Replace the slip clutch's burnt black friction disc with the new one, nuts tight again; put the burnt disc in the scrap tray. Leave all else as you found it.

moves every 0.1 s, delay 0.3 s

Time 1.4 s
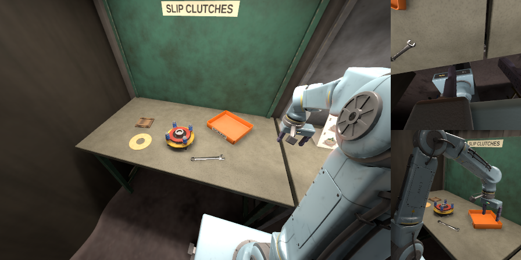C544 R592605342500600500596500473072e559523274

hold
R500497500
R500490500e500491500
R500482500e500482500
R500477500e500478499
R500476500e500479499
R500476500e500479499
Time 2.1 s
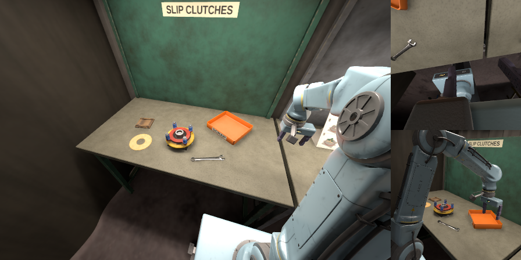C544 R592604342500600501596500473072e559524273

R500480500e500479500
R500486500e500480503
R500494500e500488503
hold
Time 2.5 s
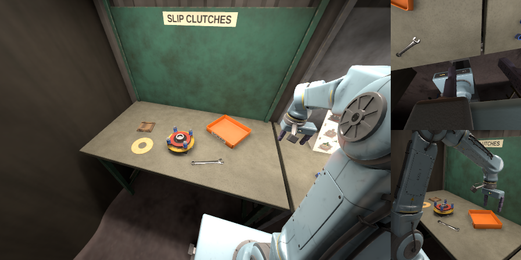C544 R592604342500600501596500473072e559524273

hold
hold
hold
B500500501
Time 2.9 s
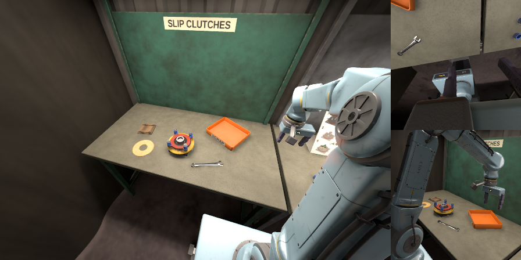C544 R592605342500600500596500473072e559523274

B500503509
B500508523
B500514539
B501518554
B502521563
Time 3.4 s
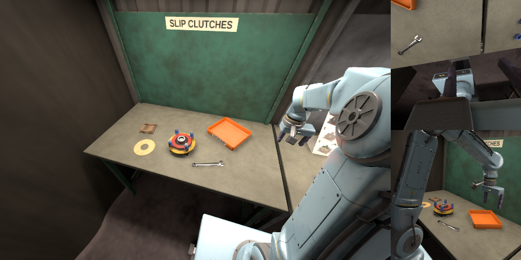C544 R592605342500600500596500473072e559523274

B503522567
B504522568
B504520565
B504516555
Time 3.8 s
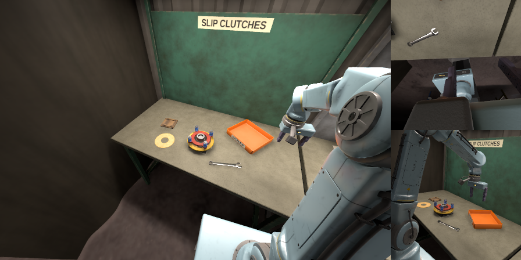C544 R592605342500600500596500473072e559523274

B504512543
B503507528
hold
hold
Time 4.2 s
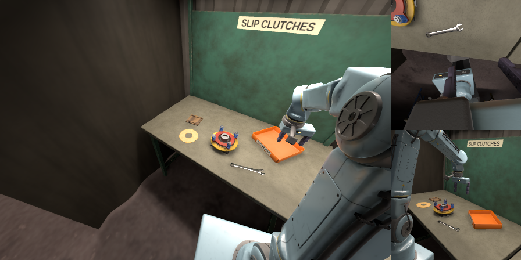C544 R592605341500600500596500473072e560523273

hold
hold
hold
R496507501500507500497
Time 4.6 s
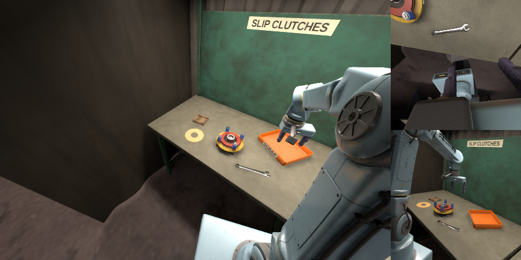C544 R592605342500600500596500473072e559523274

R491516502500516500488
R484527503500526500500
R479536504500535500488
R476542505500540500500
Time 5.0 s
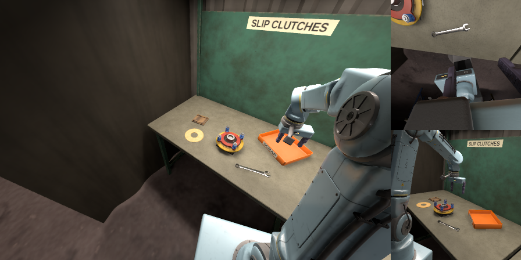C544 R590610342500600501591500458060e559523275

R475545506500543500488
R474545505500544500500
R472547505500547500488
R473548506500547499500
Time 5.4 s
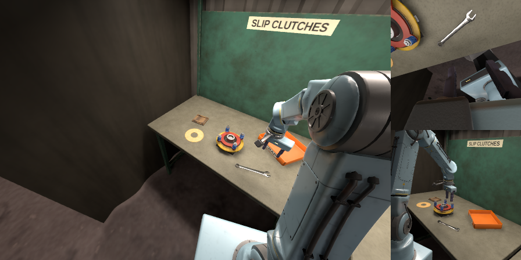C544 R581626344500600500557501418045e554526284

R475549506500545500495
R479548504500537500500
R486546502500526500500e483526533
R492537501500514500500
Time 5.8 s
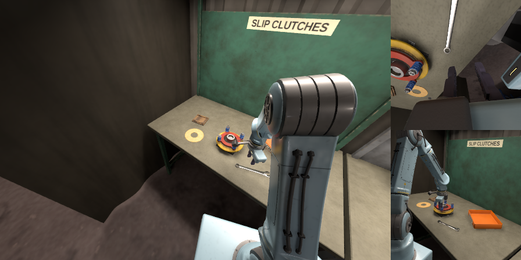C544 R568650347500600500484500401030e544535299

R497525500
R499513500
hold
hold
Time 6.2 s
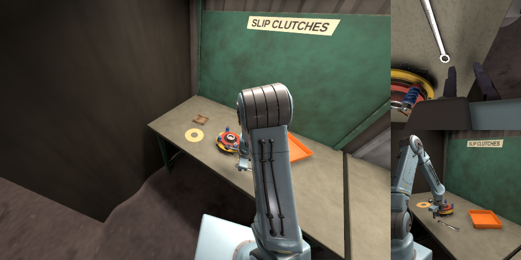C544 R565664347501600500466500406030e539544311

hold
R502500500
R510500501
R521500502
R537501504
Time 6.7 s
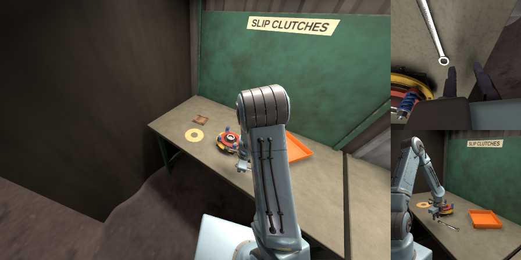C544 R565664347500600500467500406030e540544312

R549504506500501501497
R545514505
R533525503500500500500
R517526502
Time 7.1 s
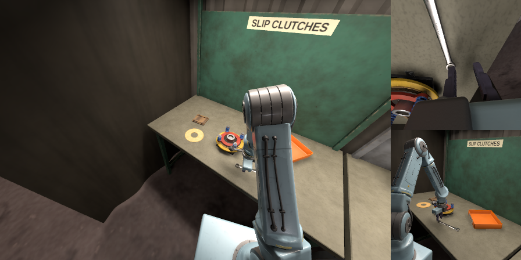C544 R579665349500600500466500406030e550546315

R506521501
R501515500
R499511500
R500506500
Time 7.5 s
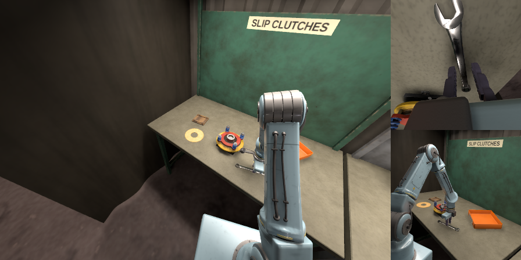C544 R589674350500600500466500406027e559554322

hold
hold
R499502498499500500480
R498500496499500500473
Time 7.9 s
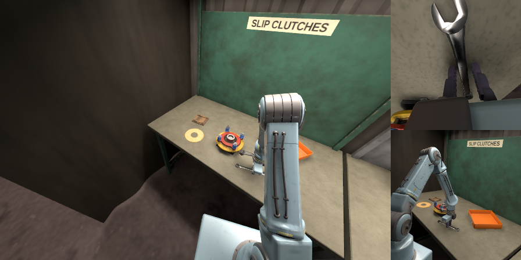C544 R589677350500600500467500406027e561555323

R498499496
hold
hold
R500499500
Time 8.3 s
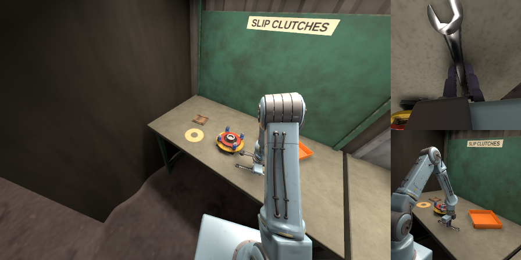C544 R588677349500600500467500406016e560554323

R500493500
R499484501
R493472504500499500500
R486461510500498500500
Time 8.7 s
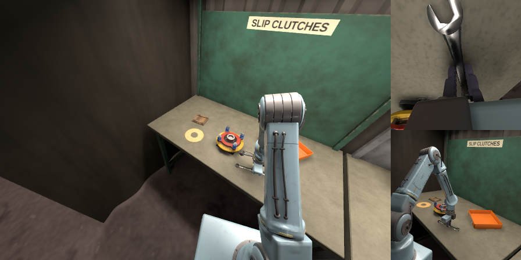C544 R588675349500600500466500406016e560554322

R474456518500496500500
R464455525500495500500
R458460529500494500500
R456467530500493500500
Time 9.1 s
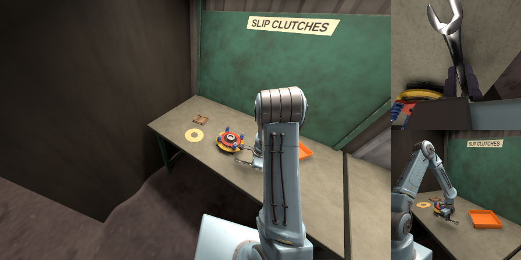C544 R582660354500600500470500405016e550546314

R458480529500494500500
R462491526500494500500
R472498520501495500500
R482500512
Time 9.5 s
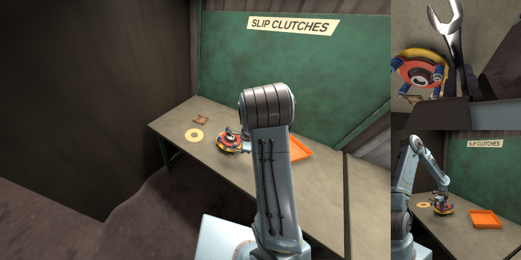C544 R563646366500600500479499402016e538543309

R492500505500499500500
hold
hold
hold
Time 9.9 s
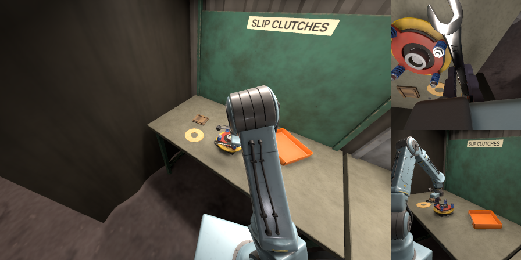C544 R554645372500600500483500401016e533545310

hold
R493492507500503502500
R485486515500506504500
R473488526500511506500
R465495534500515507500
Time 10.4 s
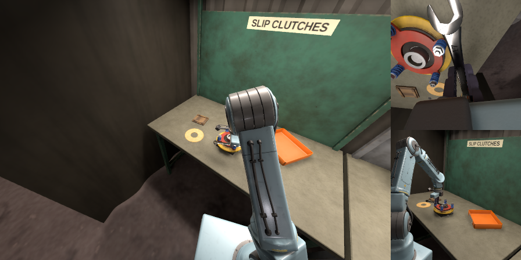C544 R552643374498600500480500402016e533545311

R468505532500514507500
R477514523501510505500
R488518512501505503500
R496518504
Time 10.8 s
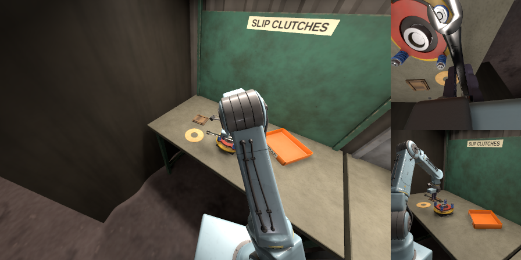C544 R541642385490599500464497407016e530551316

R506511500
R511503498
R513500497
R512501498
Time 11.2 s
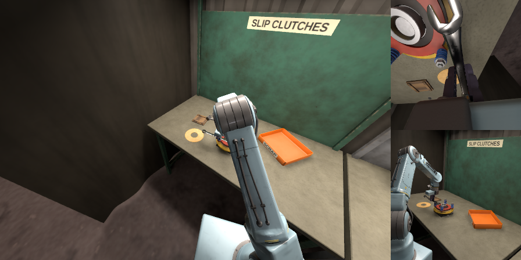C544 R539649389487599502460496408016e529556320

R512502499500500500500
R512502499
R507501500
R503501500
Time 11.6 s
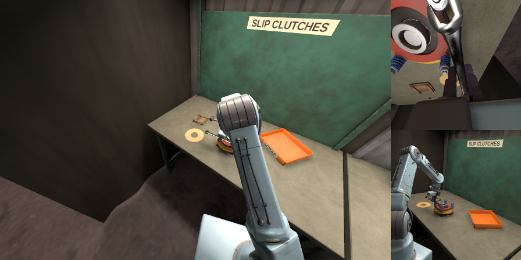C544 R544649388487599502459496409016e531555320

R501500500501498500500
R501500498501495500500
R499500494500489500500
R497500491500484499500
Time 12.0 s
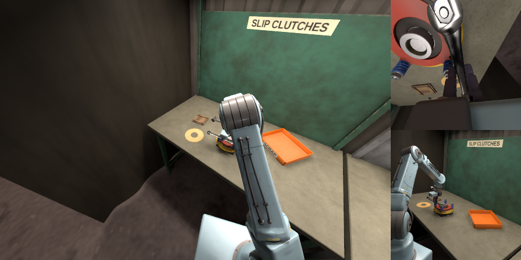C544 R545649387486599502460496408016e533555320

R498500493500487499500
hold
hold
R499500492500487500500
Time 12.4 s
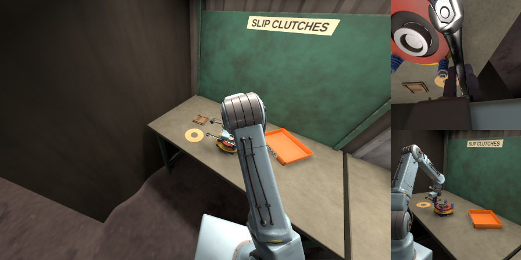C544 R544649385486599500473497404016e534553319

R497500486500478500500
R498500483500475500500
R499500483500475500500
R501500484500476500500
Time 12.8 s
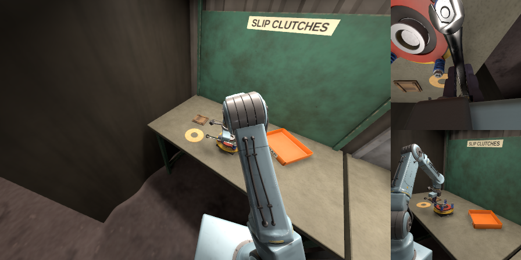C544 R543649381487599498492497400016e535552318

R502500485500477500500
R504500485500477500500
R504500487500479500500
hold
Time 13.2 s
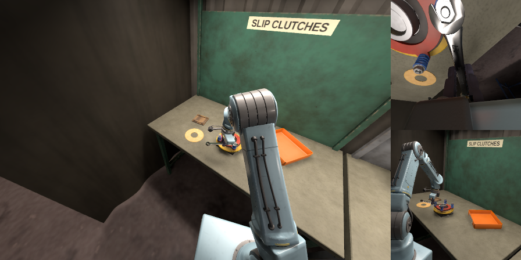C544 R543649375488599494522497403016e538548315

R500500500500499499500
R496500500500502499500
R493499496
R491497493
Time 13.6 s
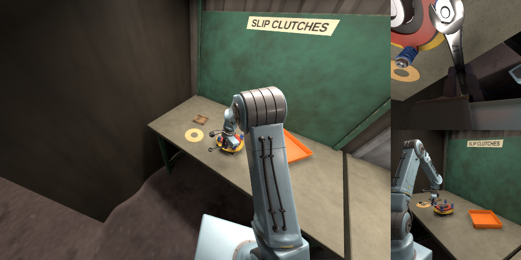C544 R543649372490599492538497408016e539547314

R491494494
R494489497
R494485500500499500500
R487483506500495500500
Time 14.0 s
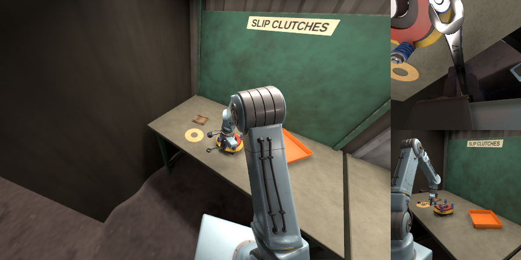C544 R540648369490599492538497407016e538545312

R476484512500491500500
R465490517500488500500
R460498519500487500500
R467509515500489501500
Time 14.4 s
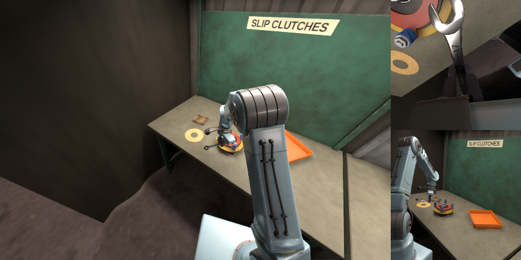C544 R532641373491599491546497411016e536544310

R477517510500492501500
R490518505500496500500
R497516502
R503509504
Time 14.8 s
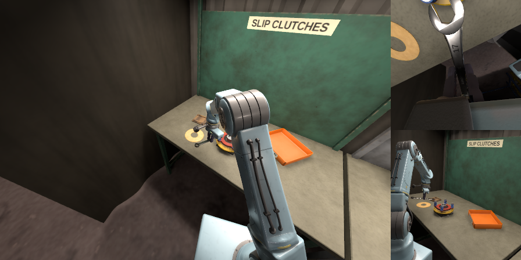C544 R519645378492599490559497419016e530550315

R507503508
R509500510
R508500510
R507501509
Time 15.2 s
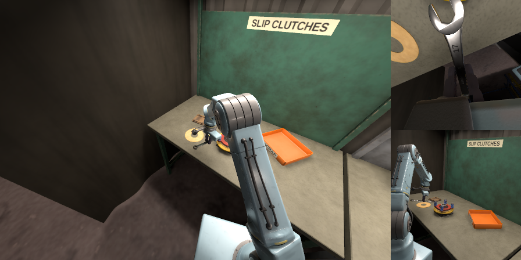C544 R521649380492599490559496419016e530553318

R505503507
R503502505
R502501503
R501500501500498501500
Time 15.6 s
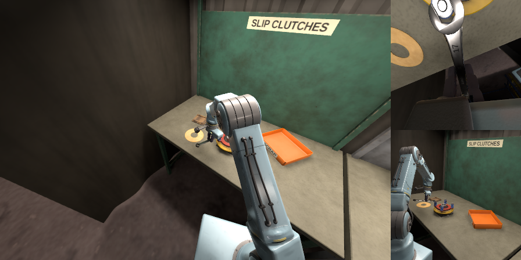C544 R524649384492599490559496419016e531555320

R502500499501495500500
R506500494501486500500
R510500489500476500500
R514500488500471500500
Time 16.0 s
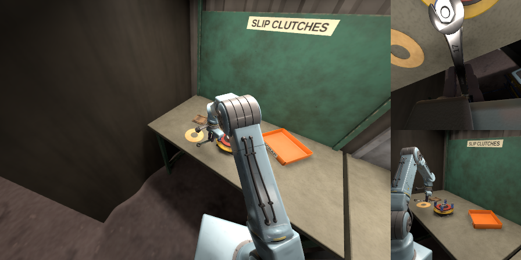C544 R525650384492599489563496422016e532556321

R516499488500470500500
R518499490500470500500
R519500491500470500500
R519500494500471500500
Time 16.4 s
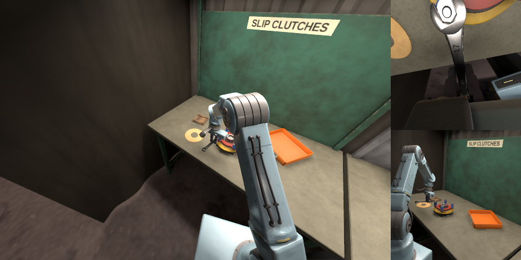C544 R529650379496599487585497447016e536552319

R518500496500473500500
R511500499501483500500
R504500501501494500500
hold
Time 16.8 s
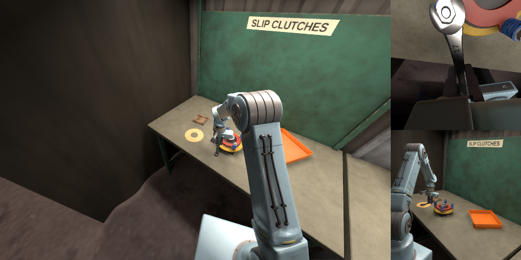C544 R537649375501599486599497486016e542550318

hold
R498500502500502500500
R497500502500504500500
R498499498
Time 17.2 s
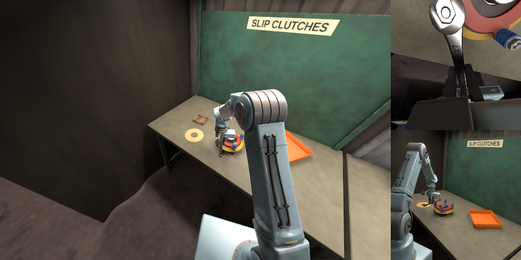C544 R538650375502599487599497490016e543549317

R500499493
R501497489
R501494489
R500488495500502500500
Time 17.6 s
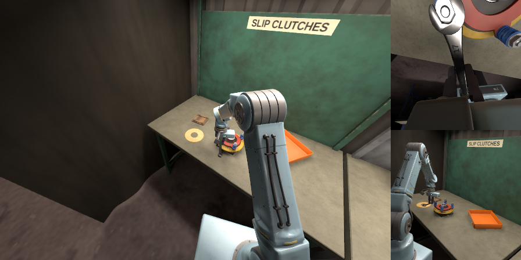C544 R537649373502599487599497487016e542549316

R500483504500506500500
R500484521500517500500
R499491538500529500500
R498501552500540500500
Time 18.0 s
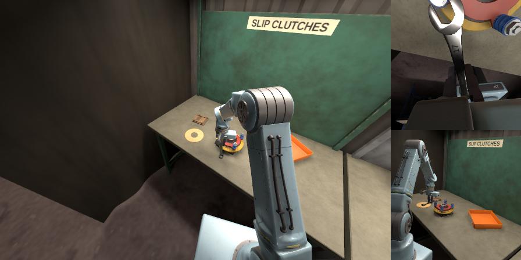C544 R538644372501599487598497483016e543546313

R498509556500544500500
R498515545500536500500
R500517530501523500500
R503511518501511500500
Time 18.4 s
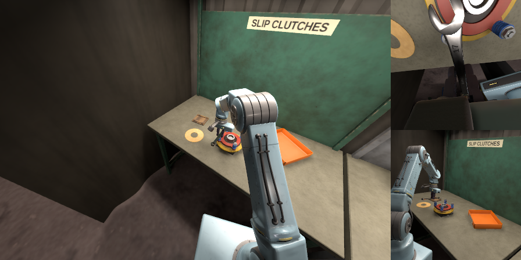C544 R537645394493599488570496429016e540558324

R507504512
R508501509
R508501509
R507502510
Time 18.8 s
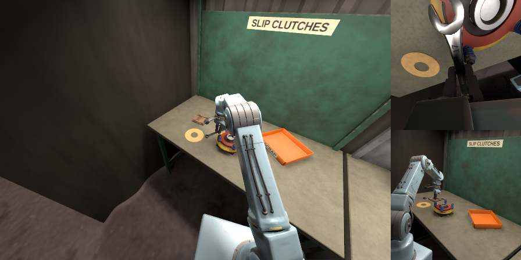C544 R538648402492599490559497419016e540568331

R505502508
R503501505
R502501503
R502501502501498500500
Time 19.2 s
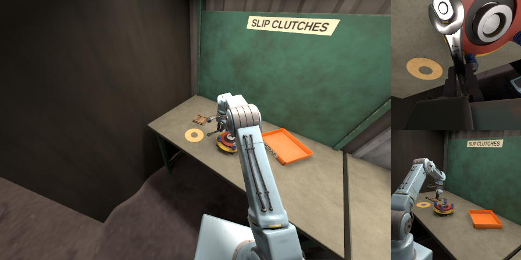C544 R541649405492599490559496419016e542571334

R503501500501494500500
R507501494501485500500
R511500490501476500500
R515500488500471500500
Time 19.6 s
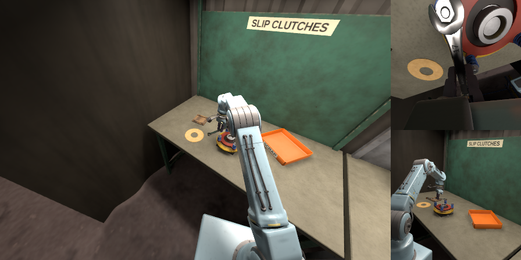C544 R542649405492599489562496422016e543572334

R517500488500469500500
R518500490500470500500
R519500492500470500500
R520500494500471500500
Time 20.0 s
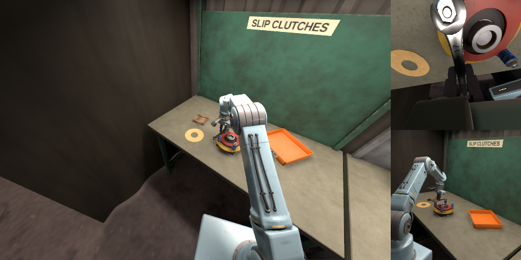C544 R546649400496599487585497447016e546567332

R519500497501473500500
R512500500501483500500
hold
hold
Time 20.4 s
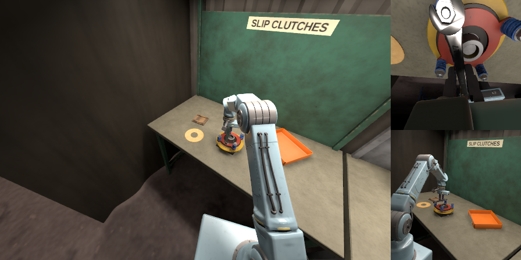C544 R554649397501599487599497485016e551564330

hold
R499500502501501500500
R497500502501503500500
R498500498501503500500e494497498
R500499493e495493495
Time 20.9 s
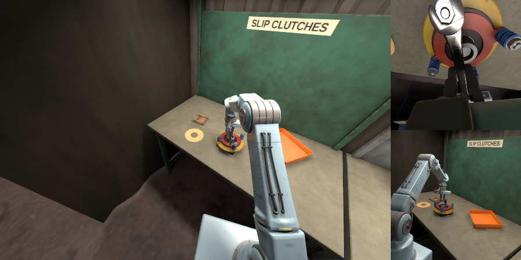C544 R555649396502599486599497489016e552564330

R501497489e499490493
R502494489
R501489493499501500500
R501483495499504500500
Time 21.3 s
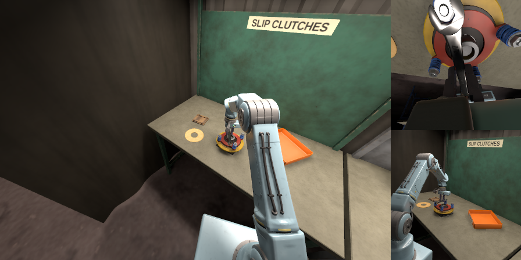C544 R555649394501599487599497486016e550561328

R502482493500515500500
R504484488500528500500
R505491484500538499500
R505498483500543499500
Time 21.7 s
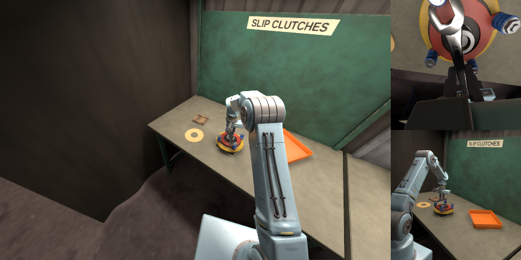C544 R555643391500599487597497476016e550556324

R505507486500537500500
R504515490500526500500
R502518495499513500500
R501517499
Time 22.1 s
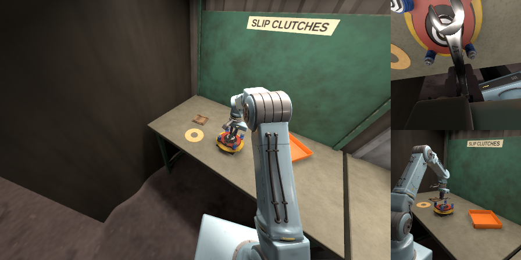C544 R557641385494599489572497431016e549551320

R504511504500501500500
R506504507
R508500509
R508500510
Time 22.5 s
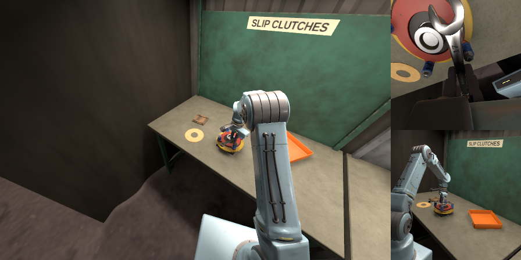C544 R558648383492599489559496419016e549554322

R507501509
R505502507
R503502505
R502501503
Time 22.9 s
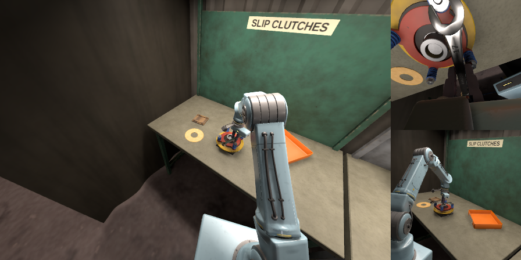C544 R562649387492599490559496419016e550556324

R502500501500498500500
R503500499501495500500
R507500494501486500500
R511500489500476500500
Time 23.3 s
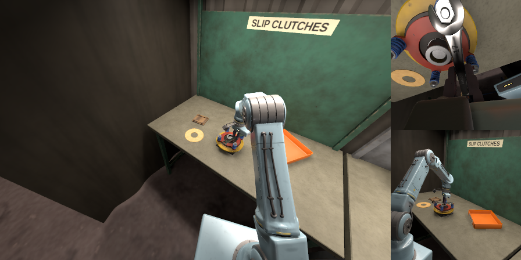C544 R563649389492599489558496419016e551558326

R514500488500471500500
R516500488500470500500
R518500490500470500500
R519500492500471500500
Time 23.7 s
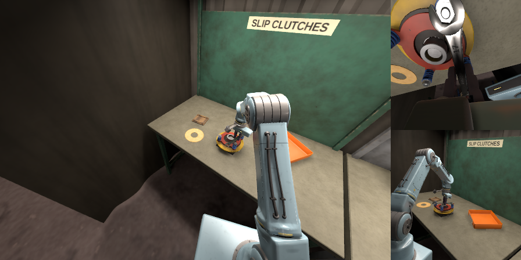C544 R566649384495599488578497438016e555555324

R519500494500471500500
R518500496501473500500
R511500499501483500500
R504500501
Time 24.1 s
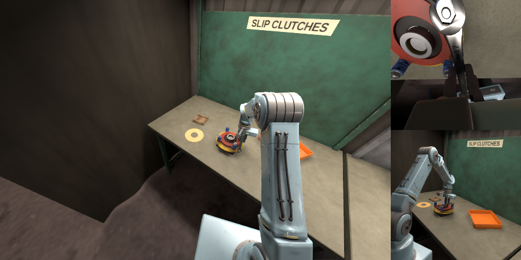C544 R573649381499599486596497471016e560553322

hold
hold
R498500502500502500500
R497500501500504500500
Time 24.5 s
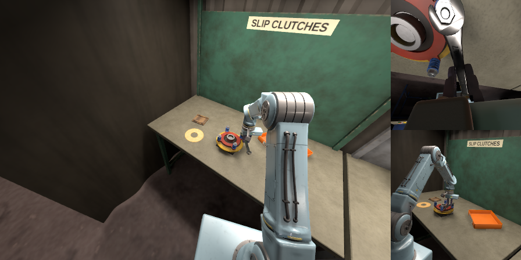C544 R576649379502599487599497490016e562552321

R498500497501503500500
R500499492
R501497489
R501494490
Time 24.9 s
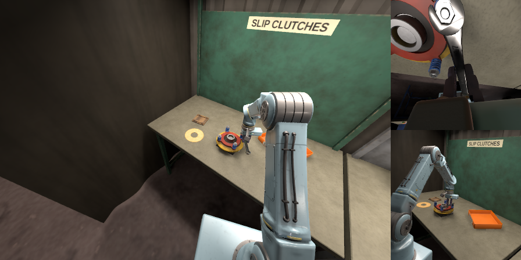C544 R576650378501599487599497486016e562552320

R501490493499501500500
R501485496500504500500
R503484494501512500500
R505487488501523500500
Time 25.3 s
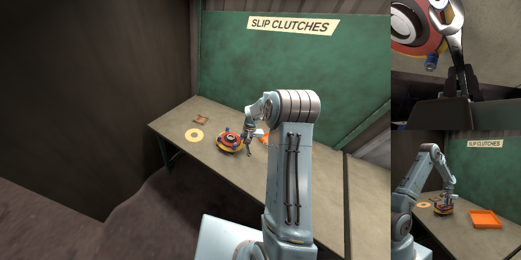C544 R576647375501599487599497486016e562549317

R507493483502534499500
R509499479503541499500
R511503477503544499500
R511509477503546498500
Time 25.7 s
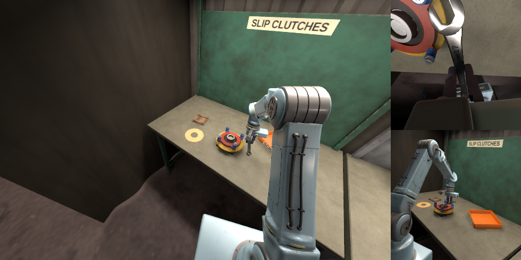C544 R578642370498599490589497454016e561544312

R510522477502546497500
R511534477501545497500
R512542477501545497500e493513517
R511545478501543497500e494518522
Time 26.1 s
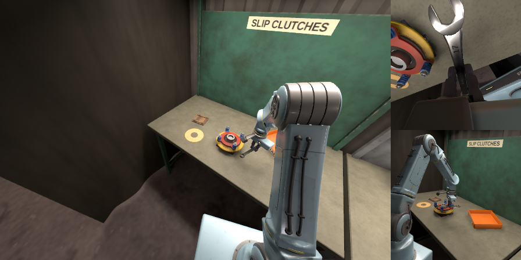C544 R583647360496600497540499408016e558541309

R508545482501534497500e500521523
R507542487500525498500
R504530493500514499500
R501519497
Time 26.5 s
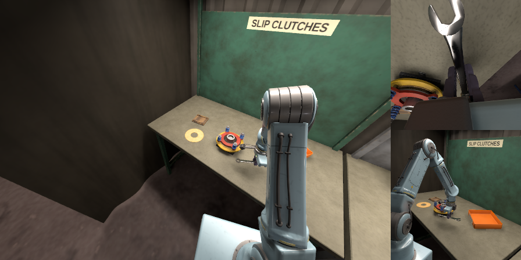C544 R587667351499600500479500402016e557548317

R499510499
R500506500500500500500
hold
hold
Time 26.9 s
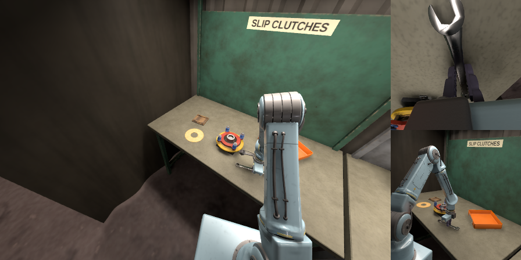C544 R588677349500600500467500406016e560554322

hold
R500500501500500500510
R500500503500500500512
hold
hold
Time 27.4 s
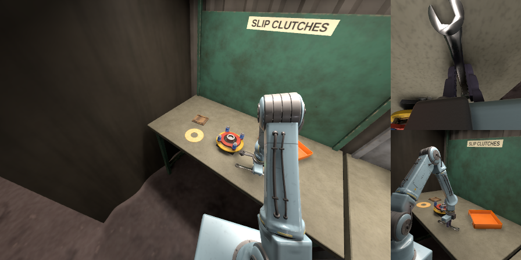C544 R588677349500600500466500406016e560554323

R501500500
R501499500
R500493500
R499484501
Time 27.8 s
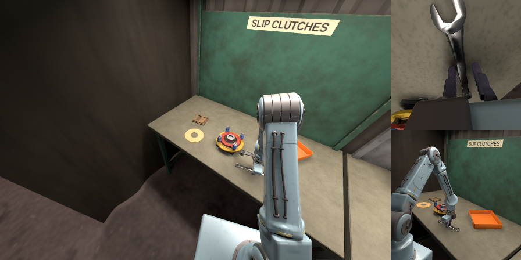C544 R589677350500600500466500406028e560555323

R497470503500503500500
R495459507500509500500
R486454517500520500500
R478455528500531500500
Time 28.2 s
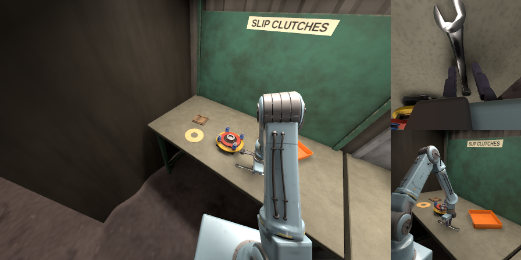C544 R588672350500600500466500406028e556551319

R471460537500540499500
R468469540500545499497
R468483540500545500500
R470494538500542500500
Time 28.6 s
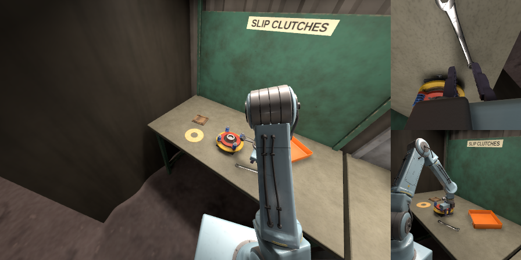C544 R579650361500600500429500430028e539547314

R478504527500530500500
R487510516500518500500
R495513508501509500500
R499515503
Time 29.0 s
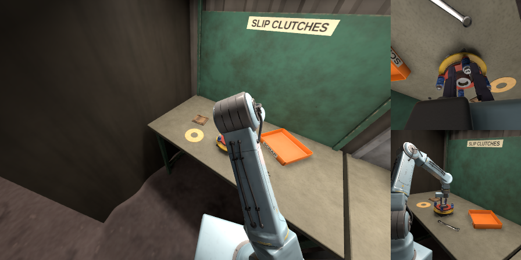C544 R567646376500600500402500480025e525556318

R500512500
R500508500
hold
R500501499
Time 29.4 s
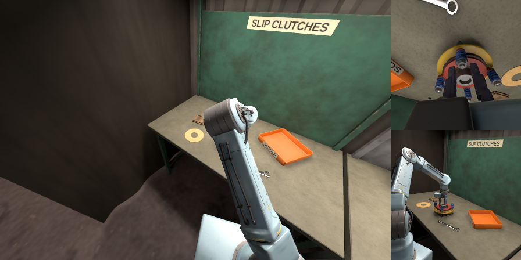C544 R566651378500600500401500488025e523561322

hold
hold
R498500500500500500475
R496499500500498500500
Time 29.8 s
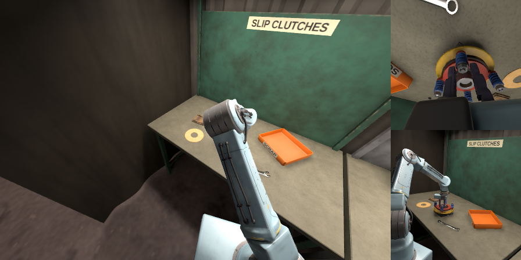C544 R566653378500600500401500488025e523561322

R496499500500490500500
R499500501499480500500
R499500502499464500500
R498500503500450501500
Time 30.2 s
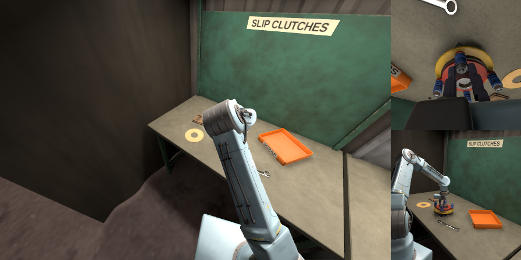C544 R565652378500600500401500485016e523560321

R497500502500444501500
R497500502499443501500
R497500501499444501500
R496500501500444501500
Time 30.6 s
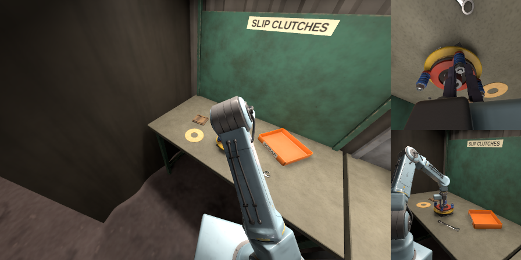C544 R564652379500600500435501424015e531555320

R496500500499443500500
R496500499499443500500
R496500498500444501500
R497500498500443501500
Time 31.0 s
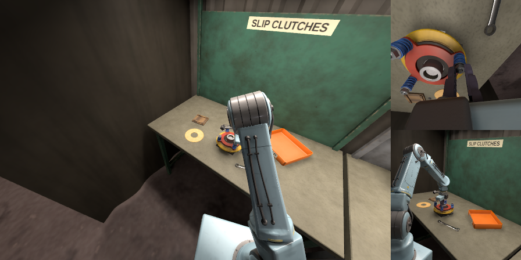C544 R563652380500600500503500400015e541551319

R497500497499444500500
R498500497500444500500
R498500497500443501500
R499500497500444500500
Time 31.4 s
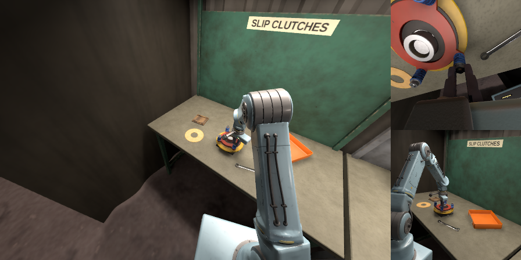C544 R561652379500600500578500437015e550549318

R500500497500443501500
R500500497500444501500
R501500497500443500500
R501500498500443501500
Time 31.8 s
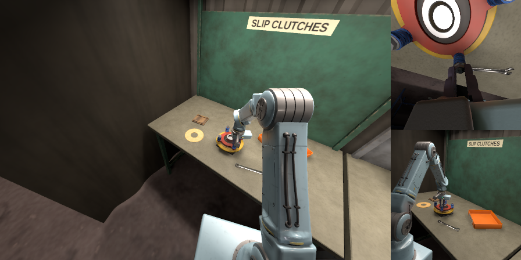C544 R561652377500600500596500528015e559547316

R502500499499444501500
R502500499500444500500
R502500500500443501500
R502500501499443501500
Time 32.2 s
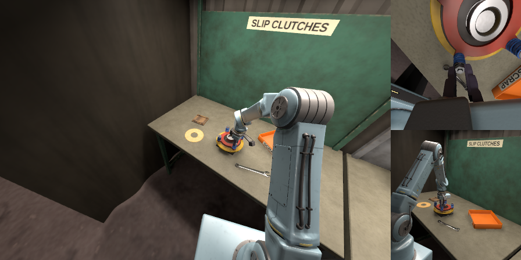C544 R562652376500600500542500591015e569548315

R502500502500443501500
R501500502500445501500
R501500502500451501500
R500500502500459501500
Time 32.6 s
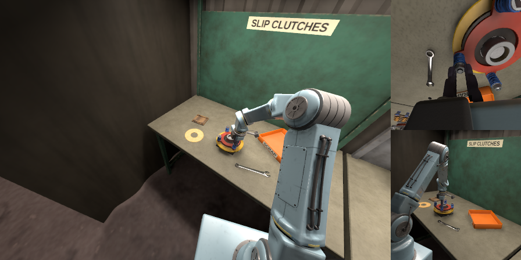C544 R564652376500600500468500595015e578549315

R499500502500476500500
hold
hold
R501500499500500501510
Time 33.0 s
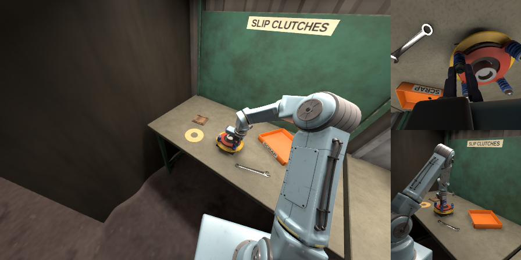C544 R565652377501600500415500553015e584552315

R503500498500502501507
R502500498500511500500
R500500498499522500500
R497500497499537500500
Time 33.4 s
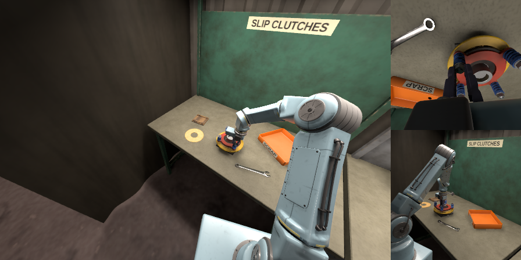C544 R565652376500600500414500552022e585552314

R497500497500550500500e478492499
R495500497500555499500
R495500498500557499500
R495500500500557500500
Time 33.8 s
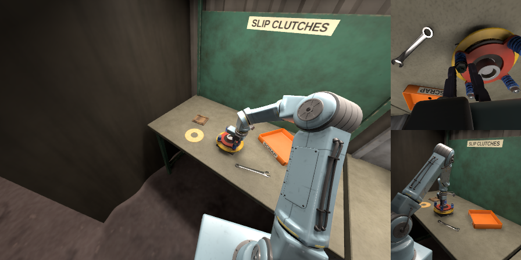C544 R565652375500600500443500582022e579549314

R495500501500558500500
R495500503500559499500
R495500503500558499500
R496500504500559500500
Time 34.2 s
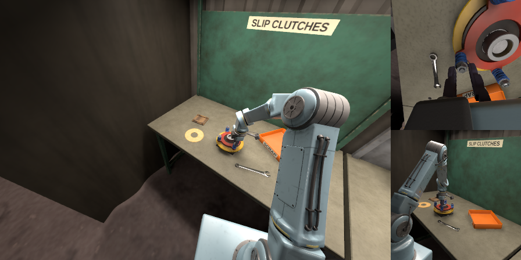C544 R563652375499600500525500597022e569547314

R498500505500560500500
R499500505500559500500
R499500505500558500500
R501500505499558499500
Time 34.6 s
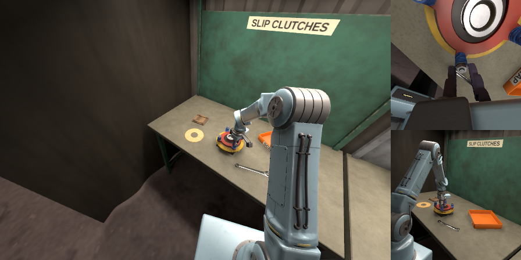C544 R561652377500600500591500541022e559547316

R503501505499559499500
R503501505500559500500
R504500504501558500500
R505500502500559500500
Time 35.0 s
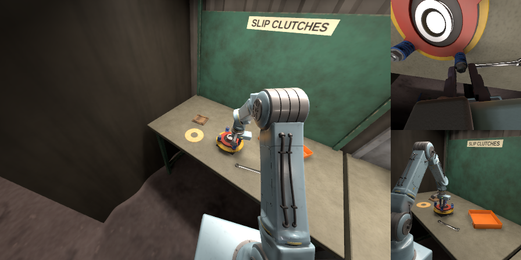C544 R561652379500600500583500445022e550549317

R505500501499558500500
R506500501500559499500
R506500499500560499500
R505500498500559500500
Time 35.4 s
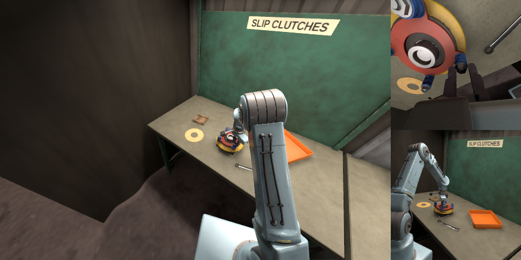C544 R563652380500600500511500401022e542552319

R505500497500559500500
R504501496500558500500
R503501495500558499500
R502500494500559499500
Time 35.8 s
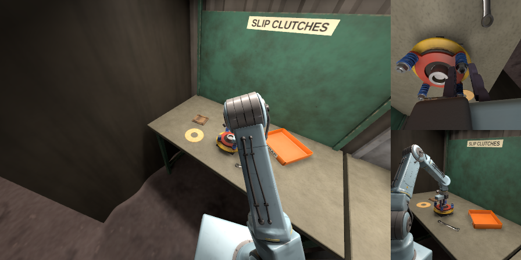C544 R565652380500600500436500423022e532556321

R500500494500558500500
R500500495501553500500
R499500496500545499500
R499500497500528499500
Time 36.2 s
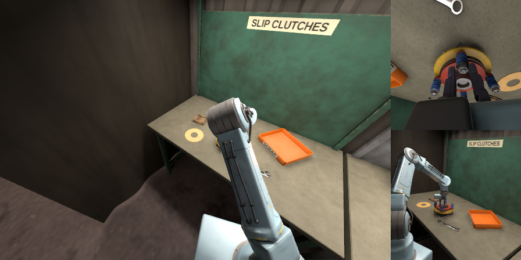C544 R566652377500600500401500511022e522562322

hold
R501500500500501500500
hold
R500500500500500500478
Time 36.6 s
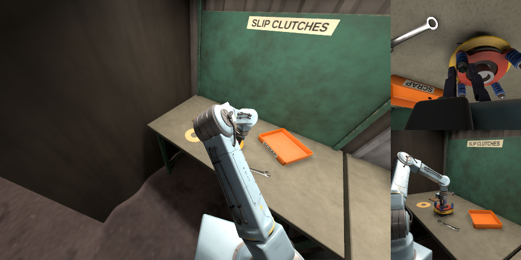C544 R566652376500600500415500553022e516566322

R499500501
R498500501500499500500
R500500500500492500500
R502500500500481500500
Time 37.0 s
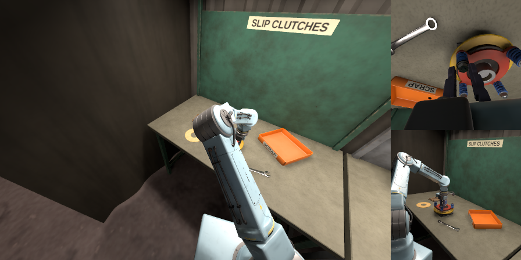C544 R565652377500600500415500553017e516566322

R502500501500465500500
R502500502499450500500
R502500502499442500500
R501500502500440500500
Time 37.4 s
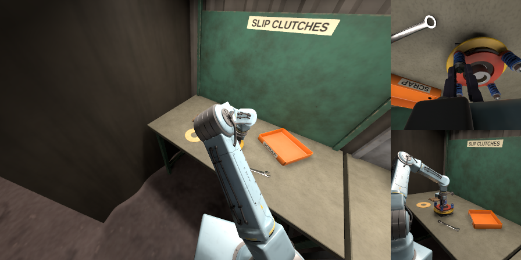C544 R565652377499600500404499527015e519563322

R500500502500440500500
R500500502499440500500
R499500501499440500500
R499500501500439500500
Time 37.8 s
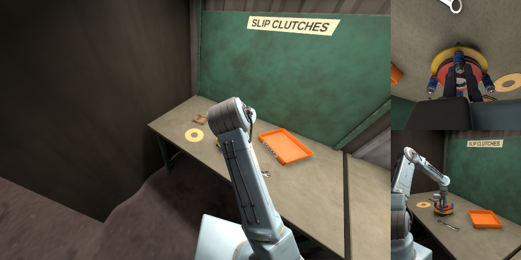C544 R564652379500600500412500453015e530556320

R498500500499439500500
R498500499499440500500e520493498
R498500499500440500500
R499500498500440500500
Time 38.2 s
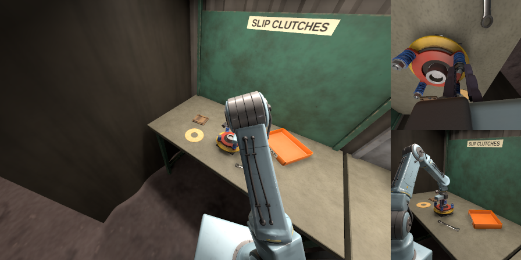C544 R563652380500600500492500400015e540552319

R499500498499440500500
R499500497499440500500
R500500497500440500500
R501500497500439500500
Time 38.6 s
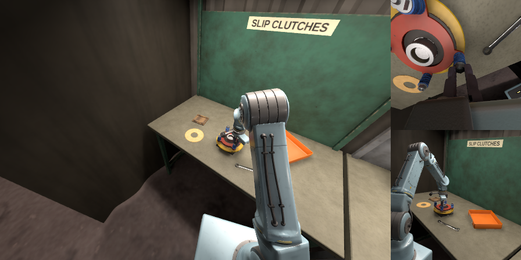C544 R562652379500600500573500432015e549549318

R501500497500441500500
R502500497500440501500
R502500497500440501500
R503500498500440500500
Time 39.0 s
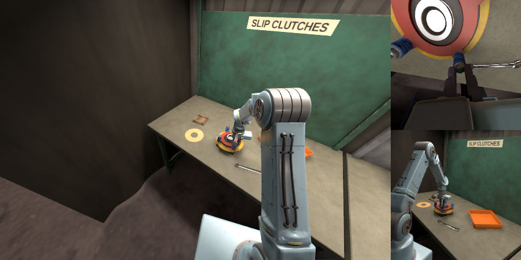C544 R561652377500600500599500514015e558547316

R503500498500440500500
R503500499500440501500
R504500499500441501500
R503500500500443500500
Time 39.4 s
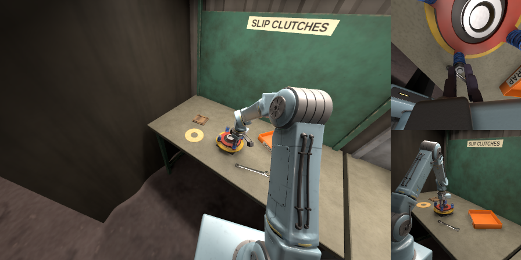C544 R562652376500600500551500586015e568547315

R503500501500444500500
R503500501499444501500
R502500502500447501500
R502500502500454500500
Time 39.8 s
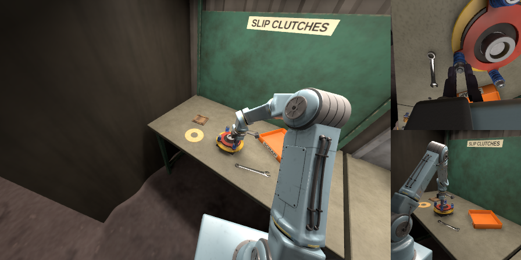C544 R564652376500600500468500595015e577549314

R501500501500469500500
R500500500500486500500
hold
hold
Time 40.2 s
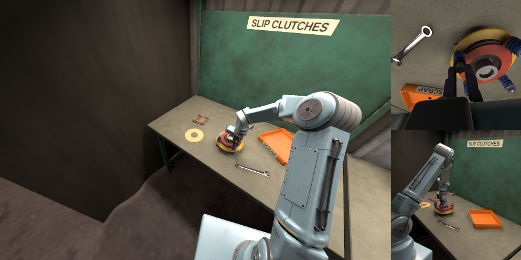C544 R565652377500600500416500555015e584551314

R501500499500500500510
R502500498499502500507
R502500498500511500500
R500500498500522500500
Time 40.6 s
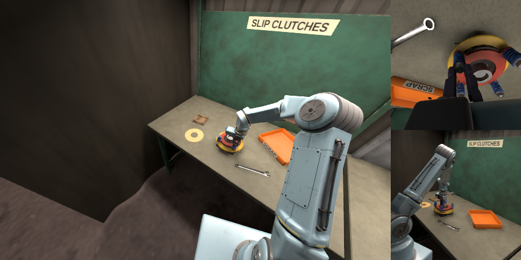C544 R565652377500600500414500552015e584552314

R497500497500536500500e484493499
R496500497500549500500
R495500498500556500500
R496500498500556500500
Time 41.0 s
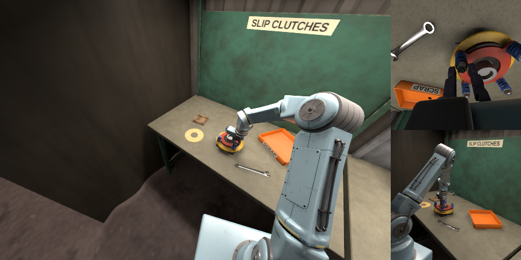C544 R565652376500600500429500570022e581550314

R495500500500557500500
R494500501500559499500
R495500503500559499500
R496500503500558500500
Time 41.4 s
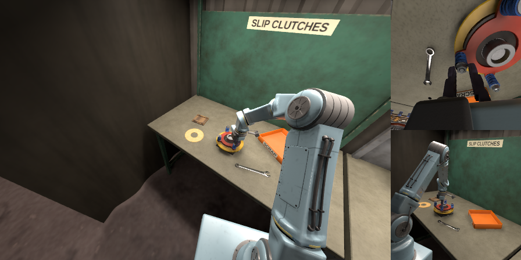C544 R563652375499600500515500599022e572547314

R497500504500558500500
R497500505499559500500
R498500505499559500500
R500500505500559499500
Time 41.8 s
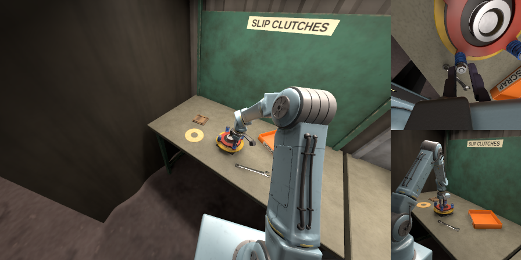C544 R561652376500600500580500560022e562547315

R501500505500559499500
R502500505500559500500
R504501505500559500500
R504500504500558500500
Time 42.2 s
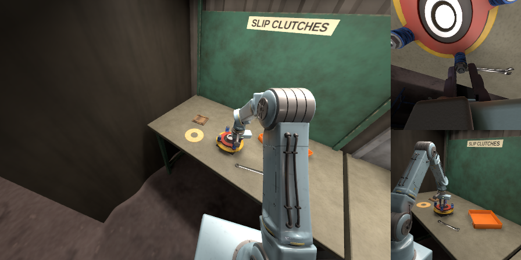C544 R561651378500600500597500476022e553548317

R504500503500558499500
R506500501500558499500
R506500500500559500500
R506500499500559500500
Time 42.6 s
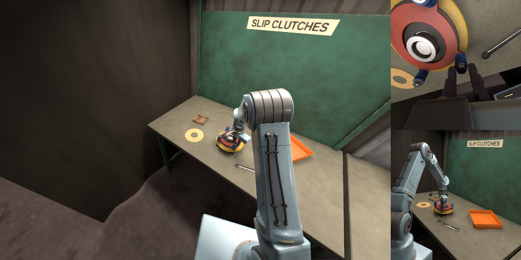C544 R562651380500600500542500409022e544551319

R505501498500558500500
R504500497500558500500e475512504
R504500495500559500500
R503500495500558499500
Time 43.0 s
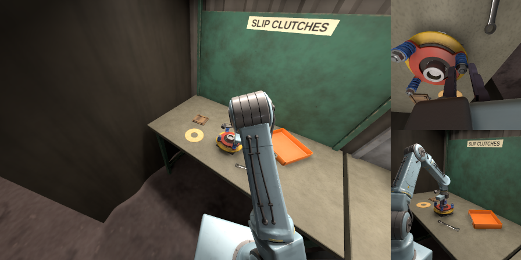C544 R564651380500600500456500410022e535554320

R502500495500559499500
R501500495500558500500
R500501495501552500500
R500501495500545499500
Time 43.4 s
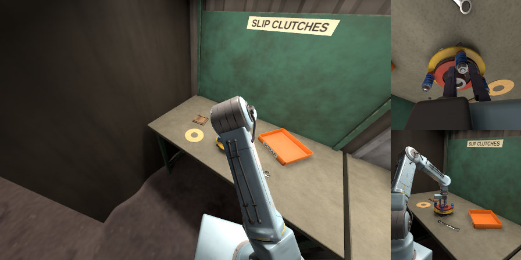C544 R566652378500600500402500478022e523560322

R499500497500528499500
R499500500500511500500
hold
hold
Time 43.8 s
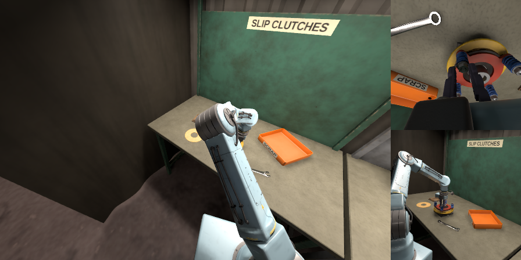C544 R566652376500600500414500551022e516566322

R499500500500499500478
R498500501500498500500
R498500502500490500500
R502500500500478499500
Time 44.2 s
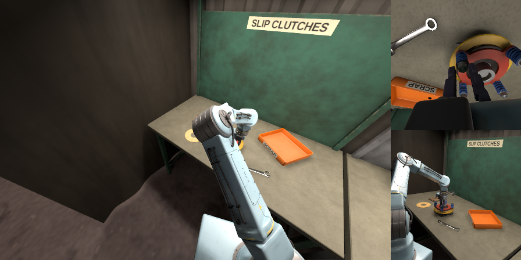C544 R565652376500600500415500553020e515566322

R502500501500462500500
R502500502500448500500
R501500503500442500500
R501500503499440500500
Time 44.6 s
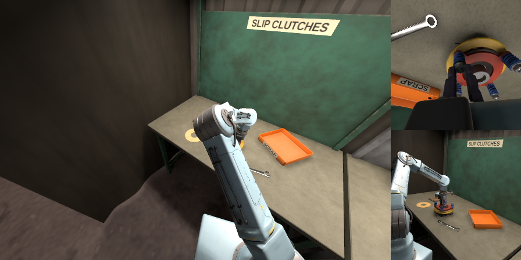C544 R565652377499600500403499523015e519563322

R500500502499439500500
R500500502500440500500
R499500501500441500500
R499500501499440500500
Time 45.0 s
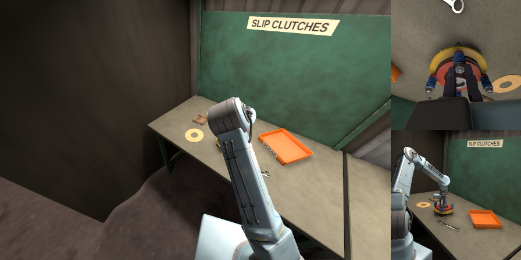C544 R564652379500600500414500448015e530556320

R498500500499440500500
R498500499500440500500
R498500499499439500500
R499500498499440500500
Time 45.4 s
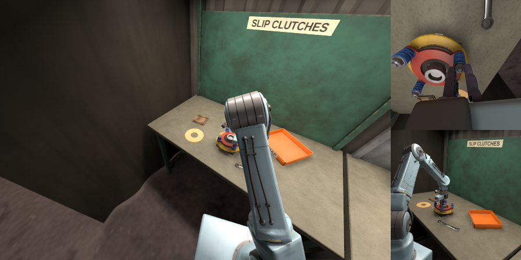C544 R563651380500600500486500401015e540551319

R499500498500440500500
R500500497500440500500
R500500497500440500500
R501500497500440500500
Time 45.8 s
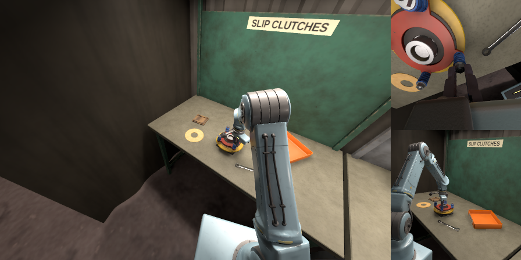C544 R561651379500600500576500435015e549548317

R501500497500441500500
R502500497500441500500
R502500497499440500500
R503500498499440500500
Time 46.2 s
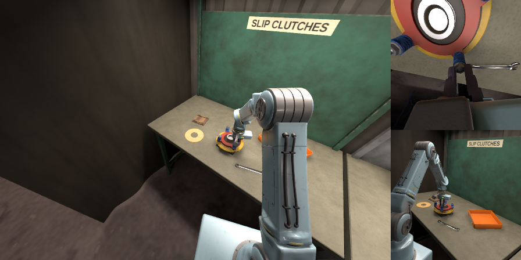C544 R561651378500600500600500507015e559547316

R503500498500441501500
R503500499500441501500
R503500500500442501500
R503500500500443501500
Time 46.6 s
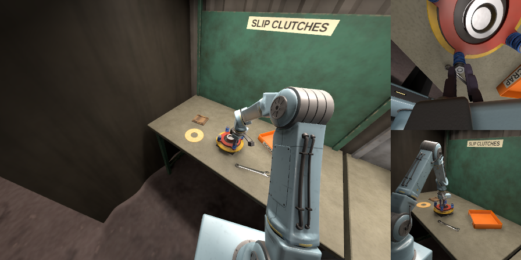C544 R562651376500600500547500588015e569547315

R503500501500444500500
R503499502500444500500e516505500
R503498502500449500500
R502497502500455501500
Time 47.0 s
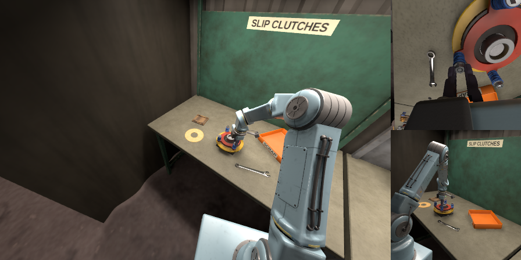C544 R564651376500600500474500596015e578549314

R501498501500472501500
R500499501500489500500
R500500500
hold
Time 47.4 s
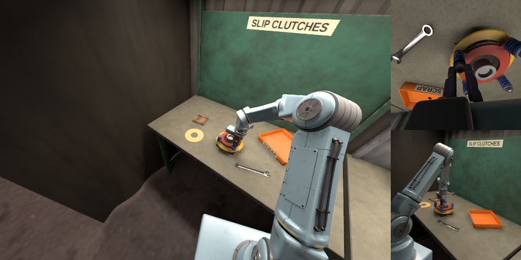C544 R565650377500600500416500554015e583551314

hold
hold
R500493500
R500486500500502500500
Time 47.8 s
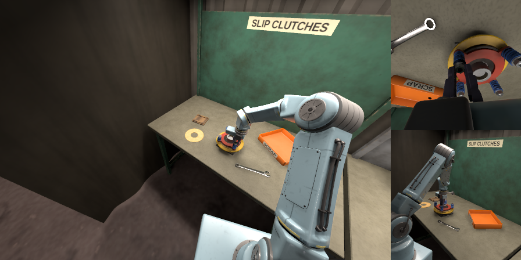C544 R565650377500600500415500552015e583551314

R503482498500509500500
R506484496500519500500
R509491492500531500500
R511497490500539500500
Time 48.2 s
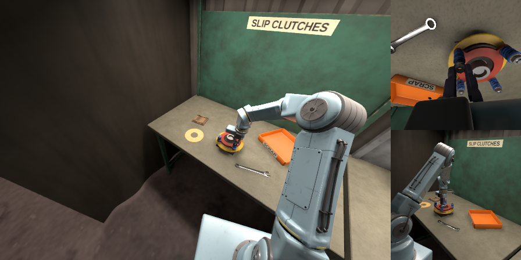C544 R565646377500600500416500555015e583548311

R514503489500544500500
R514508489500545500500
R514520489500546500500
R513531489499545500500
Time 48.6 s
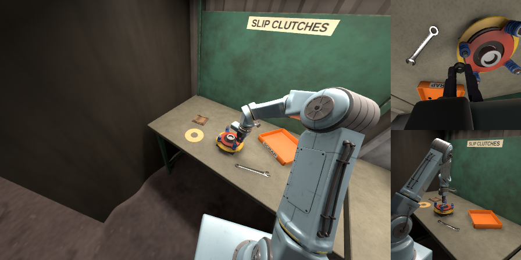C544 R569643373500600500452500588015e580544307

R513541490499543500500
R511545491500538499500
R508546493500528499500
R504541496500516500500
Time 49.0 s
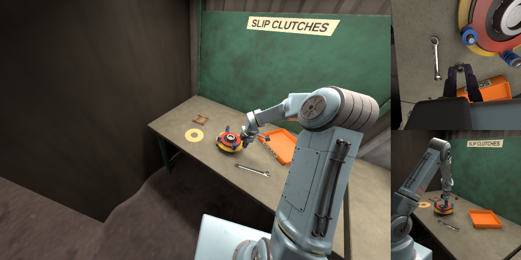C544 R576656368499600500526501597015e579547311

R502530498500507500500
R500519499
R500510500
R500506500
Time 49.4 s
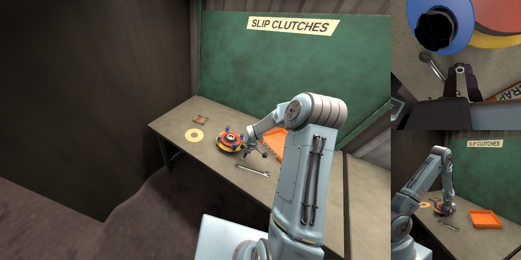C544 R578674366500600499552501585015e578555320

hold
R500502500
hold
hold
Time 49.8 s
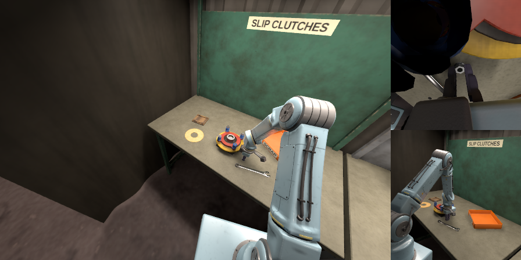C544 R578676366500600500552500585015e578557322

R499502499500500500510
R498502498
hold
hold
hold
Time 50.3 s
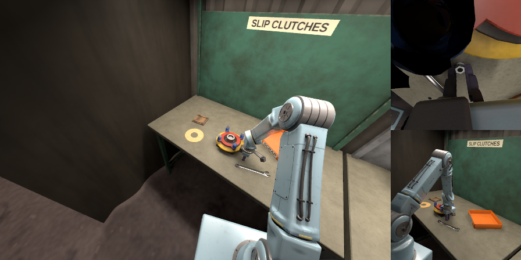C544 R578677365500600500552500585025e578557322

R500498500
R500492500
R499483501500502500500
R496468503500511500500
R492457507500522500504
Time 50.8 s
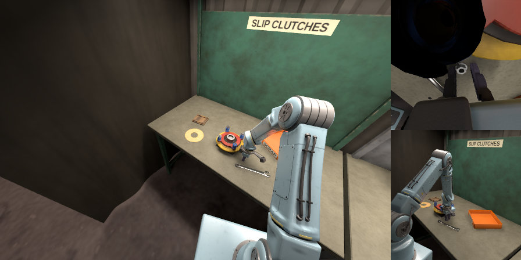C544 R578675365500600500552500585025e578556321

R487451511500533500500
R483451515500542500504
R481458515500547500500
R480466515499548500500
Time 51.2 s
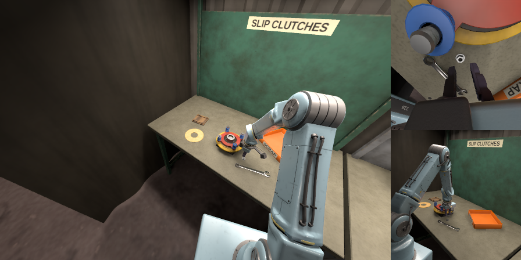C544 R575658368500600500576500565029e571547314

R480480516499548500500
R481493516500547500504
R483502514500542499500
R486508511500535500500
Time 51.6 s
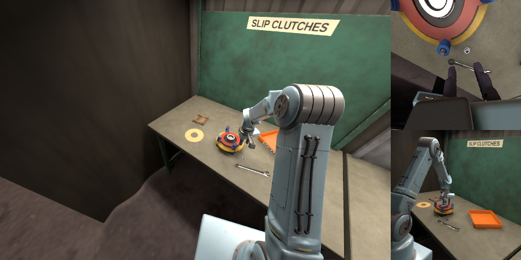C544 R566643375500600500600500499031e559543311

R492519507500522500500
R497529503500510500500
R499528501
R500520499
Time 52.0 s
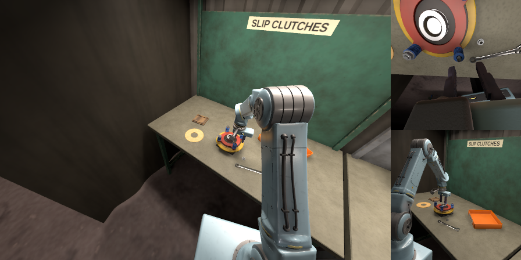C544 R560647380500600500587500450035e551547316

R500512499500500500500
R500506500
hold
R500500500
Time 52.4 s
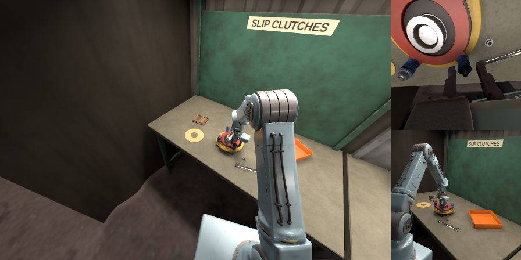C544 R560656380500600500585500448035e551551320

hold
hold
R502500499500500500472
R503500498500500500465
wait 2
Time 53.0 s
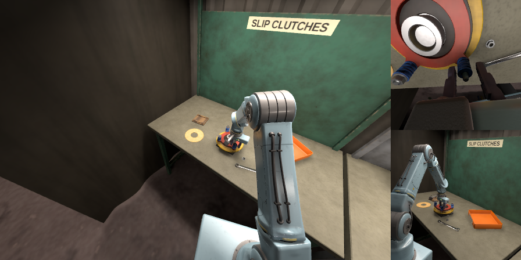C544 R560657380500600500585500448034e551551320

R500500500
R500499500
R500492500
R500483500
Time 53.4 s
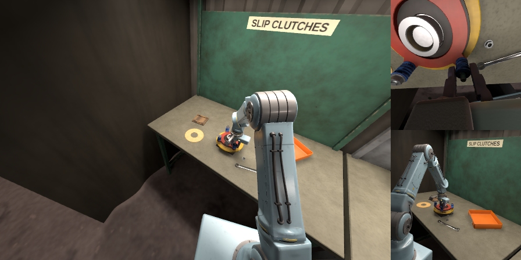C544 R561657379500600500585500448024e551551320

R500471500
R501463500500501500500
R504469498500505500500
R509482496499512500500
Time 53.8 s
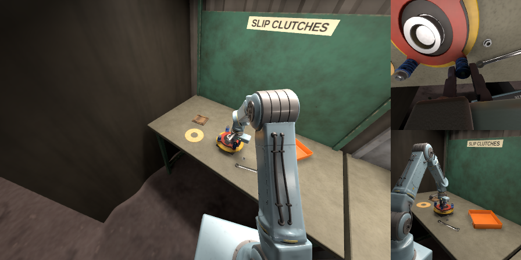C544 R561650379500600500585500448024e551548316

R519493493499525500500
R528498488500537500500
R533501485500544500500
R535504484500546500500
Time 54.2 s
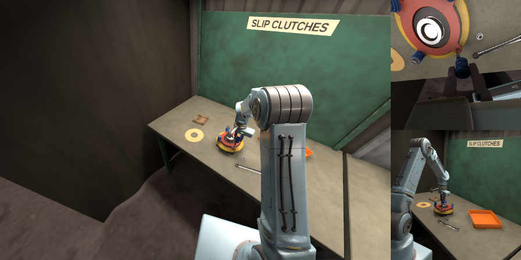C544 R565641377500600500573500432024e551544312

R535513484500547499500
R536524484500547499500e499512513
R534537486500546500500
R530545487500541500500
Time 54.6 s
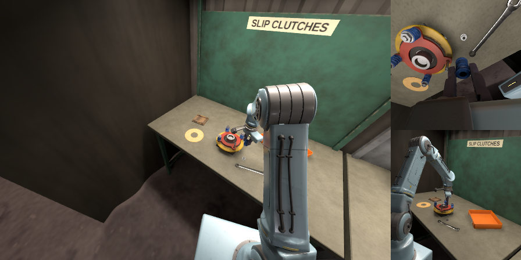C544 R580643371500600500513500401024e552543312

R523547489500530499500
R514544493500518499500
R506533497500508500500
R502521499
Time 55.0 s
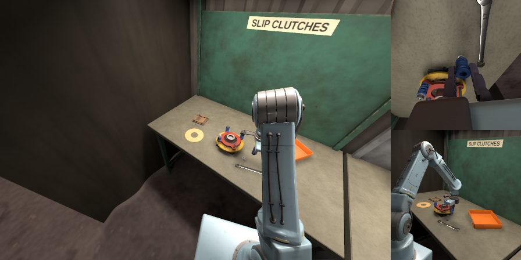C544 R592659366500600500458500409024e554553322

R500511500500500500500
R499506500
hold
hold
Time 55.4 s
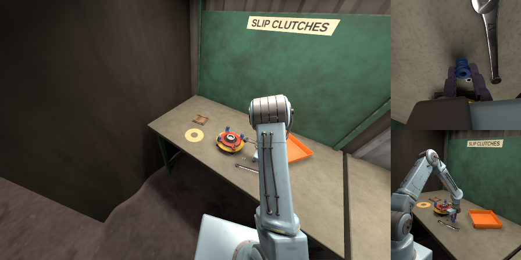C544 R594672364500600500448500415024e556559327

hold
R500501501500500500510
R501501502500500500511
hold
hold
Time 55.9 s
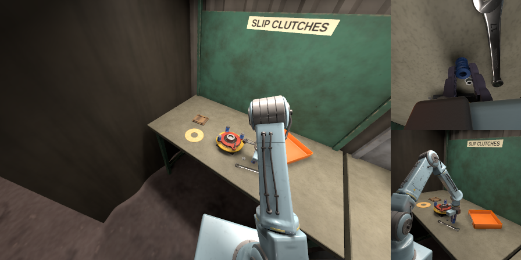C544 R594672365500600500448500415024e556560327

R500499500
R500498500
R500491500
R499482501500501500500
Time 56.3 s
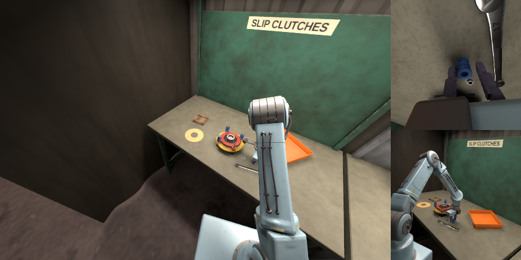C544 R595673365500600500448500415035e557560327

R494468504500504500500
R486457509500507500497
R472452517500514500500
R459457525500521500496
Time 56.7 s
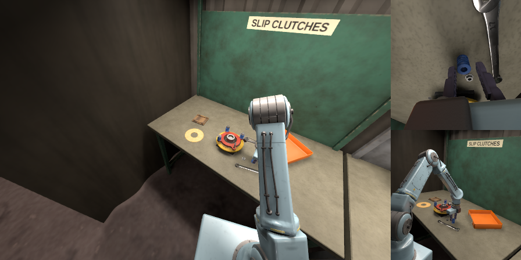C544 R594667365500600500447500415035e554556324

R451471530500525500500
R449485531500526500500
R448495532500527500500
R448499532500527500495
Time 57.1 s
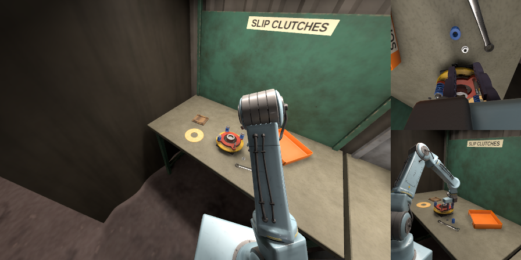C544 R578647375500600500425500434030e539552319

R450501530500526499500
R454502528501524499500
R465505521501517500500
R478508513500511501500
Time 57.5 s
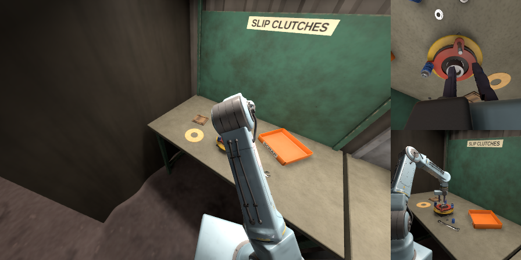C544 R558645387500600499406500465025e523562322

R491513506500505500500
R498515502
R500512500
R501508500
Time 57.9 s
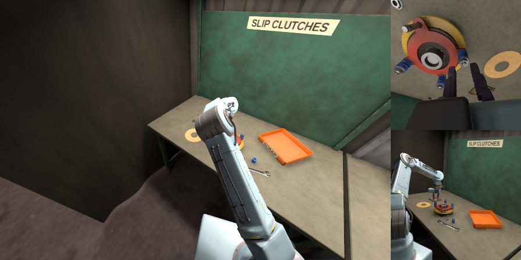C544 R544648395500600499401500487025e516569325

hold
hold
hold
hold
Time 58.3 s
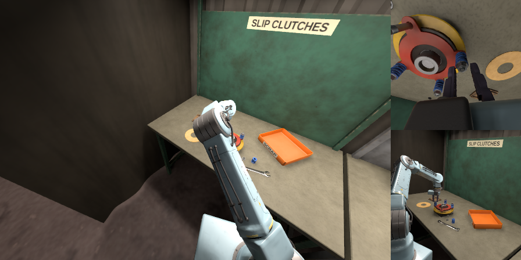C544 R544652395500600500401500487025e516571326

hold
R498500499500501500475
R496500499500499500500
R497500500500490500500
R499500502500479501500
R499500503500463501500
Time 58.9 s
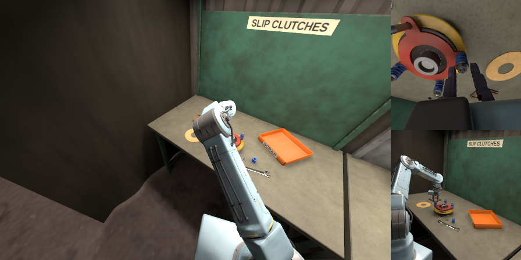C544 R544652395500600500401500488022e515571325

R498500503500449500500
R498500503500443501500
R497500503500442501500
R497500502500442500500
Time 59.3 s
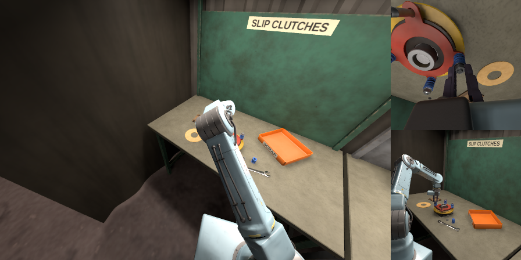C544 R543652396500600500421500439015e521567325

R496500501500442500500
R496500500499441500500
R496500500499442500500
R496500499500442500500
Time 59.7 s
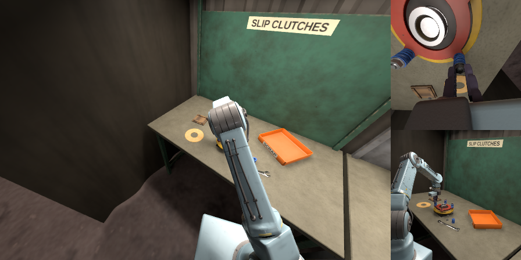C544 R542652397500600500485500401015e530563326

R497500498500441500500
R497500498499441500500
R498500497499443500500
R499500497500443500500
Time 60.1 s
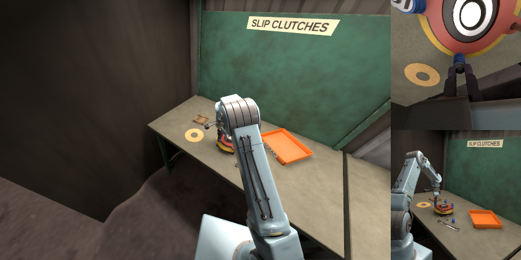C544 R540652396500600500567500426015e538560326

R499500497500441501500
R500500497500441501500
R501500497500442501500
R501500498500442501500
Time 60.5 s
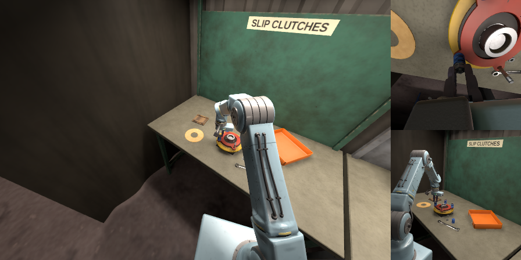C544 R540652395500600500600500504015e547558326

R502500498500442501500
R502500499500443501500
R502500500499444500500
R502500501499445500500
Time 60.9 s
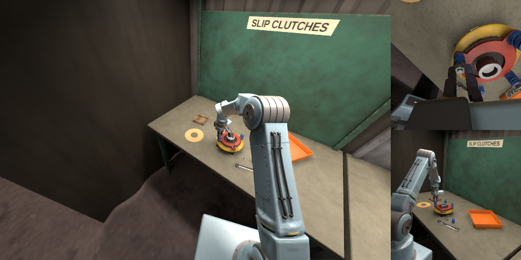C544 R541652393500600500561500579015e555558326

R502500501500445501500
R502500502500445501500
R501500503499446501500
R500500503500450501500
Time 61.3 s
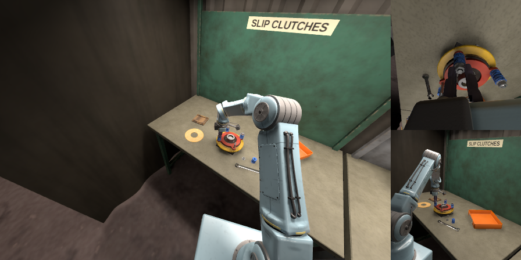C544 R542652393500600500481500598015e564559326

R500500503500455501500
R499500502500469501500
R499500502500487500500
R498500501
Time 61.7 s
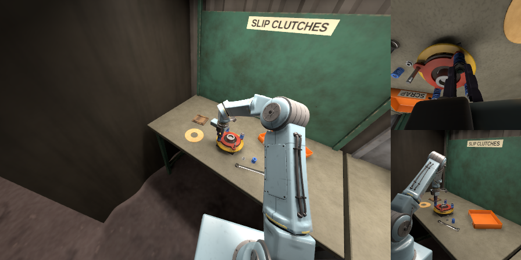C544 R543652394500600500417500556015e570562327

hold
R498500501500501501510
R500500500500501501507
R502500499
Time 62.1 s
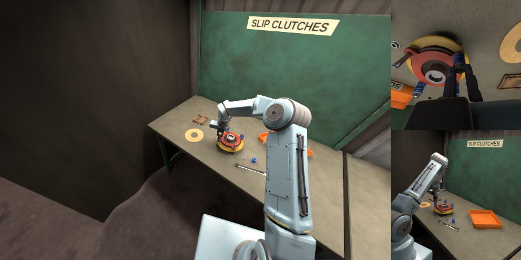C544 R544652394500600500408500538015e571562328

R502500498500507500500
R501500497500516500500
R499500497500530500500
R498501497499544500500
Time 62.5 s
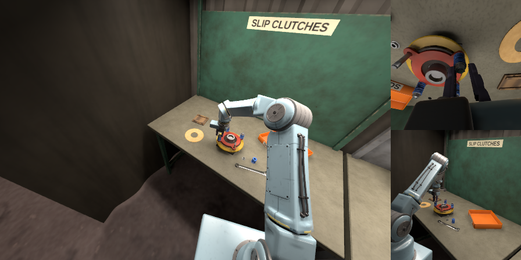C544 R544652394500600500408500540022e571562327

R496501497499551500500
R495500497500554499500
R495499498500554499500
R495500499500555500500e478494498
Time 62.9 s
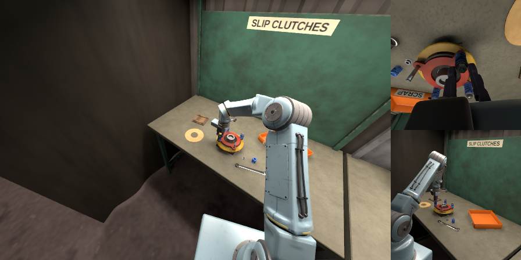C544 R544652393499600500440500580022e567560326

R495500501500556500500
R495500502500556499500
R496501502500556499500
R497500503500557500500
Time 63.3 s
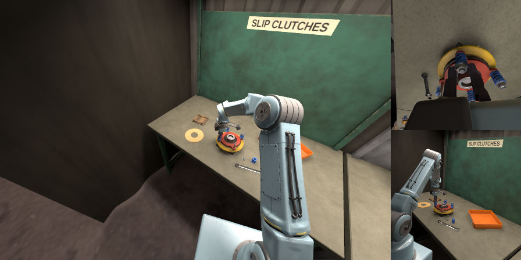C544 R541652392499600500529500596022e558557325

R497499504500559500500
R498500506500559499500
R499501506500559499500
R500501505500559500500
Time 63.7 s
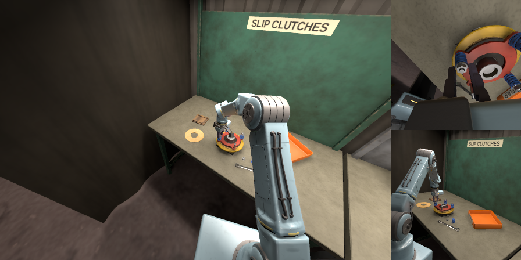C544 R540652394499600500591500541022e549557325

R502500505500559500500
R503500505500558500500
R504500504500559500500
R505500503500559499500
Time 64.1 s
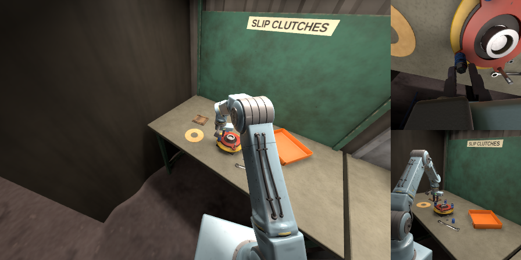C544 R539652396500600500589500454022e540560326

R505500502500559499500
R505501501500559500500
R506500500500559500500
R506500499500559500500
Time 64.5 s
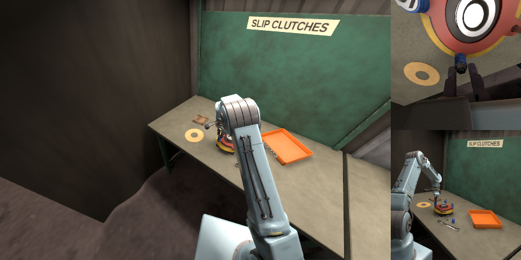C544 R541652397500600500521500402022e532563326

R505500497500559500500
R505500496500558500500
R504500495500558499500
R502500495500559499500
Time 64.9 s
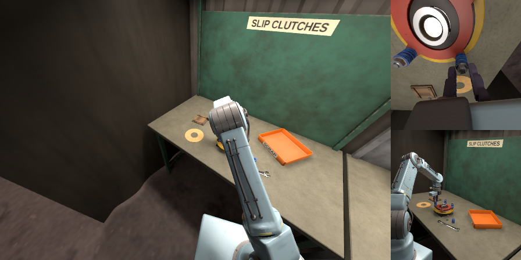C544 R544652397500600500436500423022e524566326

R501500495501557499500
R501500495501551500500
R500500496500542500500
R500500498500525500500
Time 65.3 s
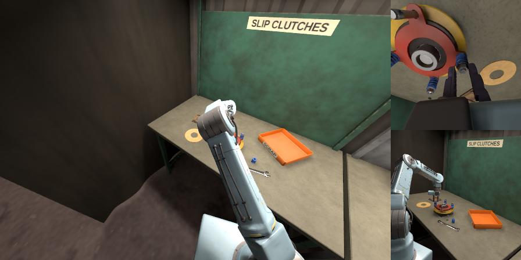C544 R545652395500600500401500489022e515571325

R499501499
hold
hold
R498500501500500500478
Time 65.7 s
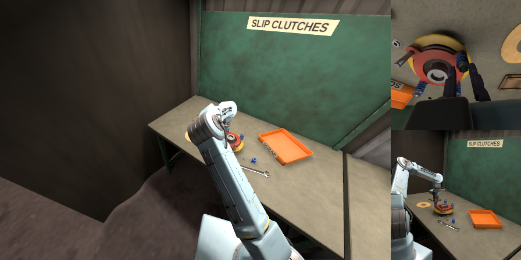C544 R544652394500600500408500539022e511574325

R497500502500498500500
R498500502500490500500
R501500501500479500500
R502500502500462500500
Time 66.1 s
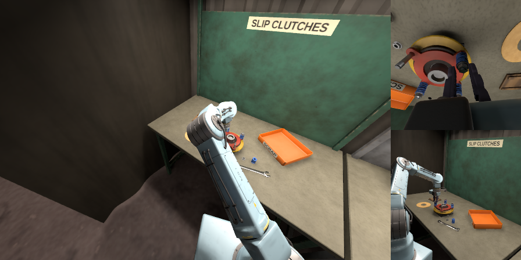C544 R543652394499600500408499538017e511574325

R502500503500448500500e516489501
R501500503500441500500
R500500503500441500500
R499500502499441500500
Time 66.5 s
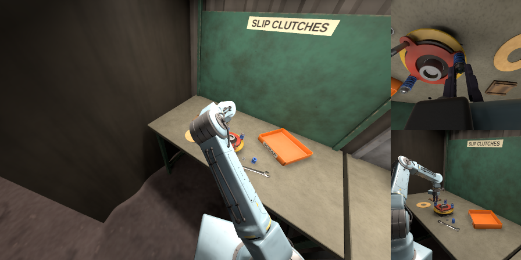C544 R543652395499600500400500497015e516570325

R499500502500440500500
R499500501500440500500
R498500500499440500500
R498500500499440500500
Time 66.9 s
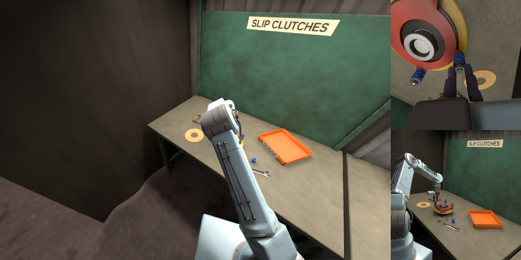C544 R543652396500600500439500421015e525565325

R498500499500440500500
R498500498500441500500
R499500498500440500500
R499500497500440500500
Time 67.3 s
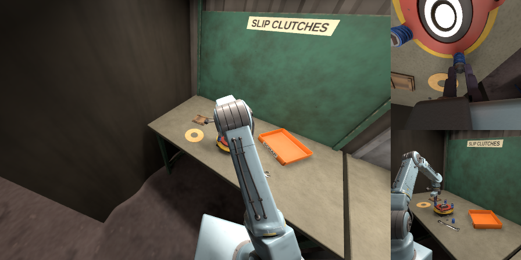C544 R541652397500600500523500403015e533561326

R500500497500440500500
R500500496500440500500
R501500496500441500500
R502500497500440500500
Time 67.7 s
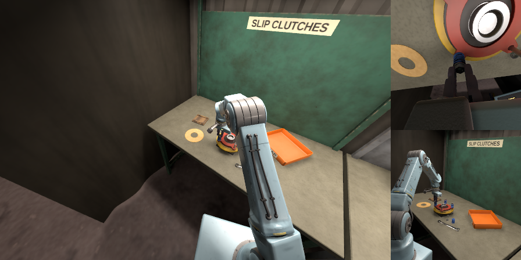C544 R540652395500600500590500457015e542559326

R502500497500441500500
R503500497500441500500
R503500498500441500500
R503500499500442500500
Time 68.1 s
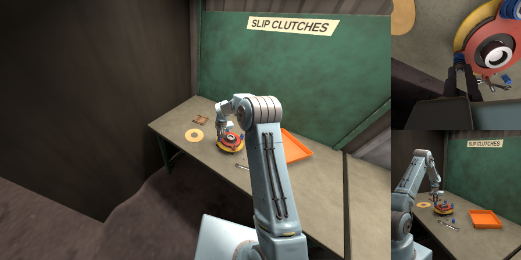C544 R540652394500600500590500544015e551557325

R503500499500443500500
R503500500500444500500
R503500501499444500500
R503499501499444500500
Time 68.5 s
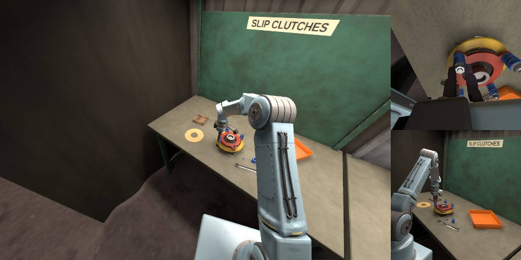C544 R541652393500600500524500597015e560558326

R503499502500446500500
R502498502500450500500
R501497502499455500500
R501496502500469500500
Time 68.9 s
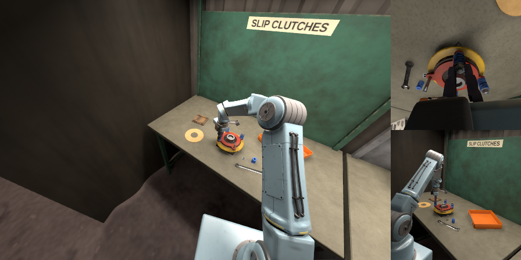C544 R543652393500600500443500582015e567560326

R500496501500486500500
hold
hold
R501498499500501500510
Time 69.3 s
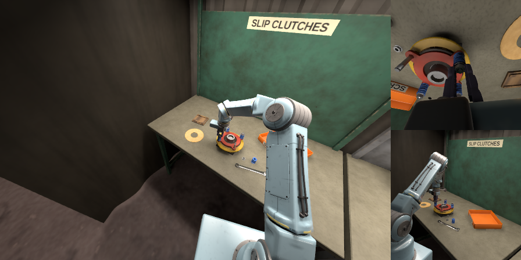C544 R544652394500600500408500539015e571562327

R503500498500502500507
R502501497500510500500
R500502497500521500500
R498501497500535500500
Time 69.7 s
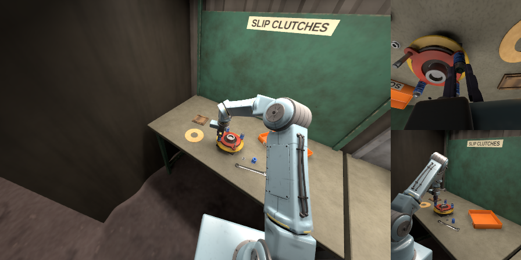C544 R544651394500600500408500539022e571562327

R497501497500548500500
R496500497500552500500
R495500497500553500500
R495500499500554500500
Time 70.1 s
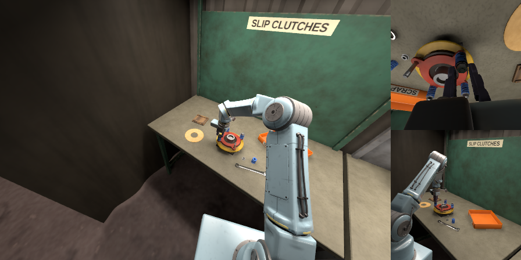C544 R544652393500600500431500573022e567560326

R495500500500556500500
R495500501500557500500
R495500502500556500500
R496500503500556499500
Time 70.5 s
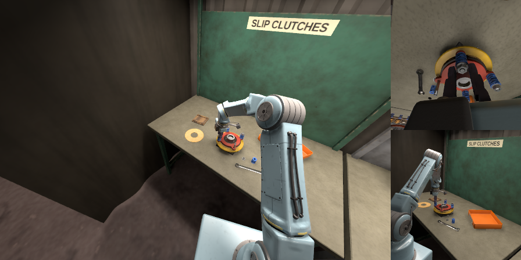C544 R542652392500600500505500600022e560557325

R496500504500558499500
R497500505500559500500
R499501505500559500500
R500501505500559500500
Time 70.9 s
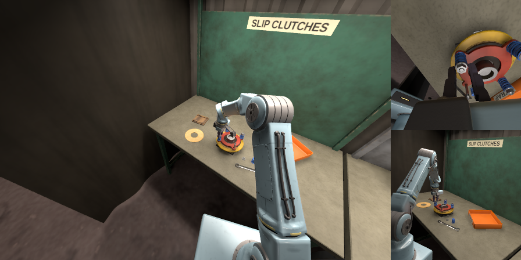C544 R540652393500600500579500561022e551557325

R501500506500559500500
R502499506500558500500e478507501
R503500504500559500500
R504500503500559500500
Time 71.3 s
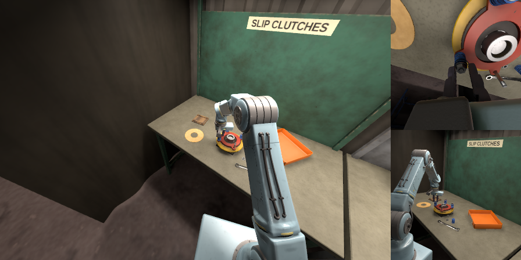C544 R539652396500600500594500466022e542559326

R506500503500558500500
R506500502500558500500
R505501500500559500500
R506500499500559500500
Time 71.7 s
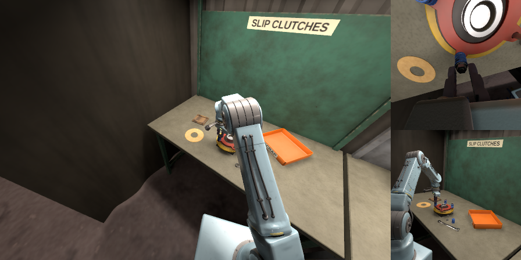C544 R541651397500600500543501410022e533562326

R506500498500559500500
R505501497500558500500
R504500496500559500500
R503500495500559499500
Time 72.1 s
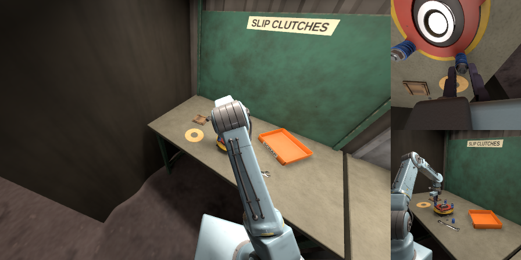C544 R543651397500600500457500410022e526565326

R502500494500558499500
R500500494500555500500
R500500496500548500500
R500500497500536500500
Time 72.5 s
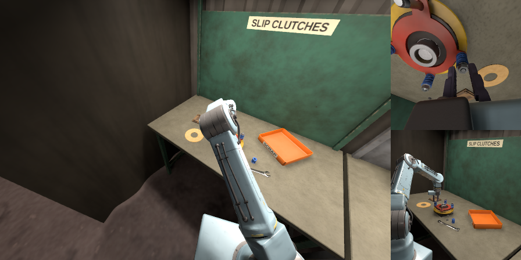C544 R545652395500600500401500487022e517570325

R500500498500517500500
R500500499
hold
hold
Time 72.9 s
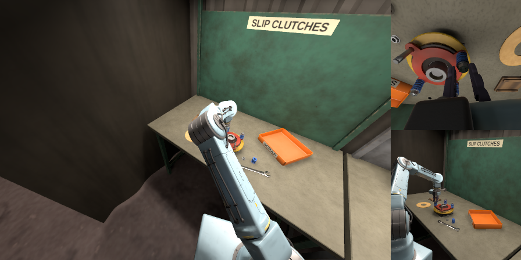C544 R545651394500600500408500538022e511573325

R498500501500500500478
R497500502500499500500
R498500502500490500500
R502500501500479499500
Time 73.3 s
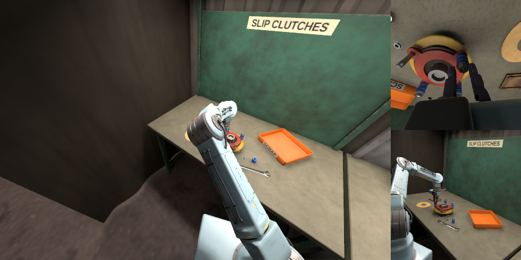C544 R544651394500600500408500539019e511574325

R502500502500463500500
R502500502500450500500
R501500503500443500500
R500500503500441500500
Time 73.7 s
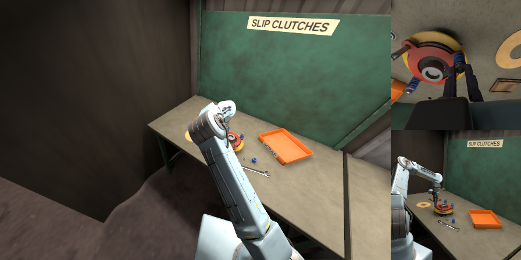C544 R543651395500600500400500499015e514571325

R500500502500442500500
R499500502499442500500
R499500501499442500500
R498500500500442500500
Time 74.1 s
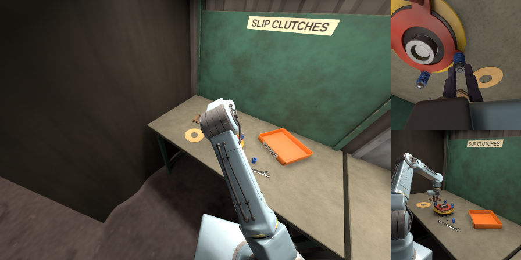C544 R543651396500600500428500431015e523565325

R498500500499441500500
R498500499499442500500
R498500498500442500500
R499499498499443500500
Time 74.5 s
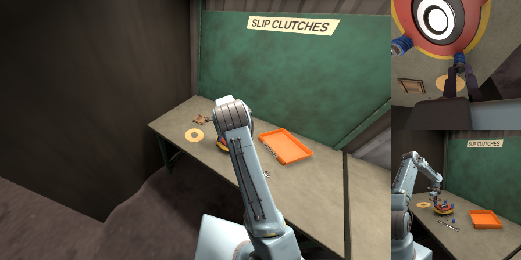C544 R541651397500600500517500401015e532562325

R499498498499450500500
R500497498500459500500
R500497499500475500500
hold
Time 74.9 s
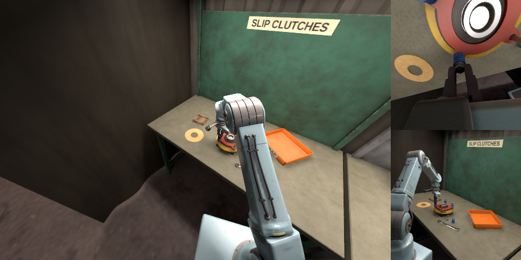C544 R540651396500600500577500436015e539559325

R501497500
hold
R501497500500499500500
R501499500500491500500
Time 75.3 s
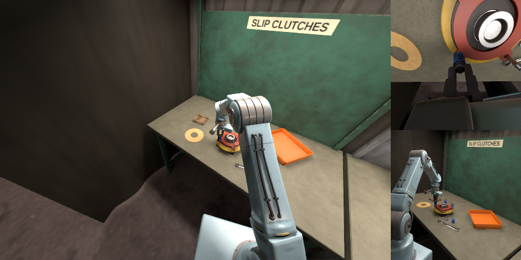C544 R540651395500600500589500454015e541559325

R501500499500481500500
R501500498500467500500e508498500
R501500497500454500500
R501500497500448500500
R502500497500446500500
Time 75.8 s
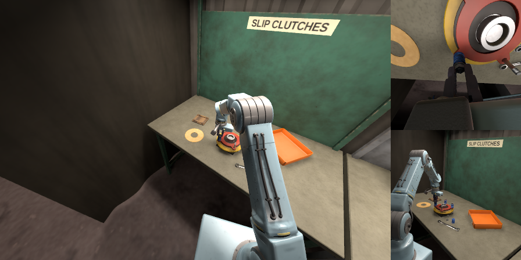C544 R540651395500600500596500473015e544558325

R502500497500447500500
R502500498500447500500
R503500498500447500500
R503500498499447500500
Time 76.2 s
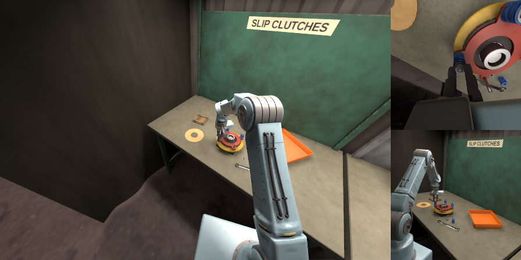C544 R540651394500600500583500556015e551557325

R503500499499447500500
R503500500500447500500
R503500500500448500500
R503500500500448501500
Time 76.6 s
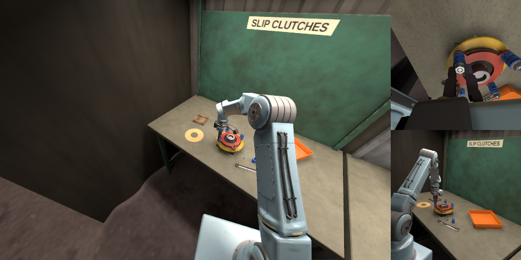C544 R542651393500600500518500598015e559558325

R503499501499447501500
R502499502500449500500
R502498502500454500500
R501498502500463500500
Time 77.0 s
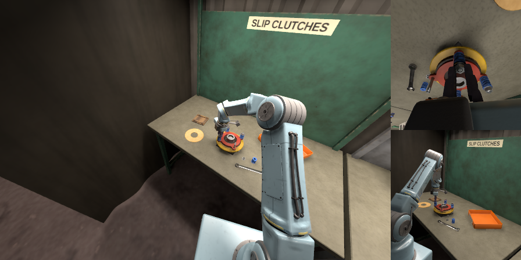C544 R543651393500600500451500587015e567560326

R500499501500479500500
R500500500
R500500500500499500500
hold
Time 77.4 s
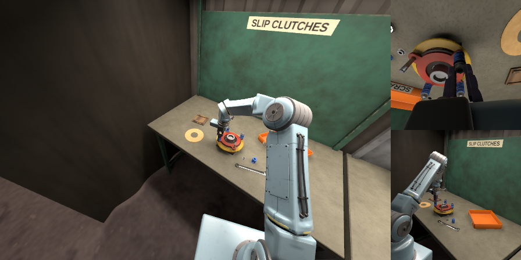C544 R543650394500600500409500542015e571561327

R500499500
R500493500
R499486500500502500500
R496482498500509500500
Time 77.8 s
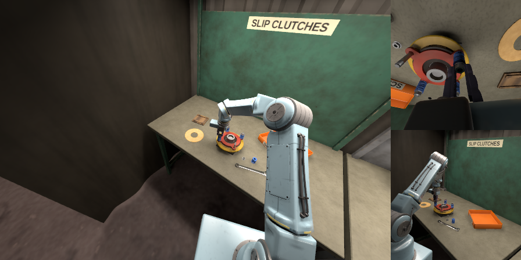C544 R544650394500600500408500540015e571561327

R491483497500518500500
R485490496500530500500
R481497495500540500500
R479503494500544500500
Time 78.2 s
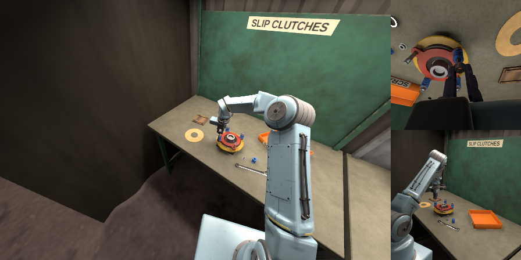C544 R542644393500600500415500552015e569558324

R478508493500545500500
R479519493500545500500
R479530494500544500500
R480540494500542500500
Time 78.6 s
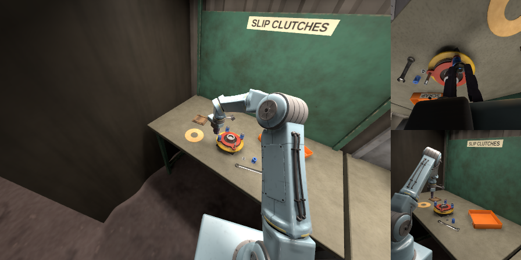C544 R533644391500600500462500593015e559555324

R482545495500539500500
R487545496500528500500
R492542497500517500500
R496532499500508500500
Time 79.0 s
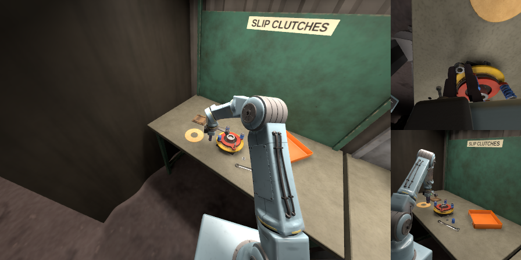C544 R523663388500600500529500596015e549561328

R499520500
R500511500
R500506500
hold
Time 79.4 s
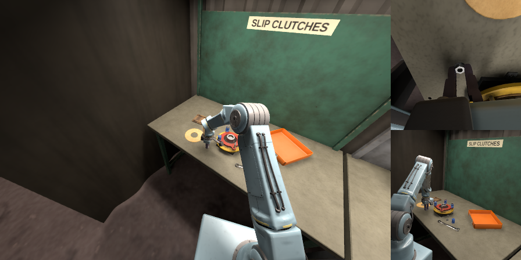C544 R522676388500600500539500592015e545568333

R500502500
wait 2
R500502499500500500510
R499502498
hold
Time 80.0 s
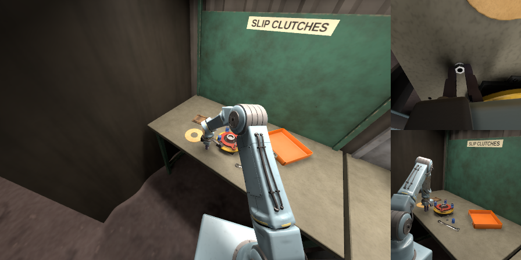C544 R522676388500600500539500592015e545569333

R500500499
hold
R500499500
R500492500
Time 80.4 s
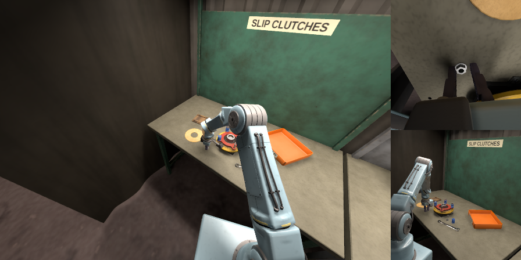C544 R522677387500600500539500592025e545569333

R500482500
R501467500
R501456500500502500500
R503450502500509500500
R506451504499519500503
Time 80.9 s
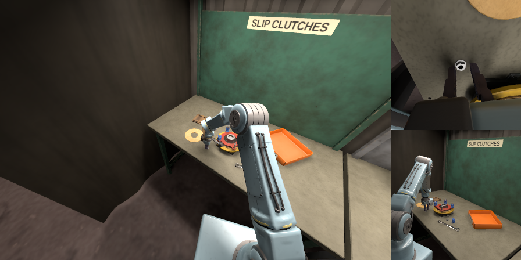C544 R522669387500600500539500592025e546564330

R512458507499532500500
R516467509500542500504
R517481510500546500500
R518492510500548500500
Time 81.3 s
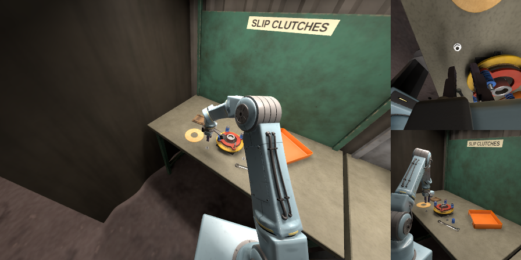C544 R524650388500600500558500582028e546554322

R518499510500549499500
R517501510500549499504
R515504509500544500500
R513508508500536500500
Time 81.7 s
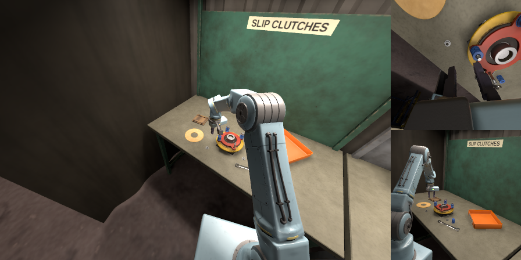C544 R533643393500600500599500516031e544554322

R509519505500522500500
R504529502500510500500
R502528500500504500500
R500520500500501500500
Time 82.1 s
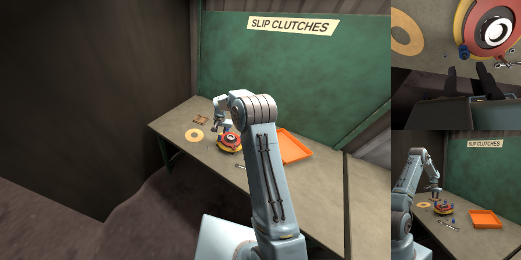C544 R538647396500600500593500464035e542557324

R500511500
R500507500
hold
hold
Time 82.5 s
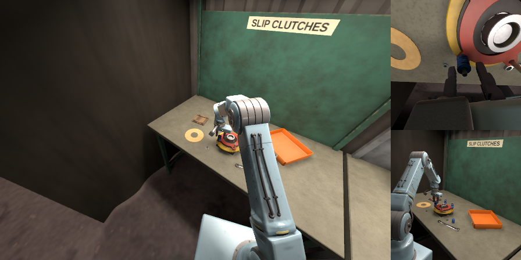C544 R538656396500600500592500461035e541562328

hold
R501500499500500500472
R503500499500500500465
hold
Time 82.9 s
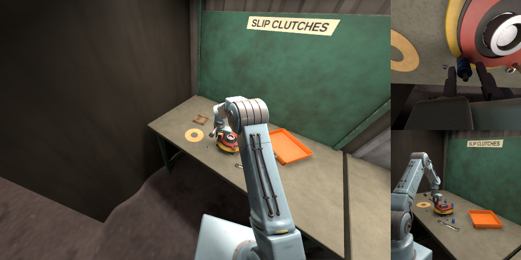C544 R538657396500600500592500461035e541562328

hold
hold
R500498500
R500492500
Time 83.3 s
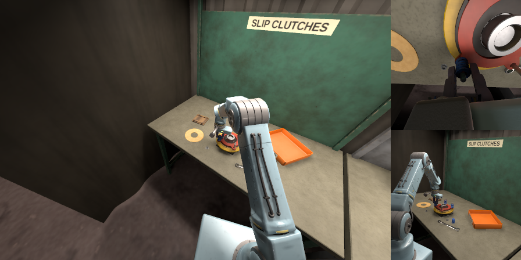C544 R539657396500600500592500461024e542562328

R500483500
R500470500
R500460500500501500500
R499463502500506500500
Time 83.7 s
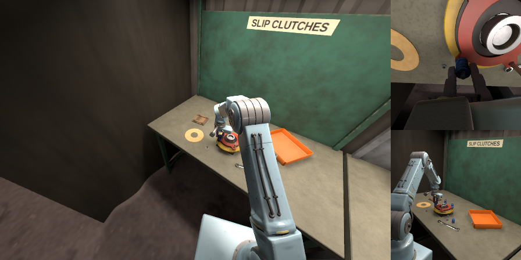C544 R539653396500600500592500461024e542560326

R497473505500514500500
R494486510500526500500
R491496512500538500500
R489504514500544500500
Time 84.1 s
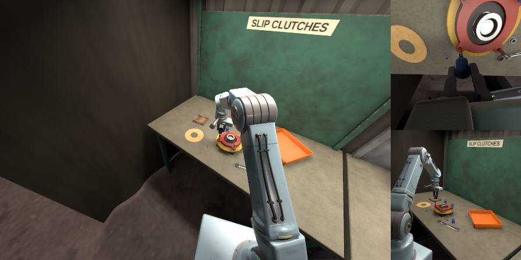C544 R538638397500600500585500447024e541555322

R489509515500546500500
R490520516500547500500
R490533516500547500500
R490543515500545500500
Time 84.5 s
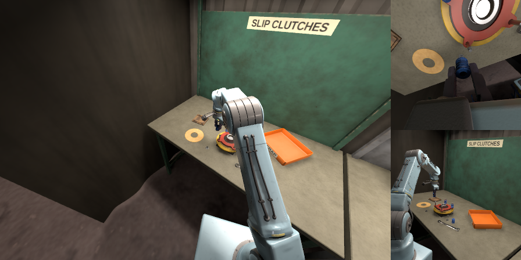C544 R534639403500600500542500409024e534561326

R490547513500541500500
R493548509501530500500
R496545505501518500500
R499532502500508500500
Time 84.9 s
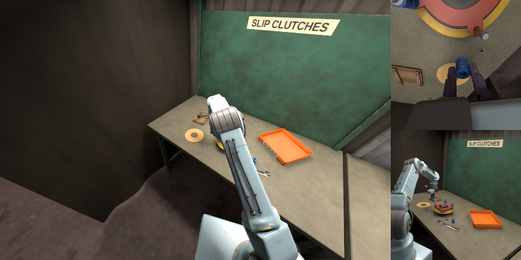C544 R529659410500600499471499404024e526577333

R500520501
R501511500
R501506499
hold
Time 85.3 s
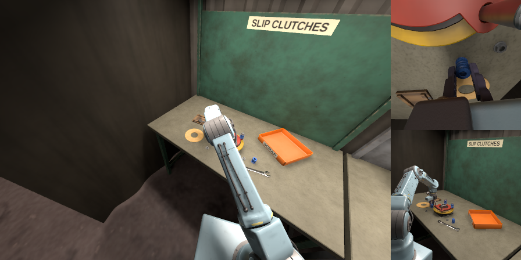C544 R528671411500600500461500408024e524586337

hold
hold
R500501501500500500510
R501501502500500500511
R501500502
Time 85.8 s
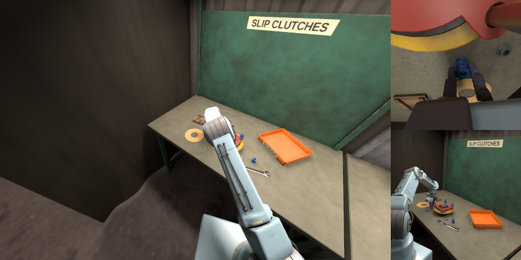C544 R529672410500600500461500408024e524587337

R500498501
R500490500
R501480500500501500500
R508465501500508500500
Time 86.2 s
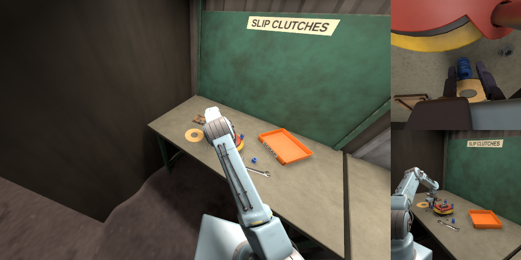C544 R529673411500600500461500408035e525588337

R518454503500517500495
R534451506500531500500
R547457508500543500493
R554473509500549499500
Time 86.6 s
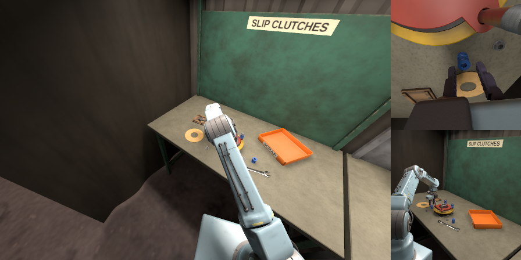C544 R531661411500600500453500412035e527581335

R553487509500548499500
R540500507500537500500
R528507505500525500500
R513513502501513500500
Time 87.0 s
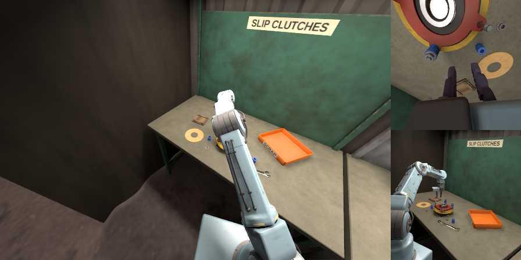C544 R554645415500600500406500465027e536580337

R504517501
R500513500
R499508500
hold
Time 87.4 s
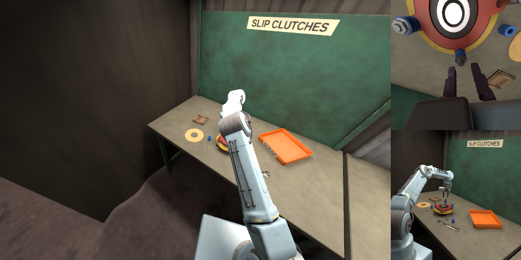C544 R561649416500600500401500489027e539584340

hold
hold
R499500500500500500473
R497500500499498500500
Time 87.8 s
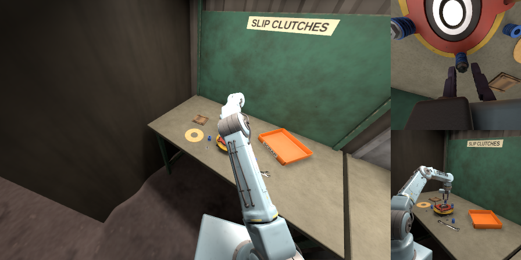C544 R561652417500600500401500488027e539585340

R497500500499490500500
R499500501500479500500
R499500502500464500500
R499500502500450500500
R499500502500444500500
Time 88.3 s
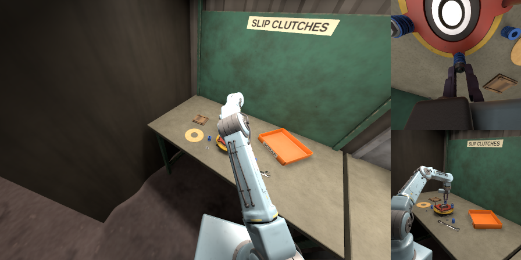C544 R560652417500600500402500478016e540585340

R498500502500443500500
R498500502500442500500
R498500501500442500500
R498500501500443500500e507497500
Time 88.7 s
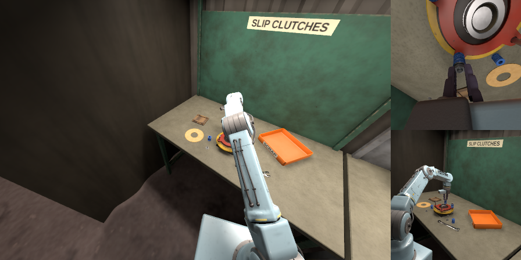C544 R559652418500600500443500418015e544583340

R498500500500443500500
R498500500500443500500
R498500499499443500500
R499500499500443500500
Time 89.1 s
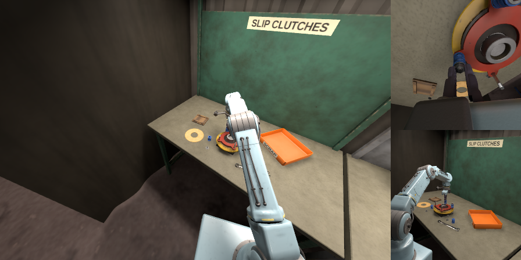C544 R558652418500600500525500403015e547581339

R499500499500445501500
R500500499500445500500
R500500499500446501500
R500500499500446501500
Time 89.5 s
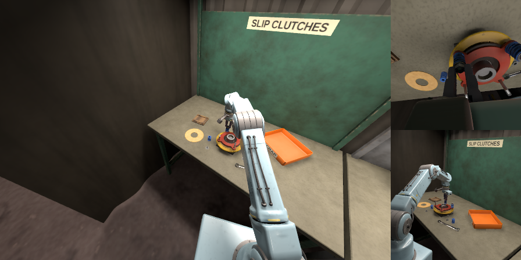C544 R557652417500600500590500456015e552579339

R501500499501445501500
R501500500500445501500
R501500500500445501500
R501500500500445501500
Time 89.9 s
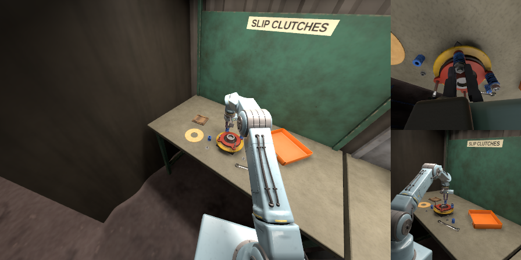C544 R557652415501600499594500535015e557576338

R501500501500445501500
R501500501500446501500
R501500502500447502500
R501500502500448501500
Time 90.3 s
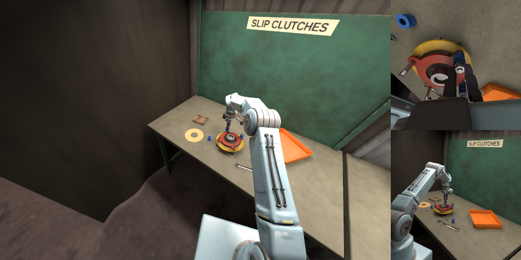C544 R558652414501600500529500596015e562576337

R501500502500448501500
R500500503499449501500
R500500503499453501500
R499500502500462501500
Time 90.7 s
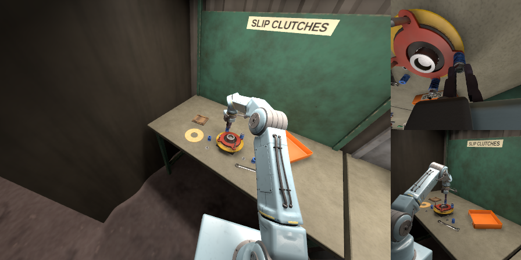C544 R560652414501600500452500588015e567577337

R499500501500478501500
hold
R498500500
hold
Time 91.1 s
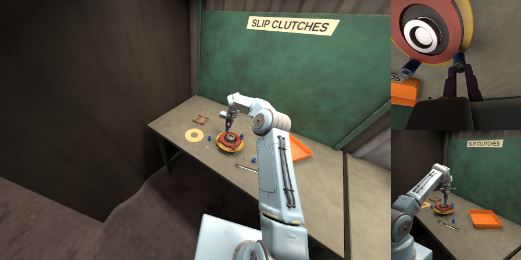C544 R561652415501600500413500550015e570579337

R498500500500500501510
R500500498500500501507
R502500497500503501500
R501500497499512500500
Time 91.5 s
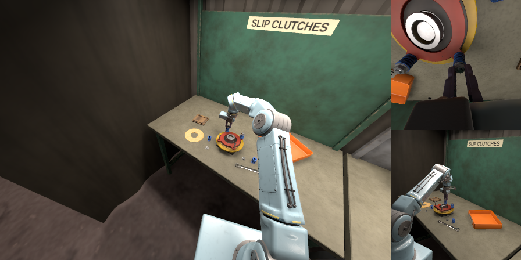C544 R561652415500600500413500548017e570579337

R500501497499522500500
R497501497500536500500
R497500497500547500500
R496499498500550500500
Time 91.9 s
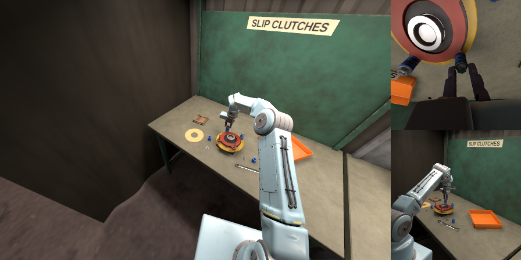C544 R561652414500600500422500563022e570577336

R496500499500551499500
R495500499500552499500
R495500500500553500500
R496500501500553500500
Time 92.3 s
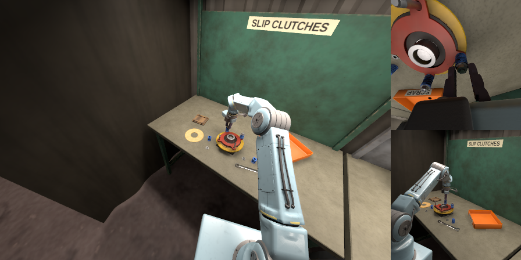C544 R560652413500600500475500597022e566575336

R496500503500553499500
R496500503500554499500
R496500504500555499500
R498500505500556500500
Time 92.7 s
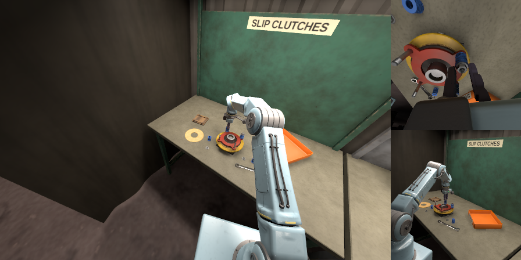C544 R558652413500600500551501586022e560575337

R499500505500556500500
R500501505500555499500
R501500505500556499500
R502500505500556500500
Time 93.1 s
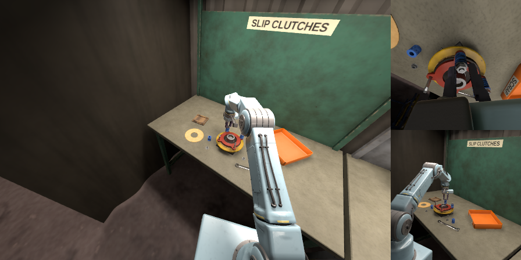C544 R556652415500600500598500519022e554577338

R503500504500556500500
R504501503500556500500
R504500503500556499500
R505500502500556499500
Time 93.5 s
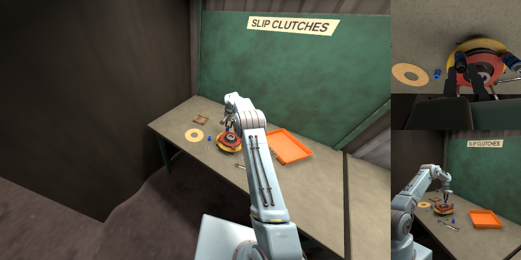C544 R557652417500600500580500439022e550581339

R505500501500557500500
R506500500501556500500
R506500498500556500500
R505500497500556500500
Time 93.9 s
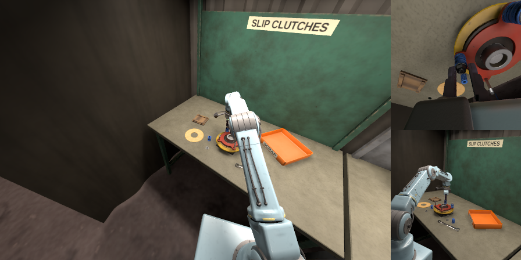C544 R559652418500600500496500400022e546583340

R505500497500556499500
R503500496500556499500
R502500495501557500500
R501500495501556500500
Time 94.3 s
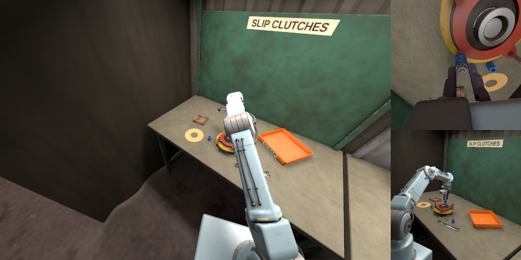C544 R561652418500600500430500429022e542585340

R501500495500554500500
R500500495500549499500e483507500
R499500496500538499500
R499500498501520500500
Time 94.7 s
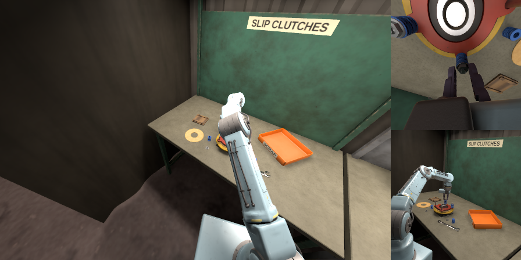C544 R562652415500600500401500516022e537586340

R501501500500506500500
R500500500
hold
R499500500500500500478
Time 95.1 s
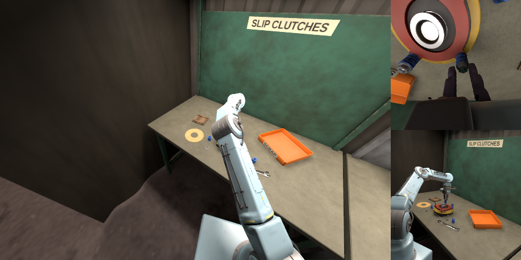C544 R561652414500600500413500549022e533587339

R498500501
R498500502500497500500
R500500501500488500500
R502500501500476500500
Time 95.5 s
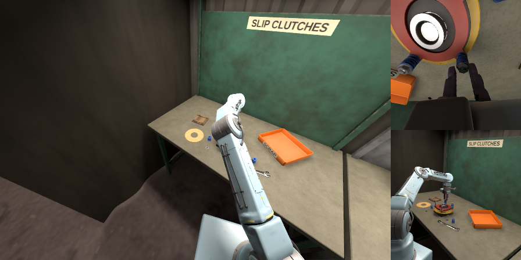C544 R561652415500600500413500549018e533588339

R502500502500460500500
R502500503500448500500
R501500503500444500500
R501500503500443500500
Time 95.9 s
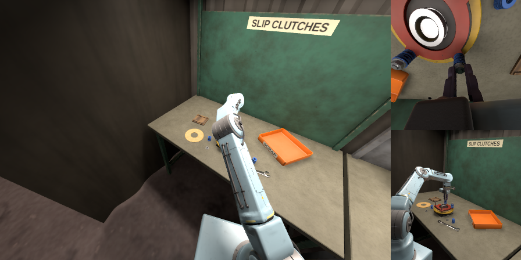C544 R560652415500600500401500516015e535586339

R500500503499443500500
R499500502499444500500
R498500501500443500500
R498500501499442501500
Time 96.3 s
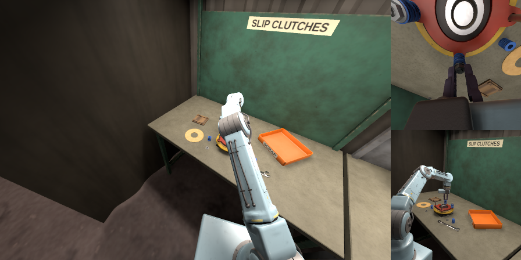C544 R560652417500600500417500445015e541584340

R498500500499444500500
R498500499499443500500
R497500498499443500500
R498500498499444500500
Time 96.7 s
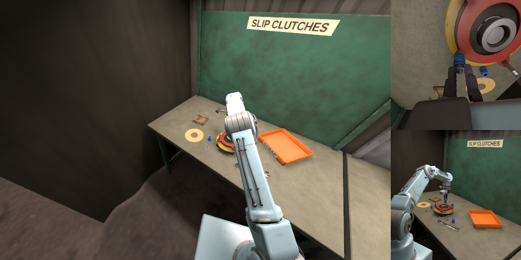C544 R559652418500600500486500401015e546582339

R498500497499444500500
R499500496499443500500
R499500496499443500500
R500500496499443500500
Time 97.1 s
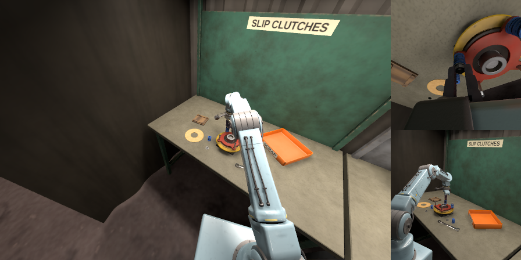C544 R558652417500600500565500424015e550580339

R501500496499444500500
R501500496499444500500
R502500496499444500500
R503500496499446500500
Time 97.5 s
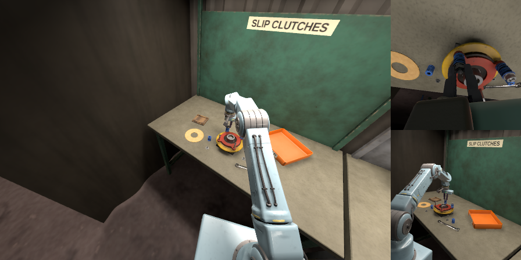C544 R557652416500600500600500509015e555577338

R503500497499446500500
R503500498499446500500
R504500498499446500500
R504500499500447500500
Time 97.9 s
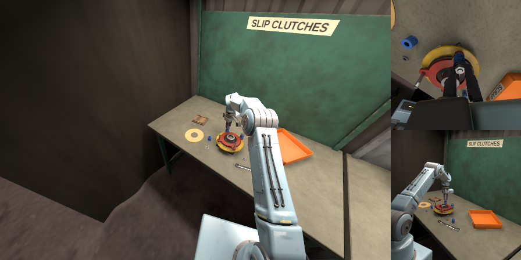C544 R558652414500600500568500573015e561576337

R504500500499448500500
R503500500499449500500
R503500501500449500500
R503500501500451500500
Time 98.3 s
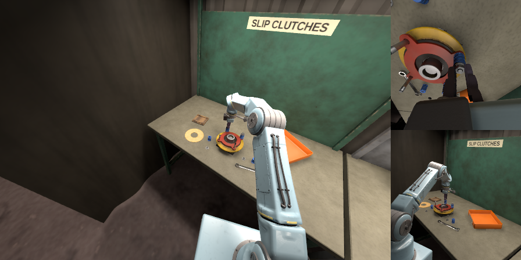C544 R559652414500600500485500599015e566576337

R502500502499454500500
R502500502499463500500
R501500501500481500500
hold
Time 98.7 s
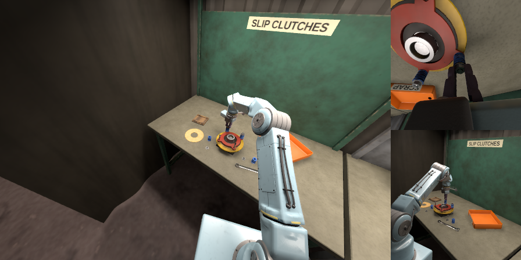C544 R560652414500600500428500569015e570578337

hold
R501500499500500500510
R503500498500502500507
R502500498500510500500
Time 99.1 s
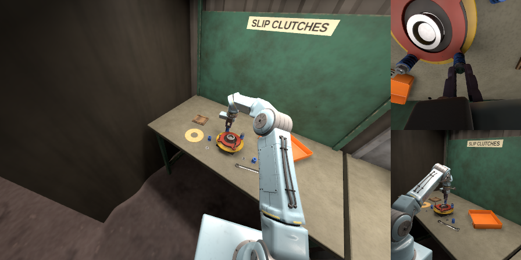C544 R561652415500600500413500549015e571578337

R500500498500521500500
R497500497500535500500
R496500497500546500500
R495500498500550500500
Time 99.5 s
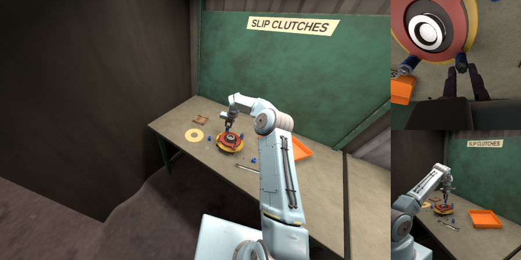C544 R561652414500600500418500558022e571577336

R495500499500551500500
R495500499500551500500
R495500500500553500500
R495500501500553500500
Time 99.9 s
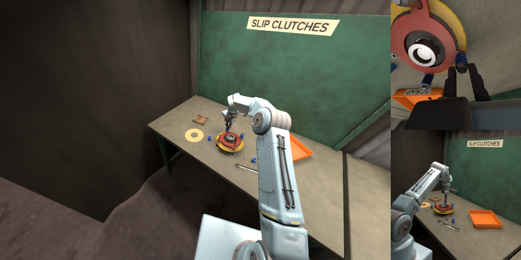C544 R559652413500600500482500598022e566575336

R496500502500553499500
R496499503500554499500
R497500504500555500500
R498500505500556500500
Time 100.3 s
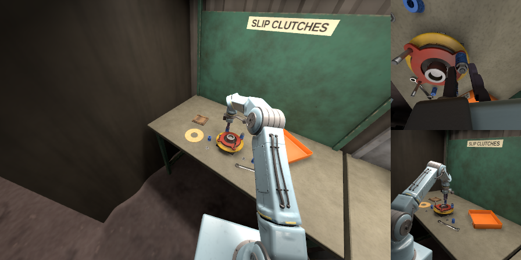C544 R557652413500600500558500581022e560575336

R499501505500556499500
R499501505500556499500
R501500505500557500500
R502499505500556500500
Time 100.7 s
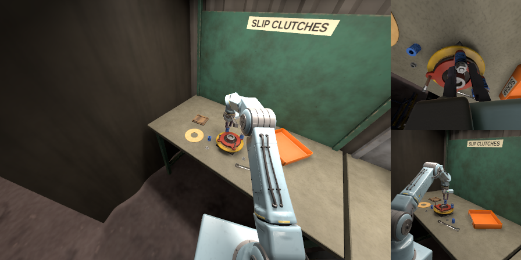C544 R556652415500600500598500522022e554577337

R503500504500556500500
R504501504500556500500
R505500503500556500500
R505500502500556500500
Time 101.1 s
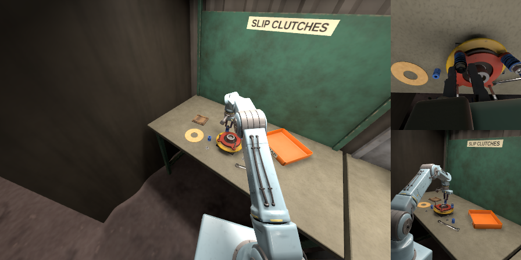C544 R557652417500600500574500433022e550580339

R505500501500556499500
R505500500500556499500
R505500498500556500500
R506501497501556500500
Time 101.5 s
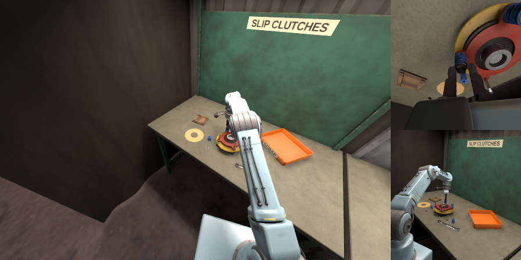C544 R559652418500600500509500400022e547583340

R505500497501556500500
R503500496500556500500
R502500495500556500500
R501500495500556499500e483505499
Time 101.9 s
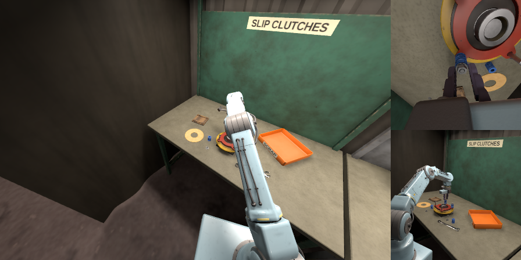C544 R561652418500600500431500428022e543584340

R501499495500554499500e483506499
R500500495500549500500
R500500496501540500500
R499500498501523500500
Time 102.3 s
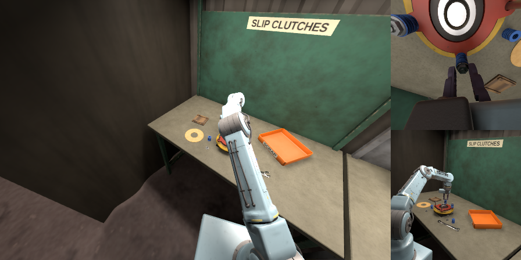C544 R561652416500600500400500503022e536586340

hold
hold
hold
R499500501500500500478
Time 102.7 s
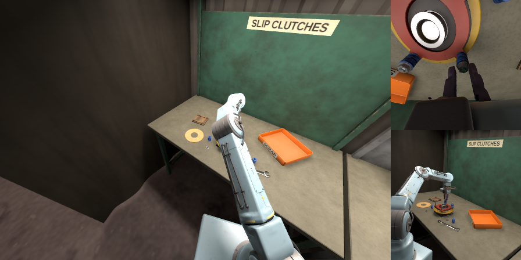C544 R561652414500600500413500549022e533587339

R497500502500498500500
R498500502499490500500
R502500500499480499500
R502500501500464500500
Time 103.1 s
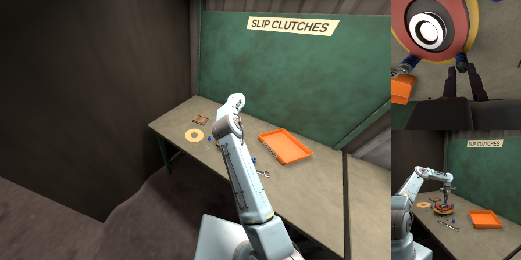C544 R560652415500600500411500546016e533587339

R502500502500450500500
R501500502499444500500
R501500502499444500500
R500500502500443500500
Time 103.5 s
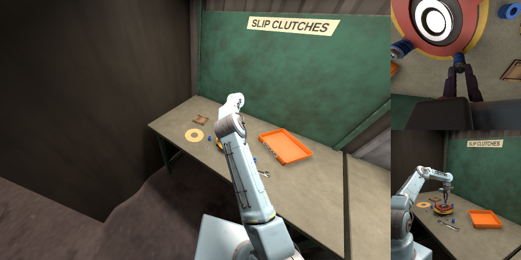C544 R560652416500600500401500489015e537585339

R499501502499442500500
R499501501499443500500
R498501501499443500500
R498501500499443500500
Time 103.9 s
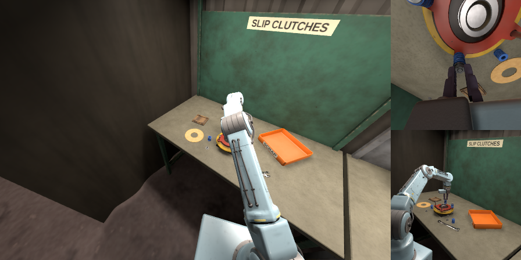C544 R560652417500600500433500425015e542583340

R498501499499443500500
R498501498499443500500
R498501498499444500500
R499501497499443500500
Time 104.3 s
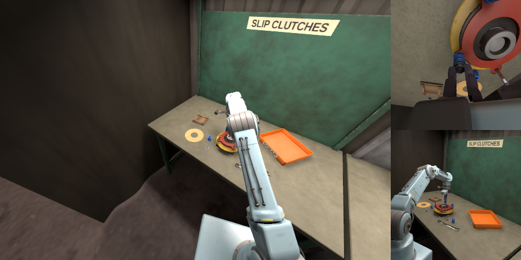C544 R558652418500600500523500403015e547581339

R499501497499443500500
R499501497499443500500
R500501496499443500500
R501501496499444500500
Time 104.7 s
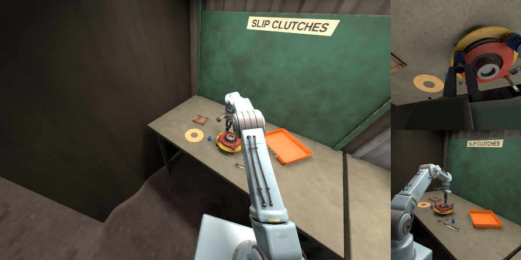C544 R557651417500600500583500444015e551579338

R501500496500444500500
R502500497500445500500
R502499497499447500500
R502498497500452500500
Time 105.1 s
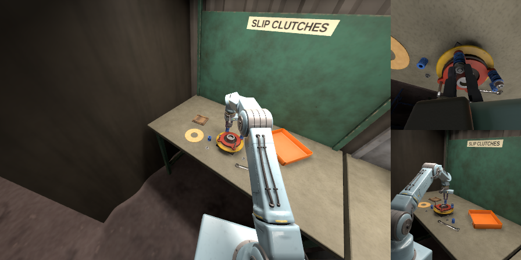C544 R557651415500600500593500536015e556576337

R502497498500460500500
R501497499500475500500
R501497499500491500500
R500497500
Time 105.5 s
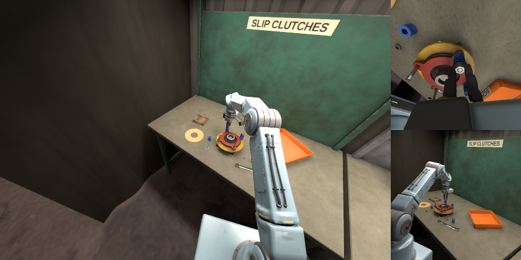C544 R558651414500600500552500585015e561575336

hold
R500497500500499500500
R500499499500493500500
R501500499500484500500
R502500499500469500500
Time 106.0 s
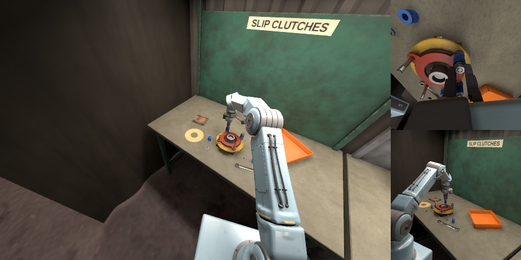C544 R558651414500600500549500587015e562575336

R503500499500456500500
R503500500500451500500
R503501500499450500500
R503500501499450500500
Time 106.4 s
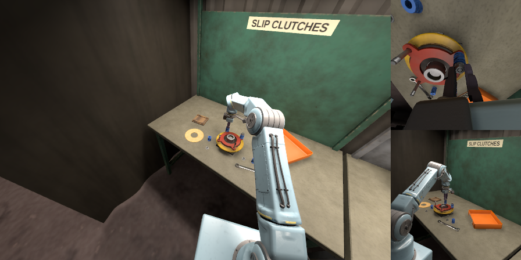C544 R559651414500600500506500600015e565575336

R502499502500450501500
R502498502500455501500
R501498501500462500500
R500499501500478500500
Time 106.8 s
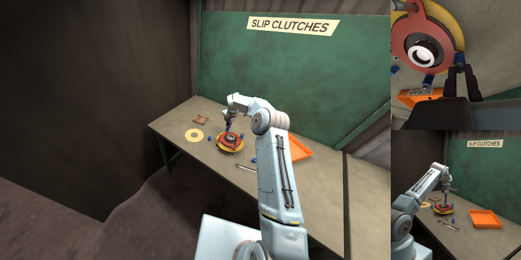C544 R560651414500600500444500583015e569577337

hold
R500500500
R500500500500500500500
R500499500
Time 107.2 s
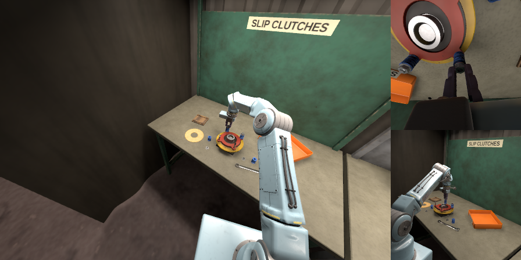C544 R560651415500600500413500549015e571578337

R500493500
R501485500500502500500
R506482501500511500500
R512484503500521500500
R518492505500533500500
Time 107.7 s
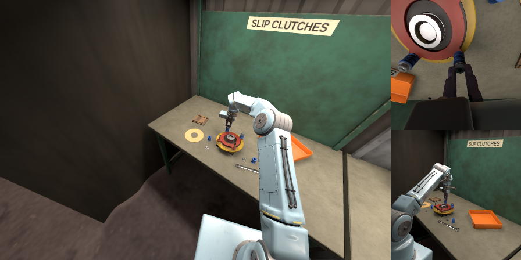C544 R561649415500600500413500549015e570577336

R523500505500543500500
R525514506500548500500
R526526506500549499500
R526539506500549499500
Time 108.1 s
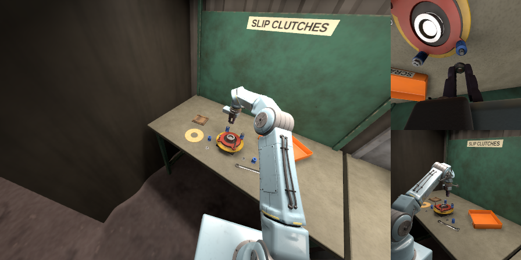C544 R568644417500600500446500584015e571578336

R526546506500548500500
R523550505500542500500
R518548504500534499500
R511536502501521499500
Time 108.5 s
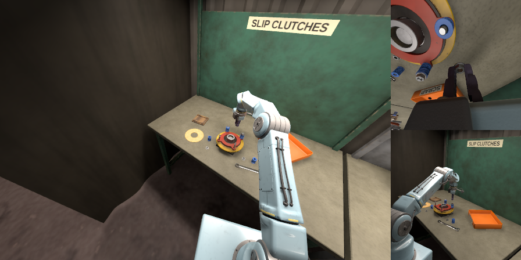C544 R578656419500600500508500600015e574588340

R504523501501509500500
R501512500
R500507500
R500503500500500500500
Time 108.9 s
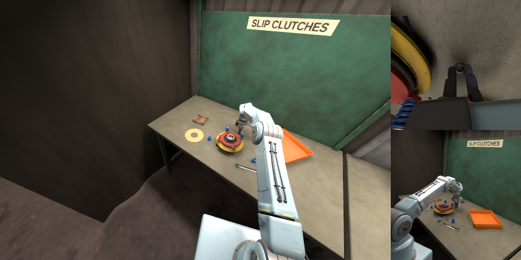C544 R584674420500600500548500588015e576599343

hold
hold
R499502498500500500510
hold
hold
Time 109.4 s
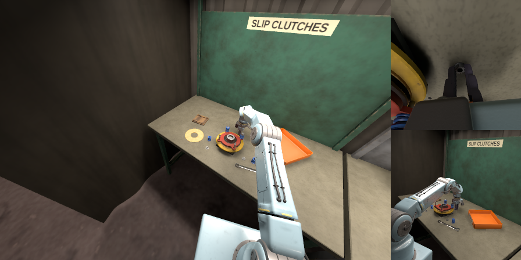C544 R584676421500600500549500587015e576600343

R499499499
R499492499
R499480500500503500500
R495465500500514500500
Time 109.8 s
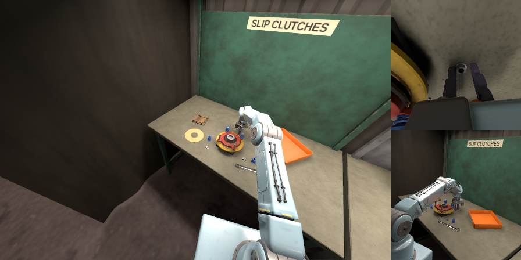C544 R584677420500600500549500587025e576599343

R488454500500525500503
R482449500500537500500
R479451500499546500500
R478465500499550499500
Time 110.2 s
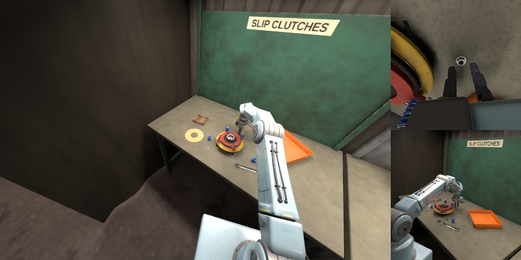C544 R582663420500600500565500576028e573591341

R477478500500551499504
R477490499500550500500
R478497499500549500500
R478501500500549500500
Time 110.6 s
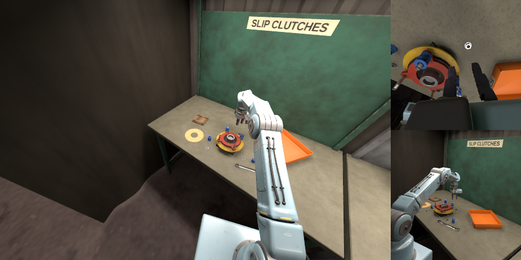C544 R573648420500600500598500522030e564582340

R478501500500548500503
R480500499500545500500
R483501500500540500500
R489509500500527500500
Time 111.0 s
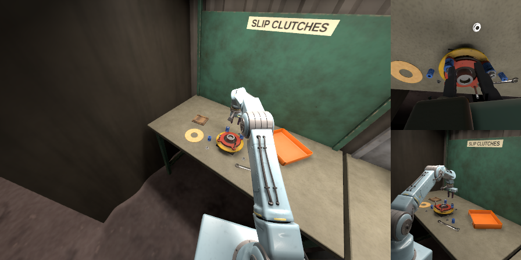C544 R562646419500600500582500443035e556581339

R494520500500513500500
R499524499
R500521500500501500500
R500514500
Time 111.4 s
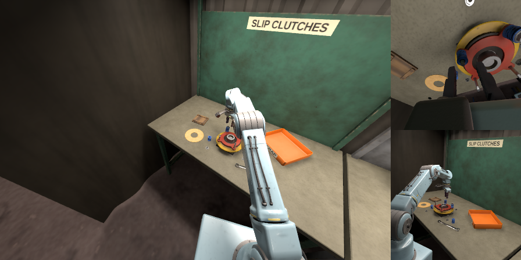C544 R557649419500600500552500415035e551582340

R500508500
hold
R500501500
hold
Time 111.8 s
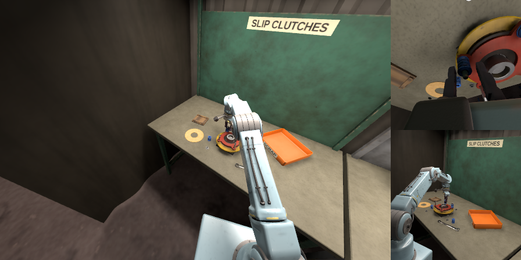C544 R557657419500600500551500414035e550584341

hold
R501500498500500500472
R502500497500500500465
R501499498
hold
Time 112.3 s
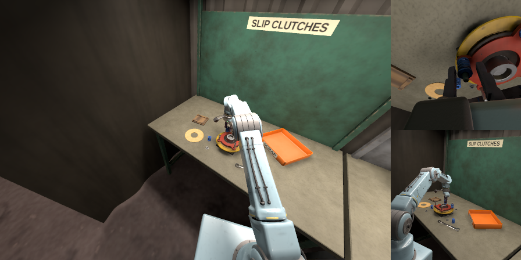C544 R557657419500600500551500414035e550584341

hold
R500498500
R500492500
R500483500
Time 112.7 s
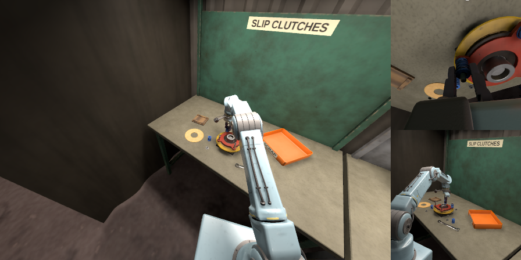C544 R557657418500600500551500414024e550583340

R500470500
R500463500
R499469500500505500500
R497482501500512500500
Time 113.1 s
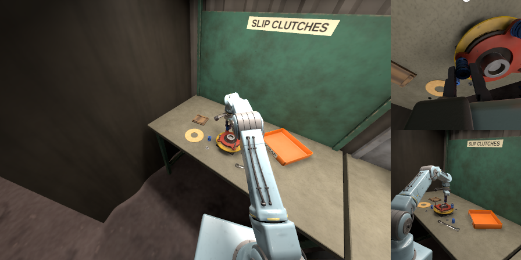C544 R557650418500600500551500414024e550580339

R492493503499524500500
R489498503500536500500
R487500503500544500500
R487500503500547500500
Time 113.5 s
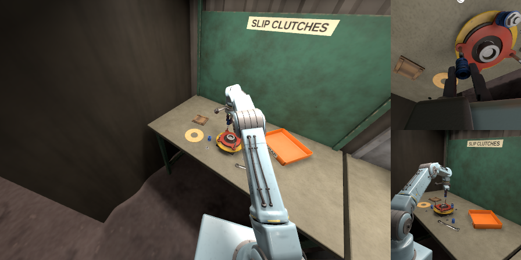C544 R556640419500600500533500406024e549579338

R487501504500548500500
R486504504500548500500
R487513503501547500500
R486525503501548500500
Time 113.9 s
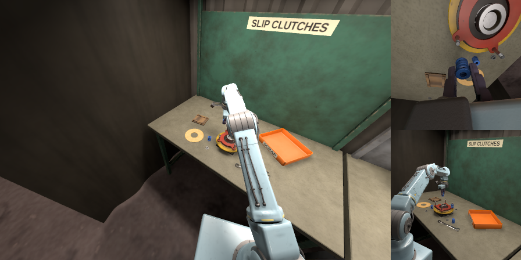C544 R549641420500600499457499410024e544583340

R487537504500548499500
R487546504500546500500
R489548503501539500500
R491543501501530500500
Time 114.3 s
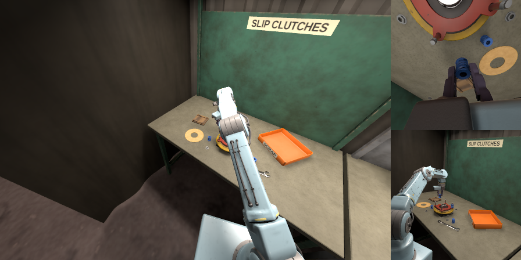C544 R543654422500600499408500461024e538590341

R495534501500518500500
R499522501500508500500
R500511500
R500506500
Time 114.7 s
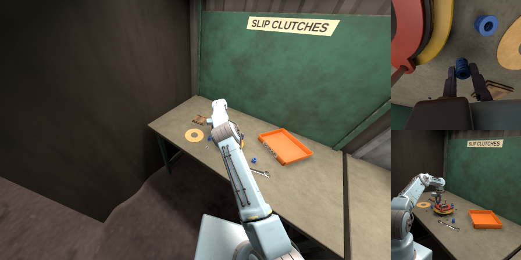C544 R540669423500600500400500497024e534601343

hold
hold
hold
R501500500500500500510
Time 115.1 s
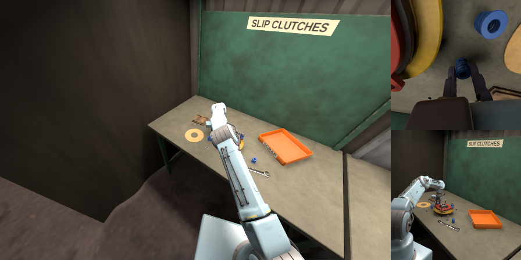C544 R540673423500600500400500499024e534603344

R502500500500500500511
hold
R500499500
R500493500
R500484500
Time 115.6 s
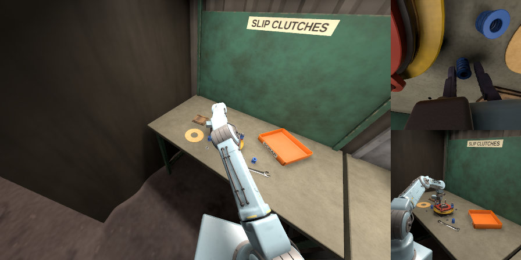C544 R541673423500600500400500499035e534603344

R502470499
R506459496
R517453491500499500500
R528454485500498500496
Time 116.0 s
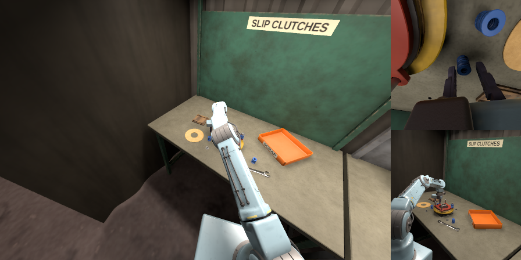C544 R541666423500600500400500499035e534599343

R539462478500497500500
R546471474499496500494
R549484472499496500500
R550495473500497500500
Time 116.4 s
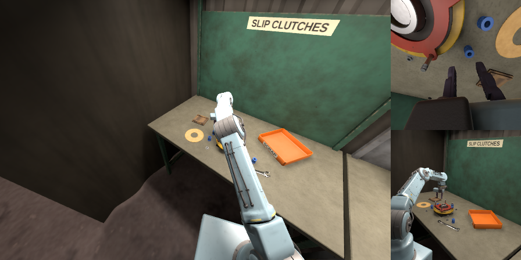C544 R552647416500600501400500496031e536581338

R547500474500497500500
R541502477499497500500
R530511483
R518518490500499499497
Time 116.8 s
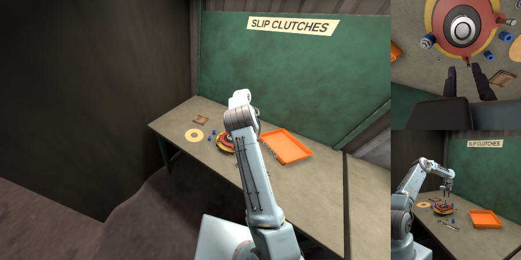C544 R574643405499600500400500490028e544568332

R508520495
R502516498
R500511500
R500508501
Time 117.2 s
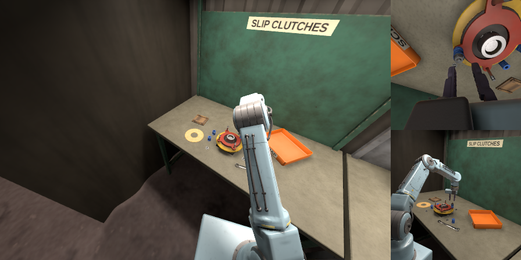C544 R582648399500600500401500488025e548568332

hold
hold
hold
R498500499500500501475
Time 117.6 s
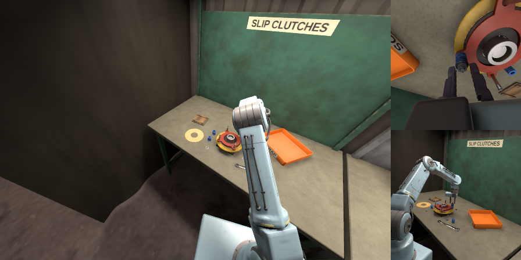C544 R583653399500600500401500488025e548569333

R496500499500498501500
R497500500500490500500
R499500501500480500500
R499500502500464500500
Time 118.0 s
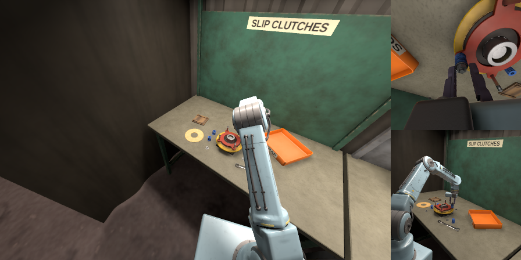C544 R582653399499600500401499487016e548569333

R498500503500451500500
R498500503500445500500
R497500503500444500500
R496500502500445501500
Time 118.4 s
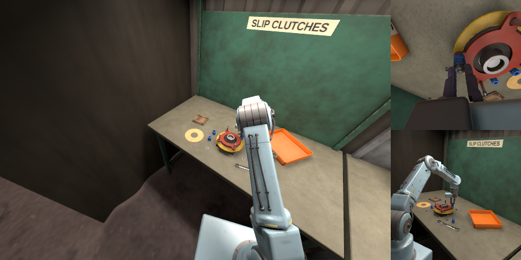C544 R581652400500600500426500433015e552567332

R496500501500445501500
R496500500500445500500
R496500500500445501500
R496500499499445501500
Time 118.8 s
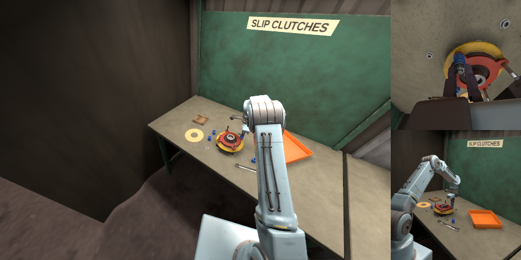C544 R580652401500600500491500400015e559565331

R496500498500444500500
R497500498500444501500
R497500497500445501500
R498500497500444500500
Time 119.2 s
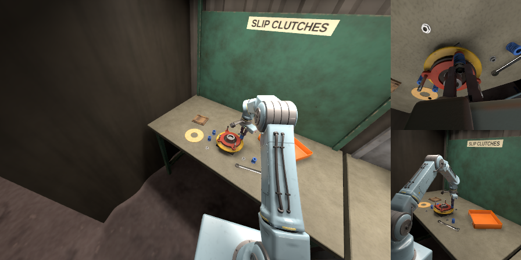C544 R579652400500600500575500434015e566564329

R499500497500445500500
R499499497500444501500
R500499497500444501500
R501499497500444501500
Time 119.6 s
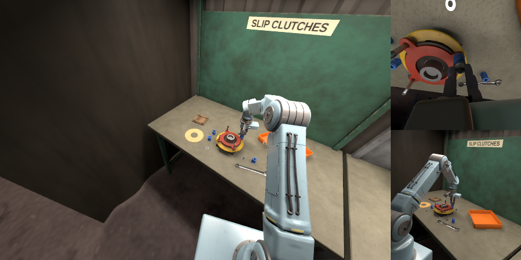C544 R578652399500600500599500512015e573563327

R501499498500445501500
R502499498500446501500
R502499499499447501500
R502499500499447501500
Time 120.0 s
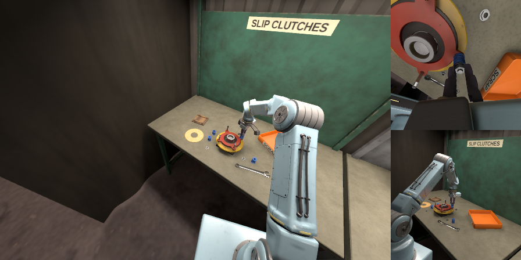C544 R579652397500600500557500582015e580563326

R502499501500446501500
R502499501500447501500
R502499502500448501500
R501499503500451501500
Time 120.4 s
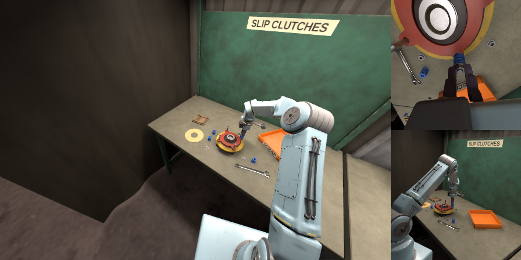C544 R580652397500600500481500598015e586565324

R501499503500457501500
R500499502500472501500
R499499502500489501500
hold
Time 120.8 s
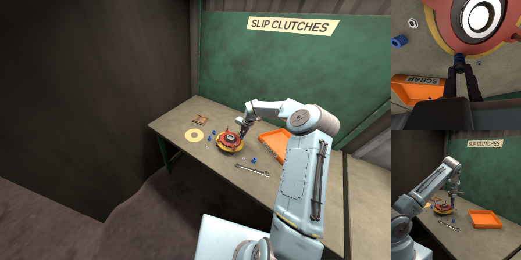C544 R581652397500600500427500568015e591567324

hold
R501499499500500501510
R502499498500502501507
R502499497500511500500
R500501497500522500500
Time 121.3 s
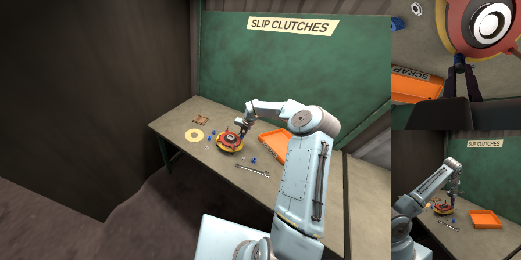C544 R582652398500600500420500560015e592567324

R497501497500535500500
R497501498500545500500
R496500498500551500500
R495500499500553500500
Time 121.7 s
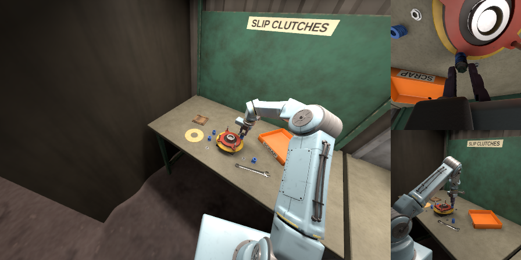C544 R582652396500600500442500582022e590565323

R495500500500554500500e487496502
R495500501500554500500
R496500502500554500500
R495499503499555500500
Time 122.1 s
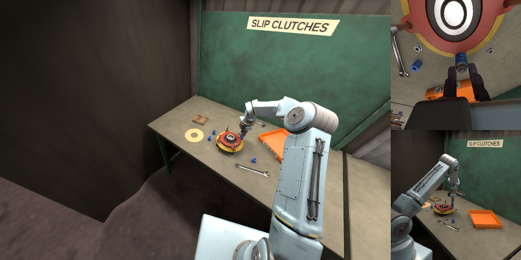C544 R580652396500600500507500600022e585563324

R496500504499556500500
R498500505500556499500
R499500505500556499500
R499500505500558500500
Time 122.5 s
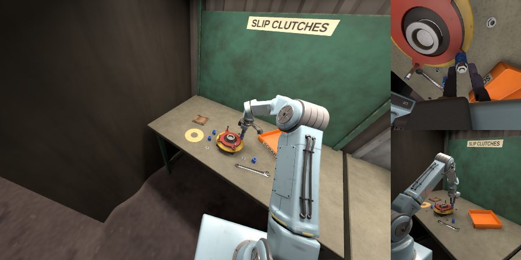C544 R578652397499600500578501562022e577562326

R501501505500559500500
R502501505500559499500
R503500505499559500500
R504500504500559500500
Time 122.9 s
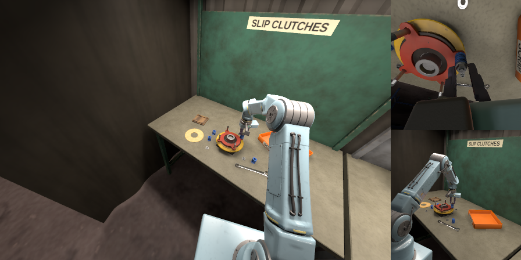C544 R578652399500600500596500470022e569563328

R506500503500559499500
R505500502500559500500
R505500501500559500500
R506500499500559500500
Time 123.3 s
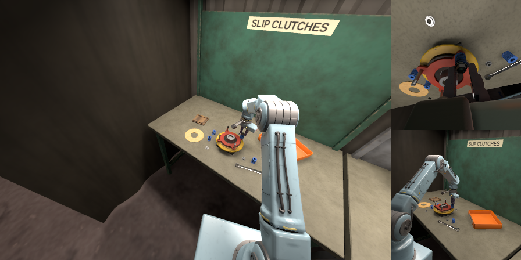C544 R579652401500600500547500412022e562565330

R505500498500559500500
R505500496500558500500
R505500496500559499500
R503500495500559499500e485504502
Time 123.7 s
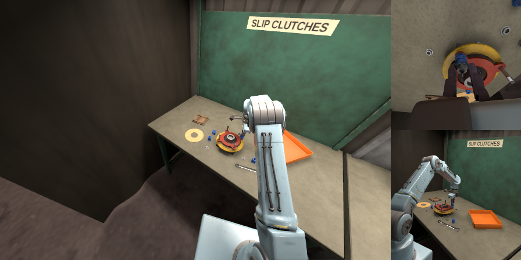C544 R581652401500600500461500408022e556567332

R502501495500559500500
R501500494500559500500
R500500494500557500500
R499500495500551499500
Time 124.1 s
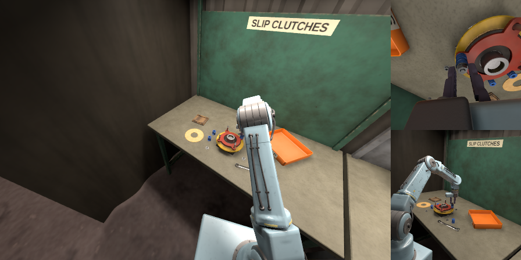C544 R583652399500600500401500484022e548569333

R499500496500541499500
R499500499500522500500
R500500500500507500500
hold
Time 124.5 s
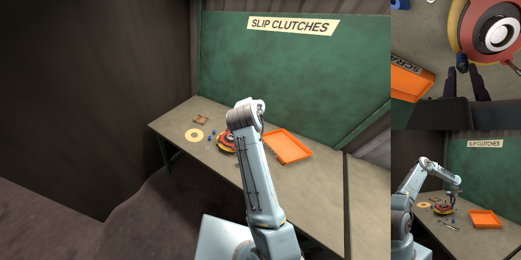C544 R583652397500600500417500556022e540572334

hold
R498500501500499500478
R497500502500498500500
R498500502500490500500
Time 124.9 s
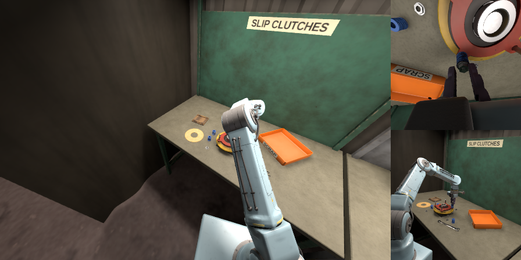C544 R583652397500600500421500561022e540572334

R502500500500479500500
R502500501500462500500
R502500502500448500500
R502500502500442500500
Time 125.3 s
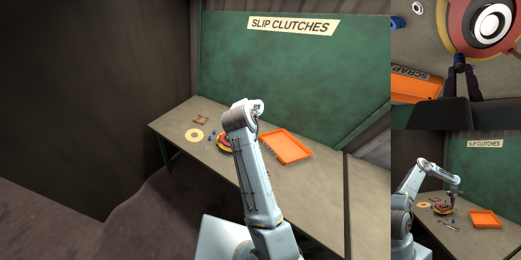C544 R581652398500600500415500552015e541572334

R501500502500440500500
R500500502499440501500
R499500502499440501500
R498500501500439500500
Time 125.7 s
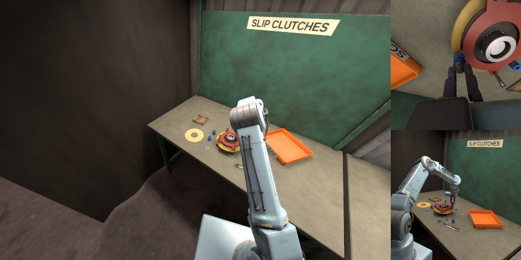C544 R582652399500600500405500468015e549568332

R498500501500440500500
R498500500499440501500
R498500499499440500500
R497500498499440500500
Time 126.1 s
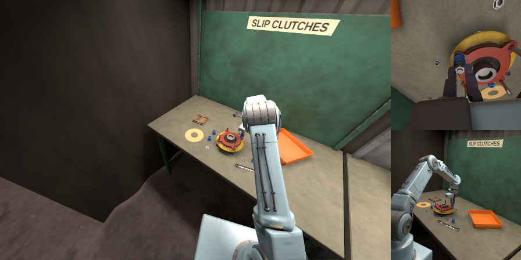C544 R581652401500600500466500406015e557565331

R498500498499441501500
R498500497499441500500
R498500496500441500500
R499500496500441500500
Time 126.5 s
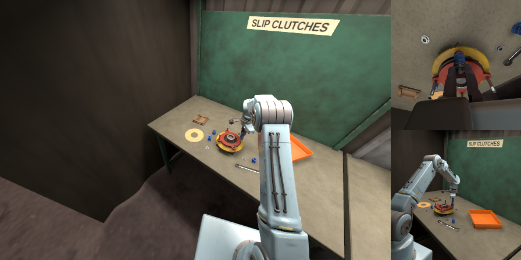C544 R579652400500600500542500409015e564564329

R500500496500440500500
R500500496500441500500
R501500496500443500500
R502500496500444500500
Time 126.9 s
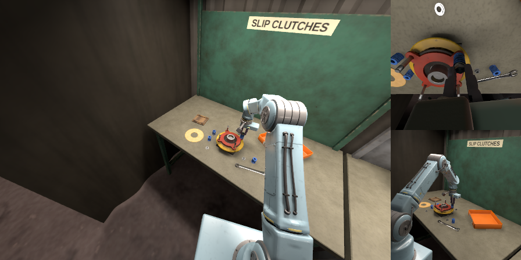C544 R578652399500600500597500476015e572562327

R502500496500444500500
R503500497499445501500
R503500498499446500500
R503500498500446500500
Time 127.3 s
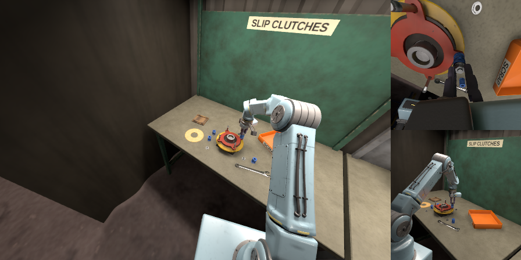C544 R579652397500600500575500566015e579562325

R503500499500446501500
R503500500500448501500
R503500500500449500500
R503500501500450501500
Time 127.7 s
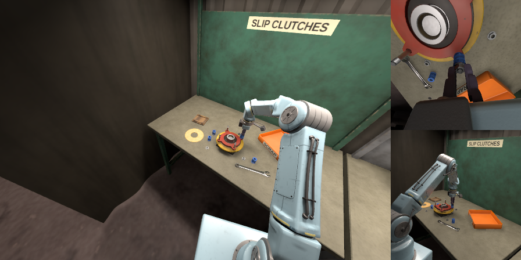C544 R580652397500600500513500599015e586564324

R502500501500453501500
R502500501500460500500
R501500501500477500500
R500500500
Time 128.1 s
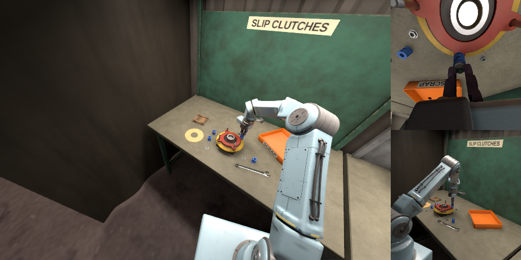C544 R582652397500600500434500575015e591566324

hold
hold
R501500498500500500510
R502500497500501500507
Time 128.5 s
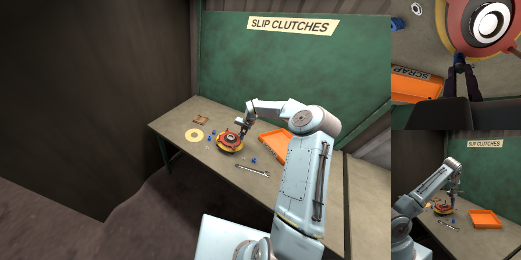C544 R582652398500600500420500561015e592567324

R502500498500510500500
R500500499499521500500
R497500498500534500500
R496500497500545500500e493494499
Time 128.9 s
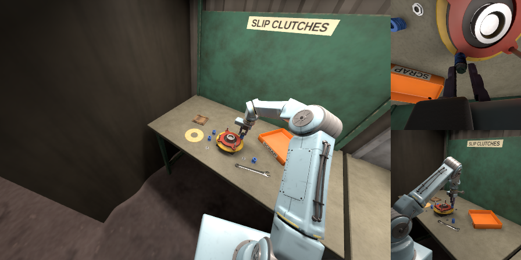C544 R582652397500600500422500563022e592566323

R495500498500551500500
R495500500500553500500
R494499500500554500500
R495500501500554500500
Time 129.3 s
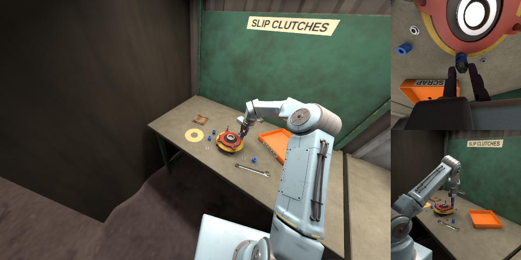C544 R581652396500600500477500597022e588564323

R496500502500555499500
R496500503500556499500
R497500504500555500500
R498500505500556500500
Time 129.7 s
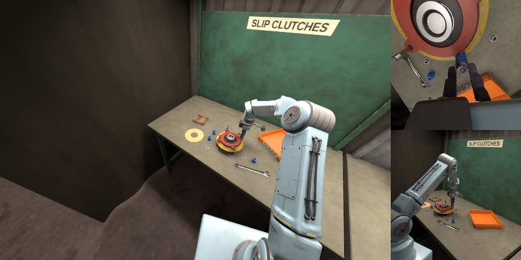C544 R579652396500600500555500583022e581562324

R498500505499556500500
R499500505499557500500
R501501505500559499500
R502501505500559499500
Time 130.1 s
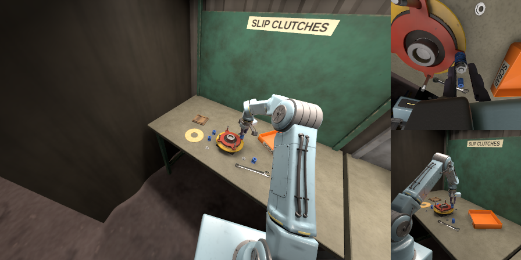C544 R578652398500600500597500525022e573562327

R502500505500559500500
R505500504500559500500
R505500503500559500500
R505500502500558500500
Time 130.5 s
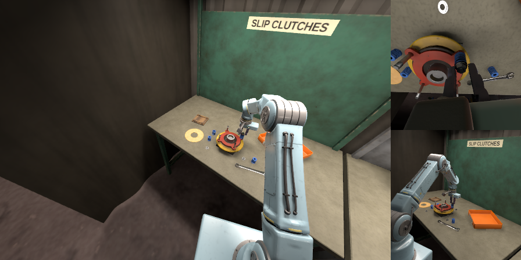C544 R578652400500600500581500441022e566563329

R506500500499559500500
R506500499499560500500
R505500498500559499500e487504503
R505500497500558499500
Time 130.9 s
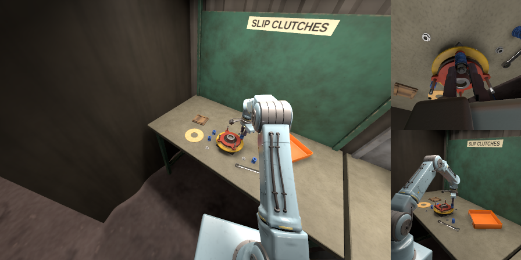C544 R580652401500600500505500400022e559566331

R505500496500558500500
R503500495500559500500
R502500495500559499500
R501500494500559499500
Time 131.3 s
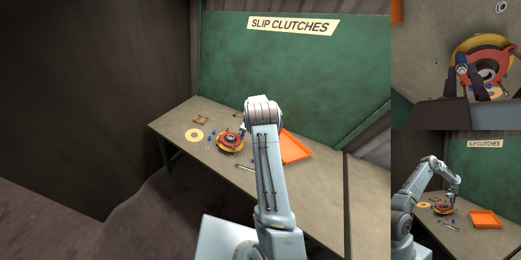C544 R583651400500600500418499442022e553567332

R500501494500558499500
R499500495500551500500
R499500497500540500500
R499500498500522500500
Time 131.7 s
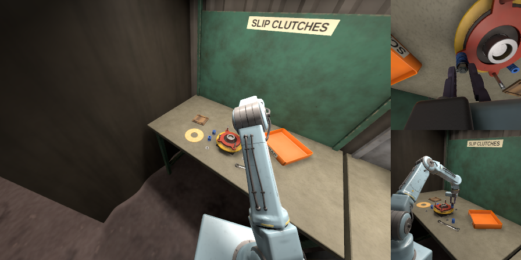C544 R583651398500600500401500517022e544570333

hold
hold
hold
R499500501500500499478
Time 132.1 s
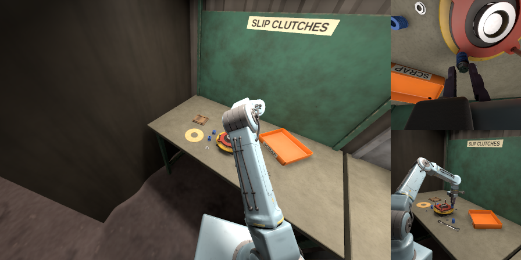C544 R582651397499600500421500561022e540572334

R498500502500498499500
R498500503500490500500
R501500501500480500500
R502501501500464500500
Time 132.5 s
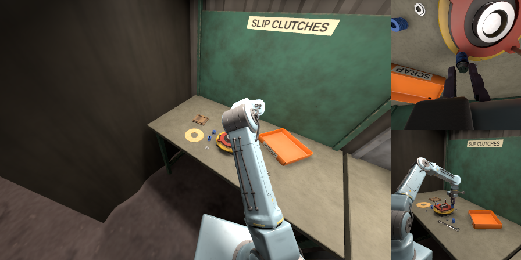C544 R582651397500600500420500561020e540572334

R502501502500450500500
R502501503500443501500
R501501503499442501500
R500501502499443500500
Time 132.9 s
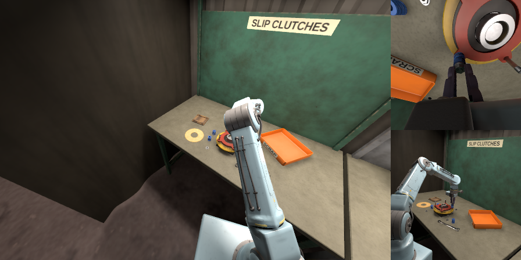C544 R582651398500600500403500524015e545569333

R499501502499443501500
R499501502499442501500
R498501501499443500500
R498501500499443500500
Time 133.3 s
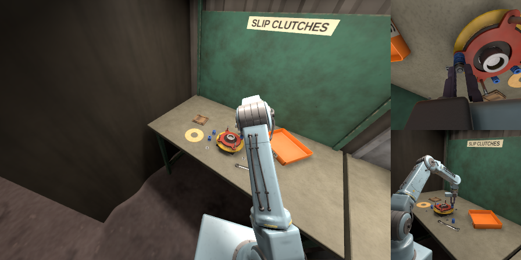C544 R581651400500600500425500434015e553566332

R497501500499442501500
R497501499499443500500
R497501498499443500500
R498501497499444500500
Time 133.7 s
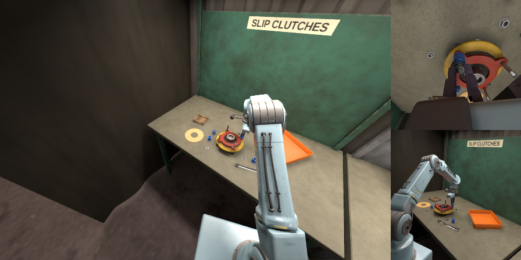C544 R580651401500600500491500400015e560564330

R498500497500444500500
R499500496499444500500
R499500496499443500500
R500500496500443500500
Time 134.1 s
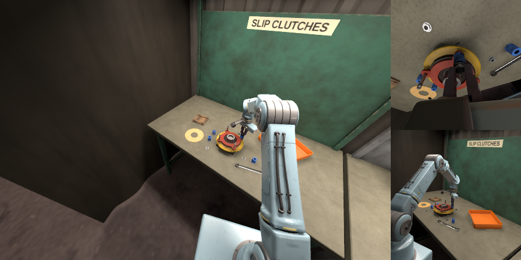C544 R579651400500600500569500428015e567563328

R501500496500443500500
R501500496499444500500
R502500496500444500500
R503500497500444501500
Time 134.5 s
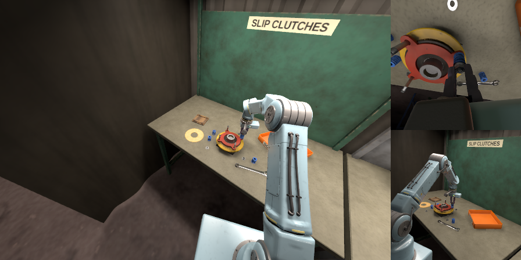C544 R578651399500600500600500506015e574562327

R503500497499446500500
R503500498500446500500
R503499498500447501500
R503498499500451500500
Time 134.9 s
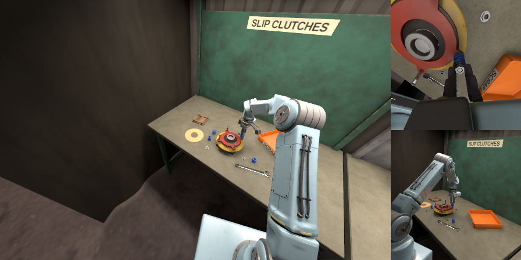C544 R579651397500600500562500578015e581562325

R503497500500458500500
R502498500500473500500
R501500500500490500500
hold
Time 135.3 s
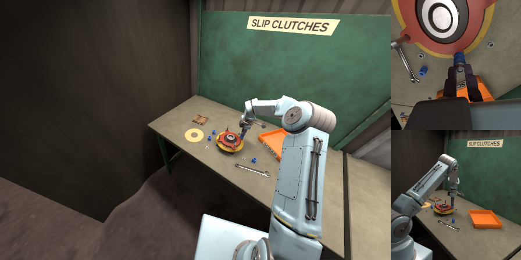C544 R580651397500600500491500600015e587564324

hold
R500491500
R501483499500503500500
R507481495500513500500
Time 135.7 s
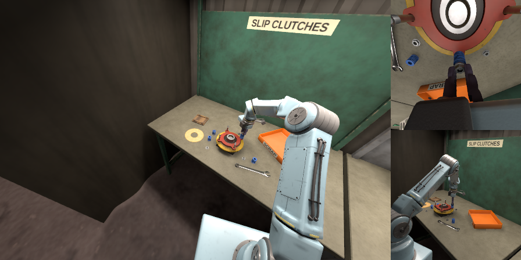C544 R581650397500600500475500597015e588564323

R513488491500526500500
R519504486499538501500e506493492
R522521483499545500500e508498495
R522538484500543500500
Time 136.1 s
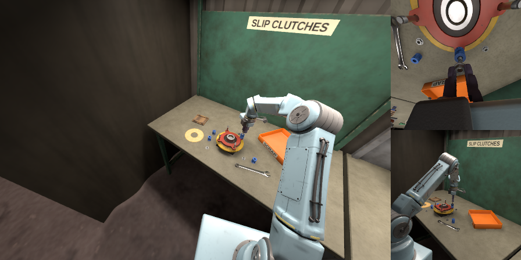C544 R584644395500600500495500600015e587559320

R517548487500536500500
R510551492500522500500
R504549496500509499500
R501536499
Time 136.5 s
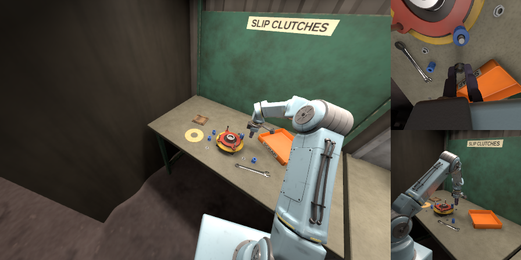C544 R592656389499600500549500587015e591562321

R500523500
R500512500
R500507500
hold
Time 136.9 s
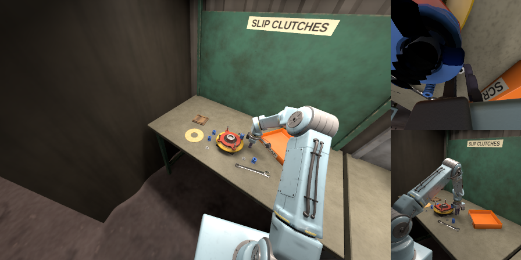C544 R594674387500600500560500580015e592570326

R500502500
hold
hold
R499502499500500500510
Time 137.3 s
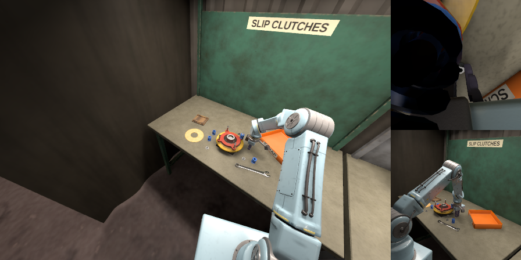C544 R594676387500600500560500580015e592571327

hold
R499501499
R499498499
R500491500
R500481501500502500500
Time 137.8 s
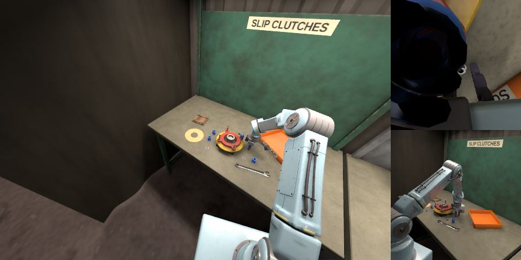C544 R593677387500600500560500580025e592571326

R498466502500507500500
R495455504500514500503
R490449509500527500500
R486450513500540500504
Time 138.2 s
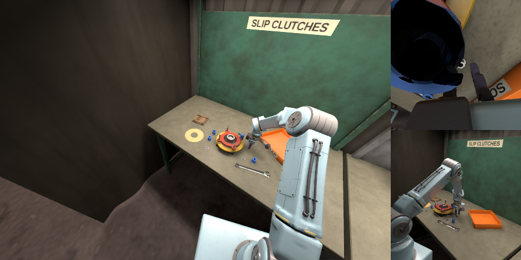C544 R593668387500600500564500577025e590566324

R483458516500547500500
R482469516499549500500
R482484516499550500500
R482495516500550500504
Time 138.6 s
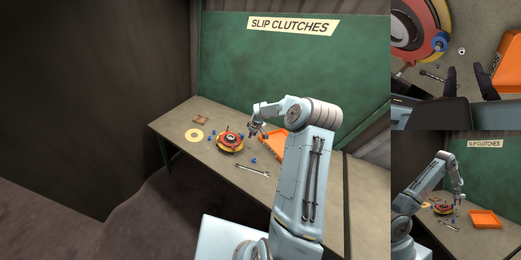C544 R587647392500600501594500533031e580557321

R484502515500546500500
R487507512500539500500
R491519508500526500500
R495529504500512500500
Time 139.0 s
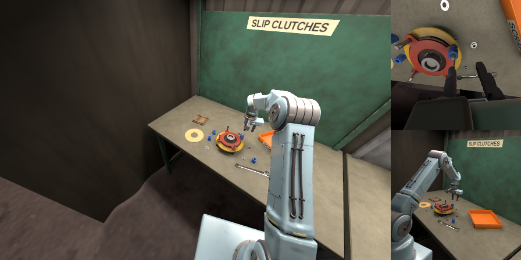C544 R579644400500600500589500455035e569559325

R499529501500504500500
R500521500
R500512499
R500507499
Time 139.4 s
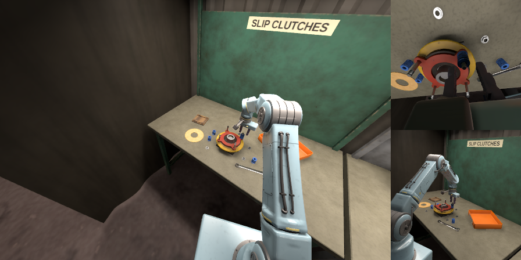C544 R577654401500600500579500439035e566565330

hold
hold
hold
R502500499500500500472
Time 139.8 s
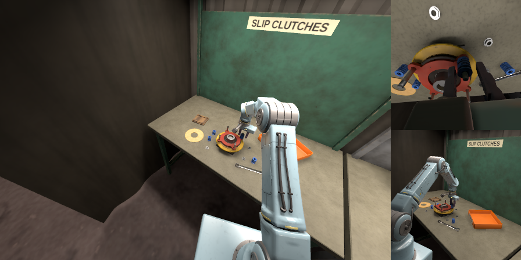C544 R577657401500600500580500439035e567566331

R503500498500500500465
hold
hold
hold
R500499500
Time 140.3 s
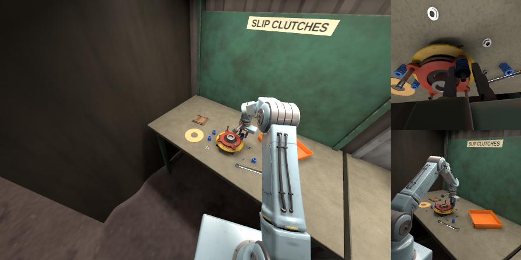C544 R578657400500600500580500439024e567566330

R500491500
R500481500
R500468500
R501462501500501500500
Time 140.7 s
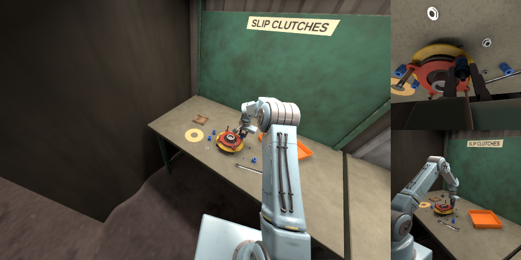C544 R578654400500600500580500439023e567565330

R505470501500508500500
R511484502500517500500
R519496503499531500500
R526501504499543499500
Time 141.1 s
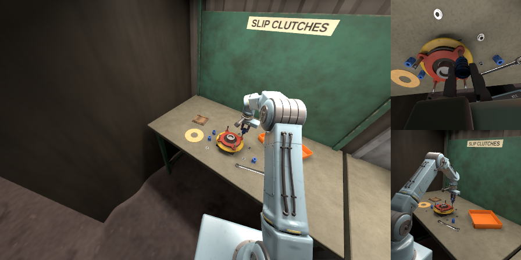C544 R579641401500600500574501433023e566560326

R529510505500549499500
R531520505501551500500
R531534505500551500500
R530545504500549500500
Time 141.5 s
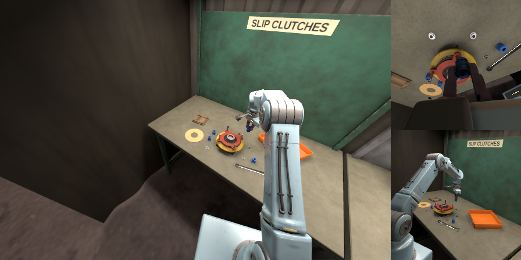C544 R590643403500600500518500402023e567564329

R526551504500544499500
R521549503501536499500e510533514
R513538501501522500500e509524509
R506524500500509500500
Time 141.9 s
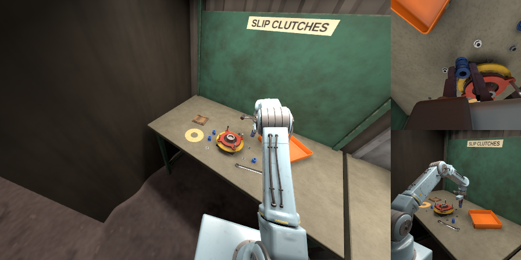C544 R601660404500600499457499410023e569577337

R501512500500502500500
R499507500
hold
hold
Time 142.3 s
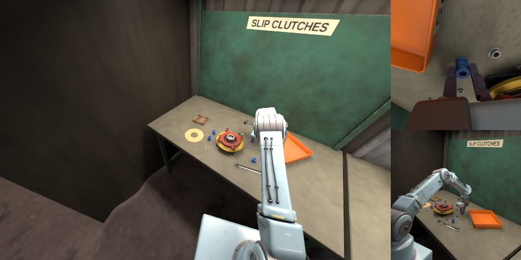C544 R605672405500600500439500420023e572585339

R500501501500500500510
R501501502500500500512
hold
R501498500
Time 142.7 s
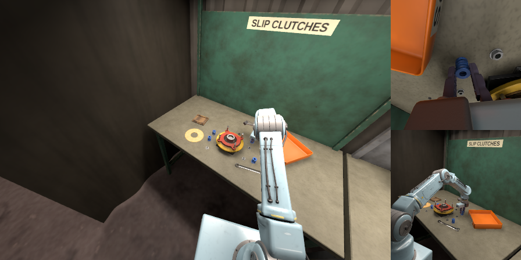C544 R605672405500600500439500420026e572585340

R500492500
R500484500
R499471501
R498461501
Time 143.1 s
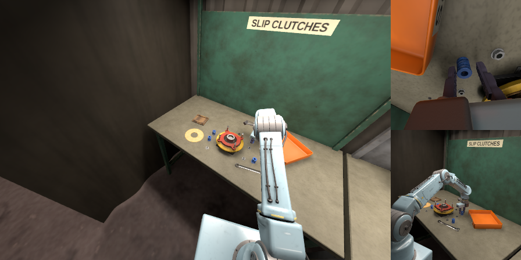C544 R605671405500600500439500420036e572585339

R489455502
R479454503500501500496
R464462505
R454473507500501500494
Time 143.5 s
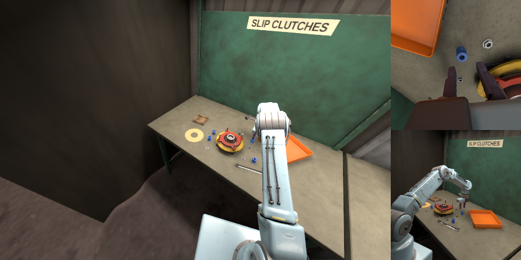C544 R602653406500600500439500421036e570577336

R447487508
R449501508500501500500
R460517506
R473527504500501500500
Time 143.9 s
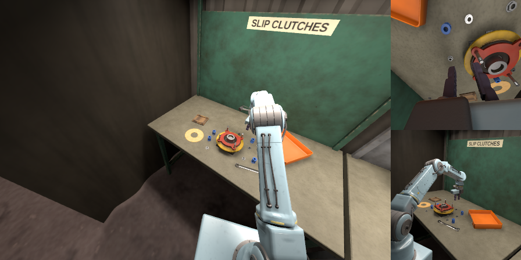C544 R584643408500600500438500421029e559570334

R487525502
R495518500
R499509500
hold
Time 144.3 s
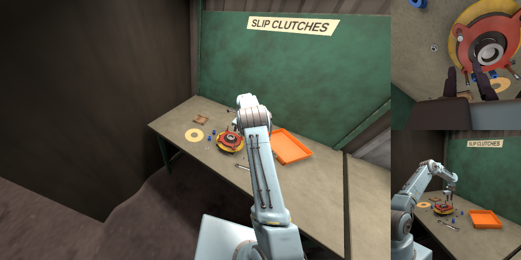C544 R572653410500600500437500422029e551574336

hold
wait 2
R500505499
R500510499
R500514499
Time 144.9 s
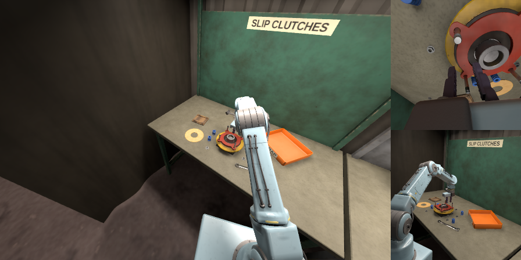C544 R571655410500600500437500422029e551575337

R500516500
R500513500
R500509500
R500505500
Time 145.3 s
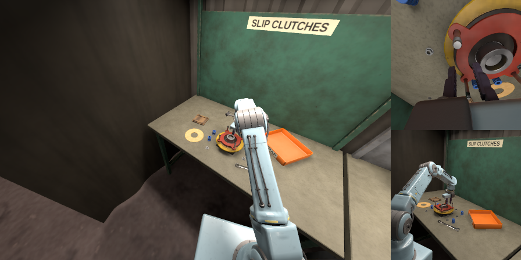C544 R571659410500600500437500422029e551577338

R500504500
hold
R500500500
hold
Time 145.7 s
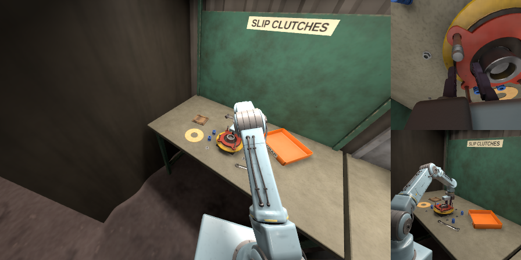C544 R571663410500600500437500422029e551579338

hold
R499500499500500500478
R499500499500500500471
hold
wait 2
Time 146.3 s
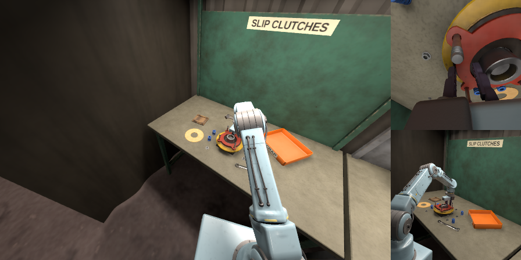C544 R571663410500600500437500422024e551579338

R500498500
R500491500
R500480500
R500465499499500500500
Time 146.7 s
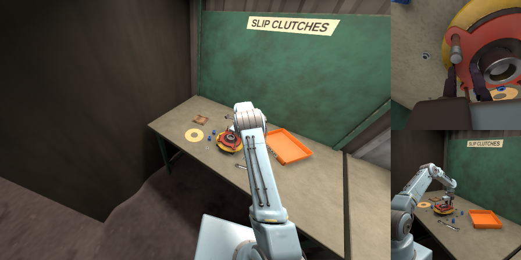C544 R571663410500600500437500422024e551578338

R500456499
R502462495499497500500
R505477488499494500500
R511489474499486501500
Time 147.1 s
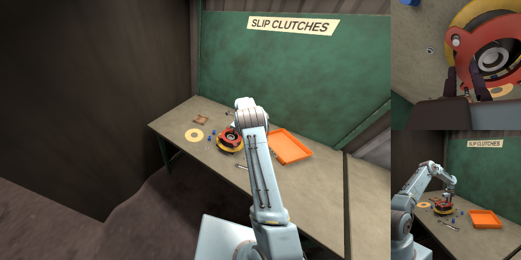C544 R571648409501600500438501422024e550572335

R517495459499478501500
R521498448499473501500
R522499443499471501500
R523498442499470501500
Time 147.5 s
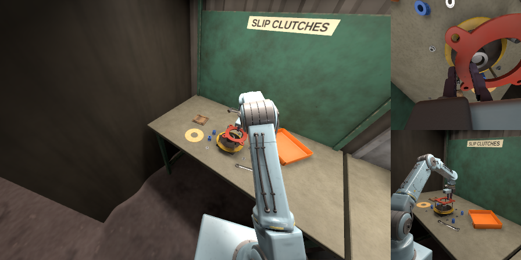C544 R576644399501600501455501411024e553560328

R524498442498469501500
R524499441498469500500
R523501441499469500500
R523509441499469500500
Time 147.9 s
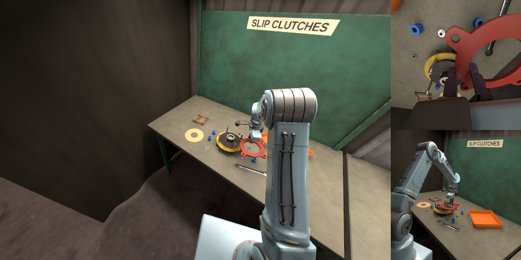C544 R587644371500600501505501400024e561545313

R524520442498470500500
R524535443498470500500
R523544444499471500500
R519548452499475500500
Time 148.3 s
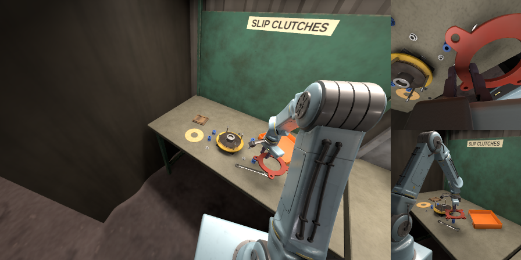C544 R596649349500600501545501411024e572537300

R514546462498480500500
R508535478498488499500
R503522491499496499500
R501511498
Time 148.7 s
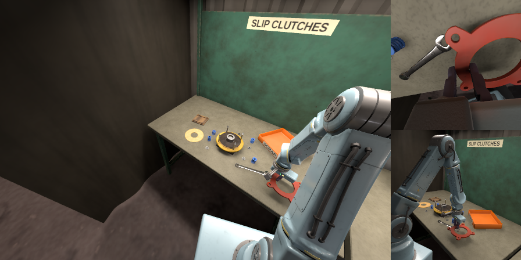C544 R605672327499600500577501436024e590543301

R501505499
hold
hold
R500499500
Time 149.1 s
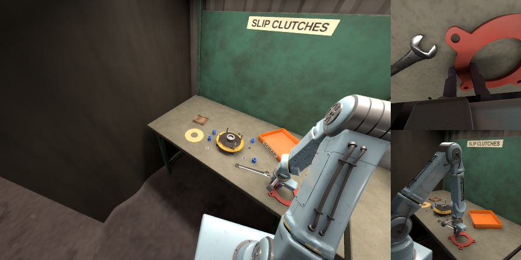C544 R606677326499600500578501437024e594548305

R500499500499500499500
hold
hold
R499500501500500500510
R498500501
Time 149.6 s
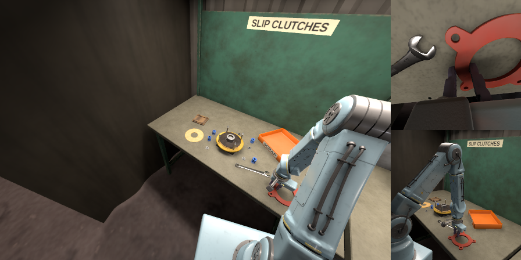C544 R606677326500600500578500437024e593548305

hold
R499499500
R500492500
R500481501500499499500
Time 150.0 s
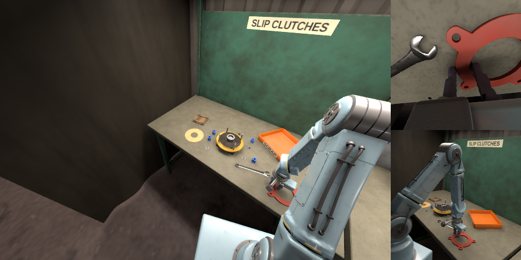C544 R605677326500600500578500437034e593548305

R495466504499497498500
R488456509497494497497e468472478
R477454519495487493500e461475482
R468460528494480490495e457482491
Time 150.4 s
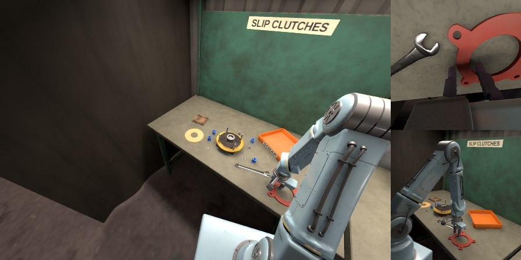C544 R604668327501600499579499439034e587542301

R461473534494477487500e460493503
R459487536494476486500e464502514
R457496539495474485500e460508521
R454499541497473484495e456512523
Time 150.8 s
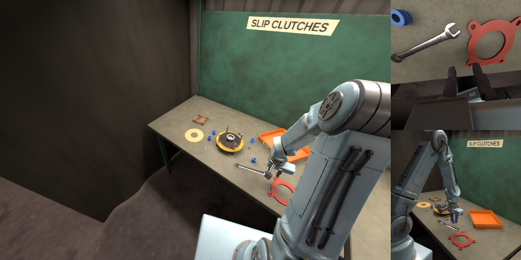C544 R592651338516599494591483461028e571534297

R454499541499473483500
R455499542500473483500
R454500542502474484500
R453501542504474484496
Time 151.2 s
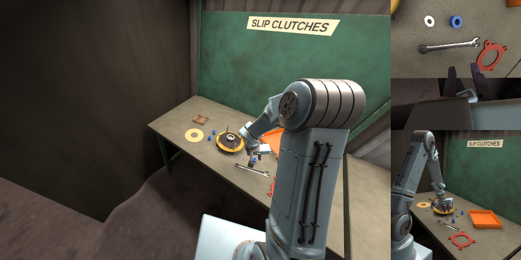C544 R575650353538593498592462495023e552539306

R455508541506474485500
R457518539506475486500
R466522531505480490500
R478520520504487494500
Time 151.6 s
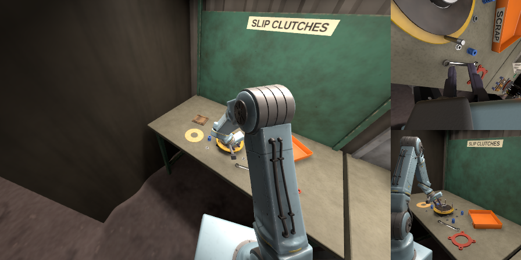C544 R554650371556580520575440528019e532547312

R490512510503494497500
hold
hold
hold
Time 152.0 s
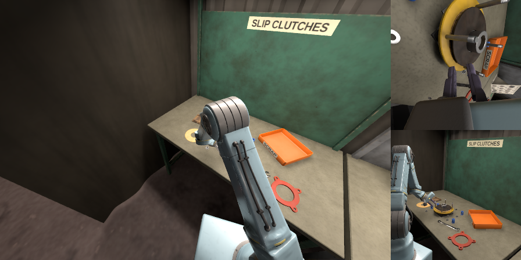C544 R541659383559570541557428540019e519556316

R501501500
hold
hold
R502501500
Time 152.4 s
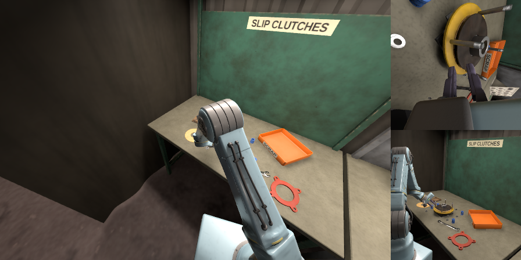C544 R541659383559570541557428540019e519557316

hold
hold
hold
R505507503501500498500
R509514506503500496500
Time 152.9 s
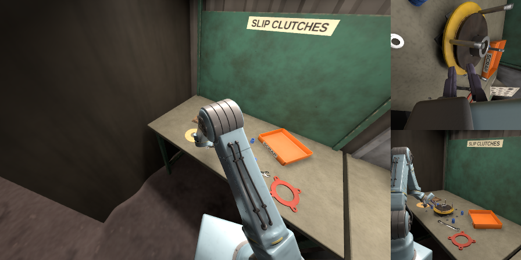C544 R542659383559570541557428540019e519557316

R509514507503499496500
R507509505502499497500
R508504505501500498500
R507501505
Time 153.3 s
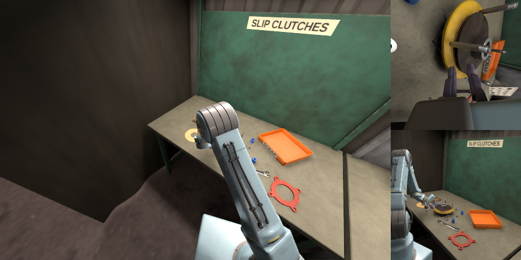C544 R544664385562566543554425538019e516561319

R506499504502500498500
R503497502503500496500
R502496501506500492500
R502496501509500487500
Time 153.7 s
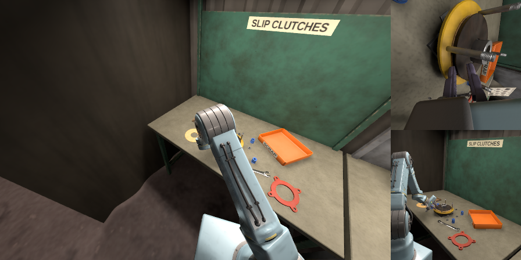C544 R547664387563563545552423537019e516564320

R503495501511500485500
R504494502511500485500
R505493503510500486500
R504493504509500487500
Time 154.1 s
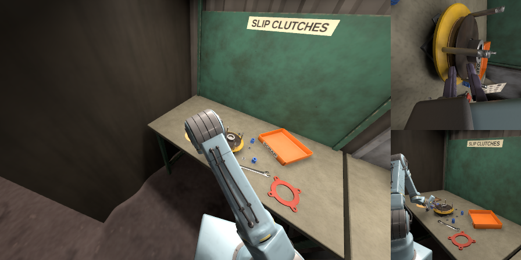C544 R548663387572546551538411527019e506570319

R504492503507500491500
R503492502504500494500
R502494501
R500497501501500499481
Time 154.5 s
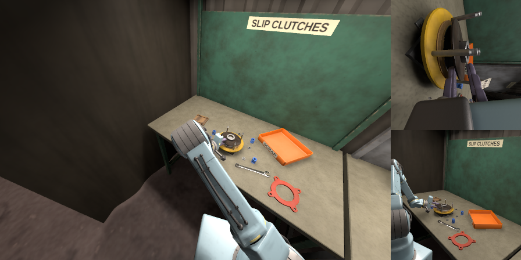C544 R549659389579526556521403515019e497578318

R500498500
hold
R500499500
hold
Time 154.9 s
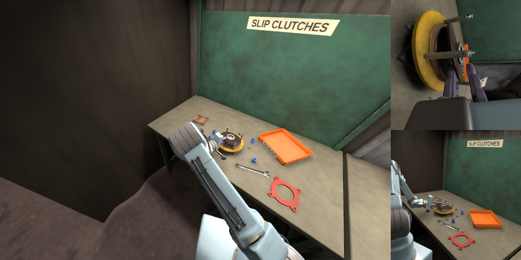C544 R550657389580522556518403513012e496578317

hold
hold
hold
hold
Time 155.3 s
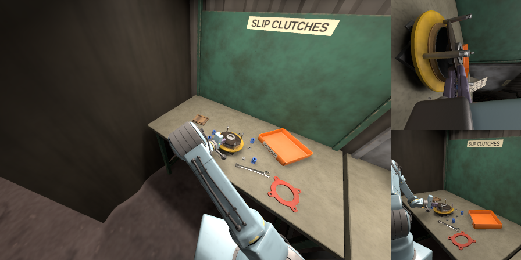C544 R550657389579522556518403513003e497578317

hold
hold
R499499499
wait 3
R499495500
R499490500
R499484500
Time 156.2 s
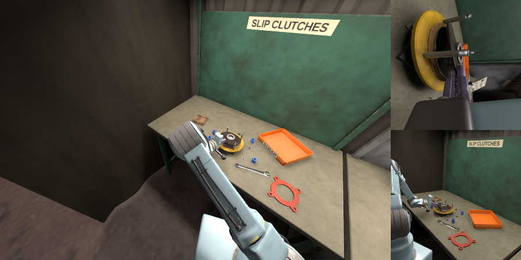C544 R549657389579523556518403513003e496577317

R499479500
R499468499
R500461500
R507468500499501500500
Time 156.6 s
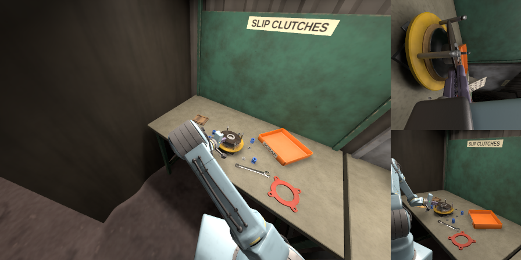C544 R549651389579523556519403513003e498572315

R516481500499502501500
R532493501498503503500
R547499501497504505500
R557501501496505507500
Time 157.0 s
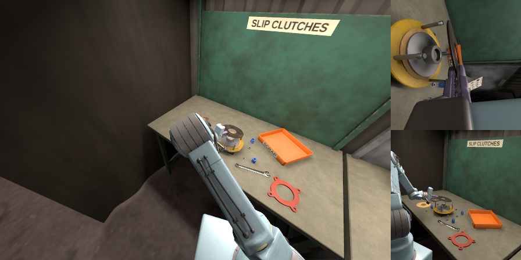C544 R551638389580523555519403514003e502562310

R560501501496505507500
R561501501496505507500
R561502501496506508500
R561501501496506508500
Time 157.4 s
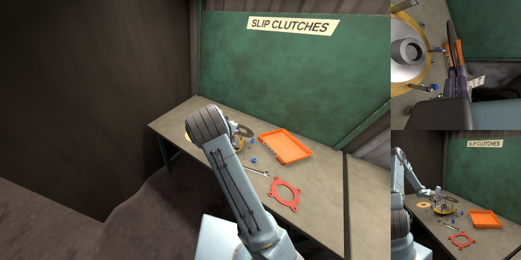C544 R575638389581534548529406517003e517558316

R561501500496505507500
R561501501496505507500
R561501501497506508500
R561501501497506508500
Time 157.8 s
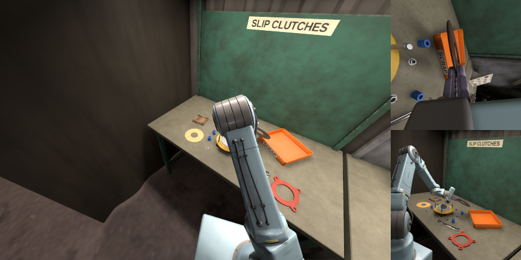C544 R602638389580546539541411520003e535555321

R560501501497505507500
R558501501498505507500
R553501501498505507500
R540504501498503505500
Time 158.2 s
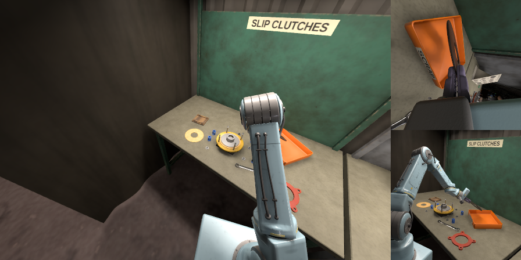C544 R626639390577556530552417521003e556556324

R526507500499502503500
R510506500
R502502500
hold
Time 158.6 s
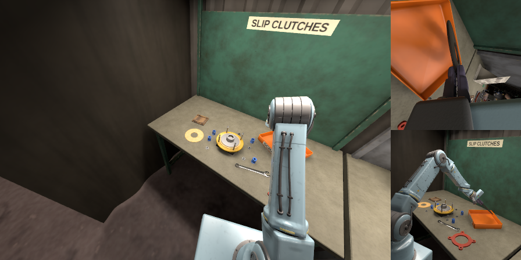C544 R647641390573564523561423520003e573559325

hold
R499505500
R499512500500499500500
R499521500
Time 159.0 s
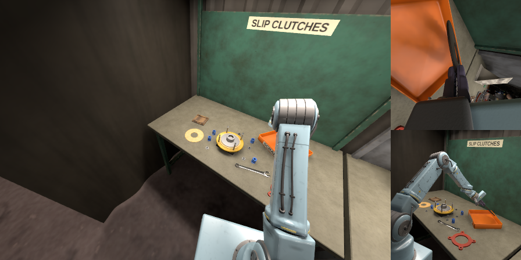C544 R648642390573564523561423519003e573560325

R500526500
R499524500
R500516500
R500509499
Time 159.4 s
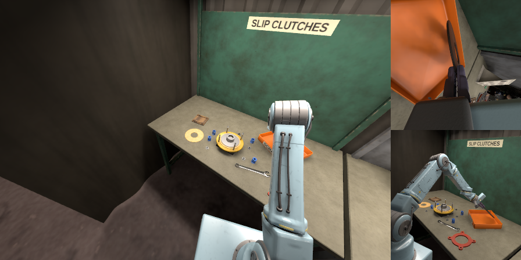C544 R648650390573564524561423520003e572565329

R500507500500500501510
R497507499499500504508
R495508498497500507516
R492514497496500510500
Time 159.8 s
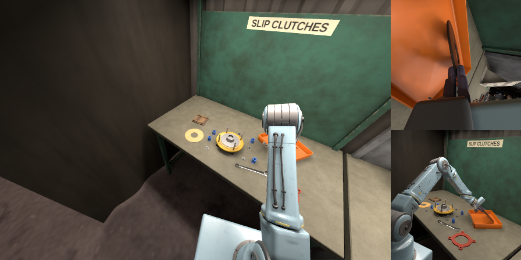C544 R648655390572565524562424520005e572568331

R490519497496500513513
R490522497496500514500
R491524497496500515500
R492524498495500515500
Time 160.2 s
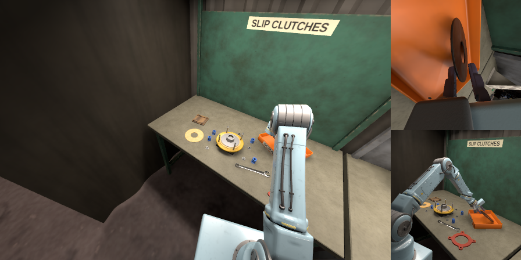C544 R644661389563575520571434524028e581567328

R494521498495500514500
R496515498497500510500
R495509498498500508503
R493504498498500508500
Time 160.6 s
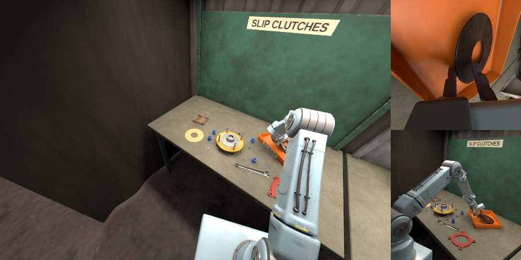C544 R641671388545588514584453528028e595571325

R492502497498500508500
R494500498498500505500
hold
R500500500
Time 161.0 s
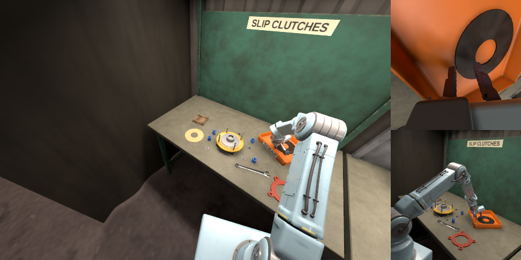C544 R638674387533594511589465529031e601573323

hold
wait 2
R499496500
R498491500
R499485500
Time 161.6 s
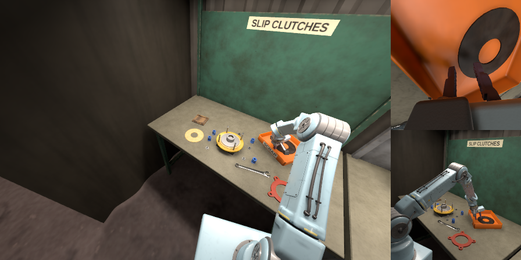C544 R638674387532594510589466529031e601573323

R499479500
R497467500
R492457501
R479453503500499501500
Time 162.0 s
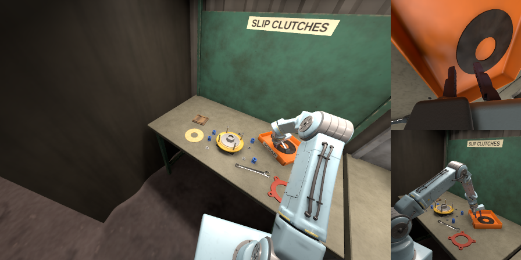C544 R637666387532594510589466529031e600569321

R463458504499497503503
R449471506498496504500
R442485507498496504505e479487499
R440495507498496504500e480492503
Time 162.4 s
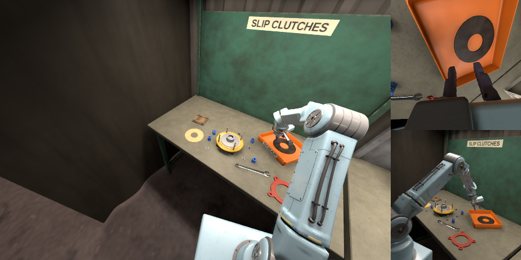C544 R628649388530595511589468531031e595558315

R439499506498495504500e478495505
R440501507499495504500e477498507
R439501508499495504505e477499507
R439500507498496503500e478501508
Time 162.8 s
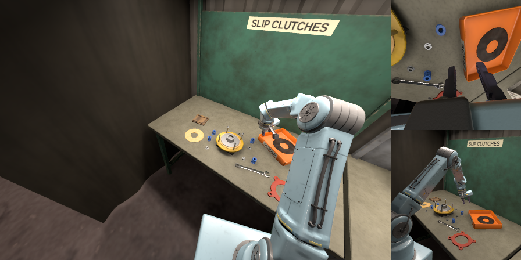C544 R602645391524597510589474538036e585553316

R439500507498496504500e477502510
R439500507498496504500e477504510
R439500507498495504504
R439501506498495504500
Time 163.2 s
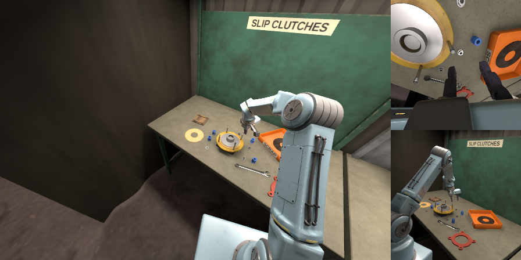C544 R572645394517598509587480545041e575554319

R439501507498496504500
R439500507498496503500
R440500507498495503504
R439500506497495504500
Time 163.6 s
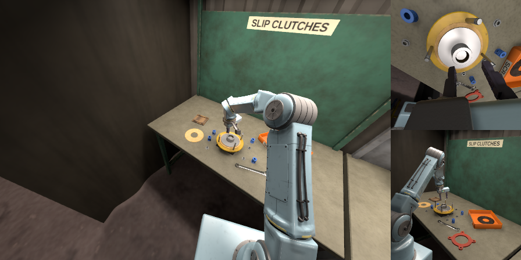C544 R548645397512599507585486551045e564556324

R439502506497496504500
R440508507498496504500
R440517507498495503505
R441530507498496503500
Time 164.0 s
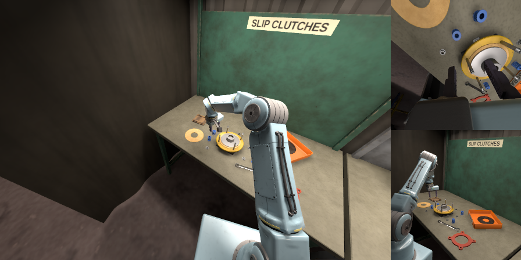C544 R518645400506600503582493557049e551563329

R446538506498496503500
R461533504498497503500
R475522502
R489510501
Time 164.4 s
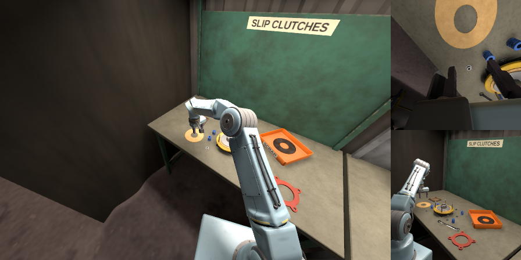C544 R496656402502600501578498562054e535578336

hold
hold
hold
R496506505500499500503
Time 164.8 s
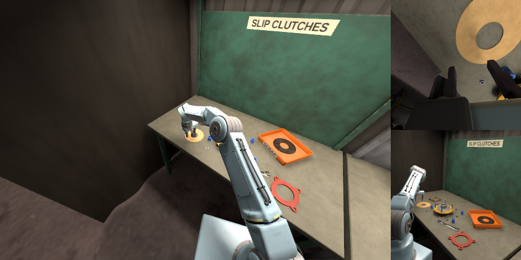C544 R490663403500600500577500563054e531585338

R492513510
R490524510500500500500
R492529508
R496525505
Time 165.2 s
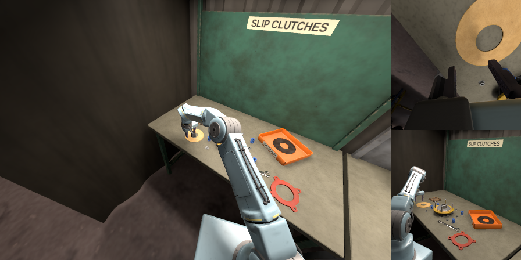C544 R488665405500600500577500564057e529589339

R499516502
R500509500
R499506500
hold
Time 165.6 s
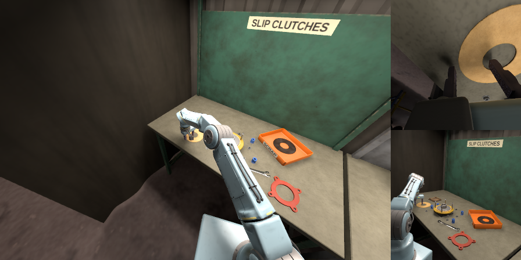C544 R486676407500600500577500564057e525599341

hold
hold
R503500502500500500460
R505500503500500500460
R504500503500500500460
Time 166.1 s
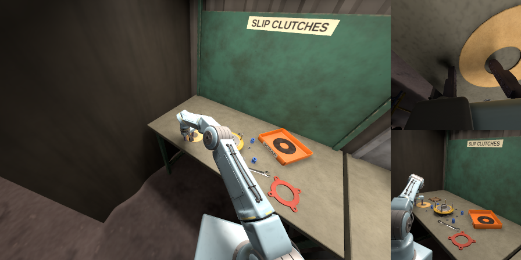C544 R486677407500600500577500564057e525600341

R501500501500500500460
R500500500500500500490
R500499500500500500490
R500492500500500500490
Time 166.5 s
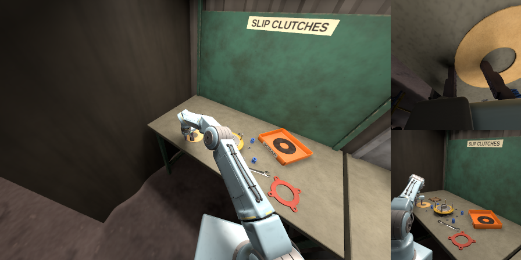C544 R487677408500600500577500564043e526600341

R501481500e506489499
R507467498499500501500
R516456495498501502500
R530449490497501505500
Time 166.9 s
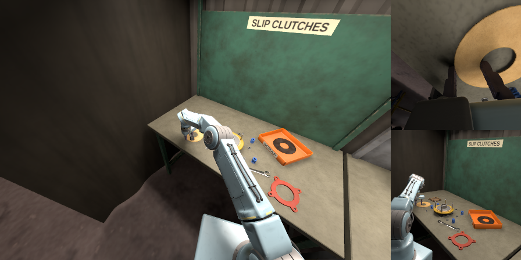C544 R487673408500600500577500564043e527598341

R543448486495501506500
R552448483493502507500
R554450481493502508500
R556458481493502509500
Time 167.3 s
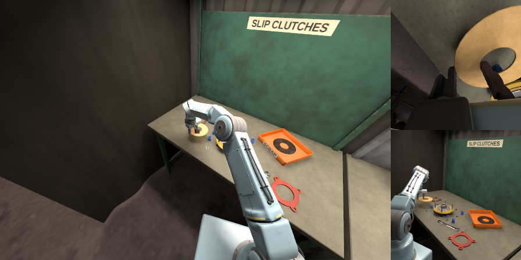C544 R499653404494600495578508562043e540580338

R558467481493502509500
R557482481493502509500
R556492482493502508500
R548499484494501507500e541498489
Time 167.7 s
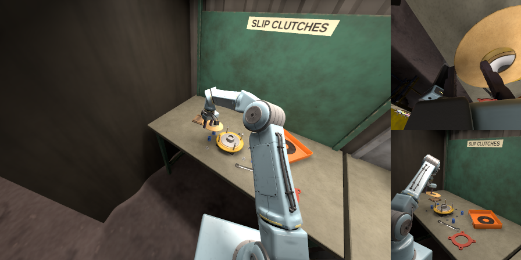C544 R523635396481597486578524558043e562564330

R539501487495501506500e534501491
R525505491497501504500e521502495
R511508496499500502500e510503499
R503507499e503503501
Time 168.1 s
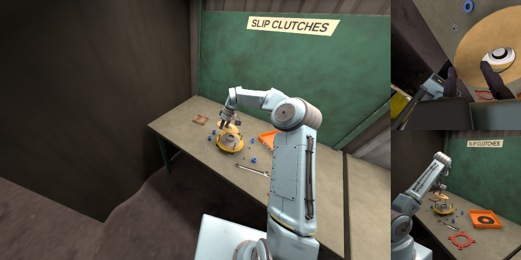C544 R544633389470593478576537554043e580561325

R501503500500500500500e500501501
hold
hold
R501505500500500499500
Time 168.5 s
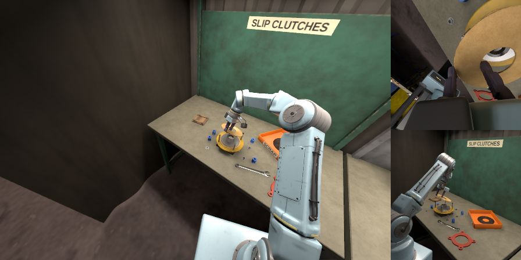C544 R547635388468592477575539553043e582562324

R501511500499500499500
R501519501
R502524501
R502524501
R502522501
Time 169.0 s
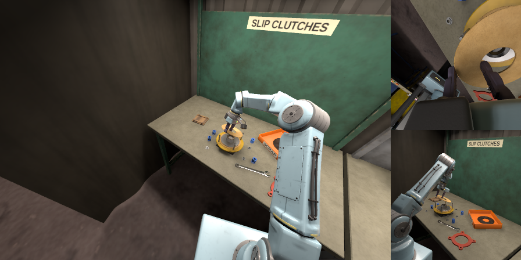C544 R548640388469592476575539553043e582565326

R501517501
R500512501
R500507500
R500505500
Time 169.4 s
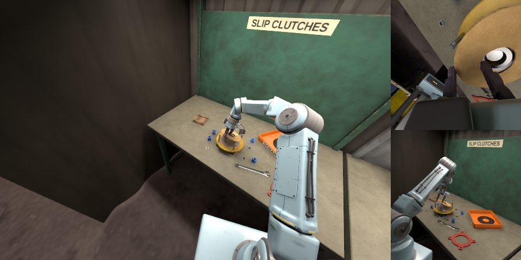C544 R548649388469592476575539553043e584569329

hold
hold
hold
R499501501500499501511
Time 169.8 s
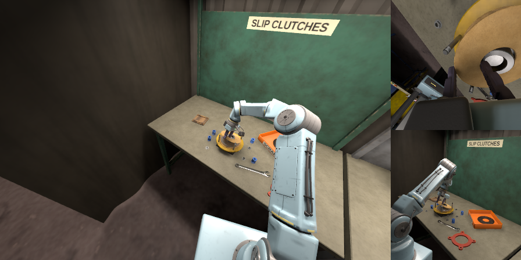C544 R549651388469592477576538552043e583570329

hold
hold
hold
R500501500501500499500
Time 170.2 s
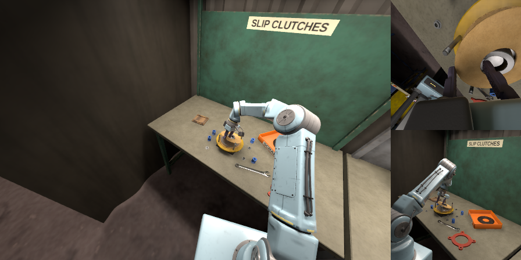C544 R548652388469592476575539553054e583570329

R500502499503501498500
R500502499507501493500
R500502499512500485500
R500503500515499478484
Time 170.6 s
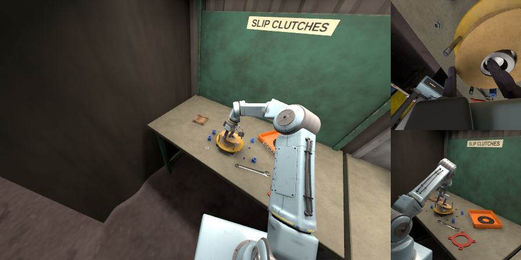C544 R548652388470593478576537553054e583569329

R502504501518500474500
R503503502519500473473
R505503502519500473500
R506503503518500474486
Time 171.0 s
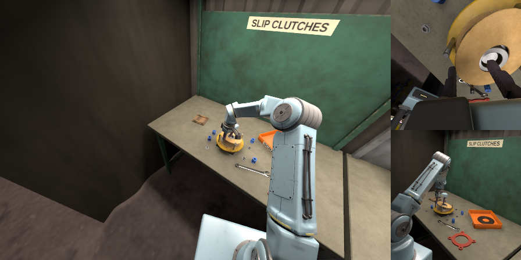C544 R548653388500600499582501557045e570558324

R507503504517500475500e445496494
R508503505517500476495
R510503505518500475500
R511502506518501473500
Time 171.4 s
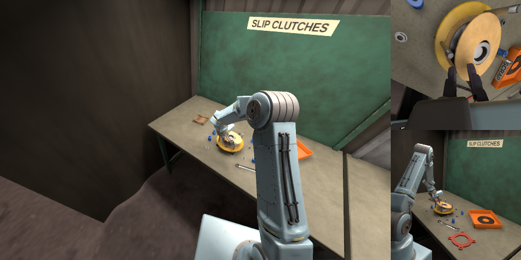C544 R549653389537589526573455551019e546551320

R512502507517501474500
R513501507516501477500
R513501506512501484500
R513502506506501492500
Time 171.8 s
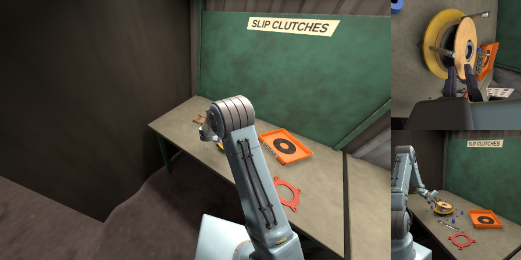C544 R549653389568556548545417533015e520557318

hold
hold
R513504506501501499492
R514503506502501497500
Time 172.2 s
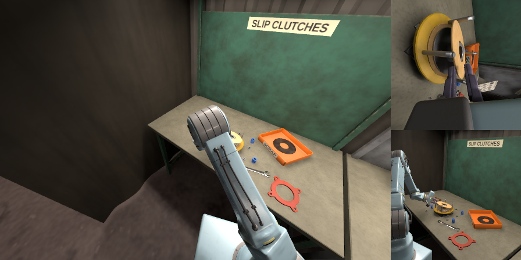C544 R548652389573545552537411526015e512562317

R514502506503501495486
R514503506503501496500
hold
hold
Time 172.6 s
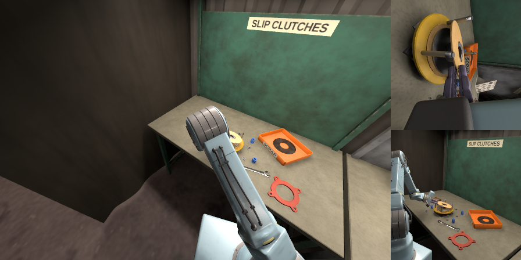C544 R549652389574541553534409524002e510563317

R513504506500501498500
R512505505503501495500
R510507504505501491500
R509510503506500490500
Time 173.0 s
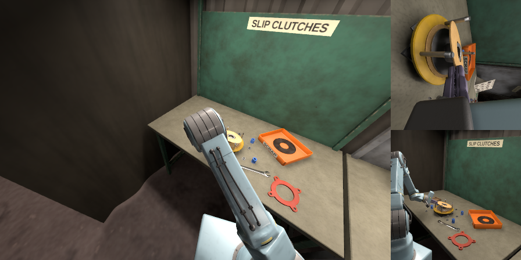C544 R548652389575539554532408522002e509564317

R508511502506500490500
R508514503504501494500
R509517504501501497510
R509519504499500500508
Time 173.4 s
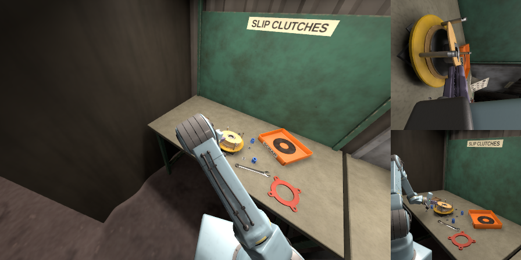C544 R548653389579524556520403514002e501572318

R510519505
R510514505
R508509504
R507507503
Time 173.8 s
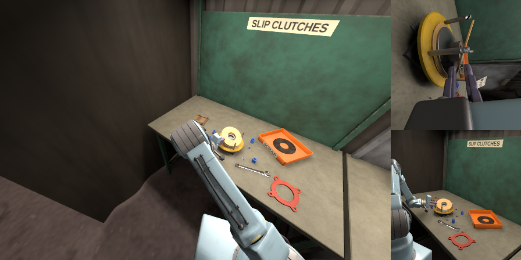C544 R547659388579522557518402513014e498577319

R504504502
R501504500
R498505498
R493504495
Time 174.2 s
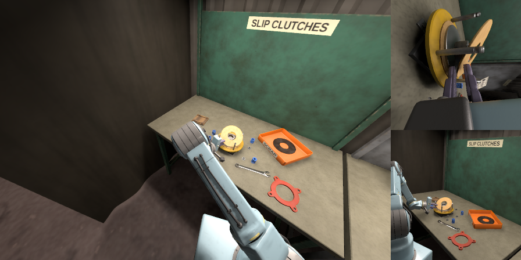C544 R548661388580522556518403513014e498579320

R490502493
R492501495
hold
hold
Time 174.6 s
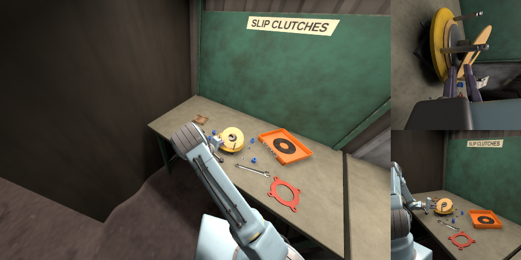C544 R545663386580522556518403513014e497580319

hold
R499502502496500506514
R497503504492500511500
R499501504493500509500
R500500503496500505500
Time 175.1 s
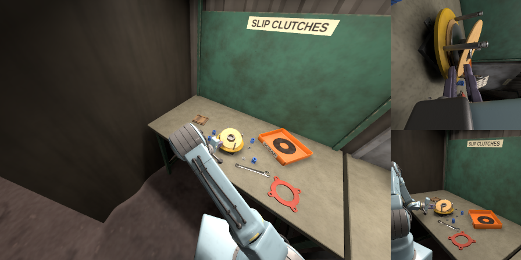C544 R545663386579523556519403513015e498579319

R503500503
R506500504
R506498504
R505496503501500499496
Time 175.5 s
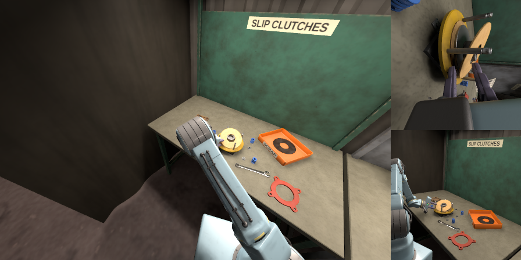C544 R545664388576537553530407521028e503574320

R504493503503500496500
R503492503505500493493
R503490503506500492500
R503489502505500493496
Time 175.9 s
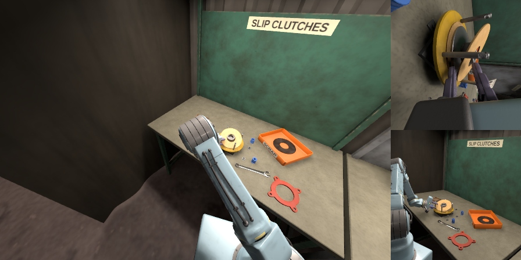C544 R547662389577534554528406520024e503574320

R502489501505500493500
R500491500504500494500
R500495500
R501498500501500499500
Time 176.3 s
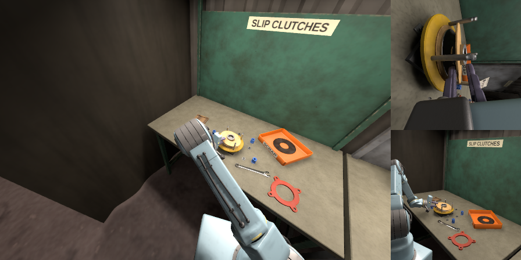C544 R548658390580523556519403513016e499577319

hold
hold
R500504499499500502500
R500507499497500504500
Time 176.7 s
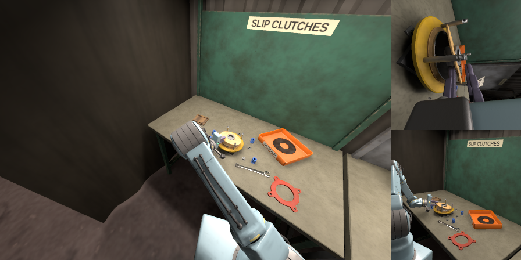C544 R548656390580518557514402510016e498578319

R500509499
R500510499499500501500
R499509500
R499506500
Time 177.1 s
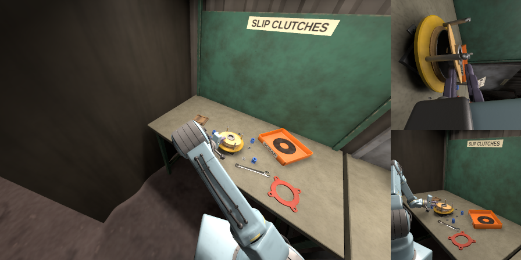C544 R548658390580522556518402512016e499578319

R498504498
R497503497
R497503498
R497504498
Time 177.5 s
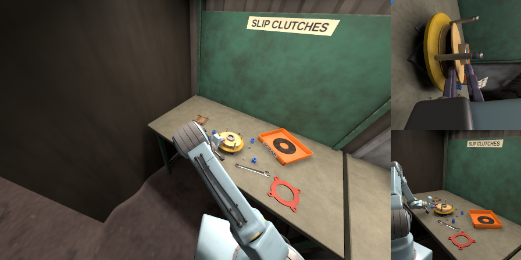C544 R548661389580522556518402513016e498580320

R493503495
R490502493
R492500495
R497500498
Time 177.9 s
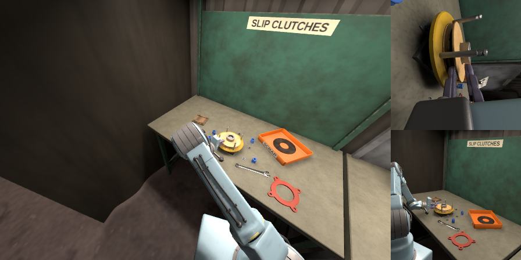C544 R546663388580522556518402513016e497581320

hold
hold
R495497496
R491493492499501501500
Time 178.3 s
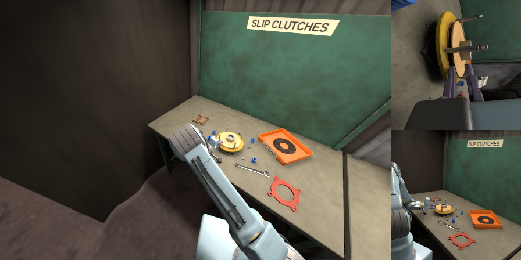C544 R544663386580522556518402513016e496581319

R498488488498503504500
R511483485496507507503
R525476476493514512500
R533473467491519517503
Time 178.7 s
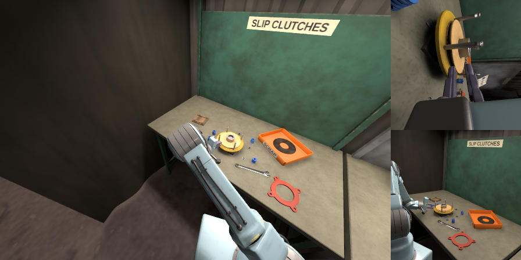C544 R543659382581526553522404514016e496576316

R537482462491521520500
R538494460492522522500
R537502460494523523500
R537503460496523524504
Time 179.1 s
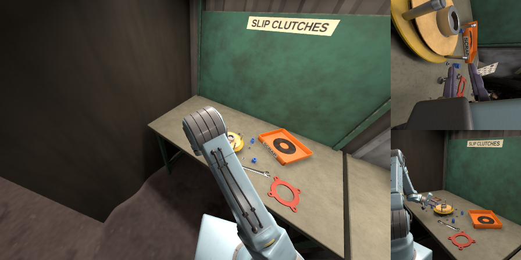C544 R557651368581553525550415515022e514556313

R536503461498523524500
R536503461500523524500
R535503461502523523500
R534502462504522523504
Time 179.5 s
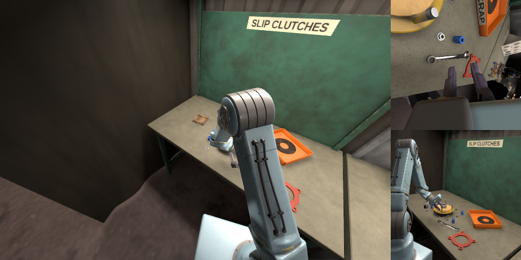C544 R571652353565576501576435500026e537544310

R534502463506522523500e545484476
R534503465507522522500e539488478
R528509471508519518503e536495485
R525516475508517515500e537501492
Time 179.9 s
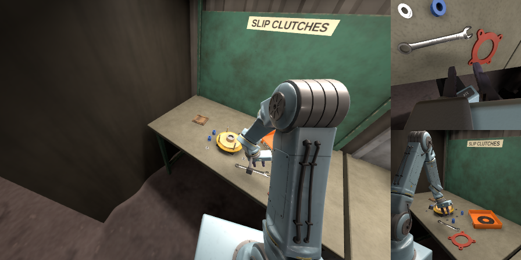C544 R588653334528595489588470464030e559535301

R522519478507515513500e540505494
R518518483506512510500
R512515488505508507500
R506509494503504503500
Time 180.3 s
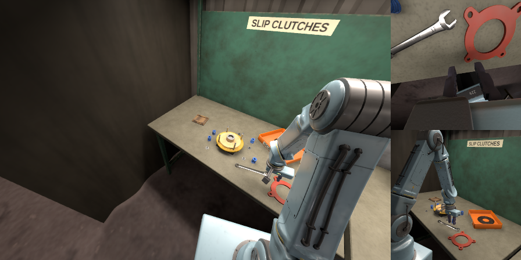C544 R598659325506600496582492443033e576535296

hold
R499500500500500500500
hold
hold
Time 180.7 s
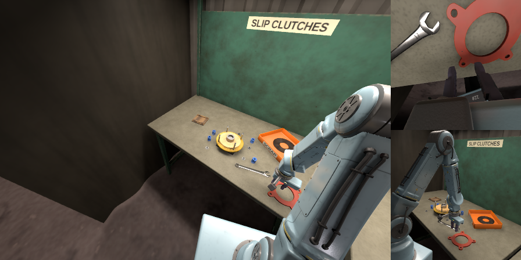C544 R601663322500600500578500437033e585537294

R503505506500500500503
R506512511500500500505
R507522513
R506527511
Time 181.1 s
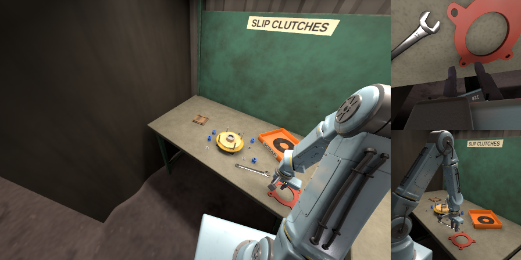C544 R602664323500600500578500437033e586537295

R504524507
R502516502
R500509500500500500500
R500506500
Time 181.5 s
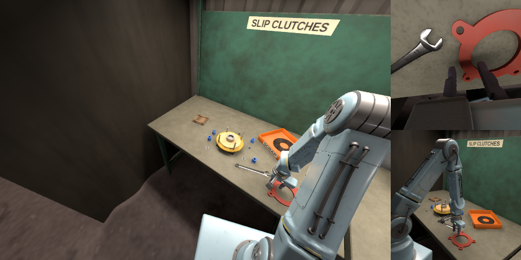C544 R604675327500600500578500437038e591546304

hold
hold
hold
R502500498500500500469
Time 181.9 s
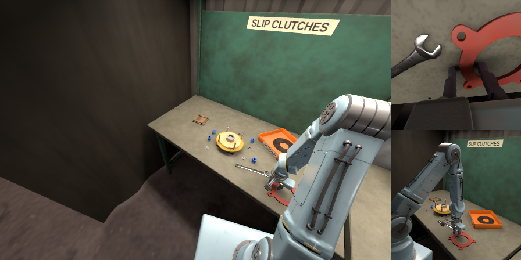C544 R604677327500600500578500437038e592548306

R504500497500500500462
R504500497
hold
R500500500
R500499500
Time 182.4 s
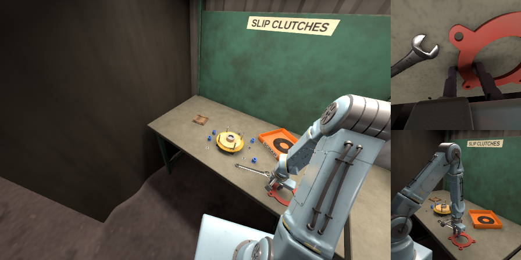C544 R605677326500600500578500437024e593548305

R500492501
R499483503500502500500
R495468512499507499500
R490456524499512499500
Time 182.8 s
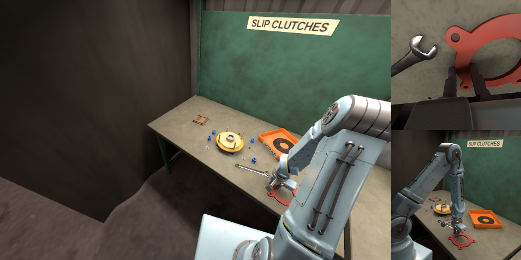C544 R605676326499600500578501437024e593547304

R485450538500519499500
R482451548500525499500
R479459554500528500500
R478469554500528500500
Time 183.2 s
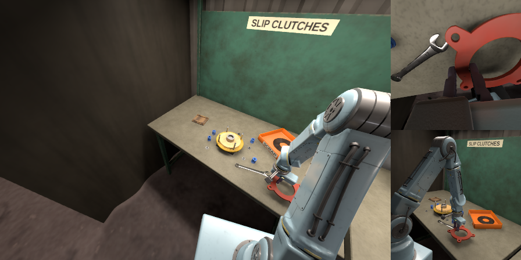C544 R601659336500600500565500424024e581538299

R478482555500529500500
R478494554499529499500
R478499554499528499500
R479500553500528499500
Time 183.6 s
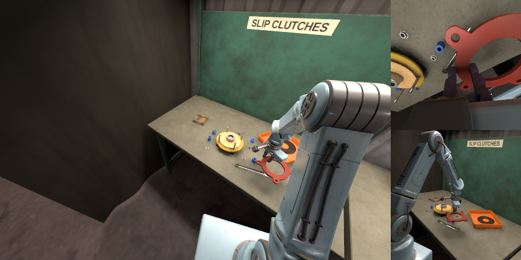C544 R593645356499600500531501405024e567539305

R479500553500528500500
R479500553500528500500
R479500553500528499500
R479500552500528500500
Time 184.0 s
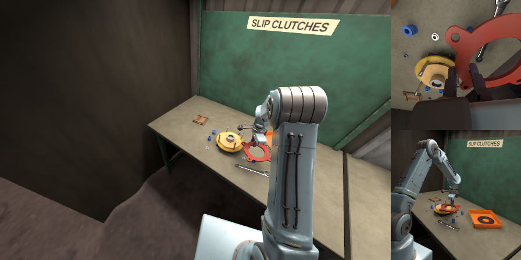C544 R582645383500600500482500402024e557550319

R483501544500524500500
R488502532500517500500
R493506518500510500500
R499509508
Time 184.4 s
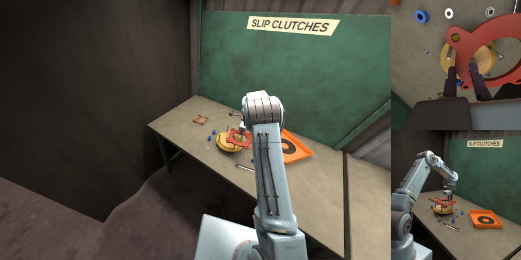C544 R574645403500600500448500415024e550566331

R501507502
R501501499500500501500
hold
hold
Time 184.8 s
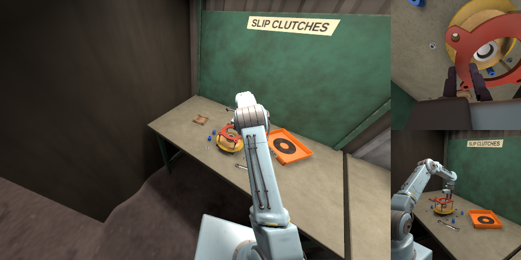C544 R571648410500600500437500422024e549573335

hold
hold
R500500499498500501500
hold
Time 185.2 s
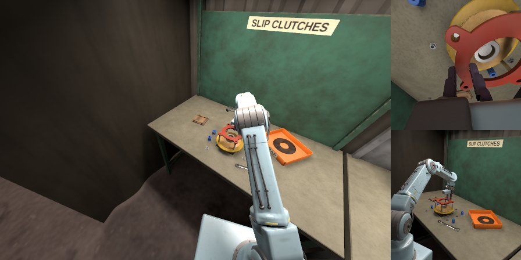C544 R571648410500600501437501422024e550572335

R500502500
R500503499
R500505499
R500504500
R500502500
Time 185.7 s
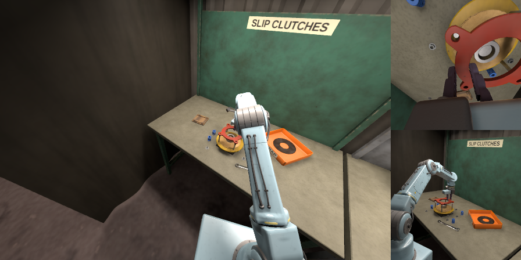C544 R571649410500600499437499422024e550573336

hold
hold
hold
R500503500
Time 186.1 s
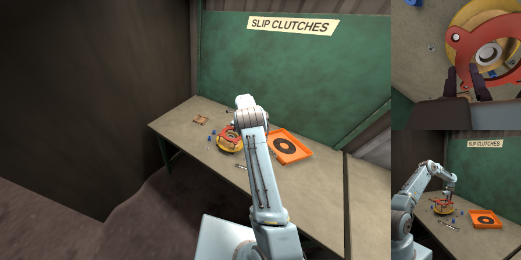C544 R571651410500600499437499422024e550574336

R500508500
R500514500
R500517499
R500518499
R500517499
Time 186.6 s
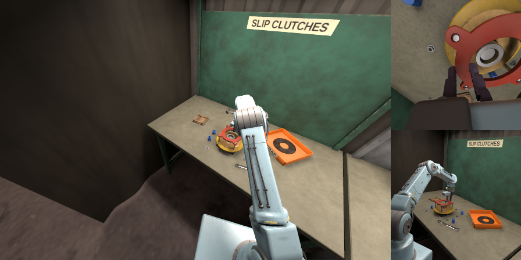C544 R571654410500600499437499422024e550576337

R500512500
R500507500
hold
R500500499
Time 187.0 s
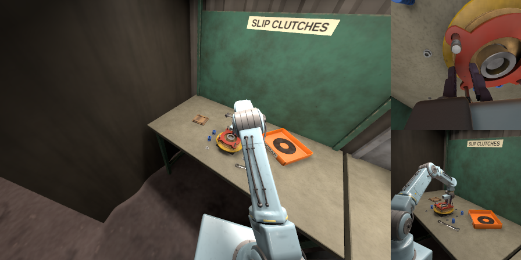C544 R571662410500600499437499422024e550579338

hold
hold
R500501500500499499510
R501501501500499499505
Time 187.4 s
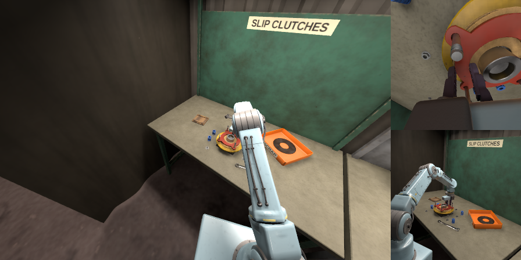C544 R571663410499600500437499422024e550579338

hold
R501499500
R500491500
R500480500
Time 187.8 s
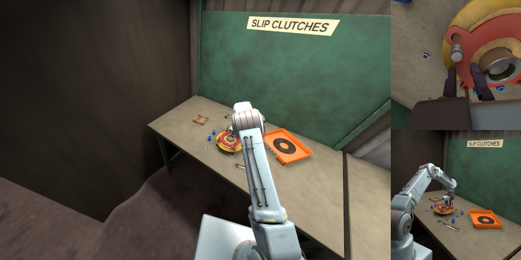C544 R571663410500600500438500422029e550579339

R502466500
R507457499
R521462498
R536477497500500501505
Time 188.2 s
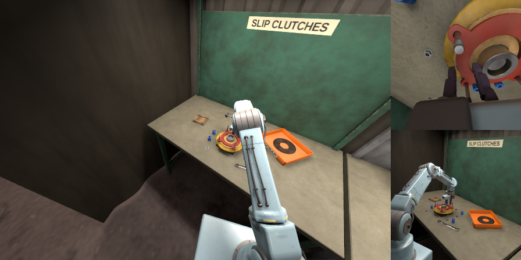C544 R572655410500600500438500422029e550576337

R551497495500499501500
R557513494500499500506
R551531495
R538541496500499500500
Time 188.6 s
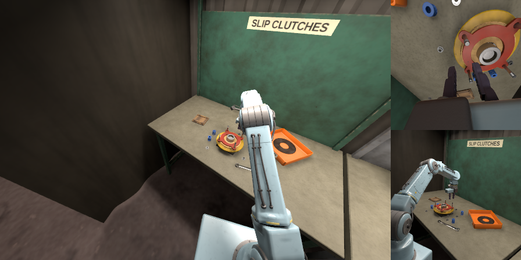C544 R583643409500600500438500421031e559572335

R522535498
R509523499
R501511500
hold
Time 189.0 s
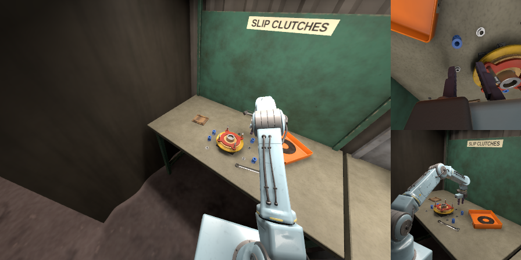C544 R603659407500600500439499421035e569581338

hold
hold
R503504498
R505509496
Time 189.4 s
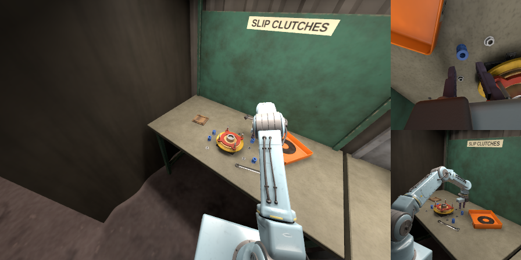C544 R604661407500600500439500420035e570582339

R505517497
R502522498
R501519499
R500512500
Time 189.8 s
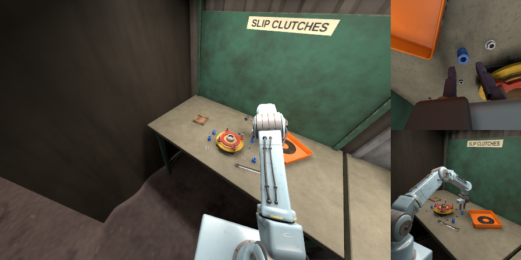C544 R605667406500600500439500420035e571583339

R500507500
R500505500
R500503500
hold
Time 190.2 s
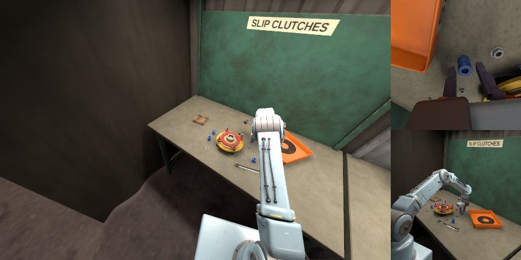C544 R605672406500600500439500420035e571586340

hold
hold
R498500498500500500472
R497500497500500500465
hold
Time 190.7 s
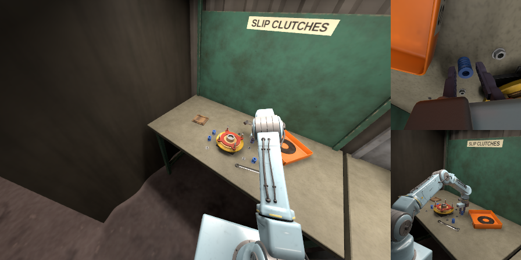C544 R605672406500600500439500420035e571587340

hold
hold
R500498500
R500491500500499500500
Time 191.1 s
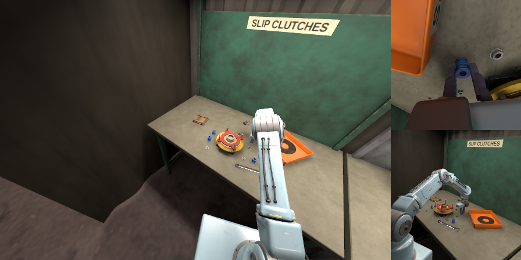C544 R605672405500600500439500420024e571586340

R498481500500496500500
R491466499500486500500
R484454498500474500500
R476448496500462500500
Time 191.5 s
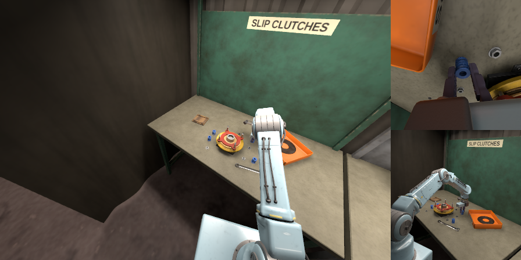C544 R604668405500600500441500419023e570583339

R472450496499453500500
R469458496499449500500
R469470496499450500500
R470485496500451501500
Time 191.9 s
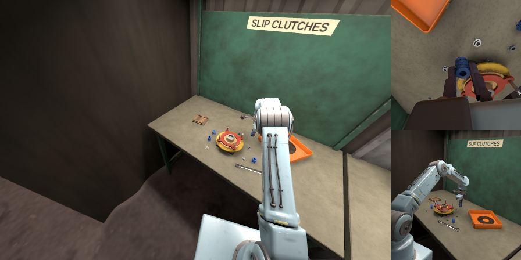C544 R593645403500600500501500400023e567568332

R471496496500452501500
R477502496500461500500
R484505498500473500500
R492511499500486500500
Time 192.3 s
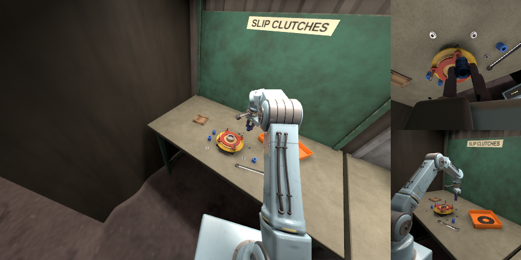C544 R582639401500600500562500421023e565560327

R498515500500496500500
R499512499
R500507500
R500505500500500500500
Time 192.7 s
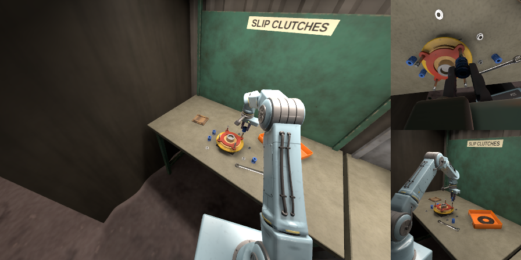C544 R578644401500600500579500439023e565560327

R500504500
R500503500
hold
hold
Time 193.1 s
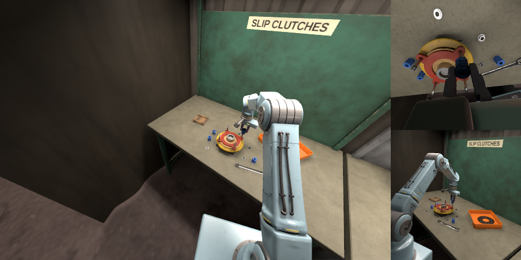C544 R578646401500600500579500439023e565561328

hold
R500505500
R500512500
R500520500
R500523500
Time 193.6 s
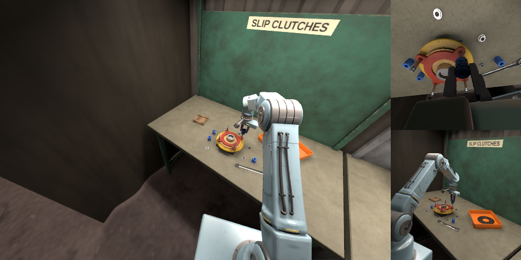C544 R578647401500600500579500439023e565562328

R500518500
R500510500
R500504500
hold
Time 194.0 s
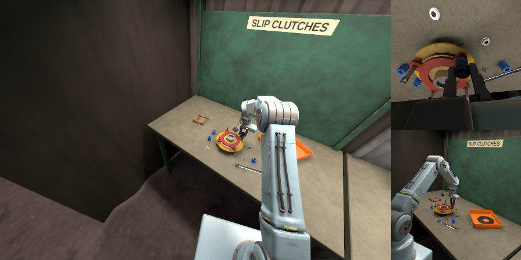C544 R578656401500600500579500439023e565565330

hold
R499500501500500500510
R498500501
hold
hold
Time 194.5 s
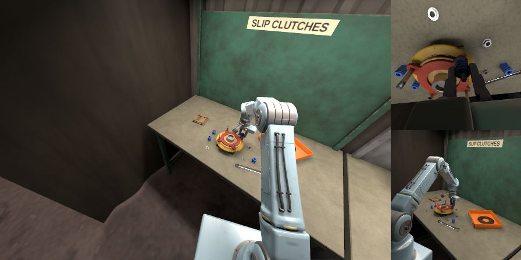C544 R578657401500600500579500439023e565566331

hold
R500499501
R500492501
R500482500
R501468499500497500500
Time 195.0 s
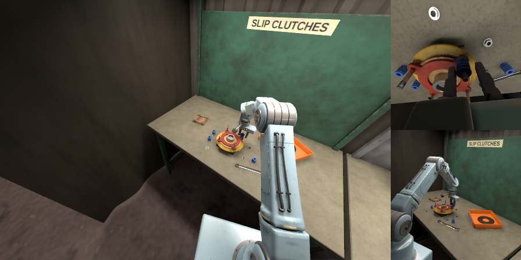C544 R577657401500600500579500439034e565566331

R503461497500492500500
R508467493500480500500
R513480488500467500496
R517496485499458500500
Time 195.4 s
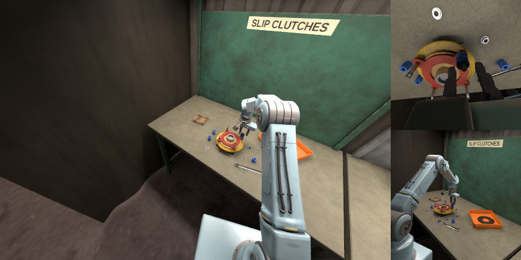C544 R577647401500600500581500442034e565560327

R518509483499453501495
R518526483500451501500e531501494
R519538483501451500500
R518545483500452500500
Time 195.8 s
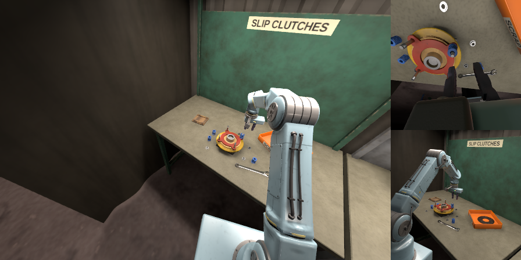C544 R583641396500600500600500490028e573556322

R516545484500455501497
R513534488500466501500
R509522492500478500500
R503510497500489500500
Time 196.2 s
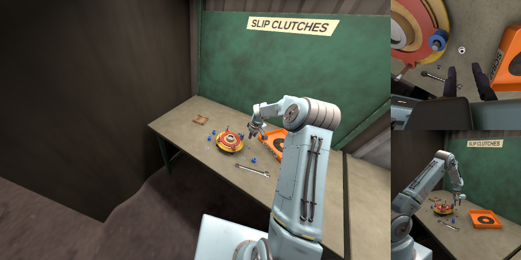C544 R591657388500600499581500559026e587561322

R501503499
hold
hold
R497509502501500500500
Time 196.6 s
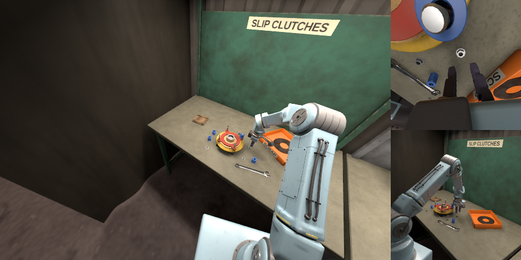C544 R594666385500600499560501580025e591564322

R495518504501499500500
R496523503
R498521501
R499514500
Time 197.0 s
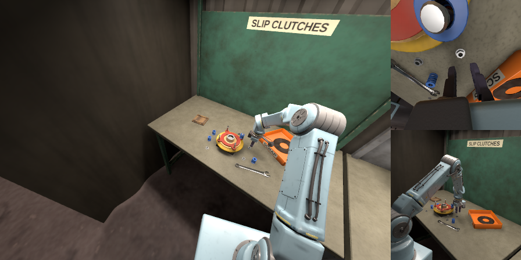C544 R594668386500600500560500580025e591566324

R500507500
hold
hold
hold
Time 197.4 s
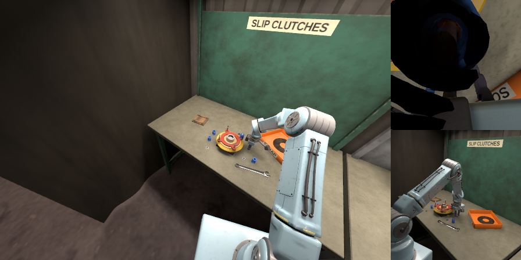C544 R593676386500600500560500580025e591570326

R501500502500499500482
R502500504500499500475
hold
hold
hold
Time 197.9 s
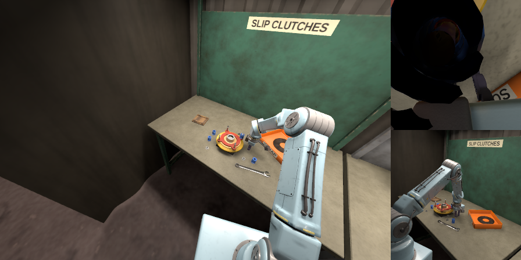C544 R593676387500600500559500581016e591570326

R501499500
R501492500
R500481500
R499467500
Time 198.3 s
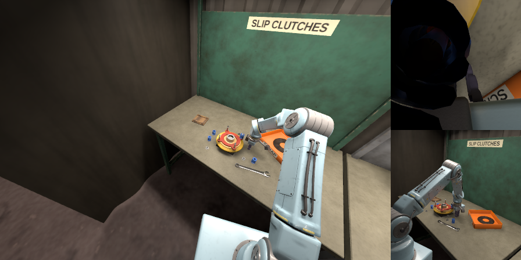C544 R593676387500600500559500581015e591571326

R499455500
R498449502500498500500
R493451505499493500500
R481458514499482500500
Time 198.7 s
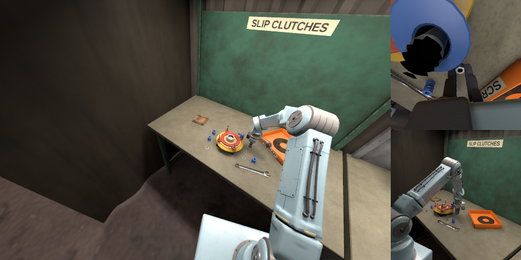C544 R593663387500600501559500581015e590563322

R470470521500473500500
R471487520500474500500
R478500515500479500500
R489510509500489500500
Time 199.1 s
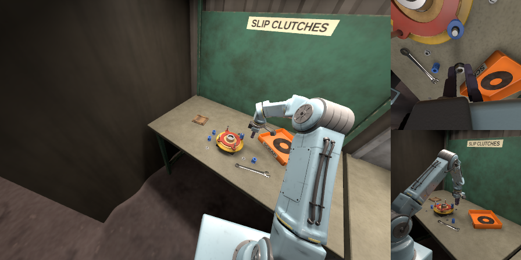C544 R586644393500600500537500593015e585557319

R496515503500496500500
R500512500500496500500
R501508500500490500500
R502506500500477500500
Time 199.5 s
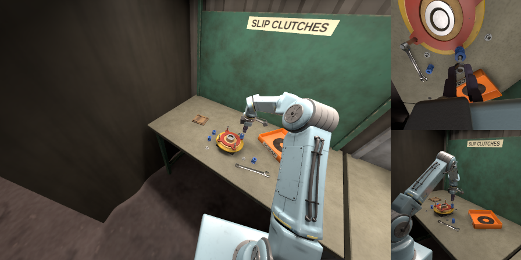C544 R580647397500600500518500598015e583561323

R503505500500467500500
R502503500501476500500
R500501500500491500500
hold
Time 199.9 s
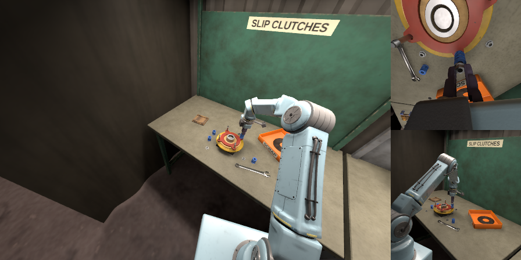C544 R580650397500600500486500599015e586564324

hold
R500502500
R500504500500502500500
R499504500500510500500
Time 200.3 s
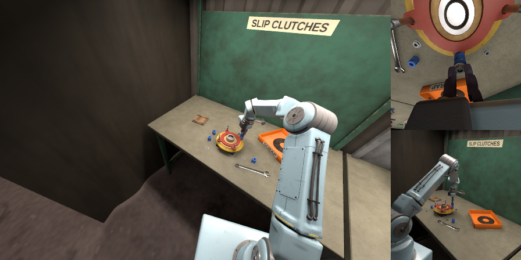C544 R580650397500600500478500598015e587564324

R498502500500520500500
R497502501500535500500
R497502501500547500500
R497502502500553500500
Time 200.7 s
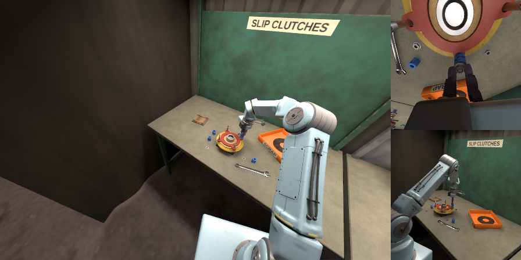C544 R580651397500600500489500599015e586564324

R497502503500554500500
R497502503500556499500
R498502504500557499500
R499502504500557499500
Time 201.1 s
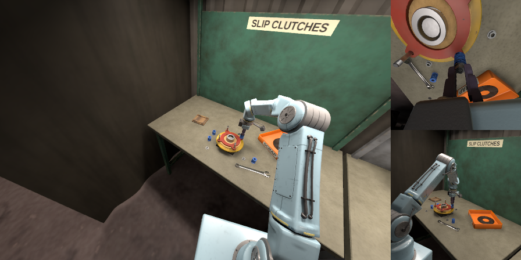C544 R579651398500600500563501578015e579563326

R500502504500557499500
R501502504500558499500
R501502504500557499500
R502502504500557499500e487504505
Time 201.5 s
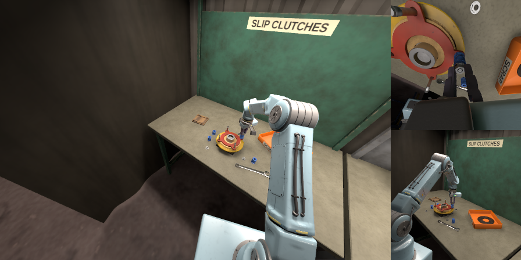C544 R578651399500600500599500515015e572562327

R503502503500557499500e487505505
R504502502500557499500
R504502502499557499500
R504502501499558500500
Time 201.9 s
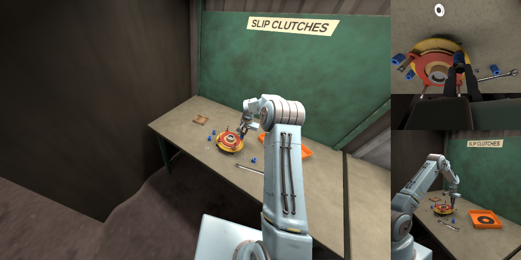C544 R579651400500600500576501435015e566563329

R504502500500557499500
R504502499500557499500
R504502499500557500500
R503502498500557500500
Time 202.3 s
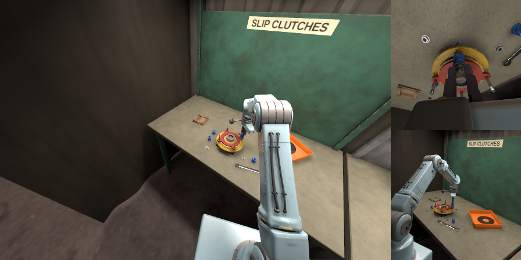C544 R580651401500600500501500400015e559565331

R503502497500558499500
R502502497500557499500
R501502497500557499500
R500502497500557499500
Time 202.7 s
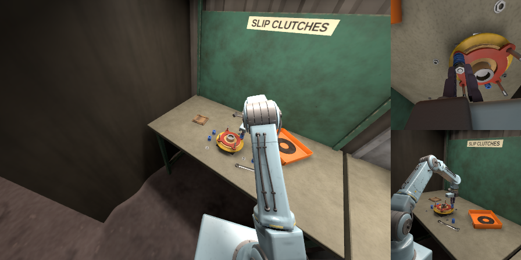C544 R581651400500600500419500442015e551567332

R500502497500557499500
R499502497500552499500
R499502498500544499500
R499502499500528499500
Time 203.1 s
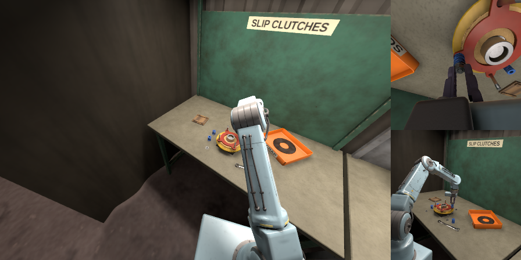C544 R582651399500600500402500522015e543570334

R500502500500511499500
hold
hold
R502501500500500500510
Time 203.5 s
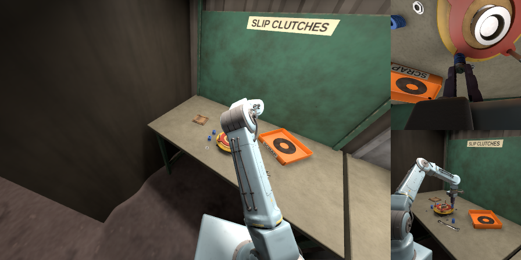C544 R581651398500600500420500560015e538573334

R503501499500499500507
R504501500500490499500
R502500501500479499500
R501499503500463500500
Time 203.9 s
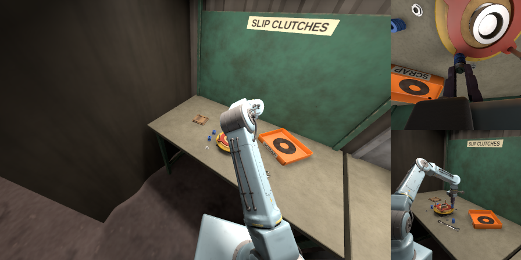C544 R582651398499600500420499561019e539573334

R501499505499448500500
R501500506499442500500
R499501506500442501500
R498499505500441501500
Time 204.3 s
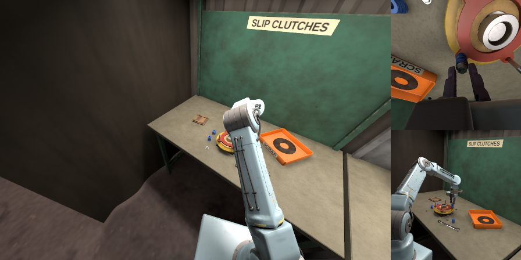C544 R582651399500600500401500511022e544570333

R497499504500441500500
R496500504500442500500
R495500503499442501500
R495500502499441501500
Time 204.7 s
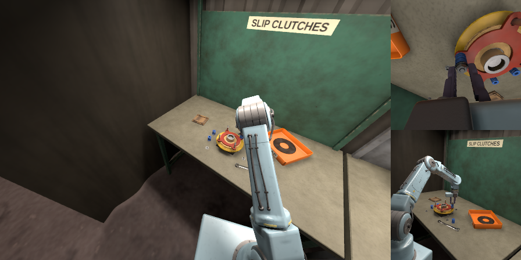C544 R582651401500600500422500438022e553567332

R495500501500441500500
R494500499500441500500
R494500497500442500500
R495501497500441500500
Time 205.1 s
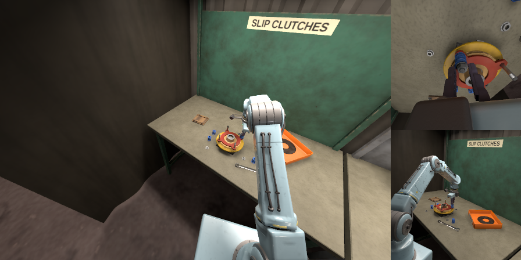C544 R580651402500600500499500400022e560565331

R496500496500441501500
R497500495500440500500
R499500495500442500500
R499500495500442500500
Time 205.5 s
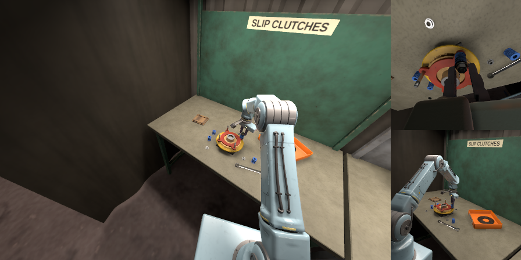C544 R578652401500600500577500436022e567563329

R501500494500443500500
R502500494500444500500
R502500496500445500500
R503501497499445500500
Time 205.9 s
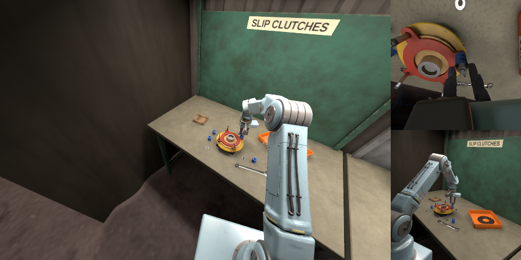C544 R578651398500600500596500529022e574562326

R504500497500445500500
R505500498500447501500
R506500498500447501500
R506500500500447500500
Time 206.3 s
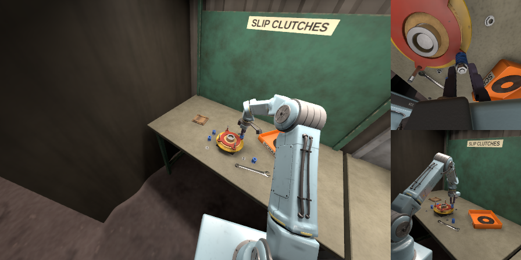C544 R579652397501600500551500586022e581562325

R505499501500448500500
R504500502500450500500
R504501502500454500500
R503500502500461500500
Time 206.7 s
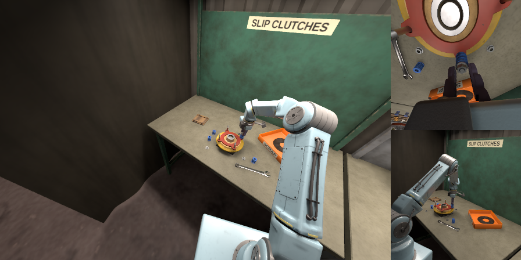C544 R581651396500600500474500597022e588564323

R501500502500477500500
hold
R500500500
hold
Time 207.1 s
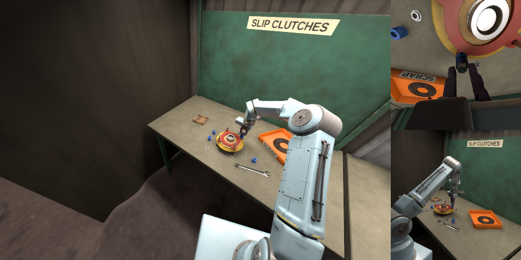C544 R582651397500600500422500562022e592566323

R500500500500500501478
R498500501
R497500502500503500500
R498500500500511499500
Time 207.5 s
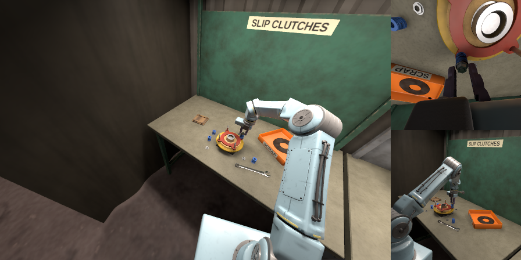C544 R582651397500600500420500561018e592567323

R499500499500522500500
R498500499500536500500e494496501
R497500499500546499500
R497500499499551499500
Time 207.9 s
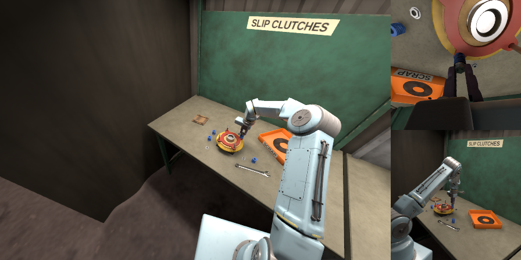C544 R582651397500600500432499573015e591566324

R496500500499553500500
R496500500500553500500
R496500501500554499500
R497500502499555499500
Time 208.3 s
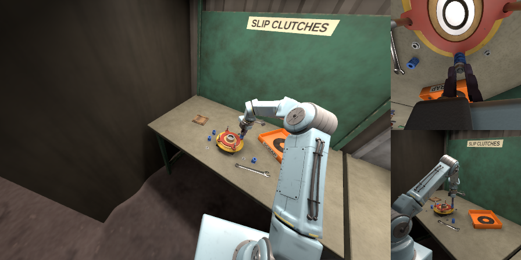C544 R580652397500600500500500600015e586564324

R497500503499555500500
R497500503500555500500
R498500504500556499500
R499500504500557500500
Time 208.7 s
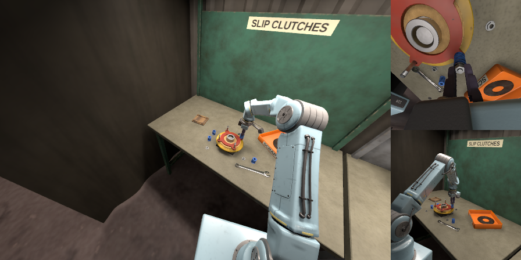C544 R579652398500600500573500568015e579562326

R500501504500557500500
R500501504500557499500
R501501504499557499500e486504505
R502501504499558500500
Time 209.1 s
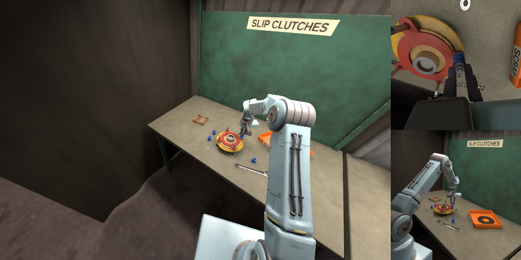C544 R578652399500600500598500480015e571562327

R503501503500559500500
R503501502500559499500
R504501501500558499500
R504501501500559500500
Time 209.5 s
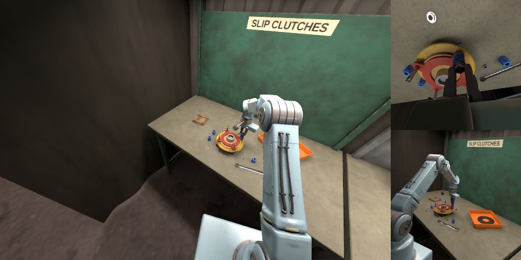C544 R579652400500600500556500417015e565564329

R504501500500560500500
R504501499500559499500
R503501498500558499500
R503501498500559499500
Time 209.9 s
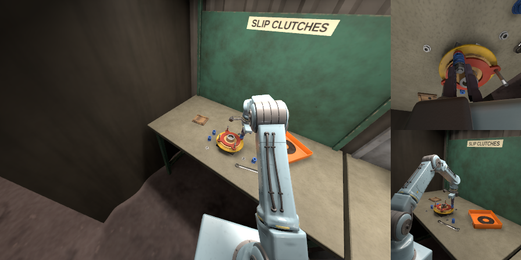C544 R580652401500600500471500404015e557565331

R502501497500560499500
R501500497500559499500
R501500496500558499500
R500500497500557499500
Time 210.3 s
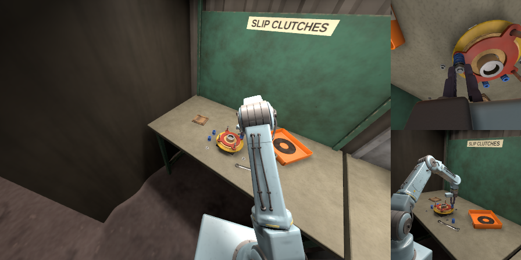C544 R582652400500600500404500473015e549568333

R499500497500551499500
R499500498500540499500
R499500499500523499500
hold
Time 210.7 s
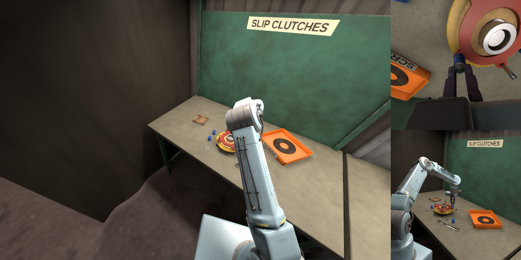C544 R581652398500600500413500550015e541572334

hold
R500500500500500499510
R501500499500500500507
R503500498500498500500
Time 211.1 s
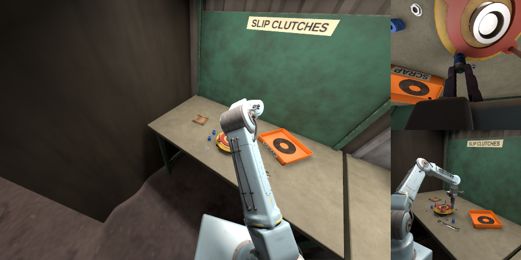C544 R581652398500600500421500561015e539573334

R503500499500490500500
R502500501500479500500
R502500503500462500500
R502500505500448500500
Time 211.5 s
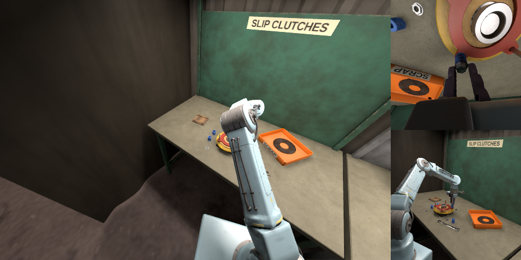C544 R582652397500600500417500556022e540573334

R501500506500442500500
R499500506499441500500
R497500505499441500500
R497500504500441500500
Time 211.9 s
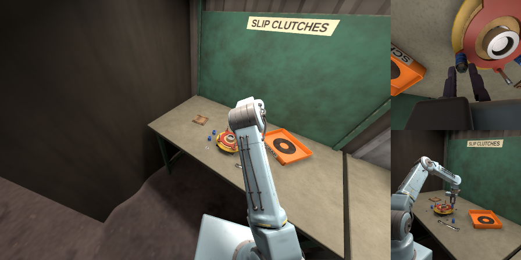C544 R583652399500600500401500489022e547569333

R496500504500441501500
R495499503500441501500
R495500502500442500500
R495500500500441500500
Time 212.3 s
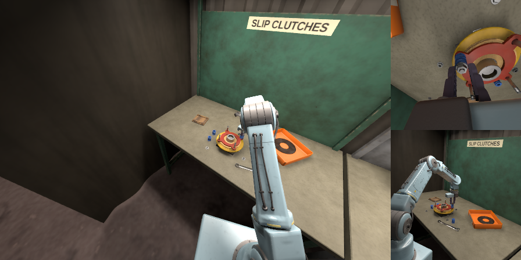C544 R581652401500600500446500416022e555567332

R494500499499441500500
R495500498499441500500
R495500497500441500500
R496500496500441501500
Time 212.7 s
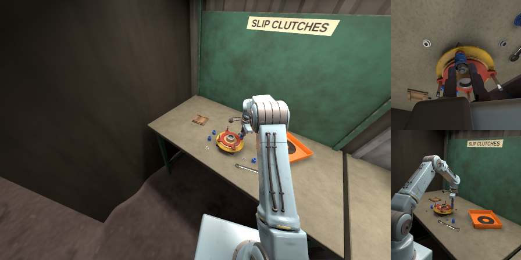C544 R579652402500600500532500405022e562565331

R497500495500442501500
R498500495500441500500
R500500494500442500500
R501500494500443500500
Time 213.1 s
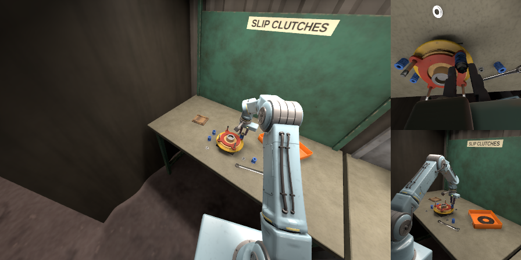C544 R577652400500600500594500465022e569563328

R502500495500444500500
R502500496500444500500
R503501496500445500500
R504500497500446501500
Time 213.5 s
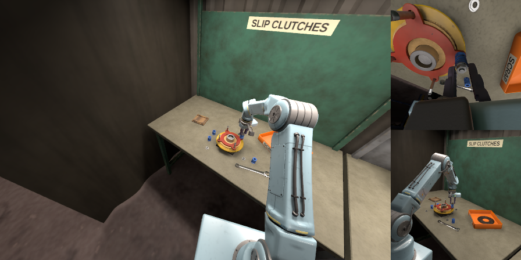C544 R578652397500600500582500558022e576562326

R505500498500446501500
R506500499500447500500
R505500500500448500500
R504500501500448500500
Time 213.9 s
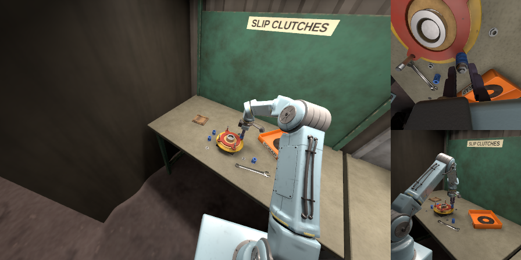C544 R580652396500600500523500597022e584563324

R505500502500450500500
R504500502500453500500
R503500502500461501500
R501500502500477501500
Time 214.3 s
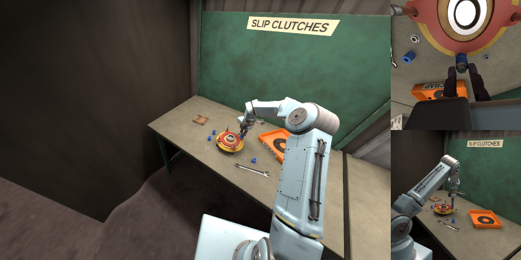C544 R582652397500600500441500581022e590565324

hold
hold
R500500500500500500478
R499500501
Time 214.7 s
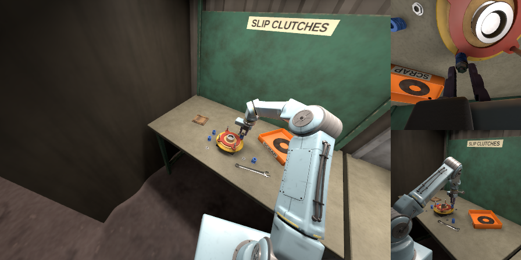C544 R582652397500600500420500560022e593567323

R497500501500502500500
R498500500500510500500
R498500499500521500500e497499500
R498500498500535500500
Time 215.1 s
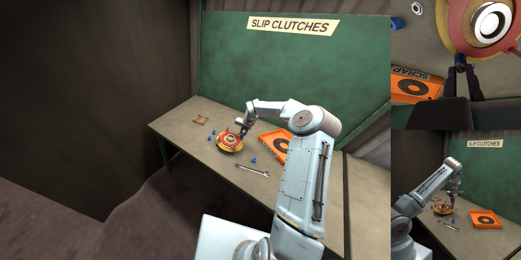C544 R582652398500600500422500563015e592567324

R497500498500546500500
R496500499499551500500
R496500499499552500500
R496500500500552499500
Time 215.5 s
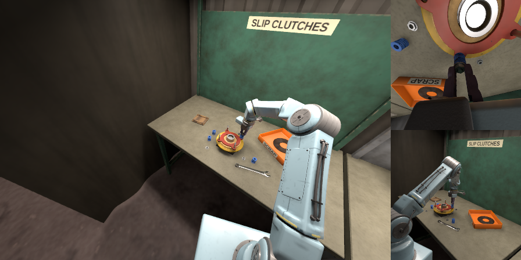C544 R581652397500600500459499591015e589565324

R496500501500553499500
R496500502499554500500
R497501502499555500500
R497501503500554500500
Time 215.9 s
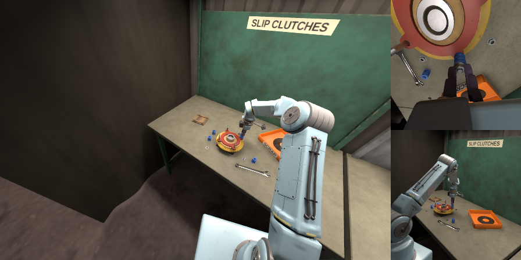C544 R579652397500600500546500589015e583563325

R498501504500555500500
R498501504499557500500
R499501504499557500500e486502505
R500501504499557500500
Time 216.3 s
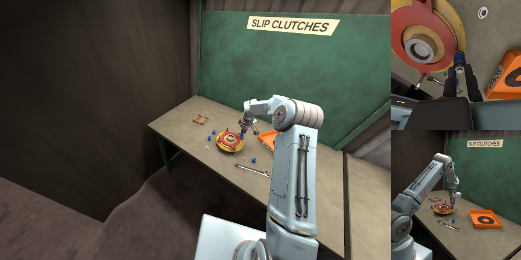C544 R578652398500600500597500526015e575562326

R501501504499556500500
R502501504500557500500
R503501503500557499500
R503501503499558499500
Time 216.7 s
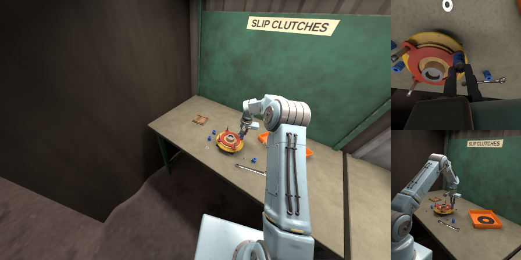C544 R578652400500600500588500453015e569563328

R504501502499557500500
R504501501500557500500
R504501500500557499500
R504501499500557499500
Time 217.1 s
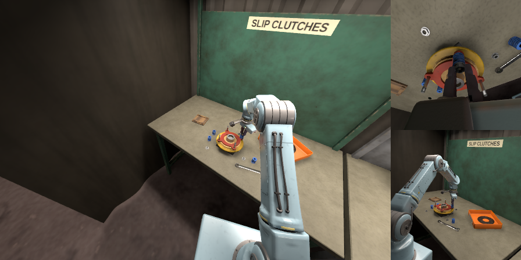C544 R579652401500600500521500402015e562564330

R504501498500557499500
R503501498500557499500
R503501497500557499500
R502501497500554499500
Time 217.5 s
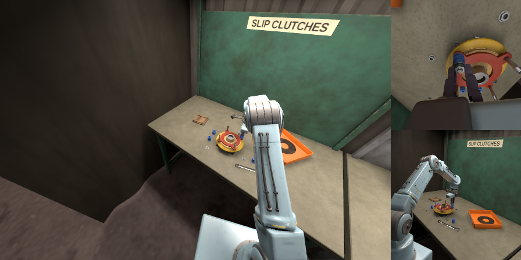C544 R581652400500600500431500427015e554566332

R501501497500547499500
R501501498500534499500
R500500499500517499500
hold
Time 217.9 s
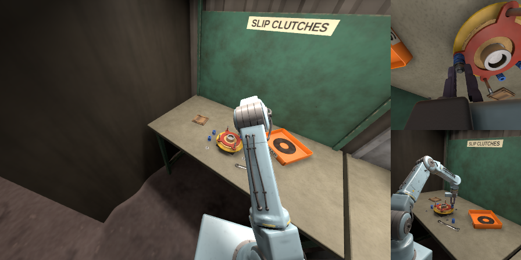C544 R582652399500600500401500487015e547569333

hold
R500500500500507500500
R500500499500515499500
R500500499500523499500
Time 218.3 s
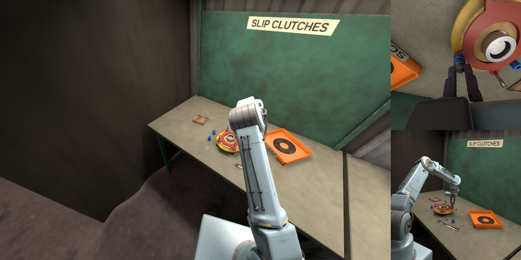C544 R582652399500600500400500502015e545570333

R500500499500527499500
R500500499500518499500
R500500500
hold
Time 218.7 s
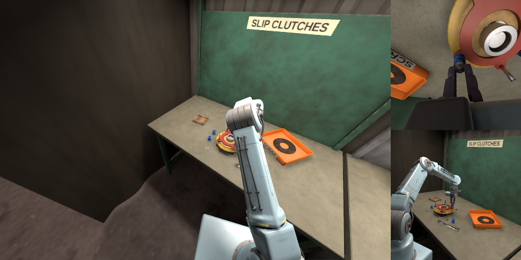C544 R582652399500600500405500532015e542571334

hold
R501500500500500500510
R503500499
hold
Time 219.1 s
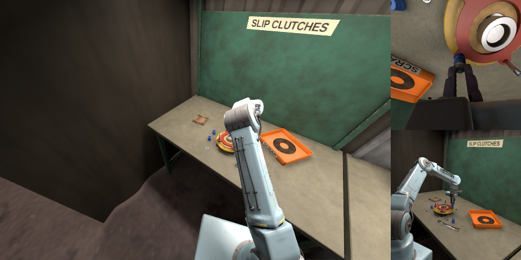C544 R582652398500600500407500537015e542572334

R501499499
R500492500
R498485501
R491482506500498500500
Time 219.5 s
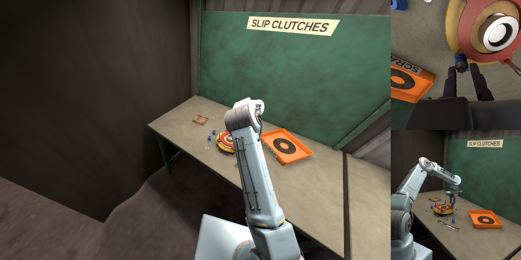C544 R582652398500600500407500537025e542571334

R481484513500495500504
R467490522500491500500
R456497529500488500506
R451501532500486500500
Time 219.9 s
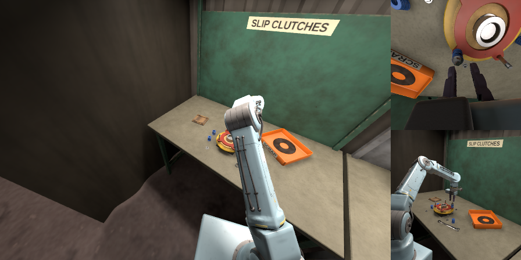C544 R576645402500600500405500532028e541570333

R450502533500486500503
R453507531500487500500
R456514529500488500500
R465525523500490500500
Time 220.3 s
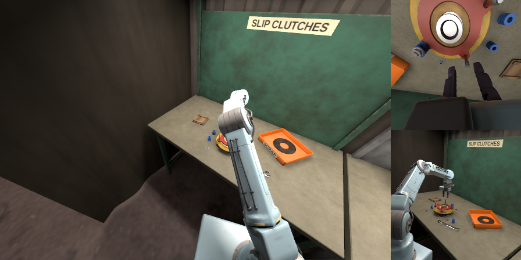C544 R558644414500600500401500515034e537579337

R475536516500493500500
R487534509501496500500
R496524504
R499511501
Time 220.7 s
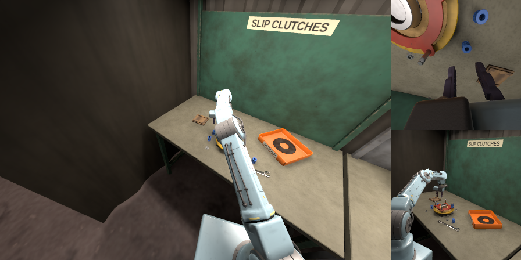C544 R542655424500600499400500500034e537597343

hold
R500501500
hold
hold
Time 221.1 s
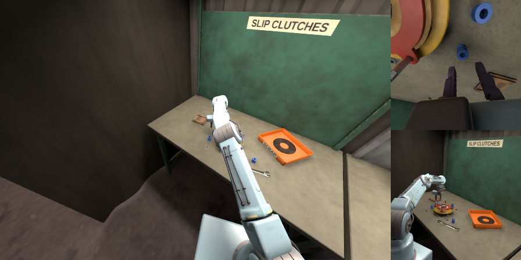C544 R541661425500600500400500499034e537601344

R500503497
R500508493
R500515494
R500521497
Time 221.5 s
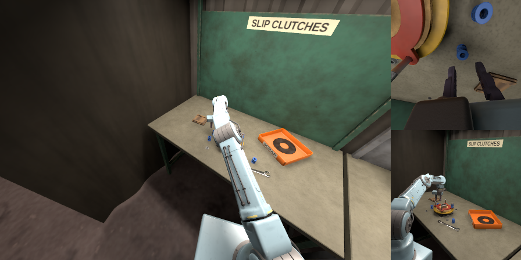C544 R541662424500600500400500499034e536600344

R500521499
R500514500
R500508500
R501506500
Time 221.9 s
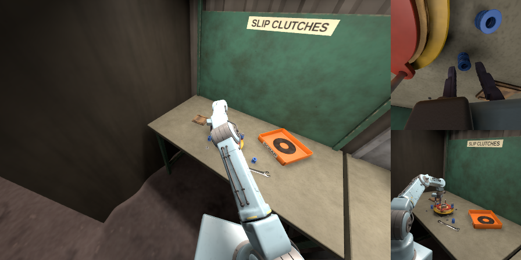C544 R541670423500600500400500499034e534601343

R500503500
hold
hold
R498500500499500500473
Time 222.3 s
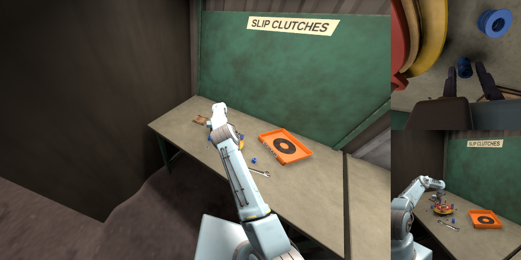C544 R541673423500600500400500499034e534603344

R497500500499500500466
R498500500500500500500
hold
hold
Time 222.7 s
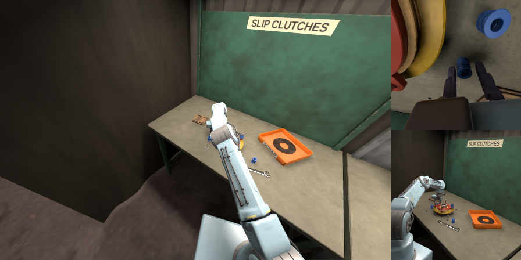C544 R540673423500600499400500499025e534604344

R500499500
R500492500
R500483500500497500500
R503470499500488500500
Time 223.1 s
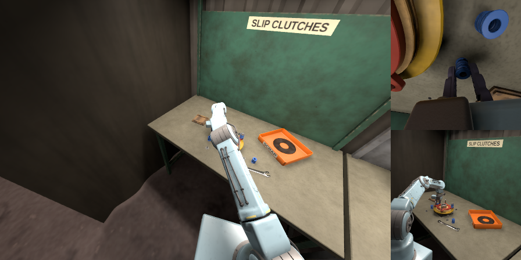C544 R540672423500600500400500499024e533603344

R506459498500478500500
R510452498500467501500
R512452497499458501500
R514457497499454500500
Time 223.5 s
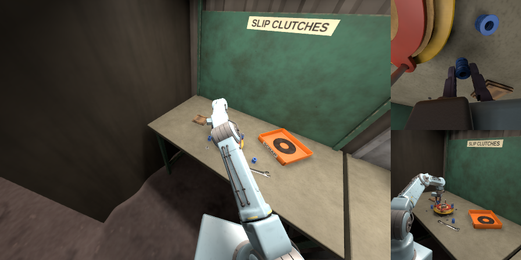C544 R541660422500600500402500481024e535595342

R513466497500454500500
R513479497500453500500
R513491496499453500500
R513498497499453500500
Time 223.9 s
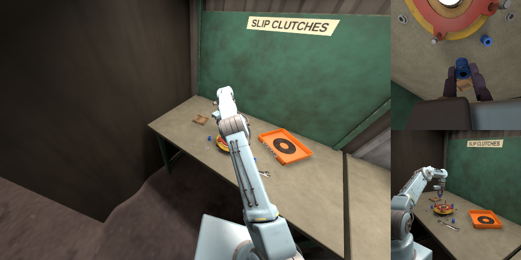C544 R547642421500600500434500424024e541585340

R513499497500454500500
R513500497500454500500
R511501497500457500500
R509504498500467500500
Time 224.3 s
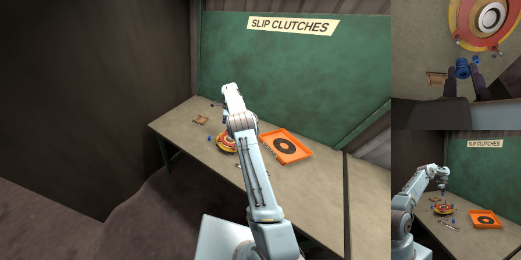C544 R553639420500600500499500400024e546580339

R506506498500478500500
R503511499500489500500
R501513499500496500500
R500511500
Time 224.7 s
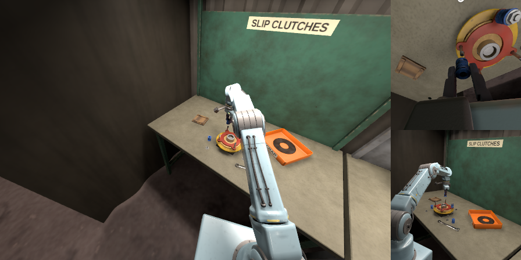C544 R557641419500600500549500413024e550578338

R500507500
R499505500
R499504500
hold
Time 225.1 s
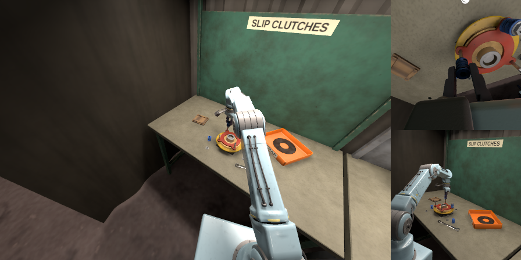C544 R557646419500600500551500414024e550579339

hold
hold
R500506500
R500513500
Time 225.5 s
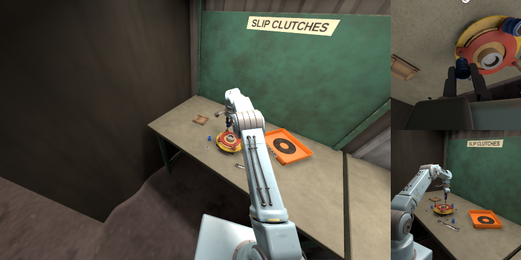C544 R557647419500600500551500414024e550580339

R500520500
R500523499
R500518499
R500510500
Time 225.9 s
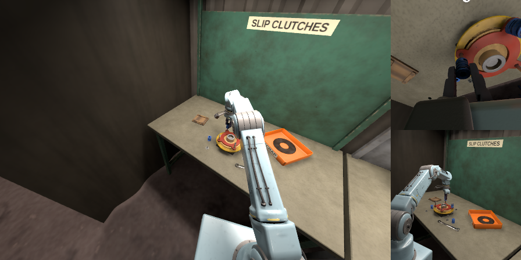C544 R557653419500600500551500414024e550582340

hold
hold
hold
R500500501500500500510
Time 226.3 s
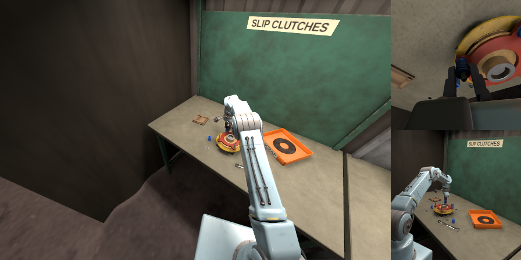C544 R557657419500600500551500414024e550584340

R499500502
hold
R500499501
R500491500
R500482500
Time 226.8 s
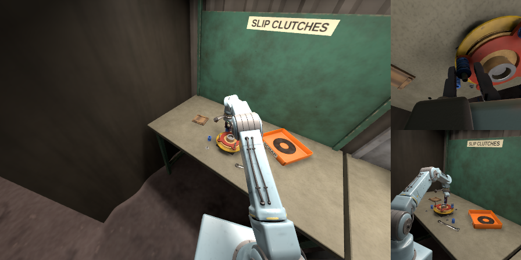C544 R557657419500600500551500414034e550584341

R501472500500496500500
R505469500500490500500
R512479500499477500500
R518492500499463500497
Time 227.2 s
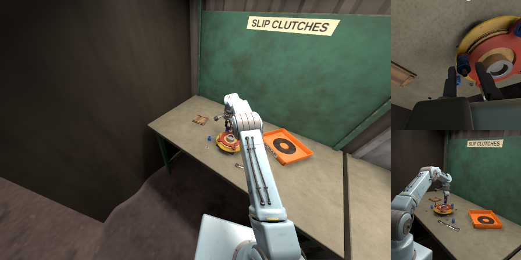C544 R557650419500600500553500415034e550582340

R521499500500455501500
R523499499500452501500
R523500499500451500500
R523503500500450500496
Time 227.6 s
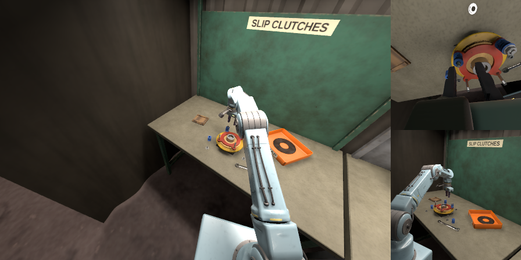C544 R563644419500600500582500443031e557580339

R523510500500450500500
R524521500500450500500
R524535500500448500500
R524544499500450501500
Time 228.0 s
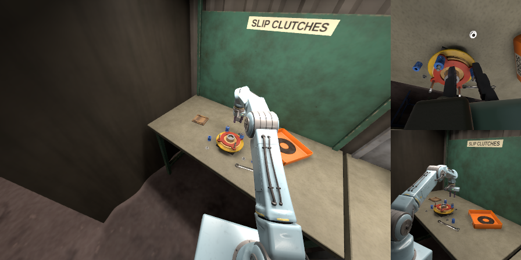C544 R573645419500600500599500513027e566581339

R519540499500460501500
R512527500501474500497
R505513500501486500500
R503505500500495500500
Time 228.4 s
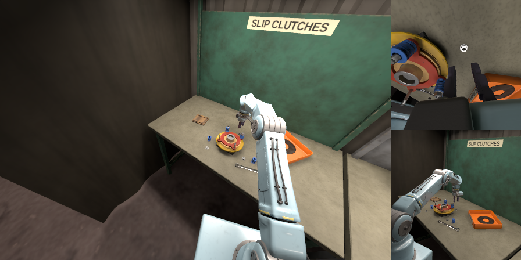C544 R583661418500600499564501577027e575590341

hold
R499499500
hold
hold
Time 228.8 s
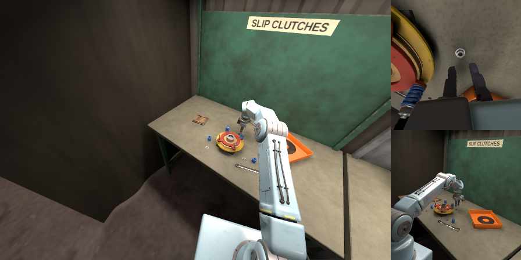C544 R586666419500600500549500587024e576592341

R496509502500499500500
R494518503500498500500
R495523502
R499520501
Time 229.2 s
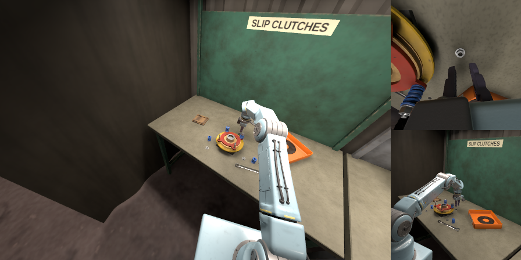C544 R585667419500600500549500587024e576593342

R500514500
R500508500
hold
hold
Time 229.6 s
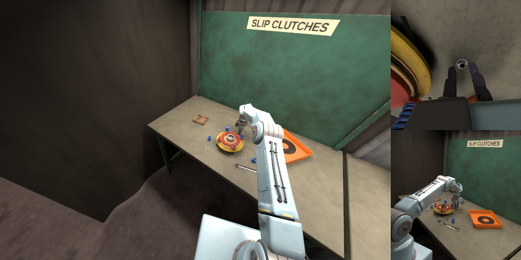C544 R584675419500600499547501588024e575598343

R500500500
hold
R500500500500500500483
R501500502
R502500503500500500477
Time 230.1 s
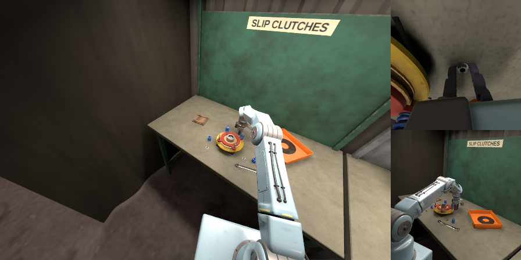C544 R584676419500600500548500588024e575599343

hold
hold
hold
R500499500
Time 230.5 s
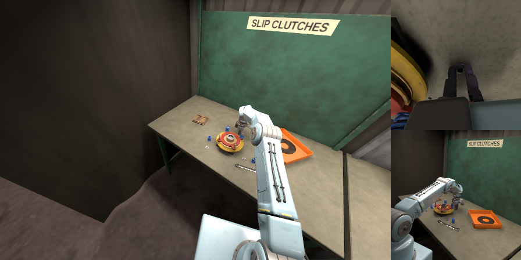C544 R584676420500600500548500588015e575600343

R500491500
R500480501
R500465500
R497454499500499500500
R486448497500493500500
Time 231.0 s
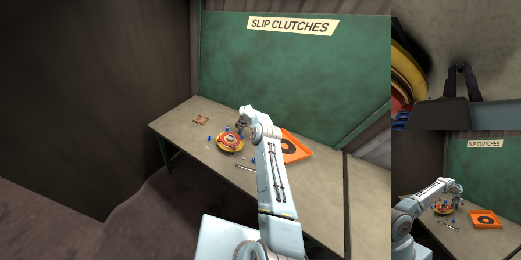C544 R584673420500600500548500588015e575598343

R473449494500487500500
R458459489500480500500
R449471486500475500500
R455488488500478500500
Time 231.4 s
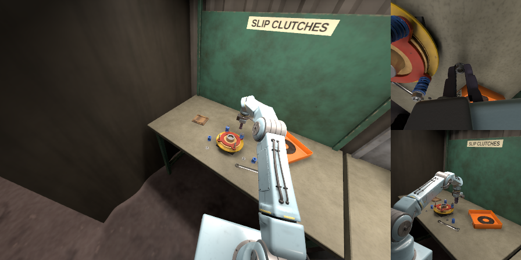C544 R580653419500600500541500591015e572584339

R469501492500485500500
R485511496499493500500
R494515499500497500500
R500513500500496500500
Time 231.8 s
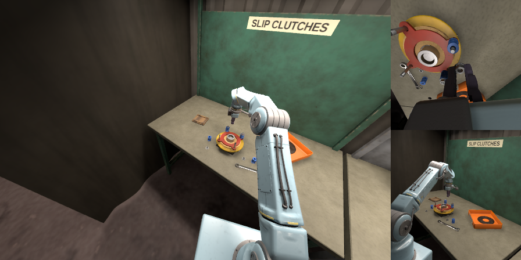C544 R561643414500600500511500599015e565573335

R502508500500490501500
R502506500500477501500
R502505501500467500500
R502504500500476500500
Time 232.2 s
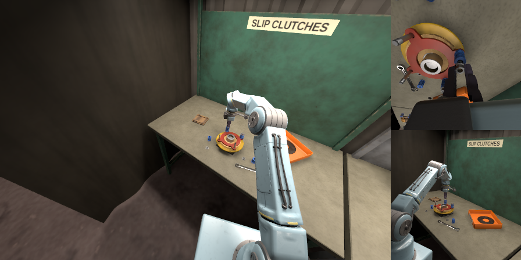C544 R559649414500600500502500600015e565574336

R501501500500491500500
hold
hold
R500502500
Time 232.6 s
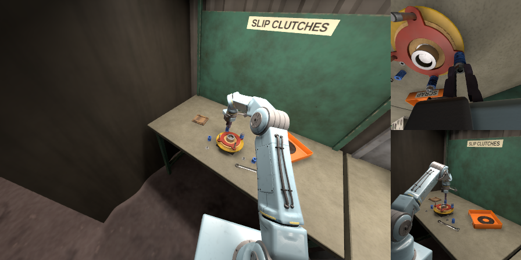C544 R559650414500600500467500594015e567576336

R500504500500502500500
R499504500500509500500
R499502500500520500500
R498502500500535500500
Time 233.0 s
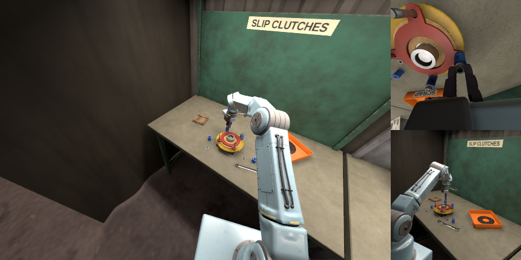C544 R559651414500600500467500595015e567576336

R497502500500548500500
R497502501500553500500
R497502502500554500500
R498502502500554500500
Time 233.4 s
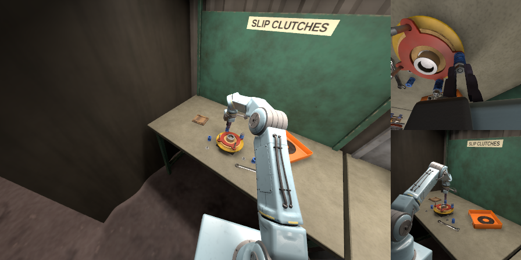C544 R559651414500600500506500600015e564576337

R498502503500555499500
R499502503500555499500
R499502503500556500500
R500502504500557500500
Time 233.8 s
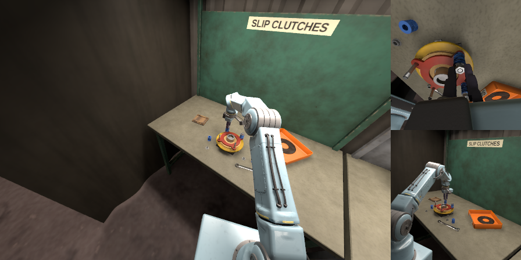C544 R557651415500600500576500565015e558576337

R501502504500557499500
R502502503500558499500
R502502503500558499500
R503502503500557500500
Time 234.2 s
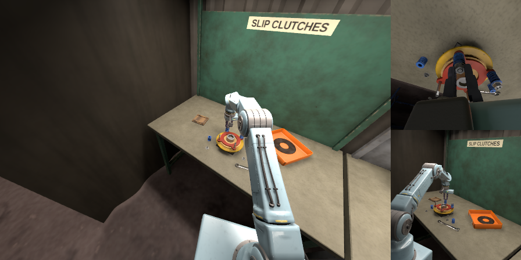C544 R557651417500600500597500477015e553578338

R503502502500557500500
R503502501499556499500
R504502501500557500500
R504502500500558500500
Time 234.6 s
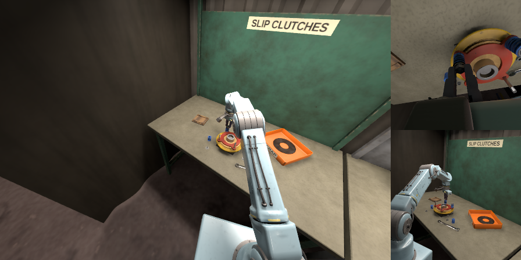C544 R558651418500600500556501417015e549580339

R504502500500557500500
R503502499500557499500
R503502499500557499500
R502502498500557500500
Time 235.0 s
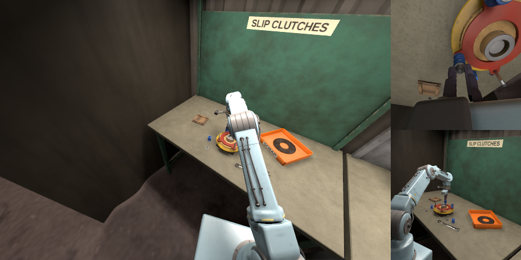C544 R559651418500600500475500403015e545582340

R502502498500557499500
R501502498500557499500
R500502498500557499500
R500502498500552499500
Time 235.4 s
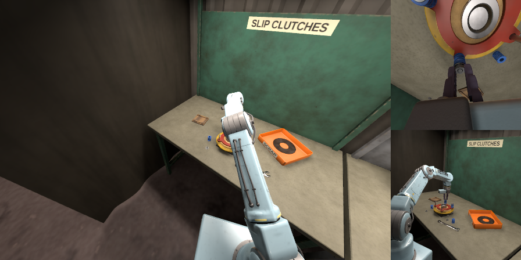C544 R560651417500600500410500455015e540584340

R499502499501545499500
R500502500501530499500
R500502501500512499500
R500502501500503499500
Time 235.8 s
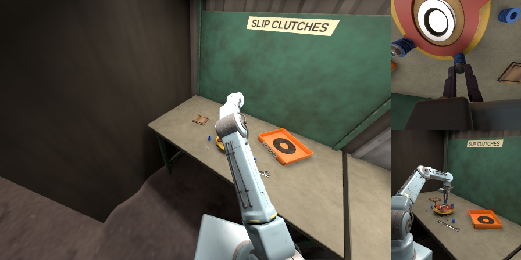C544 R560652415499600500405500532015e535586340

hold
R501502501500500499510
R502501500500500499507
R502500499
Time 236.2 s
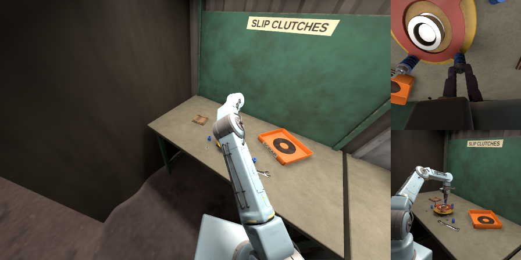C544 R560652415499600500413500549015e534586340

R502498499500493500500
R502499501500483500500
R502500503500469500500
R500500504500454501500
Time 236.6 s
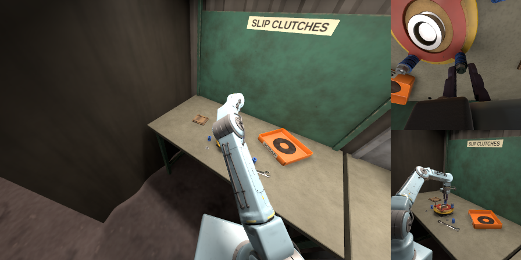C544 R561652415500600500412500548022e534586339

R500500505500445501500
R499500506500444500500
R498500505500444500500
R497500504500444500500
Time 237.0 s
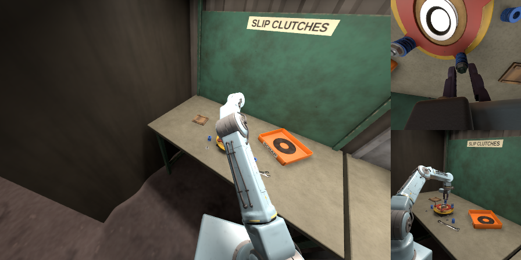C544 R561652416500600500400500495022e539584340

R496500504500443500500
R495500503499444500500
R495501501499444501500
R495500500500444501500
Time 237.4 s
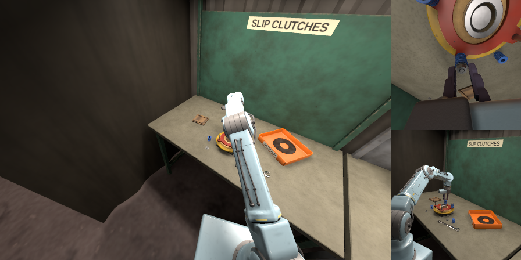C544 R560652418500600501446501416022e545583340

R495500500500443500500
R495500499500443500500
R495500497500444500500
R496500496500444500500
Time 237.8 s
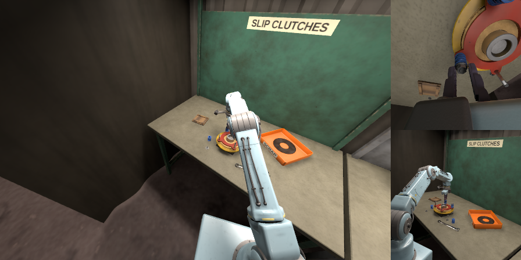C544 R558652419500600500528500404022e549582340

R496500495500444500500
R498500495499444500500
R499500495500444500500
R500500495500443500500
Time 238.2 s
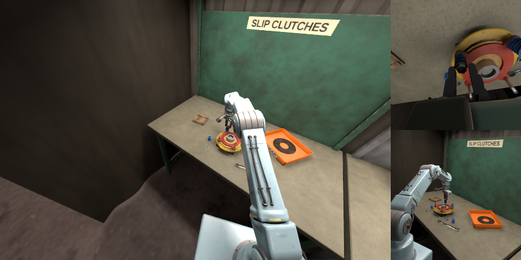C544 R556652417500600500586500449022e552579338

R501499494500444500500
R503500495500445500500
R503501496500446500500
R504500497500446500500
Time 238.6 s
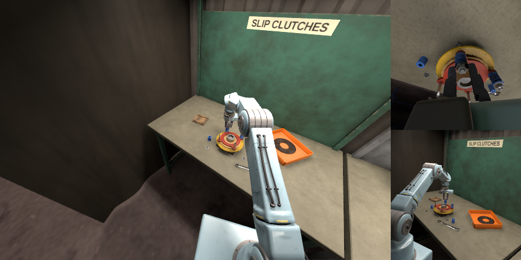C544 R556652415500600500592500540022e557576337

R505499498500446501500
R505499499500447501500
R505500499500449500500
R504500500500449500500
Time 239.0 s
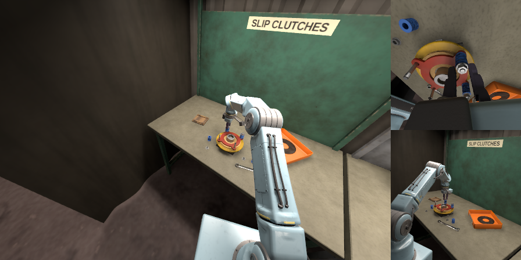C544 R558652413500600500533500594022e564575336

R505501502500448500500
R505501502500449500500
R504500502500452500500
R503499503500457500500
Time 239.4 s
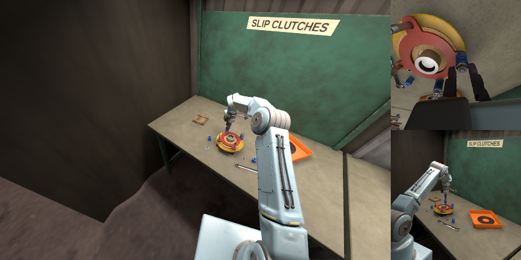C544 R560652413500600500457500590022e569576336

R501500503500472500500
R500501501499489500500
R500500500
hold
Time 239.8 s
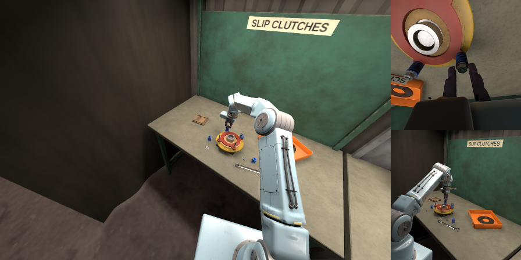C544 R561652414500600500415500553022e572578336

R500500500500500500478
R499500501
R497500501500501500500
R498500500500509500500
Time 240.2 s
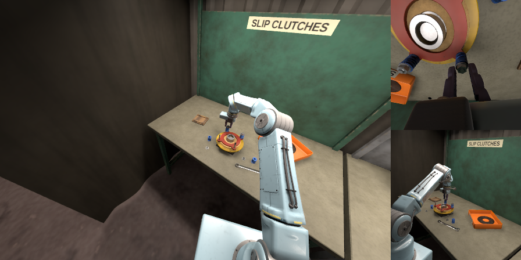C544 R561652414500600500413501549022e572578337

R499500499500518500500
R498500498500531500500
R498500498500544500500
R497501498500550500500
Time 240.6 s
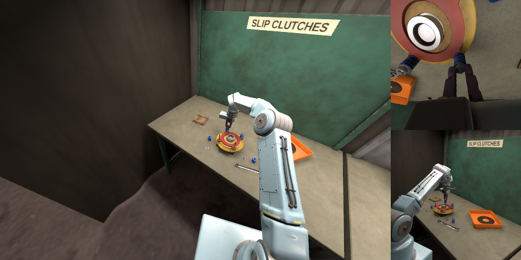C544 R560652415500600500420500560015e571578337

R497501499500551500500
R497501499500551500500
R496501500500553499500
R497501501500554499500
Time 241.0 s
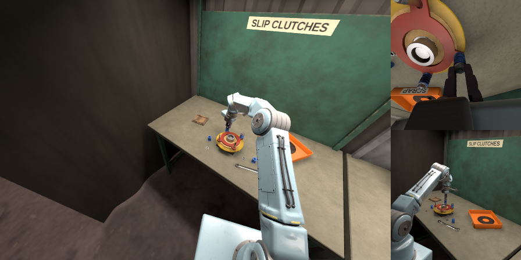C544 R559652414500600500469500595015e567577337

R497501501500554499500
R497501502500554499500
R498501502500553499500
R498501503500553499500
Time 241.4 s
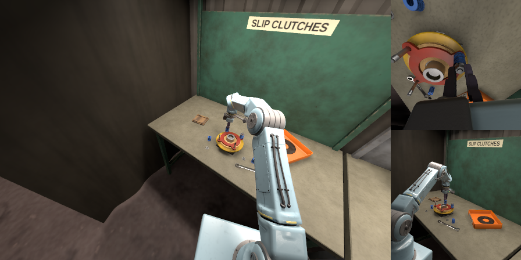C544 R558652414499600500555500583015e562576337

R499501503500555499500
R500501503500555499500
R500501503500556499500
R501501503500556499500
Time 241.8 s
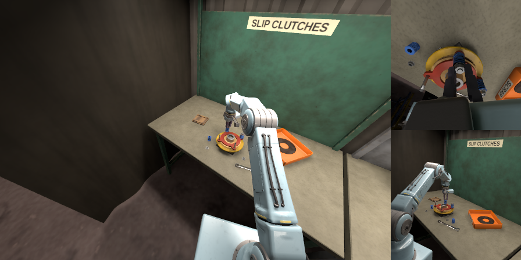C544 R557652416500600500598500517015e556577337

R502501503499557500500
R503501502499556500500
R503501502500555499500
R503501501500556499500
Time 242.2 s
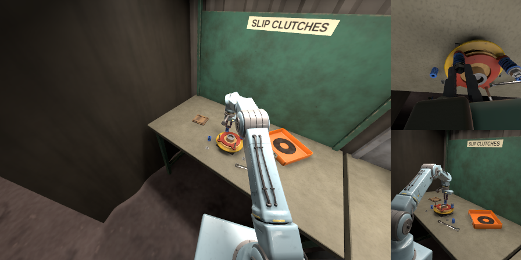C544 R557652417500600500578501437015e552579339

R503501500500556500500
R504501500500556500500
R504501499500557500500
R503501498500556500500
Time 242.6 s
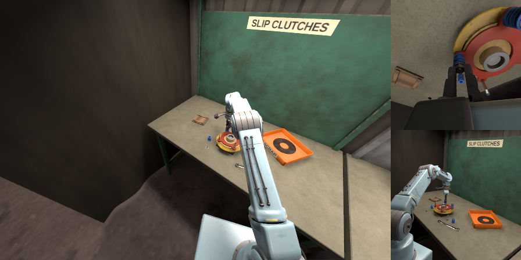C544 R558652418500600500516500401015e547581339

R503501498500556500500
R502501497500556500500
R502501497500556500500
R501500496500556499500
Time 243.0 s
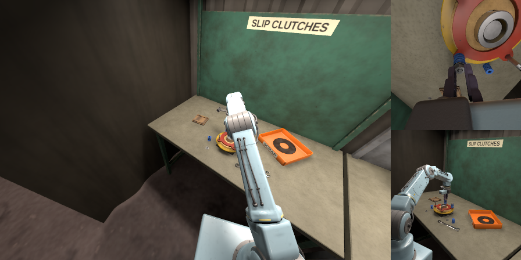C544 R560652417500600500428500430015e543583340

R500500496500556499500
R500500497500551499500
R499500497500544499500
R499500498500528499500
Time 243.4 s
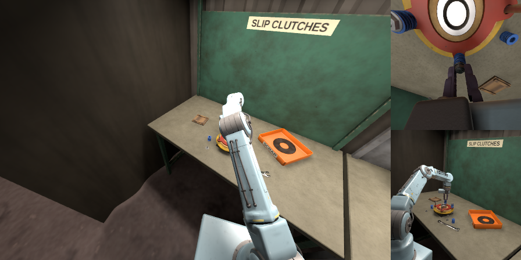C544 R560652416500600500400500508015e537584339

hold
hold
R502500499500500500510
R503500499500498500507
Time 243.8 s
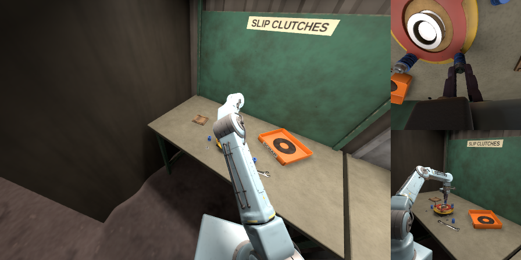C544 R560652415500600500413500549015e534586339

R504500499500490499500
R502500501500479499500
R501500503499463500500
R501500505499450500500
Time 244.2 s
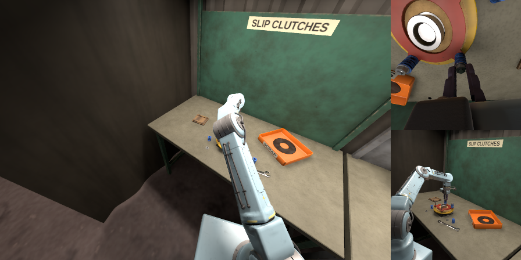C544 R561652415500600500412500547022e535585339

R500500506500445501500
R498500505500444501500
R498500505500443500500
R497500504500444500500
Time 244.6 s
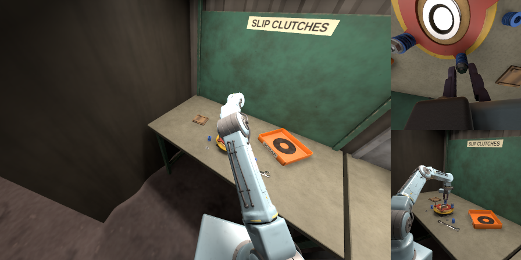C544 R561652416500600500401500488022e540584340

R496500503499445500500
R495500502499445500500
R495501501500444501500
R495500501500444501500
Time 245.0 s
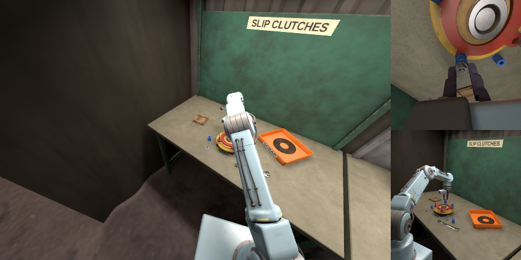C544 R560652418500600500452500412022e545583340

R495499499500444500500
R494500498500444500500
R495500497500444500500
R497501496500444500500
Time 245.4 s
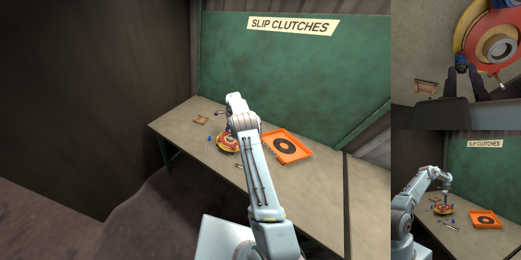C544 R558652419500600500524500403022e549582340

R498500495500444500500
R498499495500444500500
R499500495499444500500
R500500495500444500500
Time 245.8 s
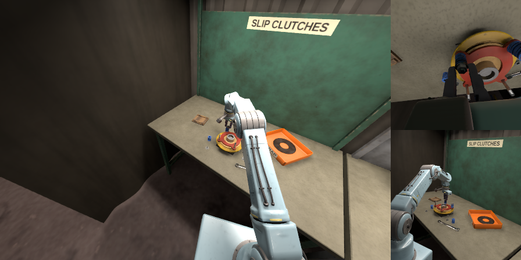C544 R556652417500600500593500463022e553578338

R502500495500444500500
R503499495500445500500
R503500496500446500500
R504500497500447501500
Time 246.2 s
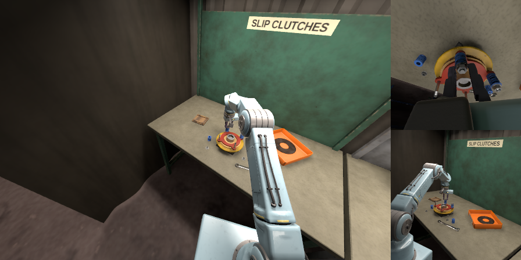C544 R556652415500600500589500545022e558576337

R504500498500446501500
R505500499500447500500
R505500499500448500500
R505500500500449500500
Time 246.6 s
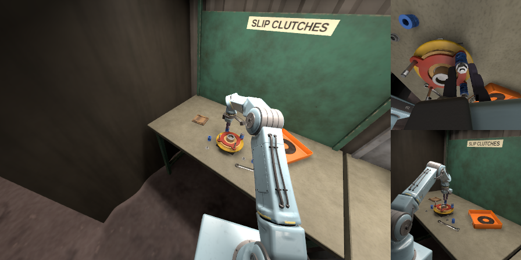C544 R558652413500600500538500593022e564575336

R505501502500449500500
R504500503500450500500
R504500503500453500500
R503500503500461501500
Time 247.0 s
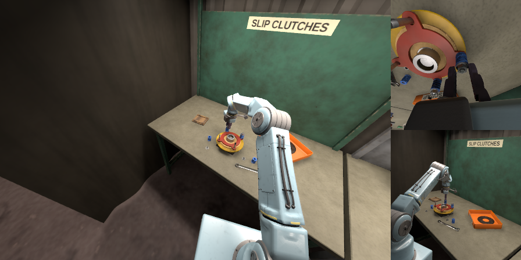C544 R560652413500600500461500592022e569576336

R501500501500477500500
hold
R500500500500499500500
hold
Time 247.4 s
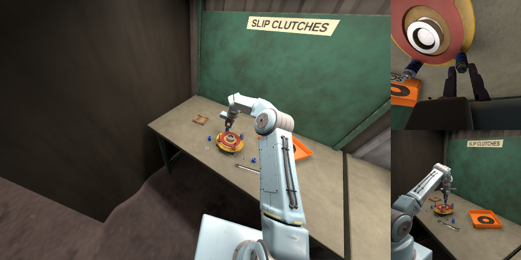C544 R561652414500600500414500551022e572578337

hold
R498499501500500500478
R497499502500502500500
R497500501500510500500
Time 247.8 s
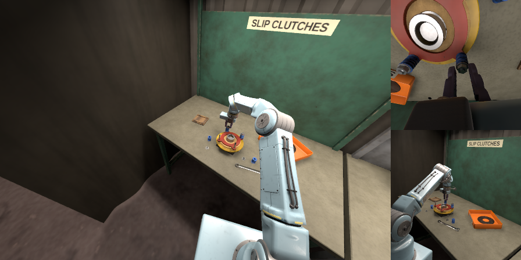C544 R561652414500600500413500549022e572578337

R499501499500520500500
R498501498500534500500
R498501498500545500500
R497501498500550500500
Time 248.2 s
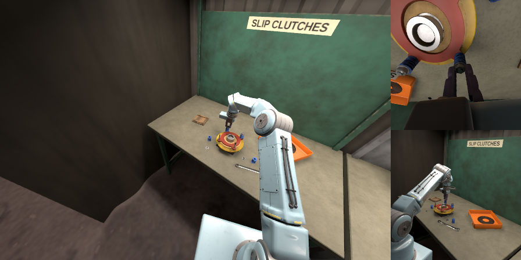C544 R560652415500600500418500557015e571578337

R497501499500551500500
R497501499500551500500
R496501500500552500500
R497501501500553500500
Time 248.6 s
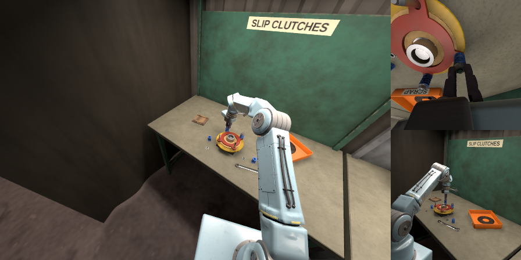C544 R559652414500600500472500596015e567576337

R497501501500554499500
R497501502500555499500
R498501503500555500500
R498501503500555500500
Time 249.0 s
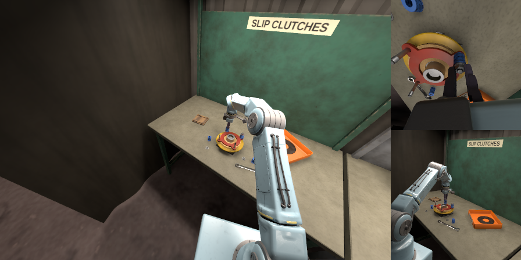C544 R558652414500600500548500588015e562576337

R499501503499555500500
R500501503499554499500
R501501503500554499500
R501501503500555500500
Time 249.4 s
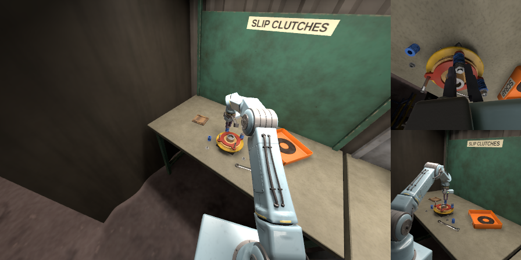C544 R557652416500600500599500513015e556577338

R502501503500555500500
R503501503500557500500
R503501502500557500500
R503501501500555500500
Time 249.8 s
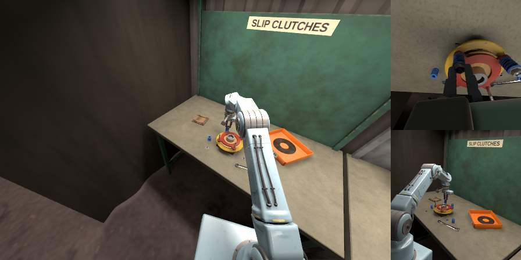C544 R557652417500600500584500445015e552579339

R504501501500554500500
R504501500500555499500
R504501499500554499500
R503501498500554500500
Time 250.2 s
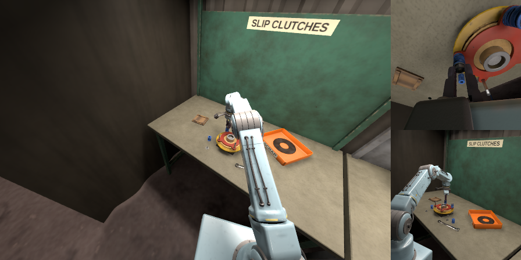C544 R558652418500600500514500401015e548581339

R503501498500556500500
R503501497500557499500
R502501497500557499500
R501501497500557500500
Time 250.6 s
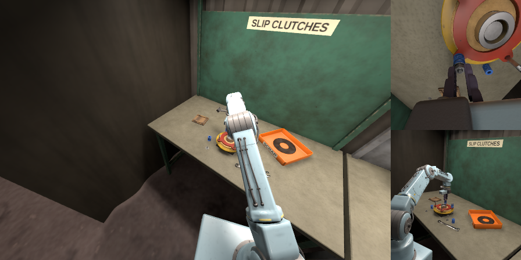C544 R560652417500600500429500430015e543583340

R500501497500552499500
R500501497500546499500
R500500498500531500500
R500500499500514500500
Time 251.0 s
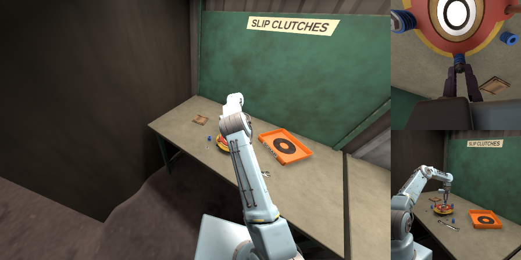C544 R560652416500600500400500505015e538585340

hold
hold
R502500499500501500510
R503500499
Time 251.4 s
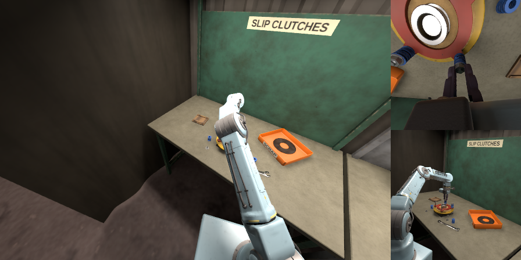C544 R560652415500600500405500532015e536585339

hold
R501499500
R500492500
R498483500500497500500
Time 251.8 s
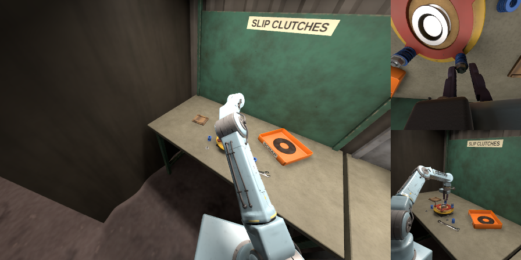C544 R561652415500600500406500533025e536585339

R490481499500488500500
R481484499500477500504
R471491498500464500500
R464498497500454500506
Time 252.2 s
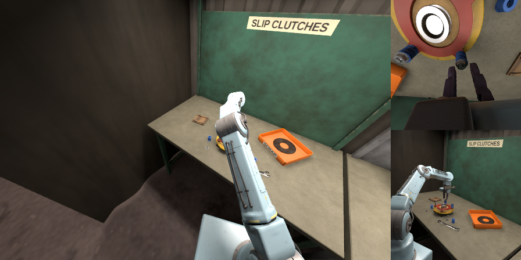C544 R560648415500600500404500529025e536582338

R460506496500449500500
R459514497500448500503
R461527497500450500500
R463537497499453500500
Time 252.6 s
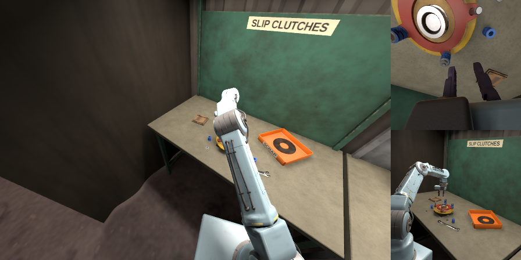C544 R547645414500600500404500472031e531578335

R472533498499464500500
R482522499500476501500
R491511499500488501500
R497504499500497500500
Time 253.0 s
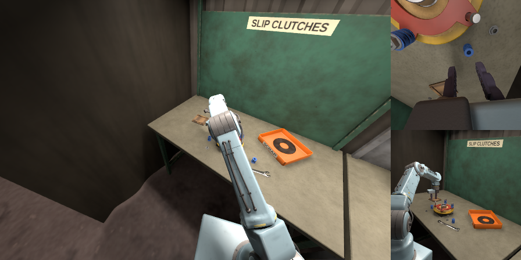C544 R530658412500600500451500413034e527581335

hold
hold
R504503499
R506509497
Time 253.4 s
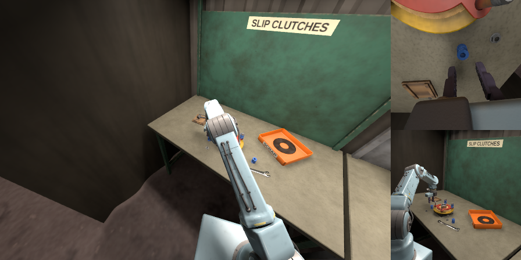C544 R527661412500600500461500408034e526582336

R505517498
R502522499
R501519500
R500513499
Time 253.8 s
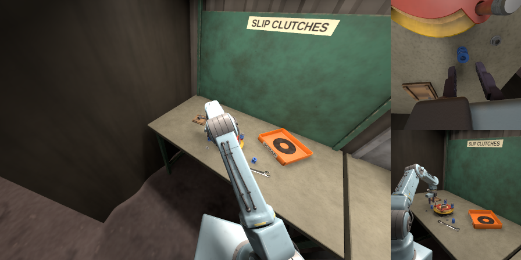C544 R529664411500600500461500408034e526583336

R500508500
R499505500
R500503500
hold
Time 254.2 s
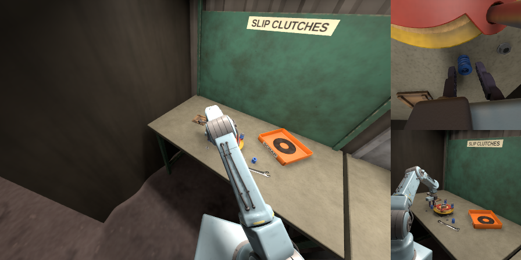C544 R529672411500600500461500408034e526587337

R500500500
hold
R500500500500500500473
R499500498
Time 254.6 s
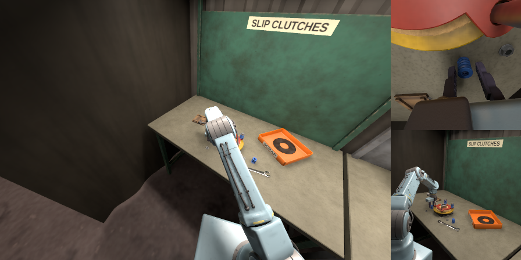C544 R529672411500600500461500408034e526587337

R499500497500500500468
hold
R500500499
hold
R499498500
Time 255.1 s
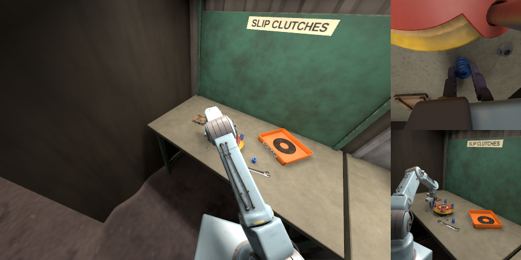C544 R529672411500600500461500408024e526586337

R499492500
R500483500500499500500
R502470498500495500500
R503459496500489500500
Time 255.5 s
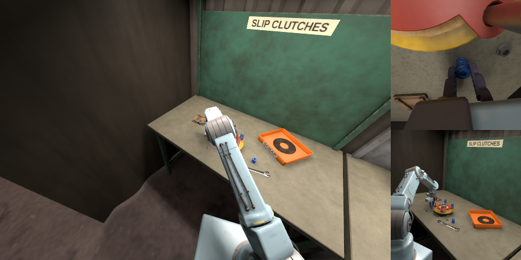C544 R528671410500600500461500408024e526585337

R505452492500476500500
R508452489499464500500
R511458487499458500500
R511466486499455500500e514471485
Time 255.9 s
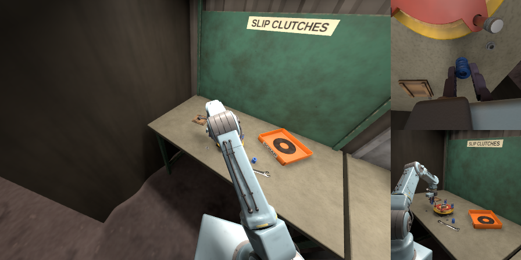C544 R530655408500600500480500402024e528574332

R510478486500454500500
R510490485500454500500
R511497486500454500500
R510499487500457500500
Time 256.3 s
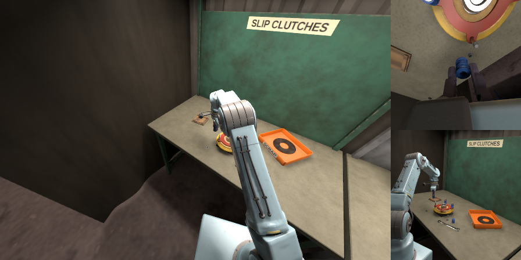C544 R535640402500600500551500414024e535561326

R506503489499467500500
R504507493499478500500
R502511497500489500500
R501513499
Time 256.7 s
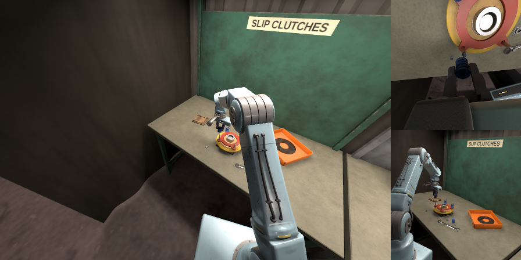C544 R538640397500600500588500452024e542555323

R500511500
R500507500
R500505500
R500504500
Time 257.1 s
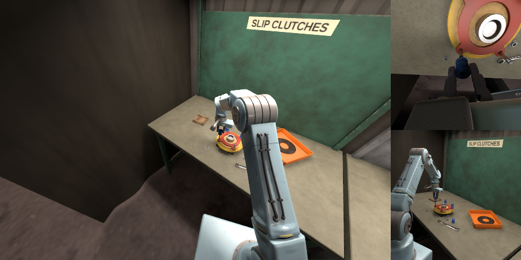C544 R539645396500600500592500461024e543556324

R500503500
hold
hold
hold
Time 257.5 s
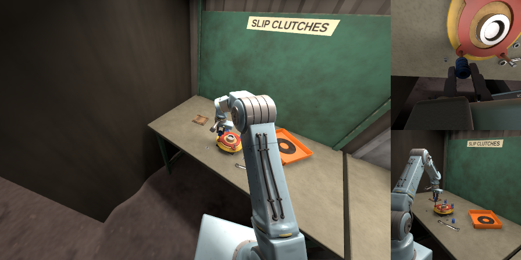C544 R539647396500600500592500461024e543557324

R500506500
R500513500
R500520500
R501522500
R501518500
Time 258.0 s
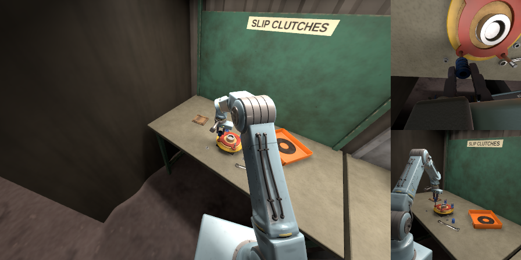C544 R539650396500600500592500461024e543558325

R500510500
hold
hold
hold
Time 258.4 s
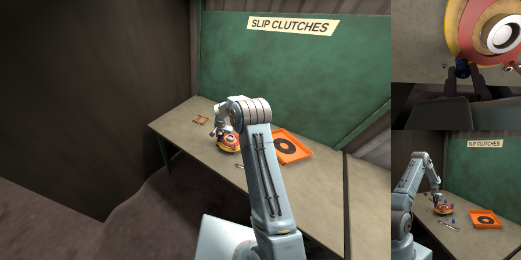C544 R539657396500600500592500461024e543562328

R499500500500500500510
R498500501
hold
R499499500
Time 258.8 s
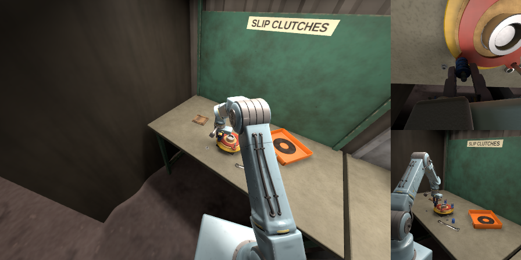C544 R539657396500600500592500461027e543562328

R500492500
R500483500500499500500
R499469500500497500500
R497461499500493500497
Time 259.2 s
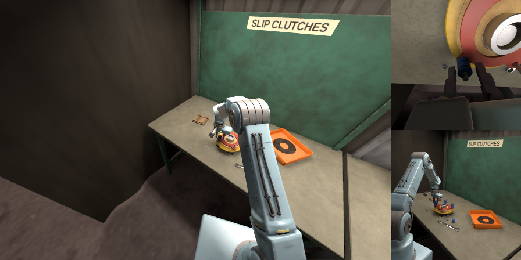C544 R538656396500600500592500461034e543561327

R493467495500481500497
R490479493500468500497
R487490491500459500500
R485498490500454500500
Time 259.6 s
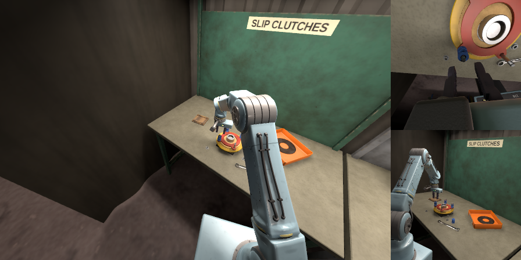C544 R537642395500600500597500474031e543555323

R483505489500452500500
R484514489500452500496
R484527489500452500500
R485539490499455500500
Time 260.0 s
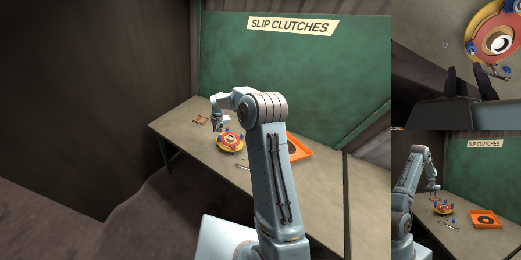C544 R530641391500600500588500548028e546552320

R488545492500465500500
R492544494500476501500
R496533497500487501500
R499521499
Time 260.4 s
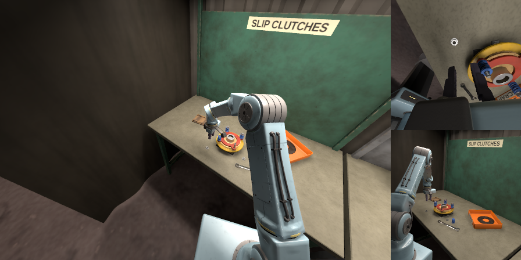C544 R524655387501600500549500587026e548557325

R500510499
R500503500
hold
hold
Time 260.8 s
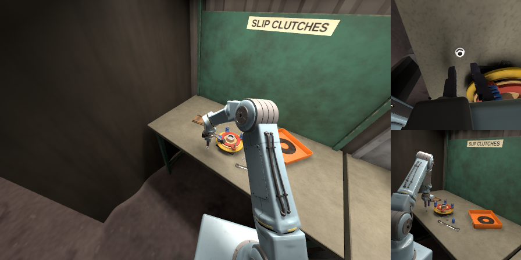C544 R523666386500600500539500592026e548562329

R496509502500503500500
R493518503500506500500
R494523502
R498520500
R500514500
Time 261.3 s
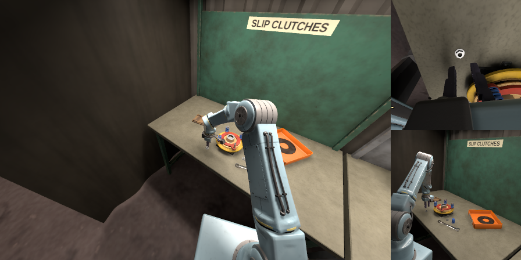C544 R522670387500600500543500590026e546565330

R500508500
hold
hold
hold
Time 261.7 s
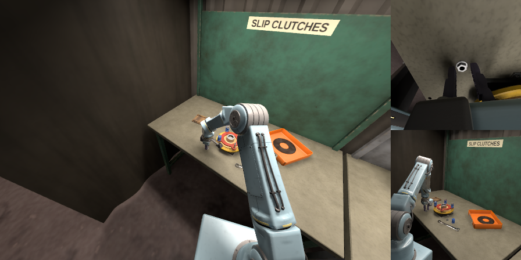C544 R521676387500600500544500590026e545569333

R501500502500501500481
R502500503500501500474
hold
hold
hold
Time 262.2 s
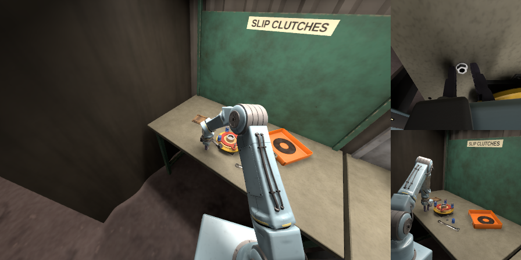C544 R521676387500600500545500589018e545569333

R500498500
R500490500
R500480500
R500465500
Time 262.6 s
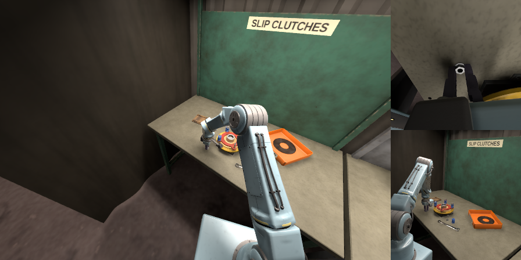C544 R522676388500600500545500589015e545569333

R501453500500499500500
R505446502500497500500
R512449504500493499500
R528460507499484500500
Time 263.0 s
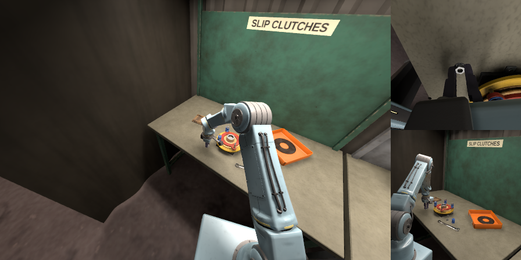C544 R522662388500600500544500590015e547561328

R541474510499477500500
R541490511500479500500
R530501508500483500500
R516510504500490500500
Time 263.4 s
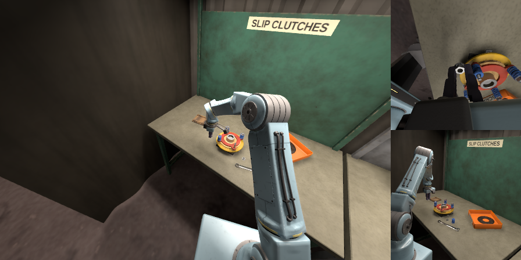C544 R533644391500600500524500597015e555554323

R506515502500496500500
R500513500500496500500
R501509500500490500500
R502506500500477500500
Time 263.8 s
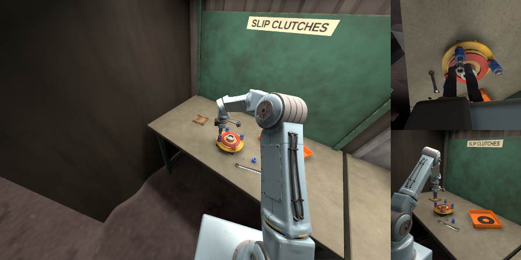C544 R541646393500600500508500600015e561556324

R502505500500467500500
R501503500500476500500
hold
R500500500
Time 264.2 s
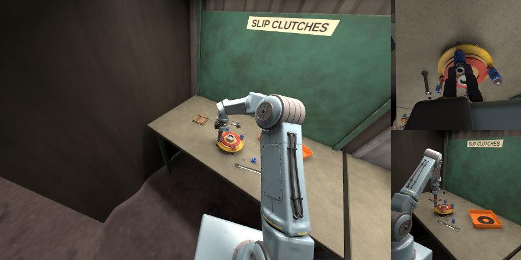C544 R542650393500600500482500598015e564558326

R500500500500500501500
hold
R500500500500500500500
hold
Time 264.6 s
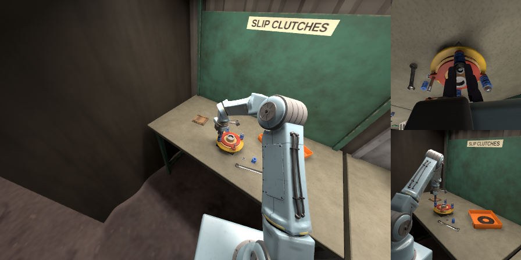C544 R542651393500600500468500595015e565559326

R500502500
R500504500500502500500
R499503500500509500500
R498501500500519500500
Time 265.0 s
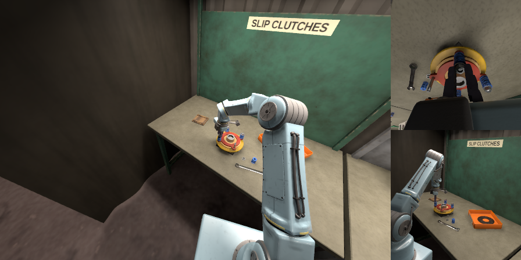C544 R542651393500600500468500595015e565559326

R498501500500535500500
R497501501500548500500
R497501501500554499500
R497501502500555499500
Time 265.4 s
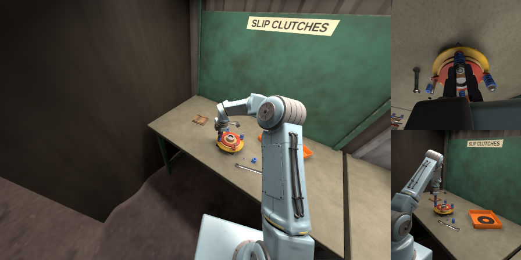C544 R542651393500600500498500600015e562559326

R497501503500555500500
R498501503500555499500
R499502504500555499500
R499502504500555499500
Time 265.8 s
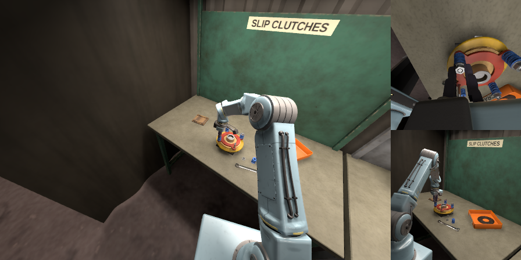C544 R540651393500600500564500577015e554558326

R500502504500554499500
R501502504500555499500
R502502504500556499500
R502502503500556500500
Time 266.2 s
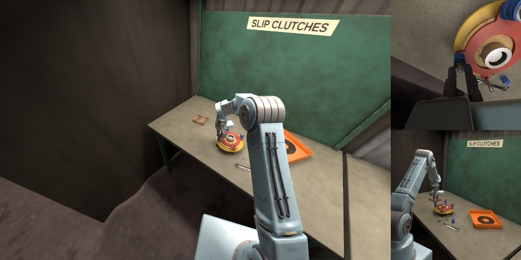C544 R540652395500600500600500505015e546558326

R503502503500555500500
R503502502500555499500
R504502501500555499500
R504502501500555500500
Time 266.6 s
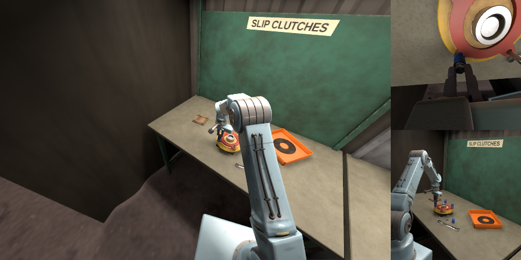C544 R541652396500600500563500422015e539560326

R504502500500555500500
R504501499500555500500
R503501498500555500500
R503501498500555499500
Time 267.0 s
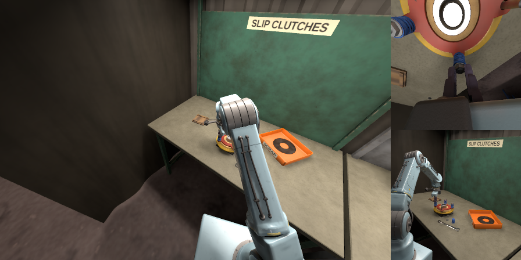C544 R542652397500600500485500401015e531562326

R502501497500555499500
R502501497500555500500
R501501497500555499500
R501501497500554499500
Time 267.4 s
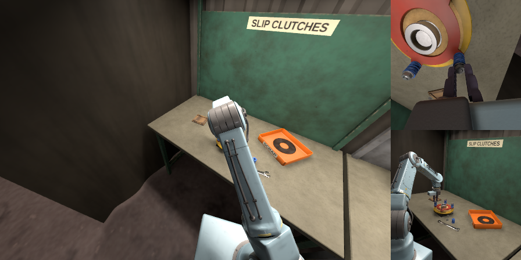C544 R543652396500600500417500444015e523566325

R500501497500548499500
R500501498500540499500
R500501499500523499500
R500501500
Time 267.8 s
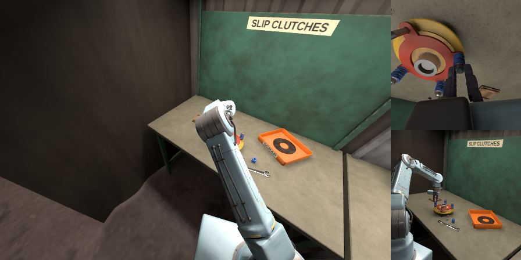C544 R543652394500600500401500511015e515570325

R500501500500501499500
hold
hold
R502500500500499500510
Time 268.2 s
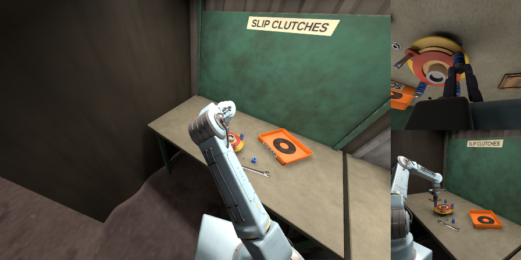C544 R543652394500600500408500540015e512572324

R503500500500498500507
R503499500500490499500
R502499501500479499500
R501500504500462500500
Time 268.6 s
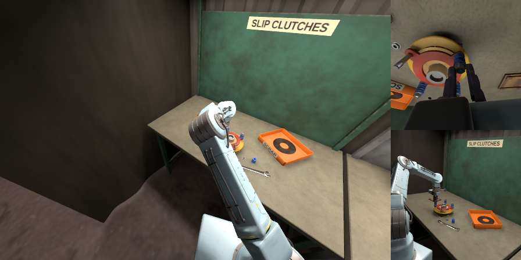C544 R544652394500600500407500537022e513572325

R500500505500448501500
R499500505499442501500
R498499505500442500500
R497500505500441500500
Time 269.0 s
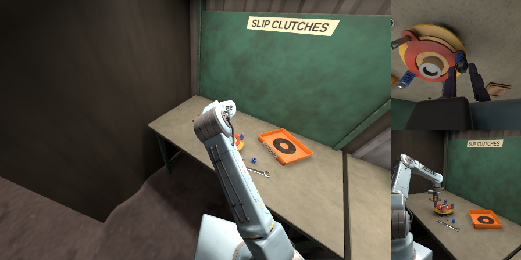C544 R544652395500600500403500475022e519568325

R496500504499441500500
R495500503499441500500
R495500502500441501500
R494500500500442501500
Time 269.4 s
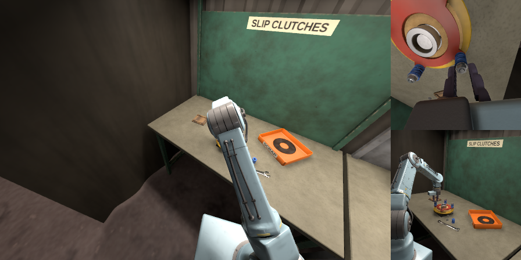C544 R543652397500600500448500414022e528564326

R494500499500441500500
R495500498499442500500
R496500497499441500500
R497500496500441500500
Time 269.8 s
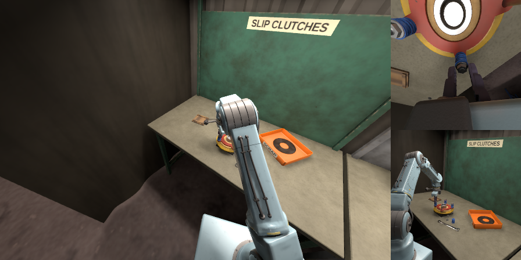C544 R540652397500600500535500406022e536561326

R497500494500441500500
R498500494500441501500
R499500495500441501500
R501500495500441500500
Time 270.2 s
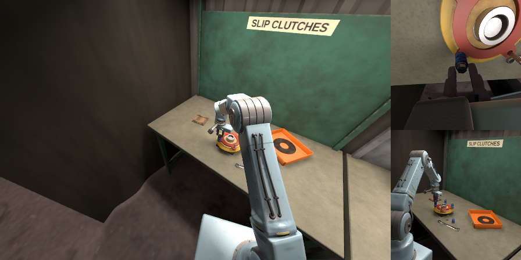C544 R539652395500600500598500479022e544559326

R502500495500441500500
R503500495500443500500
R504500496500444500500
R505500497500443500500
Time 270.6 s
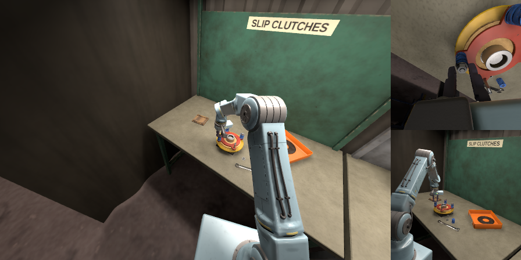C544 R540652393500600500578500562022e553557325

R506500498500444500500
R505500499500445500500
R505500501499446500500
R505500502499447501500
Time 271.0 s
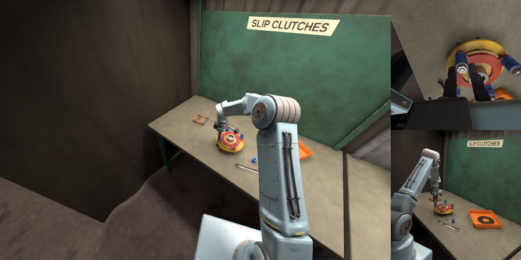C544 R542652392500600500505500600022e561558325

R505500502500447501500
R504500503500449500500
R502500504500454500500
R501501503500465500500
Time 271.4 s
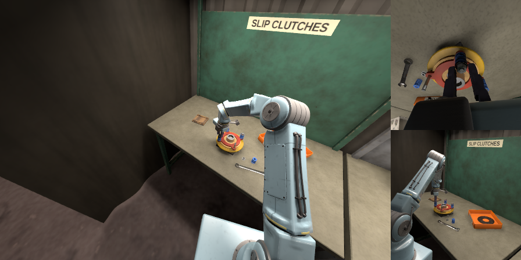C544 R544652392500600500439500579022e569560326

R502500501500482500500
hold
hold
R498500501500501501478
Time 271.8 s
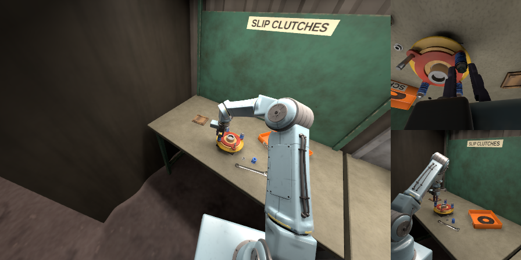C544 R545652394501600500408501539022e573562327

R496500501500502500500
R497500500500510500500
R499500499500521500500
R498501498500535500500
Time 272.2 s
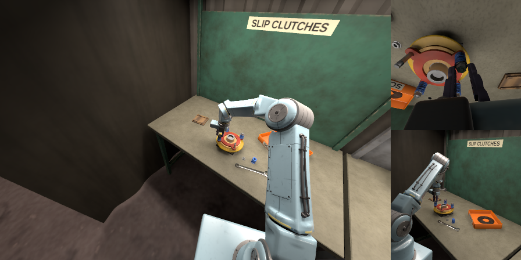C544 R544652394500600500409500542016e572563327

R497501498500547500500
R497501498500553500500
R496501498500553500500
R496501499500554500500
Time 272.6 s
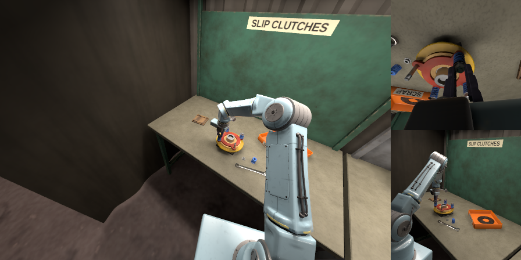C544 R543652393500600500439500579015e568561327

R496501500500556499500
R496501501500556499500
R496501502500556500500
R497501502500557500500
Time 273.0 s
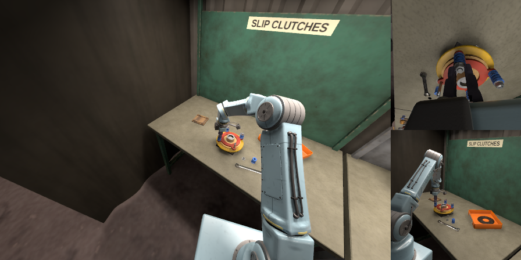C544 R542652393500600500516500599015e561558326

R497501503500558499500
R498501504500558499500
R499501504500559499500
R500501504500559499500
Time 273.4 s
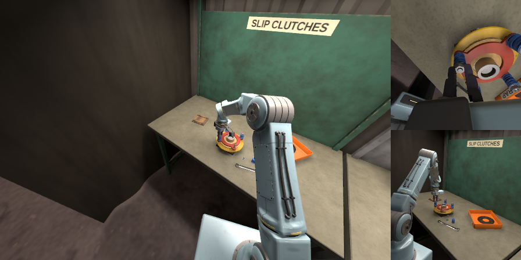C544 R540652394500600500585500552015e553558326

R501501504500558499500
R502501504500559499500
R502501503500560499500
R503501503500559499500
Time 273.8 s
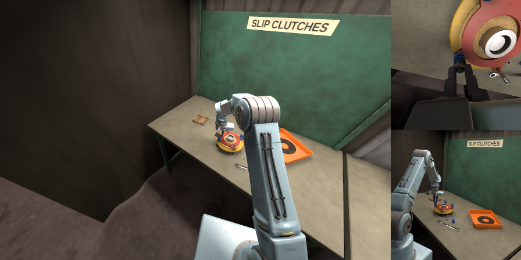C544 R540652395500600500594500467015e544558326

R504501502500559500500
R504501501500559500500
R504501500500558499500
R504501499500558499500
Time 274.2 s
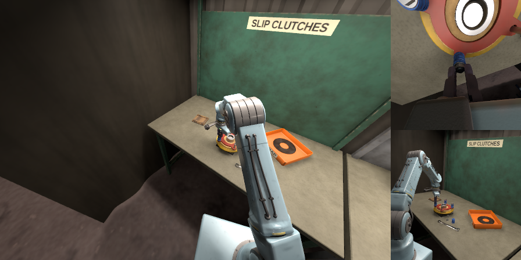C544 R541652397500600500533500406015e536561326

R504501498500560499500
R504501498500560499500
R503501497500559499500
R502501496500559499500
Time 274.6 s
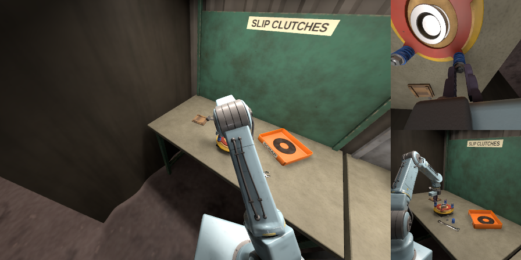C544 R542652396500600500447500415015e528564325

R501501496500559499500
R501501496500556499500
R500501497500548499500
R500500498500535499500
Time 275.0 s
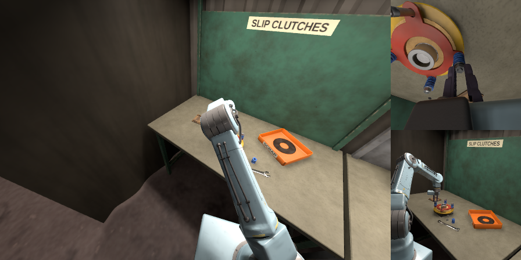C544 R543652395499600500401499488015e519568325

R500500499500517499500
R500500500500505499500
hold
hold
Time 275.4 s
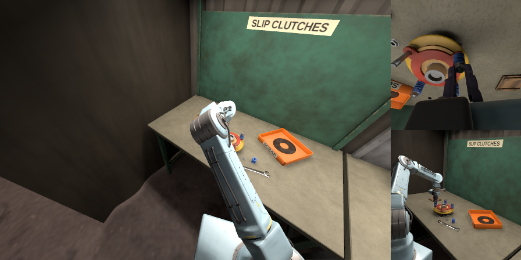C544 R543652394499600500408499539015e513572325

R502500499500500499510
R503500499500498499507
R503500500500490499500
R501501501500478500500
R501501503499462500500
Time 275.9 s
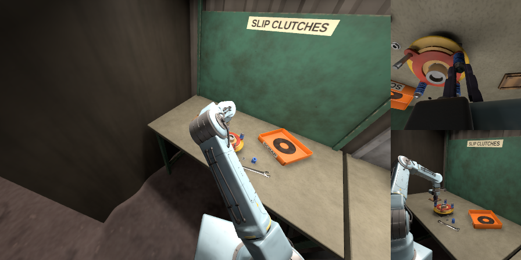C544 R544652394500600500408500539019e513572324

R501500505499449500500
R499500506500443501500
R498499505500441501500
R497500504500441500500
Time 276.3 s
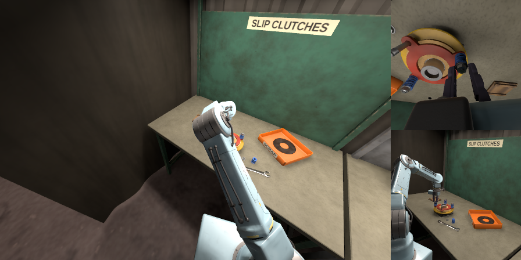C544 R544652395501600500400501497022e519568325

R495500504500441500500
R495500503499441500500
R495500502499441500500
R494500500499442501500
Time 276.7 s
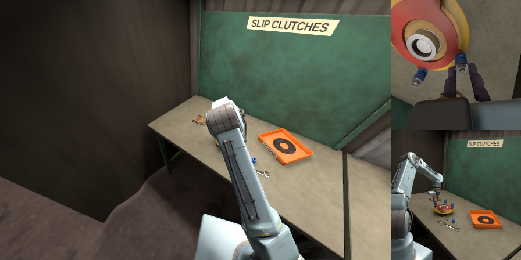C544 R543652397500600500439500421022e528564326

R494499499500441501500
R495500498500441500500
R496501497500442500500
R496500496499441500500
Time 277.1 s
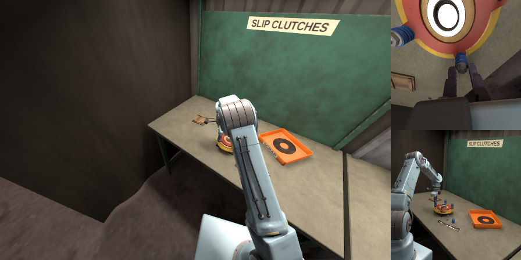C544 R541652397500600500524500403022e537561326

R498499495500441500500
R498500494500441500500
R499500494500442500500
R501500495499441500500
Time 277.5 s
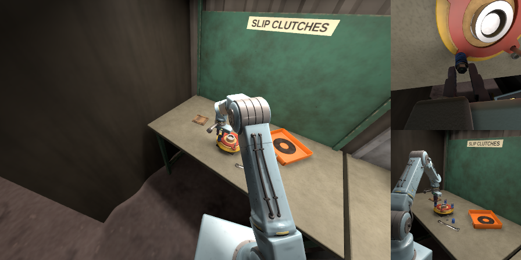C544 R539652396500600500595500468022e544559326

R502500495500441500500
R503500495500442501500
R504500496500444501500
R505500498500444500500
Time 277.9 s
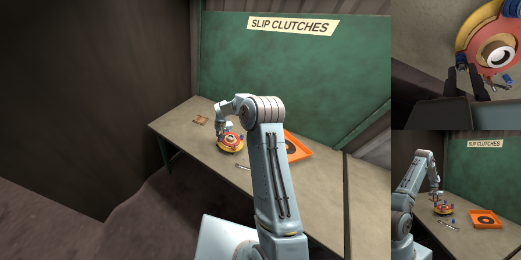C544 R539652393501600500585500553022e553558326

R505500498500444500500
R505500499500445500500
R505500500500446500500
R505500501499446500500
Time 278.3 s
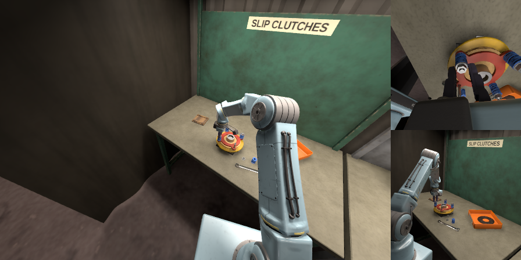C544 R541652392500600500515500599022e562558326

R505500502499446500500
R504500503500449501500
R503500504500454501500
R502501503500466500500
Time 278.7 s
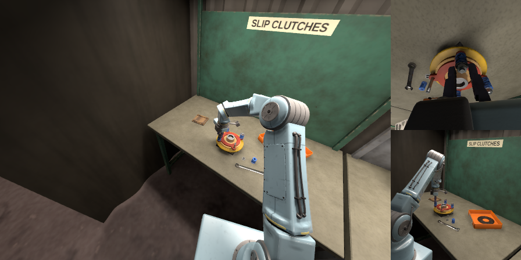C544 R543652392501600500447501585022e569561327

R500501502500482500500
hold
hold
R501500500
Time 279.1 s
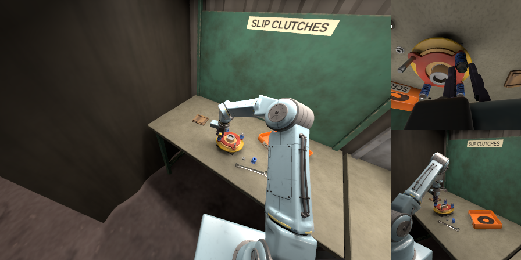C544 R544652393500600500408500540022e573563327

hold
R500500500500501500478
R498500501
R497500501500501500500
R499500500500509500500
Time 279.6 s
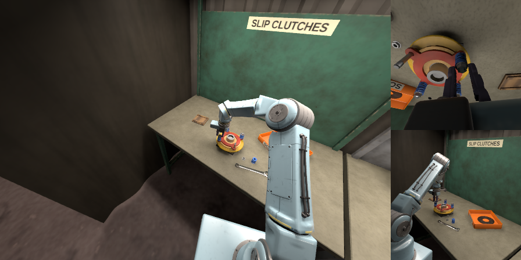C544 R545652394500600500408500539022e573563327

R499500499500519500500
R498500498500533500500
R498500498500546500500
R497500498500552500500
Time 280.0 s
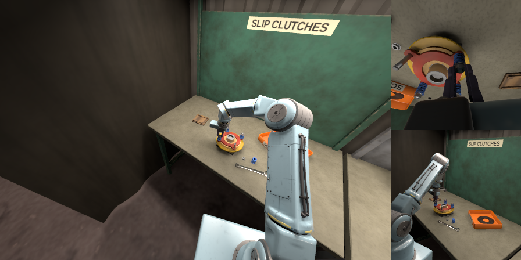C544 R544652394500600500412500548015e572563328

R497500498500553499500
R496500499500554499500
R496500500500555500500
R496500501500556499500
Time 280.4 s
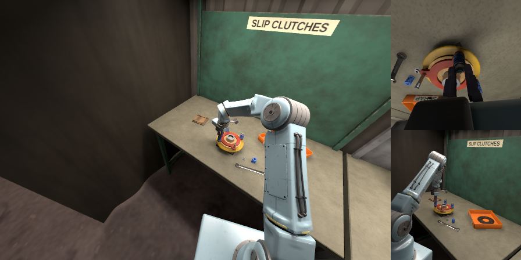C544 R542652393500600500472500596015e566560327

R496500501500556499500
R497500502500556500500
R497500503500557500500
R498500503500557499500
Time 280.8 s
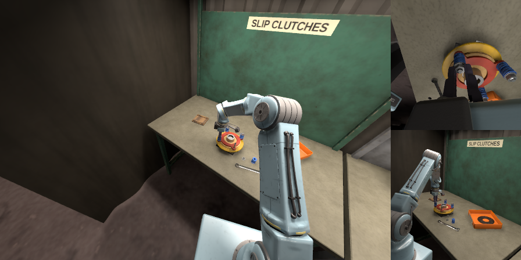C544 R541652393500600500543500590015e558558326

R499500504500558499500
R500500504500559499500
R500500504500558499500
R501500504500558499500
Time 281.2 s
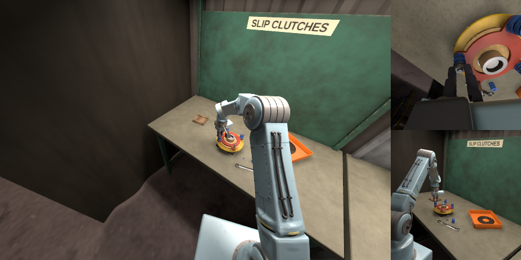C544 R540652394500600500596500526015e549558326

R502500503500558499500
R503500503500558499500
R503500502500558500500
R504500501500559500500
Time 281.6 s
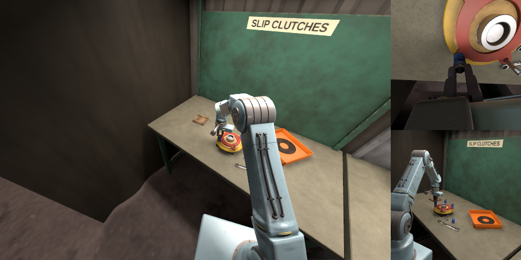C544 R540652396500600500575500434015e541559326

R504500501500559499500
R504500500500559499500
R504500499500558500500
R503500498500557500500
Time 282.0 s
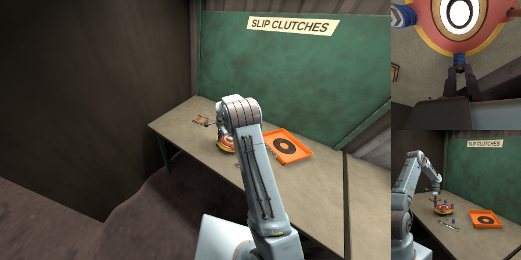C544 R541652397500600500507500400015e533562326

R503500498500558499500
R502500497500559499500
R502500497500558499500
R501500497500556499500
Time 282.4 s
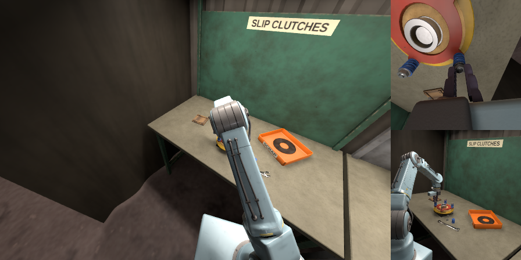C544 R543652396500600500420500440015e524565326

R500500497500549499500
R500500498501537499500
R500500499501519499500
R500500500500507500500
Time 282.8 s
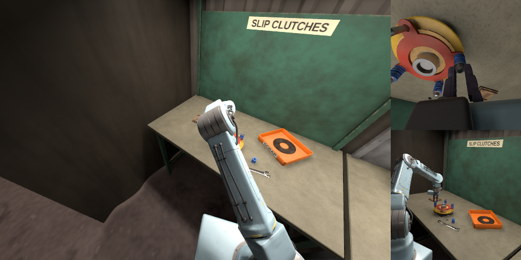C544 R543652395500600499400500508015e516570325

R500500500
hold
R501500500500501500510
R502500499500501500506
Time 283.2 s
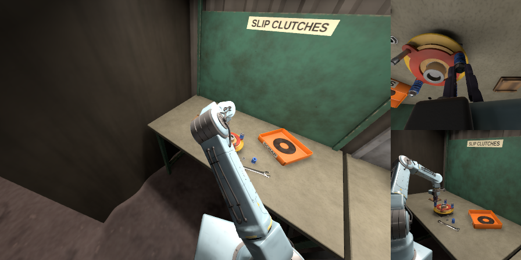C544 R543652394500600500405500531015e514571325

R503500499500501500508
hold
R501497500
R500491500
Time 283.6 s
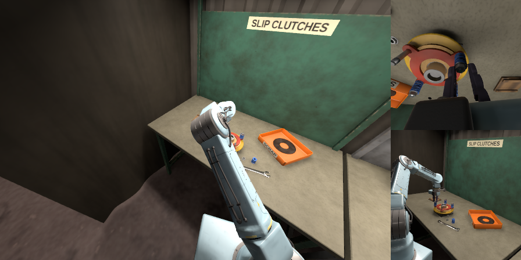C544 R544652394500600500405500532023e514571325

R503484498500498500500
R510482494500492500500
R521484488500483500503
R534491481500473500500
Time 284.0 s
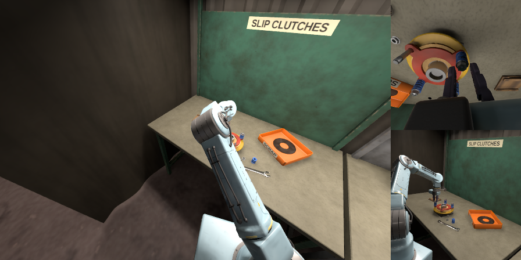C544 R544650394500600500405500532025e515569324

R543497475499466500505
R548500473499463500500
R549504472500461500500
R549511472500460501500
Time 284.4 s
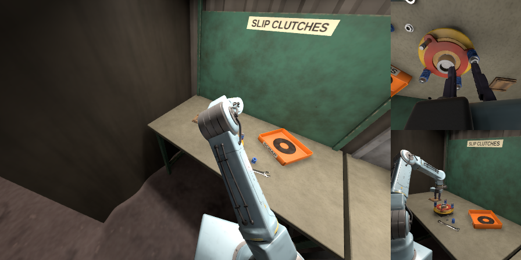C544 R556644387500600500400500501030e525558320

R549521472499461501504
R546531474499463500500
R540535477500468500500
R527526484500478500500
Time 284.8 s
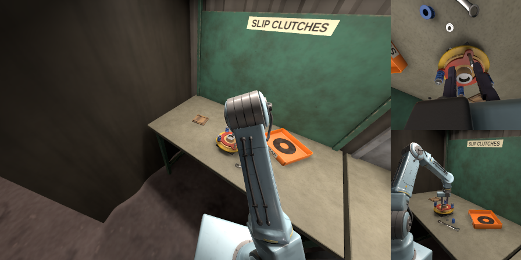C544 R577648375500600500416500446032e543551319

R516516491500486500500
R506507496
hold
hold
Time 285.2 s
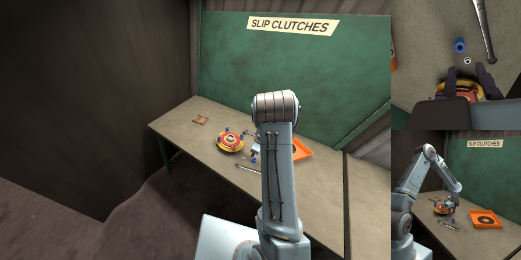C544 R593661366500600500447500415034e557552321

R503504499
R505509498
R504517498
R501522500
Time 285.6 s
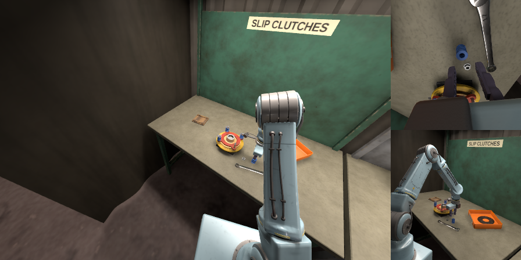C544 R594662366500600500447500415034e558553322

R500519500
R500512500
R500508499
R500505500
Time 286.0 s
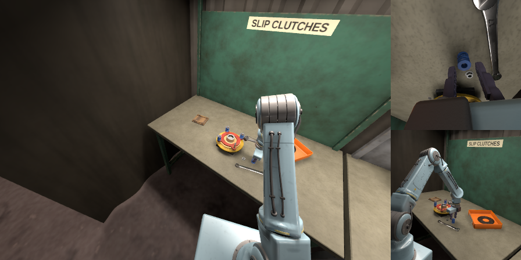C544 R595671366500600500447500415034e560557325

R500503500
hold
hold
hold
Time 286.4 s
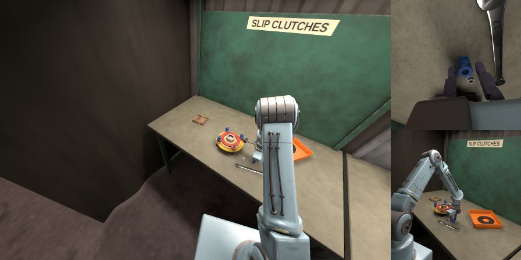C544 R595673366500600500447500415034e561559326

R499499498500500500473
R498500497500500500466
R498500498
hold
hold
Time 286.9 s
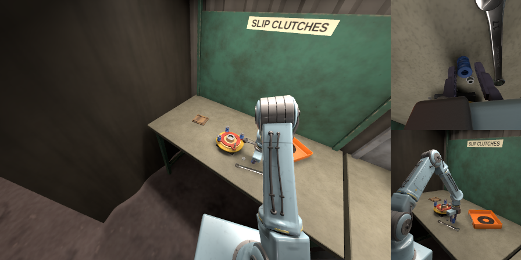C544 R594672365500600500447500415024e560558326

R500499500
R500493500
R500483500500499500500
R496470502500495500500
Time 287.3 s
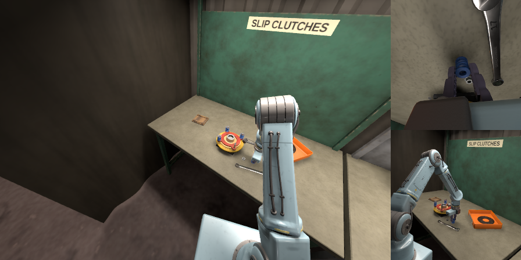C544 R594672365500600500447500415024e560558326

R491459504500488500500
R483453508500476500500
R474452512499465500500
R468457514499458500500
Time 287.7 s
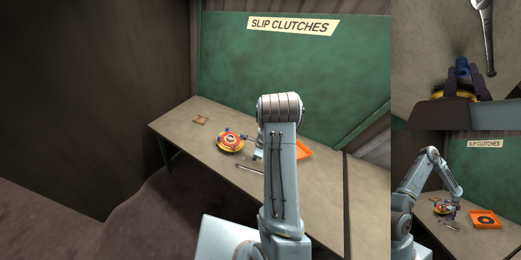C544 R592660366500600500455500411024e557551320

R466466515500455500500
R466479515500454500500
R466491516500454500500
R466498515500455501500
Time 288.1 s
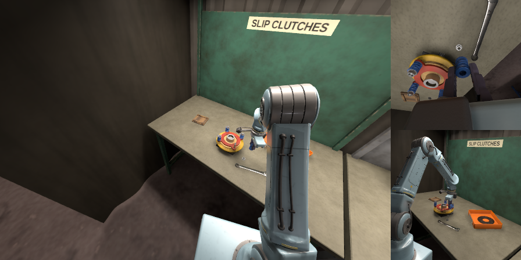C544 R579642371500600500514500401024e554542311

R469500514500458501500
R476503511500467500500
R484507507500478500500
R492511503500490500500
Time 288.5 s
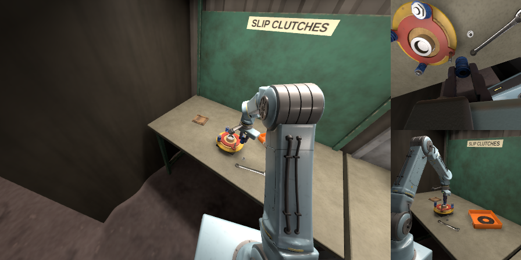C544 R565639378500600500573500431024e554543311

R498513500500497500500
R499511500
R500507500
R500505500
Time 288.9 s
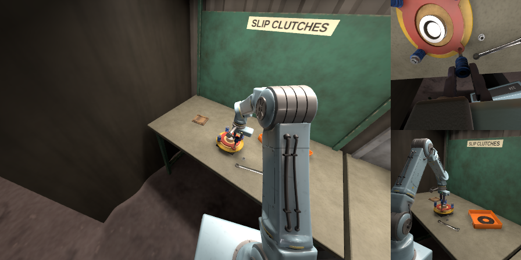C544 R560644379500600500585500448024e553545314

R500505500
hold
hold
hold
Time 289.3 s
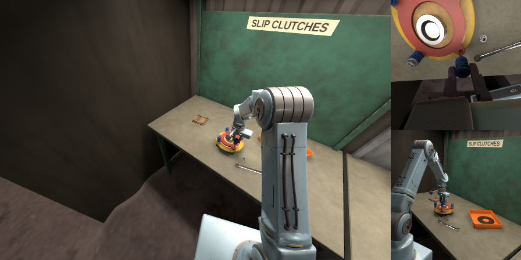C544 R560647379500600500585500448024e553546315

R500506500
R500513500
R500520500
R500523500
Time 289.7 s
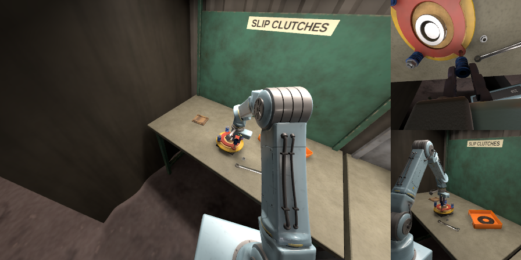C544 R560647380500600500585500448024e553547316

R501518500
R501509500
R500503500
hold
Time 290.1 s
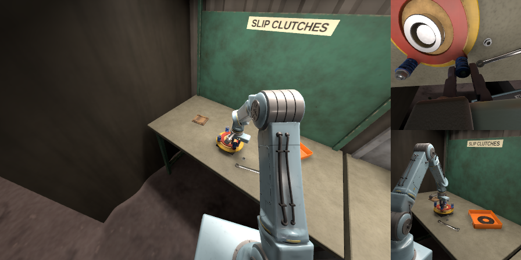C544 R560656379500600500585500448024e554550319

hold
hold
R499500500500500500510
R498500501
hold
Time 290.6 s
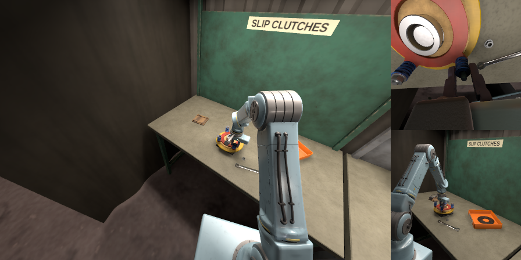C544 R560657379500600500585500447024e554551320

R500499501
R500492500
R500483500
R501473499500497500500
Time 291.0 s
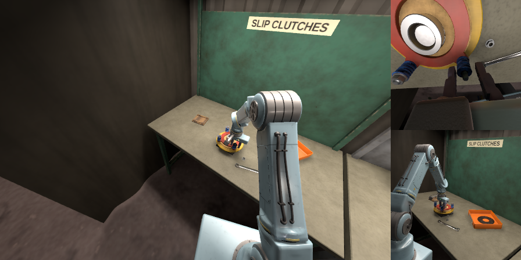C544 R560656380500600500585500448034e553551320

R503470497500492500500
R509478493500480500500
R515490489500467500496
R518499485499458501500
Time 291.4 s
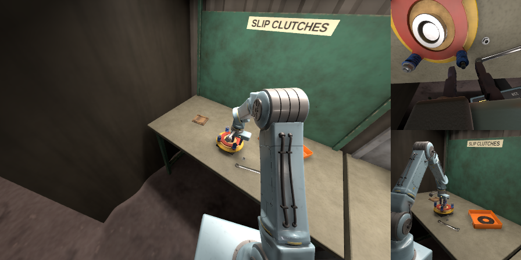C544 R561645379500600500590500456034e554546315

R520504483500453501497
R521515483500451500500
R521527483500451500500
R520538484500453500500
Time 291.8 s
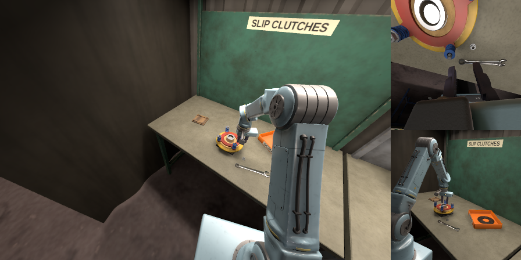C544 R568645373500600500600500509028e564542310

R519543484500455500497
R514534488500466501500
R509521493500478501500
R504510496500489500500
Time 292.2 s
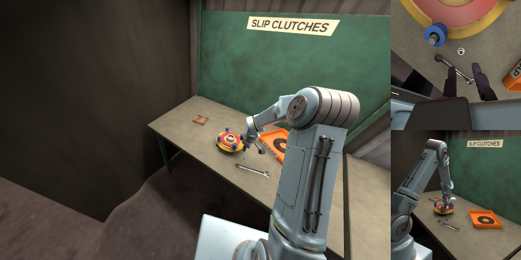C544 R578662365500600500564500577025e576547313

hold
R500500500
hold
hold
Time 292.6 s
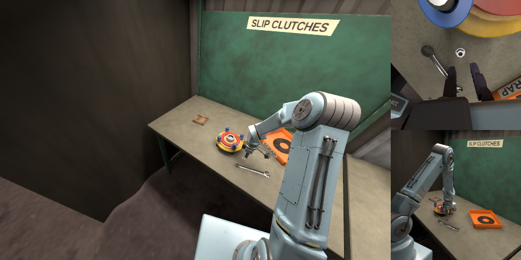C544 R579666364500600500552500585025e581550314

hold
R496509502
R494518504
R495523504
R499521501
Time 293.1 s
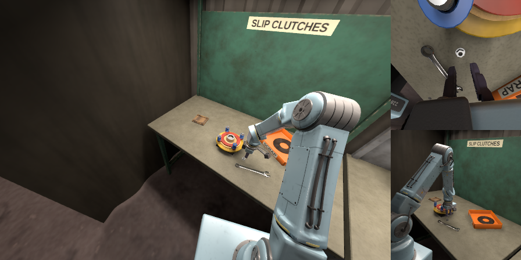C544 R579666364500600500553500585025e581551315

R500514500
R500507500
hold
hold
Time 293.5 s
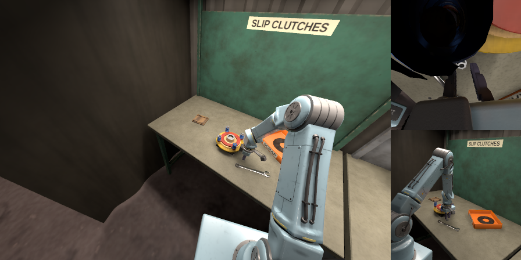C544 R578676365500600499553501585025e580557320

hold
R501500501501500500482
R501500502501500500475
R501500502
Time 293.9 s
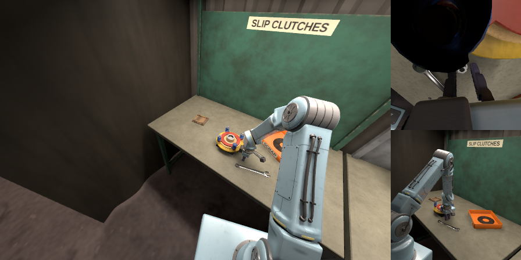C544 R578676365500600500553500585025e580557321

hold
hold
R500499500
R500493500
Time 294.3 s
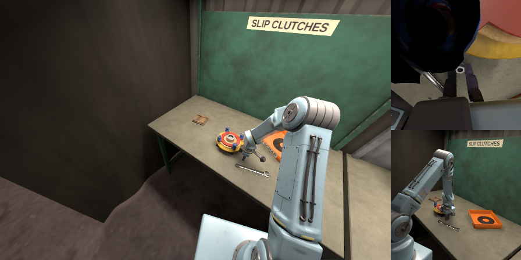C544 R578676366500600500553500585015e581557321

R500485500
R499472500500499500500
R498460502499495500500
R493454505499485500500
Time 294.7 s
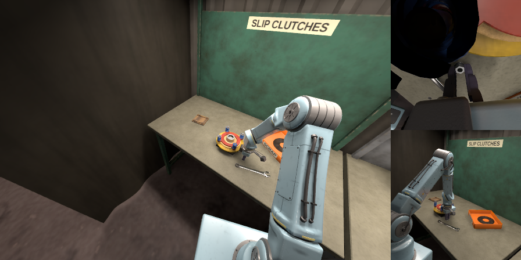C544 R578673366500600501553500585015e580555319

R488454509500475500500
R483457512500464500500
R480464514500458500500
R480477515500457500500
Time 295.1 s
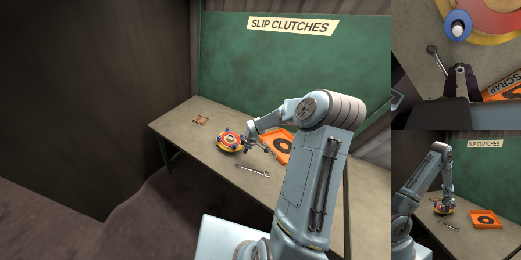C544 R574652369500600500526500597015e580546310

R481489514500460500500
R485500510500469501500
R490507507500480501500
R496511503500490500500
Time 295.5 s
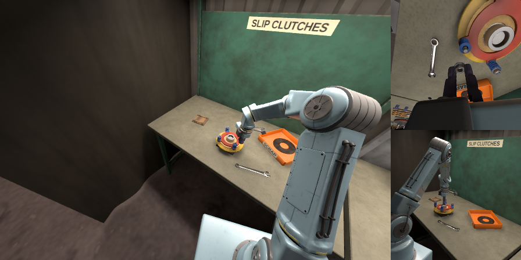C544 R567643374501600500471500596015e580545309

R499513501500496500500
R500511500500496500500
R501507500500491500500
R501506501500477500500
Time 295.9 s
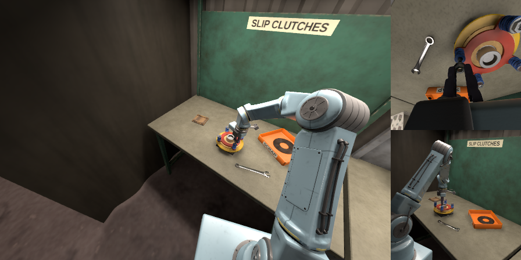C544 R564647376500600500453500588015e581548312

R502505502500467500500
R501503501500476500500
R500501500500491500500
hold
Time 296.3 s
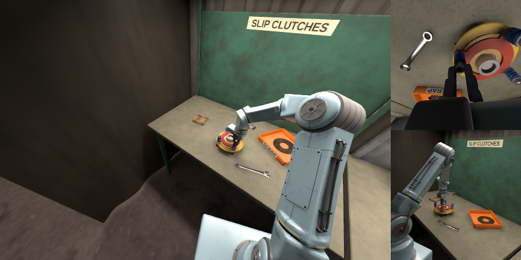C544 R564650376500600500428500570015e584551313

hold
R500502500
R500504500500502500500
R499503500500510500500
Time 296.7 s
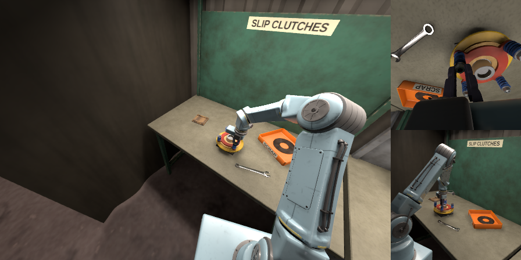C544 R564650376500600500423500563015e585551314

R498501499500520500500
R497501499500535500500
R496501499500549500500
R495501499500555500500
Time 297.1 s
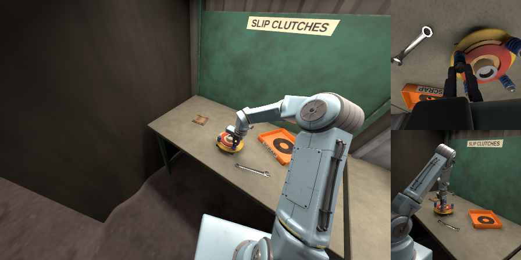C544 R564651376500600500439500579015e584551314

R495501500500557500500
R495501501500558500500
R496501502500559500500
R496501503500558500500
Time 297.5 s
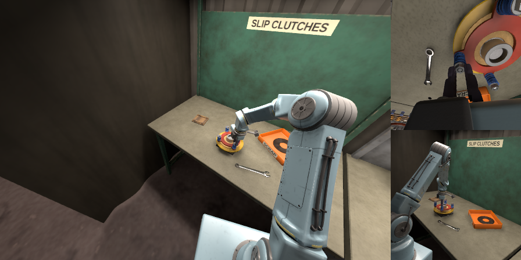C544 R563651376500600500505500600015e576549314

R497501504500558500500
R498501504500558500500
R498501505500558500500
R499501505500558500500
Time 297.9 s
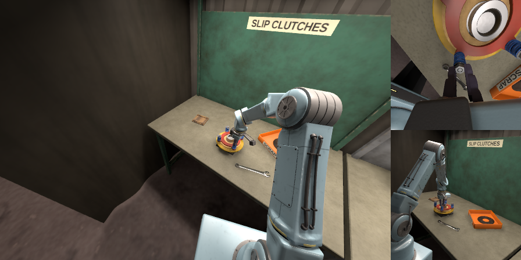C544 R561651377500600500580500560015e567547315

R500501505500558499500
R502501505500558500500
R502501504500558500500
R503501503500558499500e475505504
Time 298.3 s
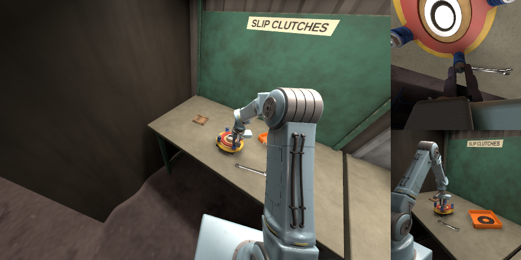C544 R561651378500600500597500477015e558547316

R504501503500558500500
R504501502500558500500
R505501501500559499500
R505501500500559499500
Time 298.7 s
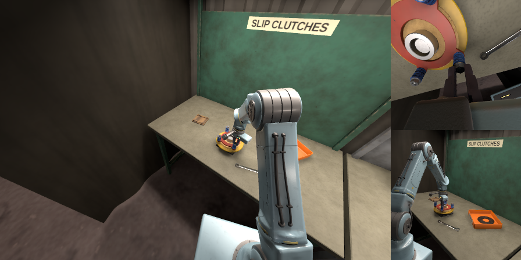C544 R562651380500600500536500407015e549549318

R504501499500558500500
R504501498500558500500
R503501497500558499500
R502501496500558499500
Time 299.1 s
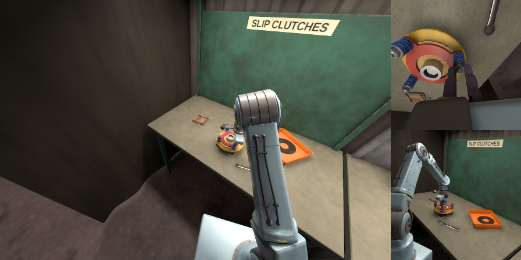C544 R564651379500600500451500413015e539552319

R502501496500558499500
R501501496500558499500
R500501495500556499500
R499501496500550499500
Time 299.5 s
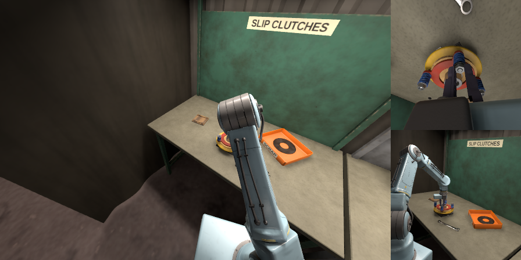C544 R564651378500600500404500472015e529556320

R498501497500543499500
R499501498500526499500
hold
hold
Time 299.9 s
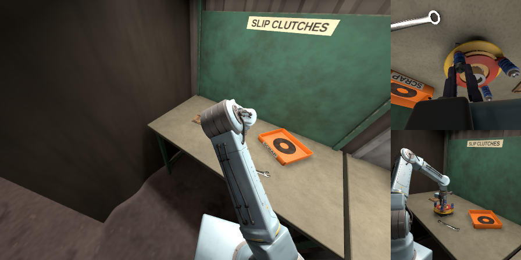C544 R564652377500600500413500550015e519562321

R501501499500500500510
R503500499500498500507
R503500501500490500500
R502500502500478500500
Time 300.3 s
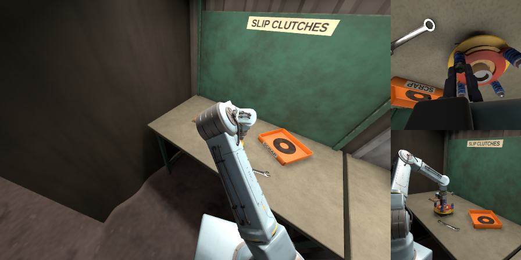C544 R565652377500600500415499553020e518563321

R502500504500462500500
R501500505500448500500
R500500505500442500500
R499500505500441500500
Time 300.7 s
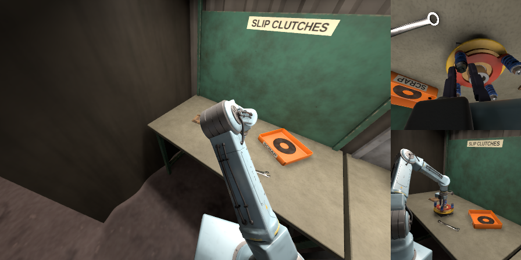C544 R565652378500600500401500512022e523560321

R498499505500442500500
R497499505499442500500
R495500503499441500500
R495501502500441500500
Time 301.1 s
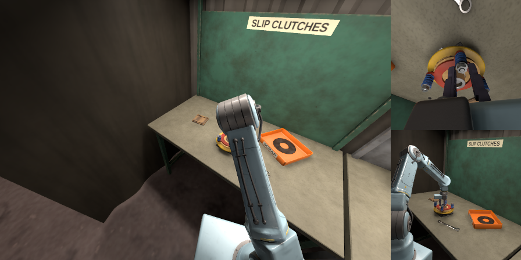C544 R565652380500600500428500430022e534554320

R495500501500441501500
R495500500499442501500
R494500499500441500500
R494499498500441500500
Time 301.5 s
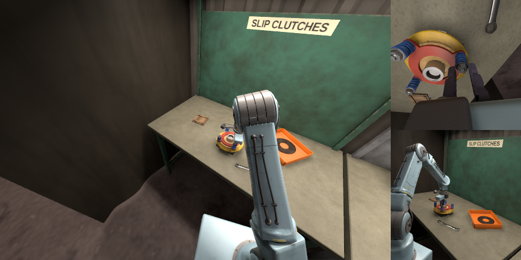C544 R563652381500600500498500400022e543551319

R496500496500441500500
R497501495500442500500
R498500495500442500500
R498499495500442500500
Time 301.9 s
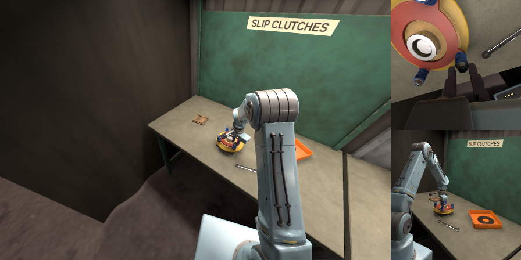C544 R561652379500600500583500445022e552549317

R500500494499441500500
R501500494499441500500
R503500495500442501500
R504500496500441501500
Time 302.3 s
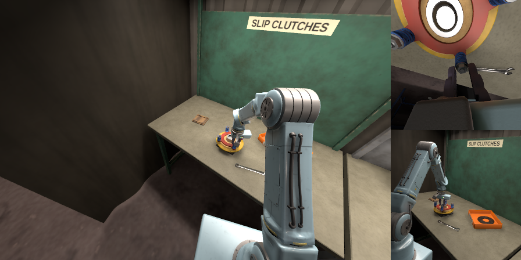C544 R560652377500600500595500530022e561547316

R504500496500441500500
R504500497500442500500
R505500498500443501500
R506501500500443501500
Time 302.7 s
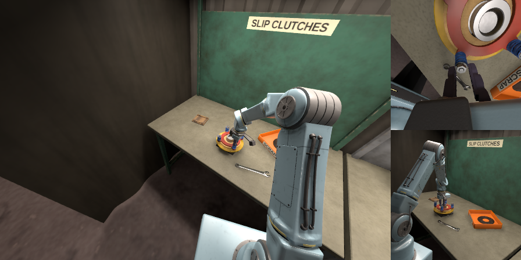C544 R562652375500600500537500593022e571547314

R506500501500445500500
R505500502500446500500
R504500503500450500500
R503500503500456501500
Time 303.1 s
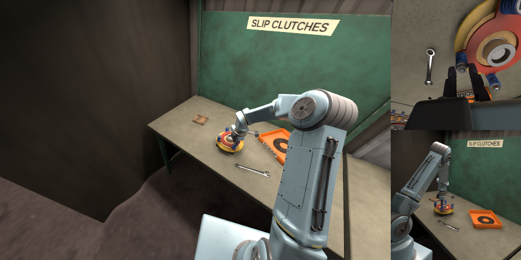C544 R564652375500600500464500593022e580549314

R502500502500471501500
R501500501500488500500
hold
hold
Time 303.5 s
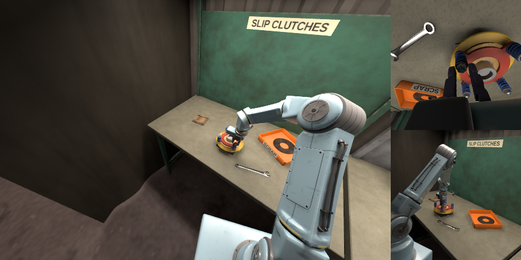C544 R566652376500600500416500554022e587552314

R499500501500500500478
R497500502500502500500
R497500501500510500500
R498500499500521500500
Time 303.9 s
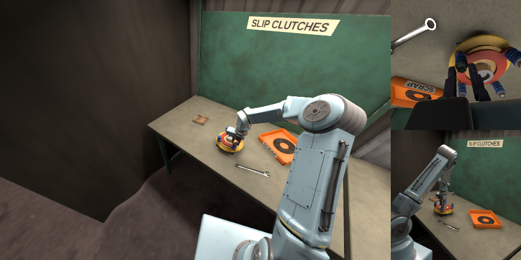C544 R565652376500600500415500552020e587552314

R498501499500536500500
R497501498500547500500
R497501499500553500500
R496501499500555500500
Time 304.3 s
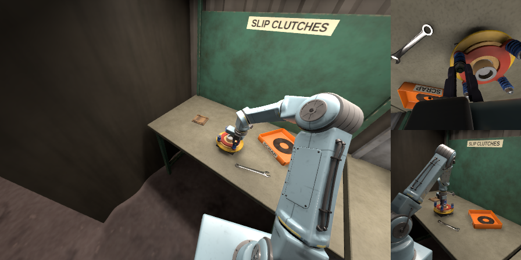C544 R564652376500600500435500576015e583551314

R496501500500556500500
R496501501500557500500
R496501502500556499500
R497501503500557499500
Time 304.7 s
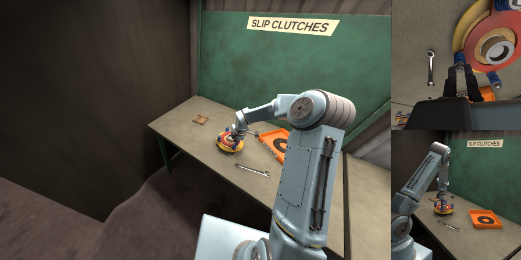C544 R563652376500600500523500597015e575548314

R497501503500558500500
R498501504500559500500
R499501504500559499500
R500501505500559499500
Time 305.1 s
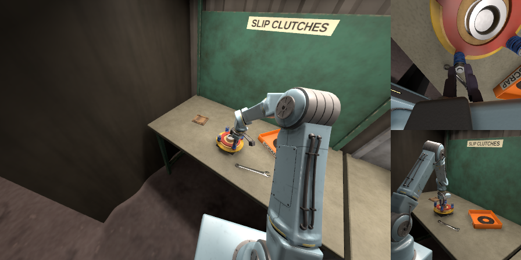C544 R561652377500600500589500545015e566547315

R501501505500560500500
R501501505500559500500
R502501504500559500500
R503501503500559499500
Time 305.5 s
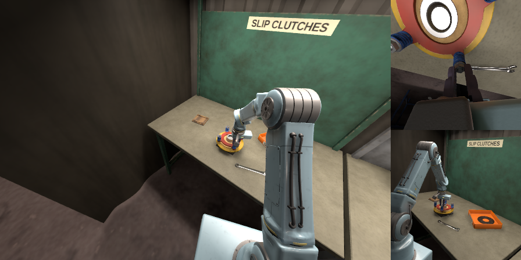C544 R561652379500600500591500459015e557548316

R504501503500559500500
R504501502500559500500
R504501501500558500500
R504501500500559500500
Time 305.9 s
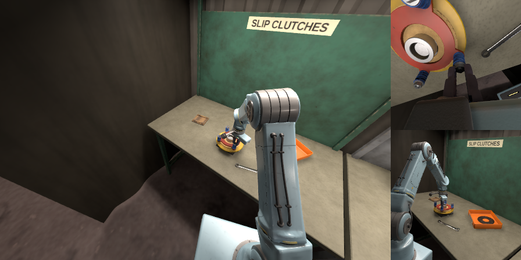C544 R562652380500600500525500403015e548549318

R504501499500559500500
R504501499500559500500
R503501498500559499500
R502501497500558499500
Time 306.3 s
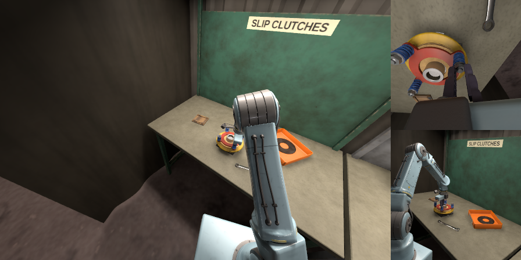C544 R564652379500600500450500413015e538552319

R501501497500559500500
R501501497500559500500
R500501497500554499500
R499501498500548499500
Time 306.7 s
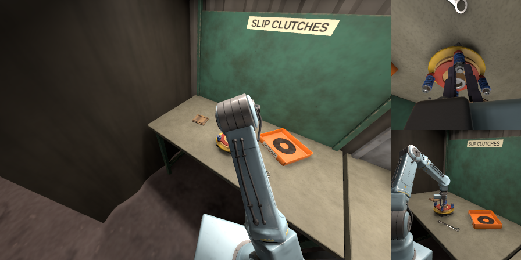C544 R565652378500600500401500484015e528557320

R499501499500533499500
R500500500500514499500
hold
hold
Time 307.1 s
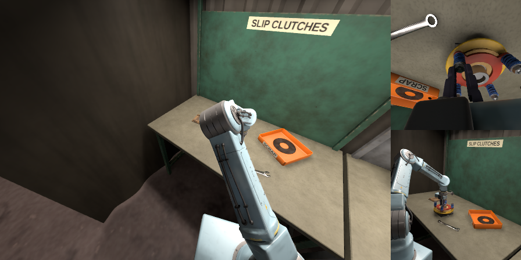C544 R564652377500600500415500552015e519563321

R501500499500499499510
R503500498500498499507
R503501499500490500500
R502501501500478500500
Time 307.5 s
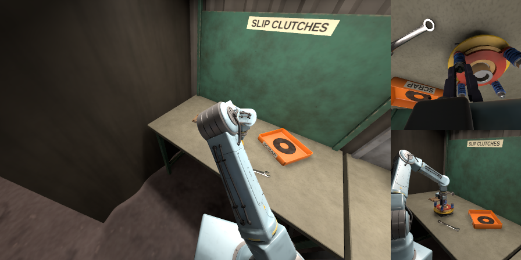C544 R564652377500600500415500553017e519563321

R501500503499462500500
R500500505499448500500
R501500506500443500500
R499500505500442500500
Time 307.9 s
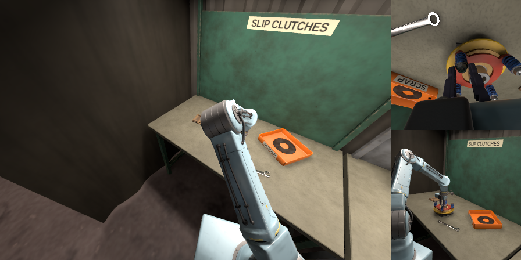C544 R565652377500600500402500522022e523560321

R497500505500441501500
R497500505500441501500
R496500503499441500500
R494500502499441500500
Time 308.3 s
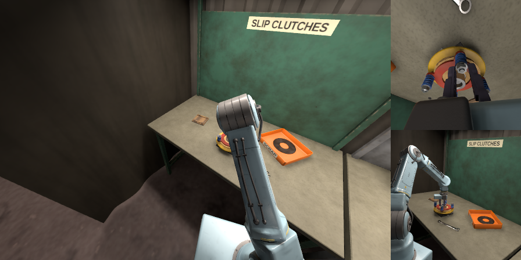C544 R565652380500600500428500430022e534554320

R494500501500441500500
R496500500500442501500
R495500498500442501500
R495500498500441500500
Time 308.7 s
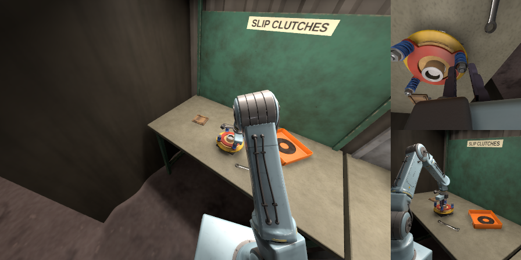C544 R562652380500600500509500400022e543551319

R495500496500441500500
R496500496500441500500
R498499495500442500500
R499499494500441500500
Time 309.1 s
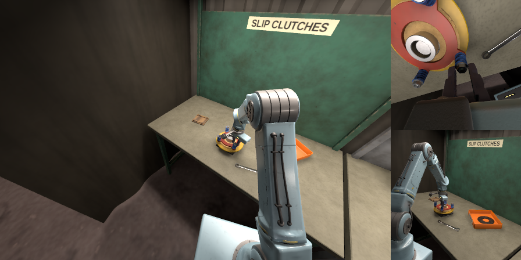C544 R561652379500600500583500445022e553549318

R500500494500441500500
R501501495500441500500
R502500495500441500500
R504500495500442500500
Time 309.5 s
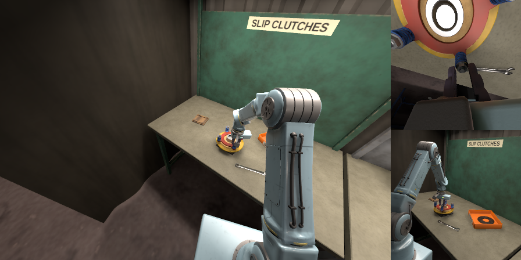C544 R560652377500600500598500519022e562547316

R505500496500442500500
R505500498500442500500
R505500499500443500500
R505500500500444500500
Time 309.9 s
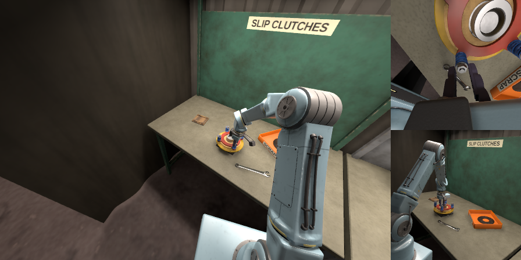C544 R562652375500600500547500589022e571547314

R505500501500446500500
R505500502500446500500
R505500503499450500500
R504500503499456500500
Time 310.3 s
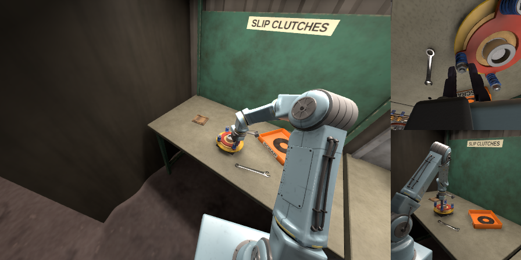C544 R564652375501600501455500589022e580549314

R502501502500470501500
R500500501500488501500
R500500500500498500500
hold
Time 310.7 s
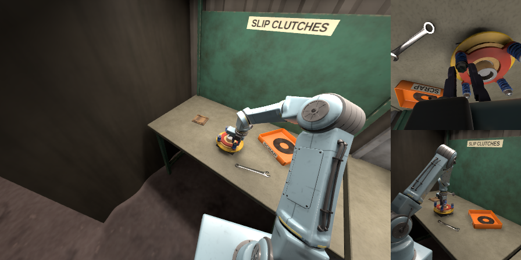C544 R566652376500600500416500554022e587553314

R500500500500500500478
R499500501
R497500501
R499500500500507500500
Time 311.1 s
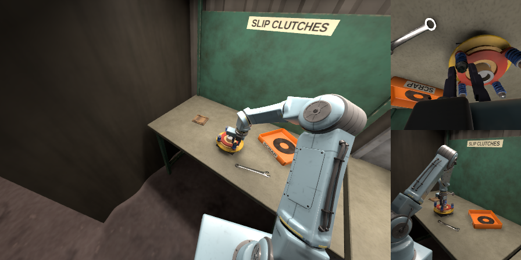C544 R565652376500600500415500552018e587553314

R499500499500517500500
R498500499500532500500
R497500498500545500500
R497500499500553500500
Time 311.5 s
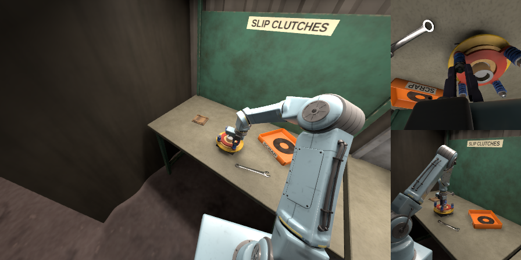C544 R565652377500600500422500562015e586552314

R496500499500555500500
R496500500500556500500
R496500501500556500500
R496500501500555500500
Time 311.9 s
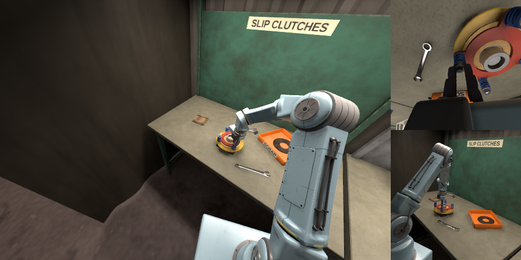C544 R563652376500600500485500599015e578549314

R497500502500555500500
R497500503499556500500
R498501503499556500500
R498501504499555500500
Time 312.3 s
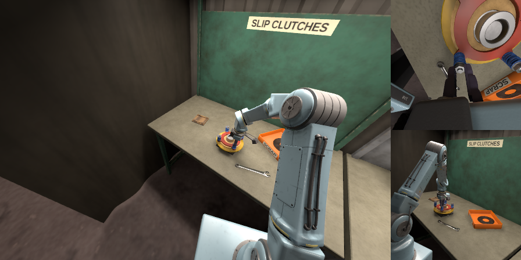C544 R562652376500600501563500578015e570547315

R499501504499556500500
R500501504499556500500
R501501504499555500500
R501501504500556500500
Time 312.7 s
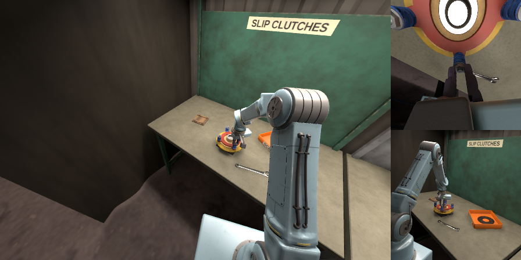C544 R561652378500600501600500504015e561547316

R502501503500556500500
R503501503499555500500
R503501502499555500500
R503501501500555499500
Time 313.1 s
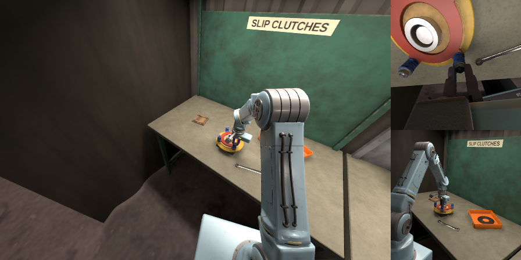C544 R562652379500600501570501428015e552548317

R504501501500556499500
R504501500500556499500
R504501499500555499500
R503501498500555500500
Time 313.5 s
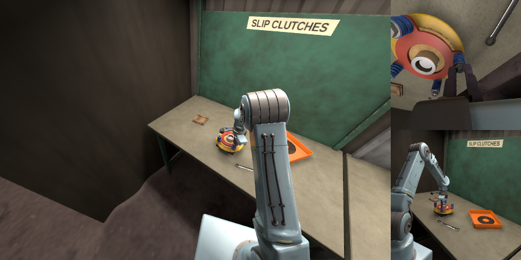C544 R563652380500600500493500400015e544551319

R503501498500555500500
R502500497500551499500
R501500497500544499500
R501500498500529500500
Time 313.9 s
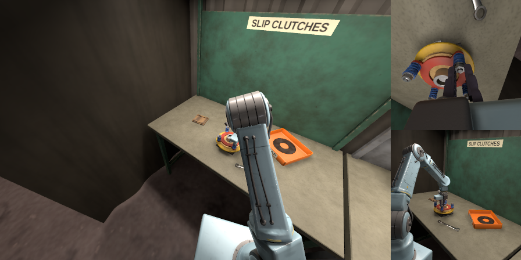C544 R564652379500600500422500438015e534554320

R500500499500512500500
hold
hold
R502500500500501500510
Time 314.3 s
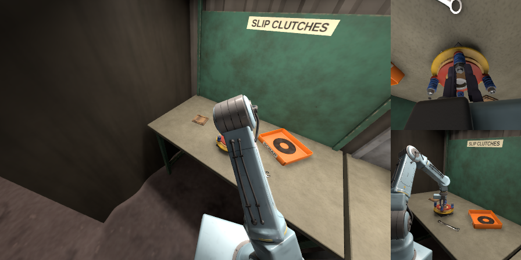C544 R564652378500600500403500476015e529556320

R503500501
hold
R501500500500501500500
hold
R500499500
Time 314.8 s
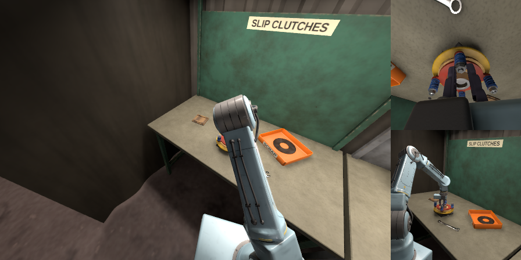C544 R565652379500600500403500477025e529557321

R500492500
R500484498500498500500
R500481488500488500500
R499486475500477500503
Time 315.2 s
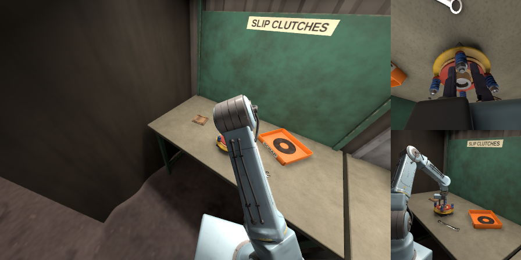C544 R565651378500600500403500478025e529556320

R499501461500465500500
R499518452499455500503
R499533449499452500500
R499540453499457501500
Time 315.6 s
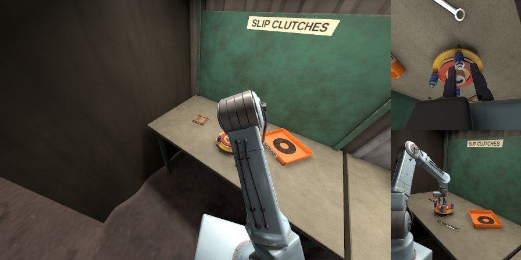C544 R565645371500600501411501455028e533546312

R499534467499470501500
R500523482500483500500
R500511493500493500500
hold
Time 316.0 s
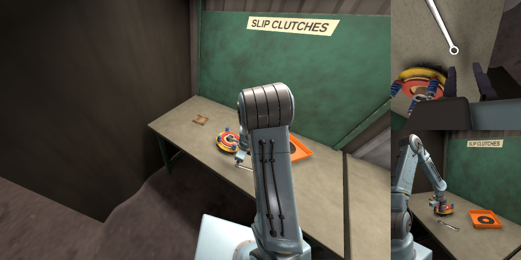C544 R565661349500600500461500408029e543542310

R500500500
hold
R501500500
R509500502
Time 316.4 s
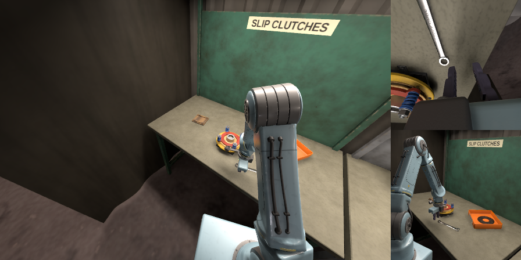C544 R565664347500600500467500406029e545543311

R520500503
R536501505
R547504506500501500500
R544516506
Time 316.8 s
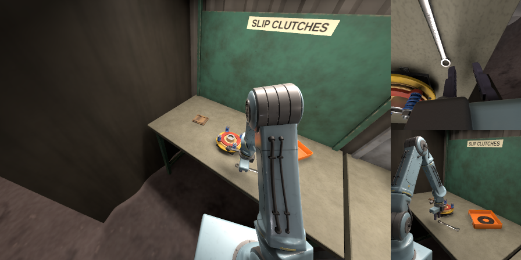C544 R571664348500600500466500406029e547544312

R531526504
R517526502
R506520501
R500513500
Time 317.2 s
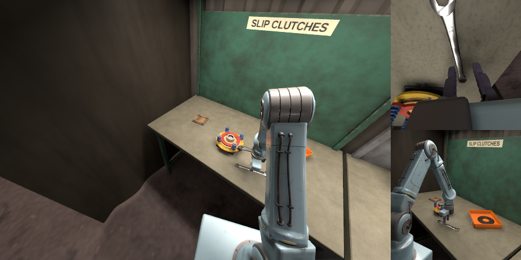C544 R587672350500600500466500406029e560550318

R500507500
R500502500
hold
hold
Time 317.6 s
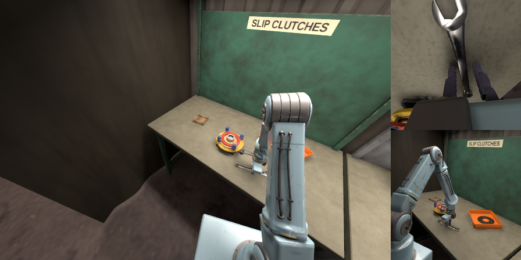C544 R588677351500600500466500406029e563554322

hold
R499500498500500500478
R499500496500500500471
hold
hold
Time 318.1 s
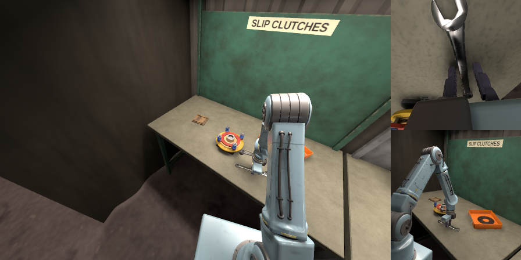C544 R588677350500600500466500406028e563554322

hold
R500499500
R500492500
R498482502500498500500
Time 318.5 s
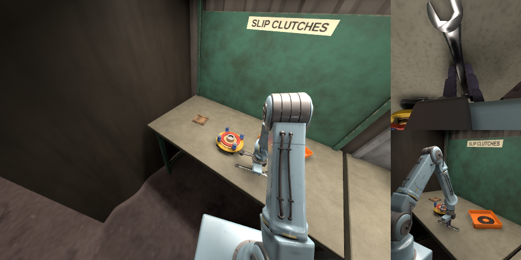C544 R588677350500600500466500406016e563553322

R493468507500491501500
R487457514500481502500
R479452523499469503500
R473451531499459504500
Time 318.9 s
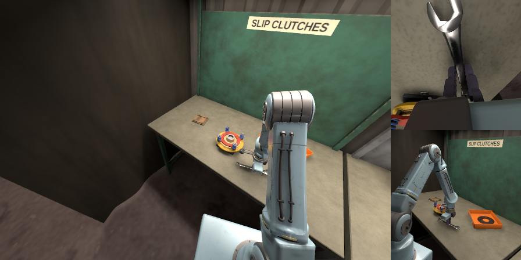C544 R586669351499600500471500404016e560549317

R471459534498455504500
R470467534497453504500
R470484533497455504500
R474499529497460503500
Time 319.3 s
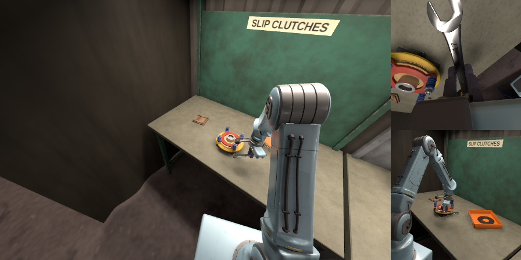C544 R574647365495600496536498407016e557542310

R482510521497471502500
R489513513498483501500
R497510510500492501500
R502504511
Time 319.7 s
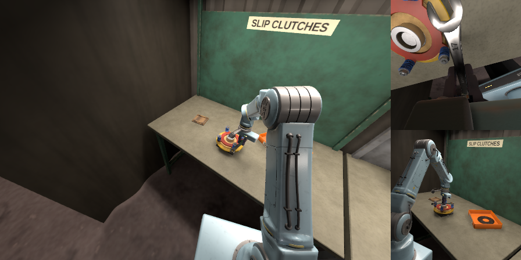C544 R564647375495599488578496437016e557547316

R505500511
R505500512
R504501512
R503503509
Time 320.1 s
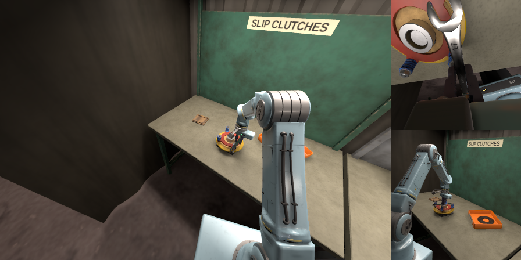C544 R565649379495599487580496440016e558551320

R501502506
R500501504
R499500503500500500500
R498500504501503500500
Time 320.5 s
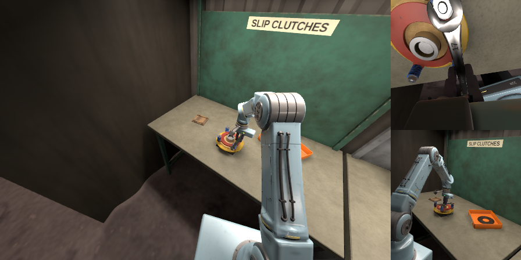C544 R566649383495599488580496440016e558554322

R495501507501509500500
R492501511501515500500
R491500513501519500500
R492500514501519500500
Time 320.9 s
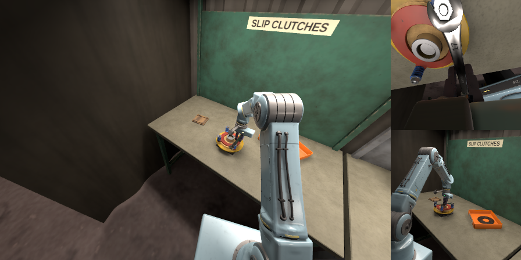C544 R565649384495599488575496434016e558555323

R493500515501519500500
R494500516501520500500
R495500516501520500500
R496500516501519500500
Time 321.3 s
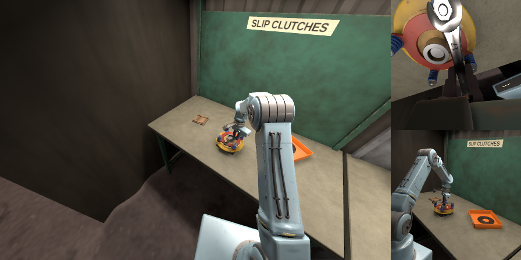C544 R561649390491599490550496414016e554557326

R497500514501516500500
R499500511501511500500
R500500508501506500500
hold
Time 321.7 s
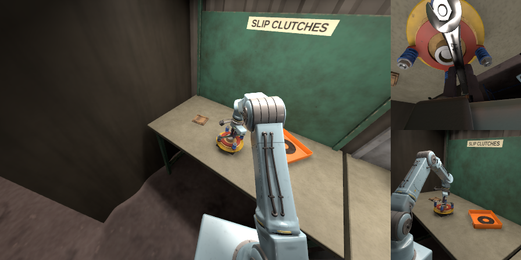C544 R560649395489599493527496404016e552560328

hold
R500501507501506500500
R500501511501510500500
R500501512501512500500
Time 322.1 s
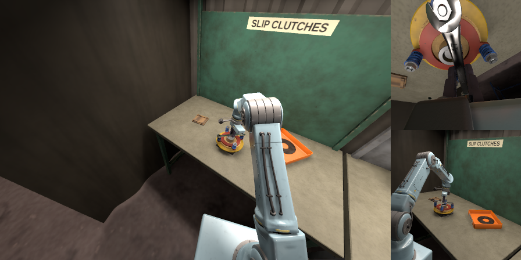C544 R560649395489599493524496403016e552561328

R501500512501512500500
R501500509
R501500506501503500500
hold
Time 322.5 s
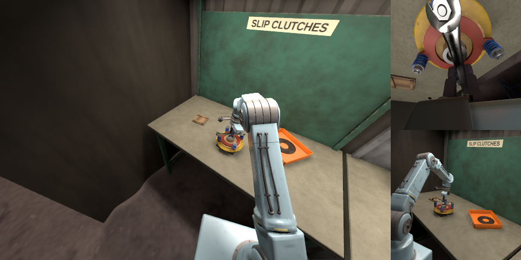C544 R559649399488599495508496400016e551563330

hold
R501500508501507500500
R502501512501512499500
R502501514501514499500
R503500514501514499500
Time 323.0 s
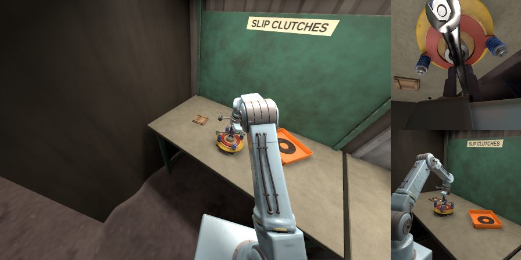C544 R559649399487599495506496400016e550564330

R503500510501510500500
hold
R502500505
hold
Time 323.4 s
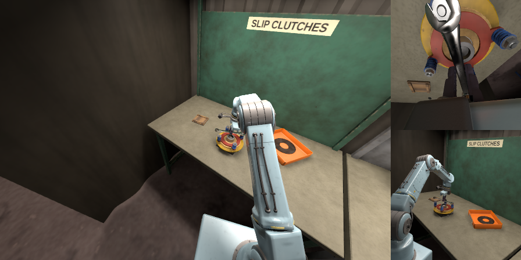C544 R560649403487599497488495401016e550566332

R502500504501501500500
R501500501501496500500
R499500498501492500500
R496500497501493500500
R492499498501496500500
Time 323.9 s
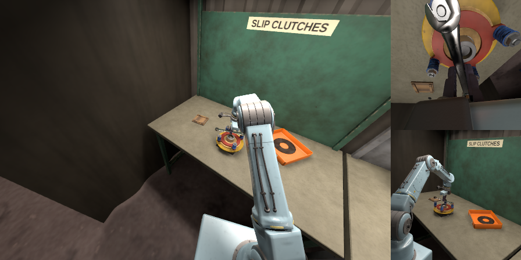C544 R559649402487599497490495401016e550566331

R489497498
R488494498
R492489500501498500500
R496485500501495500500
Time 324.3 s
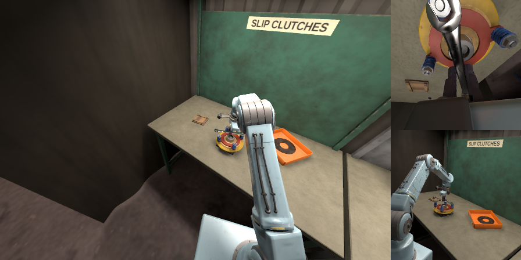C544 R557649401487599497494496400016e548564330

R495482496500487500500
R491483493500476500500
R487489490500465500500
R485496488499458500500
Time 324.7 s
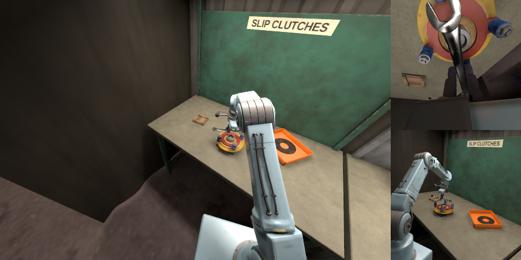C544 R554643400488599496504497400016e547561328

R484500488499456500500
R484502489500457500500
R488509491500467500500
R492516494500478500500
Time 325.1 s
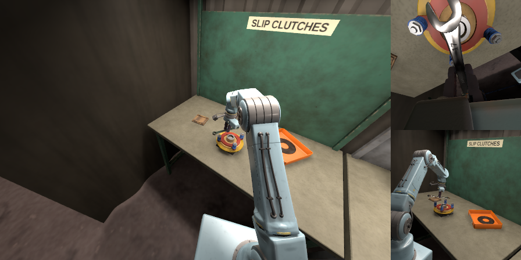C544 R548640395492599490559496420016e548558326

R496519497499489500500
R499515500500497500500
R501509505
R503503509
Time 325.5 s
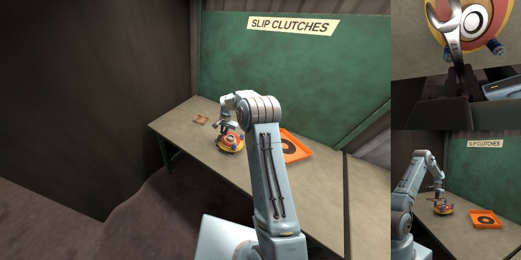C544 R544647392497599487584496446016e547559326

R504501512
R504500512
R503501513
R502502509
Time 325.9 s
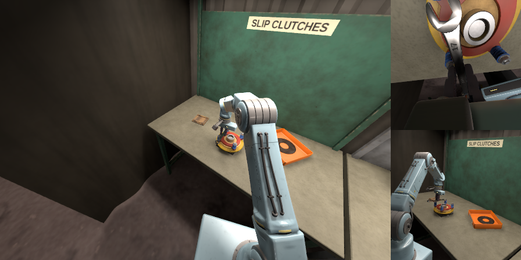C544 R545649396496599487583496445016e548562329

R501502506
R500501504
R499501504500500500500
R498501505500503500500
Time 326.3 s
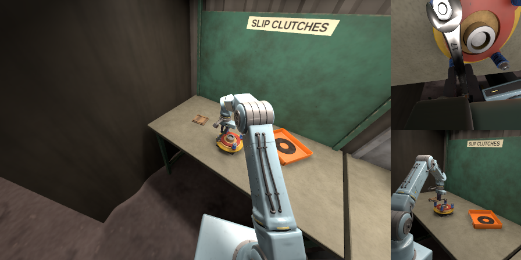C544 R546649399496599487583496445016e548566331

R494501509501510501500
R490501513501518501500
R489501516501523500500
R490501518501524500500
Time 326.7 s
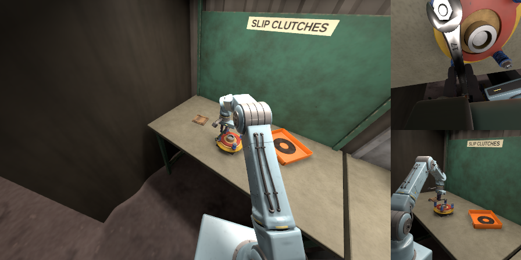C544 R545649401495599487578496438016e547567333

R492501519501524500500
R493501519502524500500
R495501520502524500500
R496501520502524500500
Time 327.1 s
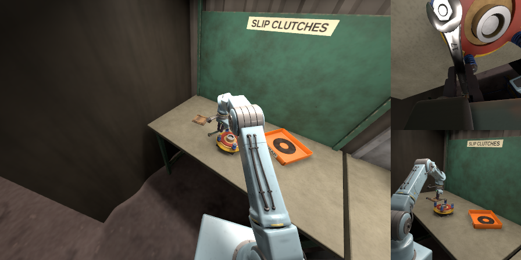C544 R540649407491599489551495414016e544573335

R498501517502519500500
R500500512501512500500
R500500509
R501500506502503500500
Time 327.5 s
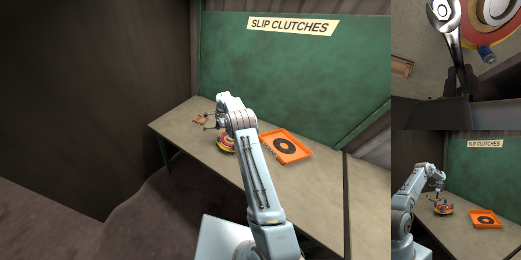C544 R538649413489599493521495402016e542578338

hold
hold
R501500509501506500500
R501500513501512500500
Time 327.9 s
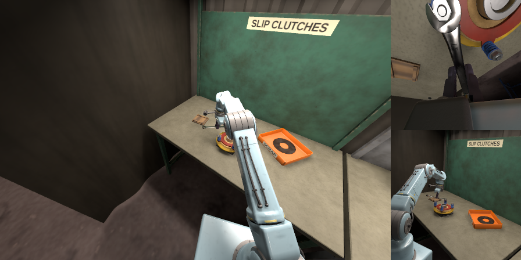C544 R538649414489599494516495401016e542580338

R501500515502514500500
R502500514502513500500
R502500511502509500500
hold
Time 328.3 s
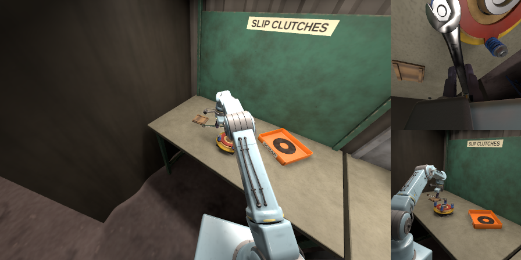C544 R538649417488599495503495400016e542583340

hold
R501500502502496500500
R500500498502492500500
R496500497501493500500
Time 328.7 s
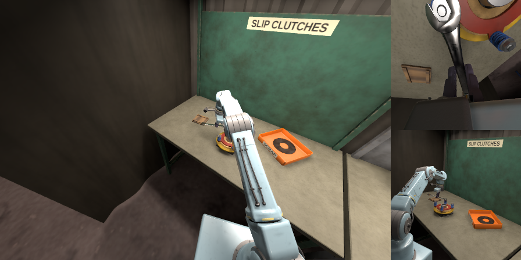C544 R538649418487599496496495400016e543584341

R493499497
R489497498
R488494498
R492489498
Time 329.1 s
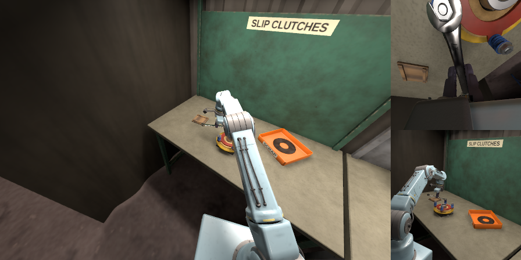C544 R536649416488599496502496400016e542582339

R495483497501498500500
R490476488
R481473479
R471482468500499500500
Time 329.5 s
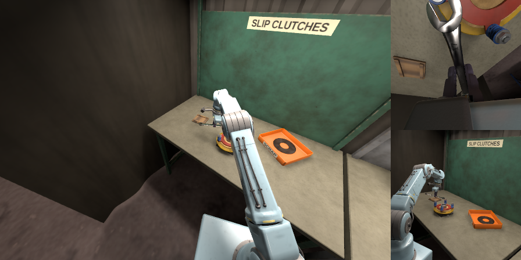C544 R533645415488599496503497400016e540578337

R467497461
R468514462499499500500
R473525469499499500500
R483525481
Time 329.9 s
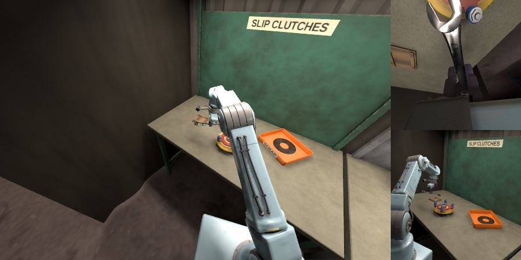C544 R522638402488599497505497400016e532563327

R492517491
R503509498
R509503502
R512500504
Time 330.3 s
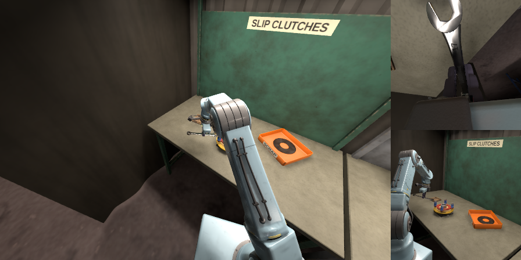C544 R514648393488599496505497400016e527561323

R512501504
R511502505
R509502504
R509502504
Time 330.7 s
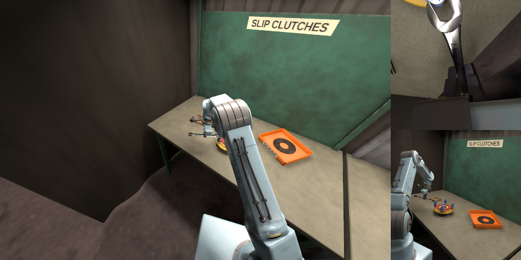C544 R519649394487599496505496400016e529561324

hold
R508502504501499499500
R505501505501502499500
R502500509501510500500
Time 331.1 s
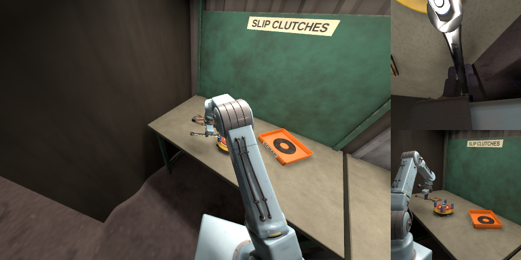C544 R520649395487599495504496400016e530562325

R504500514501517499500
R505500516500520500500
R506500517501522500500
R508500517501523500500
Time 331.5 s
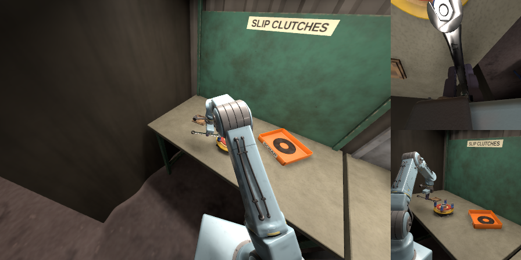C544 R521649398488599497490496401016e529564326

R509500517501524500500
R511500516501523499500
R511500515501522499500
R511500513501518499500
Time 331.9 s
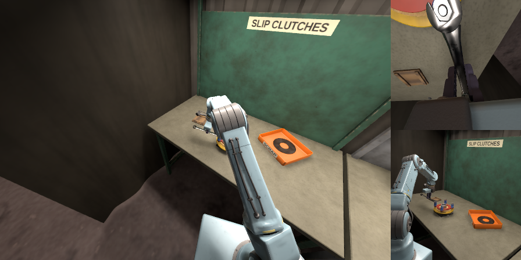C544 R523649405487599501458495409016e528568329

R509500509502513499500
R506500506
R504500504501503499500
R504500504
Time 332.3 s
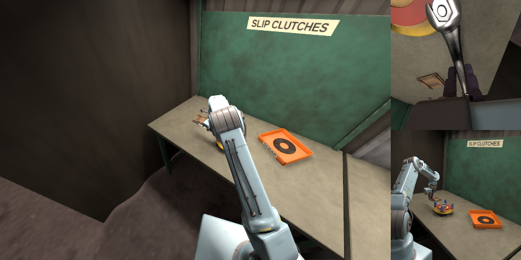C544 R526649409488599504437495423016e528571330

hold
R504500503501501499500
R501500501501496499500
R498500499501492500500
R494500500501493500500
R492499503
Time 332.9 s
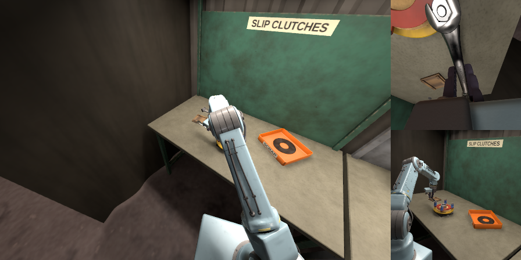C544 R526649409488599505437496423016e527571330

R489497505
R490494505
R495488503
R502484498501498499500
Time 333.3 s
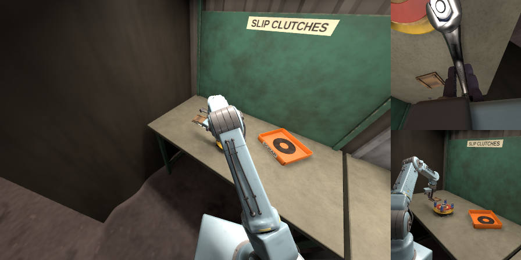C544 R524649409488599504441496420016e526571330

R511484487500497500500
R520488476500496500500
R530498467500495500500
R533508463499494500500
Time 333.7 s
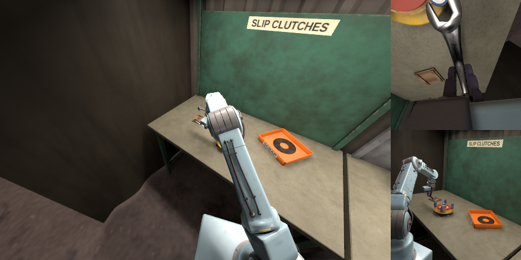C544 R524644407488599505443497418016e527567328

R527515470499495500500
R518516481499497500500
R513510490
R512503495
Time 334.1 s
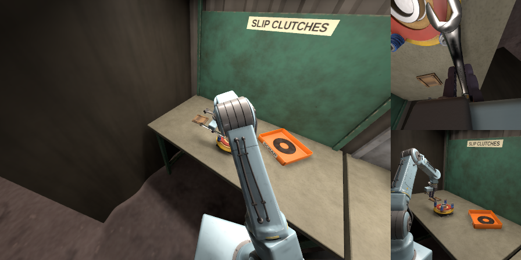C544 R535645395488599504449497414016e532556321

R512500497
R511500497
R512501497
R511502498
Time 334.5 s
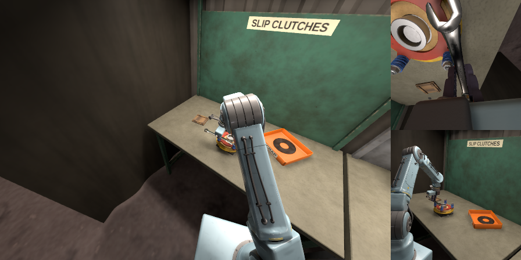C544 R541649390488599503451497413016e535555321

R506502500
R503501500
R503500501501501500500
R504500503501503500500
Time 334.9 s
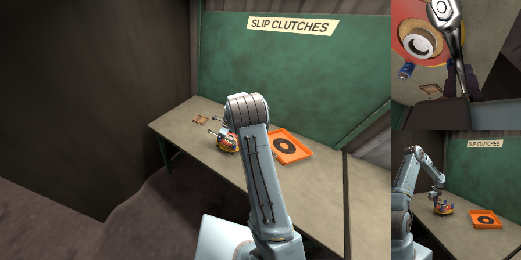C544 R546649389487599503450496414016e537555321

R507501507500511499500
R511501511500519499500
R514500512501523500500
R515500511501523500500
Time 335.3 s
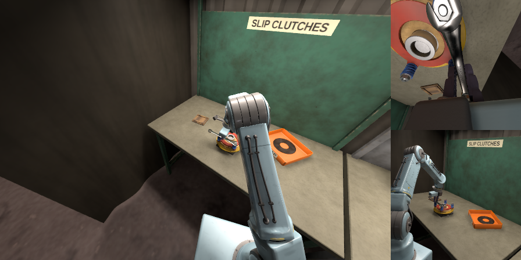C544 R546649390487599504446496416016e537555322

R516500510500524499500
R518500509501525499500
R519500508501525499500
R519500506500524499500
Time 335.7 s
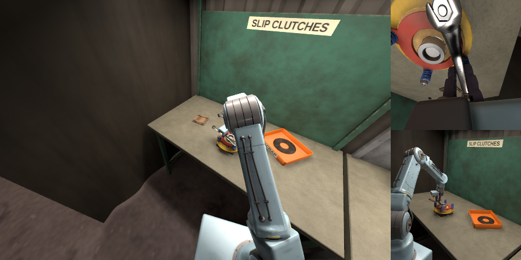C544 R551649395489599507422496437016e535558324

R516500504500518499500
R513500502500513499500
R509500501500508499500
hold
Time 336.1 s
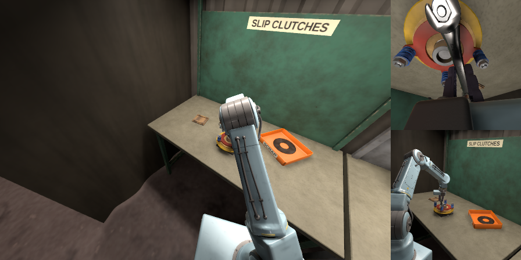C544 R557649397492599510406496466016e534561325

hold
R501500500500497499500
R497500500500492499500
R495500503500492499500
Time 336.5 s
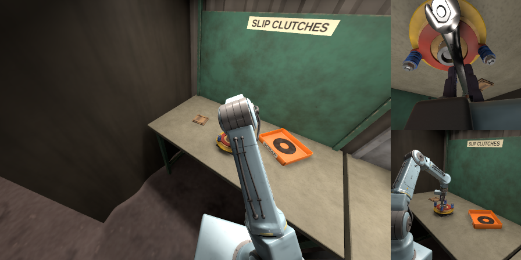C544 R558649398492599511404496473016e534561326

R495500506
R495498509
R494494510
R498487506501498499500
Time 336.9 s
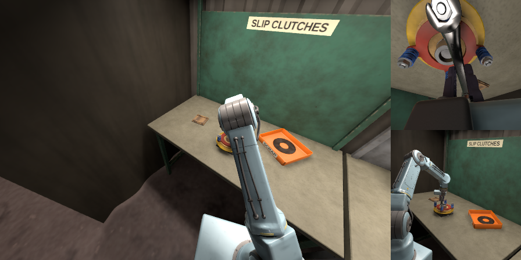C544 R556649399492599510406496466016e534562326

R502481498500496499500
R509474484499492499500
R517473471498487499500
R526481459498481499500
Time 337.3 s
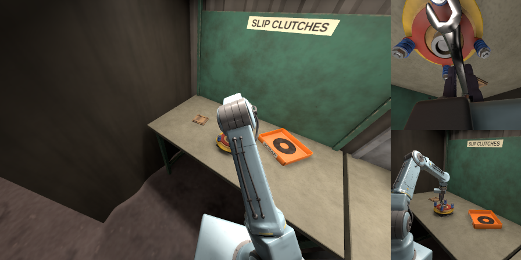C544 R555644400493599510407497463016e533561325

R531494451497477498500
R534504447497475497500
R534512446497474497500
R534526446497474497500
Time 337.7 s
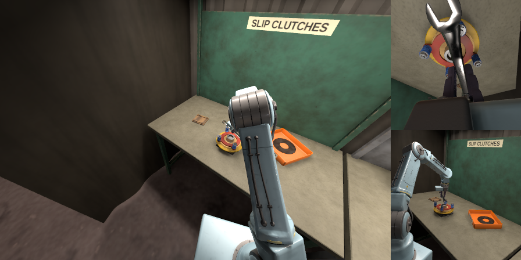C544 R567637381494600505423498436016e540548315

R534540447498475496500
R530549453499477496500
R525551461499481497500
R516550475499488498500
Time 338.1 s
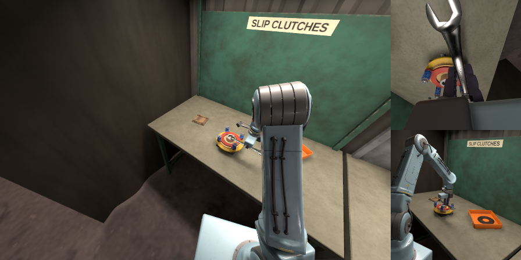C544 R580648361497600501448500414016e550541309

R507547488499495499500
R502535496
R501522499
R500512500
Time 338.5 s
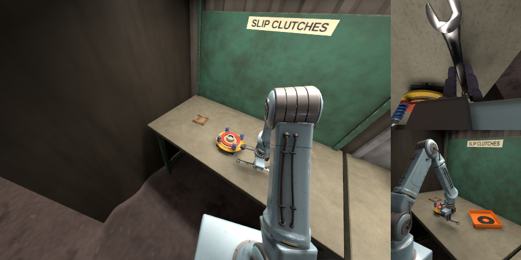C544 R588670350500600500466500406016e561549317

R500507500
hold
hold
hold
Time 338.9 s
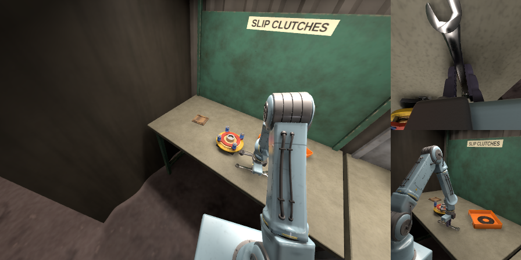C544 R588677349500600500466500406016e564553321

R500500502500500500510
R501500503500500500512
hold
hold
hold
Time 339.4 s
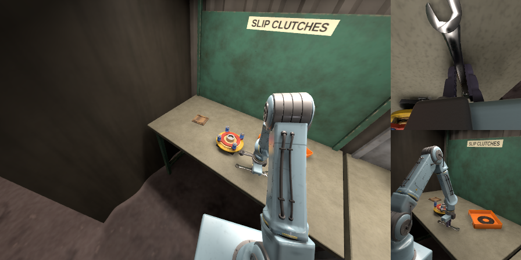C544 R588677350500600500466500406021e564553321

R500498500500500500503
R500491500
R499481499500500500519
R499466499
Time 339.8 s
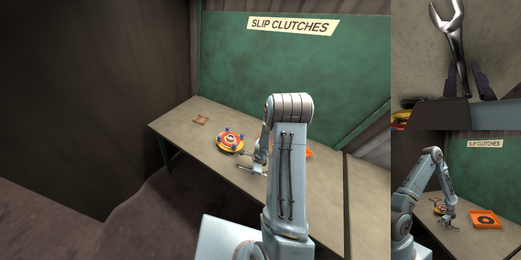C544 R588677350500600500466500406031e564553321

R499453498
R499448498
R500450500
R500461501
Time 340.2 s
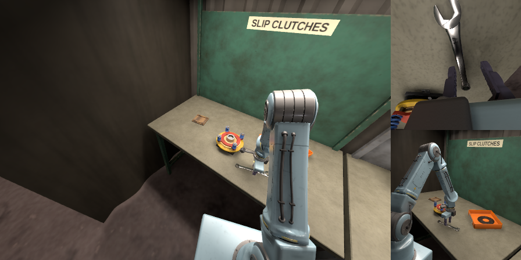C544 R588663349500600500466500406050e559545313

R500474500
R500488500
hold
hold
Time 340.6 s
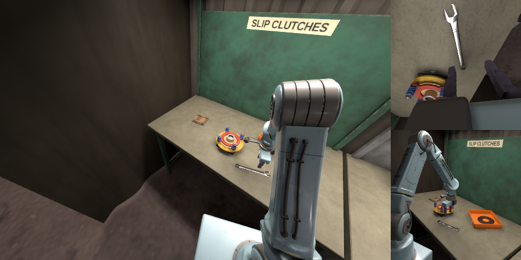C544 R588646349500600500466500406050e555536302

R501500500
hold
hold
hold
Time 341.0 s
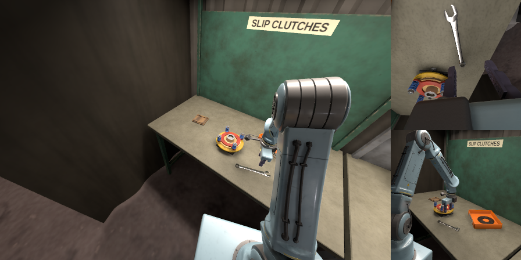C544 R588644349500600500466500406050e555536302

hold
hold
hold
hold
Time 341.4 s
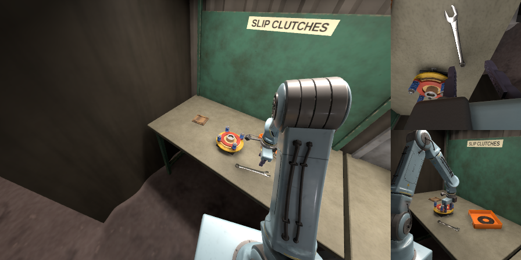C544 R588644349500600500466500406050e555536302

hold
hold
hold
hold
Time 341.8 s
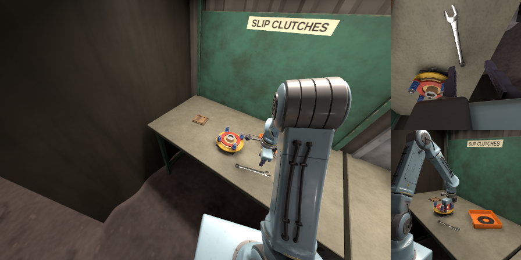C544 R588644349500600500466500406050e555536302

done
